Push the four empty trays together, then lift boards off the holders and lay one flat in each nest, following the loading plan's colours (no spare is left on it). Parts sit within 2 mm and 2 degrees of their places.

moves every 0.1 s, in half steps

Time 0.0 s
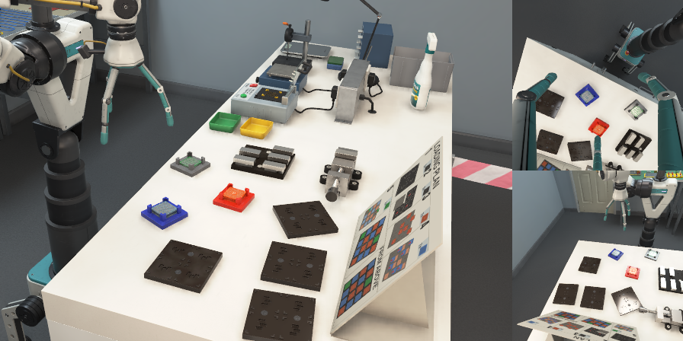C530 R435637542500600500535500594175t500404700i583548700m417548700e354556505

R498498504
B502496501
B506485503
B512470506
B517458508
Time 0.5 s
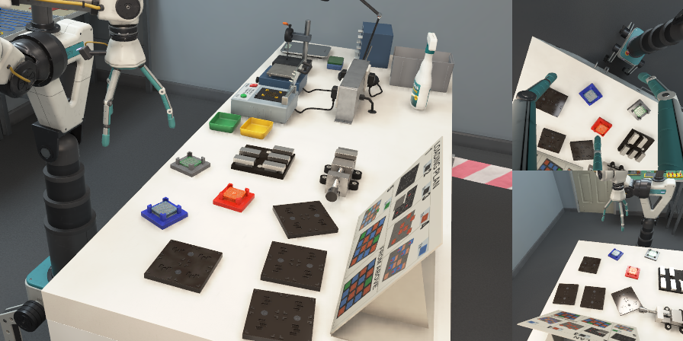C530 R437636536500600499533501594175t500404700i583548700m417548700e355556498

B520450509
B522448510
B521452510
B517460508
B512472506
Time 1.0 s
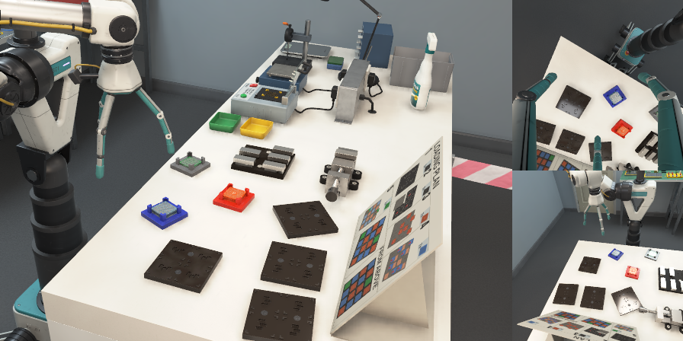C530 R440637507500600501530499595175t500404700i583548700m417548700e361556469

B507486503
hold
hold
hold
hold
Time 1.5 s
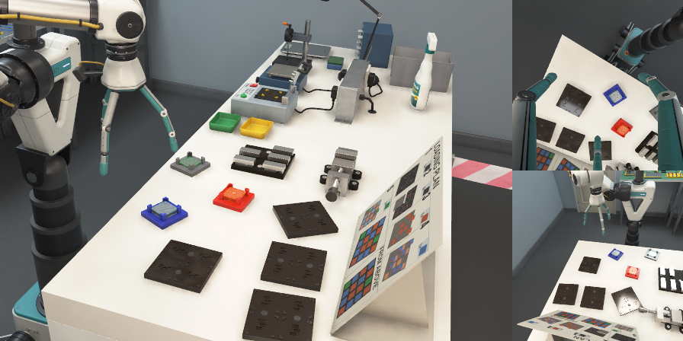C530 R442637509500600499530500595175t500404700i583548700m417548700e364554467

hold
hold
hold
hold
hold
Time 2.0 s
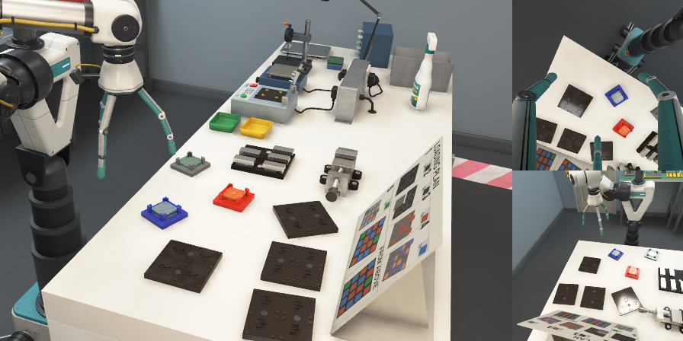C530 R441637506500600500530500595175t500404700i583548700m417548700e362556465

B500500500
R498498504
R496496498
R496494491501500498500
R495490484502502496500
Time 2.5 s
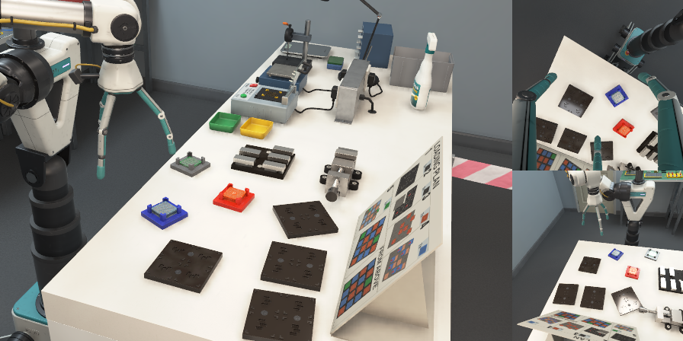C530 R441637506501600500530499595175t500404700i583548700m417548700e362556465

R495488477e470512488
R493484467501502494500e463514489
R490482460501502494500e455518487
R488480452502504492500e449526481
R484480446504504493500e443530480
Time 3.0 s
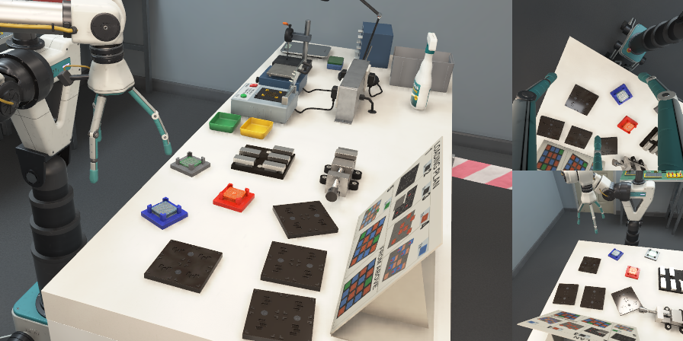C530 R440634499504600502531497595175t500404700i583548700m417548700e355559463

R481480439505502491500e439536478
R478482436506502489500e436544476
R476484432507500488500e432552474
R472486430508500489500e432558474
R470492431508498489500e435566473
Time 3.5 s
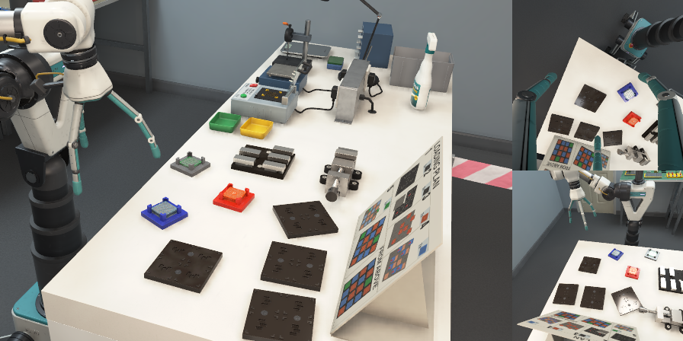C530 R436631484513599508532489594175t500404700i583548700m417548700e342567459

R470498434511496488500e438574473
R471504436511494488500e443582471
R472510439514490487500e450588470
R475518445514488487500e457596470
R481524451514484487500e467600468
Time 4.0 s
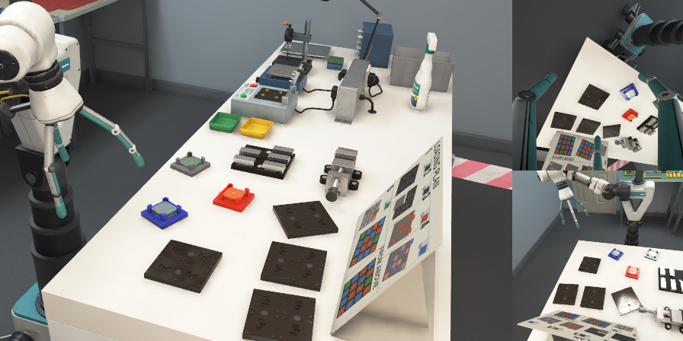C530 R431632471521596518525477594175t500404700i583548700m417548700e330583453

R487532461514480487500e482608467
R498536471515476485500
R506540481514472487500e507604470
R516540491514468487500e521602470
R525542500512464486500e536598472
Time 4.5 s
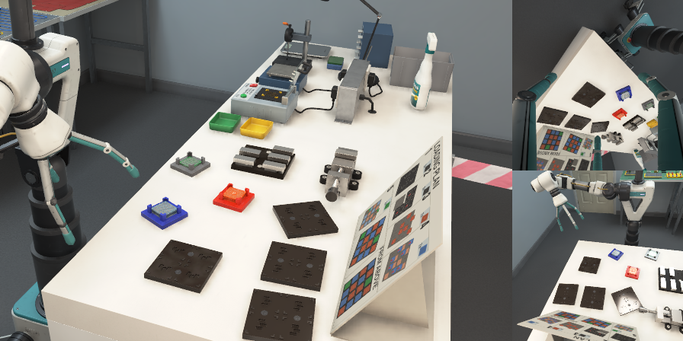C530 R431639467526591531507466594175t500404700i583548700m417548700e329604447

R535540510509460487500e548590474
R543538521508458486500
R550534530505454487500
R555528537502452488500e586568481
R561522543500450488500e588542485
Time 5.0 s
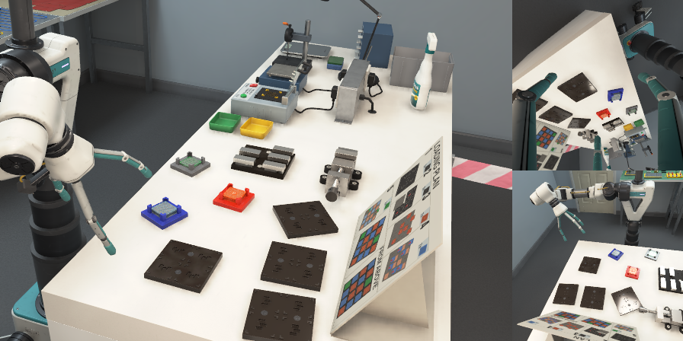C530 R441648472522587545473461588175t500404700i583548700m417548700e343622442

R564514549497448489500e593518489
R563508555492448489500e595506493
R565500556490446490500e600496496
R561494556487448491500e596488500
R557488554484450491500e600478505
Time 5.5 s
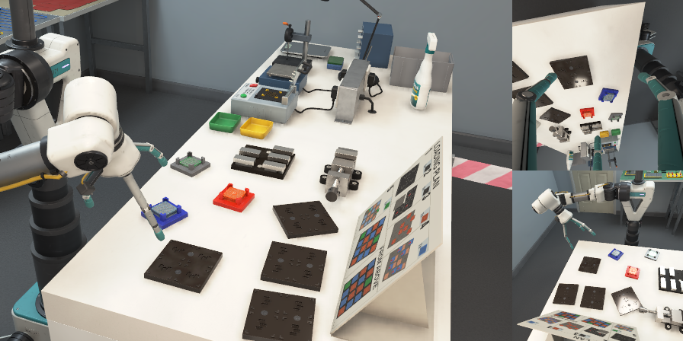C530 R453649482511588546440468574175t500404700i583548700m417548700e363624440

R554484550482452492500e595468509
R551482544479454493500e589460512
R550478539476456494500e583448516
R548476529474460493500e574444518
R547472523472464494500e565444519
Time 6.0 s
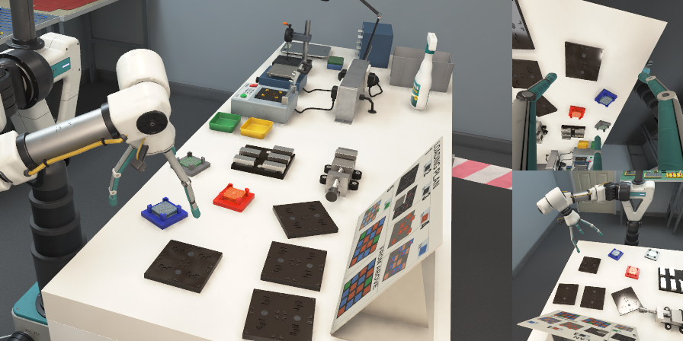C530 R463646488502594534419481555175t500404700i583548700m417548700e382616443

R543472517472468494500e559442521
R539470512471472495500e549442522
R536468509472474496500e542440523
R531468506473476495500e533440523
R526468503475480495500e529444523
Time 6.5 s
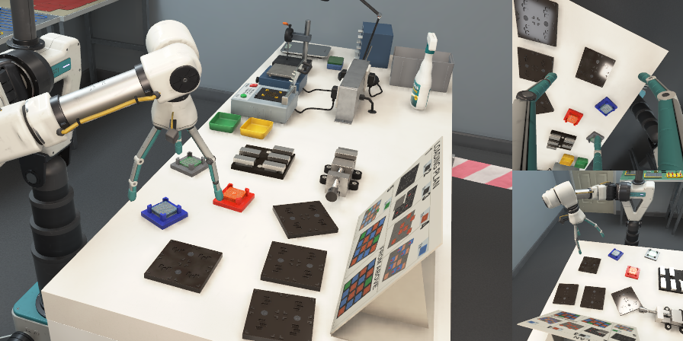C530 R471641489500599516409493541175t500404700i583548700m417548700e393603448

R522470501477484496500e525454521
R518470501480486498500e522462519
R513474501482488499500e518466517
R512478500485490499500e511472513
R506482501488492498500e506476510
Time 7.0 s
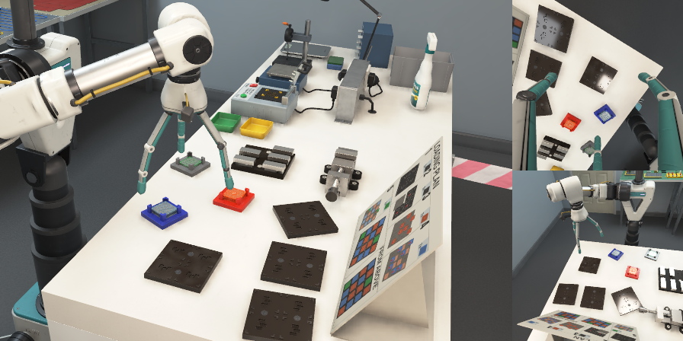C530 R474636487500600503405499532175t500404700i583548700m417548700e398595452

R504486500e503484506
R502490501496498500500
R501494503
hold
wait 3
R497496505
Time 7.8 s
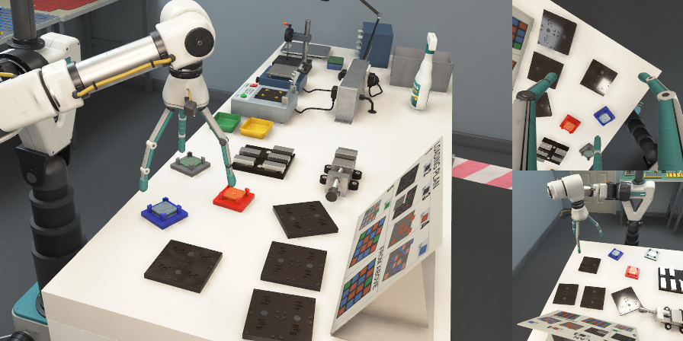C530 R475635487500600500405500531175t500404700i583548700m417548700e398592453

hold
R497494505
R497496505
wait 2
R498502504
R499514502e507534495
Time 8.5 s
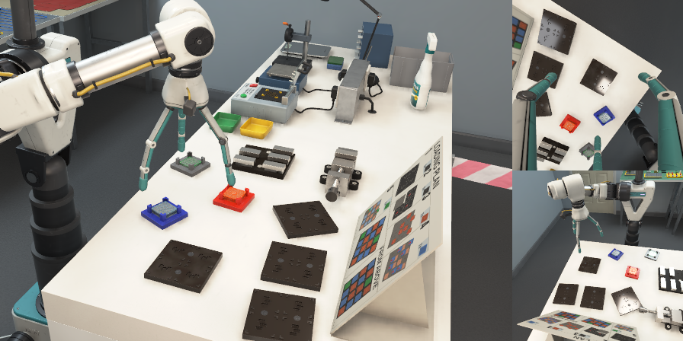C530 R475635487500600500405500531175t500404700i583548700m417548700e398592453

R501530503e514560492
R502550501e522588489
R502562501499500502500e522602485
R501574503e522606485
R499570502e519598486
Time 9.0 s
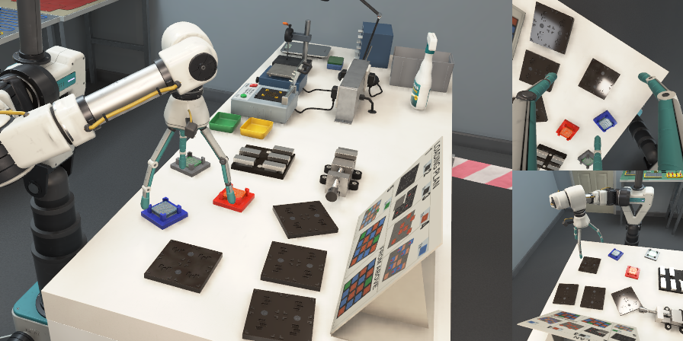C530 R475647487500600500405500531175t500404700i583548700m417548700e402608451

R499560502e512580486
R499550502e509566487
R498550504e508562486
R498554504e508564486
R498554504e506562485
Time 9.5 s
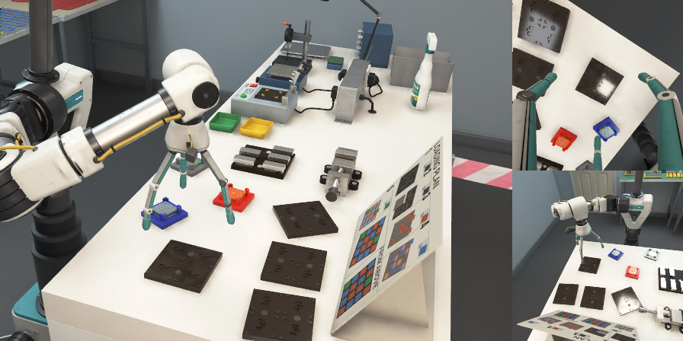C530 R475659487499600500405499531175t500404700i583548700m417548700e405622449

R498550504e506560485
R495542504e506556485
R495528504e507548488
R494512503e500528491
R495500504501500498500
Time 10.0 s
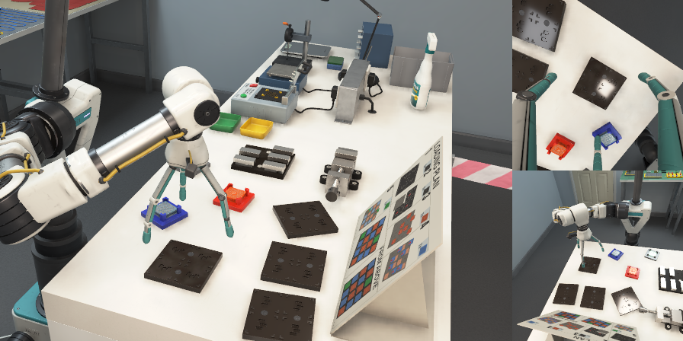C530 R475666487499600500405499531175t500404700i583548700m417548700e407632446

R495496504
hold
hold
R493524496499500502500e480504491
R486550492e460500485
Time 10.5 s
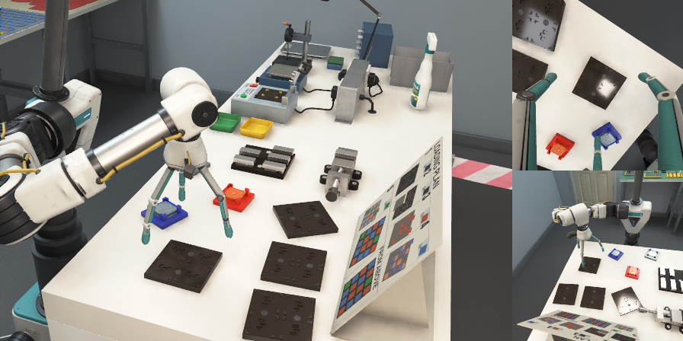C530 R474667487500600500405500531175t500404700i583548700m417548700e406632446

R482578490e452510480
R486596492e454522479
R490602497
R496600500
R496580503
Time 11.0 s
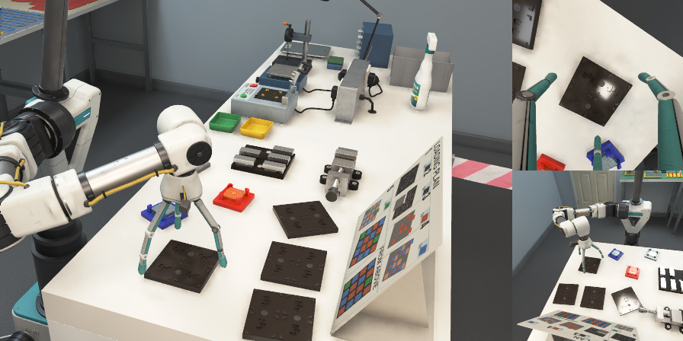C530 R472686485499600500405499531175t500404700i583548700m417548700e399635443

R498558504
R498532504
R498514504
hold
hold
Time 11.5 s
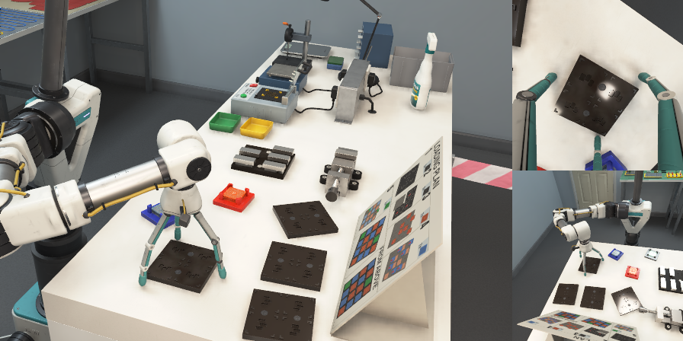C530 R472692485499600500405500531175t500404700i583548700m417548700e397638442

hold
R499502502
R499504502
hold
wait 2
R498502504
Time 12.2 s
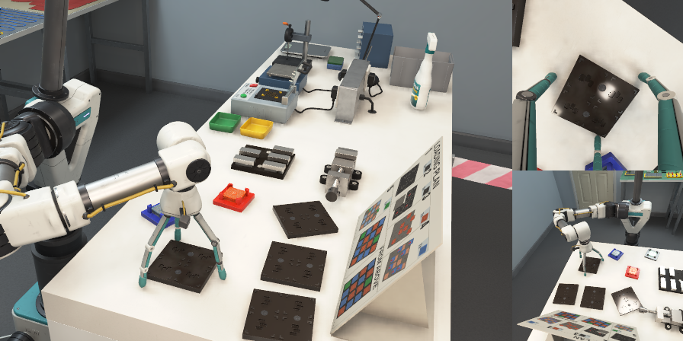C530 R472693485500600500405500531175t500404700i583548700m417548700e397639442

R499504502
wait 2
R499498502t500503500i498499500m502499500
R499494502t500509500i493496500m507496500
Rt500513500i489494500m511494500
R499494506t500513500i489494500m511494500
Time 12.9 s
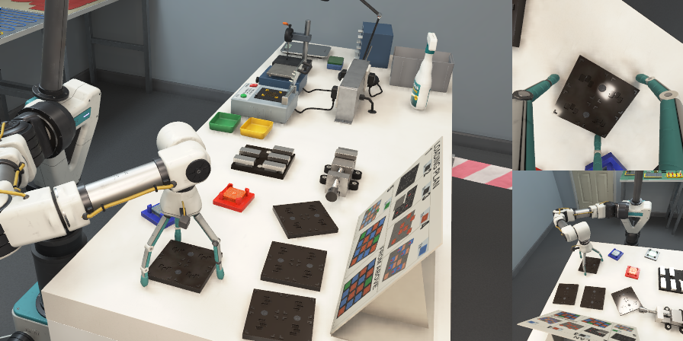C530 R472693485500600500405500531163t500412699i576544700m424544700e397639442

R505496516t500513500i490494500m510494500
R510498531500498500500t500511500i490494500m498501500
R521498553t500504501i495497501m506497501
R530498574t500505502i490494503m514493503
R536498588t500507502i487493503m522488503e569486529
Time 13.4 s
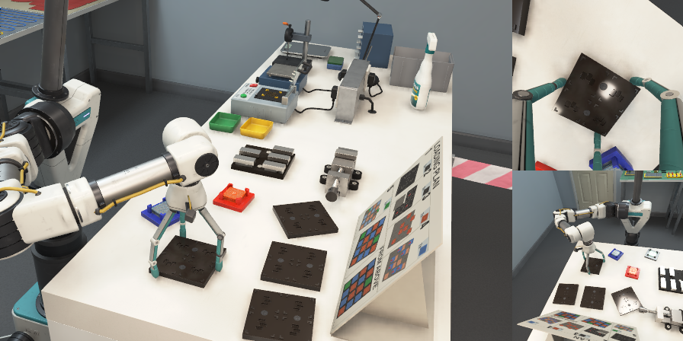C530 R475693492500600500405500530144t500424700i569538700m430540700e403638444

R540498597t500508501i484494502m517491502
R541498600500498500500i484496502
R541498600i483496502m515492502
R540498597m516492502
R538498589
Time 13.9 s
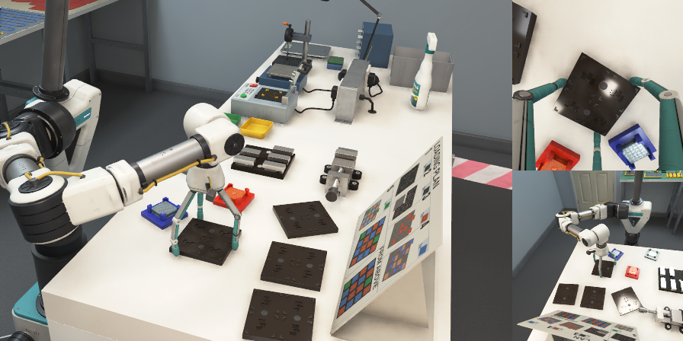C530 R483693511499600500405500530142t500426700i568538700m431539700e419635452

R530498574
R520498554
R511498534
Ri484496502m518493502
hold
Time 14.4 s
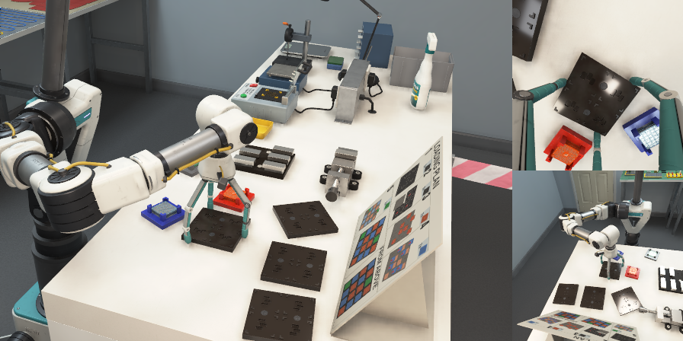C530 R488693521500600500404500530142t500426700i568538700m430539700e428634458

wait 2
Rt500503500i492498501m508496501
Rt500499500i500499500m500499500
Ri501500500m499500500
Rt500498500i501501500m499501500
Rt500498500i502502500m499501500
Rt500497500i502502500m498502500
Rt500489500i507505500m494505500
Rt500489500m494504500
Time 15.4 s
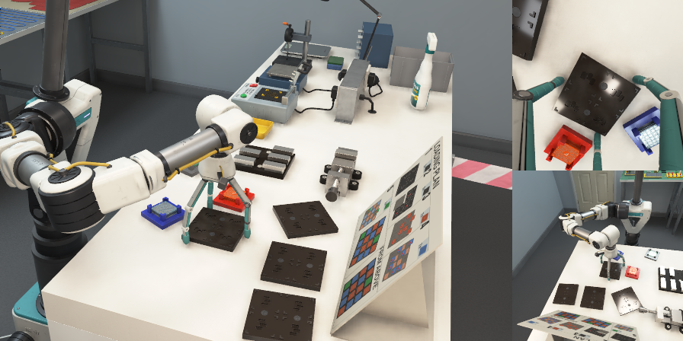C530 R488693521500600500404500530160t500416700i575543700m424544699e428634458

Rt500492499m497502500
Rt500496499
R499494502
R499488502t500499500
R503468495498498499500
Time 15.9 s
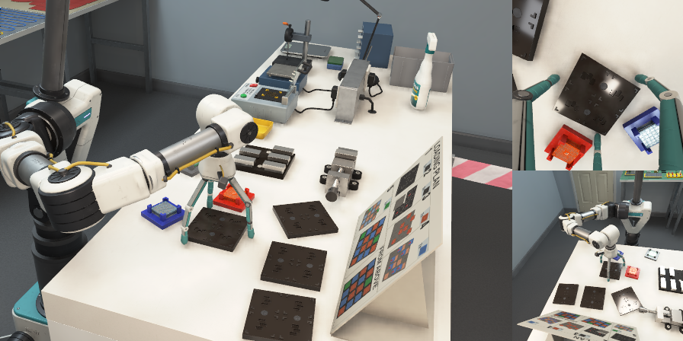C530 R488692521500600500404500530167t500410699i577545700m422545699e428634458

R507442483t500501500
R521434457500496500500e486474497
R537446424500494500500
R551468395500494500500
R559484380500494500500
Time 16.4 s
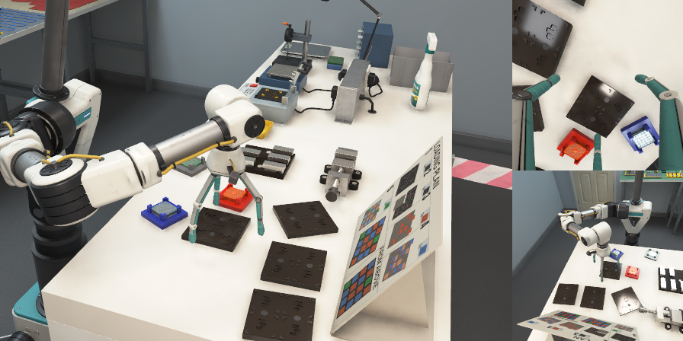C530 R495682508500600500404500526166t500411699i577545700m422545699e425630457

R563492373500494500500
R563496373498492499500
R563498373498492499500
R561498372498492499500
R561498372498492499500
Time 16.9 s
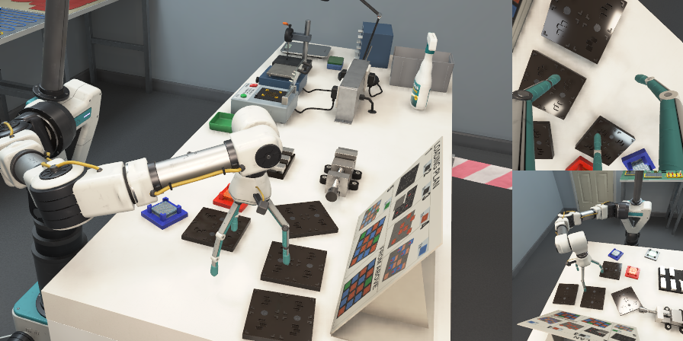C530 R508682482499600501402499521166t500411699i577545700m422545699e425631457

R561498372
R563496373497494496500
R563496373497494496500
R557498383496492498500
R548498401496494498500
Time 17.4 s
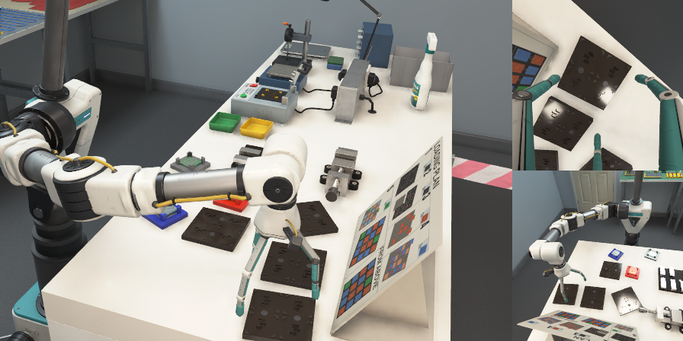C530 R520682456499600501401499516166t500411699i577545700m422545699e433631463

R533498431
R517500464
R507502488
R500504500
hold
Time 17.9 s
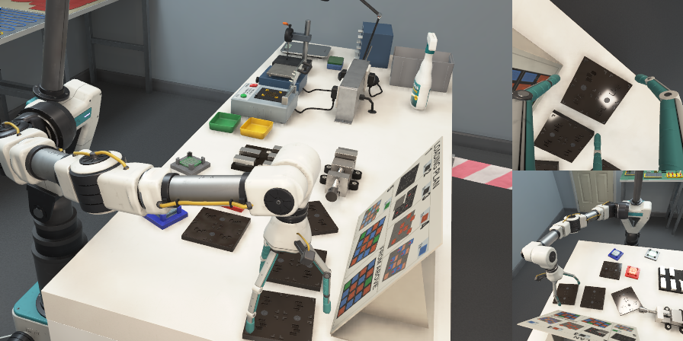C530 R524683449500600500401500515166t500411699i577545700m422545699e438630468

R497502505
hold
hold
hold
hold
R495518504
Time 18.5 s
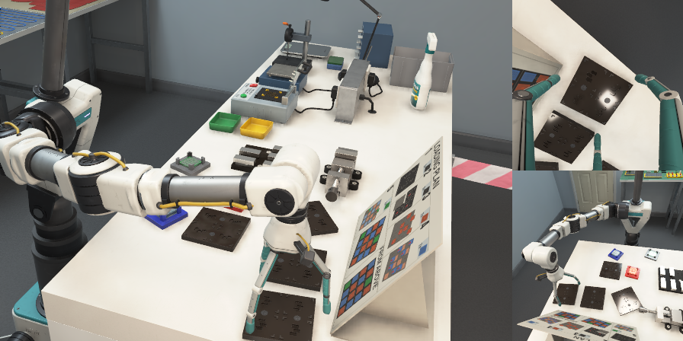C530 R524683449500600500401500515166t500411699i577545700m422545699e438630468

R494540506
R494550506
R495544504
R497528505
hold
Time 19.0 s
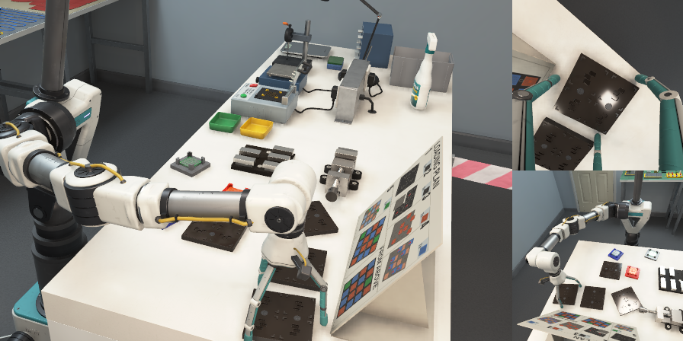C530 R524692450500600499401500516166t500411699i577545700m422545699e436635465

hold
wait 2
Rt500506500i496498500m505497500
Rt500512500i491495500m510494500
Rt500513500i490495500m511494500
Rt500505500i491495500m509495500
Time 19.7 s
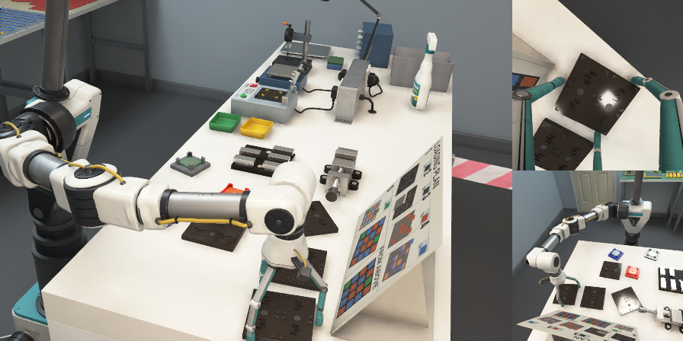C530 R524692450500600500401500516145t500423699i570540700m431539699e436635465

Rt500501500i499500500m501500500
Rt500505501i494497502m507497502
Rt500511501i488494502m513494502
Rt500513501i483491502m518491502
R489498508500506500500m517491502
R474498513500514500500
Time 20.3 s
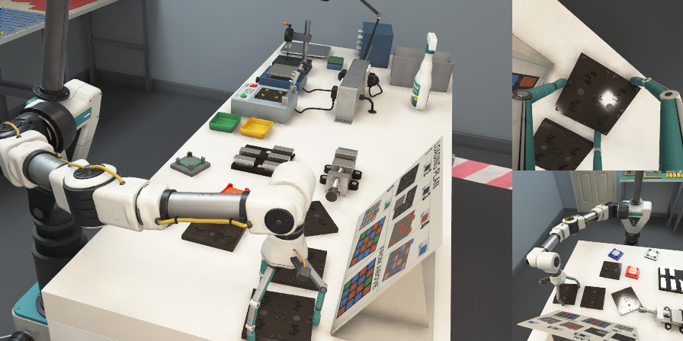C530 R523692450500600500401500517141t500426699i569539700m432539699e436635464

R452498521500530500500i483492502
R429498534500546500500
R412498548500564500500e422504439
R406498560500578500500
R407498570502588501500
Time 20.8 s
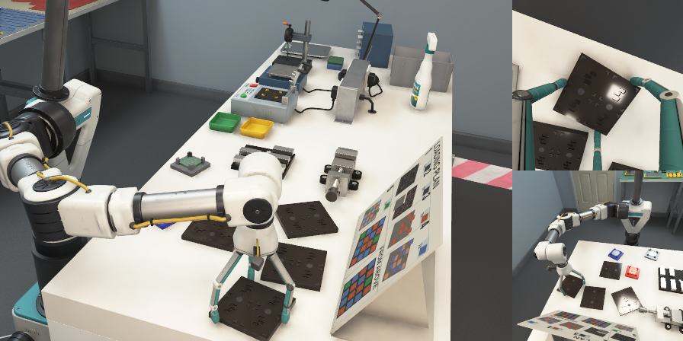C530 R509692458500600499415501553141t500426699i568539700m432539699e422636453

R410498576502594501500
R416498577501598503500
R422498580501598503500
R426498580502600501500
R428498581502600501500e460498482
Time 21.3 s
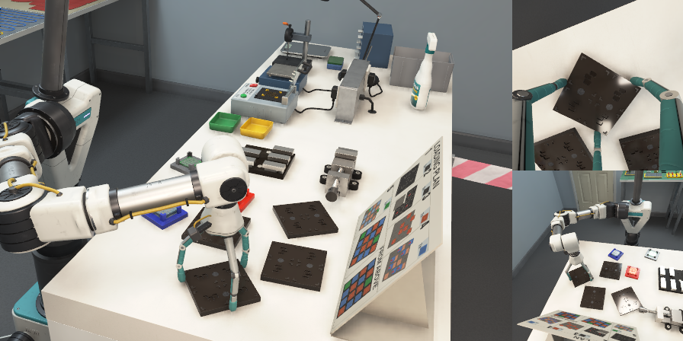C530 R493692473500600500467500594141t500426699i568539700m432539699e410637447

R429498580500598500500e467496486
R431498581501594503500i483493502m518492502
R439498574501582503500
R452498563502566501500
R467498543500546500500
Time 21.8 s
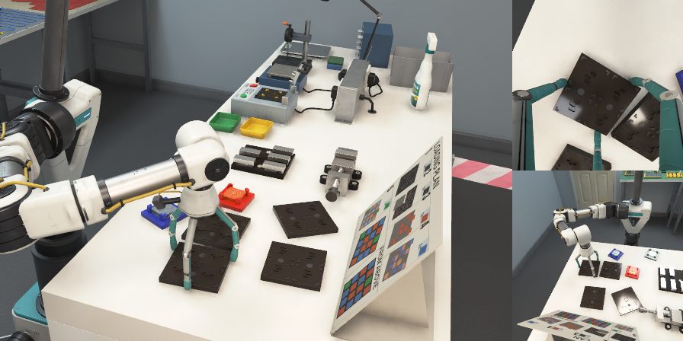C530 R481692487500600500524500597141t500426699i568540700m432539699e404636445

R481498526
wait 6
Ri482493502m518493502
hold
hold
R501498507
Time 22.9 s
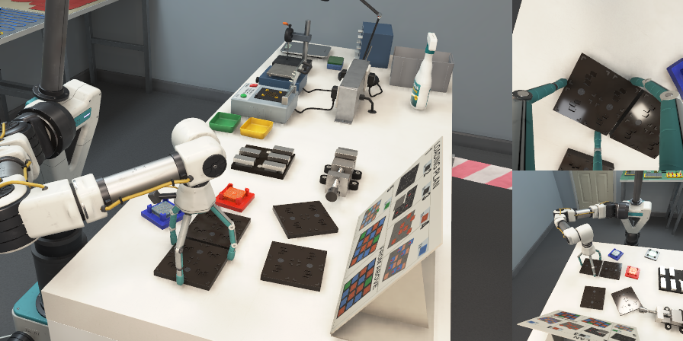C530 R479692489500600500531500595141t500427699i568540700m432539699e404636444

R502498513
R504498514500498500500
R502498513
hold
hold
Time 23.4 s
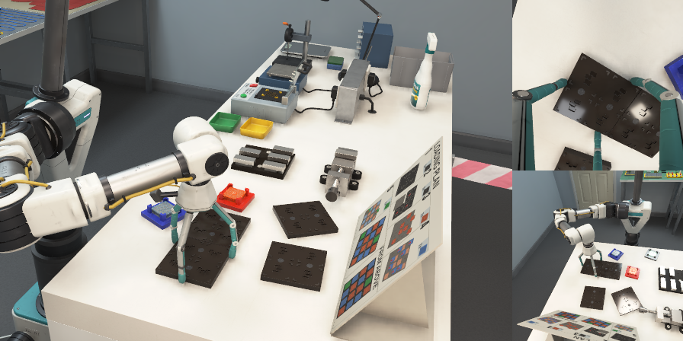C530 R480692491500600500530500595141t500427699i568540700m432539699e405635445

R500498504
hold
Rt500509501i482494502m518494502
hold
Rt500504501i491497502m509497502
Rt500499500i500499500m500499500
Ri501500500m499500500
Rt500499500i501501500m499501500
Rt500498500i501501500m499501500
Rt500497500i502502500m498501500
Rt500489500i507504500m494504500
Rt500487500i509505500m492505500
Ri505503500m495503500
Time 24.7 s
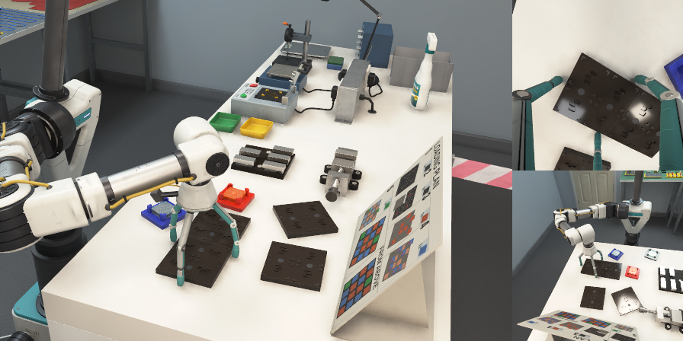C530 R480692491500600500530500595159t500416699i576544699m426543699e405635445

Rt500497500i500499500
R499492502
R499486502
R503470504500486500500
R508452502500458500500
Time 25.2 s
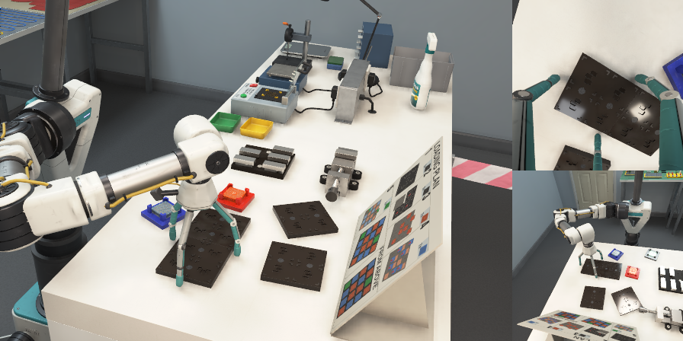C530 R480691491500600500530500595166t500410699i578544700m422545699e406635445

R524444502500424500500
R546450500500394500500e542480523
R566464500500374500500
R580478500500366500500
R582488500498362499500
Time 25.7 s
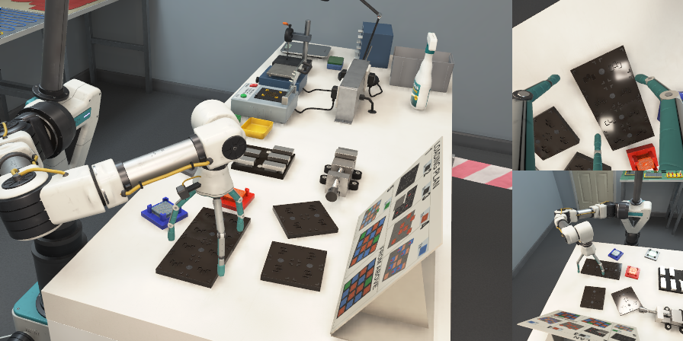C530 R488683491499600501470499595166t500410699i578544699m422545699e414632450

R585494499499360497500
R585496499499358497500
R586498497499358497500
R587498500499358497500
R587498500499358497500e560494549
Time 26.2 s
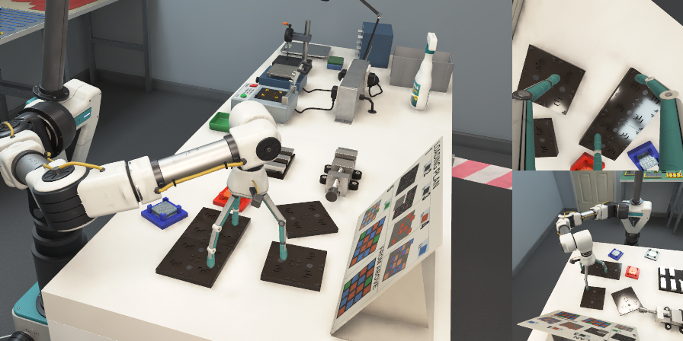C530 R507682490499600500402499519166t500410699i578544699m422545699e427632458

R585498499501358498500
R585496499499360497500
R585496499499360497500
R585498499499358497500
R579498498499368497500
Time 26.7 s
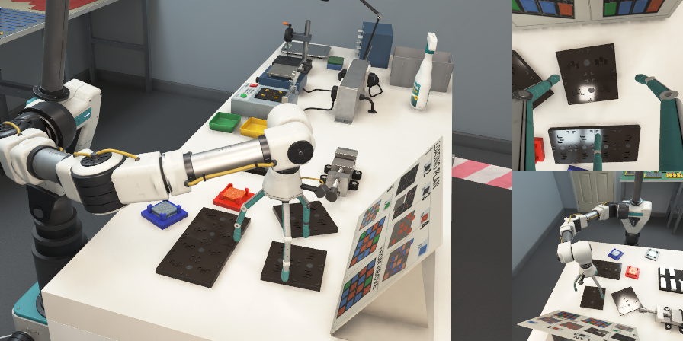C530 R525682489499600500430500429166t500410699i578544699m422545699e440631470

R567498498499386497500
R548498499499418497500
R526500503499452497500
R508502502
R499504502
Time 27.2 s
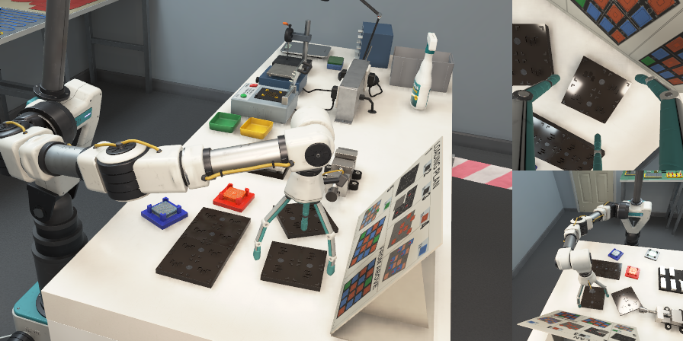C530 R535682489500600500477500403166t500410699i578544699m422545699e447630479

R497504501
R496502503
hold
hold
hold
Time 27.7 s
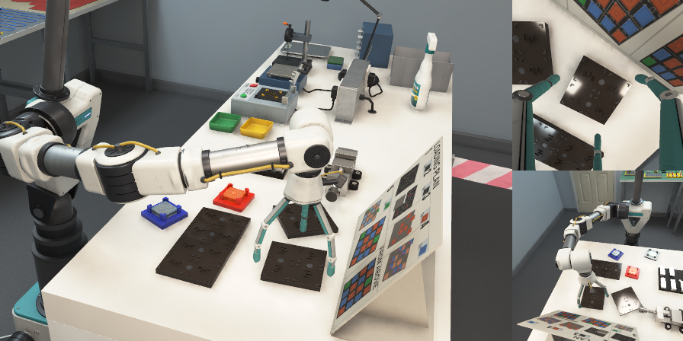C530 R534683488501600500478500403166t500410699i578544699m422545699e447631478

R496520503
R496542503
R497552501
R499546502
R498528504
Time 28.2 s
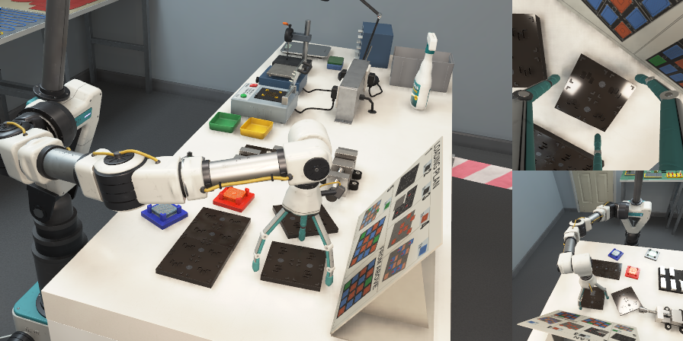C530 R534690488501600500478500403166t500410699i578544699m422545699e446634477

hold
hold
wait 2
Rt500503500i497499500m503498500
Rt500509500i492496500m508495500
Rt500512500i490494500m511494500
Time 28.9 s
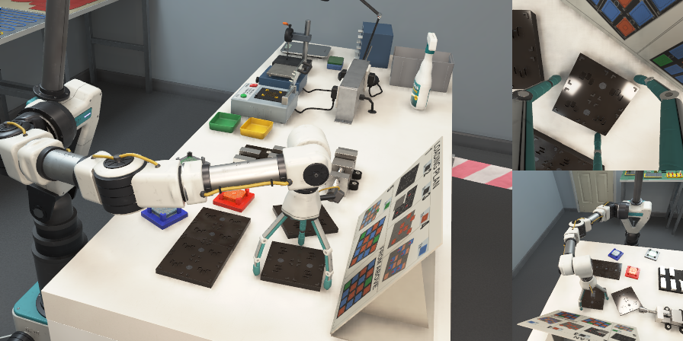C530 R534692488501600500478500403158t500415699i574543700m426543699e446636476

Rt500512500i490494500m511494500
Rt500501501i498499501m503498501
Rt500502502i492497503m508496503
Rt500507502i486493503m514492503
Rt500509501i485492502m515492502
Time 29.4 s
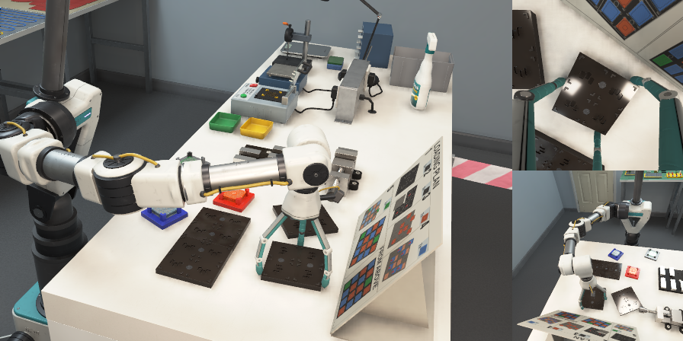C530 R534692488501600500478500403145t500422701i570539700m431539700e446635476

R496498503500502500500i485493502m515493502
R491500500500514500500
R484500496500530500500
R474500490500556500500i485494502
R465500485500578500500
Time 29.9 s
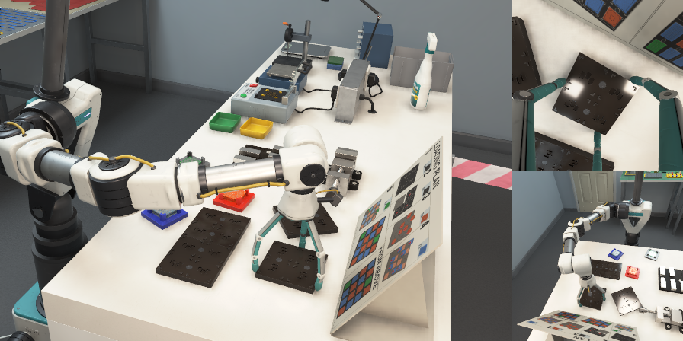C530 R532692487501600500464500407143t500424700i569538700m432539700e445636474

R458500481500592500500
R456498480500600500500
R455498482500604500500
R455498482499604502500
R454500484499604502500
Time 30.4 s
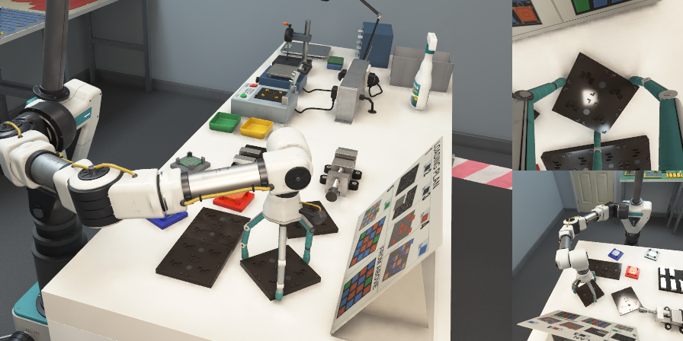C530 R523692483500600499410500456143t500424700i569538700m432539700e438636466

R452500483500604500500
R449498485500602500500
R445498488500596500500e458502463
R449498493502580501500i484495502e458498468
R455500498500560500500e464498474
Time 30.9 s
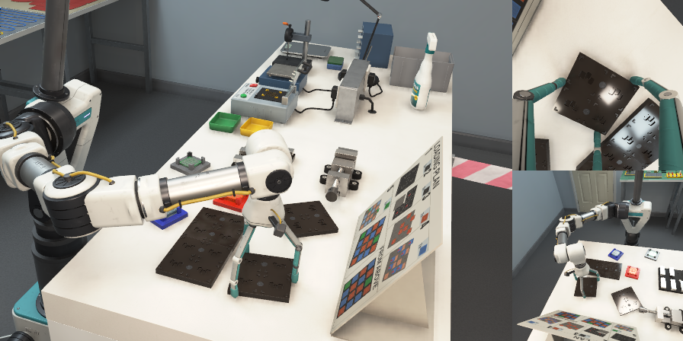C530 R513692480500600500402500519143t500424700i569539700m432539700e429636458

R470500502500538500500e479502484
Re490504492
hold
hold
hold
hold
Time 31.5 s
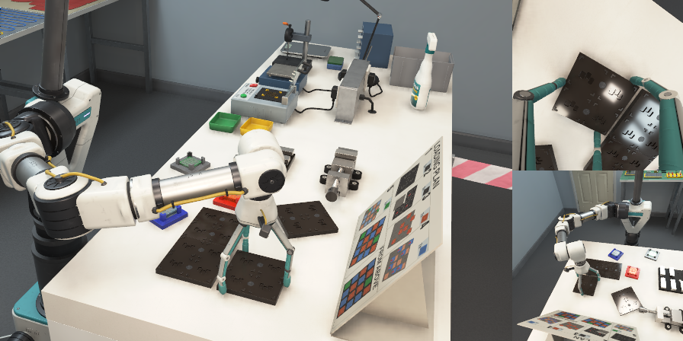C530 R511692480500600500405500531143t500424700i569539700m432539700e426636456

hold
hold
Ri484495502m515494502
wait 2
R492498502
R485498506
R483498506
R485498506m516495502
hold
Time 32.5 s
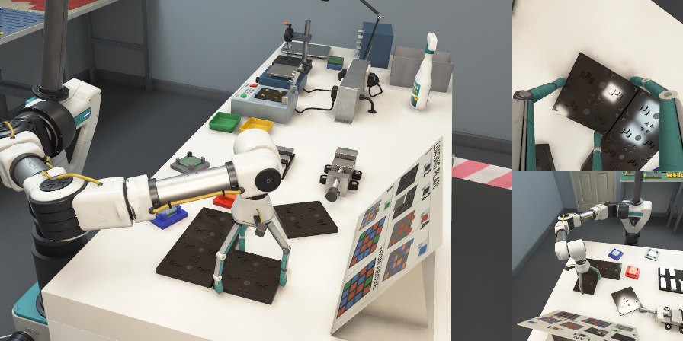C530 R509692480500600500405500531143t500424700i569539700m431539700e424636455

hold
R496500503
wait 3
R496498503500502500500
hold
hold
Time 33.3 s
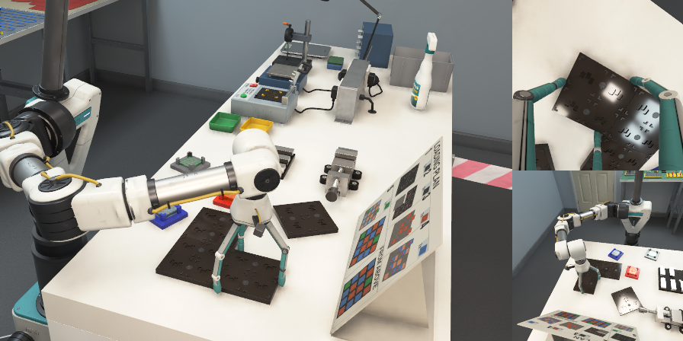C530 R508692480500600500405500532143t500424700i569539700m432539700e424636455

R498498504
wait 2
Rt500504500i492498501m508498501
Rt500499500i499500500m499500500
Ri501500500m499500500
Rt500498500i501501500m499500500
Rt500498500i501501500m499501500
Rt500497500i502501500m498502500
Rt500491500i506504500m493504500
Rt500491500i506504500m494504500
Ri503503500
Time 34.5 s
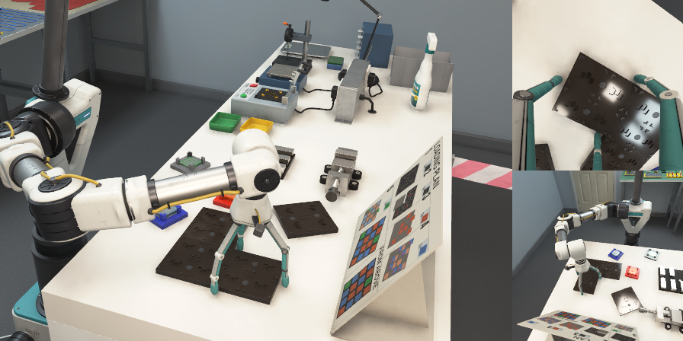C530 R508692481500600500405500532160t500415700i576543700m425543700e424636455

hold
R499494502
R498486504t500499499
R498464504500498500500
R500432504500492500500
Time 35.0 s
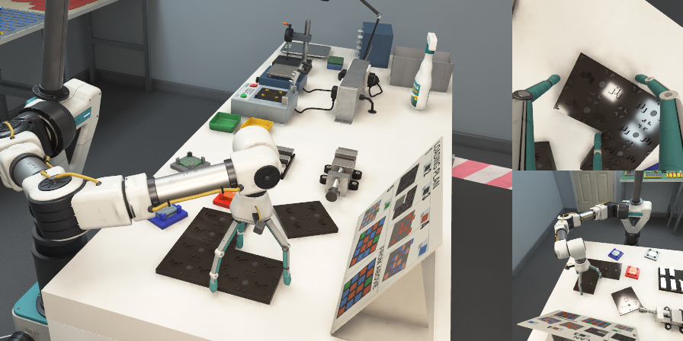C530 R508691481500600500405500532166t500411699i577545700m423544700e424636455

R512412520500468500500
R532414550500430500500
R553434582500396500500
R569460606500374500500
R577480618498366499500
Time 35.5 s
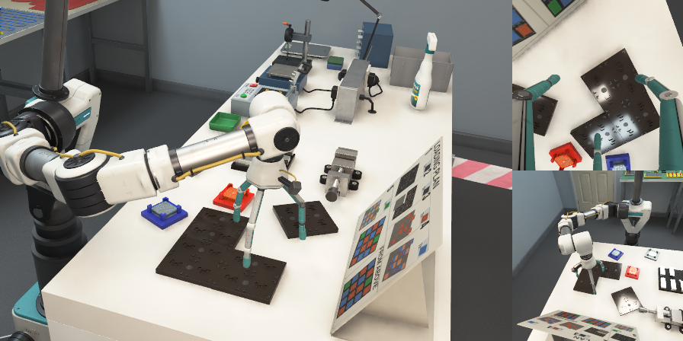C530 R515677491500600500401500483166t500410699i577545700m423544700e434629464

R579492621498364499500
R580496624499364497500
R582498625501364498500
R582498625501362498500
R580498624501362498500
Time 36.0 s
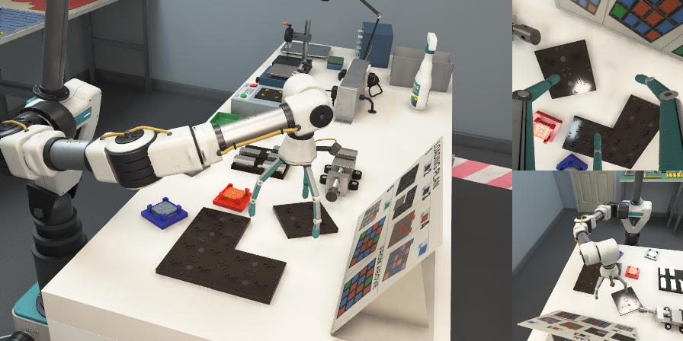C530 R534676517500600500465500406166t500410699i577545700m423544700e451627486

R574498614499374497500
R561498597499392497500
R544500570499422497500
R524502540501454498500
R509504516
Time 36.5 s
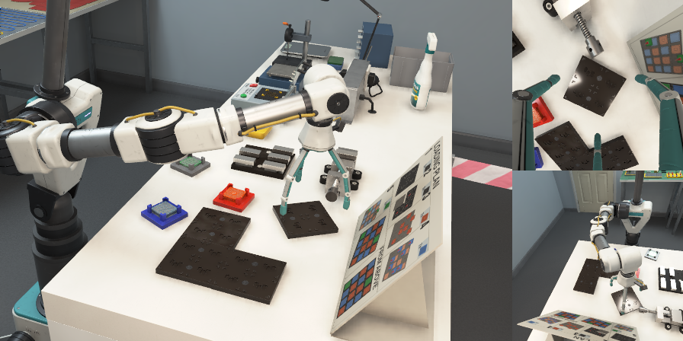C530 R544676533500600500525500403166t500410699i577545700m423544700e460626509

R500504504
R496504503
hold
R496500503
hold
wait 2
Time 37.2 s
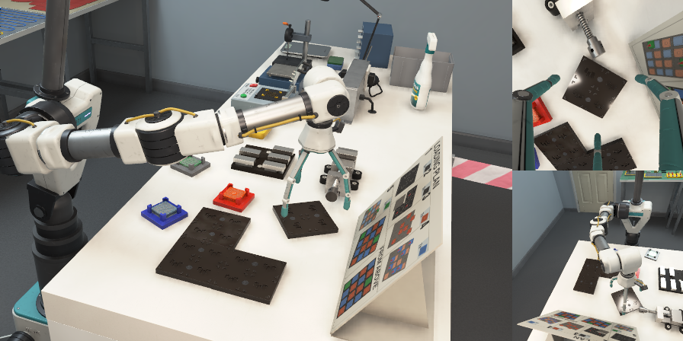C530 R544677533500600500526500404166t500410699i577545700m423544700e460627509

R494520506
R493544508498498499500
R493566508
R497572505
R498562504
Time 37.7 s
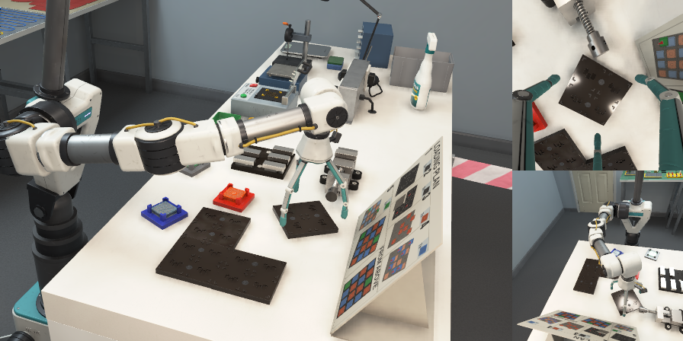C530 R544686534501600500527500404166t500410699i577545700m423544700e460632505

R496546503
R496528503
R496512503
hold
hold
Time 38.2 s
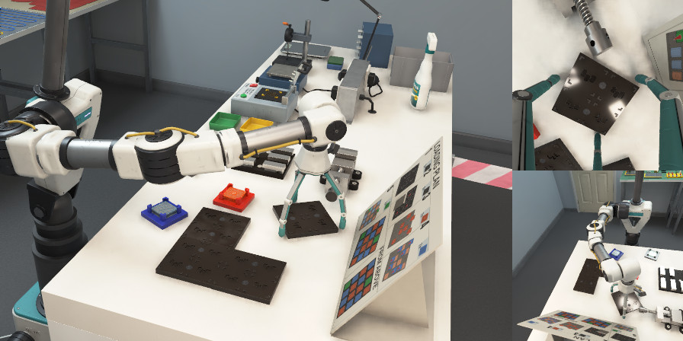C530 R544692534501600500527500404166t500410699i577545700m423544700e460635503

hold
Rt500507500i496497500m505497500
Rt500512500i491495500m509495500
Rt500513500i490494500m510494500
Rt500506500i490495500m509495500
Ri499500500m501500500
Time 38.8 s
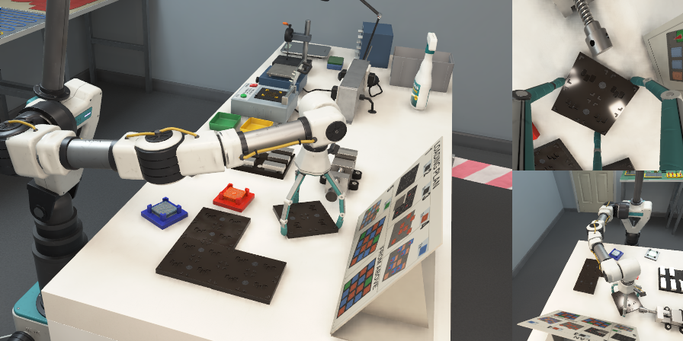C530 R544692534501600500527500404146t500423699i570540699m430540699e460635503

Rt500506501i493497502m507497502
Rt500511502i487493503m514493503
Rt500513502i483490503m518490503
R495498497500494500500
R490498490500482500500t500511501i483491502
R479500475500462500500m517491502
R468500459500438500500
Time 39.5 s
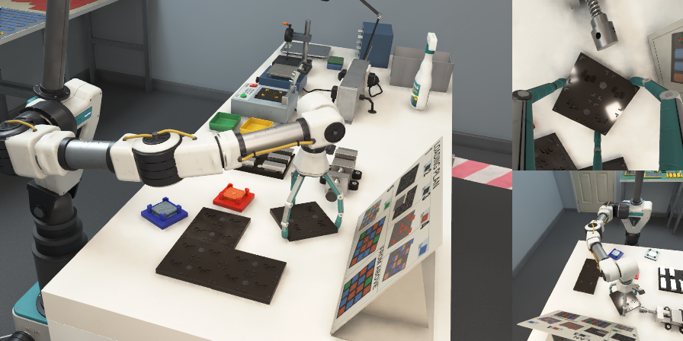C530 R543692532501600500535500406143t500425700i569539700m431539700e459635500

R456498446500420500500
R451498436500410500500
R449498435500406500500
R449498435500408500500
R454498443500420500500
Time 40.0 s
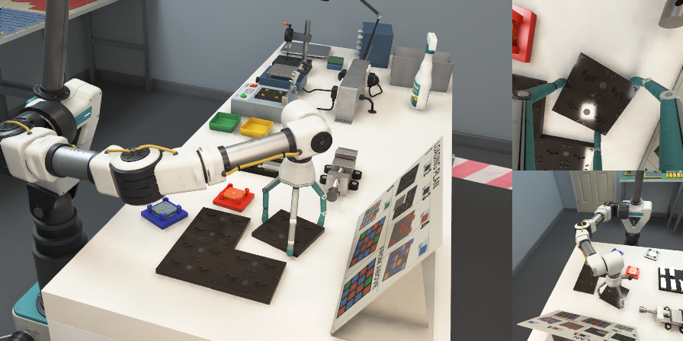C530 R534692520501600500582499443143t500425699i569539700m431539700e452636485

R461498454499438502500
R473498469499458502500
R484498484i483492502m517492502
hold
hold
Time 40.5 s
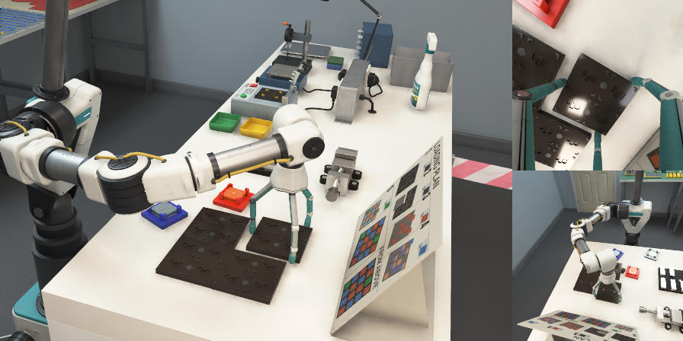C530 R529692513500600500595500469143t500425700i569540700m432540700e448637478

hold
R499498502500500500500
hold
hold
Ri482492502m518492502
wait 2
Rt500508501i485494502m514494502
Rt500503500i495498501m505498501
Rt500499500i501500500m499500500
Rt500499500i501500500m499500500
Rt500498500i501501500m499501500
Rt500498500i502501500m498501500
Rt500494500i504503500m496503500
Rt500493500m496502500
Ri501501500m499500500
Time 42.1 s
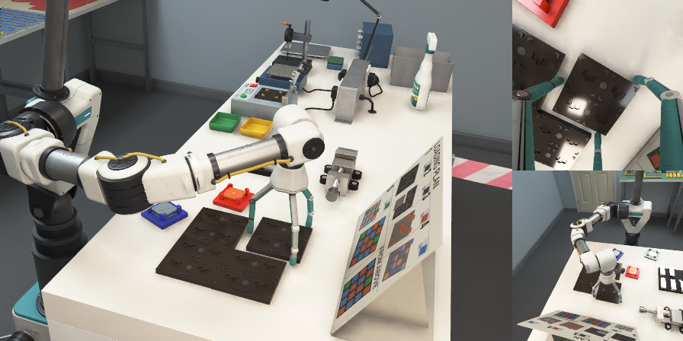C530 R529692513500600500595500469157t500418699i575543699m426543699e448637478

Ri498499500m501499500
hold
R500492504494500506500
R501486507488500514500
R495480518483500518500
R482478529483500518500
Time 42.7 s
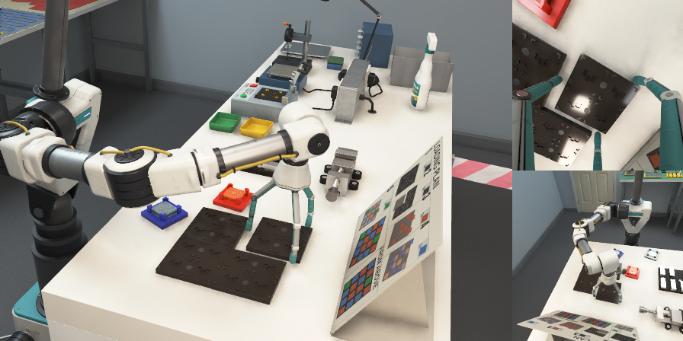C530 R529691513495600496595504469156t500416699i573542699m427542700e451635483

R462482532486500513500e510476524
R447488530e490474492
R446494523e482476479
R455496516e484480480
R470498509e487486486
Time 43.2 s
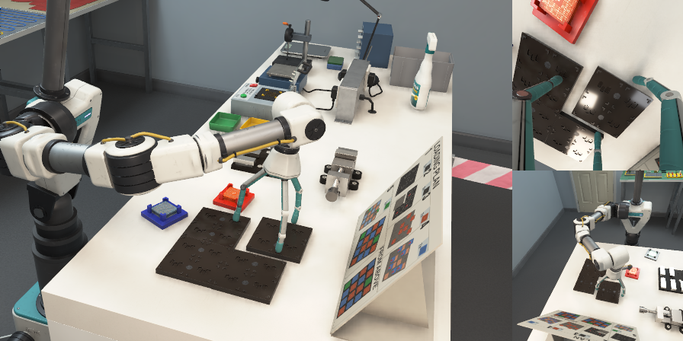C530 R521689517489599489595507469156t500416699i573542699m427542700e450629483

R483498502e491492491
R489500494e495496493
R494498490502500501500e495498493
R494498485
R493496484
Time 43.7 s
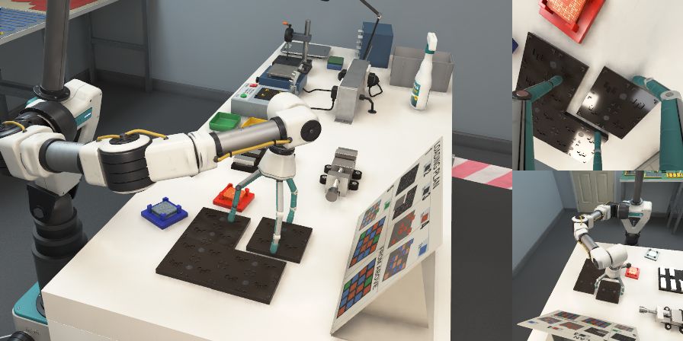C530 R518689516489599490595508469156t500416699i573542699m427542700e448628481

R491498484
R491498484
R493498487
hold
hold
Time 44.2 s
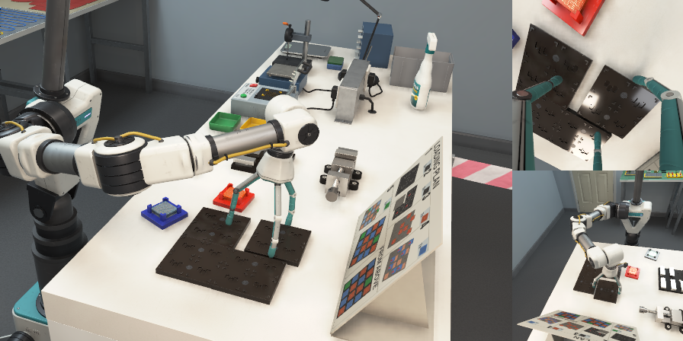C530 R517689513489599490595508469156t500416699i573542699m427542700e446628479

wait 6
R498498499
R496498495
hold
hold
hold
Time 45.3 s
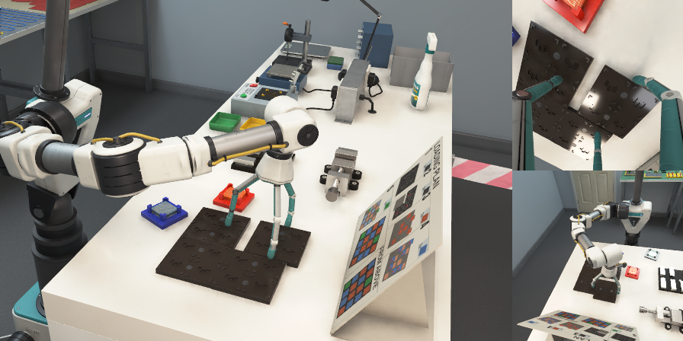C530 R516689512489599490595508469156t500416699i573542699m427542700e446628478

hold
R510496508
R526496510
R555498500
R580498487
R592498466
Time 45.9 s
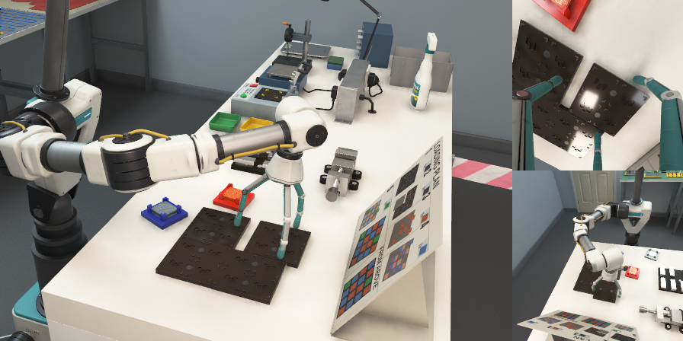C530 R523689512488599490595508469156t500416699i573542699m427542700e450628484

R585498449
R548498428
R509498414
R482498412
R473496421
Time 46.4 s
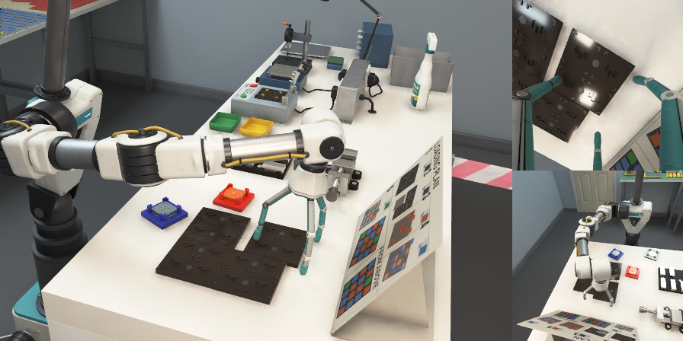C530 R533689500488599490595508469156t500416699i573542699m427542700e453629489

R474498443
R480498462
R485498482
R487496495
R485496503
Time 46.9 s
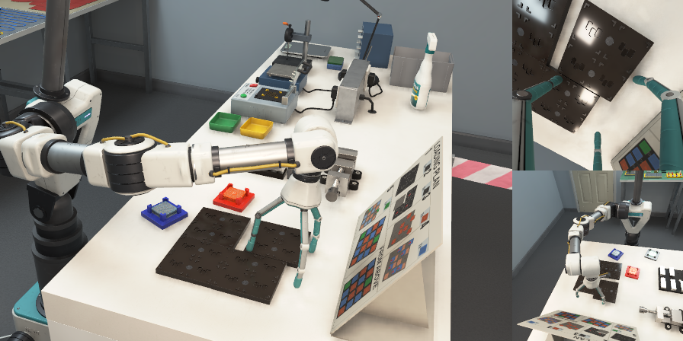C530 R529689489489599490595508469156t500416699i573542699m427542700e449629482

R483496506
R479498509
R474498511
R471498511
R470496513
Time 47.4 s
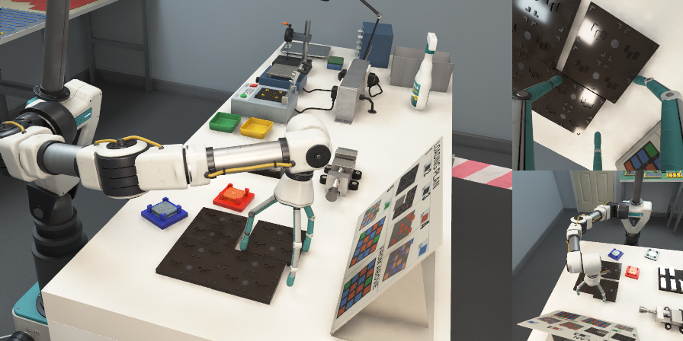C530 R525689491489599490595508469156t500416699i573543699m427542700e446629478

R476496510
hold
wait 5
Ri500499500
hold
hold
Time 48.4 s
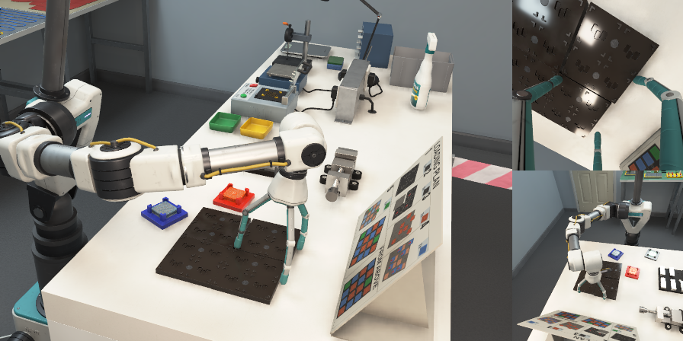C530 R522689491489599490595508469156t500416699i573543699m427542700e444629476

R494498503
R490498506
hold
hold
R496496503
hold
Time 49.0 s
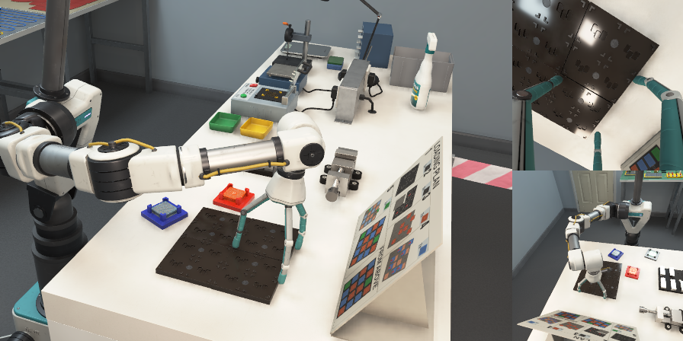C530 R521689492489599490595508469156t500416699i573542699m427542700e444629475

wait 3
R501494503
R504492500
R505486498506500494500
R502480496511500488500
R497468496514500483500
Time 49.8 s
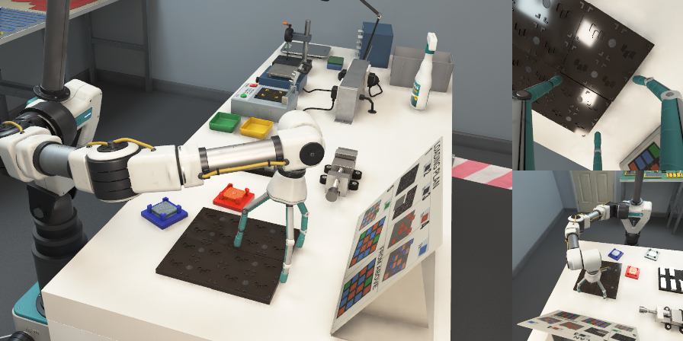C530 R522688492491599492595506469156t500416699i573542699m427542700e443629474

R496462495516500479500
R495470497513500484500
R496484500
R496496503
hold
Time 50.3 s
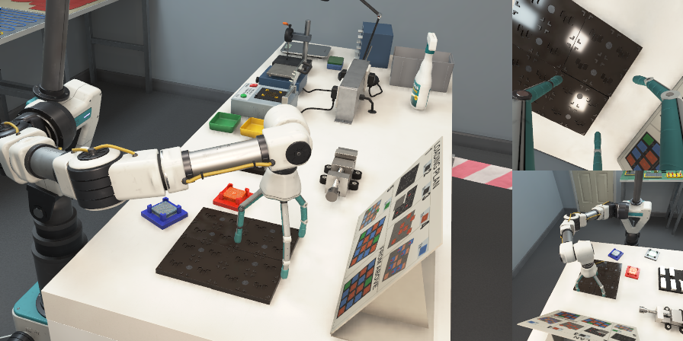C530 R523683491500600500595500469156t500416699i573542699m427542700e437629468

hold
hold
R491490520500516500500t500504500i497498500m502499500
R483482543498534499500t500509500i492496500m507496500
R470480579498558499500t500513500i489494500m510494500e495480504
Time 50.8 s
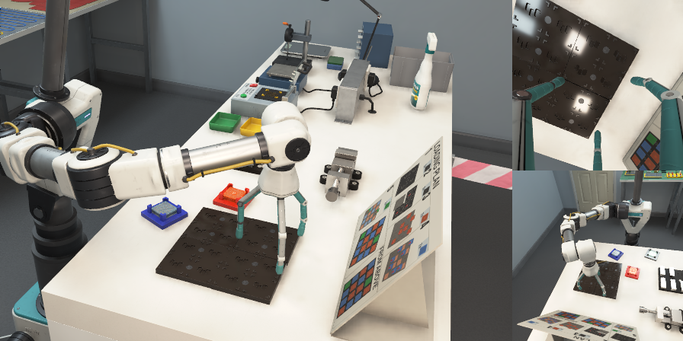C530 R521682495501600500591500459143t500423699i567539699m432540700e437628468

R461486609496578498500t500513500i489494500m510494500e498478508
R453492627496590498500t500513500i489493500m510494500e507484513
R451496635498596499500t500513500i489493500m510494500e511488517
R452498638501598498500t500513500i489494500m510494500e520484527
R452496638501600498500t500513500i489494500m511494500
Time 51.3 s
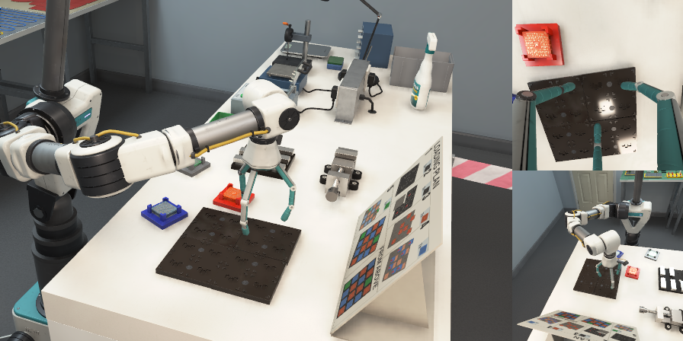C530 R513681520502600498550497413102t500445699i550529699m448530699e438624471

R450496637500600500500t500512500i489494500m511494500
R451498635500600500500t500512500i489494500m511494500
R453500636500600500500t500512500i489494500m510494500
R453498632502598501500t500512500i490494500m510494500
R457500616502586501500t500512500i490494500m510494500
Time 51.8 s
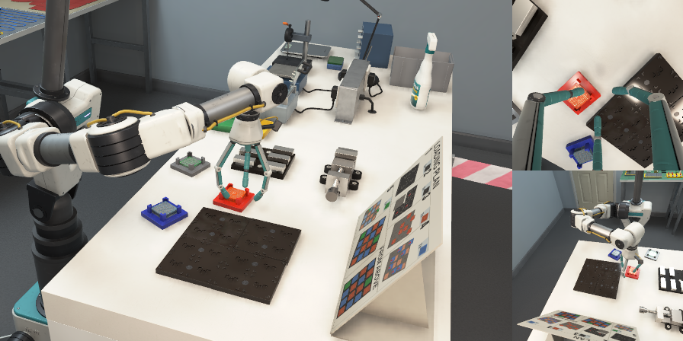C530 R503681546500600497484497401063t500465699i533519699m465520699e444618481

R465502593502568501500t500512500i490494500m510494500
R477504558500544500500t500512500i490494500m510494500
R485504531t500505500i491494500m510494500
R492504511t500504500i496498500m509495500
R495504504i497498500m504498500
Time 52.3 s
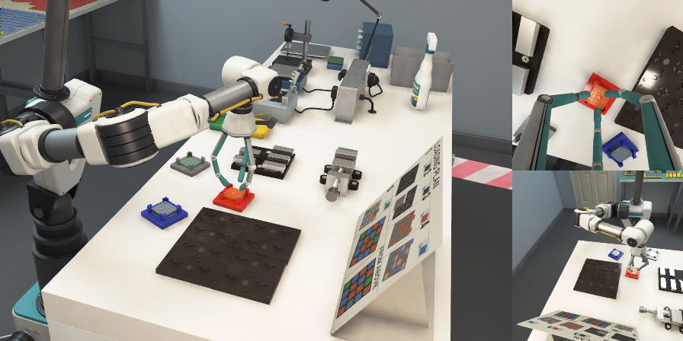C530 R499682556500600497460497408033t500478699i520512699m480511700e447617486

Ri498499499m502499499
Rt500506499i491495498m507496498
Rt500499500i499500500m501499500
Rt500498500
Rm497502501
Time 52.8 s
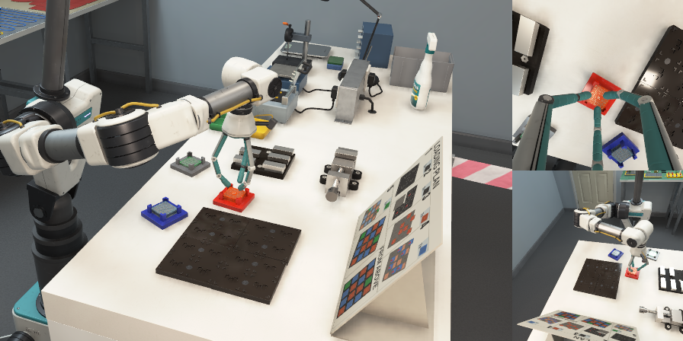C530 R499683556500600498460498408029t500478699i518510699m482510699e447617486

Ri502501501
R498500504
R502504505500502500500e503500504
R501510507
R501514507
R500516504
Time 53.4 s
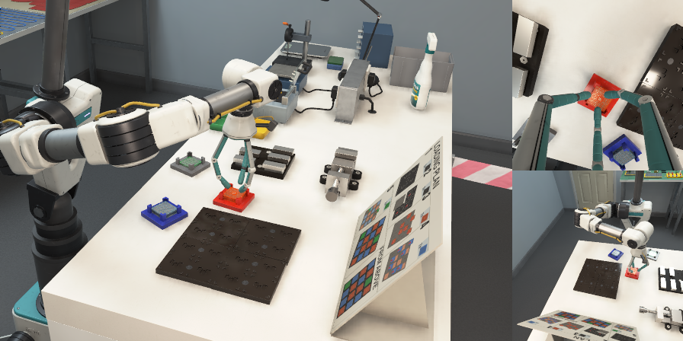C530 R500685556500600498459498409031t500478699i519511700m481511699e447617487

R499518502
R499514502
hold
hold
R498500504
hold
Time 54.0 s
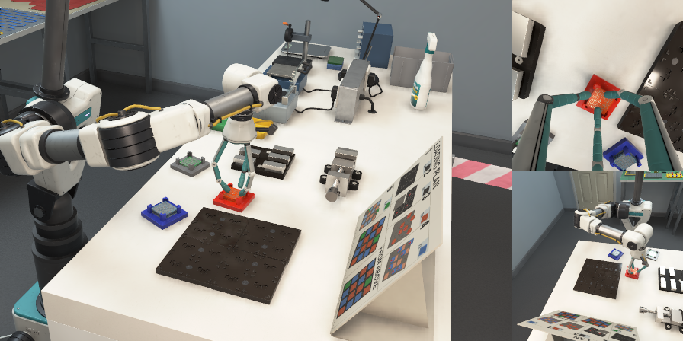C530 R500687556500600498459498409031t500478699i519511700m481511699e447618486

hold
R499500502
R499502502
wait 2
R498498504t500494500i506503500m494504500
R498494504t500488500i513507500m487507500
Rt500488500i516509500m484509500
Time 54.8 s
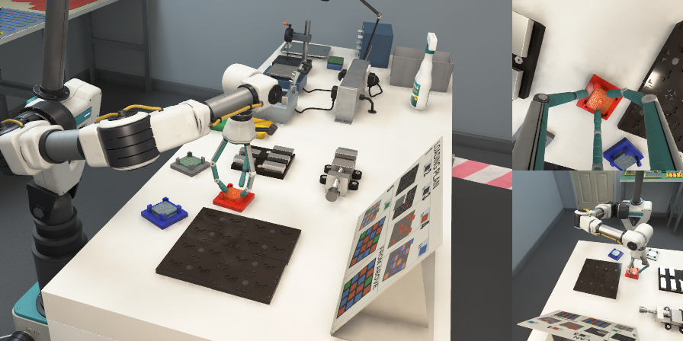C530 R500687556499600498459498409050t500469699i527515699m473516699e448618486

Rm490506500
R499500502i502501500m499501500
R499504502i497498500
R499506502m503498500
hold
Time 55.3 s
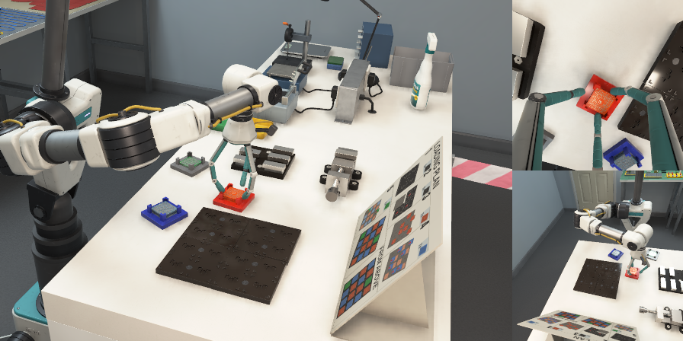C530 R500688556499600498459498409058t500465699i531518699m469518699e448618486

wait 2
Rt500502500i498499500m502499500
Rt500504500i496498500m504498500
Rt500504500i496498500
Rt500504500i496498500m504498500
Rt500504500i496498500m504498500
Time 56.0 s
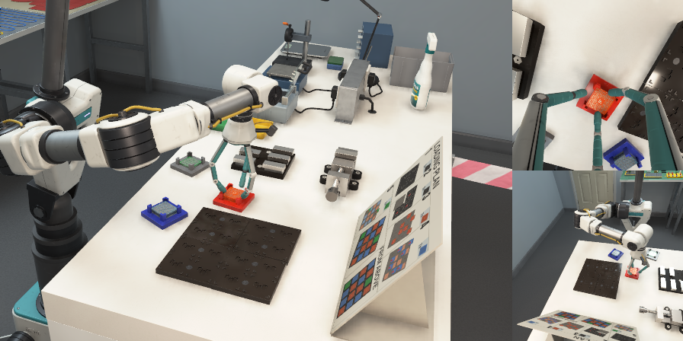C530 R500688556499600498459498409049t500470699i527515699m473516699e448619486

Rt500504500i496498500m504498500
Rt500504500i496498500m504498500
Rt500504500i496498500m501500500
Rt500504500i495497500m500501500
Rt500504501i499500500m501500500
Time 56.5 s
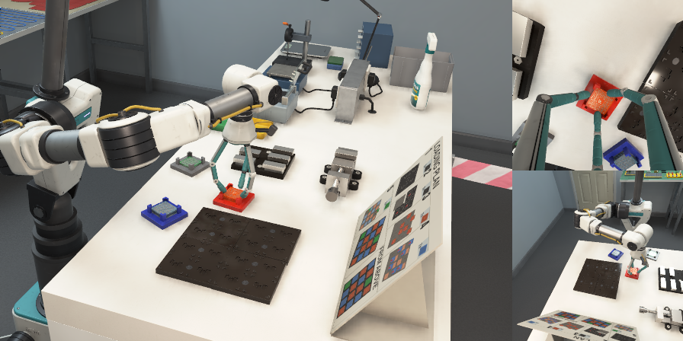C530 R500687556500600498459498409043t500477699i524514700m472516700e448618486

Rt500504501m501500500
Rt500505500
Rt500506500
Rt500506500
Rt500504499i494496499m505497499
Rt500504497i493495498m507496498
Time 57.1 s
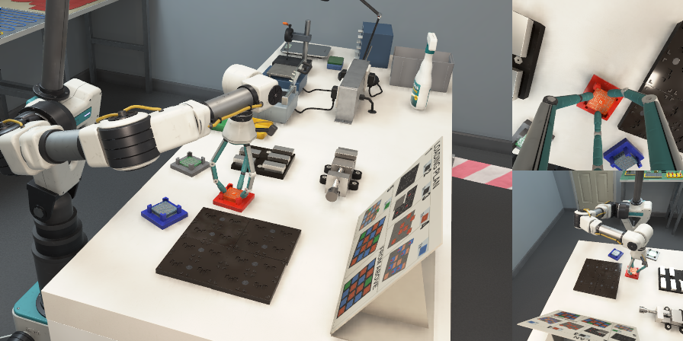C530 R500687557500600498459498409039t500483700i525515700m473516700e448618486

Rt500505498i491494498m509495498
R499498502
R498494504
R499492502
R499488502
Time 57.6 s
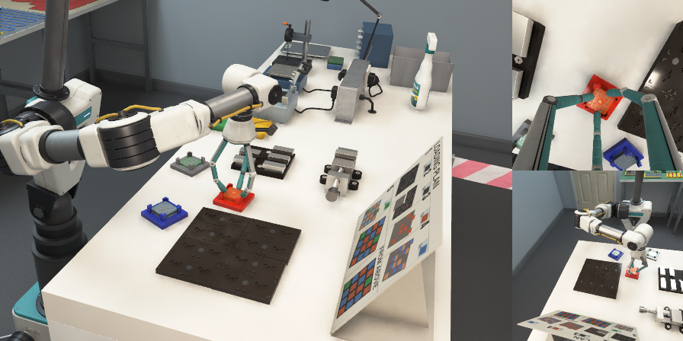C530 R500687556499600498459498409036t500486699i525513700m473514699e448618486

hold
R498492504
hold
hold
R498486504
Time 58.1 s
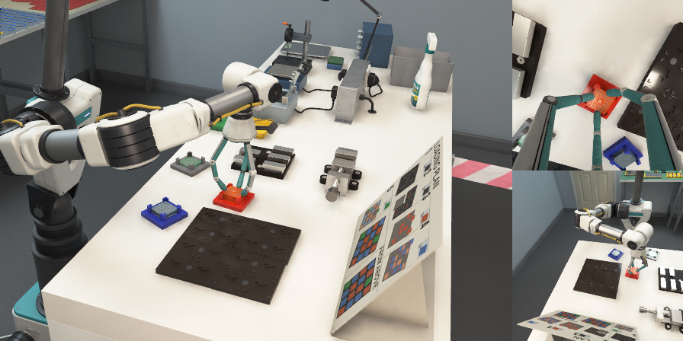C530 R500686556499600498459498409036t500485699i525512700m473514699e447618486

R496474498
R487470477500498500500
R477472451
R463480418500496500500
R452486392500496500500e430508407
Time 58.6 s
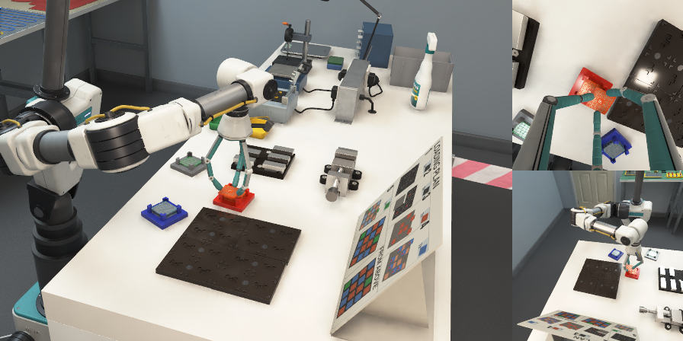C530 R496681548500600498461498408036t500485699i525512700m473514699e443617481

R445494376502494501500e419514398
R443496371502494501500e406518396
R441498370500494500500e404520404
R443498371500494500500
R443498371499494502500
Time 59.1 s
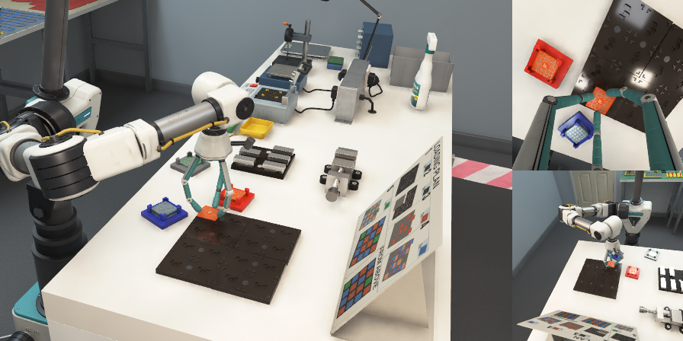C530 R485681521500600499464499407036t500485699i525512700m473514699e425619461

R443498371499494502500
R444498369499494502500
R443500371
R444510378497494501500e397534446
R450524391e408532456
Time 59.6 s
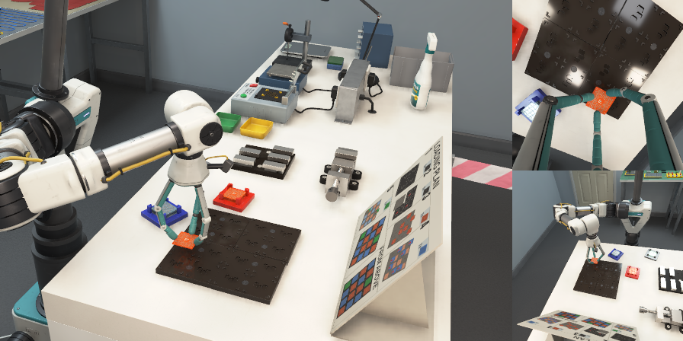C530 R474682495500600499468499405036t500485699i525512700m473514699e404626447

R464534423499496502500
R478536456
R491528484
hold
R499504502498498499500
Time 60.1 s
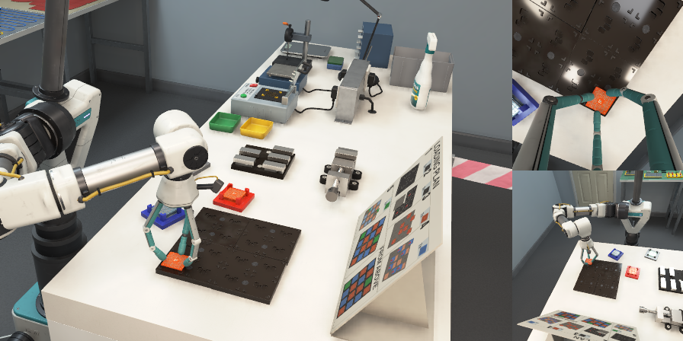C530 R470688487499600499469499405036t500485699i525512700m473514699e396631443

hold
hold
hold
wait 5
R496498503500504500500
R495500504500506500500
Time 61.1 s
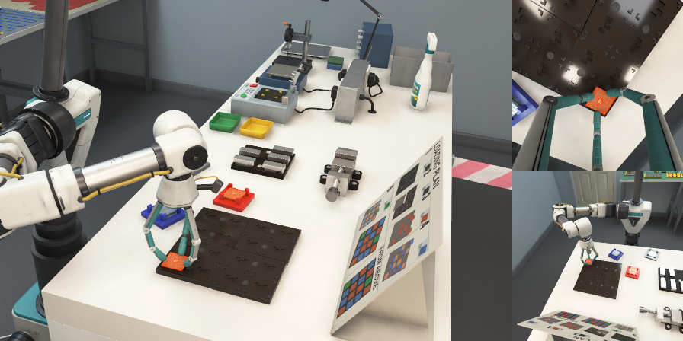C530 R470688487500600499469499405036t500485699i525512700m473514699e395631443

R495504504
R498506504
hold
hold
hold
hold
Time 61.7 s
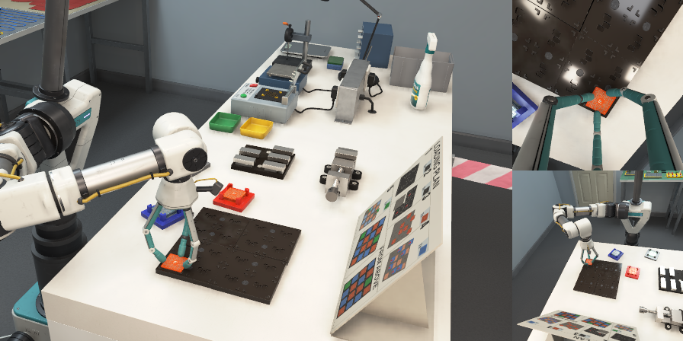C530 R470689487500600499467499405036t500485699i525512700m473514699e395631443

Rt500498499i503502500m497502500
hold
hold
Rt500496501i503502500m497502500
Ri502502500
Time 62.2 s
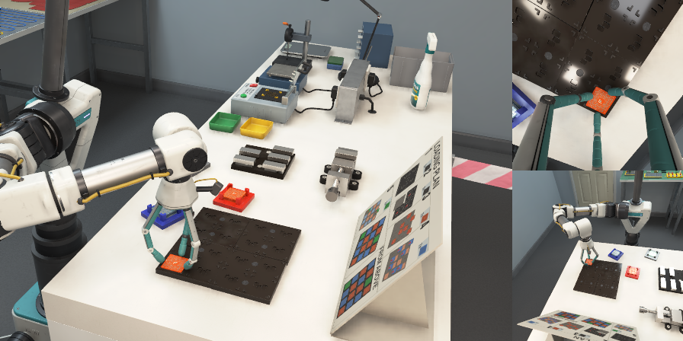C530 R470689487500600499467499405044t500482699i528515700m469517699e395631443

hold
Rm500501500
Ri500501500
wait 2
R498480504t500487500m502499500
R500464509t500485500i502501500m501500500
R511452534500502500500
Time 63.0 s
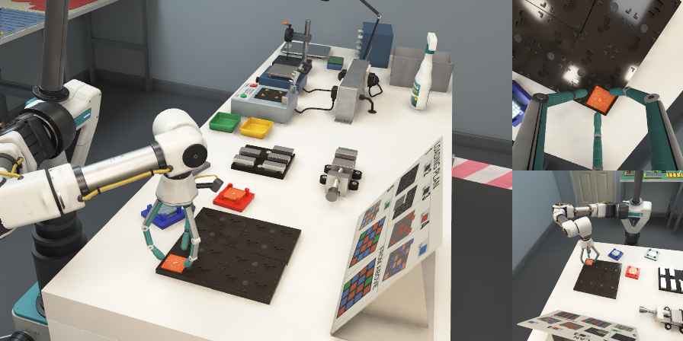C530 R470686487500600499467499405055t500467699i529517700m470517699e395630443

R524454564
R540466597497504501500
R550480621497504501500e598464549
R556490636e604464560
R557496641500504500500e607466568
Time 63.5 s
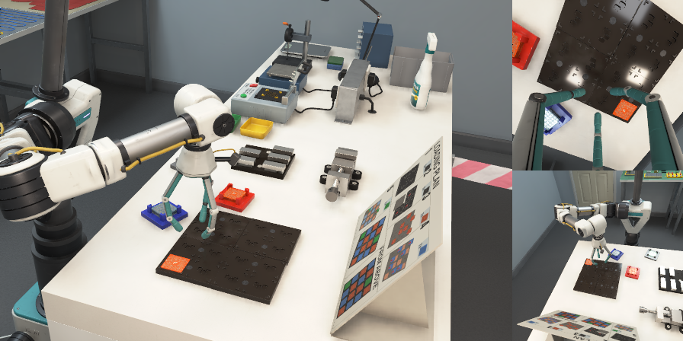C530 R479681507499600497465497406056t500465699i530517700m470518699e411623451

R557498641500506500500
R557498641
R557498641501506498500
R558498644
R556498643501504498500e589484599
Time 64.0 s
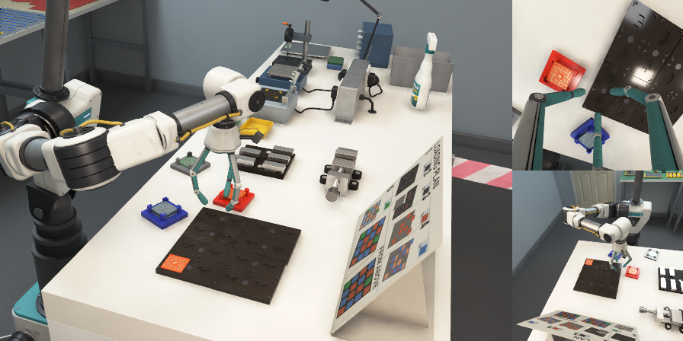C530 R491681536499600498462497408056t500465699i530517700m470518699e433618468

R555500640501504498500
R549502623
R538506596501504498500
R524506561
R510506531
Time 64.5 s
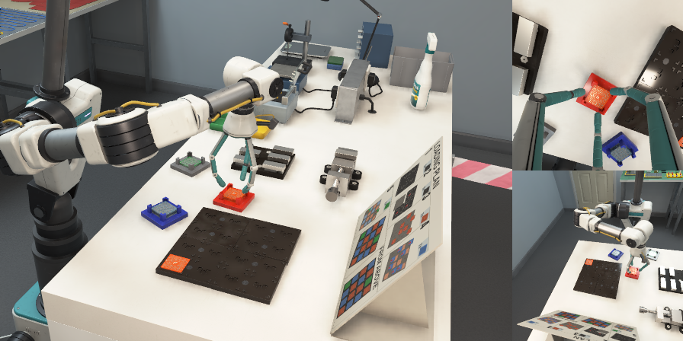C530 R500682556499600498460497409056t500465699i530517700m470518699e447616486

R500504512
R497504505
R496504503
hold
hold
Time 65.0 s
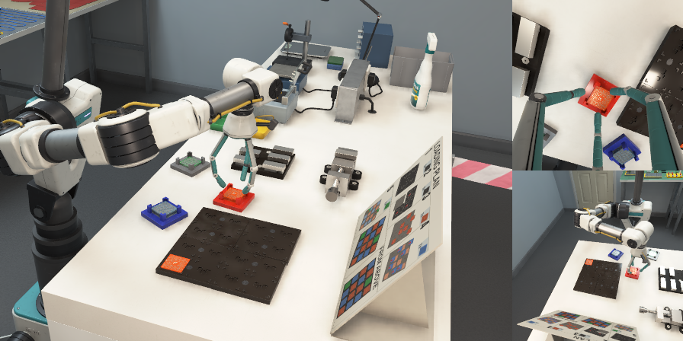C530 R500683556499600498459498409056t500465699i530517700m470518699e447617487

hold
R496510503
R496520503
R496524503
R498522504
hold
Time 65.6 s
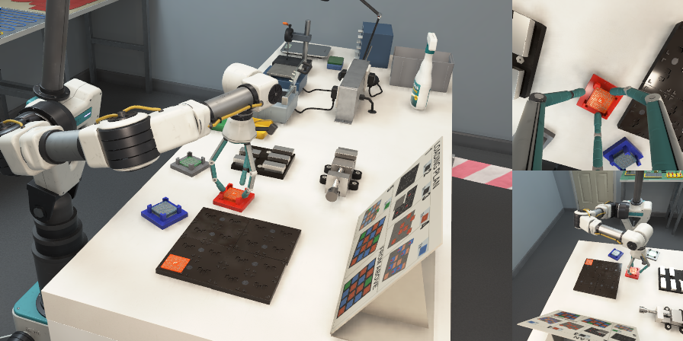C530 R499687556499600498460498409056t500465699i530517700m470518699e448619486

hold
R499500502
hold
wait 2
Rt500502500i497499500m502498500
Rt500504500i495497500m504497500
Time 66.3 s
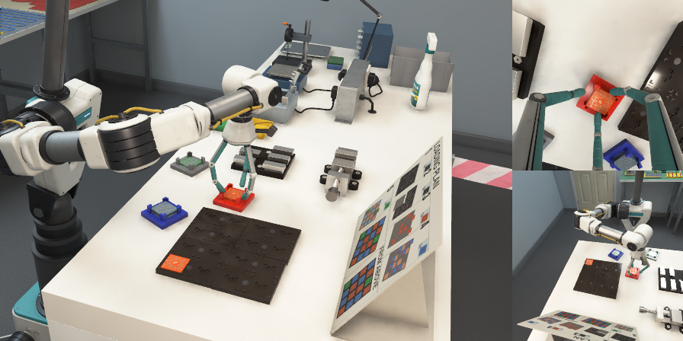C530 R500688556499600498459498409054t500467699i529517700m471517699e448619486

Rt500504500
Rt500504500i495497500m504498500
Rt500504500i499500500m504498500
Rt500504501m505498500
Rt500504501m500501500
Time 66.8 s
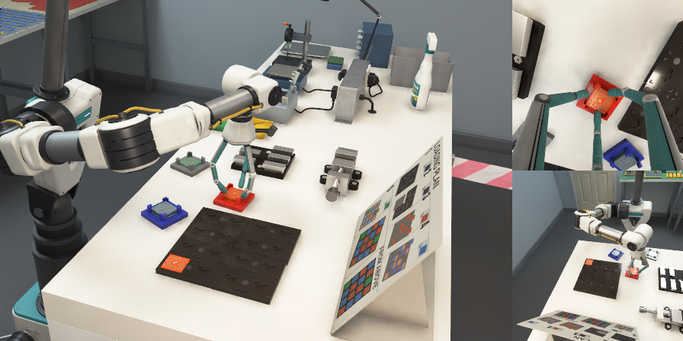C530 R499688556499600498459498409045t500473700i526515700m474514700e448619486

Rt500505500
Rt500506500m499501500
Rt500506500
Rt500505500
Rt500506500
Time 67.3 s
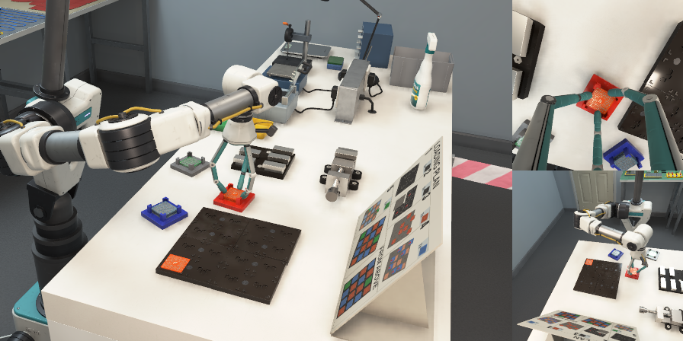C530 R500688556499600498459498409040t500481700i526515700m474515700e448619486

Rt500502499i498499499m502499499
Rt500505498i493496498m507496498
Rt500505498i492495498m508495498
R498496504
R498494504
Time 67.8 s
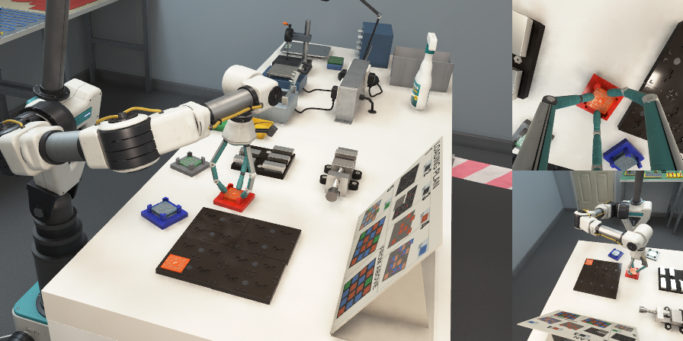C530 R499688556499600498459498409036t500486699i526513699m474514699e448619486

R498490504
R499488502
R499488502
hold
hold
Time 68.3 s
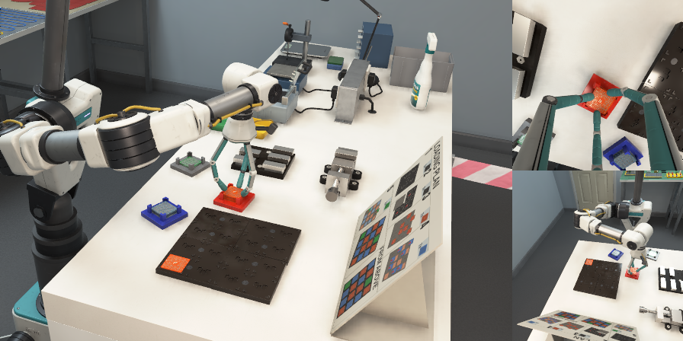C530 R500686556499600498459498409036t500486699i526513699m474513699e447618486

R498498504
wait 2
R498486504
R499474497
R504466477500498500500
R508470448
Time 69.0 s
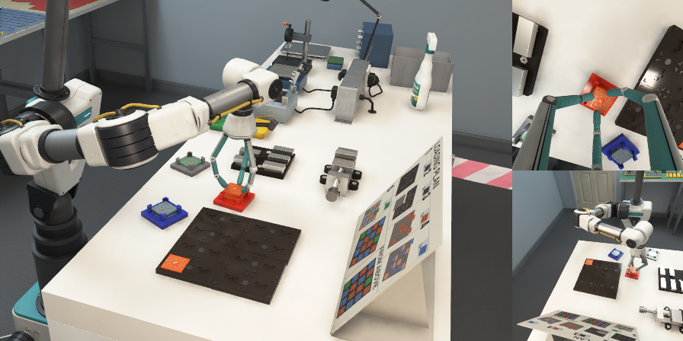C530 R500683555499600498460498408036t500486699i526513699m474513699e447617486

R516480413500496500500e469500453
R521488386500496500500
R524494369500496500500
R525496363500496500500
R523498362500494500500
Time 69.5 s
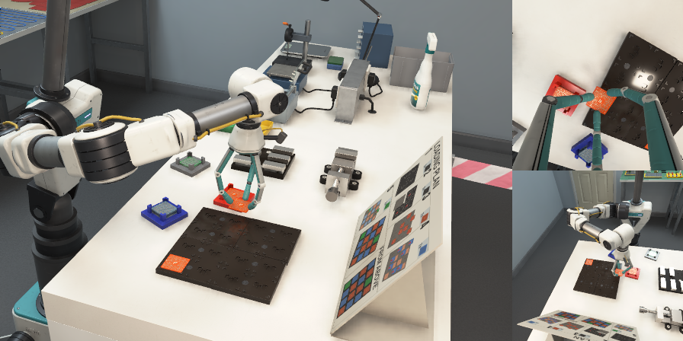C530 R505681531499600499462499407036t500486699i525513699m474513699e439619475

R526498361
R526498361498496499500
R526498361498496499500e467514461
R525498363498496499500e466512466
R525498363498494499500
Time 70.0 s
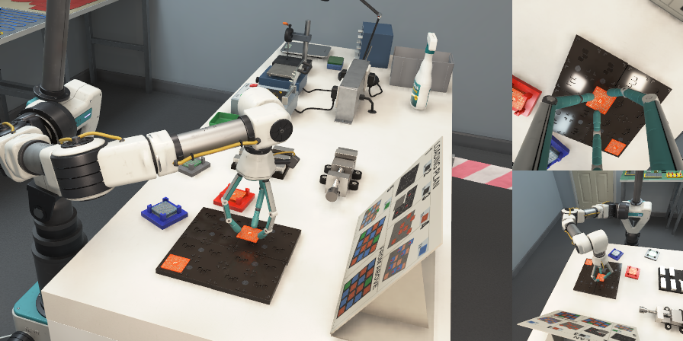C530 R510681502500600499465499406036t500486699i525513699m474513699e432622465

R523498362
R525502363498496499500
R524510369498496499500
R522522384498496499500
R513532418498496499500
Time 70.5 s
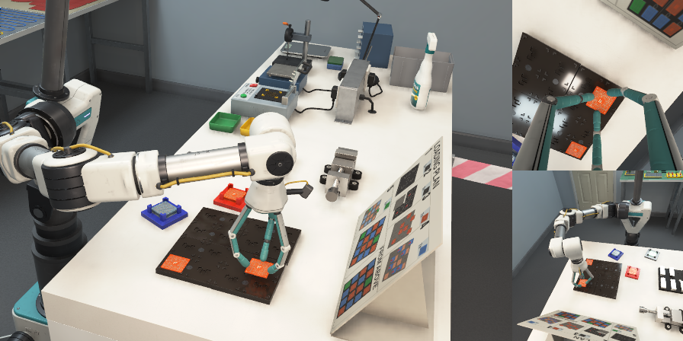C530 R515683478500600499468499405036t500486699i525513699m474513699e429625461

R507538454
R502528480
R500514496
hold
hold
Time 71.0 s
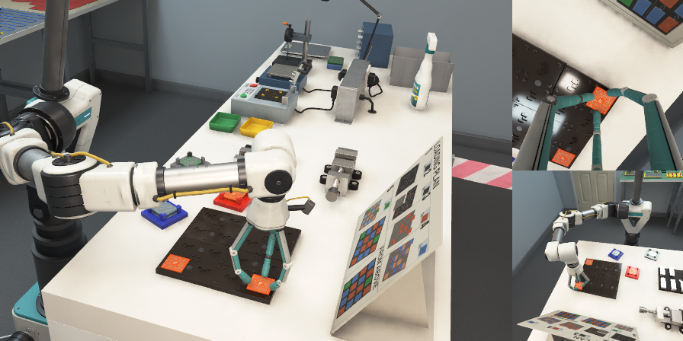C530 R516688471500600498469498405036t500486699i525513699m474513699e428628460

hold
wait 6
R495498504
R495500504
R495502504
R495504504
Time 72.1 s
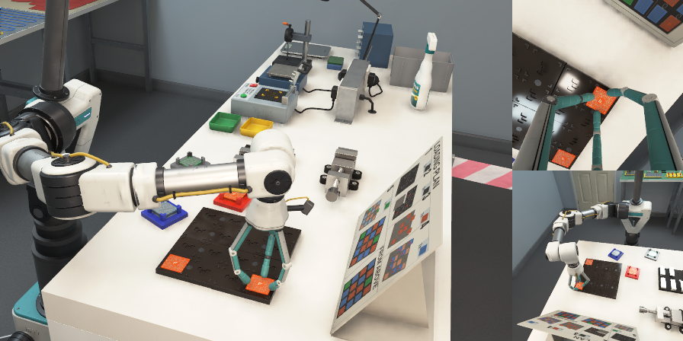C530 R516688472500600498469498405036t500486699i525513699m474513699e428628460

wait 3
R499498502
hold
hold
Rt500495501i503502500m497502500
hold
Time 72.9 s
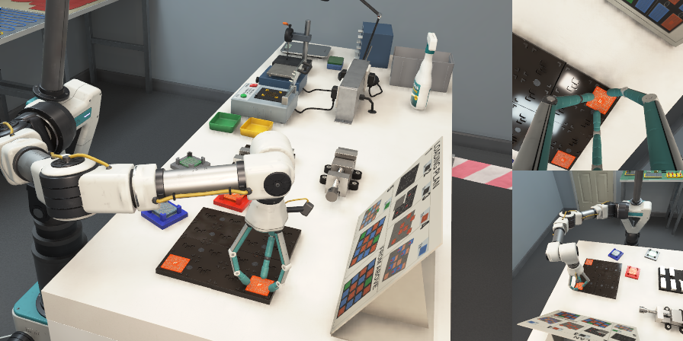C530 R516689472500600498469498405036t500485699i526513699m474513699e428629459

hold
Rt500500501i503502500
Rt500501500i501502500m500501500
hold
hold
Rm500501500
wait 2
R498480504t500487500i498499500m501499500
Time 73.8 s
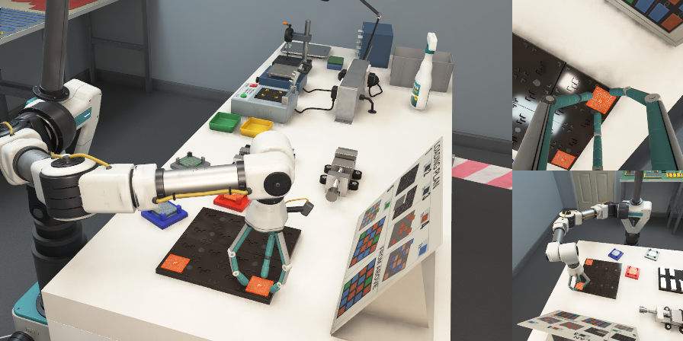C530 R516689472500600498469498405044t500482700i529517699m472517699e428629459

R496464507t500483500i501501500m498501500
R492452535
R487454566500502500500
R481466601499504502500e507478516
R476480626
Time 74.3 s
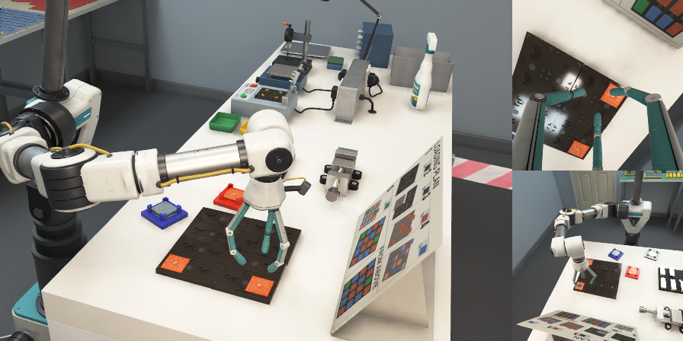C530 R514682482500600498468498405057t500465700i530517699m470517699e428625461

R473490640497504501500
R472494647500504500500
R473496649500506500500
R471498648
R471498648500506500500e535486540
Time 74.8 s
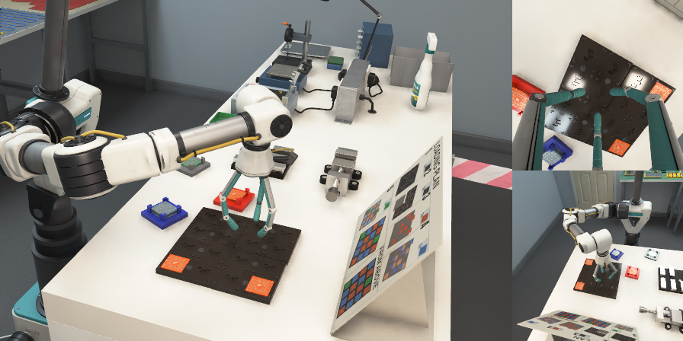C530 R509681511500600497465497406057t500465700i530517699m470517699e433622466

R471498648e539484546
R471496648502504501500e544484554
R471498648502504501500
R472498647502506501500
R471500644
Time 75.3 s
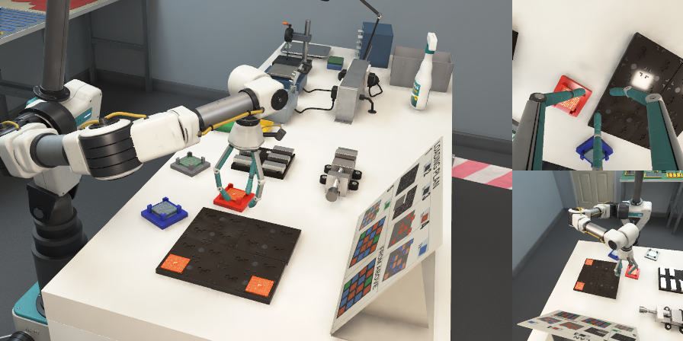C530 R504681538500600497462497407057t500465700i530517699m470517699e441618477

R476502626500504500500
R481508601
R485508565
R489508533
R493506512
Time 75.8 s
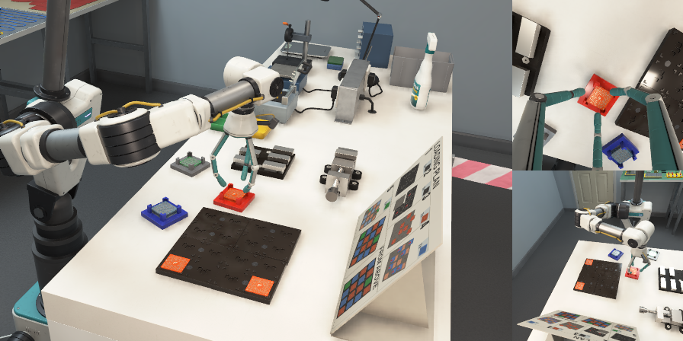C530 R500683557499600497461497408057t500465700i530517699m470517699e447617487

R495506504
hold
hold
hold
hold
R499510502500502500500
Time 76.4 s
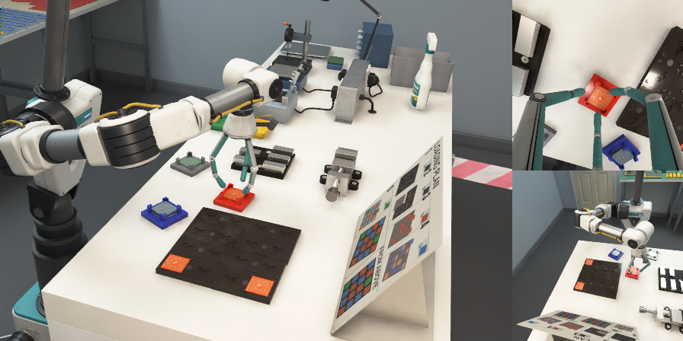C530 R500684557499600498461498408057t500465700i530517699m470517699e448617487

R499522502500504500500
R499526502
R499522502
R498512504500502500500
R498506504
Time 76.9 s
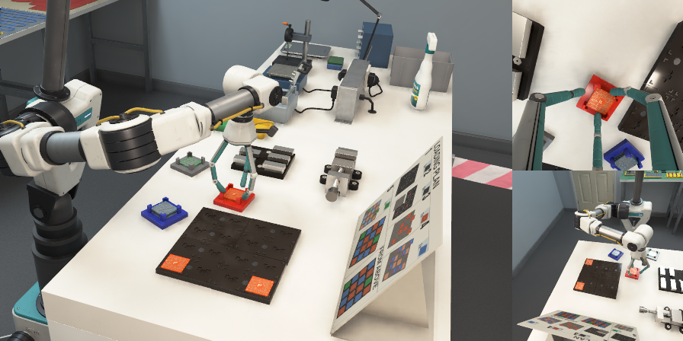C530 R500688557499600498459498409057t500465700i530517699m470517699e448620486

hold
hold
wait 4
Rt500505500i496498500m504498500
hold
Rt500505500i496498500
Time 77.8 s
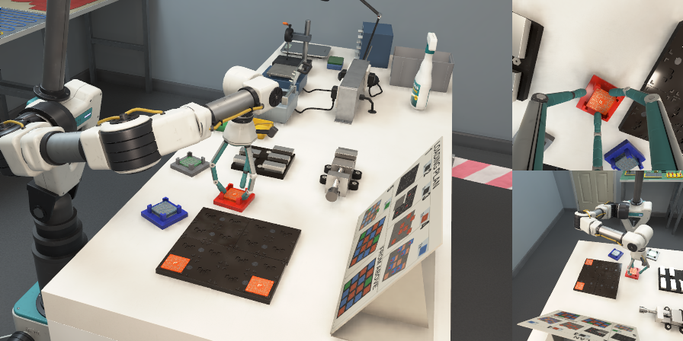C530 R500688557499600498459498409050t500469700i527516699m472516699e448620486

Rt500505500i496498500m504498500
Rt500505500i501500500
R499498502t500505500i501500500m504498500
R499498502t500505500m500501500
Rt500505500
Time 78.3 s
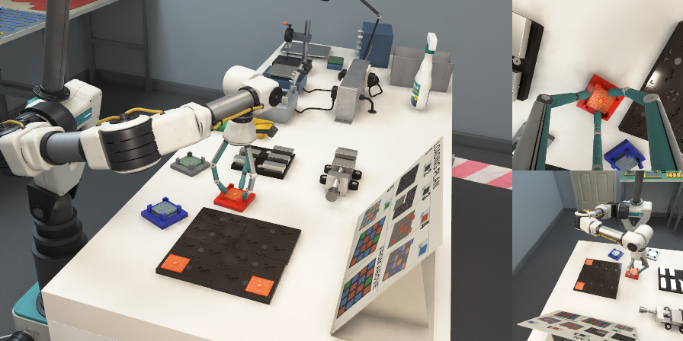C530 R500688557499600498459498409043t500477700i527515699m474515699e448620486

Rt500505500
Rt500505500
Rt500505500
Rt500501500
Rt500503499i495497499m505496499
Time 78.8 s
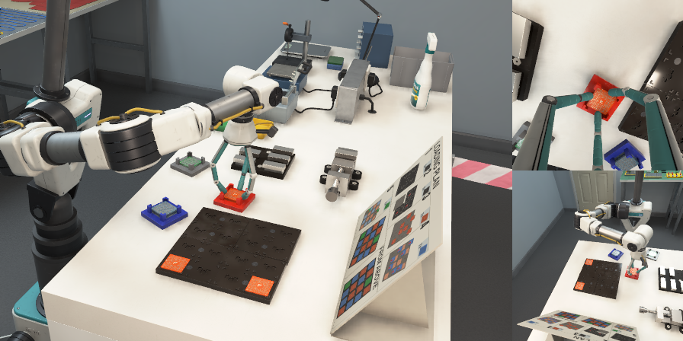C530 R500688557499600498459498409040t500483700i527515699m473516699e448620486

Rt500504499i493497499m507496499
Rt500505499i493497499m507496499
R499496502i494497499
R499492502t500502499
R498488504
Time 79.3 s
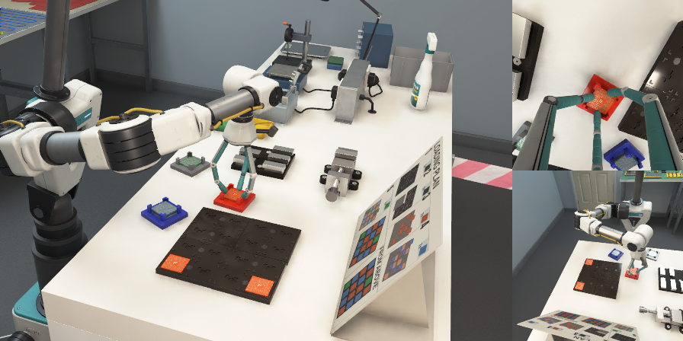C530 R500688556499600498459498409035t500487699i526513699m474514699e448620486

R498486504
R498490504e498490504
Re499496502
hold
hold
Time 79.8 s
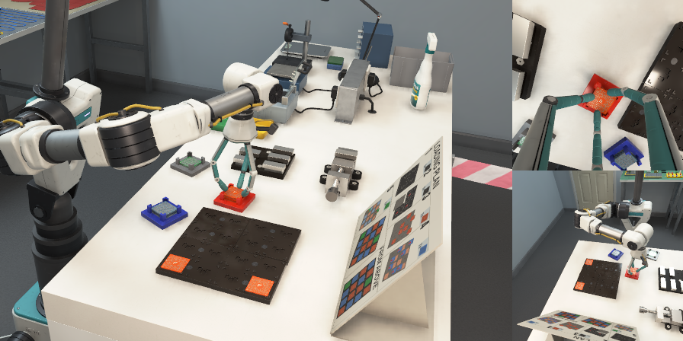C530 R500686557499600498459498409035t500487698i526513699m474514699e448618487

hold
hold
hold
R498482504t500503499i492497498m508497498
R498470499m508496498
R494464478500498500500
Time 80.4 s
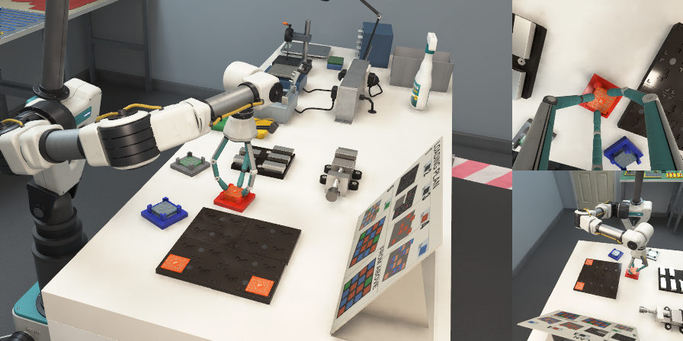C530 R500685557499600498459498409035t500487698i526513699m474514699e447617487

R490470451
R486480417500496500500
R482488392501494498500
R477494376500492500500
R476496368500492500500e427514412
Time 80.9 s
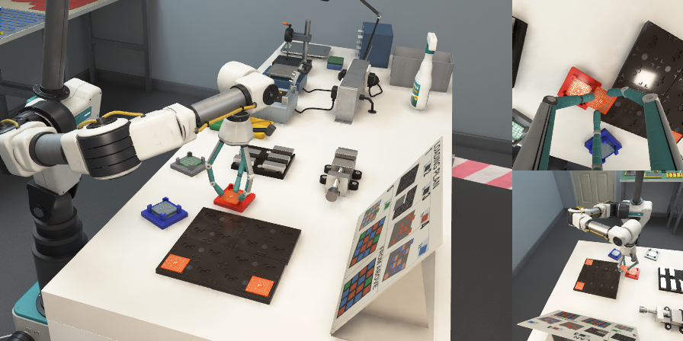C530 R497681540500600498461499408035t500487698i526513699m474513699e439618475

R477498367500492500500
R477498367500494500500
R476496368500494500500
R475500370499494502500
R478512378499492502500
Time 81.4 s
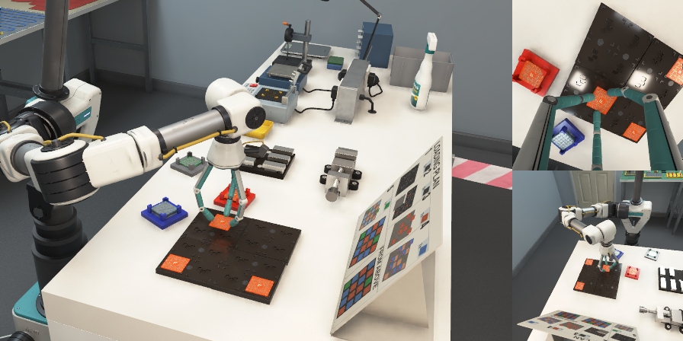C530 R493681513500600499466499406035t500487698i526513699m474513699e424622459

R481524394
R486534426498494499500
R491538458
R495528484e490512490
hold
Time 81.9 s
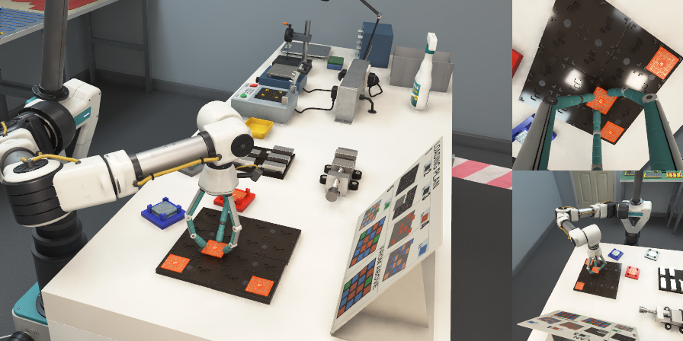C530 R490687498500600499469499405035t500487698i526513699m474513699e416627452

hold
hold
hold
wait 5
R496500503
R495502504
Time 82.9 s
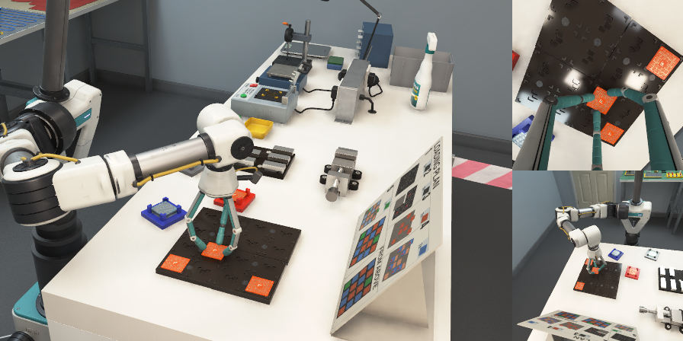C530 R491688498500600498469499405035t500487698i526513699m474513699e416627452

R495504504
R496504503
R498504504
hold
hold
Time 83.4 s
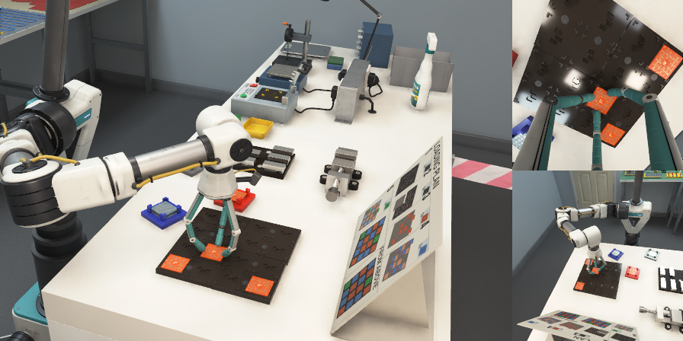C530 R490689498500600499469499405035t500487698i526513699m474513699e415627452

hold
hold
Rt500498501i503502500m497502500
hold
Ri504502500m496502500
Rt500499501i502502500m498502500
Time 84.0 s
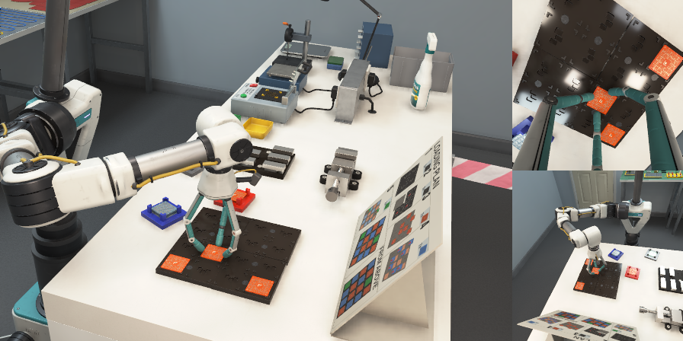C530 R490689498500600499469499405041t500485699i529515699m471515699e415627452

hold
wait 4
R499480502t500486499i496499500m503499500
R499464506t500480499i501501500m499501500
R503452531500502500500
R508452564t500493500
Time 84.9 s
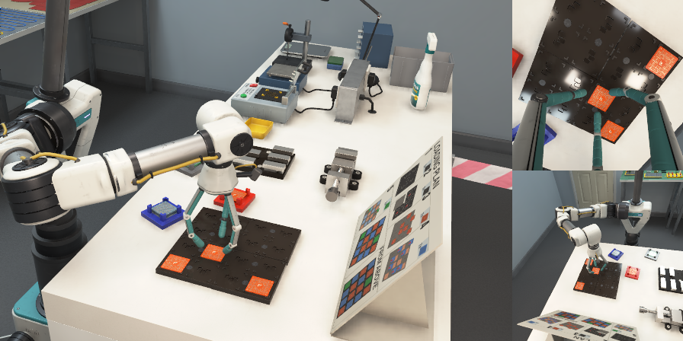C530 R490685499500600499469499405054t500466699i529517699m471516699e416626452

R517464598499504502500m499501500
R520478621497506501500e569474556
R522490638497508501500e575474566
R522496642498508499500e577478572
R523498645500508500500e578480579
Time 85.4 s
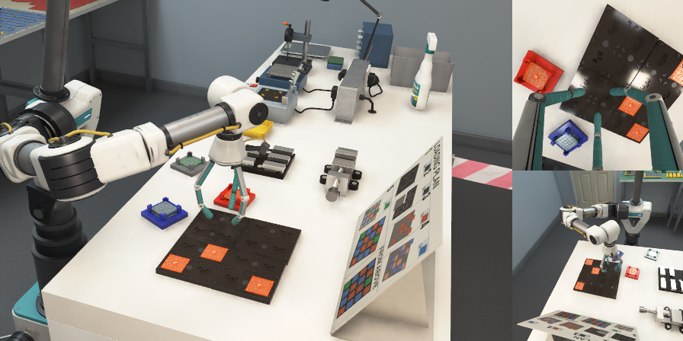C530 R495681521500600497465497406057t500465699i530517699m470517699e430620464

R521500644
R524500643500506500500
R521500640500508500500
R519502622
R512506598501506498500
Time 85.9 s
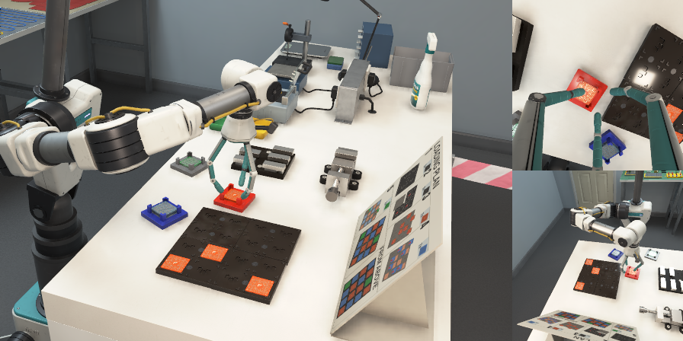C530 R499682549499600497461497408057t500465699i530517699m470517699e444617483

R507508561
R502508530
R499506511
R495506504
hold
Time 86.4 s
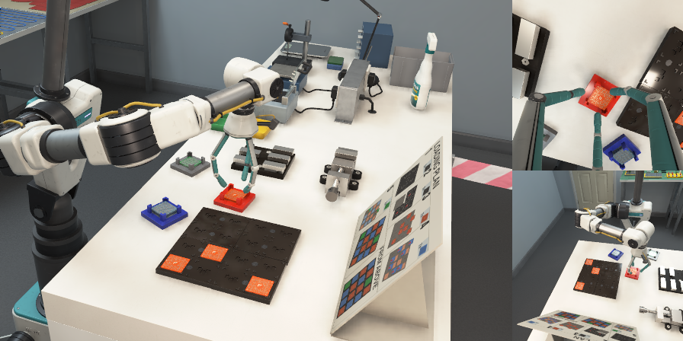C530 R500683557500600497459497409057t500465699i530517699m470517699e448617487

hold
hold
hold
R497512501
R497524501
R498528499
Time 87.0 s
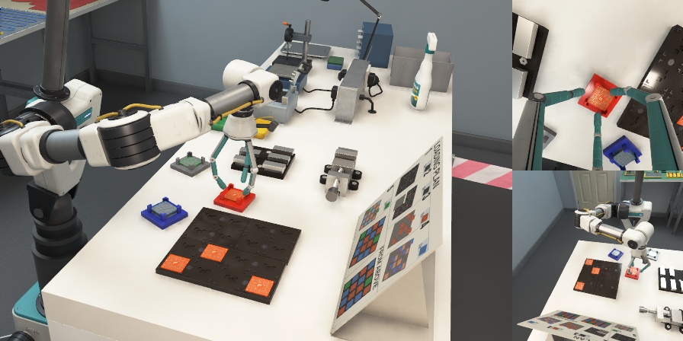C530 R500685557500600498459498409057t500465699i530517699m470517699e448618487

R499524502
R499514502
hold
hold
hold
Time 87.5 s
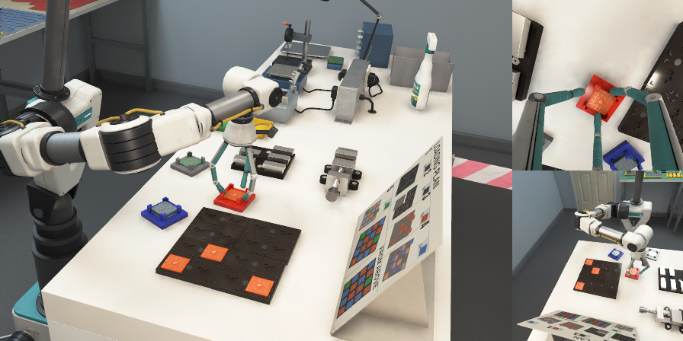C530 R500689556500600498459498409057t500465699i530517699m470517699e448620486

hold
Rt500504500i496498500m504498500
hold
Rt500504500m504498500
Rt500504500i496498500m500500501
Rt500504500m499500500
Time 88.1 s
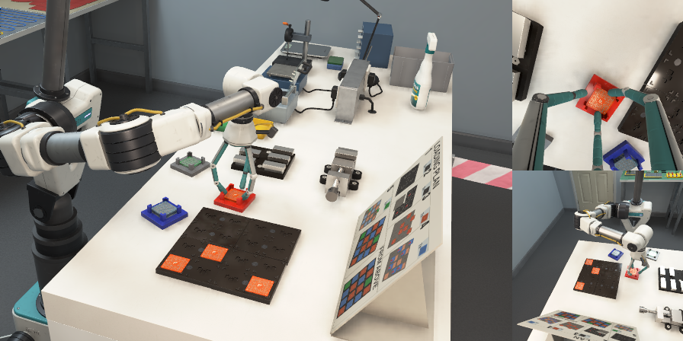C530 R500689556500600498459498409048t500471699i526515699m472516700e448620486

Rt500504500i496498500
Rt500504500i496498500
Rt500504500m501500500
Rt500504500i496498500
Rt500504500i501500500
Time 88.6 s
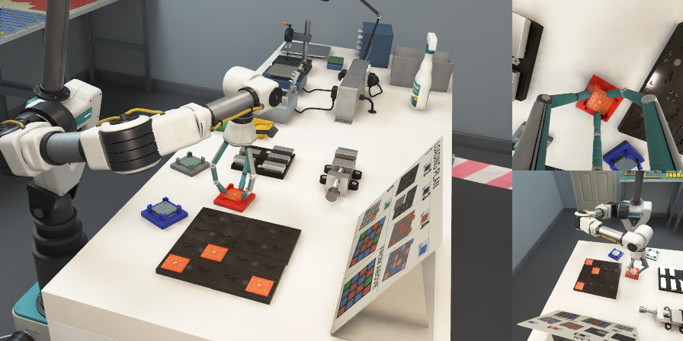C530 R500689556500600498459498409042t500477699i524514700m471516700e448620486

Rt500504500i501500500
Rt500504500
Rt500504500
Rt500504500
Rt500500501i499500500m502499500
Rt500504498i493496498m508496498
R499498502i492496498
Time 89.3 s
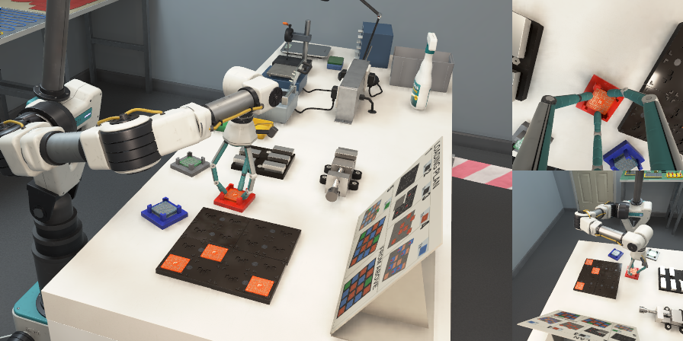C530 R500689556500600498459498409039t500482700i525514700m472516700e448620486

R499496502t500505498
R498492504t500502500m507497499
R498488504
R498486504e497494501
Re497494501
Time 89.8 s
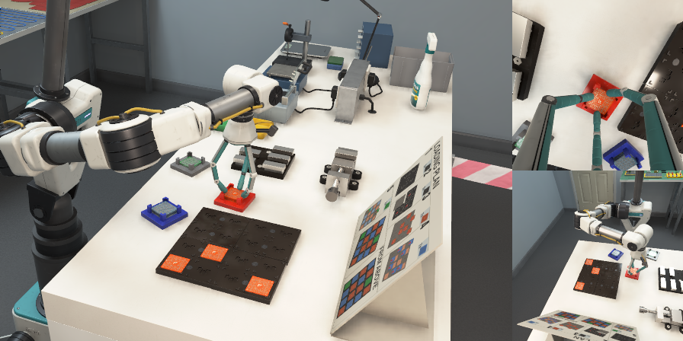C530 R500687556500600498459498409036t500485698i524513699m473514699e448619486

Rt500501500i493497499m506498499
hold
hold
hold
R498482504
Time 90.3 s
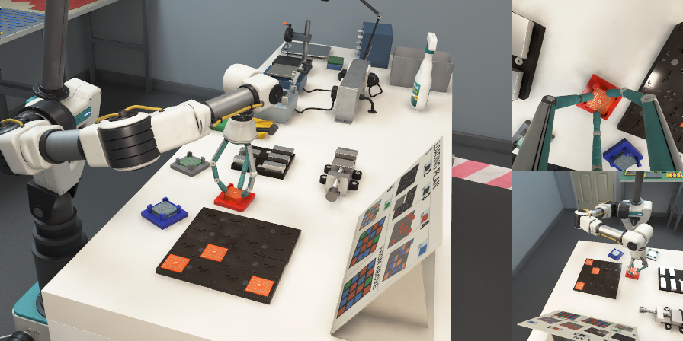C530 R500687556500600498459498409036t500485699i524512700m472514700e448618486

R499468497t500502499
R500462475m507498498
R502466446500498500500
R506478410502496501500
R510488382502494501500m507498499
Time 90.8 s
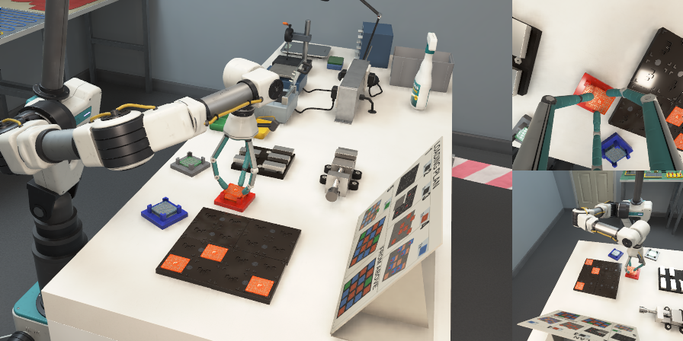C530 R501681549500600498460498408036t500485698i524512700m472514699e444617482

R511494364502494501500
R512498358500494500500e443516425
R513498356500494500500
R513498356498494499500
R512496358498492499500
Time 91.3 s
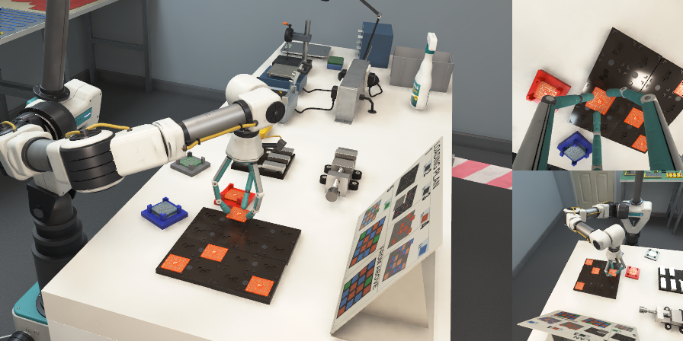C530 R504681521500600499464499407036t500485698i524512700m472514699e434620468

R512498358498492499500
R511510364
R510522378500494500500
R504534413
R502538451498496499500
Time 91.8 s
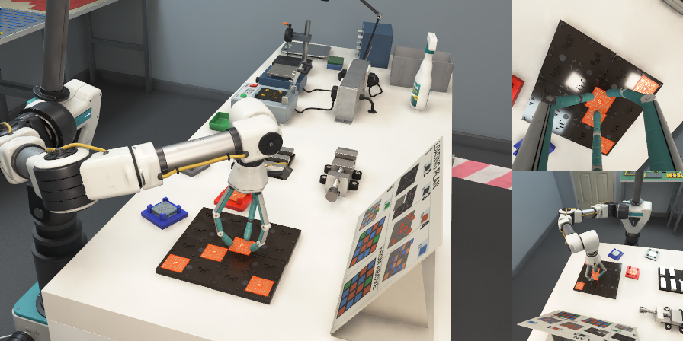C530 R506684495500600499468499405036t500485698i524512700m472514699e426625459

R500528479
R500516496
hold
hold
hold
hold
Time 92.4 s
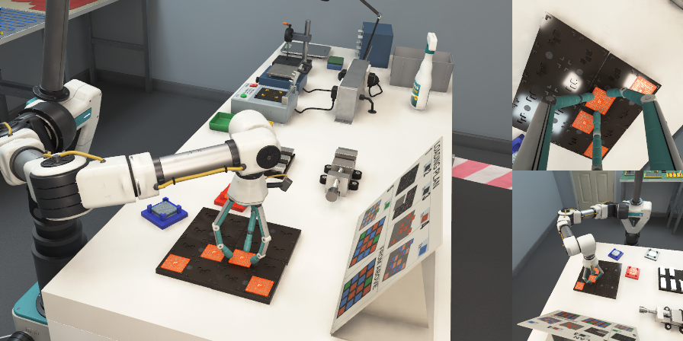C530 R506688492500600498469499405036t500485698i524512700m472514699e425627458

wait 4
R496498503500502500500
R495500504500504500500
R495504504
R495506504
hold
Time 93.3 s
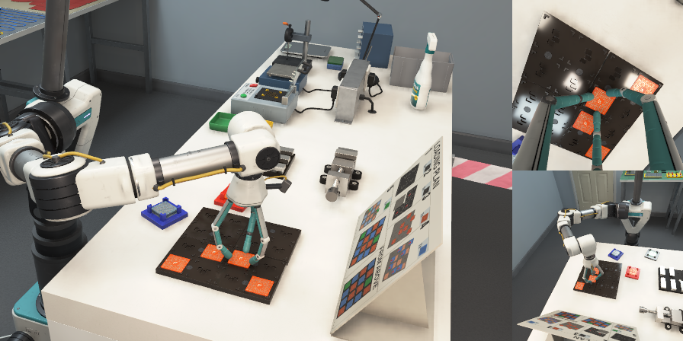C530 R506689492500600499468499405036t500485698i524512700m472514699e424628457

hold
hold
hold
Rt500497501i503502500m496502500
hold
hold
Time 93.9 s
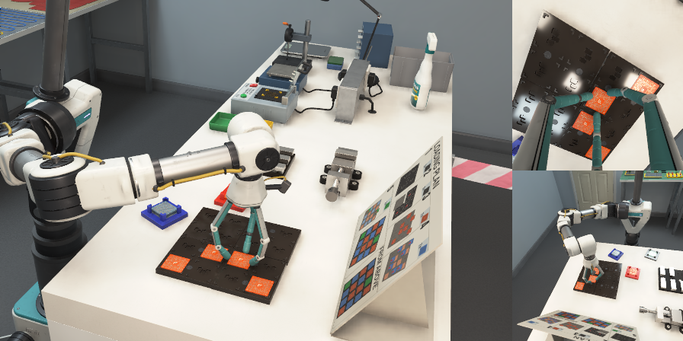C530 R506689492500600499468499405042t500482699i526514700m470516699e424628457

Ri503502500m498502500
Ri502502500
Ri502502500m500501500
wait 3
R499480502t500486500i499500500m504499500e503492504
R499464506t500483500i501501500m501500500e502480508
R498454529500502500500
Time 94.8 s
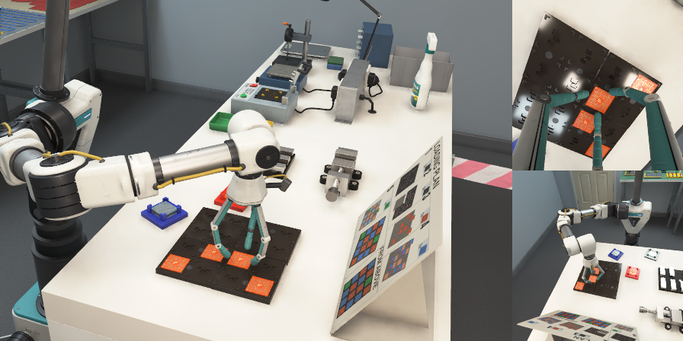C530 R506687492500600499468499405052t500470699i529516700m471517699e424626458

R494454556
R492466589499504502500i501501500
R490480613497504501500
R490490627497506501500
R489494633
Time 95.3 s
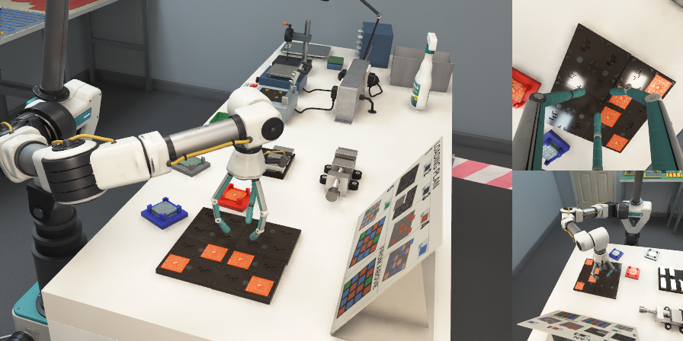C530 R504681508500600498465498406057t500465699i530517700m470517699e430622464

R488496635500506500500
R488498635e550488555
R488498635500506500500e548486558
R489498633e546484562
R488498635500506500500
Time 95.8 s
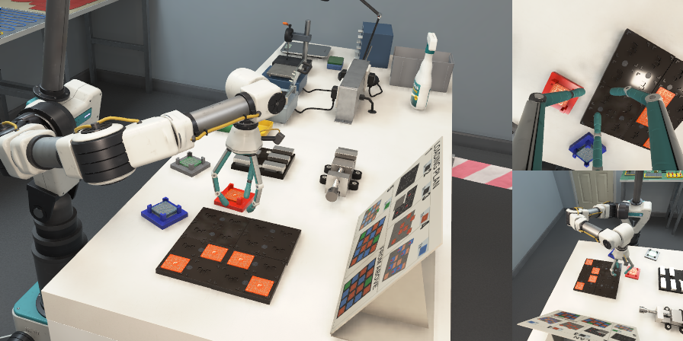C530 R502681535500600497462497408057t500465699i530517700m470517699e440618475

R489500628
R489504611502504501500
R491508586
R492508552502502501500
R495506527
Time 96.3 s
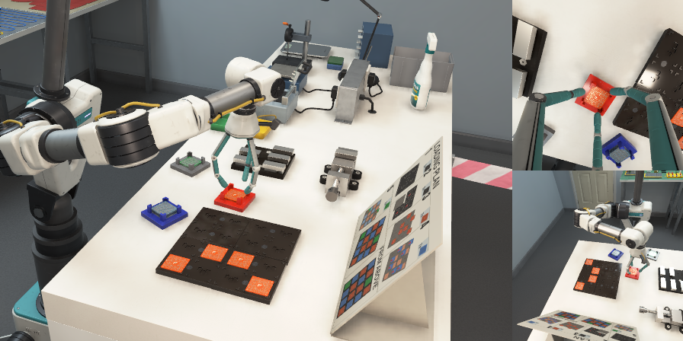C530 R501682555499600497460497408057t500465699i530517700m470517699e447617487

R494506511
R495506504
hold
hold
hold
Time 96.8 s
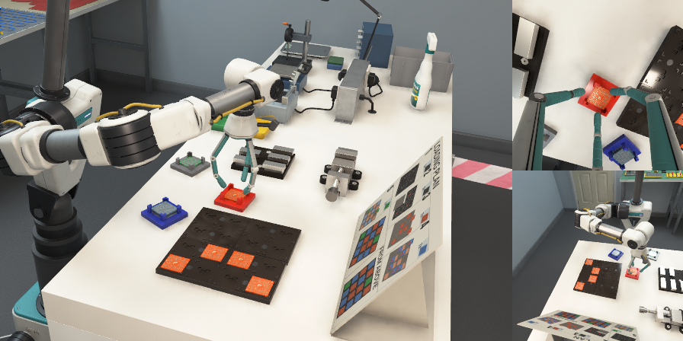C530 R500684557499600498459498409057t500465699i530517700m470517699e448618487

hold
R499514502
R498526504
R498532504
R498526504
hold
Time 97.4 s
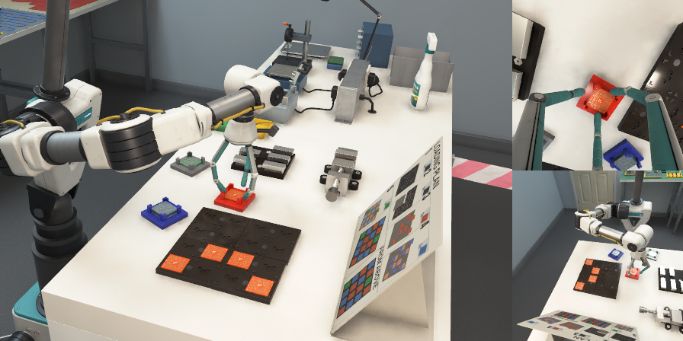C530 R500688557499600498459498409057t500465699i530517700m470517699e448620486

hold
hold
hold
hold
Rt500505500i495497500m504498500
hold
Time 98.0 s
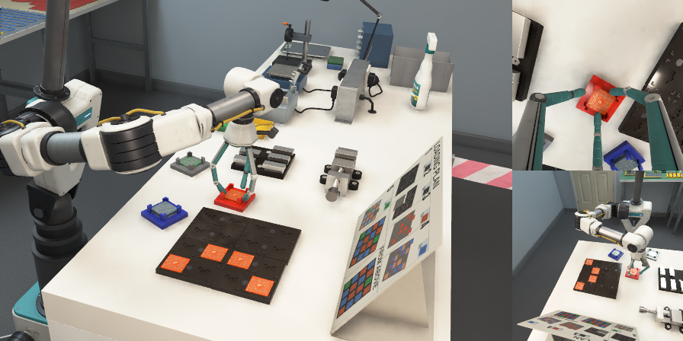C530 R500689557499600498459498409052t500468699i528516700m472516699e448620486

Rt500505500m504498500
Rt500505500i495497500m504498500
Rt500505500i499500500m504498500
Rt500505500m501500500
Rt500505500i501501500
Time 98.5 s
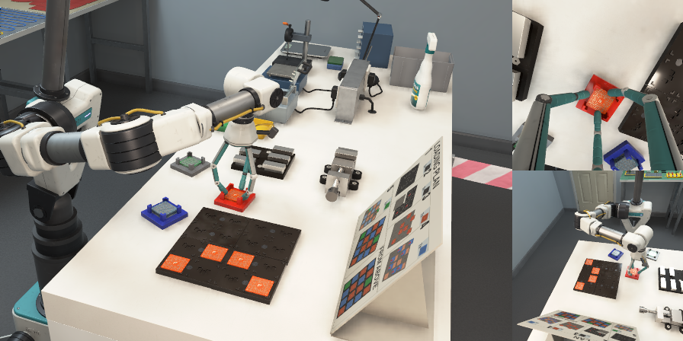C530 R500689557499600498459498409043t500476699i526515700m474515700e448620486

Rt500505500
Rt500505500
Rt500505500
Rt500505500
Rt500505500
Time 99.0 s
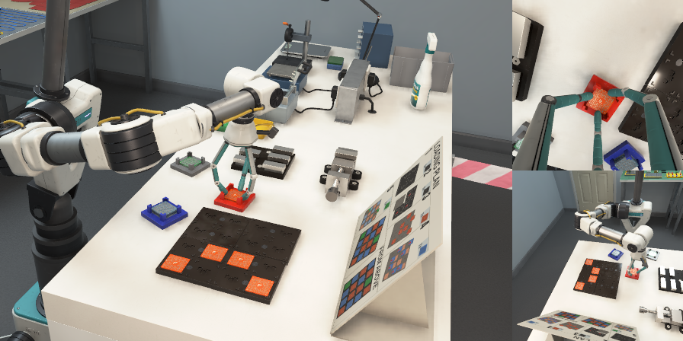C530 R500689557499600498459498409039t500483700i526515700m474516700e448620486

Rt500503499i495497499m505497499
Rt500504498i492495498m508495498
R499498502i492495498
R499496502
R499492502
R499488502
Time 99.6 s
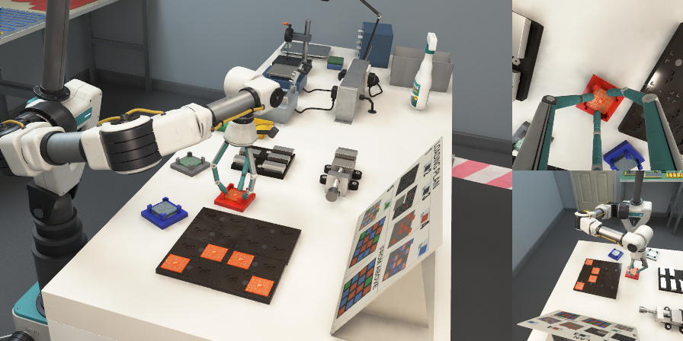C530 R500689557499600498459498409036t500486698i526513699m474514699e448620486

R499488502
R498490504
hold
hold
hold
R499480502
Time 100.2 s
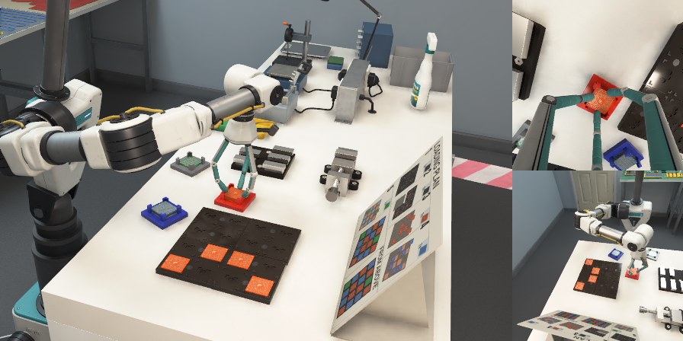C530 R500687557499600498459498409036t500486698i526513699m474514699e448619487

R498466499500498500500
R496460482
R494466458501496498500i492497498e473488467
R491478424501496498500
R487488399501494498500
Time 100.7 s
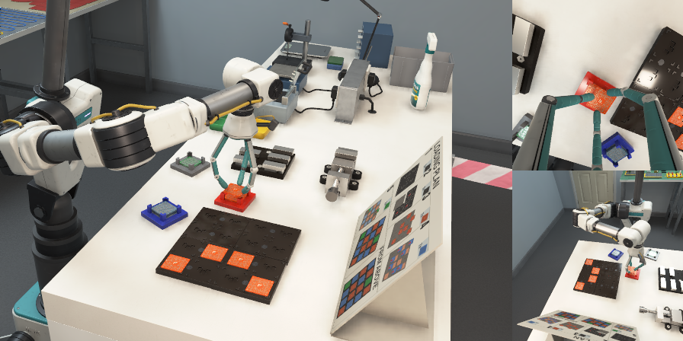C530 R500681551500600498461498408035t500486698i526513699m474514699e445617483

R484494384500492500500
R485496378500492500500
R486498376500492500500
R485502378500492500500
R486514388499494502500e441520438
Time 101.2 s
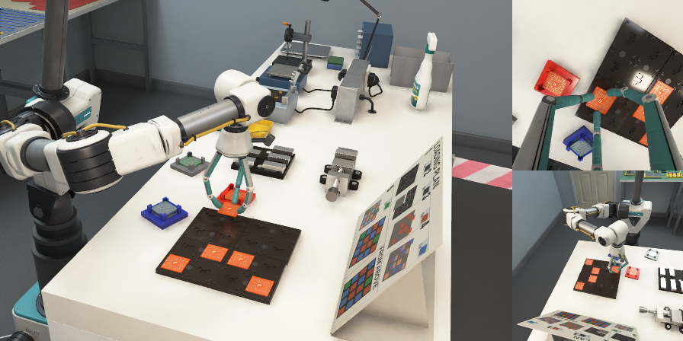C530 R498681529500600499466499406035t500486698i525513699m474514699e433621467

R487528404497494501500e453526449
R492534436e466524463
R496534466497496501500e482520479
R498524487e492514489
hold
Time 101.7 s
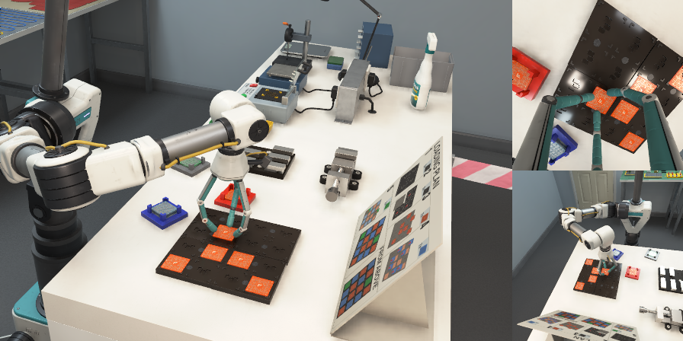C530 R496687513500600498469498405035t500486698i525513699m474514699e426624460

R499504502
hold
hold
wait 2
R498498504501500498500
hold
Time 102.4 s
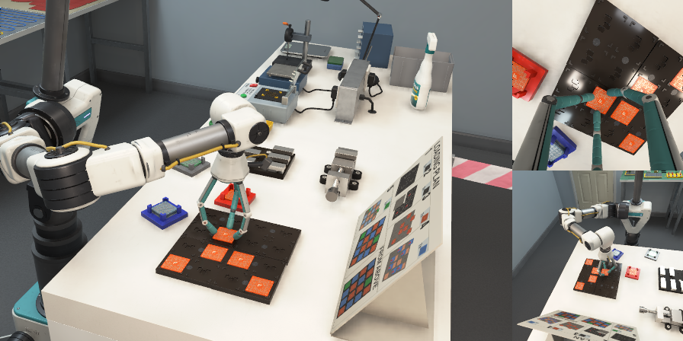C530 R496688513500600498469498405035t500486698i525513699m474514699e426624460

hold
R496498503
R496500503500502500500
R496502503
R496504503
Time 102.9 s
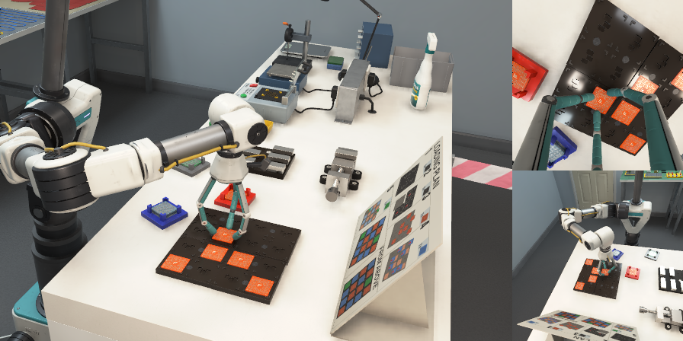C530 R495689513500600499469499405035t500486698i525513699m474514699e426625459

R498504504
hold
hold
hold
Rt500496501i503502500m497502500
Rt500495501
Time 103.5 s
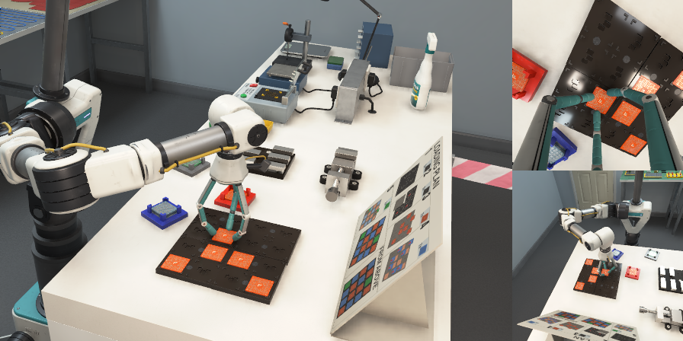C530 R495689513500600499468499405036t500485698i526513699m474513699e426625459

hold
Rt500499501i503502500m497502500
Ri501502500m498502500
Rt500501500
hold
hold
Rm500501500
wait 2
R499482502t500486500i499500500m503498500
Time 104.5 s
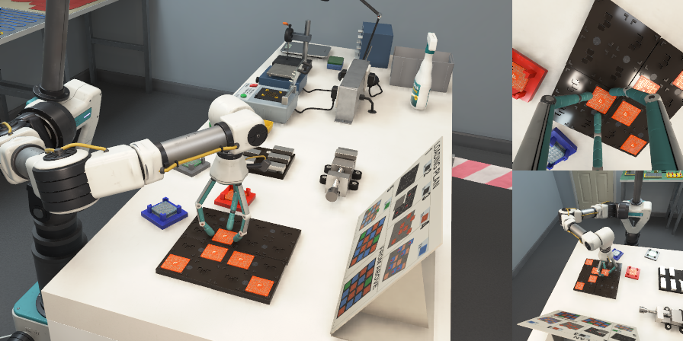C530 R495689513500600499468499405045t500481699i529516699m470518699e426625459

R499466506t500483500i501501500m500500501
R501454528500502500500m499500500
R505454557500504500500
R510466590499506502500
R513480614499506502500
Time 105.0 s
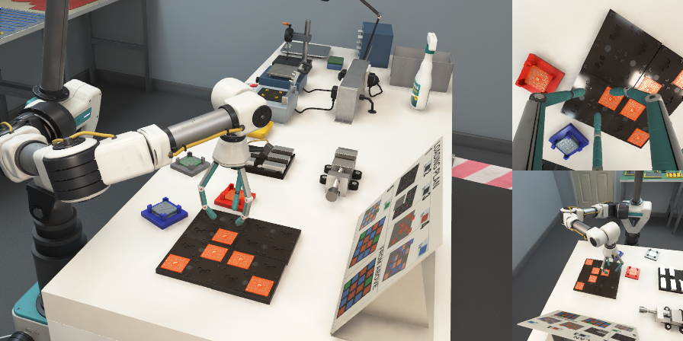C530 R497682522500600499466499406057t500465699i530517699m469517699e429622463

R514490629497506501500e563480571
R515494634498506499500e566480580
R514496636500506500500e562482582
R515500631500508500500
R512504611
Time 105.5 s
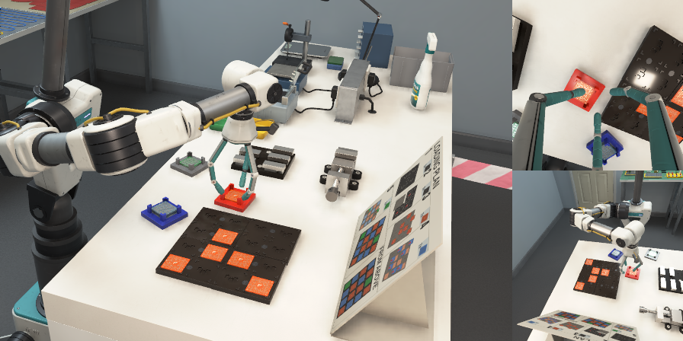C530 R500681548499600498462497408057t500465699i530517699m469517699e443617480

R508506589501504498500
R502508554
R499508527501502498500
R497506510
R495504504
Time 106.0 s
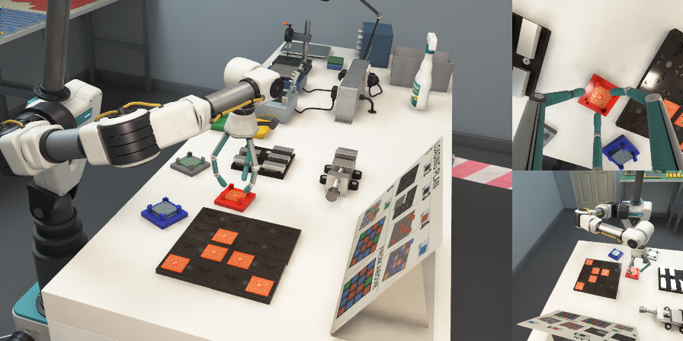C530 R501683557500600498461498408057t500465699i530517699m469517699e448617487

hold
R499502502
R499500502
hold
hold
R499514502
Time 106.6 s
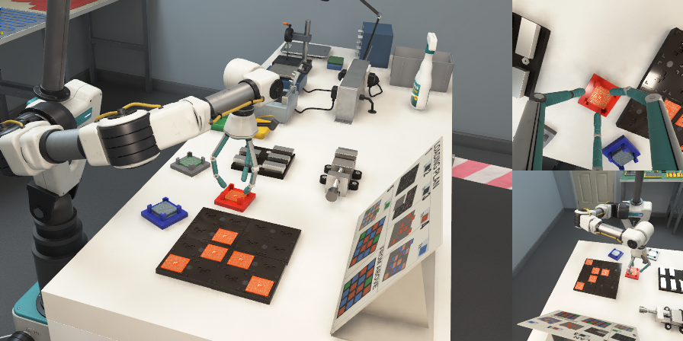C530 R500684557500600498461498408057t500465699i530517699m469517699e447617487

R499530502
R499534502
R498528504
hold
R498506504
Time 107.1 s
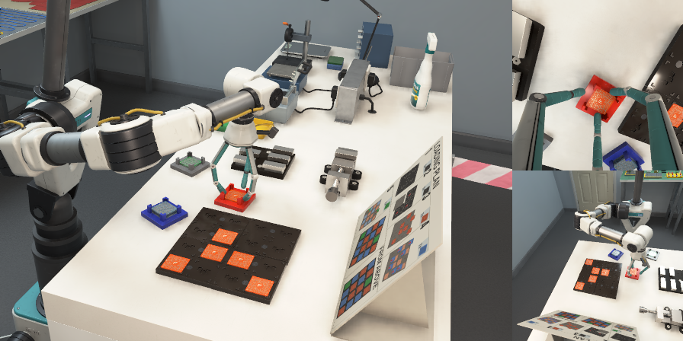C530 R500689557500600498460498408057t500465699i530517699m469517699e448620486

hold
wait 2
Rt500503500i498499500m502499500
Rt500505500i496498500m504498500
R499498502500502500500t500505500m504498500
Rt500505500i496498500m504498500
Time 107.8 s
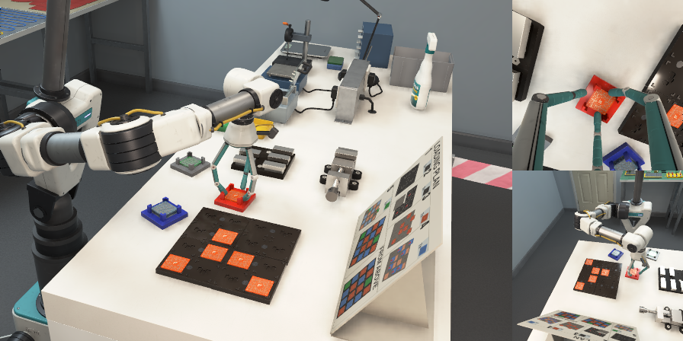C530 R501689557500600498460498408049t500470699i527516699m472516699e448620486

Rt500505500i496498500m504498500
R499498502500500500500t500505500i496498500m504498500
Rt500505500i496498500m500501500
Rt500505500i500500499m500501500
R498500504t500505500i501500500
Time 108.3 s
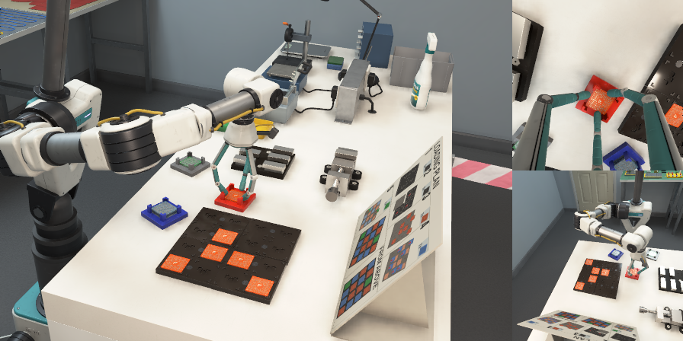C530 R501689556500600498460498408042t500477699i525514700m473515700e448620486

Rt500505500i501500500
Rt500505500
Rt500505500
Rt500502499i498499499m503498499
Rt500505498i492496498m508495498
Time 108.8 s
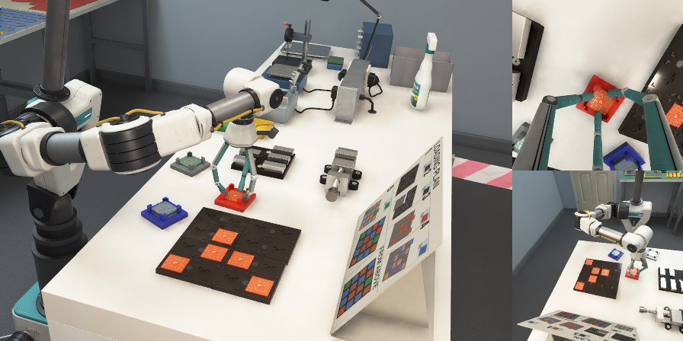C530 R500689557500600498460498408038t500484699i525514699m473516700e448620486

hold
R499496502t500503500i494497499m507496499
R499494502t500502500i493497499
R499490502
R499488502m507497498
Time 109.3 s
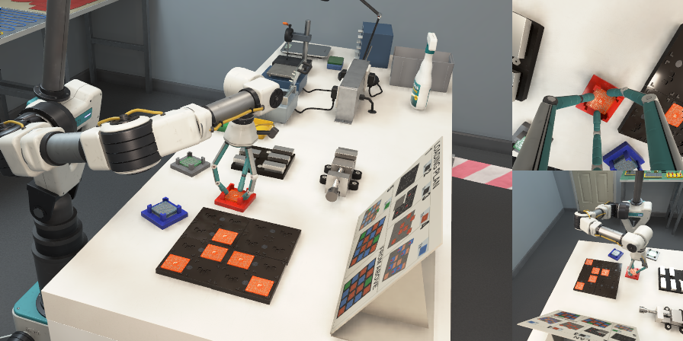C530 R500689556499600498460498408035t500486699i525513699m473514700e448620486

R498488504
hold
hold
hold
R499478502i492497498m508497498
R501462498t500503499
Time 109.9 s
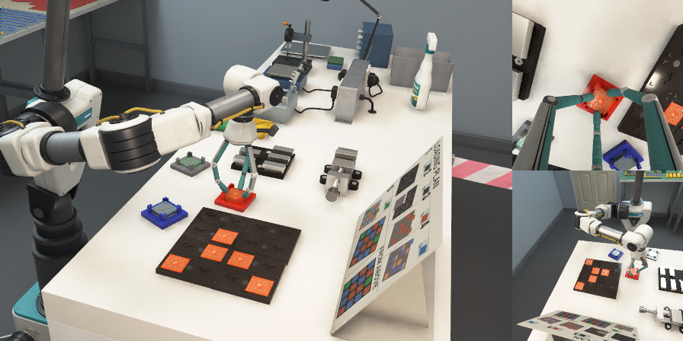C530 R500687557500600498460498408035t500486699i525513699m473514699e448619486

R508456482500498500500
R519464458
R536478426500496500500
R548488401500494500500
R554494386500494500500e476512460
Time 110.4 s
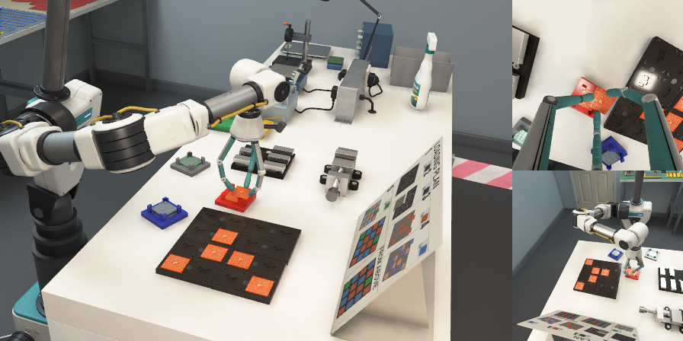C530 R505681547500600499462499408035t500486699i525513699m473514699e445618483

R557498380500494500500
R557498379498494499500
R558498377498494499500
R558498377498494499500
R557500380498494499500
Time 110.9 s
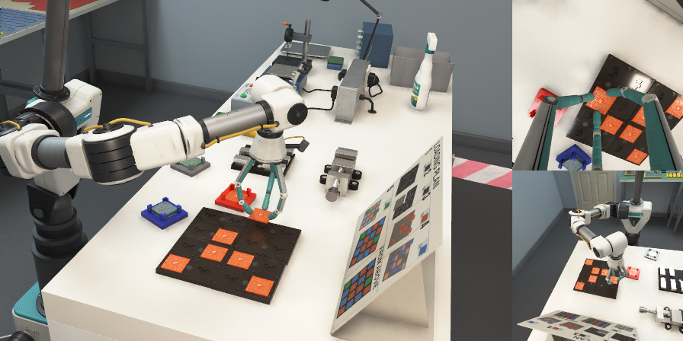C530 R517681522499600499466499406035t500486699i525513699m473514699e442621477

R553510387499494497500
R547524402498494499500
R533536431
R518538462498496499500
R506526485
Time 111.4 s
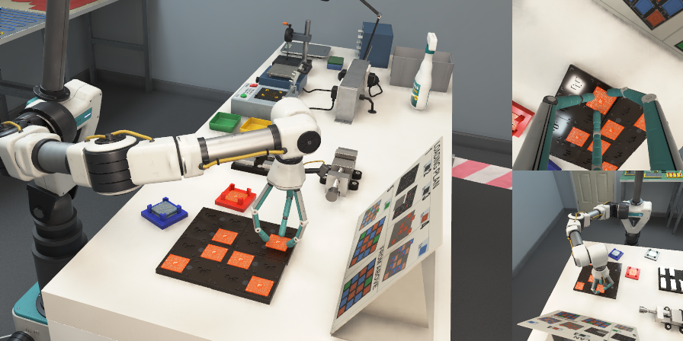C530 R526685504499600499469499405035t500486699i525513699m473514699e443626475

hold
R499504502
hold
hold
hold
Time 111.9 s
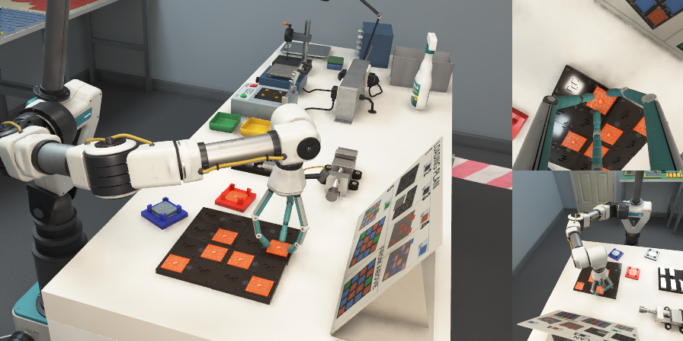C530 R527688503500600498470498405035t500486699i525513699m473514699e443627475

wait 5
R496498503
R494500503
R494502503
R495504504
hold
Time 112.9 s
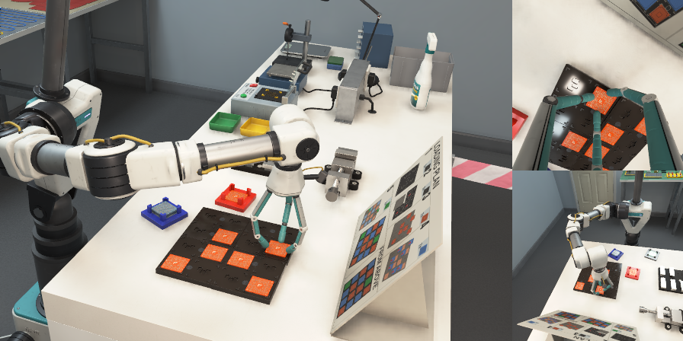C530 R526689503500600498470498405035t500486699i525513699m473514699e442627474

hold
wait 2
Rt500498500i503502500m497502500
R499498502
Rm496502500
Rt500498500i503502500m496502500
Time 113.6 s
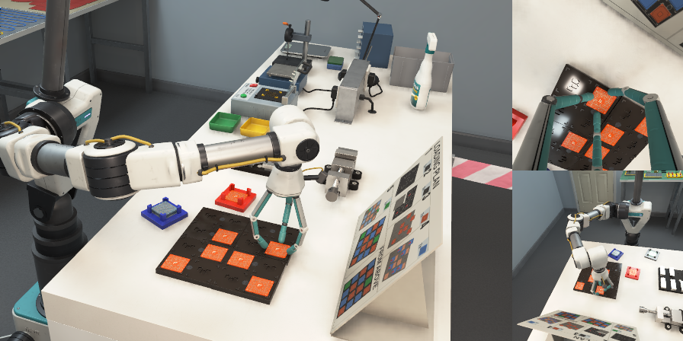C530 R526689503500600498470498405040t500485699i527514699m471515699e442627474

Rm498502500
Ri501502500
Rt500499500
Rt500499501
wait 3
R498480504t500489500i496498500m506497500
R496464507t500483500i501501500m501500500
R486452529501502498500
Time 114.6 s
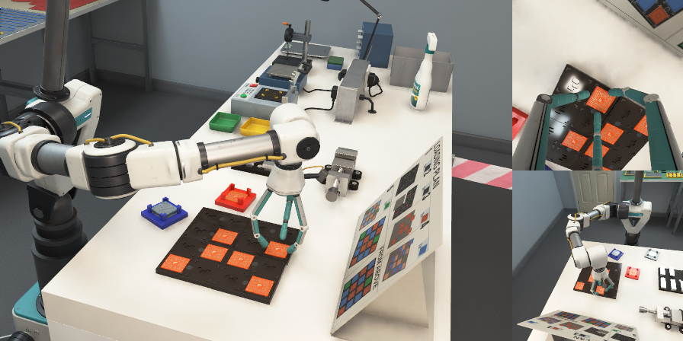C530 R526688503500600498470498405046t500475700i527516699m472516699e442626474

R472454555503504499500
R458466589503506499500
R447480610503506499500e499482506
R441488625503506499500
R439494628503506499500
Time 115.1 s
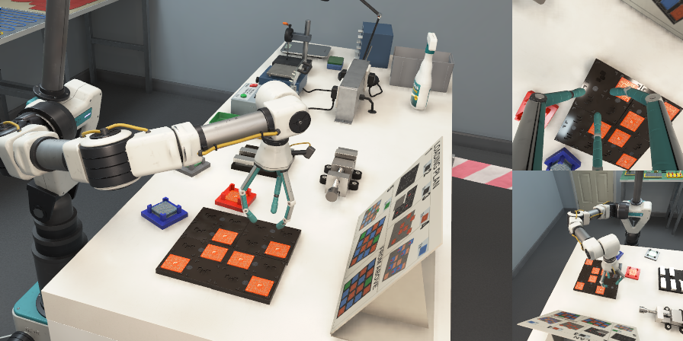C530 R519681519501600500467500406056t500465700i530517699m470517699e441622475

R438498630504506500500
R438498630502506501500
R438498630502506501500
R439498628502506501500
R448504611502506501500
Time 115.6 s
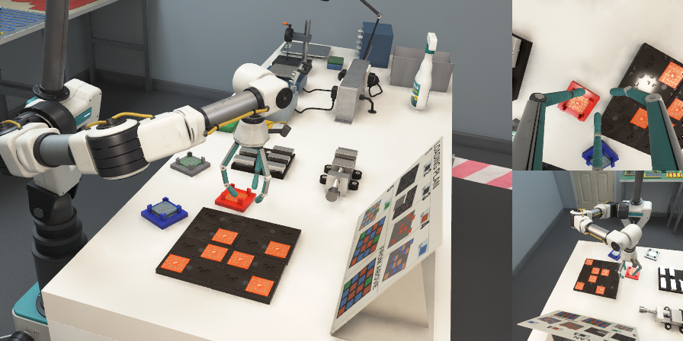C530 R506681545501600501463501407056t500465700i530517699m470517699e444619481

R459508587e518490533
R472508555500504500500e510494519
R482508529
hold
R496506503
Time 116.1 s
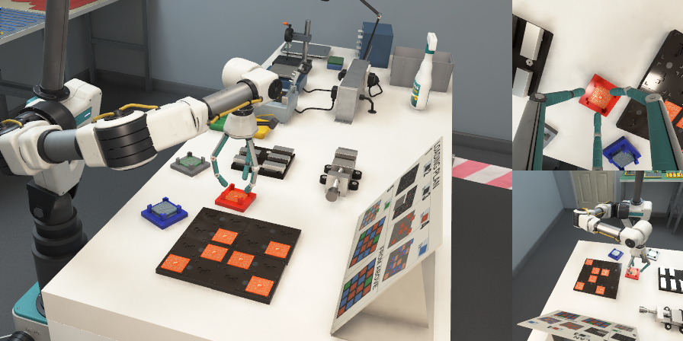C530 R501683557501600501460501408056t500465700i530517699m470517699e446617485

hold
hold
hold
hold
R499516502
R499534502500502500500
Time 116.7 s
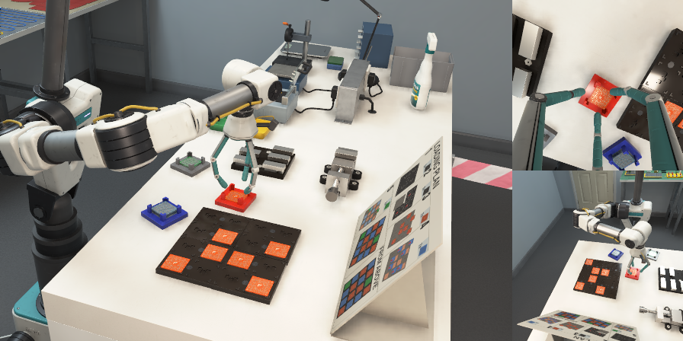C530 R501684557501600501460502408056t500465700i530517699m470517699e446618485

R499538502
R499530502
hold
hold
hold
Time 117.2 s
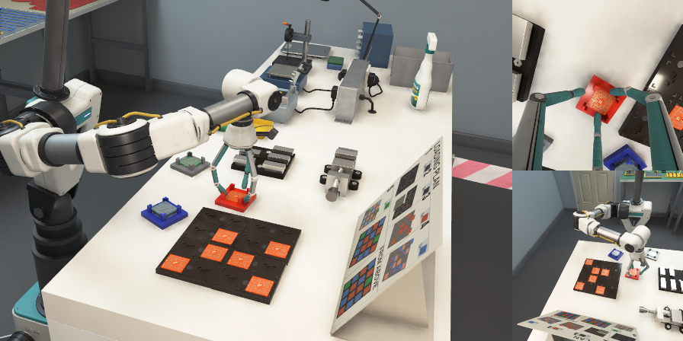C530 R501690556501600501459502409056t500465700i530517699m470517699e447621484

hold
Rt500503500i498499500m502499500
Rt500505500i496498500m504498500
Rt500505500
Rt500506500i496498500m504498500
Rt500506500i496497500m504498500
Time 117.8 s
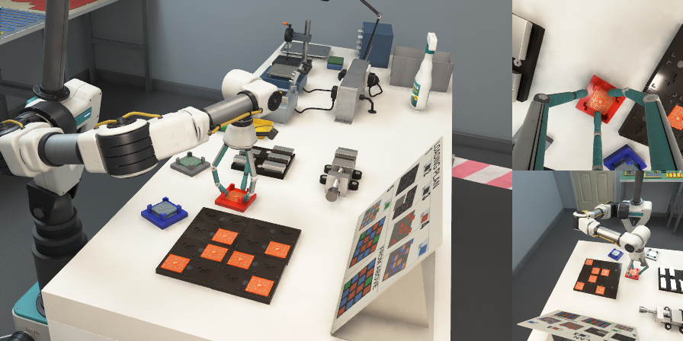C530 R501690556501600501460502409046t500472700i526515699m473515699e447621484

Rt500506500i496497500
Rt500506500i496498500m500501500
Rt500506500i500501500m500501500
Rt500506500
Rt500506500
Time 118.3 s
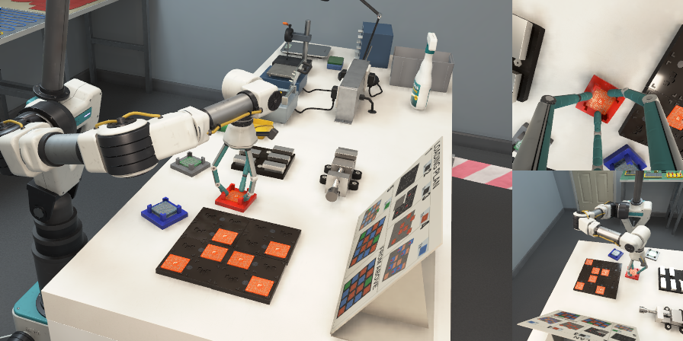C530 R501690556501600501459502409040t500481700i525515699m473515699e447621484

Rt500506500
Rt500506500
Rt500506500
Rt500502499i498498499m502499499
Rt500504498i493496499m506496499
hold
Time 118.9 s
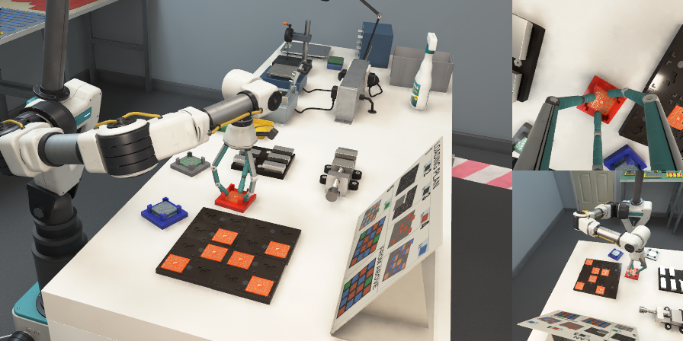C530 R501690556501600501460502409034t500489699i525514699m473515699e447621484

hold
R498498504
R498496504
R498492504t500503499
R499488502
R499488502
hold
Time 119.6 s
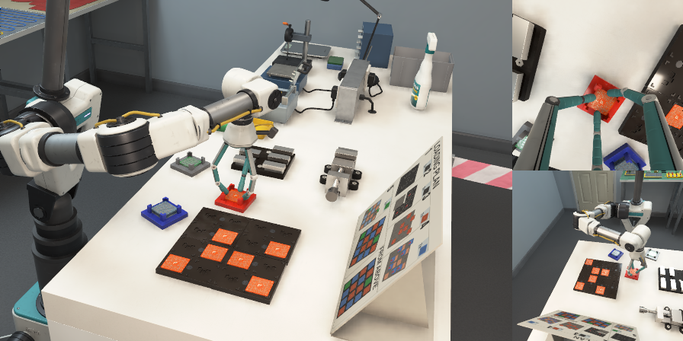C530 R501688556501600501460502409034t500489699i525514700m473514700e447620484

hold
hold
R498476504
R500460500
R507454483499498502500
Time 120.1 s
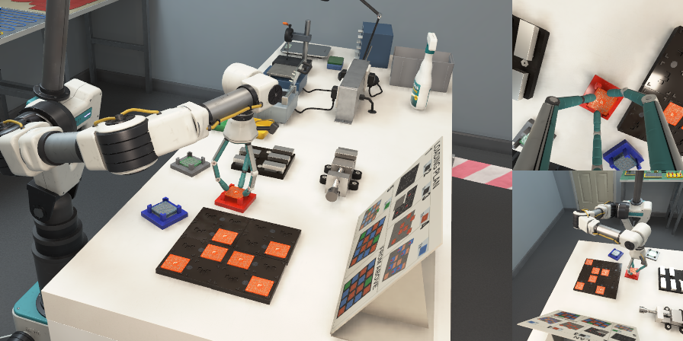C530 R501685556501600501460502409034t500489699i525514700m473514700e447619484

R519462460497496501500t500503499i494497498m507497498
R534476430497494501500
R548488405497492501500
R552494392497490501500
R555500387496490503500
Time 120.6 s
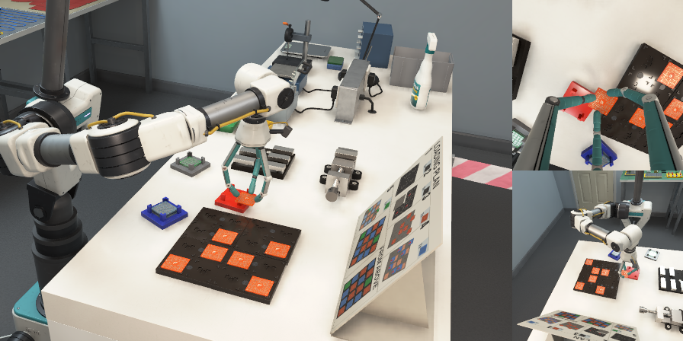C530 R509681540500600500464500407033t500490699i525513699m473514699e444619480

R552512394497490501500
R545524406497490501500e491518479
R529536434498492499500e494522481
R517536464
R505526487
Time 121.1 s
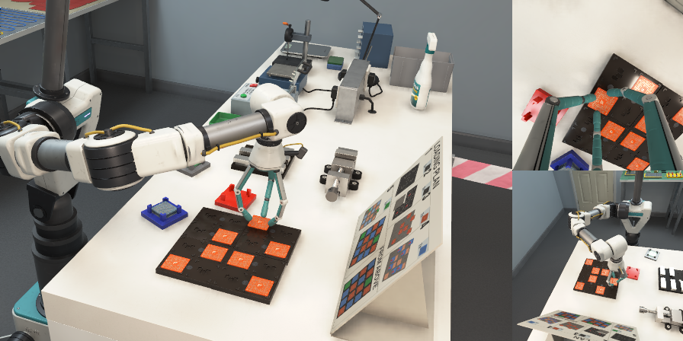C530 R516687524500600499469499405033t500490699i525513699m473514699e443623476

R501512498
hold
hold
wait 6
R498500504
R498502504
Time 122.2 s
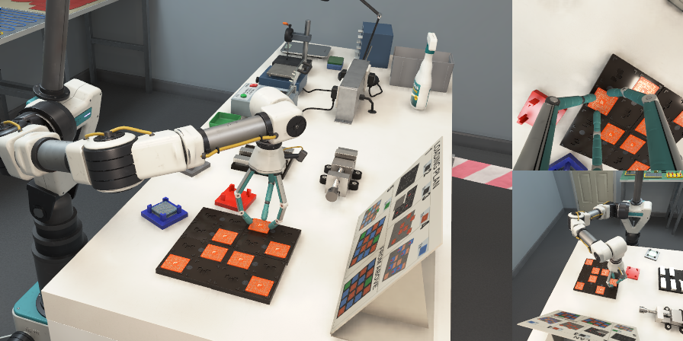C530 R516688524500600499469499405033t500490699i525513699m473514699e442624476

R498504504
R498506504
hold
hold
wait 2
R496498503
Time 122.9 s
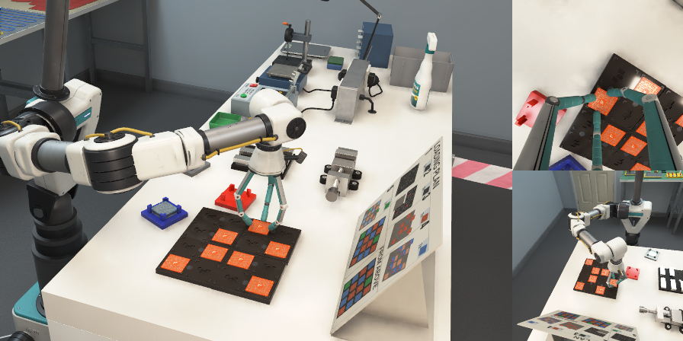C530 R516689524500600499469499405033t500490699i525513699m473514699e443625476

hold
hold
hold
R499498502t500496501i503502500m497502500
hold
Rt500495501
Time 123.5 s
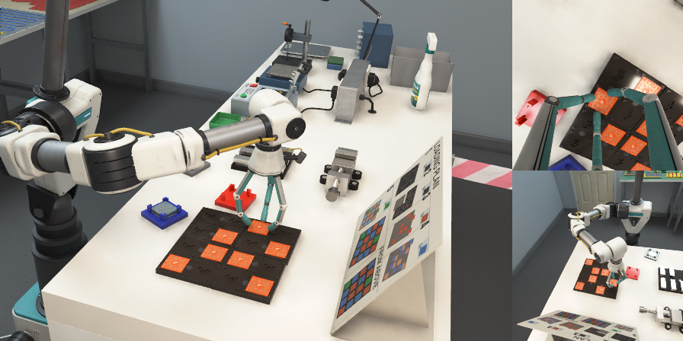C530 R516689524500600499469499405035t500488699i526514699m473514699e442625475

Rt500497500i503502500m497502500
hold
Ri501501500m499502500
Ri500501500
Rt500501500
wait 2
R498482504t500494500i496498500m504498500
R494466503i491495500m509495500
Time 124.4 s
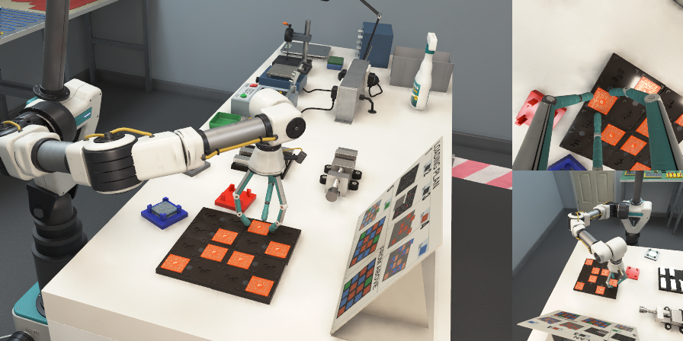C530 R516688524500600499469499405042t500481699i527515699m472517699e442624475

R470452509500506500500i490495500m510494500
R440452513498514499500i496498500m508495500
R405464519497522501500i497498500m503498500
R381478521497526501500t500503499i497498499m502499499
R367490523499526502500t500505499i494496499m504498499e440486447
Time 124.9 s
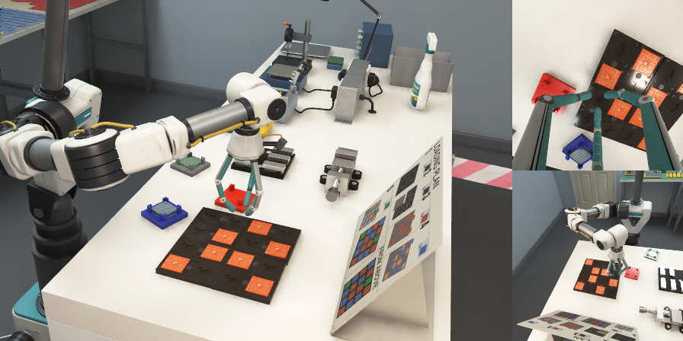C530 R504682527500600498460498408030t500479699i519511699m481511699e436620471

R361496524499526502500t500499501i500500501m501500501e441486449
R359498525501528503500t500497501i502501501e440488451
R360498526501528503500e441490458
R359496528501528503500
R362500527499528502500
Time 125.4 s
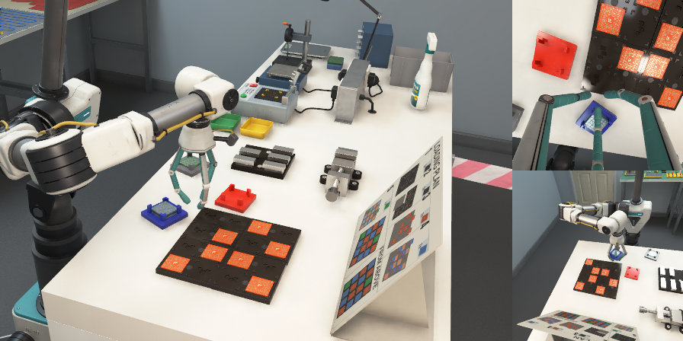C530 R473681532500600498442498419030t500479700i519511700m482511700e424617461

R381502521499524502500
R404502518501518503500
R439502512501512503500
R466504509
R486504504
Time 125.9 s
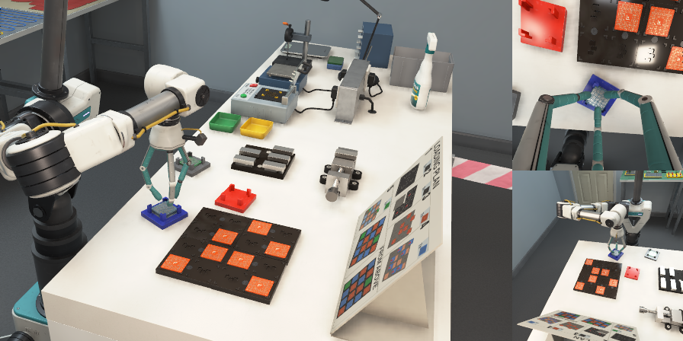C530 R458682534499600498434498425030t500479700i519511700m482511700e418616457

R494504503
R496504503
hold
hold
hold
R499502506
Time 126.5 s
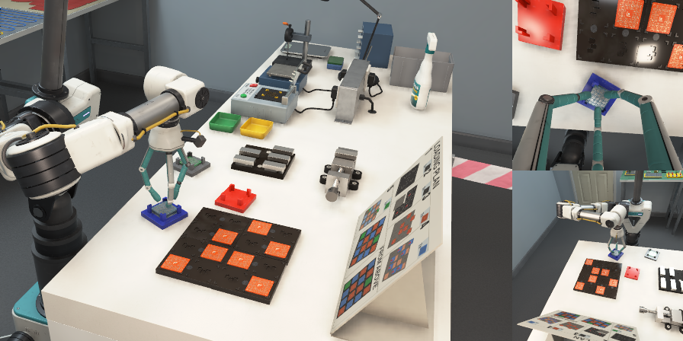C530 R457683534499600498434498425030t500479700i519511700m482511700e418617457

R500506509500498500500
R500510509
R501514507
R500516504
R498516504
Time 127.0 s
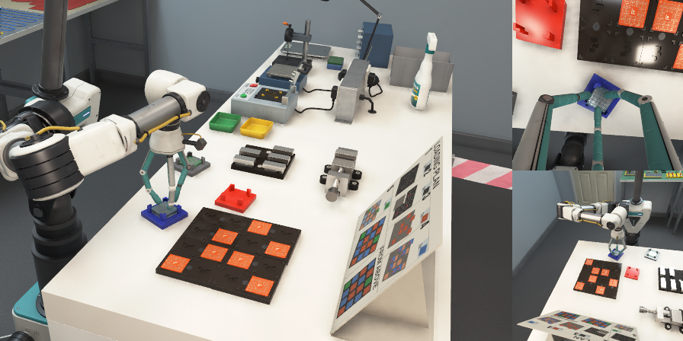C530 R458686535499600498434498425030t500479700i519511700m482511700e419618458

hold
R499504502
Re493500496
hold
hold
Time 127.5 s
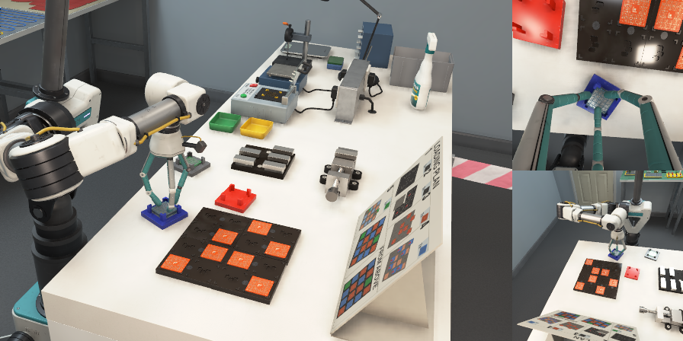C530 R458687535499600498434498425030t500479700i519511700m482511700e419618457

hold
R498498504
hold
R498500504
R498502504
hold
R499500502
Rm499500500
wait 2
R499496502t500495500i505503500m494503500
R498494504t500489500i511507500m488507500
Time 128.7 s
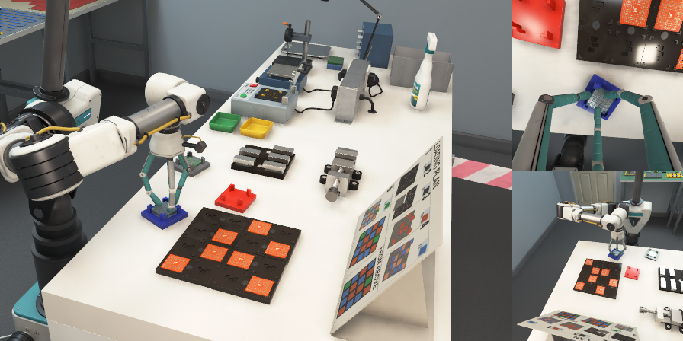C530 R458687535499600498434498425032t500477700i519511699m481511699e419618457

Rt500488500i515509500m484509500
Rt500492500i508505500m492504500
R498500504i502501500m499501500
R499504502m502499500
Rm502499500
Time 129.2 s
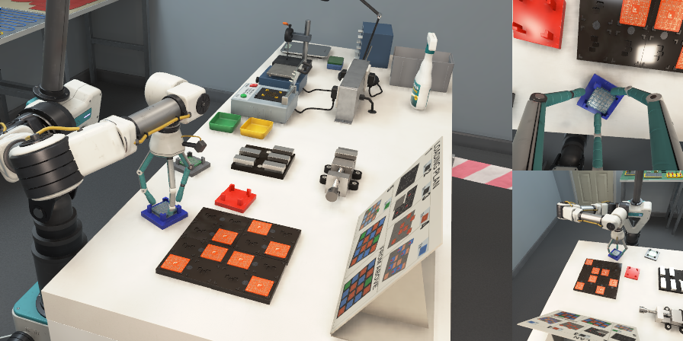C530 R458687535499600498434498425058t500465700i531518699m469518699e419618457

R499502502i499499500
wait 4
R498500504
hold
hold
hold
Rt500503500i498499500m502499500
Rt500505500i496498500m504498500
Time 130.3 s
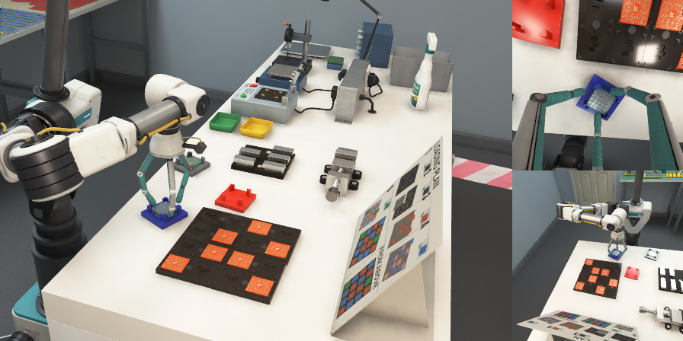C530 R458688535499600498434498425056t500466700i530517699m470517699e419618457

Rt500505500i496498500m504498500
Rt500505500i496498500m504497500
Rt500505500i499500500m500499500
R501498503t500505500i500501500m499500500
Rt500505500m500501500
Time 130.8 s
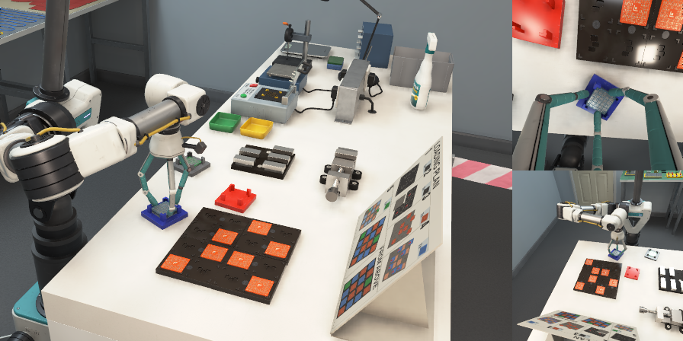C530 R458688535499600498434498425046t500475700i527516700m472515700e419618457

Rt500505500
Rt500505500
Rt500505500i500499500
Rt500505500
Rt500501500m501499500
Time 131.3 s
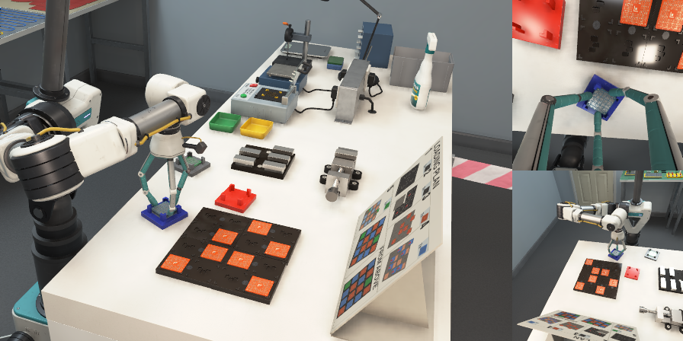C530 R458688535499600498434498425042t500482700i528516700m472517700e419618457

Rt500504499i494497499m506496499
hold
Rt500504499i494497499m507496499
R499496502t500504499i495497499
R499494502
R499490502
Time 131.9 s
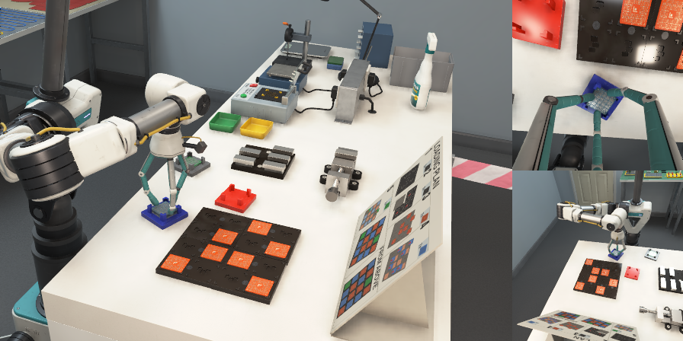C530 R458687535499600498434498425035t500487699i526513699m474514700e419618457

R498488504
R498488504
hold
hold
hold
hold
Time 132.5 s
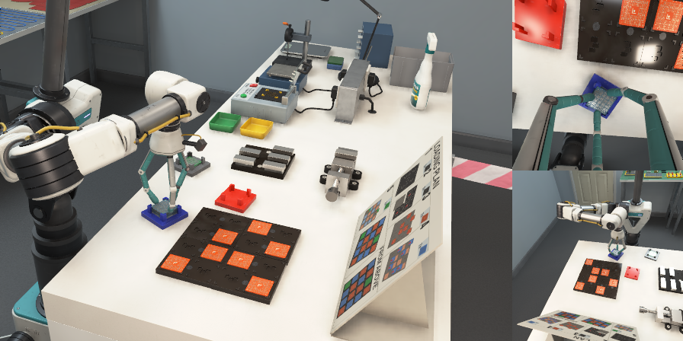C530 R458686535499600498434498425035t500487699i526513699m474514700e419617458

R498486504
R500476500i494498499m506498498
R511470481500496500500
R523472458500490500500
R538480427500484500500e462518470
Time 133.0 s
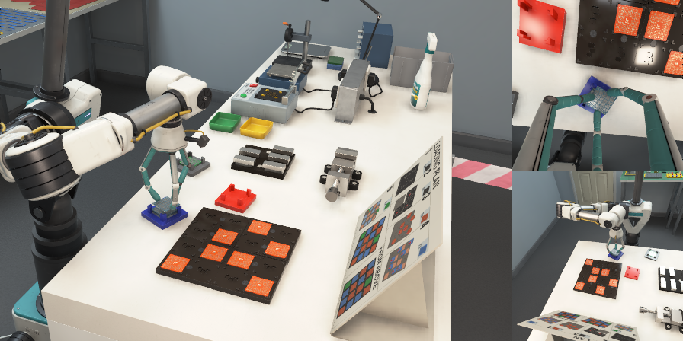C530 R460682531499600498437498423035t500487699i526513699m474514699e417617457

R548488403500480500500
R556494389500476500500
R560498382501474498500
R561500381499474497500
R561498381499474497500
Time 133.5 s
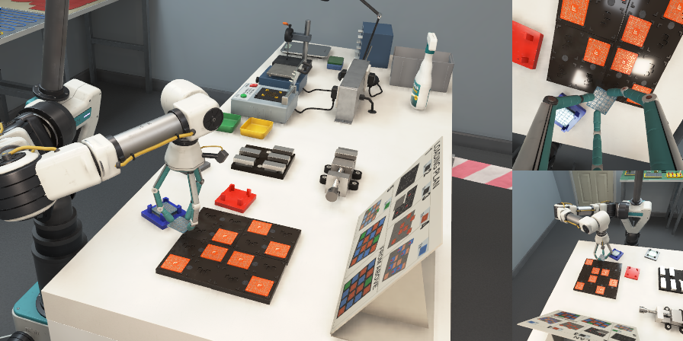C530 R472681508499600499450499413035t500487699i526513699m474514699e409623450

R561498381498474499500t500502499e477520483
R562500383498474499500
R556512389498476499500
R548524403498478499500
R535534432498484499500
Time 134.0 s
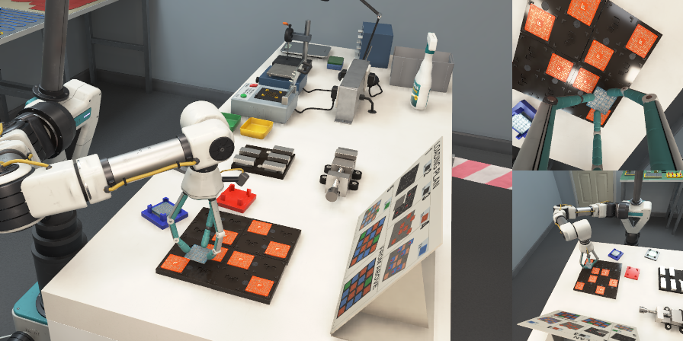C530 R483683487499600499464499407035t500487698i526513699m474514699e406627447

R520538463498488499500t500501500
R508526486
hold
hold
R499500502498500499500
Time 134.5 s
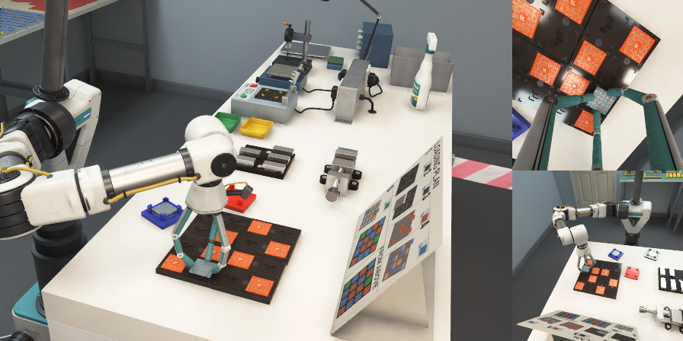C530 R485688482500600499469499405035t500486699i526513699m474514699e406630447

hold
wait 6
R498498504
R495500504
R495502504
R496504503
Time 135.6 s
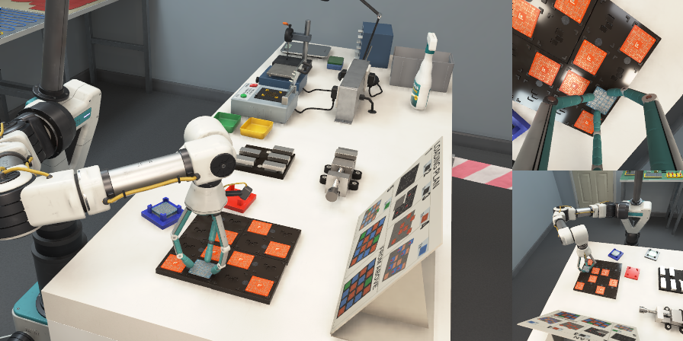C530 R485689482500600498469498405035t500486699i526513699m474514699e406630446

hold
hold
hold
hold
Rt500495501i503502500m497502500
Rt500494502
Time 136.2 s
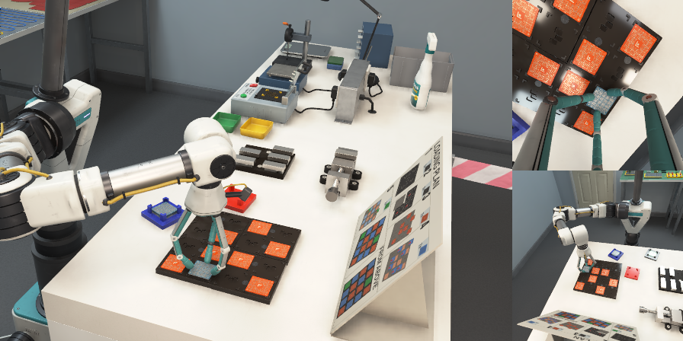C530 R485689482500600498469498405035t500486699i526513699m474514699e406630446

Rt500495501m496502500
Rt500499500i503502500m498501500
Rt500501499i501502500
Rm500501500
Rt500501500
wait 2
R498482504t500486500i498500500m502500500
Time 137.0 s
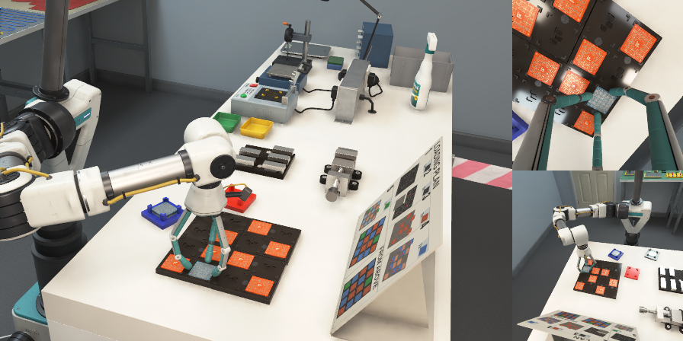C530 R485689482500600498469498405044t500482700i529516699m471516699e406630446

R496466507t500483500i501501500m499501501
R486454529500506500500
R472454555500514500500
R456466588500520500500m499500500e505478507
R445478609499524502500e506474510
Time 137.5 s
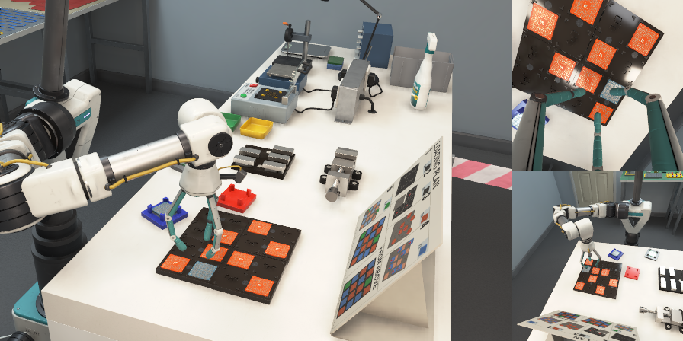C530 R481682491500600498462498407056t500465700i530517699m470517700e406627447

R437490623499526502500
R435496626499528502500
R434498628499528502500
R434498628500528500500
R434498628500528500500
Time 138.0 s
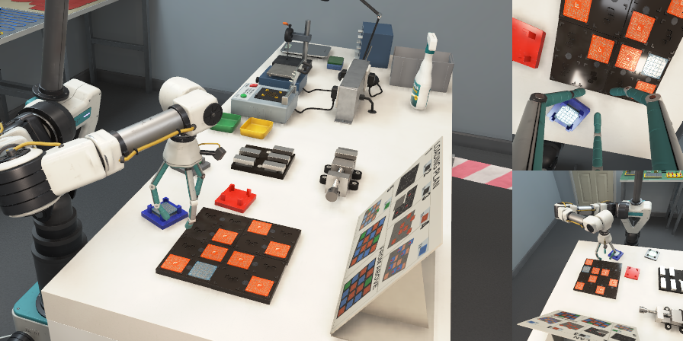C530 R469681514499600497447497415057t500465700i530517699m470517700e411622451

R435498626502526501500e536468531
R443502608502524501500e535472533
R455506587502518501500
R470506554502512501500
R482506529
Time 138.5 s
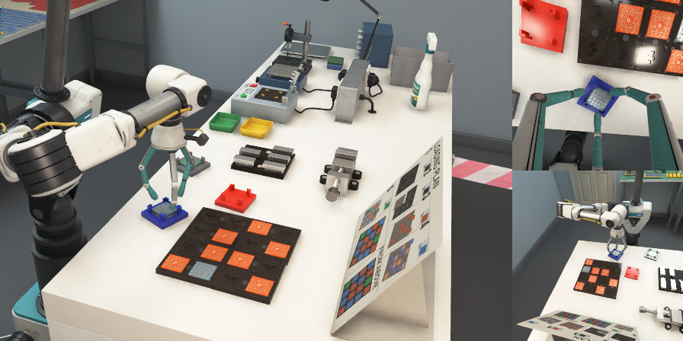C530 R459682534499600498435498424057t500465700i530517699m470517700e418616458

R492506511
R494506506
hold
R496500503
hold
hold
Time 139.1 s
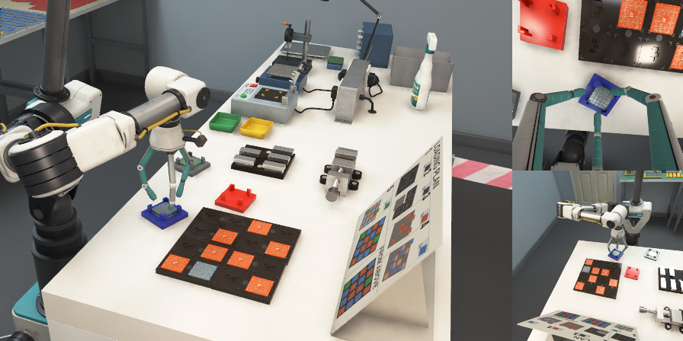C530 R458683535499600498434498425057t500465700i530517699m470517700e419616458

R497510501
R497520501500502500500
R497526501
R499522502
hold
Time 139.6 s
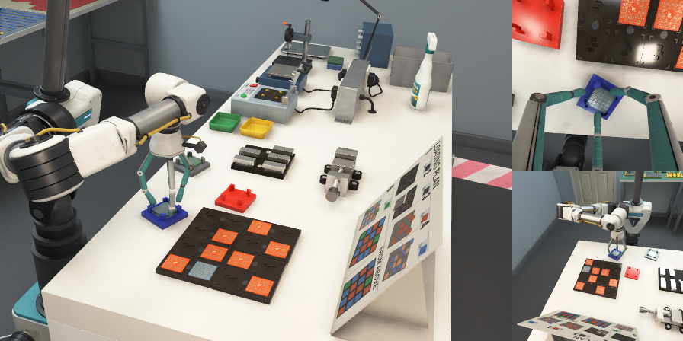C530 R458687535499600498434498425057t500465700i530517699m470517700e419618457

hold
hold
hold
R498500504
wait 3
Rt500503500i498499500m503499500
Rt500505500i496498500m505497500
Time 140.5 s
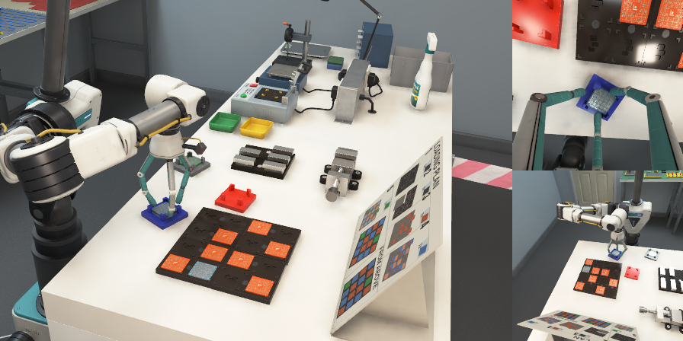C530 R458688535499600498434498425056t500466700i530517699m470517700e419619457

Rt500505500
Rt500505500i496498500m505497500
Rt500505500i496498500m501500500
Rt500505500i496498500
Rt500505500i496498500
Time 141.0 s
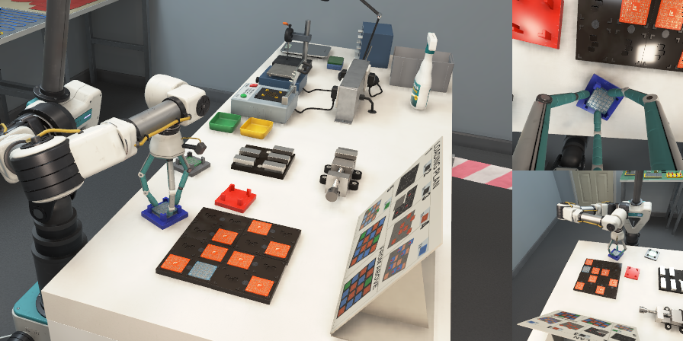C530 R458688535499600498434498425044t500476700i526515700m473515700e419618457

Rt500505500i495497500
Rt500505500
Rt500505500i499500500
Rt500505500
Rt500503499i495497499m505498499
Rt500504498i492495498m508496498
R499498502t500505498i491494498m509495498
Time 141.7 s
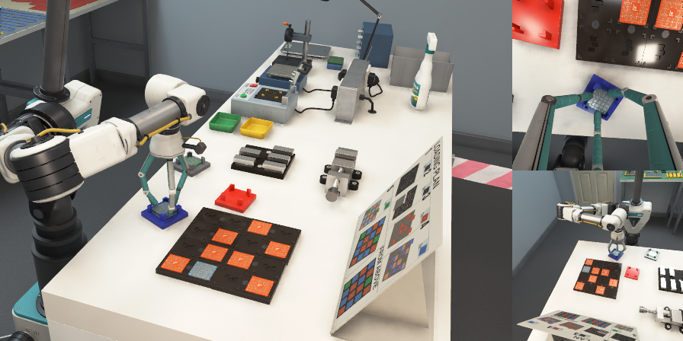C530 R458688535499600498434498425037t500484698i525514700m474514700e419618457

R499494502m508496498
R501490503
R501488503t500502500i492496498m507497499
R498488504
R498492504i492497498
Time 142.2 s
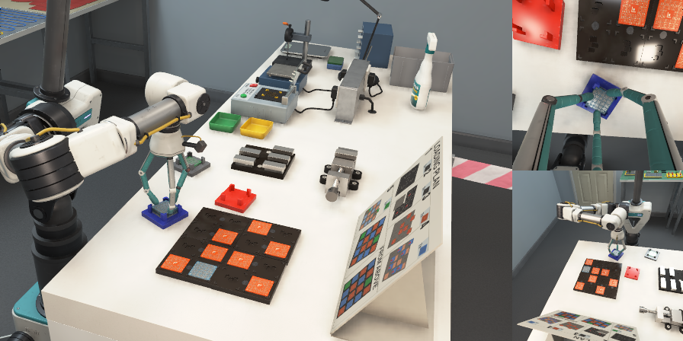C530 R458686535499600498434498425036t500484699i525513700m474513700e419618457

hold
hold
R499484502
R503472499
R514468483500496500500
R528472461500490500500e478504486
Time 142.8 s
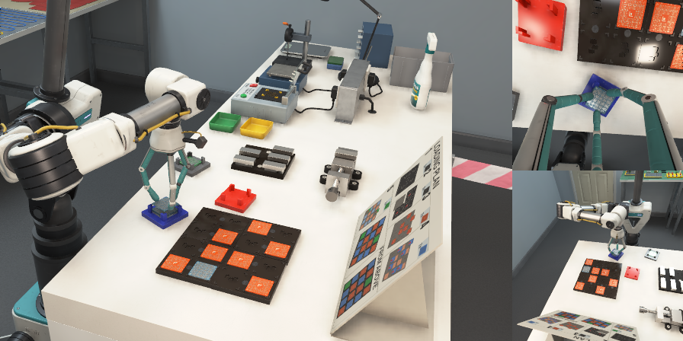C530 R459683534499600498434498425036t500484699i525513700m474513700e418617457

R549480431500486500500e469516474
R565488410501482498500e469524474
R576494395499480497500e471534470
R579496390499478497500e475530475
R578498388498478499500e481528480
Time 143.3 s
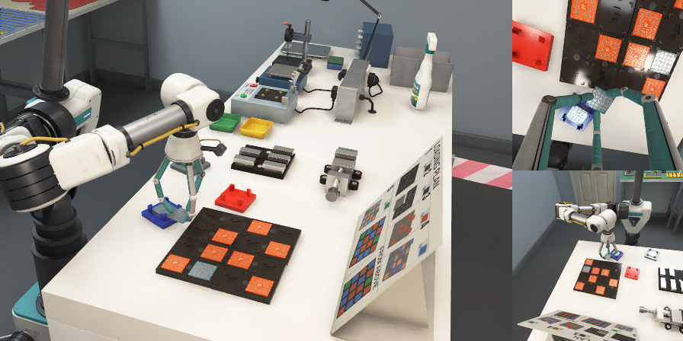C530 R471681517499600499443499418036t500484699i525513700m474513700e413621452

R579498388498478499500e489522487
R579500388498478499500e498518492
R581498389498478499500t500503499i491496498m508497498
R581498389498478499500m509497498
R580500391498478499500t500504499i490496498
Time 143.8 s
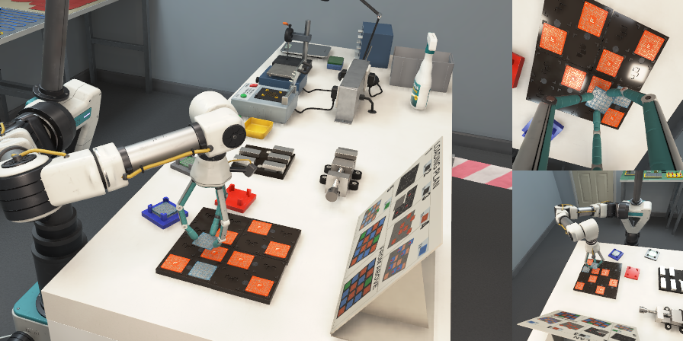C530 R486681496499600499455499411036t500484699i525513700m474513700e413625451

R575512397498478499500
R566524409499480497500
R546534436499484497500
R526536464
R510526485t500503499i491496498m508497498
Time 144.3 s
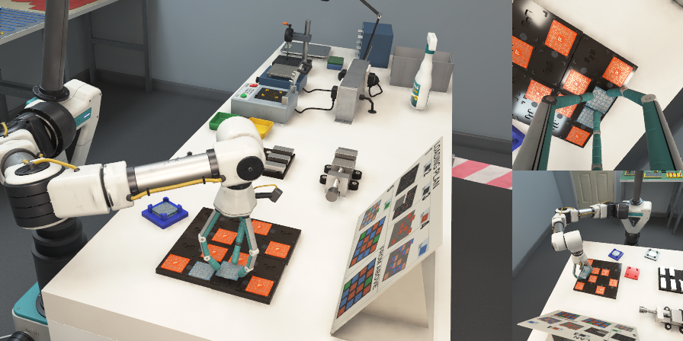C530 R500685478499600500468499405036t500484699i525513700m474513700e416628452

Rt500502499i492497498m507498498
hold
hold
R498498504498500499500
hold
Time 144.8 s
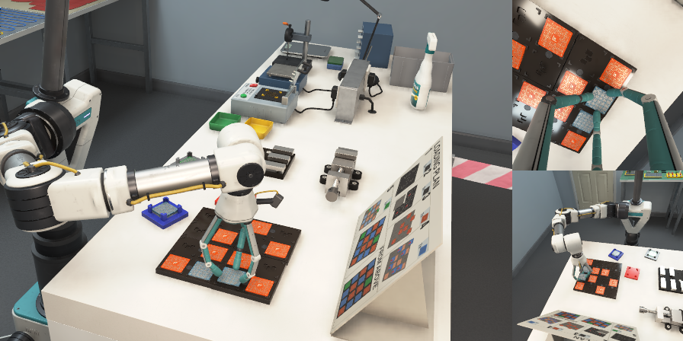C530 R501688476500600499469499405036t500484699i525513700m473513700e416629452

hold
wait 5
R495498504500502500500
R495500504500504500500
R495504504
hold
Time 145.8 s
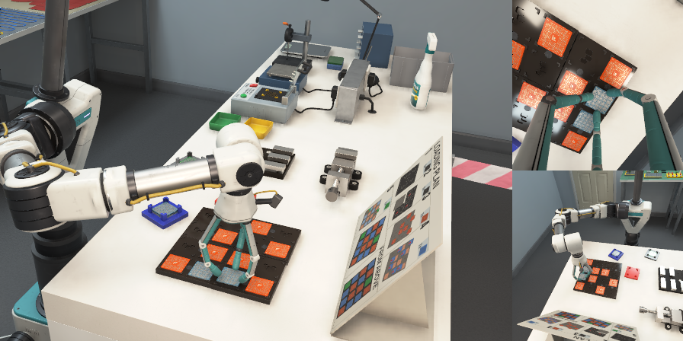C530 R500688476500600498468499405036t500484699i525513700m473513700e416629451

R498504504
hold
hold
hold
hold
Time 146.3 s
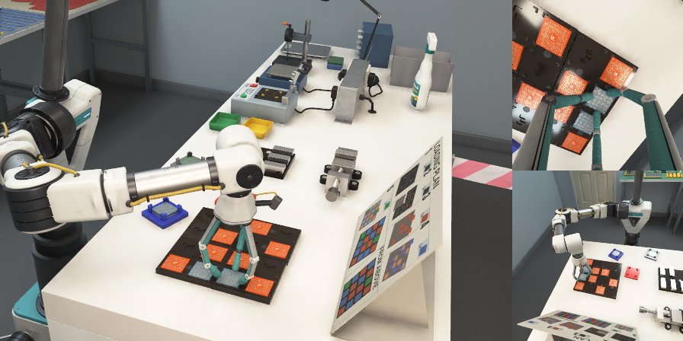C530 R500689476500600498467499405036t500484699i525513700m473513700e416630451

Rt500495501i503502500m497502500
hold
Rt500495501m497502500
Rt500499500i503502500
Ri502502500m500501500
Rt500501500
Ri500501500
Rm500501500
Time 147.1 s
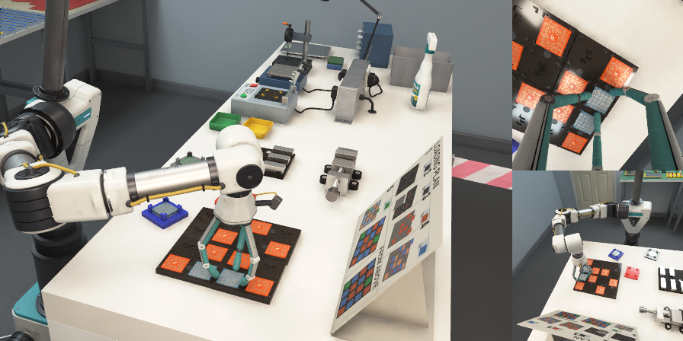C530 R500689476500600498467499405045t500480700i529517700m471516699e416630451

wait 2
R498480504t500488500i499499500m501500500
R496464507500502500500t500485500i501501500m499501500
R480452528500506500500
R462454552500512500500e488476500
R441466582499516502500
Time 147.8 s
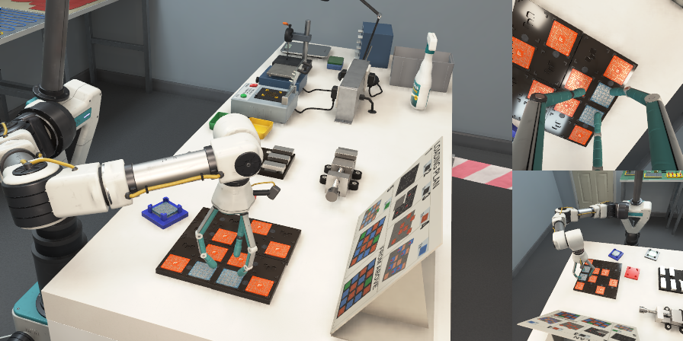C530 R499684478500600499466499406056t500465700i529517700m470517699e415627452

R428478602499518502500
R420490613499520502500
R418496617499522502500
R414498619499522502500
R414498619499522502500e500484504
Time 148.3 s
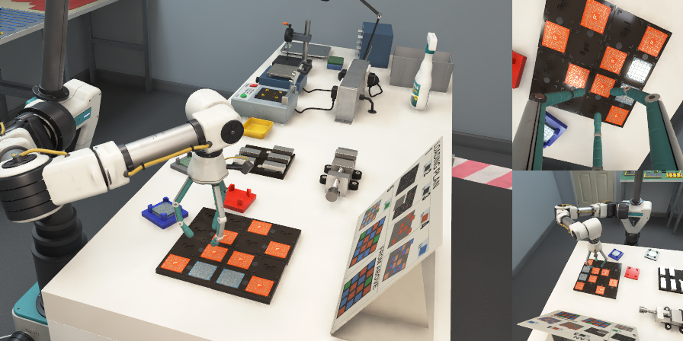C530 R483681501500600497452498412056t500465700i530517700m470517699e413624451

R414498619502522501500e502482508
R414496619502522501500e508476514
R414498619502522501500
R417498619501522503500
R428504602501518503500
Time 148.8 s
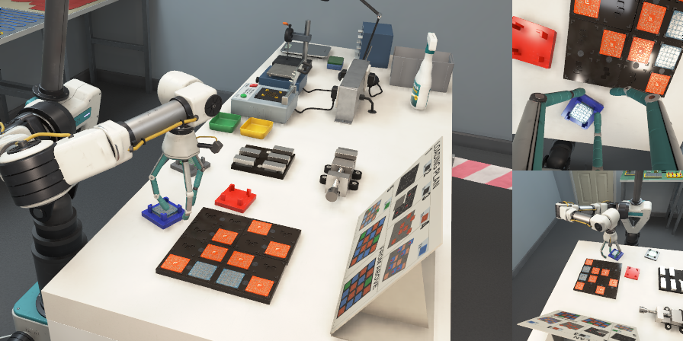C530 R468681522500600497440498420056t500465700i530517700m470517699e415618455

R442508580502514501500
R461510550502510501500
R477508526
R489506512
R494506506
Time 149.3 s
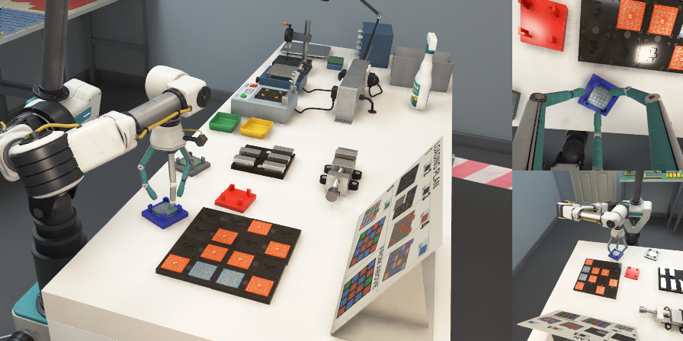C530 R458683535499600498434498425056t500465700i530517700m470517699e419617458

hold
hold
hold
hold
R499510502500498500500
R501522503
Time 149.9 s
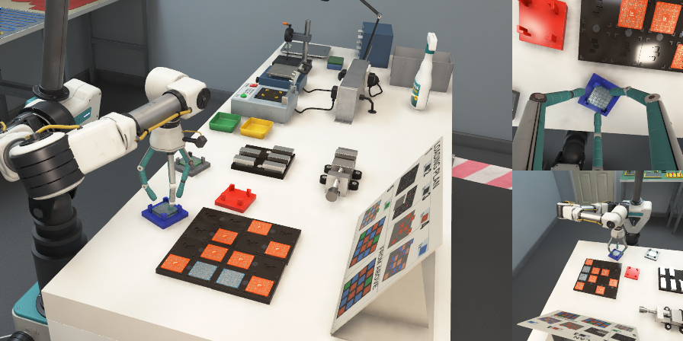C530 R458684535499600498434498425056t500465700i530517700m470517699e419617458

R501526503500496500500
R500522504
R498512504
hold
hold
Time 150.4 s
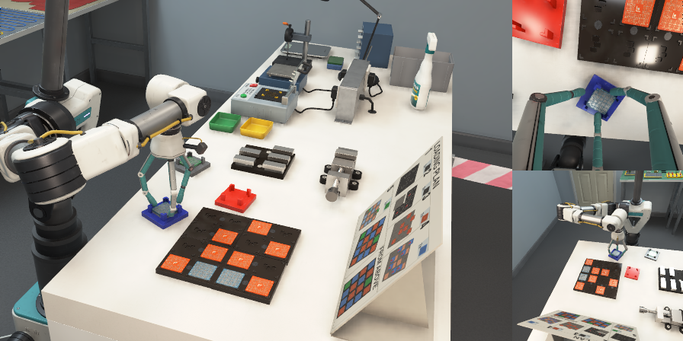C530 R458688535499600498435498424056t500465700i530517700m470517699e420619457

hold
hold
Rt500505500i495497500m504498500
hold
Rt500505500m504497500
Rt500505500i499500500m504497500
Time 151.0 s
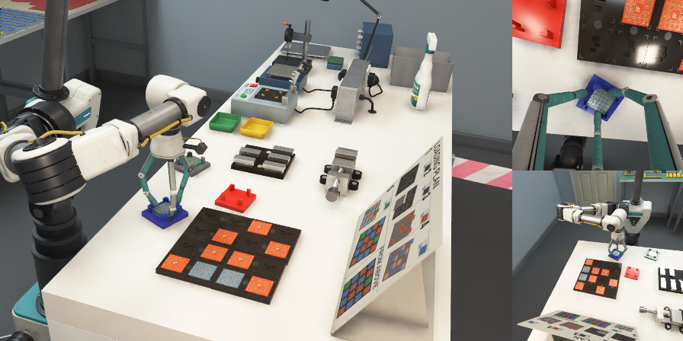C530 R458688535499600498435498424048t500471700i526515700m473515700e420619457

Rt500505500m504498500
Rt500505500m505498500
Rt500505500m501500500
Rt500505500
Rt500505500
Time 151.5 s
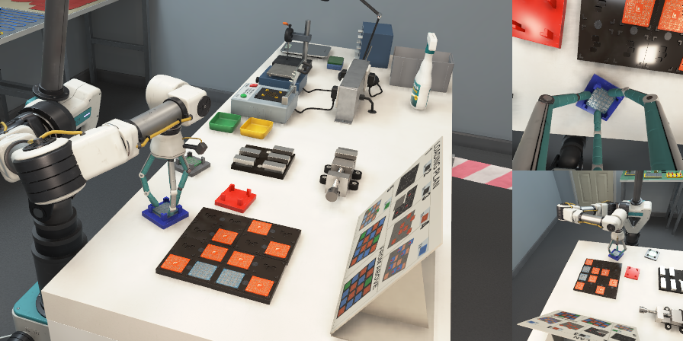C530 R458688535498600498435498424041t500479700i526515700m474515700e420619457

Rt500505500
Rt500505500
Rt500502499i497498499m504498499
Rt500504498i493495498m508496498
Rt500505498i492495498m509495498
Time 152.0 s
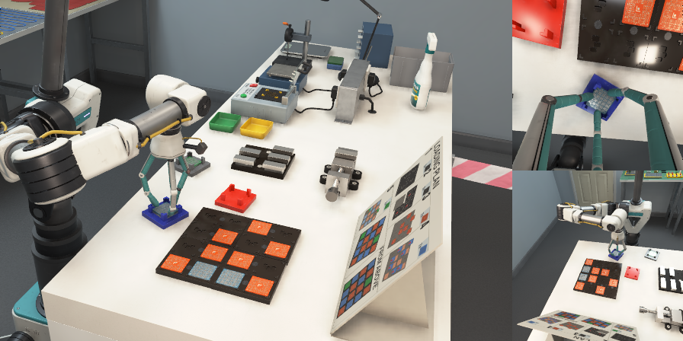C530 R458688535499600498435498424036t500485698i526514699m474514700e420619457

hold
R499496502
R499492502
R499488502
R498488504
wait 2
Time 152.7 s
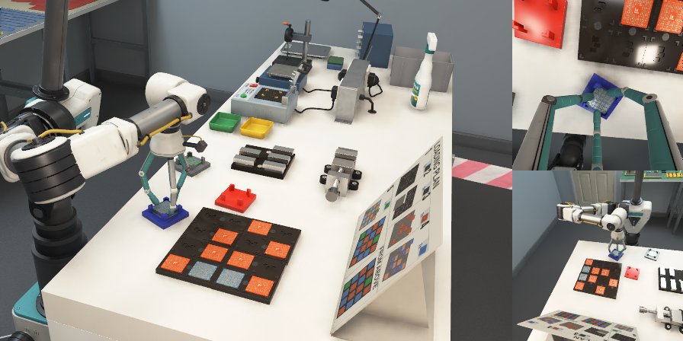C530 R458687535499600498435498424036t500485698i526514699m475513700e420619457

hold
R501482503e491488500
R501470498e488486500
R510464482498494499500
R520470459500486500500
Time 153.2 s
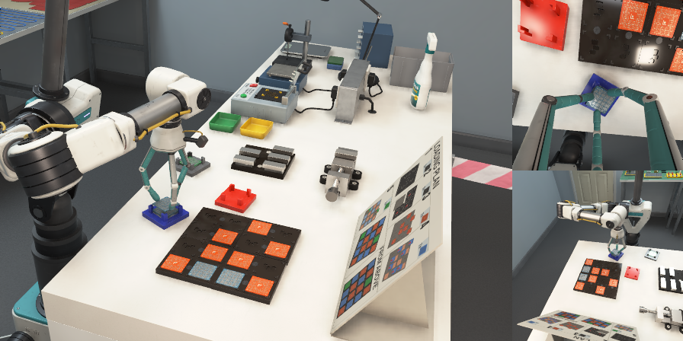C530 R459683534499600498437498423036t500485698i526514699m475513700e418617458

R538478427500476500500
R548486403501468498500
R554494388501464498500
R556500385501462498500
R553512390500464500500e464534471
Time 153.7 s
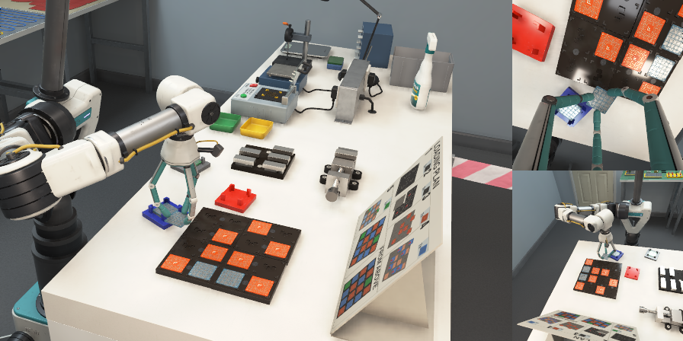C530 R469681514500600499455499411036t500485698i526514699m475513700e411623451

R547526402498466499500
R532534433498474499500
R517538464498482499500
R508528486
hold
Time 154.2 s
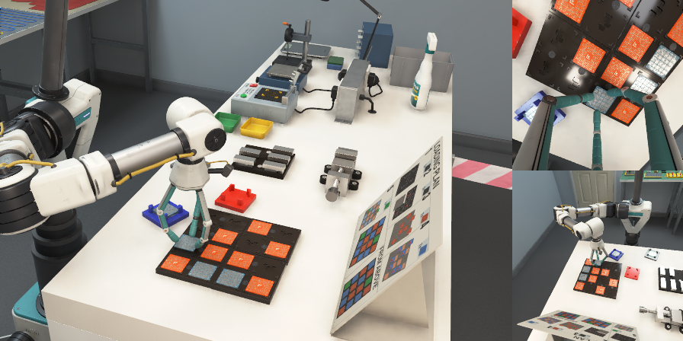C530 R475687502499600499469499405036t500485698i526514699m475513700e407628448

hold
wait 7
R498498504
R498500504
R498504504
R498506504
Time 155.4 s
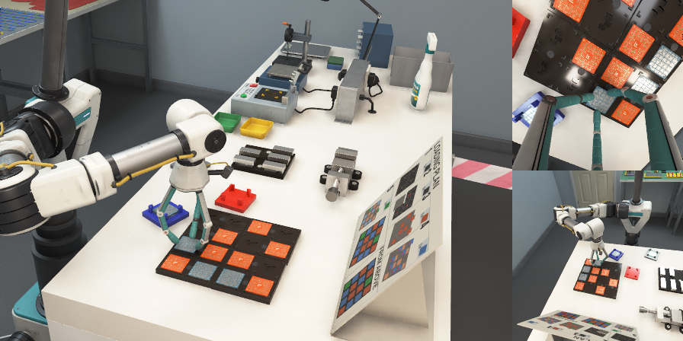C530 R475689502500600499469499405036t500485698i526514699m475513700e407629447

hold
hold
hold
hold
Rt500496501i503502500m497502500
Rt500495501
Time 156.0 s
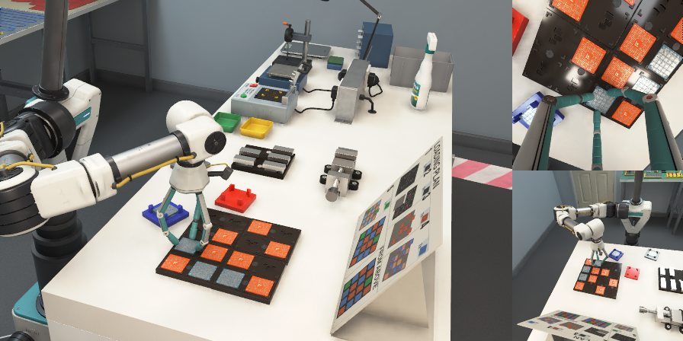C530 R475689502500600499469499405038t500484699i527514699m474514699e407629447

hold
Rt500499500i503502500m497502500
Rt500501500i502502500
Rm499501500
Rt500501500m500501500
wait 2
R498482504t500486500i497499500m501500500
R496466507t500483500i500501500m499501500
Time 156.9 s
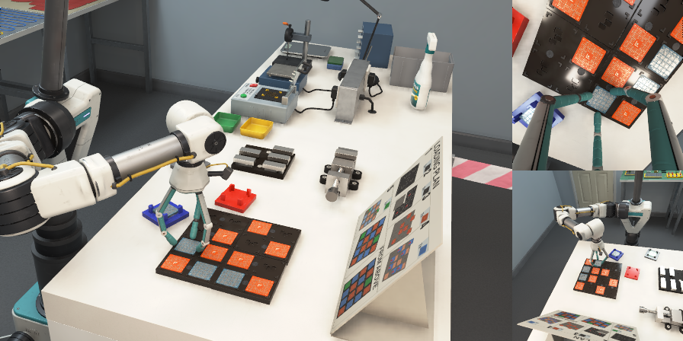C530 R475689502500600499469499405047t500479699i530517699m471517700e407629447

R486454529500510500500
R471454557498520499500i501501500
R458466589497532501500e519466520
R446478612497538501500
R441490625499540502500
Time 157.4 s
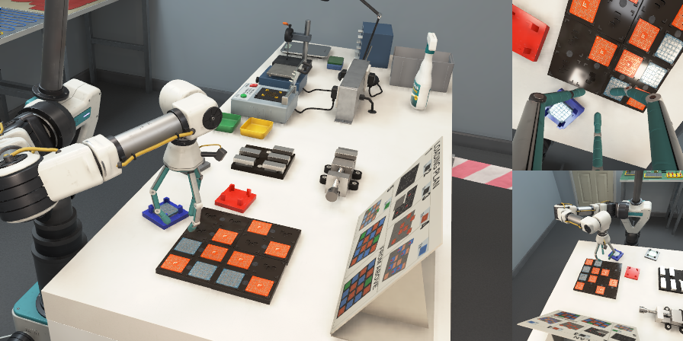C530 R469682514500600498456498410057t500465699i530518699m470517700e411623451

R438496626499540502500
R444504611500536500500
R455508587500530500500
R470508554
R484508530502510501500
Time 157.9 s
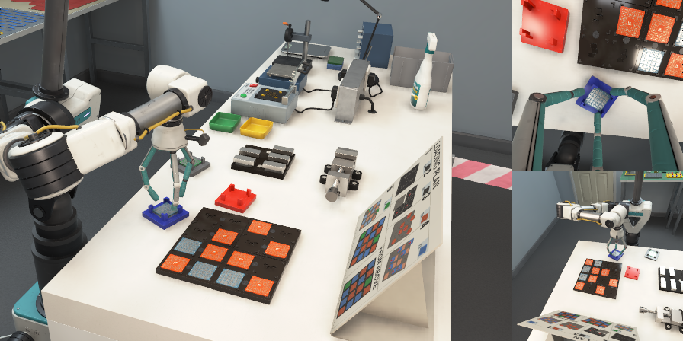C530 R459682534499600497437497423057t500465699i530518699m470517700e419617458

R491506513
R494506506
hold
hold
hold
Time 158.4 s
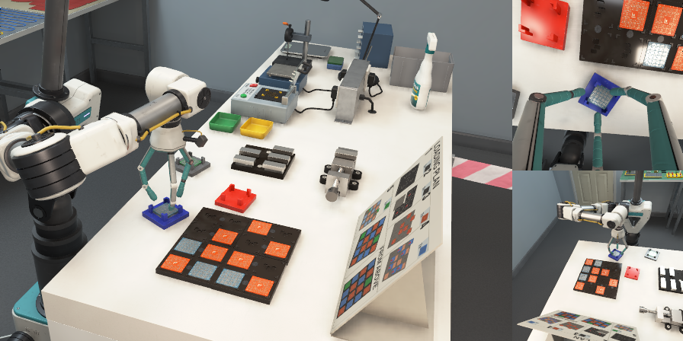C530 R458684535499600498435498424057t500465699i530518699m470517700e420617458

hold
R499512502e496504498
R502524501
R500528500
R500524500
hold
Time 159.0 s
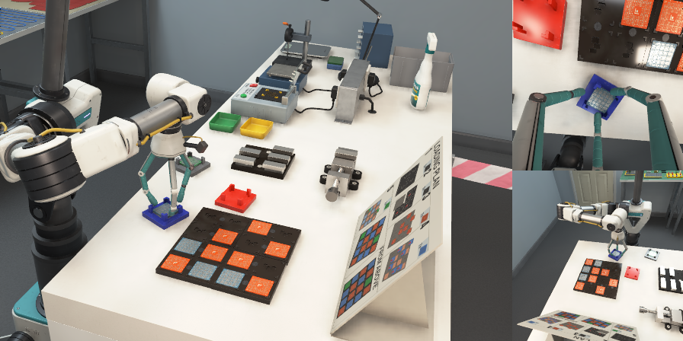C530 R458688535499600498435498424057t500465699i530518699m470517700e420619458

hold
hold
hold
Rt500502500i498498500m502499500
Rt500505500i496497500m504497500
hold
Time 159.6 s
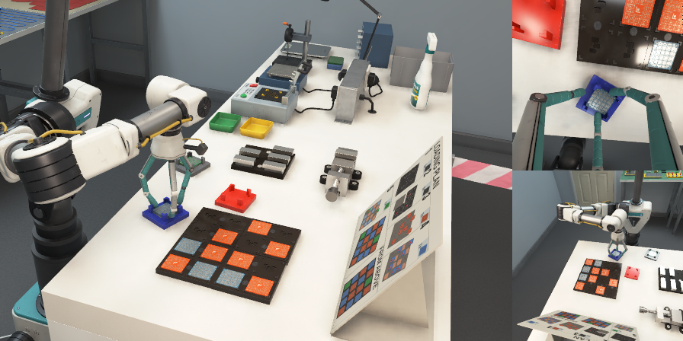C530 R458689535499600498435498424053t500467699i528516699m472516700e420619457

Rt500505500i496498500m504498500
Rt500505500i496498500m505498500
Rt500505500i496498500m505498500
Rt500505500i496498500m501500500
Rt500505500i499500500
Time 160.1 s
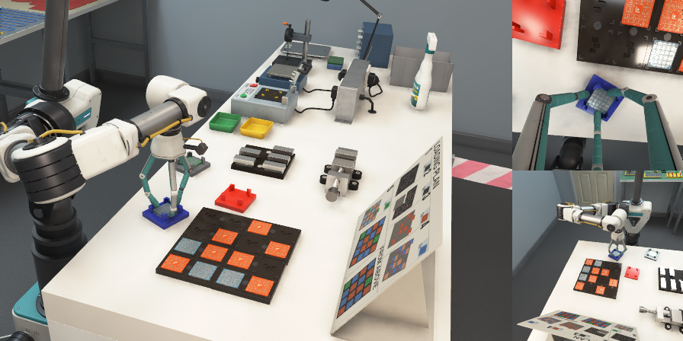C530 R458689535499600498435498424043t500476699i526514700m474515700e420619457

Rt500505500
Rt500505500
Rt500504500
Rt500504500
Rt500505500
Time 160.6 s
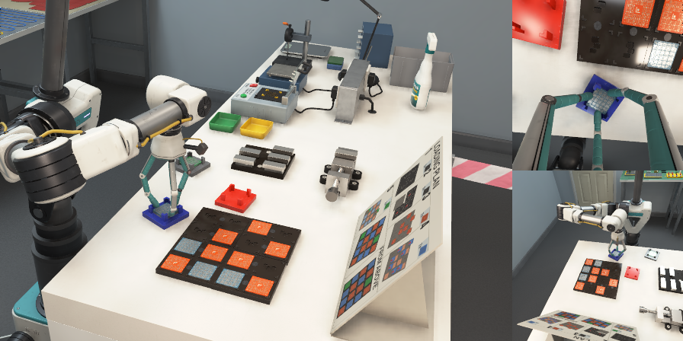C530 R458689535499600498435498424039t500483699i526515700m474515700e420619457

Rt500505500
Rt500505500
Rt500505500
Rt500501500
Rt500503498i493496498m507496498
Rt500503498
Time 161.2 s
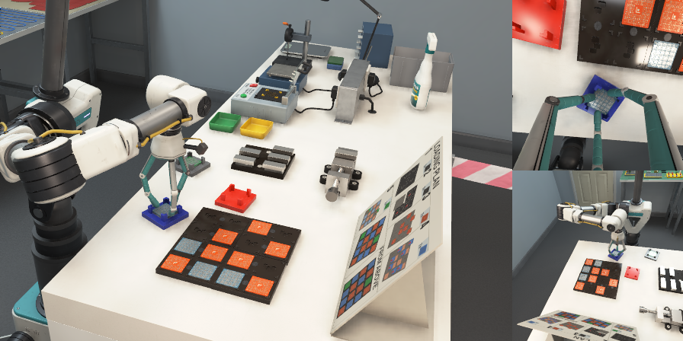C530 R458689535499600498435498424034t500488699i526514699m474514700e420619457

R499498502
R498494504
R498490504
R498488504
R499488502
hold
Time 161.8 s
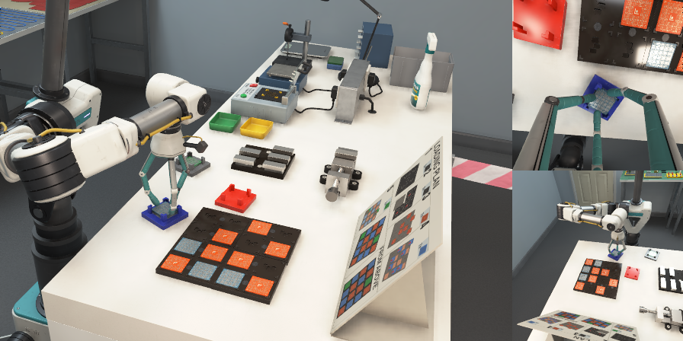C530 R458687535499600498435498424033t500489698i526513699m474514699e420619458

hold
hold
hold
R500482504
R502468501
R519462490500490500500
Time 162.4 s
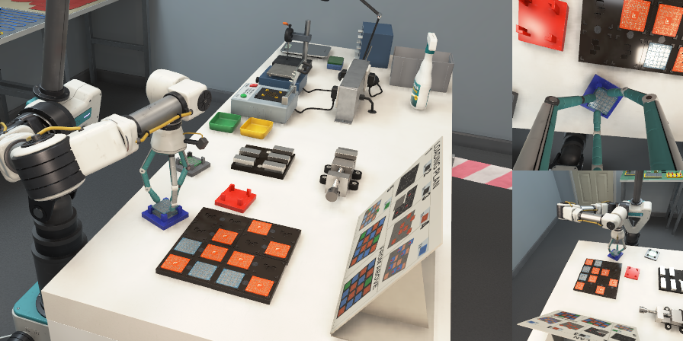C530 R459684535499600498435498424033t500490698i526513699m474514699e419618458

R539468471500480500500m508497498
R568480451500466500500e496516491
R588492434500458500500e499522490
R596508429500454500500
R589522433498456499500
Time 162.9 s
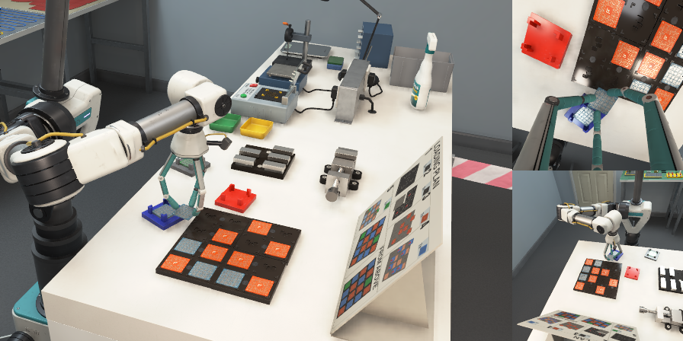C530 R474682524499600499456498410033t500490698i526513699m474514699e419620457

R564534451498464499500
R538538473498474499500
R515528490
hold
hold
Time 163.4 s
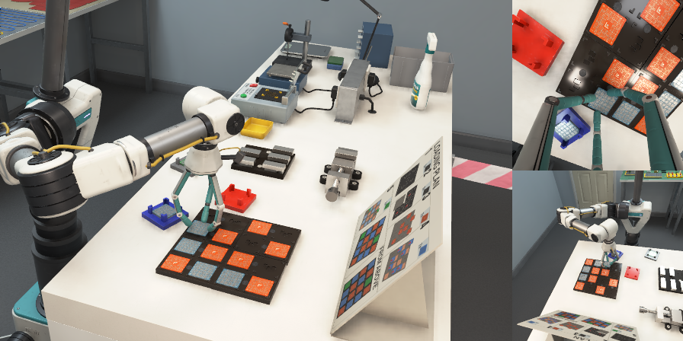C530 R480688519499600498469498405033t500490698i526513699m474514699e421625456

hold
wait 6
R498500504
R497502505
R497504505
R498506504
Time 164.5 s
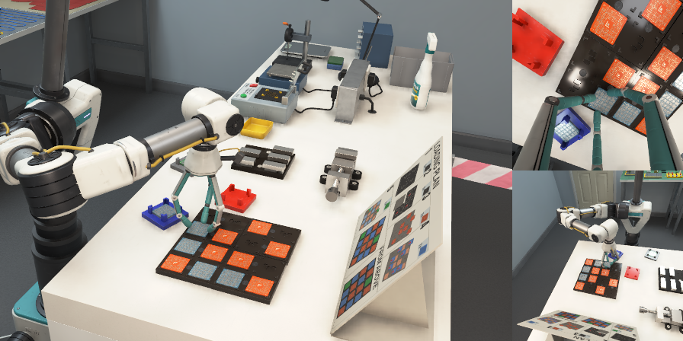C530 R480689519499600498469498405033t500490698i526513699m474514699e421625456

hold
hold
hold
hold
Rt500495501i503502500m497502500
hold
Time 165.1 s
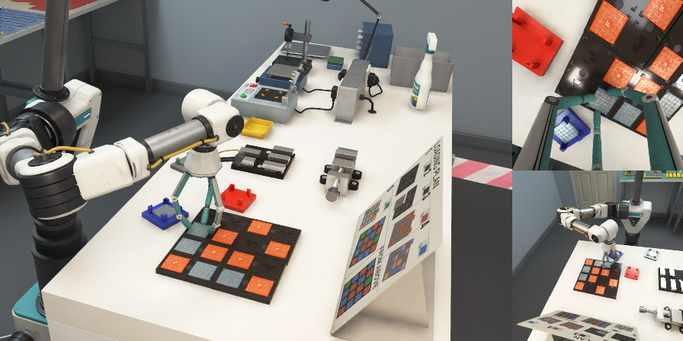C530 R480689519499600498469498405035t500487699i526514699m474514699e421626456

hold
Rt500498501i503502500
Ri501502500
Rm500501500
Rt500501500
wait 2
R498482504t500486500i497498500m503499500
R494466506500504500500t500480500i501501500m498501500
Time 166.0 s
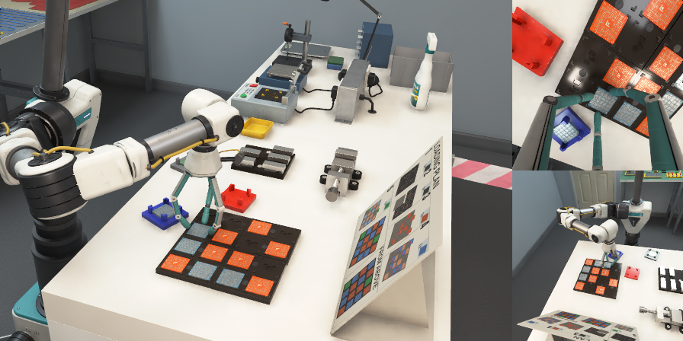C530 R480689519499600498469498405043t500481700i529516699m472516699e421625456

R474454522500516500500
R447452542500530500500e489468503
R419464565498544499500e487466502
R400480578498550499500e488468505
R404496575500548500500e493476508
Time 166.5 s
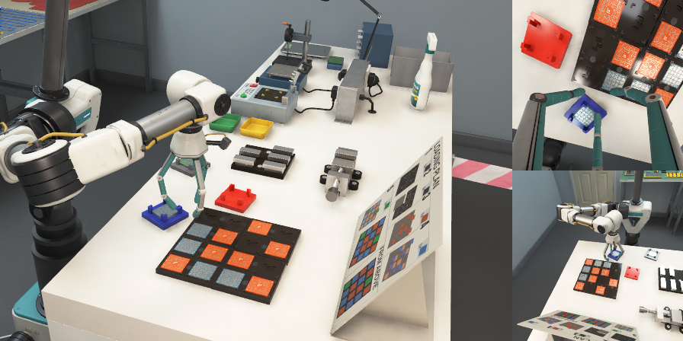C530 R470681527500600498450498413057t500465700i530518699m470517699e419619457

R418506562501540503500e498484508
R447508542501526503500
R470508522501514503500
R485506510
R493506505
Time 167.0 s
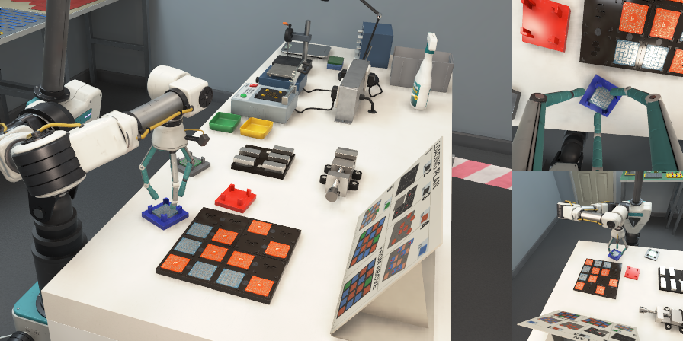C530 R459683535499600498435497424057t500465700i530518699m470517699e420617458

hold
hold
hold
R499498502
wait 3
R496502498
R496506495
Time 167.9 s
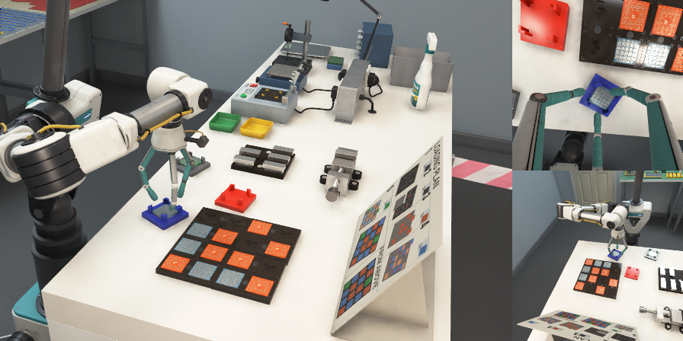C530 R459684535498600498435497424057t500465700i530518699m470517699e419617458

R496516495
R496524498
R499524502
R498520504
R498512504
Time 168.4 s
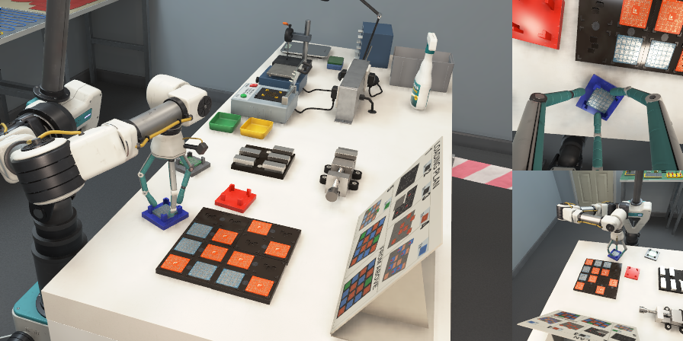C530 R458688534498600498435497424057t500465700i530518699m470517699e419619457

hold
hold
hold
hold
Rt500506500i496497500m504498500
hold
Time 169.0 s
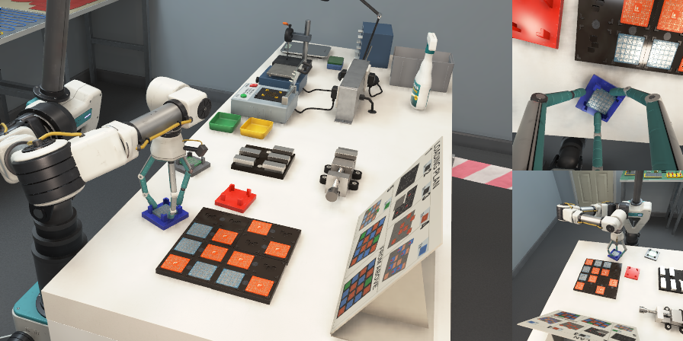C530 R458689534498600498435497424052t500468700i528516699m472516699e419620457

Rt500506500m504498500
Rt500506500i496498500m504498500
Rt500506500i496498500m504498500
Rt500506500i496498500m504498500
Rt500506500i500501500m500501500
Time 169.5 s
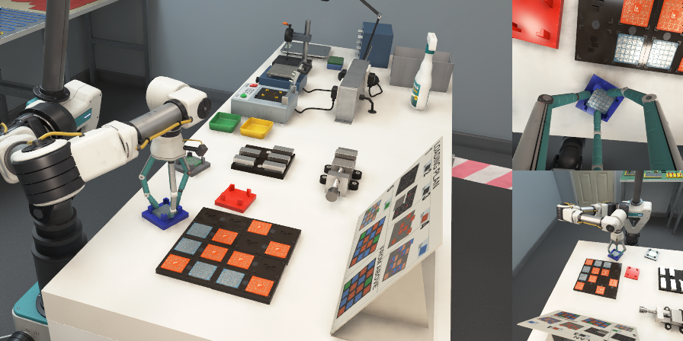C530 R458689534498600498435497424041t500478700i526514700m474514700e419620457

Rt500506500i500501500m500501500
Rt500506500
Rt500506500
Rt500503499i497498499m503498499
Rt500504498i493496498m507496498
R499498502
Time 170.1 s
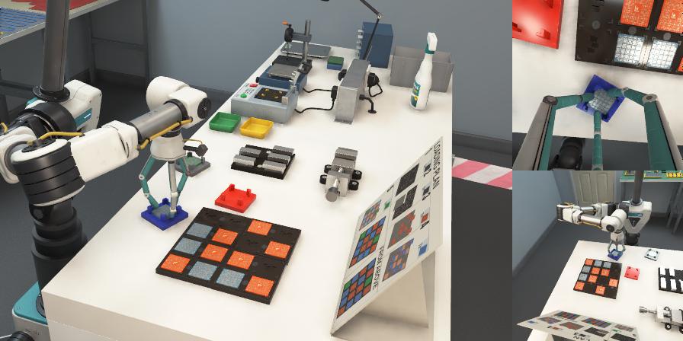C530 R458689534498600498435497424035t500486699i526514699m474514699e419620457

R499496502
R501492503
R499488502
R498488504
R498490504
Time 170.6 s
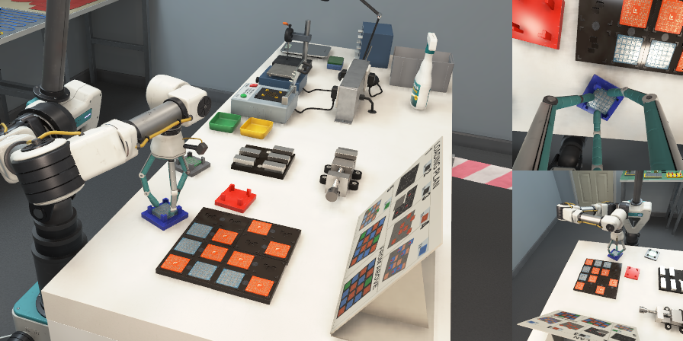C530 R458688534498600498435497424035t500487698i526513699m474514699e419619457

hold
hold
hold
R499480502t500502499i492497498m508497498
R502466501t500503499i491496498m509496498
R520460493500496500500
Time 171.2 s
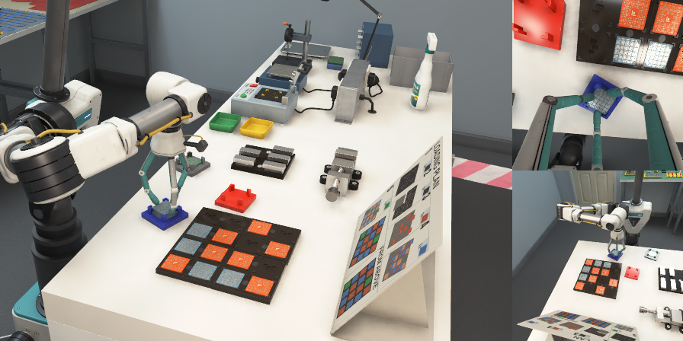C530 R458685534498600498435498424035t500487698i526513699m474514699e419618457

R543468480500490500500e496496498
R574478465501484498500
R597488453501480498500
R611494447501476498500
R619498442499476497500
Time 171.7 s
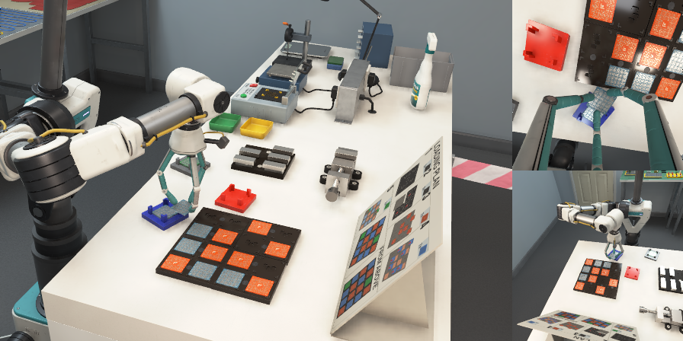C530 R473681527499600499444498417035t500487698i526513699m474513699e421619458

R619498442499474497500e533516516
R619498442499474497500e535514519
R620498443498474499500e540510527
R620500443498476499500e543510530
R609510448499476497500
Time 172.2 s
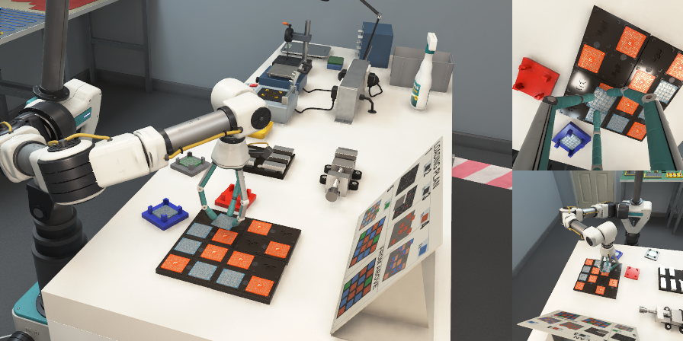C530 R498681515498600499459498409035t500487698i526513699m474513699e429622463

R594526453499478497500
R566536468499484497500
R539536483499490497500
R515526494
hold
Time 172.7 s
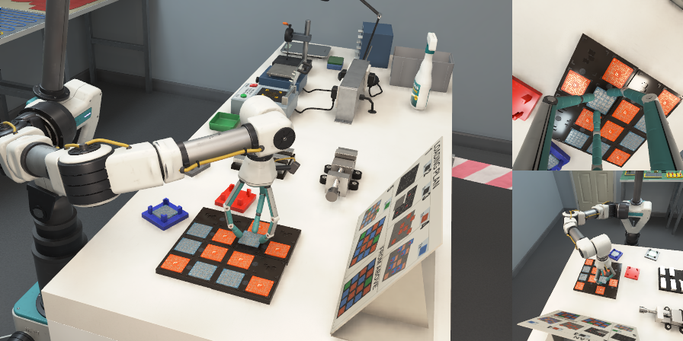C530 R511687508499600499469499405035t500487698i525513699m474513699e434626466

hold
R499500502498500499500
hold
hold
hold
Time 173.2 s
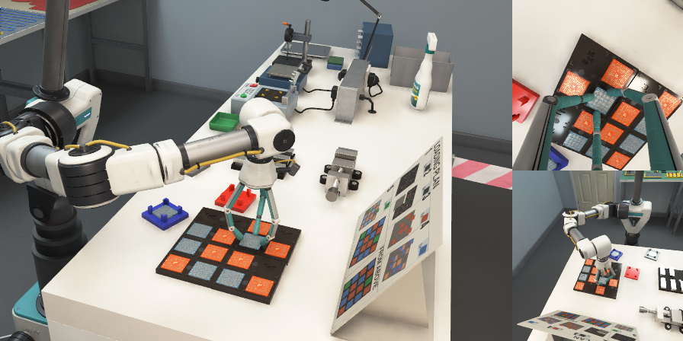C530 R511688508500600498469498405035t500487698i525513699m474513699e434626466

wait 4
R496498503
R495500504
R496504503
R496506503
hold
hold
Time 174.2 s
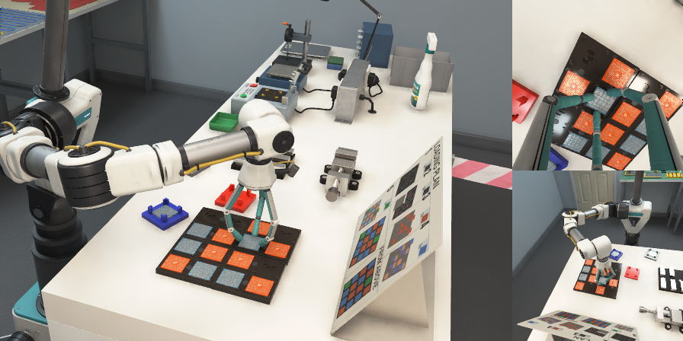C530 R511689508500600498469498405035t500487698i525513699m474513699e434627465

hold
hold
Rt500498501i503502500m497502500
hold
hold
Rt500499501i503502500
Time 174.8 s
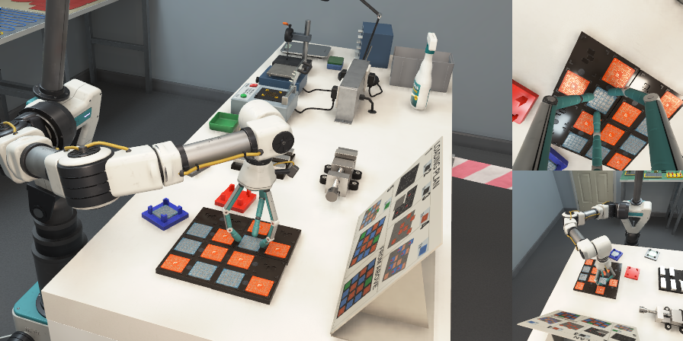C530 R511689508500600498469498405040t500485699i528515699m471515699e434627465

Rm500501500
Ri501502500
Rm500501500
Rm500501500
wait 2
R498482504t500486499i496498500m503499500
R494466506500502500500t500481499i501501500m498501500
R473452515500506500500
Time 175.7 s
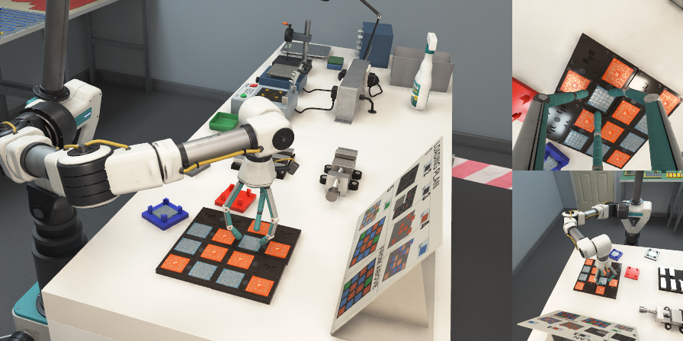C530 R511687508500600498469499405048t500472699i527516699m473516699e434626465

R446452527500512500500t500493500
R417464543500518500500
R394478556500524500500e460482473
R381490563499526502500
R376494564499526502500
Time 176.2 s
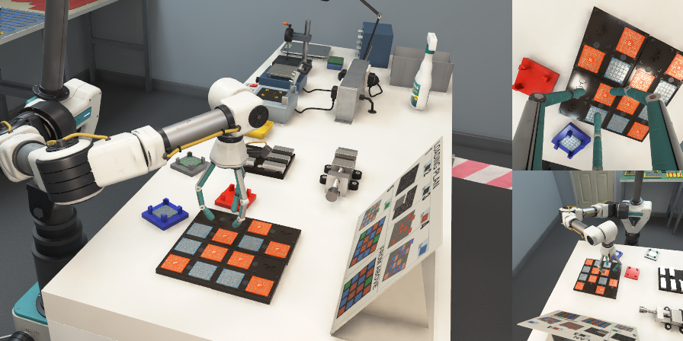C530 R493681518500600498456498410057t500465699i530517699m470517699e427622461

R373498565499526502500
R373498565501526503500
R373498565501526503500e467488482
R377500562501524503500e470482488
R393504553501522503500
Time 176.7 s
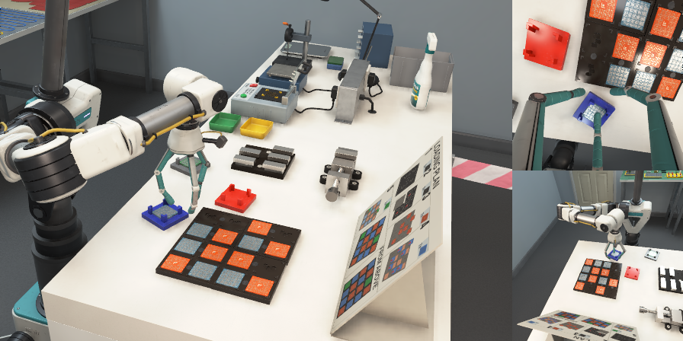C530 R468681530500600498441498419057t500465699i530517699m470517699e420619458

R416508545501518503500
R445508529
R471508516
R487506507
R494506503
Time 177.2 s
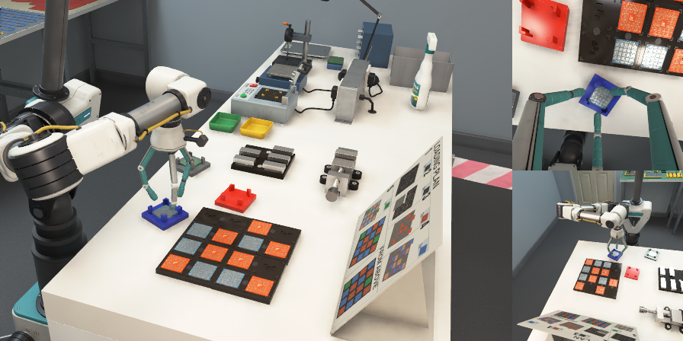C530 R459683534499600498436498423057t500465699i530517699m470517699e419617457

R496504503500500500500
hold
hold
hold
R499514502
R497530501
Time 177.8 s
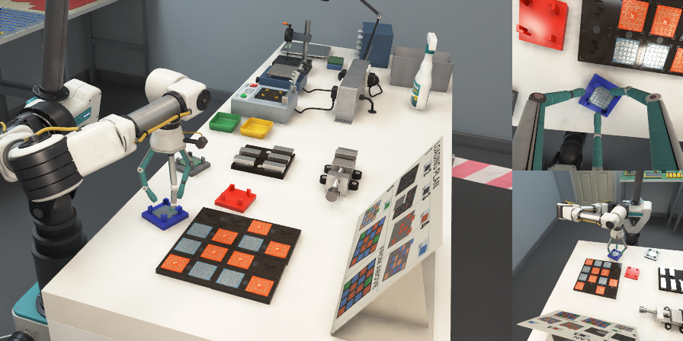C530 R458685534499600498436498423057t500465699i530517699m470517699e419618457

R497534501500502500500
R497526501
R499514502
hold
hold
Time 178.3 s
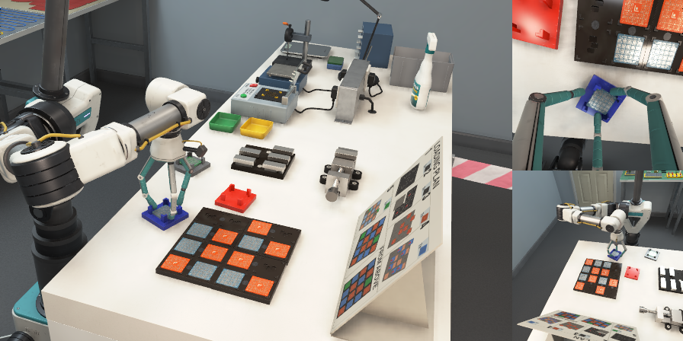C530 R458689534499600499435498424057t500465699i530517699m470517699e419620456

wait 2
Rt500504500i496498500m504498500
hold
Rt500504500m504498500
Rt500504500i496498500m504498500
Rt500504500
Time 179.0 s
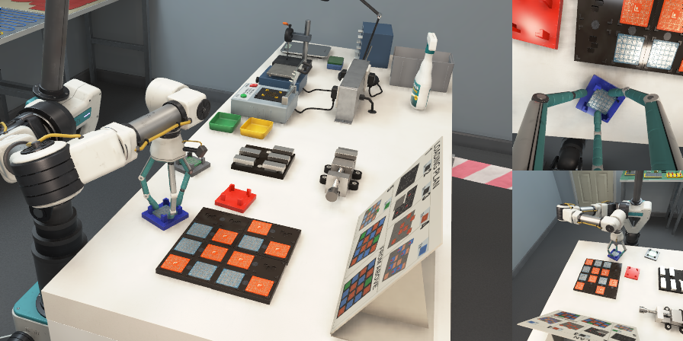C530 R458689534499600499435498424048t500469699i527515699m474515699e419620456

Rt500504500i496498500m504498500
Rt500504500i500501500m500501500
Rt500504500i500501500m500501500
Rt500504500
Rt500504500
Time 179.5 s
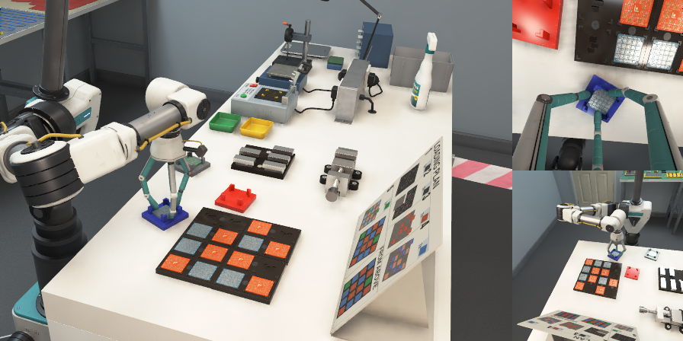C530 R458689534499600499435498424043t500477699i526515699m474515700e419620456

Rt500504500
Rt500504500
Rt500504500
Rt500504500
Rt500504500
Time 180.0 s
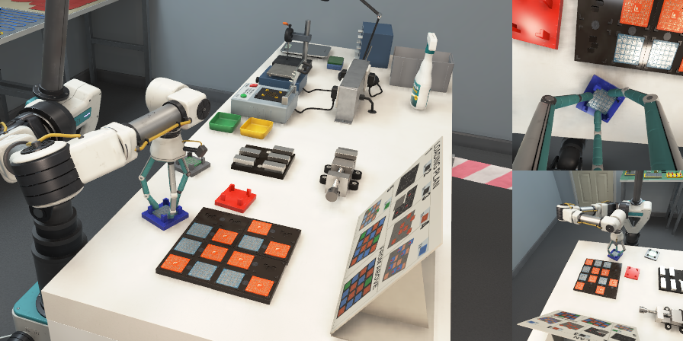C530 R458689534499600499435498424038t500484699i526515699m474515700e419620456

Rt500504500
Rt500504500
Rt500505500
Rt500504500
Rt500501499i497498499m504498499
Rt500503498i493495498m508495498
Rt500503499
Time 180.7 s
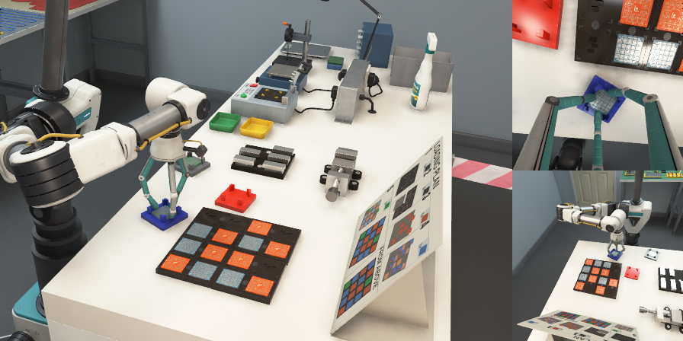C530 R458689534499600499435498424034t500489699i526515699m474515699e419620456

hold
R499496502
R499492502
R499488502
R498488504
R498490504
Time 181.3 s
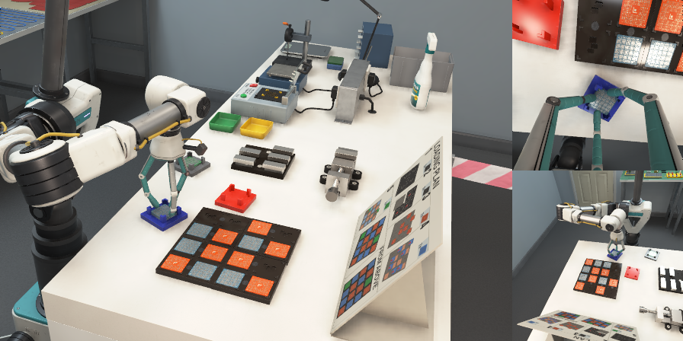C530 R458688534499600499435498424032t500490699i526513699m474514699e419620456

hold
hold
hold
R501480503
R504462502500498500500
R528456499500492500500
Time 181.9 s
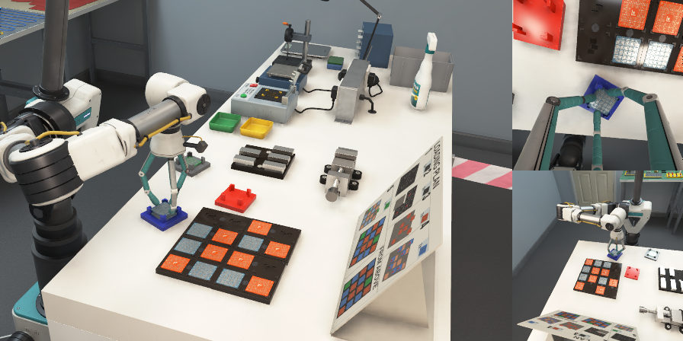C530 R459686534499600499435498424032t500490699i526513699m474514699e419619457

R557464497498484499500e516490513
R594478495498476499500e536500522
R621488491497470501500e551502535
R639494487499466502500
R645500486500464500500
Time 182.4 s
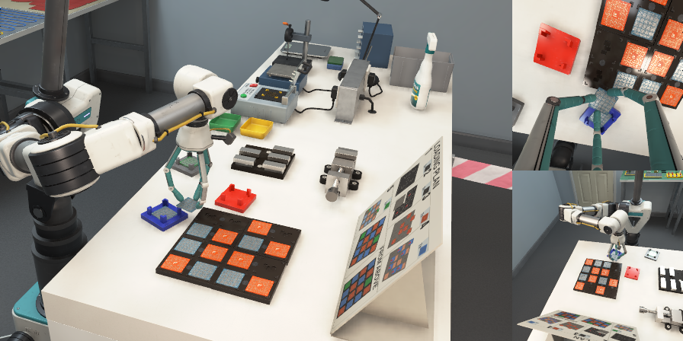C530 R477681532498600498448497414032t500490699i526513699m474514699e426618463

R639510487499464497500
R626522487499466497500
R591534493499474497500
R555540496499482497500
R523530499
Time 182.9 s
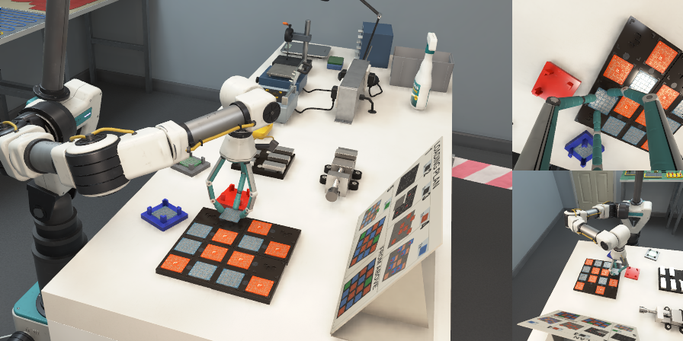C530 R500686530498600498467497406032t500490699i526513699m474514699e437623470

hold
R499504502499498497500
R499500502
hold
hold
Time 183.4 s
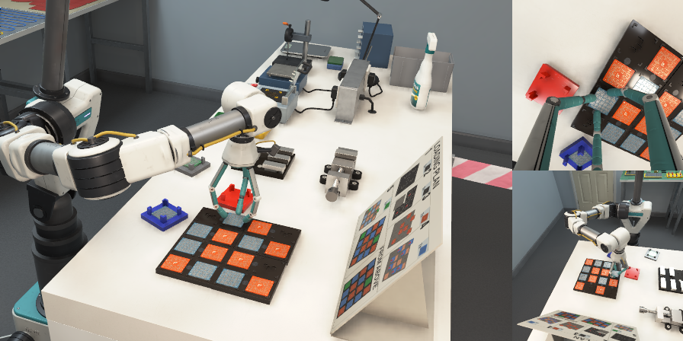C530 R501688529500600497469498405032t500490699i526513699m474514699e437624470

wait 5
R495500504500502500500
R495502504
R495504504
R498506504500502500500e500500500
hold
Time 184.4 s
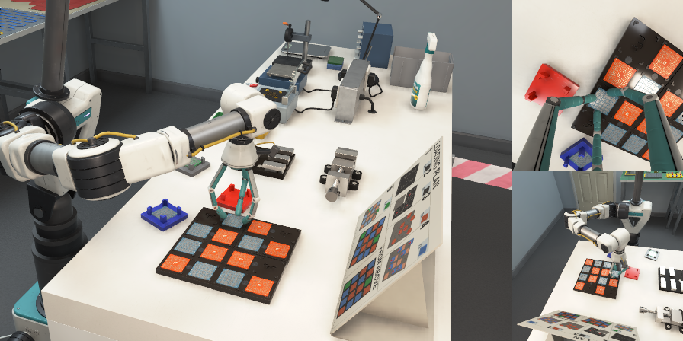C530 R501689530500600498468498405032t500490699i526513699m474514699e437624470

hold
hold
hold
Rt500498499i503502500m497502500
hold
hold
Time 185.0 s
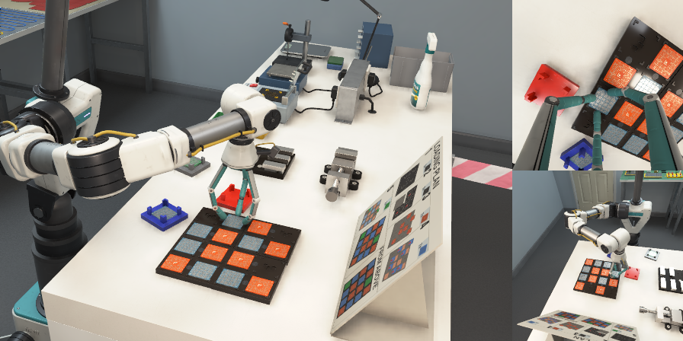C530 R501689530500600498468498405034t500490698i527514699m474514699e437624470

Rt500496501i503502500
Ri501502500m499501500
hold
Rt500499501
hold
Rm500501500
hold
Ri500500501
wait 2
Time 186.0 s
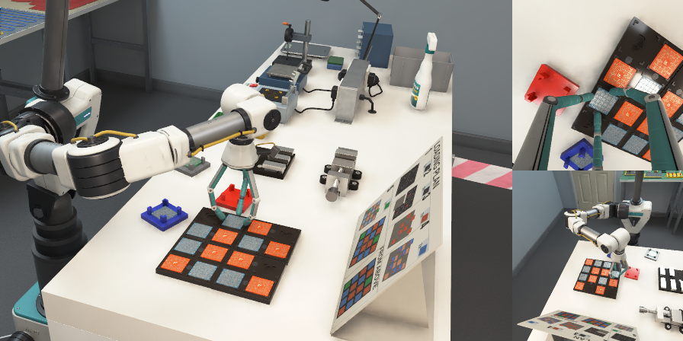C530 R501689530500600498468498405042t500485700i530517700m471517699e437624470

R499482502t500485500i497498500m503498500
R494464503t500480500i501501500m499501501
R472452505500508500500
R446454507503514499500m497502500
R417466509503522499500
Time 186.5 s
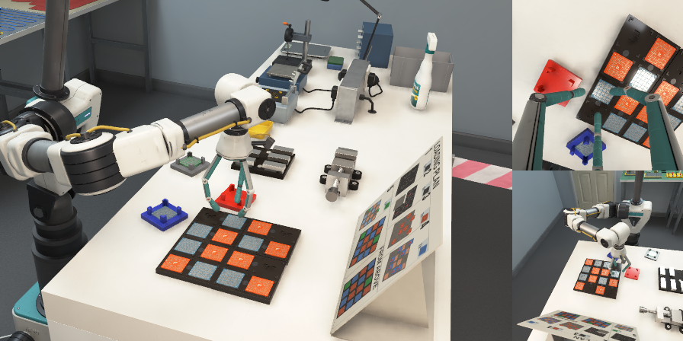C530 R496683530500600498464499407057t500465700i530517700m470518700e435621469

R394478510504528497500
R379488513504530497500e438494450
R373494515504532500500e436494451
R371498516503532499500e435494455
R375500516502530501500e443498462
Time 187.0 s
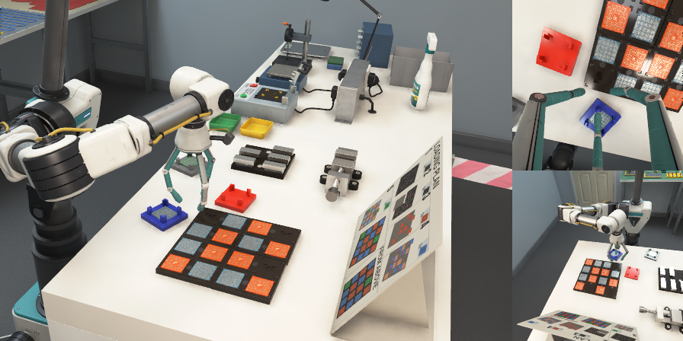C530 R472681532502600501445502417057t500465700i530517700m469518699e423619460

R394504515501526503500e452498467
R418506512501520503500
R448508508
R472508505
R488508505
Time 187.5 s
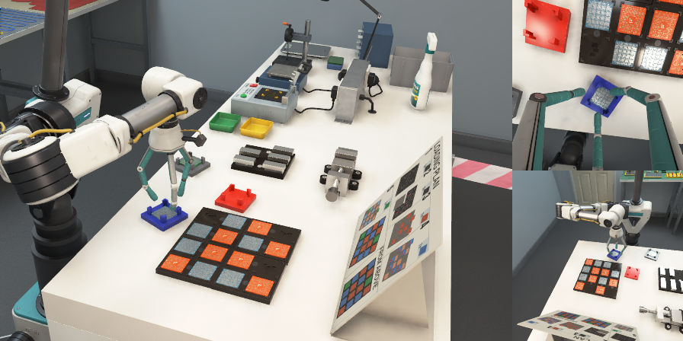C530 R459683534502600501436502423057t500465700i530517700m469518699e416618456

R494506503
hold
hold
hold
R496502498
R496508495
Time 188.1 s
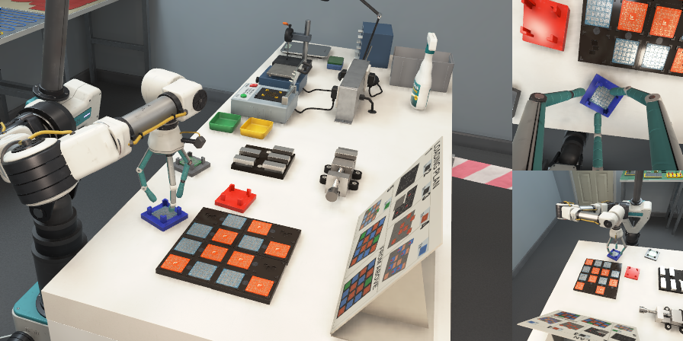C530 R458684534501600501436501423057t500465700i530517700m469518699e416619455

R496520495
R496528498
R497530501
R498524504
R498514504
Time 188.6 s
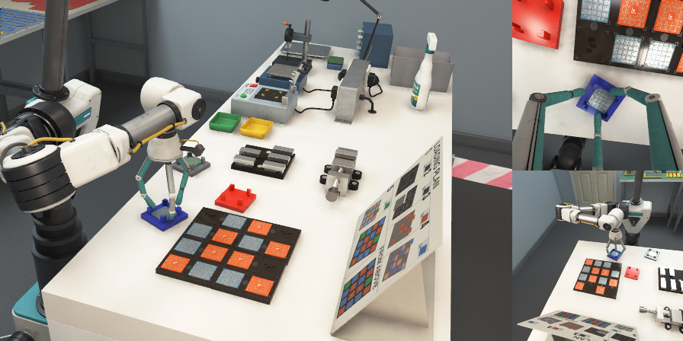C530 R458689533501600501436501423057t500465700i530517700m469518699e416622454

hold
hold
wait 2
Rt500503500i497498500m502498500
Rt500505500i495497500m504497500
Rt500505500
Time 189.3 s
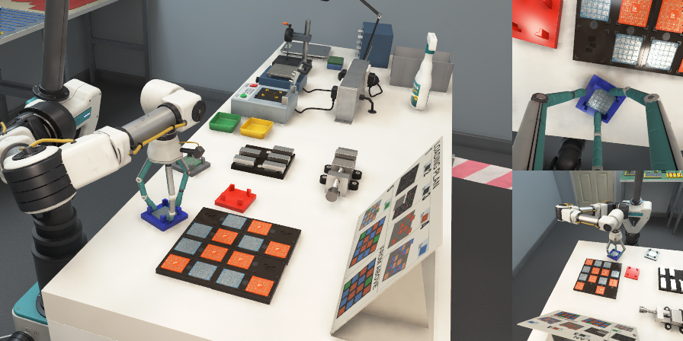C530 R458690533501600501436501423051t500469700i528516700m472516699e416622454

Rt500505500i495497500m504498500
Rt500505500i495497500m504498500
Rt500505500m504498500
Rt500505500i499500500m501500500
Rt500505500
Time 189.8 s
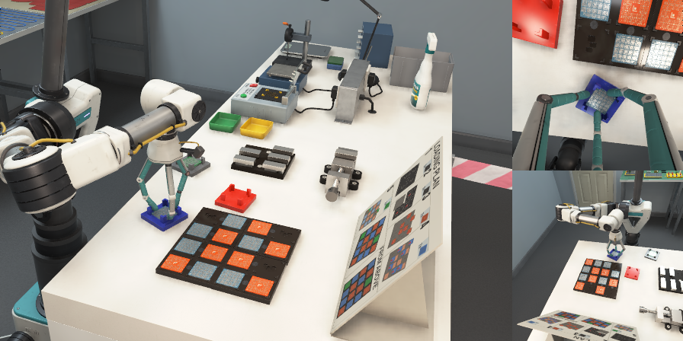C530 R458689533501600501436501423042t500477700i525514700m474515700e416622454

Rt500505500
Rt500505500
Rt500505500
Rt500505500
Rt500505500
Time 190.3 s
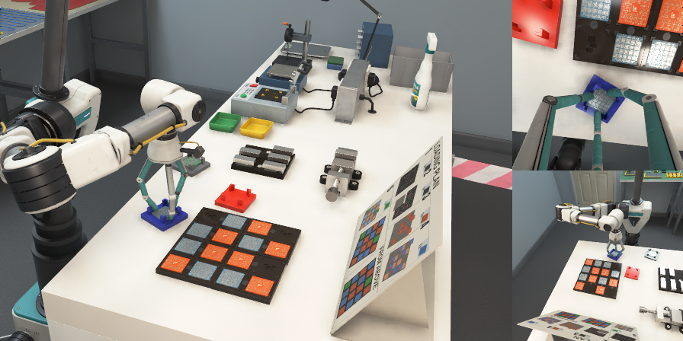C530 R458690533501600501436501423037t500485700i525514700m474515700e416622454

Rt500505500
Rt500505500
Rt500504499i494497499m506497499
Rt500504498i492496498m507496498
R499498502
R499494502
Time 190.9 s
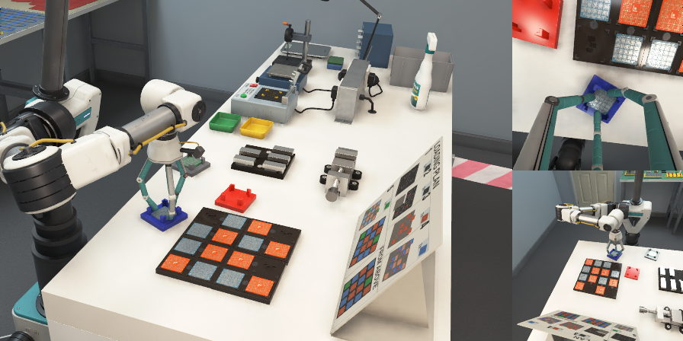C530 R458690533501600501436501423035t500488699i525514700m474514700e416622454

R499490502
R498488504
R498488504
hold
hold
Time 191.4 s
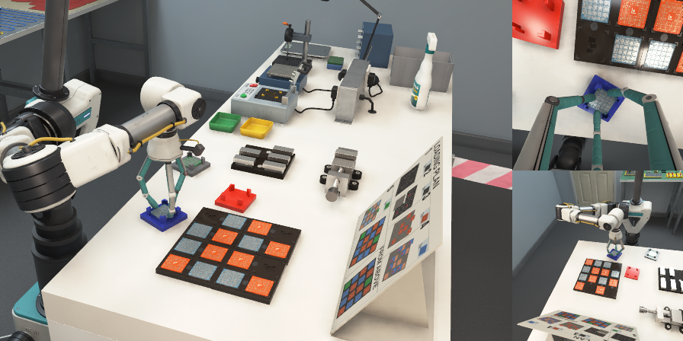C530 R458688533501600501436501423034t500489699i525514700m474514699e416621454

hold
hold
R499478502i492496498m508497498
R504462502
R524456497500498500500t500503499e500484509
R551464494497492501500
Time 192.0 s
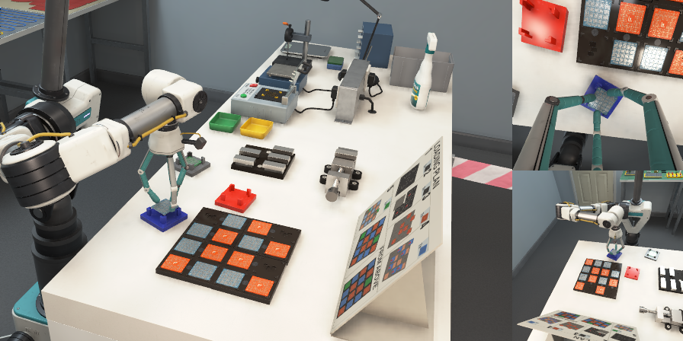C530 R460683533501600501437502423033t500489699i526513700m474513699e416620455

R587476486496488503500
R614486483496482503500
R632494479497480501500e552510533
R638498478497480501500e558510539
R641498477498480499500e558506543
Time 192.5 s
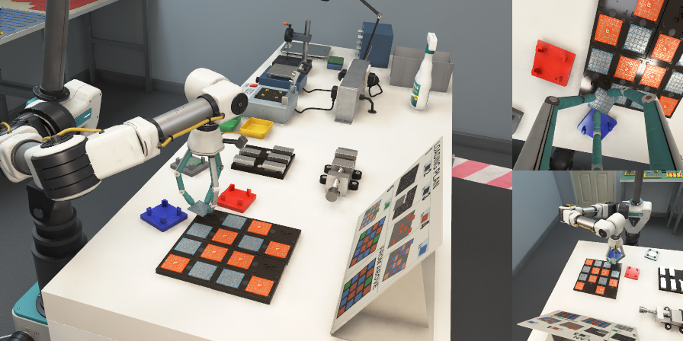C530 R484681528499600499446499416033t500489699i526513700m474513699e426619461

R639500476498480499500
R640500474499480497500
R640500474499480497500
R641498475499478497500
R638500478499478497500
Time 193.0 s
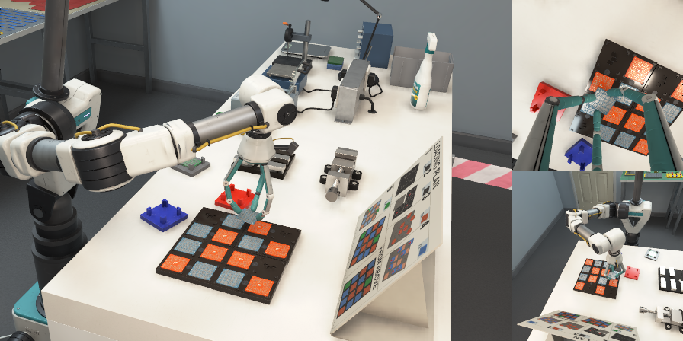C530 R512681523498600499459499409033t500489699i526513700m474513699e439622473

R632510479499480497500
R618522480499482497500
R585534487497486496500
R548538492497490496500
R520528497
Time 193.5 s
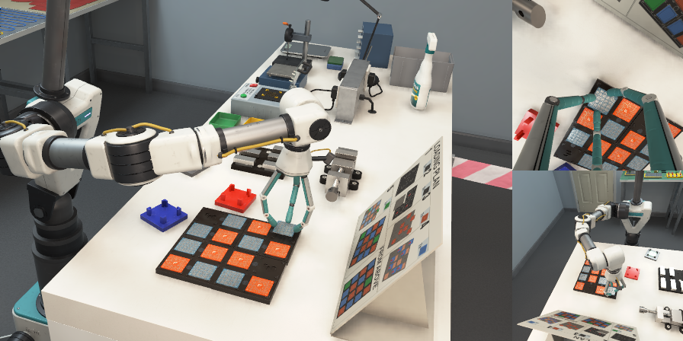C530 R531686519499600499469499405033t500489699i526513700m474513699e450626485

hold
hold
hold
hold
R498498504501500498500
hold
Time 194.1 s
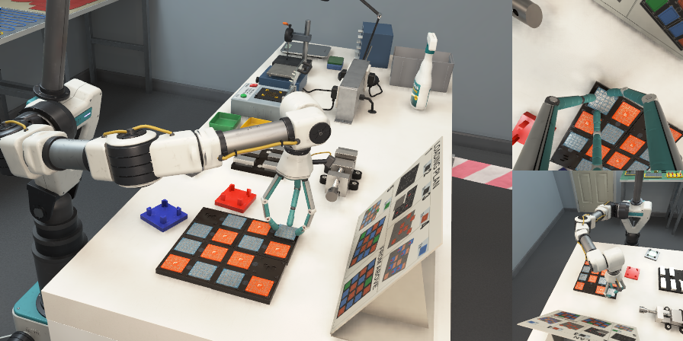C530 R532688519500600499470499405033t500489699i526513700m474513699e450627485

hold
hold
hold
R496500503
R494502503500502500500
R494504503
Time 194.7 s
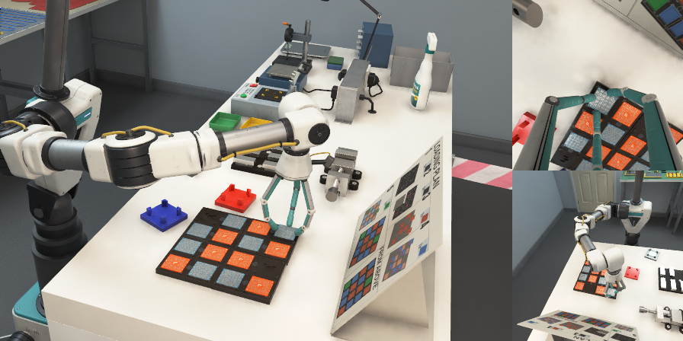C530 R532688519500600499469499405033t500489699i526513700m474513699e450627485

R495504502
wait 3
R498498504
hold
hold
Rt500495501i503502500m497502500
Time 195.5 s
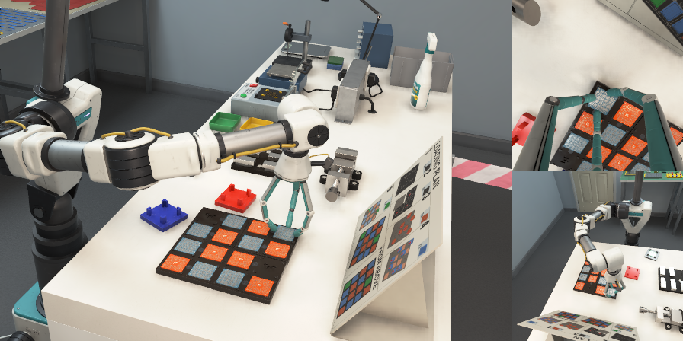C530 R531689519500600499469499405033t500489699i526513700m474513699e450628484

hold
hold
Ri503502500
Ri501502500m500501500
hold
hold
Rm500501500
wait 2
R499482502t500494500i495497500m504497500
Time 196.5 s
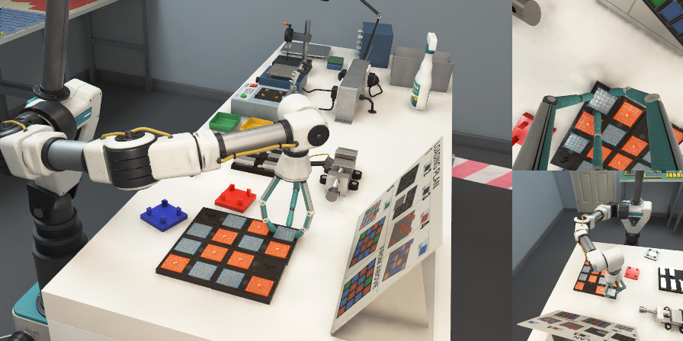C530 R531689519500600499469499405042t500484700i529517700m472517699e450628484

R495466504i490494500m509495500
R480454523499504502500t500499499i496498499m503498499
R461454547497506501500t500505498i497499498m503499499
R442466573497508501500t500499500i497499500m502499500e489474499
R425478591498510499500i498499501m502499501e488476493
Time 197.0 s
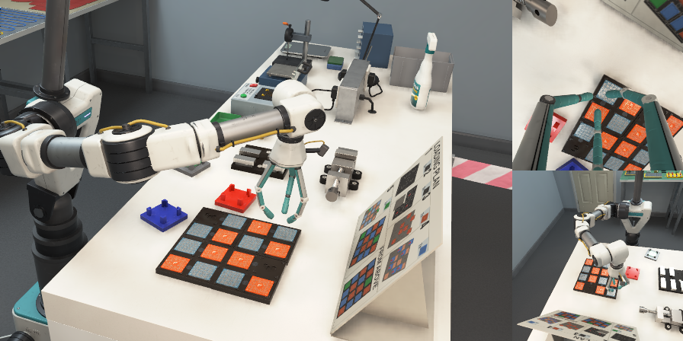C530 R527682525500600498466498406032t500482698i521513698m478513698e449623485

R416490602500510500500i498499501m502499501e489482494
R413496605500512500500t500501500
R412496607501510503500t500506498i494496498m506496498
R411498608501510503500t500501500i499499500m501499500
R411498608501510503500t500497501m500500501
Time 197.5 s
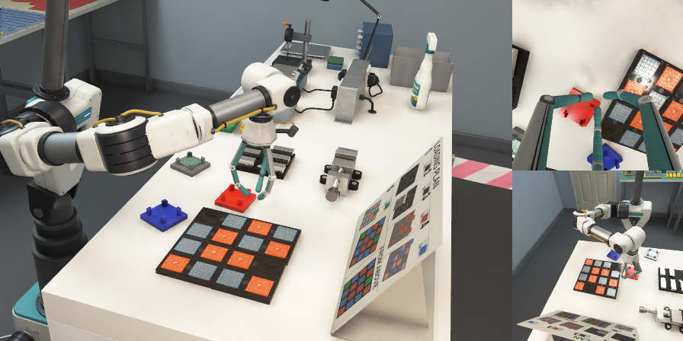C530 R510681545500600498460498409024t500483698i516510698m483510698e447619485

R411498608500512500500
R411496608500512500500
R411498608500512500500e512480536
R410498606501510503500e514478542
R410500606501510503500
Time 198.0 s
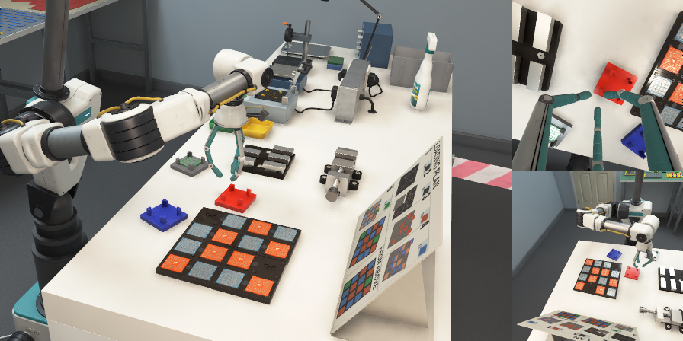C530 R492681567500600498452498412030t500478700i518511699m481511700e449615491

R412498607502510501500
R412498607502512501500
R411498608500512500500
R414500603500512500500
R426506589
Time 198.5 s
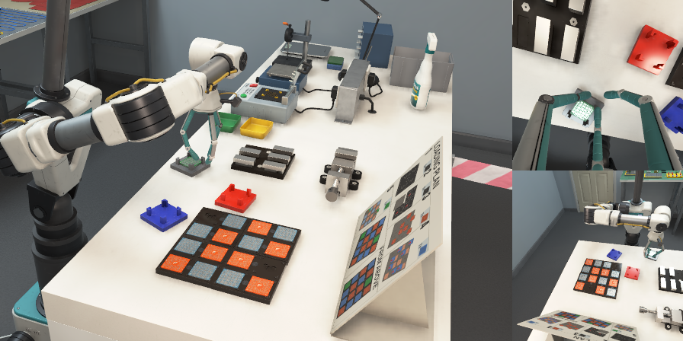C530 R475681588500600498446498416030t500478700i518511699m481511700e452610504

R441508570502506501500
R463508543
R479508522
R490506510
R494506503
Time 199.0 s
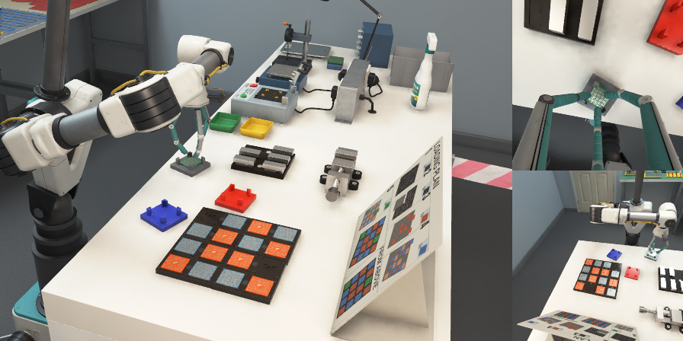C530 R467683597500600499443499418030t500478700i518511699m481511700e454609510

R496504503
hold
hold
hold
R501502503500502500500
R503506506
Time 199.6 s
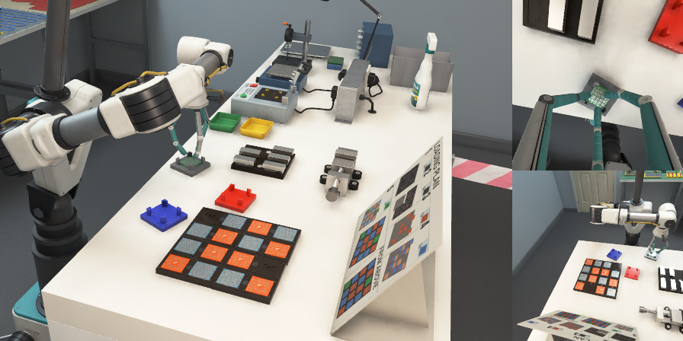C530 R467684597499600499443499418030t500478700i518511699m481511700e454610510

R503516506
R502522505
R501524503
R499522502
hold
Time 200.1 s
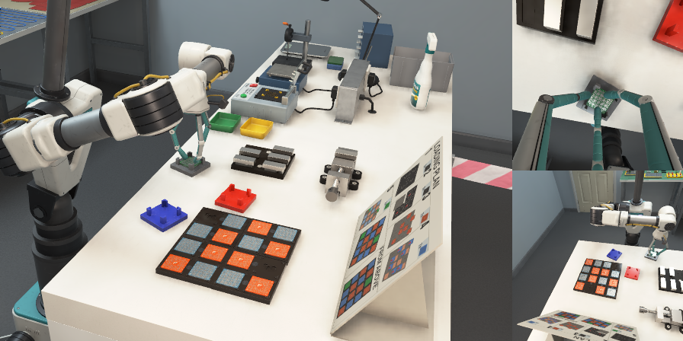C530 R467688597499600499443499418030t500478700i518511699m481511700e455612511

hold
hold
R499484502e493488501
R501470503e491482500
R505460503498504499500e491480504
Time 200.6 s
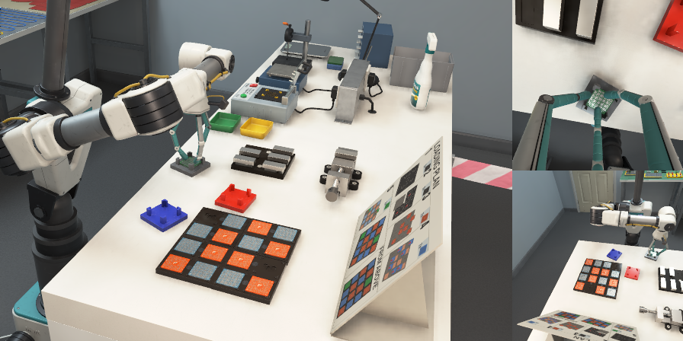C530 R467687597499600499443499418030t500478700i518511699m481511700e454610511

R509466500500508500500
hold
R504492500
R499500502
R496504503
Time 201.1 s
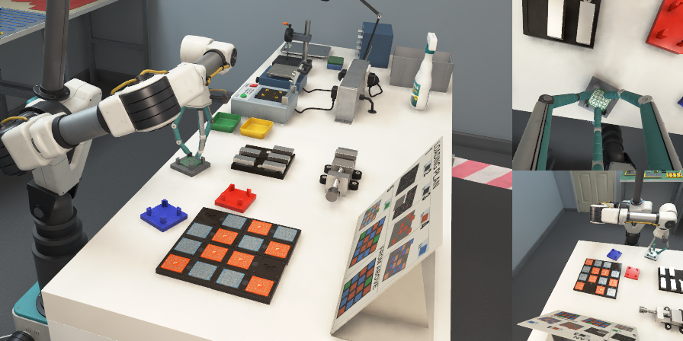C530 R469683597499600499440499420030t500478700i518511699m481511700e454609511

hold
hold
hold
R496502503498498499500
R494508503
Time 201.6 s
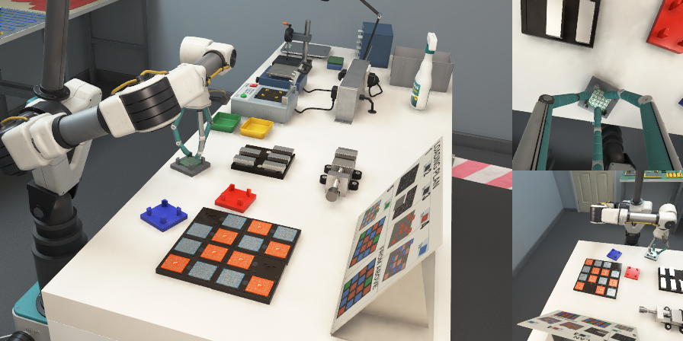C530 R468684597499600499440499420030t500478700i518511699m481511700e454609511

R494516503
R494524503500498500500
R496524503
R499522502
hold
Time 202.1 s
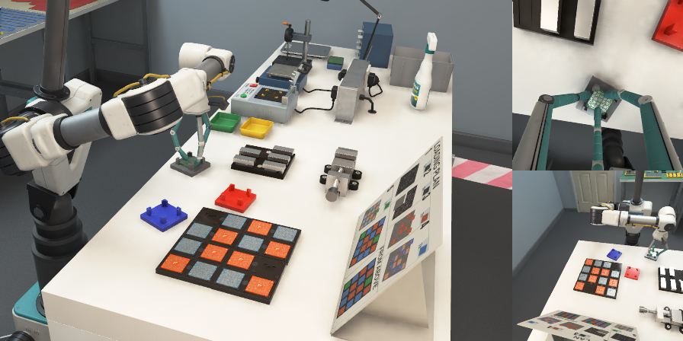C530 R468688597499600499441498419030t500478700i518511699m481511700e455611511

hold
hold
R498498504t500497500i503501500m498501500
R499494502t500492500i508504500m492504500
Rt500487500i511507501m486508500
Ri509505500
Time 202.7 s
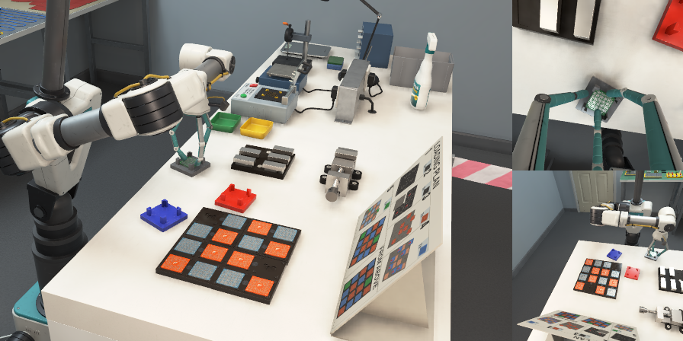C530 R468688597499600499441498419041t500473700i523513699m477513700e455611511

R498500504t500495500i505503500m495503500
R498506504
Rm502499500
hold
hold
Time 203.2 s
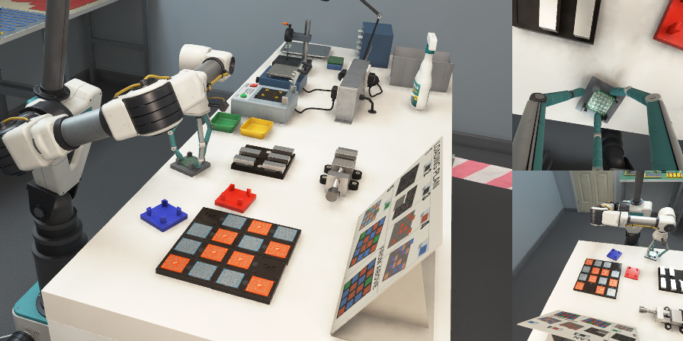C530 R468689597499600499441498419057t500465700i530517699m469518700e455612511

R499500502
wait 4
R499500502
hold
hold
R499500502t500502500i498499500m502499500
Rt500505500i496498500m504497500
Rt500506500i496498500
Rt500506500i496498500m504498500
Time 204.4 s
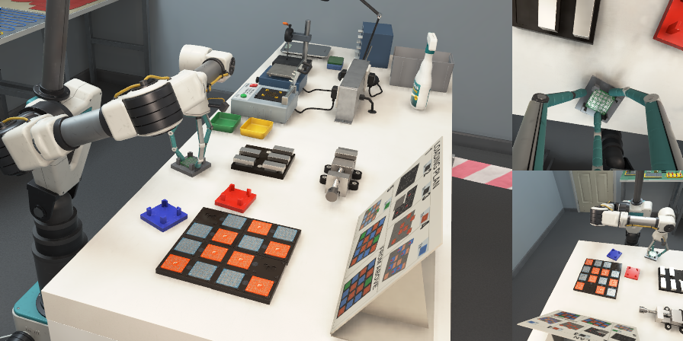C530 R468689597499600499441498419050t500470700i527516700m472516699e455612510

Rt500506500i496497500m505498500
Rt500506500i496497500
Rt500506500i495498500m500501500
Rt500506500i495498500m500501500
Rt500506500i495498500
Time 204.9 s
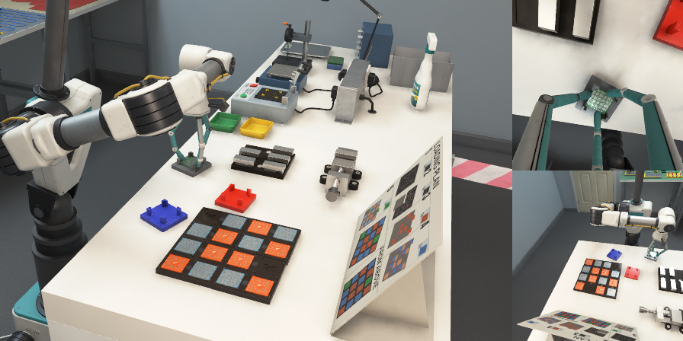C530 R468689597499600499441498419041t500478700i524514700m472515700e455612510

Rt500501500i495497500m501500500
Ri494497500
Rt500503499i496498499m503499499
Rt500508498i492495497m508496498
R498500504t500507498
R498496504
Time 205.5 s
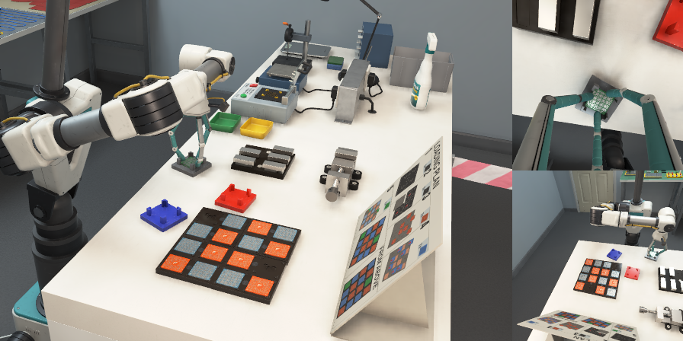C530 R468689597499600499441498419037t500484699i523513700m472515699e455612510

R498492504i492496498
R498488504t500503499i493497498m506497499
hold
hold
R499496502
hold
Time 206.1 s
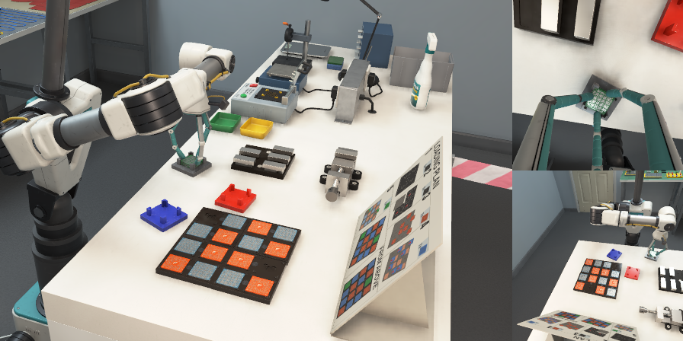C530 R468688597499600499441498419037t500484699i523513700m472515700e455611511

hold
hold
R498482504
R501466498
R510460478500498500500
R522466452500496500500
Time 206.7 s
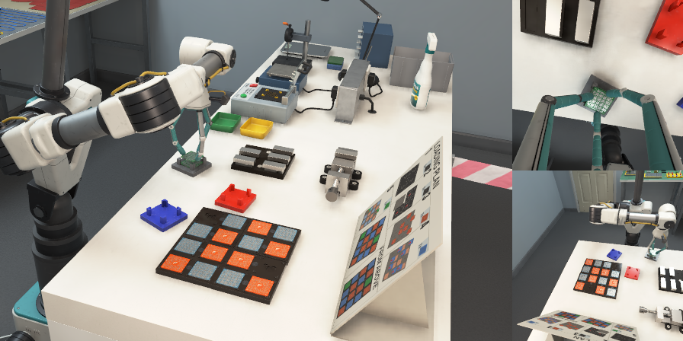C530 R469683595499600499442499419037t500484699i523513700m472515700e454610510

R540478419500494500500
R551488395500492500500
R557494379500490500500e472522402
R560498373500490500500e467522407
R561498372498490499500
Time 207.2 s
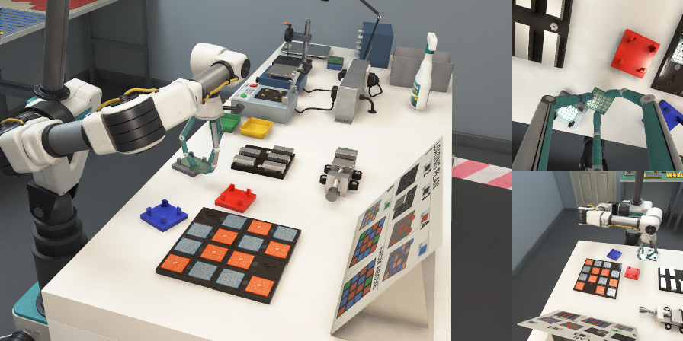C530 R478681576499600499446499416037t500484699i523513700m472515700e449613493

R561498372498490499500
R561498372498490499500
R561500372498488499500
R561498372498488499500
R560498373498488499500
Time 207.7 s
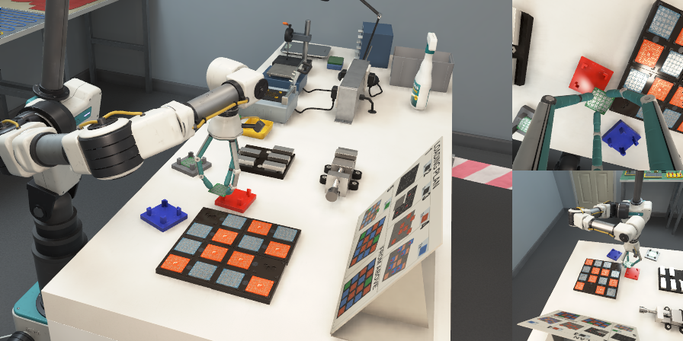C530 R491681549500600499453499412037t500484699i523513700m471515700e441618477

R561498372498490499500
R561498372498490499500
R561498372498490499500
R561498372498490499500e478516470
R561498372498490499500e481512476
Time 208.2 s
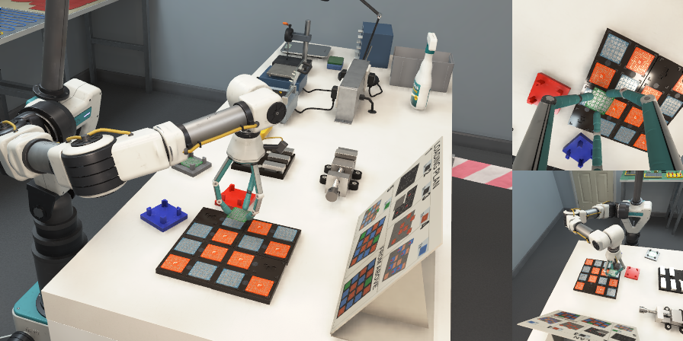C530 R505681520500600499460499408037t500484699i523513700m471515700e435622469

R561498372498490499500
R561496372498490499500
R560500373498490499500
R558510381498490499500
R552524392498490499500
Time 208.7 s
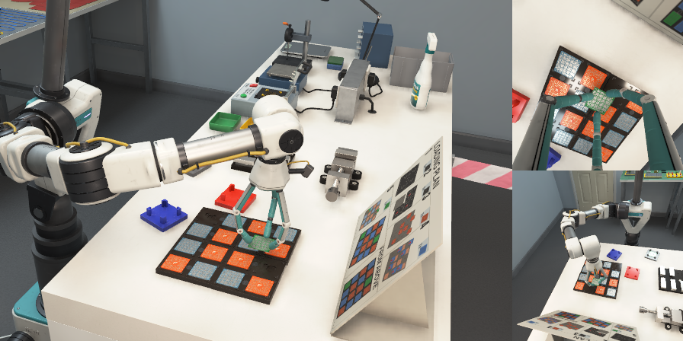C530 R518682495499600499466499406037t500484699i523513700m471515700e434625467

R535534423498492499500
R520538456
R508528482
hold
hold
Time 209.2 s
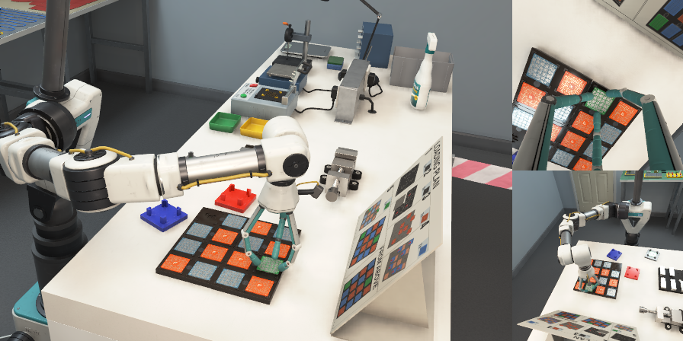C530 R522688486500600499469499405037t500484699i523513700m471515700e436629466

R498500504
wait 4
R498496504
hold
R497494505
hold
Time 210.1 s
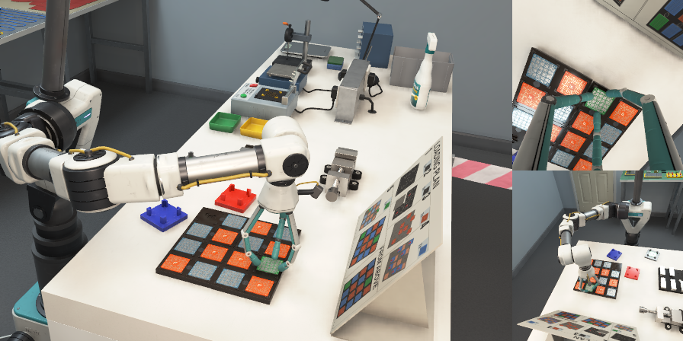C530 R522688486500600498469498405037t500484699i523513700m471515700e436629466

R498496504
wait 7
R496500503500502500500
R494502503500506500500
R494504503
R496504503
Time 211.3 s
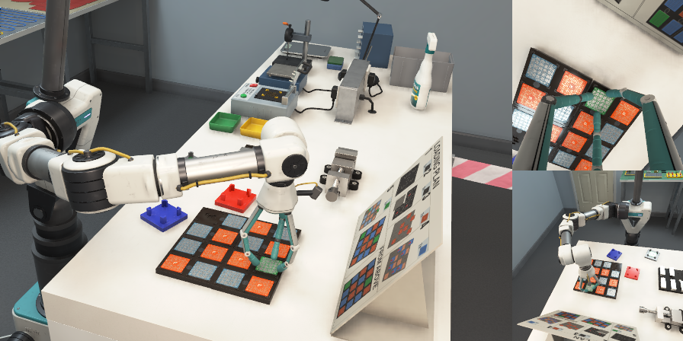C530 R521689487500600499467499406037t500484699i523513700m471515700e435629466

hold
R499502502
hold
hold
hold
Rt500495501i503502500m497502500
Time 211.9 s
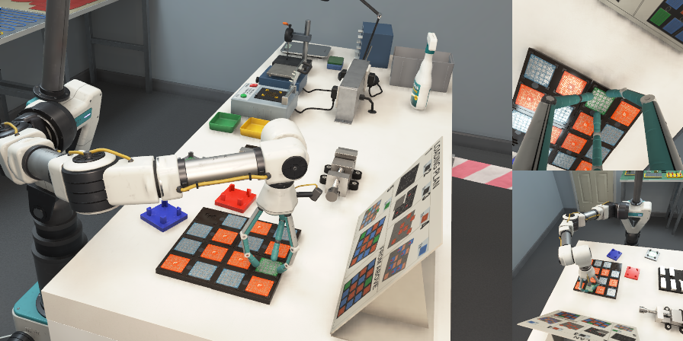C530 R521689487500600499467499406037t500484699i523513700m471515700e435629466

hold
Rt500495501m496502500
Rt500499500i503502500m497502500
Rt500501500i503502500m498502500
hold
Ri502501500
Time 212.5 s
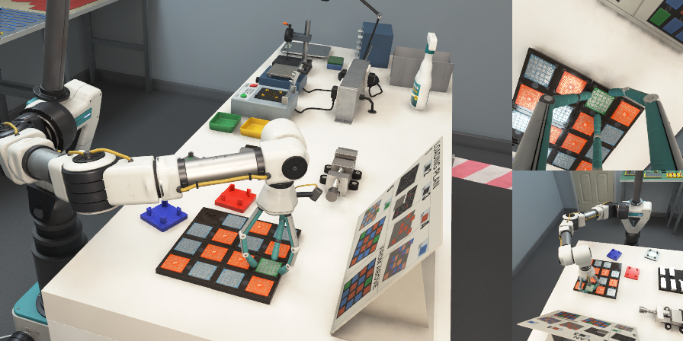C530 R521689486500600499467499406047t500480700i528516700m467518699e435629466

hold
hold
R498480504t500487500m504498500
R496464507t500485500i501501500m503499500
R485452531500502500500
R469452561500506500500i501501500
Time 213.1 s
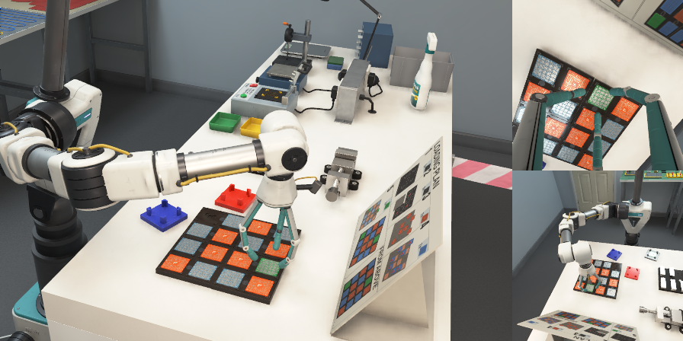C530 R521686487500600499466499406056t500466700i529517700m470517700e435627466

R455464594500508500500
R443478617500510500500e493482501
R438488630499510502500e501484507
R435494635499510502500e503484511
R434498637499510502500
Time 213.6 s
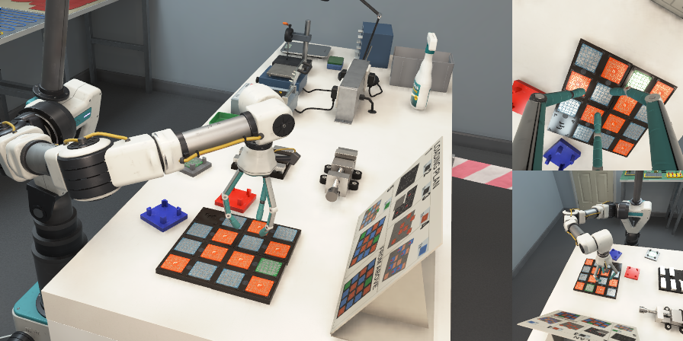C530 R509681512500600498460498408057t500465700i530517700m470517700e434623467

R434498637500508500500
R433498634502510501500
R433496634502510501500
R434498637502510501500
R434498637500510500500
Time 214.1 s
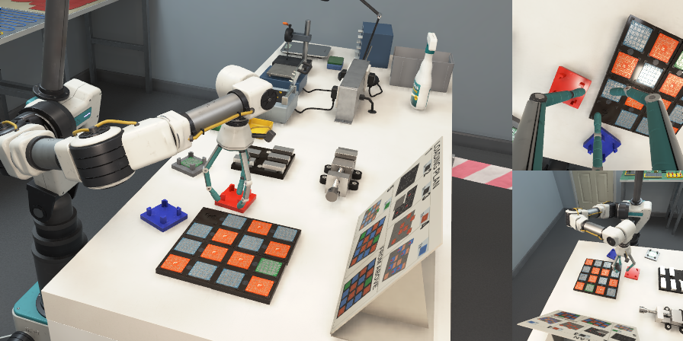C530 R496681539500600498454498411057t500465700i530517700m470517700e438620473

R434498637500510500500e535480553
R432498636501510503500e535476560
R435498635502508501500
R435498635502508501500
R432498636500510500500
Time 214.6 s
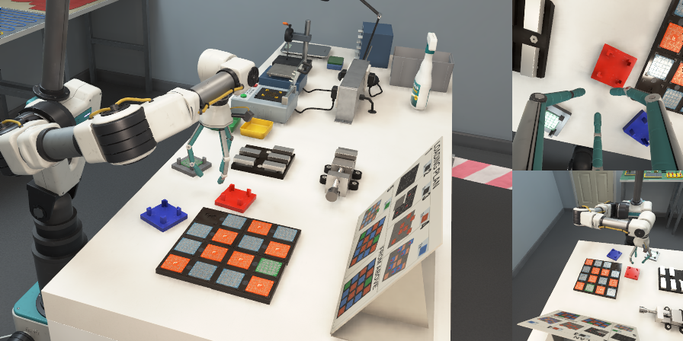C530 R483681566500600498448498415057t500465700i530517700m470517700e446615486

R435498635500510500500
R434498637500510500500
R436500634502510501500
R444504615502508501500
R454508591502506501500
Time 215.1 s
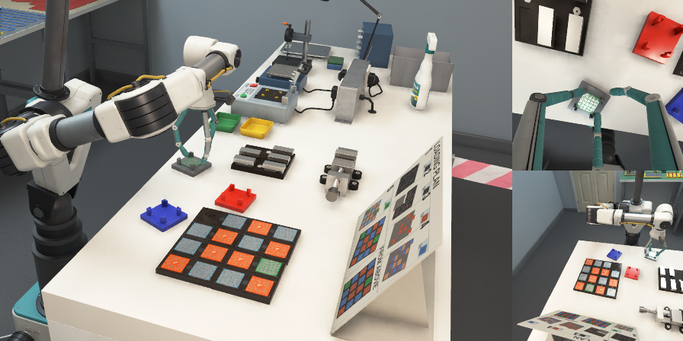C530 R471681592499600498443498418057t500465700i530517700m470517700e453610505

R470510559
R483508532e505498521
R491506513
R495506504
hold
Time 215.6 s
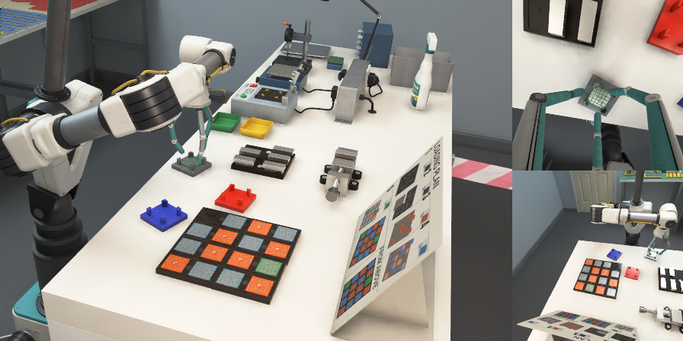C530 R468683597499600498442498419057t500465700i530517700m470517700e454609511

hold
hold
hold
hold
hold
R497500501
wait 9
R503502504
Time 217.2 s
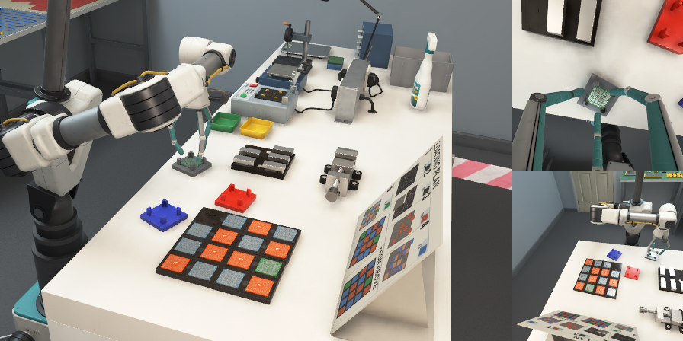C530 R468684597499600499442498419057t500465700i530517700m470517700e454609511

R504508505
R504518505
R503526504
R501526503
R499522502
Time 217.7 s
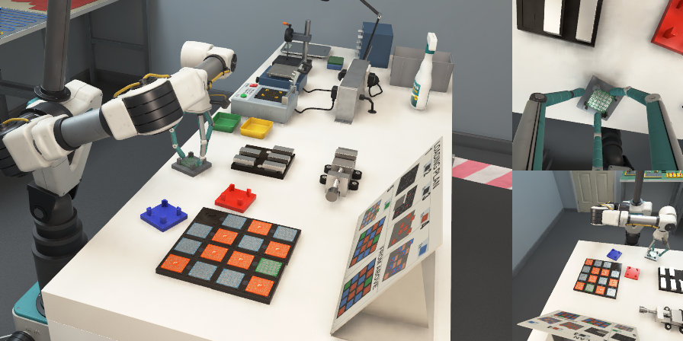C530 R469687597499600498442498419057t500465700i530517700m470517700e455611511

R499514502
hold
hold
hold
Rt500505500i495497500m504498500
hold
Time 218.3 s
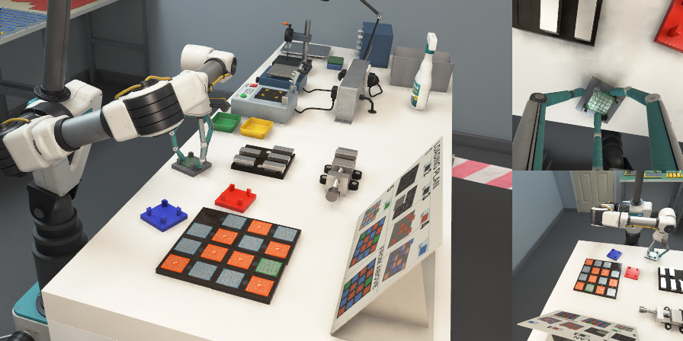C530 R469689597499600499442498419055t500466700i529517700m470517699e455612511

Rt500505500
Rt500506500i495497500m504498501
Ri495497500m504498500
Rt500506500i495497500m504497500
Rt500506500i499500500m504497500
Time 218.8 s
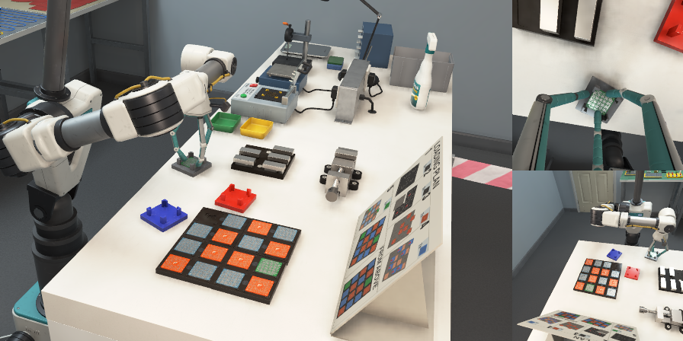C530 R469689597499600499442498419040t500476700i522513700m475515699e455612511

Rt500506500m504498501
Rt500506500m504498501
Rt500505500m504497500
Rt500505500m505497500
Rt500505500m505497500
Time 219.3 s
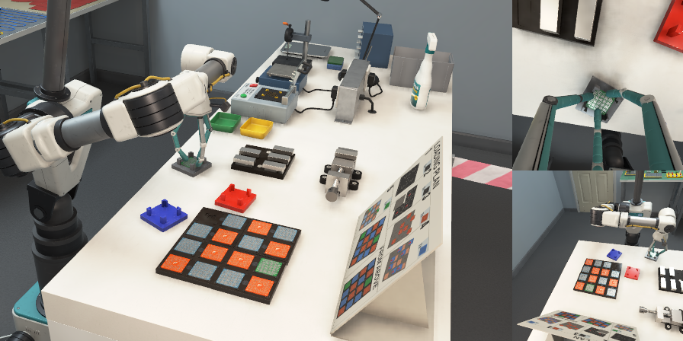C530 R469689597499600499442498419031t500485700i522513700m479512700e455612511

Rt500505500m505497500
Rt500501500m505497500
Rm504497500
Rm504497500
Rm504498500
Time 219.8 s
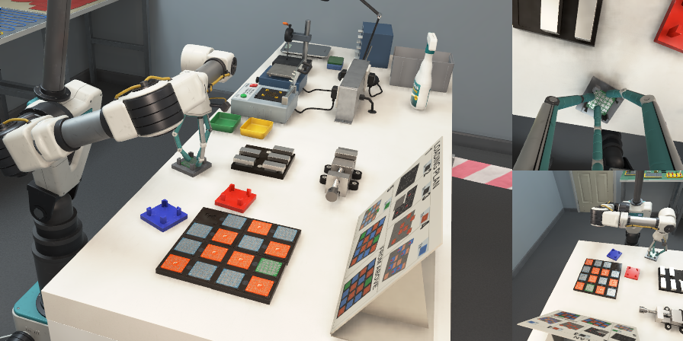C530 R469689597499600499442498419025t500487700i522513700m484509699e455612511

Rm504498500
Rm504498500
Rm504498500
Rm504498500
Rm504498501
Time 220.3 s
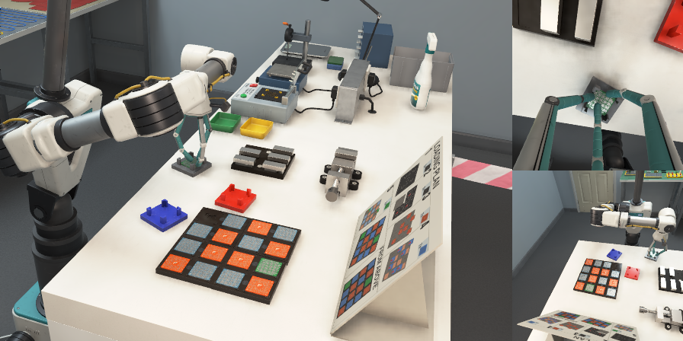C530 R469689597499600499442498419021t500487700i522513700m490506699e455612511

Rt500504498i495497498m502499499
Rt500506498i492495498m504498498
Ri493496498
R498496504i497498499m501499499
R498492504t500502500i498499500m501499500
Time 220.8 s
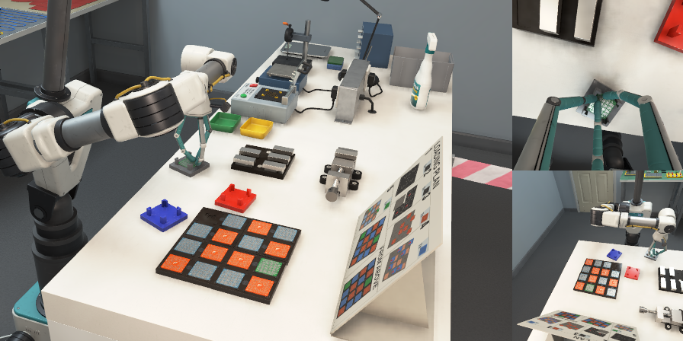C530 R469689597499600499442498419009t500492698i516509698m494503697e455612511

R498488504
R498488504
Rt500499501i501501501m498501502
Ri498499501
Rt500499501
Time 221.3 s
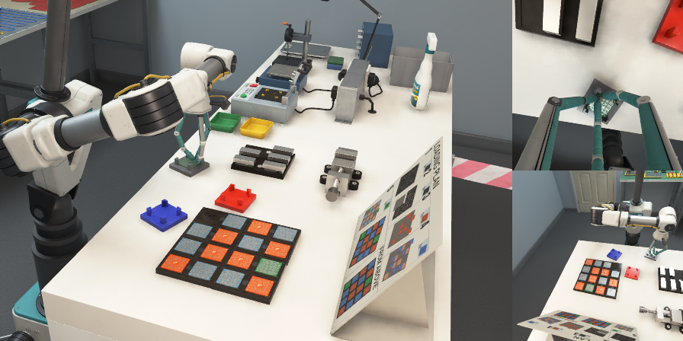C530 R469688597499600498442498419010t500492699i515509699m493504699e455612511

Ri497498500
Rt500498500i502501500m498501500
Ri502501500
hold
Rt500498500i502501500m498501500
Ri502501500
Ri502501500
Rt500498500i502501500m498501500
Ri502501500
Ri502501500
Rt500499499i503501500m498501499
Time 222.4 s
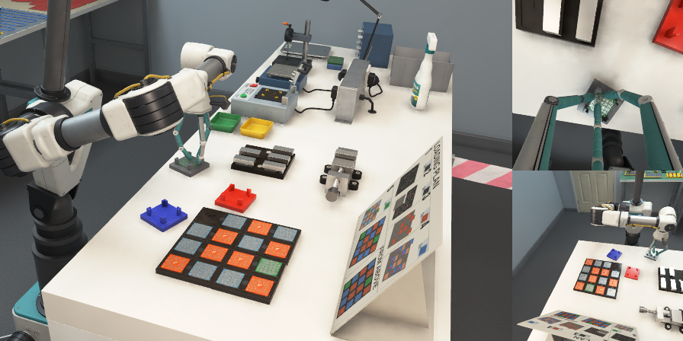C530 R469688597499600499442498419020t500487699i519511699m488507700e455612511

Rt500499499i503501500
Rt500498499i503502500
Rt500497500i503502500m497502500
Rt500497500i503502500
Rt500496500i503502500m497502500
R499490502t500490501i499500500m493504501
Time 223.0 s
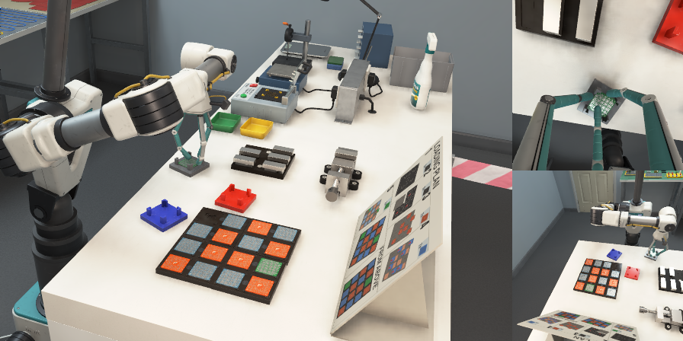C530 R469688597499600499442498419030t500482698i524514699m484509699e455612511

R499474502t500486501i503502500m489506501
R499466502t500486501i506504500m488507501
R501468503
R502480501t500496500i504502500
R499490502
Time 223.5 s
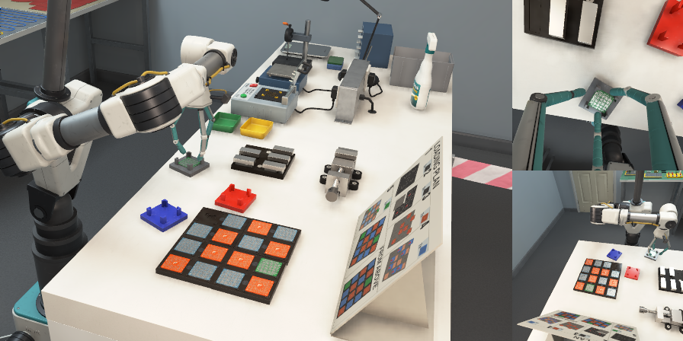C530 R469683597499600499442498419055t500466700i530517699m471517700e454610511

R496498503
R496504503
R496504503
hold
hold
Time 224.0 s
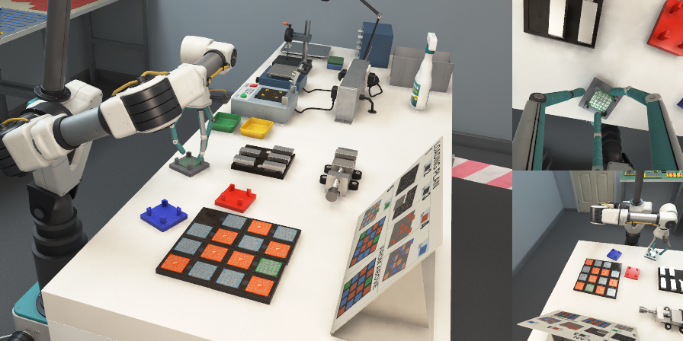C530 R469683597499600498442498419057t500465699i530517699m470517700e454610511

hold
R494504499
R490508497
R490520497
R493528501
R495532502
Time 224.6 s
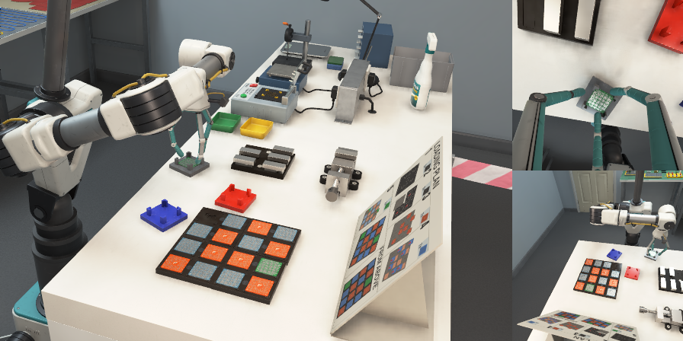C530 R467686597499600499442498419057t500465699i530517699m470517700e454611510

R496526503
hold
hold
hold
Rm499501500
Rm498501500
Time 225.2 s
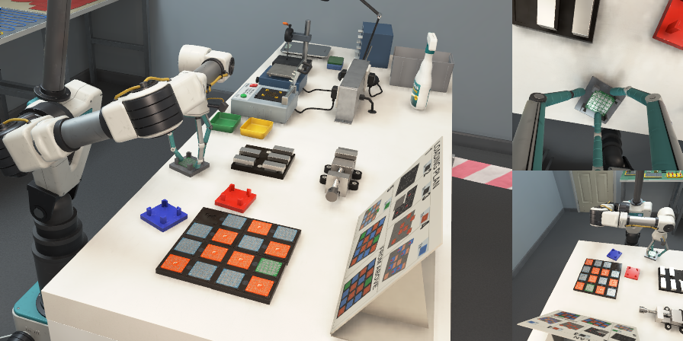C530 R467689597499600499442498419056t500465699i530517699m471517699e455612510

hold
R499502502
R501502503
Rm498501501
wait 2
Rt500503500i498499500m500499501
R499502502t500505500i496498500m503498501
Rt500505500
Rt500505500i496498500m503498501
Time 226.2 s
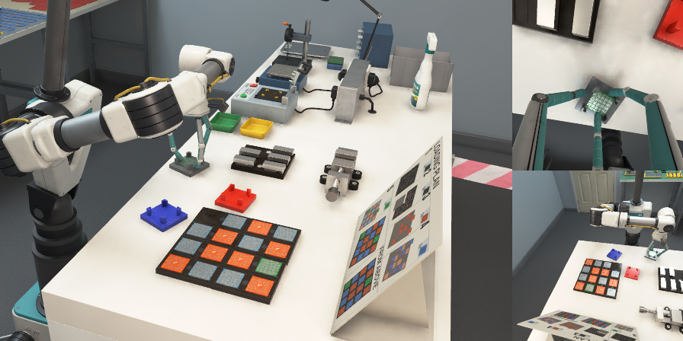C530 R467689597499600499442498419051t500470699i527516699m471517699e455613510

Rt500505500i496497500m504497500
Rt500505500i496497500
Rt500505500i496498500m504497500
Rt500505500i496498500m503498500
Rt500505500i496498500
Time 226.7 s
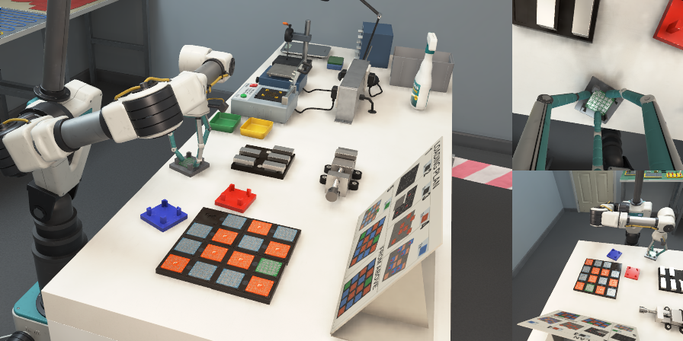C530 R467689597499600499442498419039t500478699i521512699m473516699e455613510

Rt500505500i499500500
Rt500505500i500501500m503498501
Rt500505500m503498501
Rt500505500m503498501
Rt500505500m504498500
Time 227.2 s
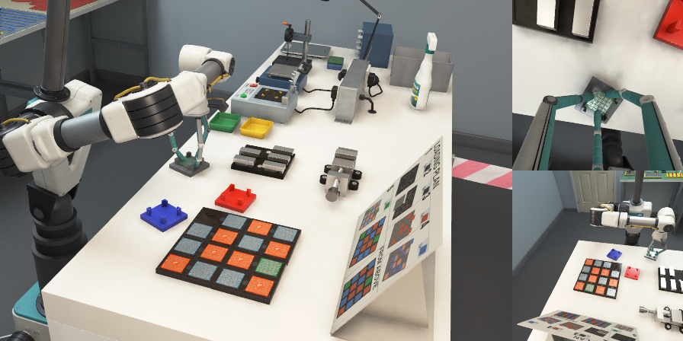C530 R467689597499600499442498419032t500486699i521513700m475514699e455613510

Rt500500501i500499500m504498500
Rt500499500
Rm504498501
Rt500499500m504498501
hold
Rm504498500
Rm505497500
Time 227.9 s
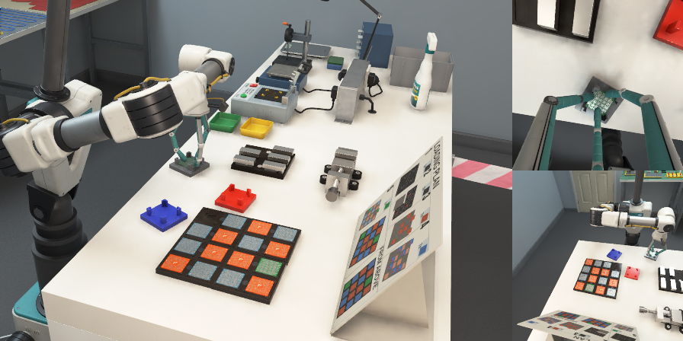C530 R467689597499600499442498419028t500486700i521512700m480512699e455613510

hold
hold
Rm504498500
Rm504498500
hold
Rm503498501
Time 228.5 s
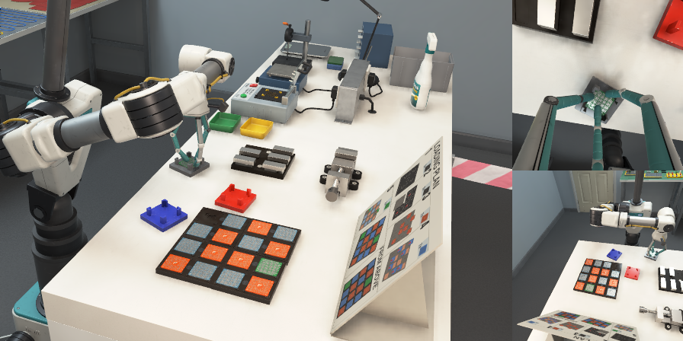C530 R467689597499600499442498419024t500486700i521512700m486508699e455613510

Rm503498501
Rm503498501
Rm504498500
Rm504498500
Rm504498500
hold
Rt500502499i497499499m501499500
Rt500506498i492496498m505497498
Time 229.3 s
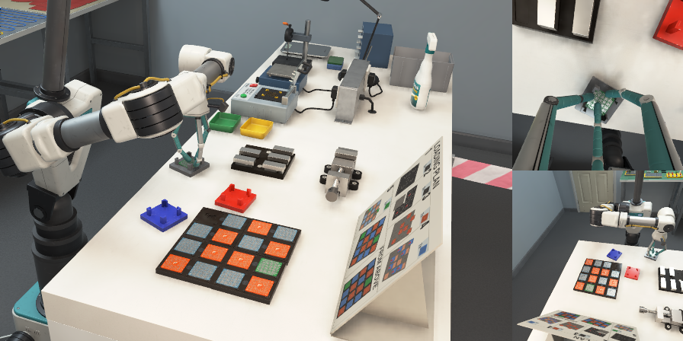C530 R467689597499600499442498419020t500486700i521512700m491506699e455613510

hold
hold
R497498501
R497494501i496498499
R499490502
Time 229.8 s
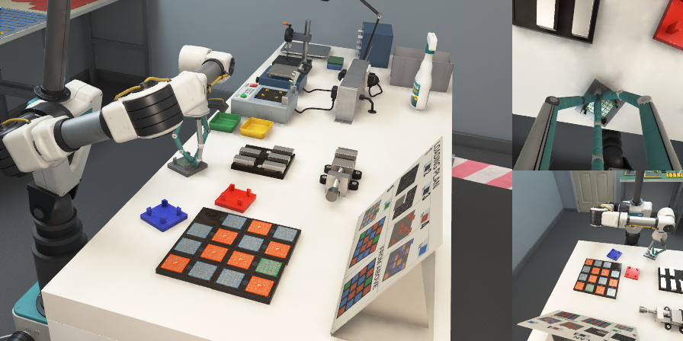C530 R467689597499600499442498419008t500491698i515508698m495503697e455613510

R499488502t500501500
R498490504t500501500
hold
Rt500500502i499499502m498501503
hold
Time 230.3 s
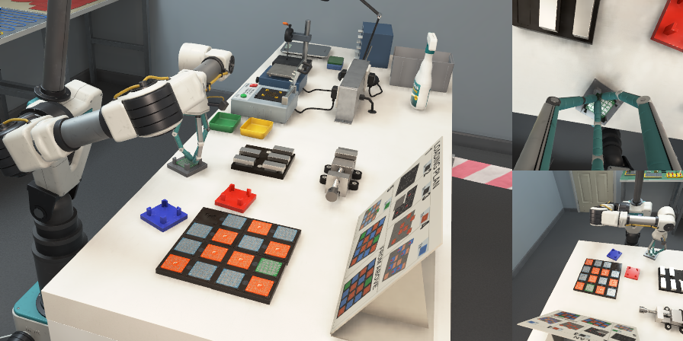C530 R467688597499600499442498419007t500492698i514508698m495503697e455612510

R499498502i498499501m498501502
Rt500498499i501501499m498501499
Rt500498499m498501499
hold
Rt500498499i503501500m498501499
Ri503502500
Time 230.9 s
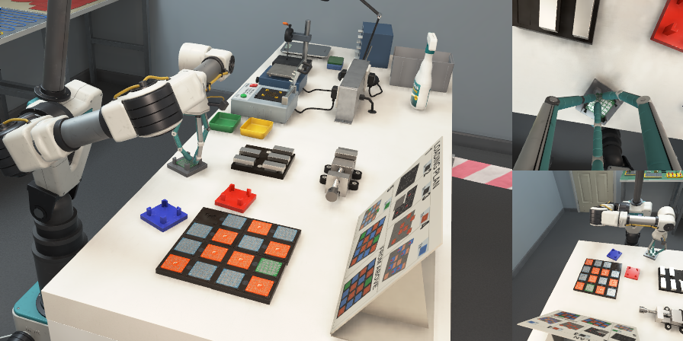C530 R467688596499600499442498419013t500489699i515509699m491505699e455612510

Ri503502500
Rt500497500i503502500m497502500
Rt500496501i503502501
Rt500496501i503502501m497502501
Rt500496501i503502501m497502501
Ri502501500m497502501
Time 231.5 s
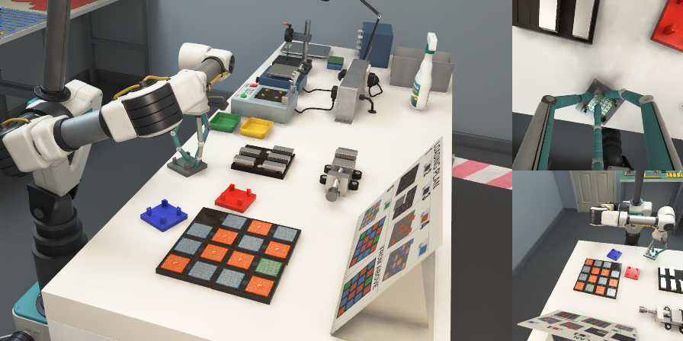C530 R467688596499600499442498419025t500484699i521512700m487508699e455612510

Rt500497500i502501500m497501500
Rt500497500i502501500m497501500
Rt500497500i502501500m497501500
Ri496498500m498502501
R498488504
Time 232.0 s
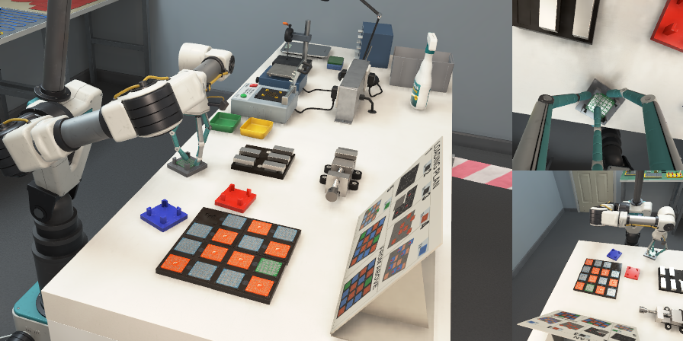C530 R467688596499600499442498419032t500479699i523513700m482510699e455612510

R498472504
R500464504
R501468503
R502480501
R499492502
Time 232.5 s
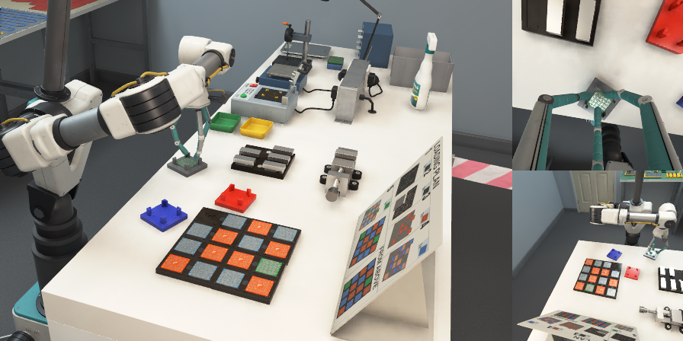C530 R468683597499600499442498419030t500479699i519511700m482511700e454610510

R498500504
R496504503
hold
hold
hold
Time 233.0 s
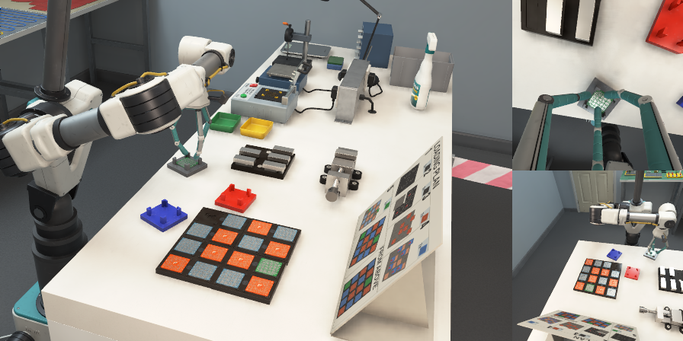C530 R467683597499600499442498419030t500479699i519511700m482511700e454610510

R492504502500510500500
R487508502500518500500
R488518500500518500500
R491526500
R495528502
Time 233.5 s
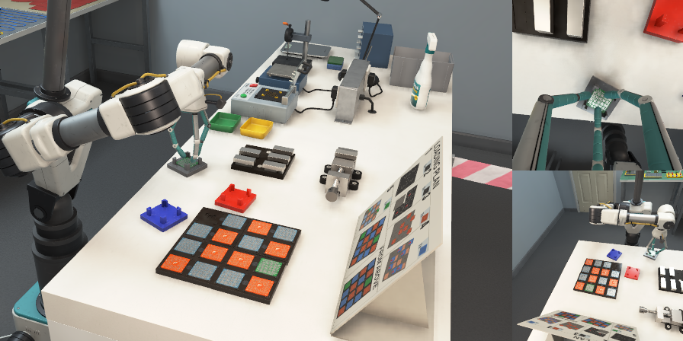C530 R466686596499600499435498424030t500479699i519511700m482511700e454610509

R498524504
R498514504
hold
hold
hold
R499498502t500494501i505503500m494503500
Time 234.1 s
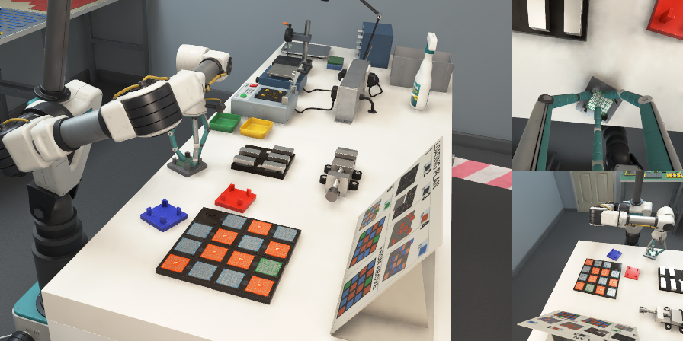C530 R466689596499600499435498424030t500479699i519511700m482511700e455612509

R499496502t500488500i512506499m488507499
R499494502t500488500i515508499m484508499
Ri508504500m490505500
R498500504i502501500m498501500
R498506504t500499500i498499500
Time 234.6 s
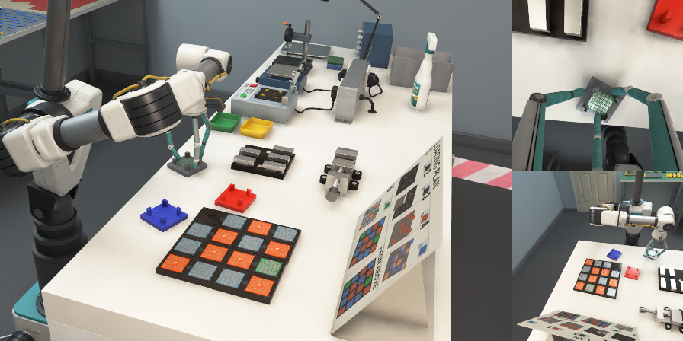C530 R466688596499600499435498424060t500466699i532518699m467519699e455611509

Ri498499500m503499500
R499504502
hold
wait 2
Rt500505500i496498500m504498500
hold
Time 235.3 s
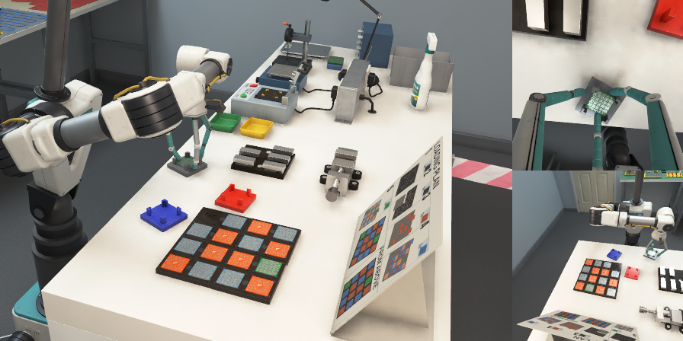C530 R466689596499600499435498424055t500466699i529517699m470517699e455612509

Rt500505500i496498500
Rt500505500i496498500m504498500
Rt500505500m504498500
Rt500505500i496498500m499500500
Rt500505500i500501500m499500500
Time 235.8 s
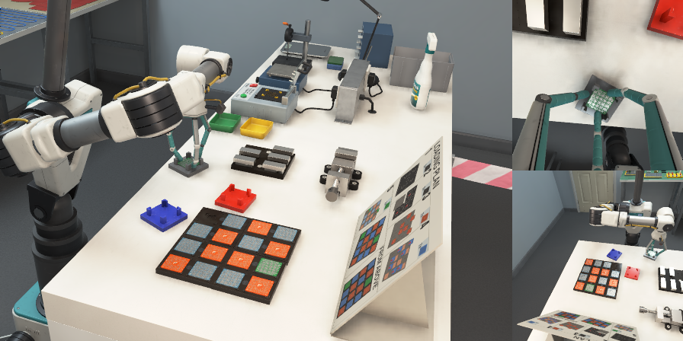C530 R466689596499600499435498424044t500475699i525514699m473515699e455612509

Rt500505500i500501500
Rt500504500i501501500
Rt500504500
Rt500504500
Rt500505500
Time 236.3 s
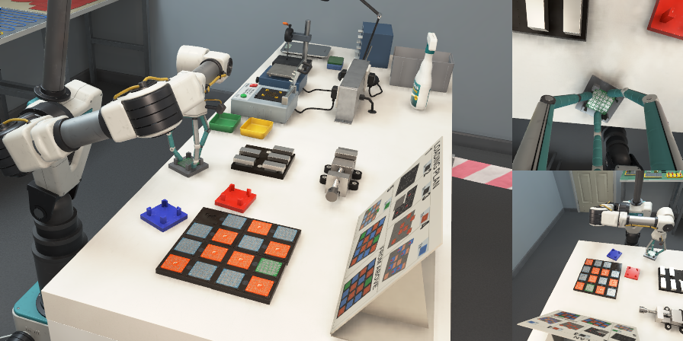C530 R466689596499600499435498424040t500481699i525515699m472516699e455612509

Rt500502499i497498499m503498499
Rt500503499i494496499m507496499
Rt500503499i494496499
R498496504
R498492504
R498488504
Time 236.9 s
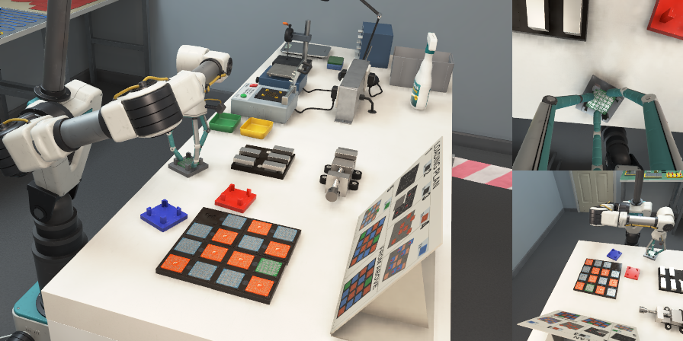C530 R466689596499600499435498424036t500485699i525512699m473514699e455612509

R499488502
hold
hold
hold
hold
R498478504
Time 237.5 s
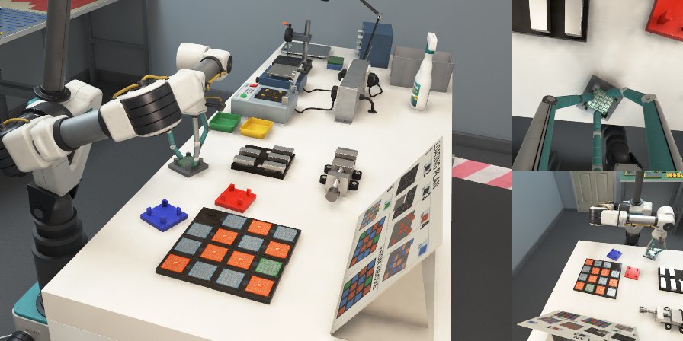C530 R466688596499600499435498424036t500485699i525512699m473514699e455611509

R499460497
R506454476500494500500
R515462447500490500500
R526478411500484500500
R536488385500480500500e468520396
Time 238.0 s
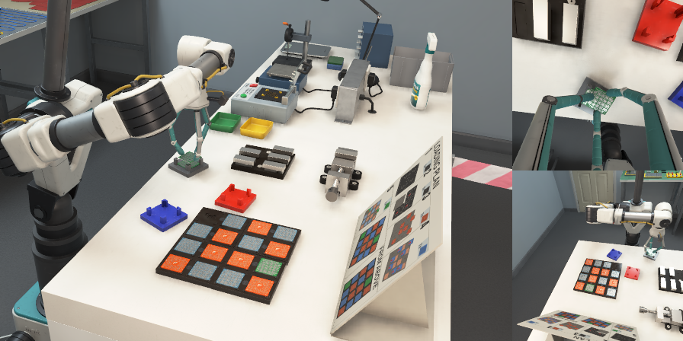C530 R467681591499600499437499422036t500485699i524512699m473514699e452610503

R538494368500478500500e460526387
R541498363500476500500
R540500360500476500500
R542500361498476499500
R542498361498476499500
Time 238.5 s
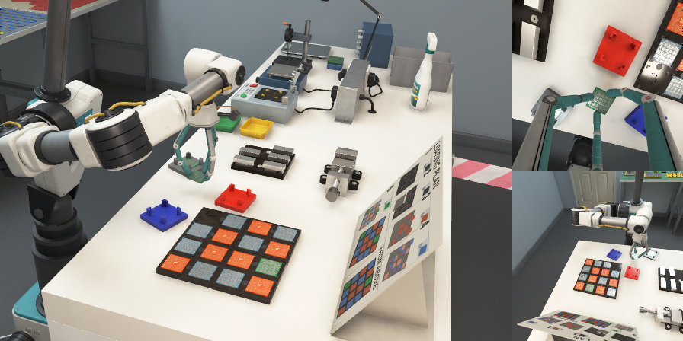C530 R477681562499600500452500412036t500485699i524512699m473514699e443616480

R541500363497476501500
R540510369497476501500e446532425
R536522381498478499500
R524534415498484499500
R514540450498488499500
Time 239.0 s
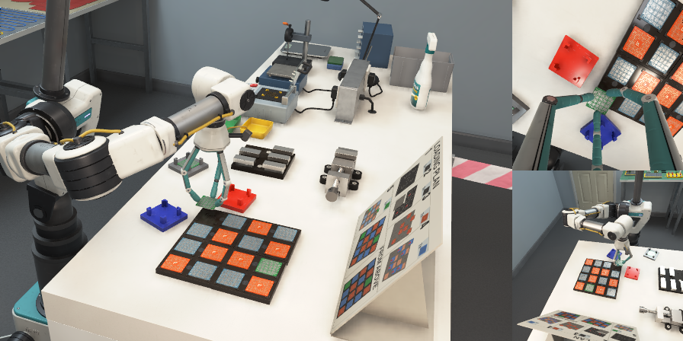C530 R484684536500600499466499406036t500485699i524512699m473514699e433623466

R506530481
hold
R499504502
hold
hold
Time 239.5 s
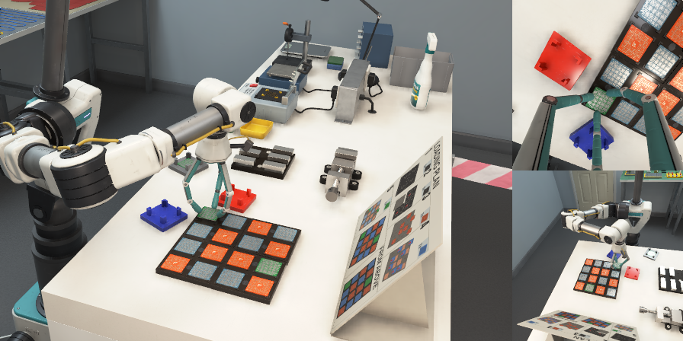C530 R485688533500600499469499405036t500485699i524512699m473514699e432625464

hold
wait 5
R499500502500504500500
R499502502500508500500
R499504502
R499506502
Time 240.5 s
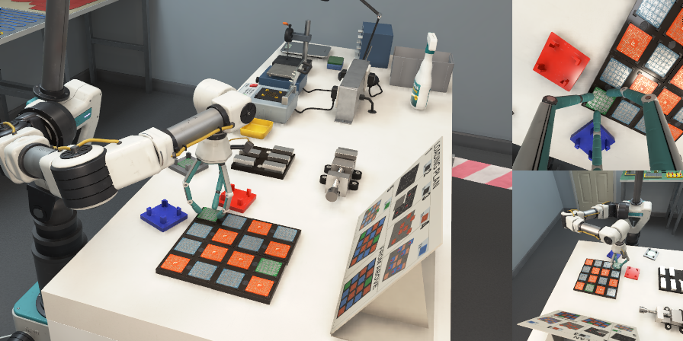C530 R485688533500600499466499406036t500485699i524512699m473514699e432626464

hold
hold
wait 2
R500498504
hold
hold
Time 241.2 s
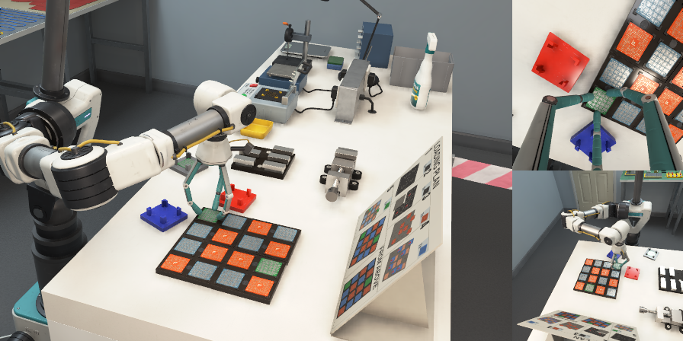C530 R486689533500600499465499406036t500485699i524512699m473514699e432626464

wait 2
Rt500497500i503502500m497502500
Rt500498499
Rt500498500
Ri503502500m499501500
Rt500499501i502502500
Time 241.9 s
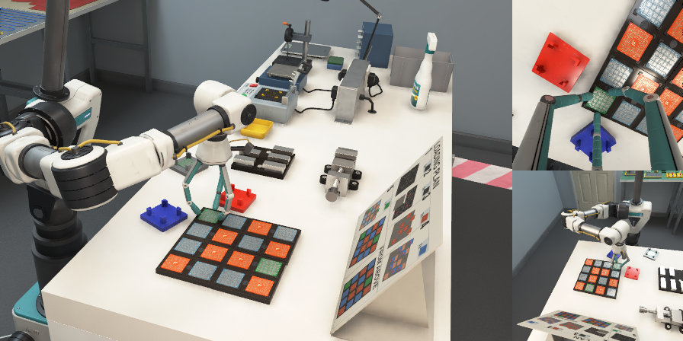C530 R486689533500600499466499406043t500483699i529515699m470516699e432626464

Rm501501500
hold
Ri500501500
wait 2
R498482504t500486500i499499500m502499500
R499462502t500480500i504502500m497502500
R498430499t500478500i509505500m491505500
R498404492503500499500t500482500i513508500m487508500
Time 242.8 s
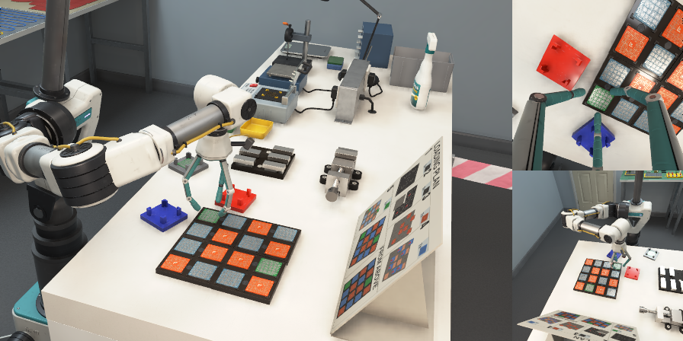C530 R486686533500600499466499406056t500466699i530517699m470517699e432624464

R498384474t500483500i515509500m485509500
R496376452t500487500i512507500m488507500
R498382424e445444484
R498394403e434438482
R499406394e427436483
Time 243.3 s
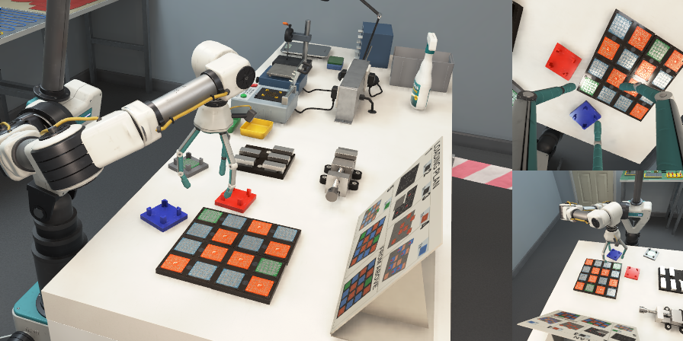C530 R486662522500600500465500406099t500444699i548528699m452528699e424614463

R498416396e432442488
R499434415e448458492
R498450437e464474494
R499470465
hold
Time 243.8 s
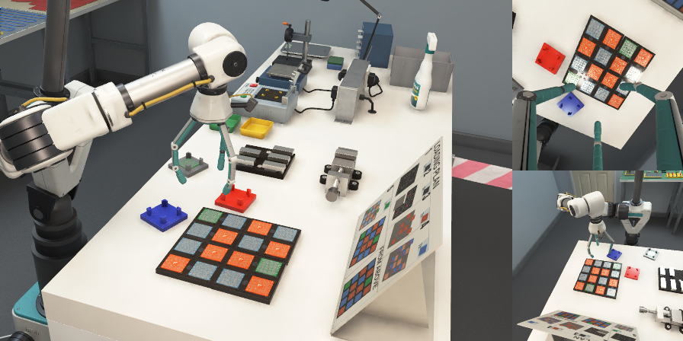C530 R485650506500600501466501406099t500444699i548528699m452528699e414606461

hold
hold
hold
hold
hold
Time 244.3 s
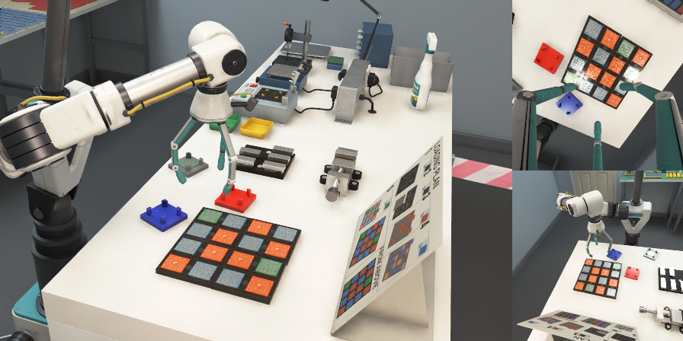C530 R486649505500600500465500406099t500444699i548528699m452528699e414606461

hold
hold
hold
hold
hold
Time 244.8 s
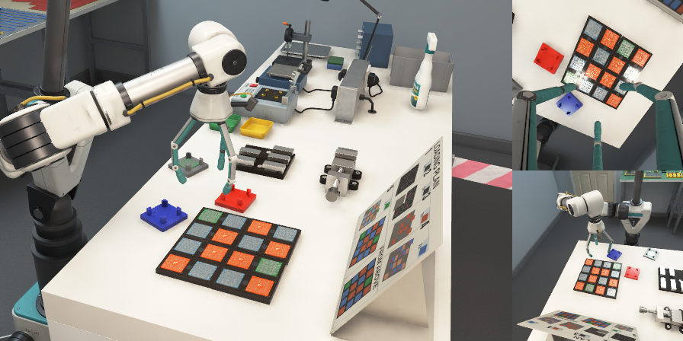C530 R486649505500600500465500406099t500444699i548528699m452528699e414605461

done
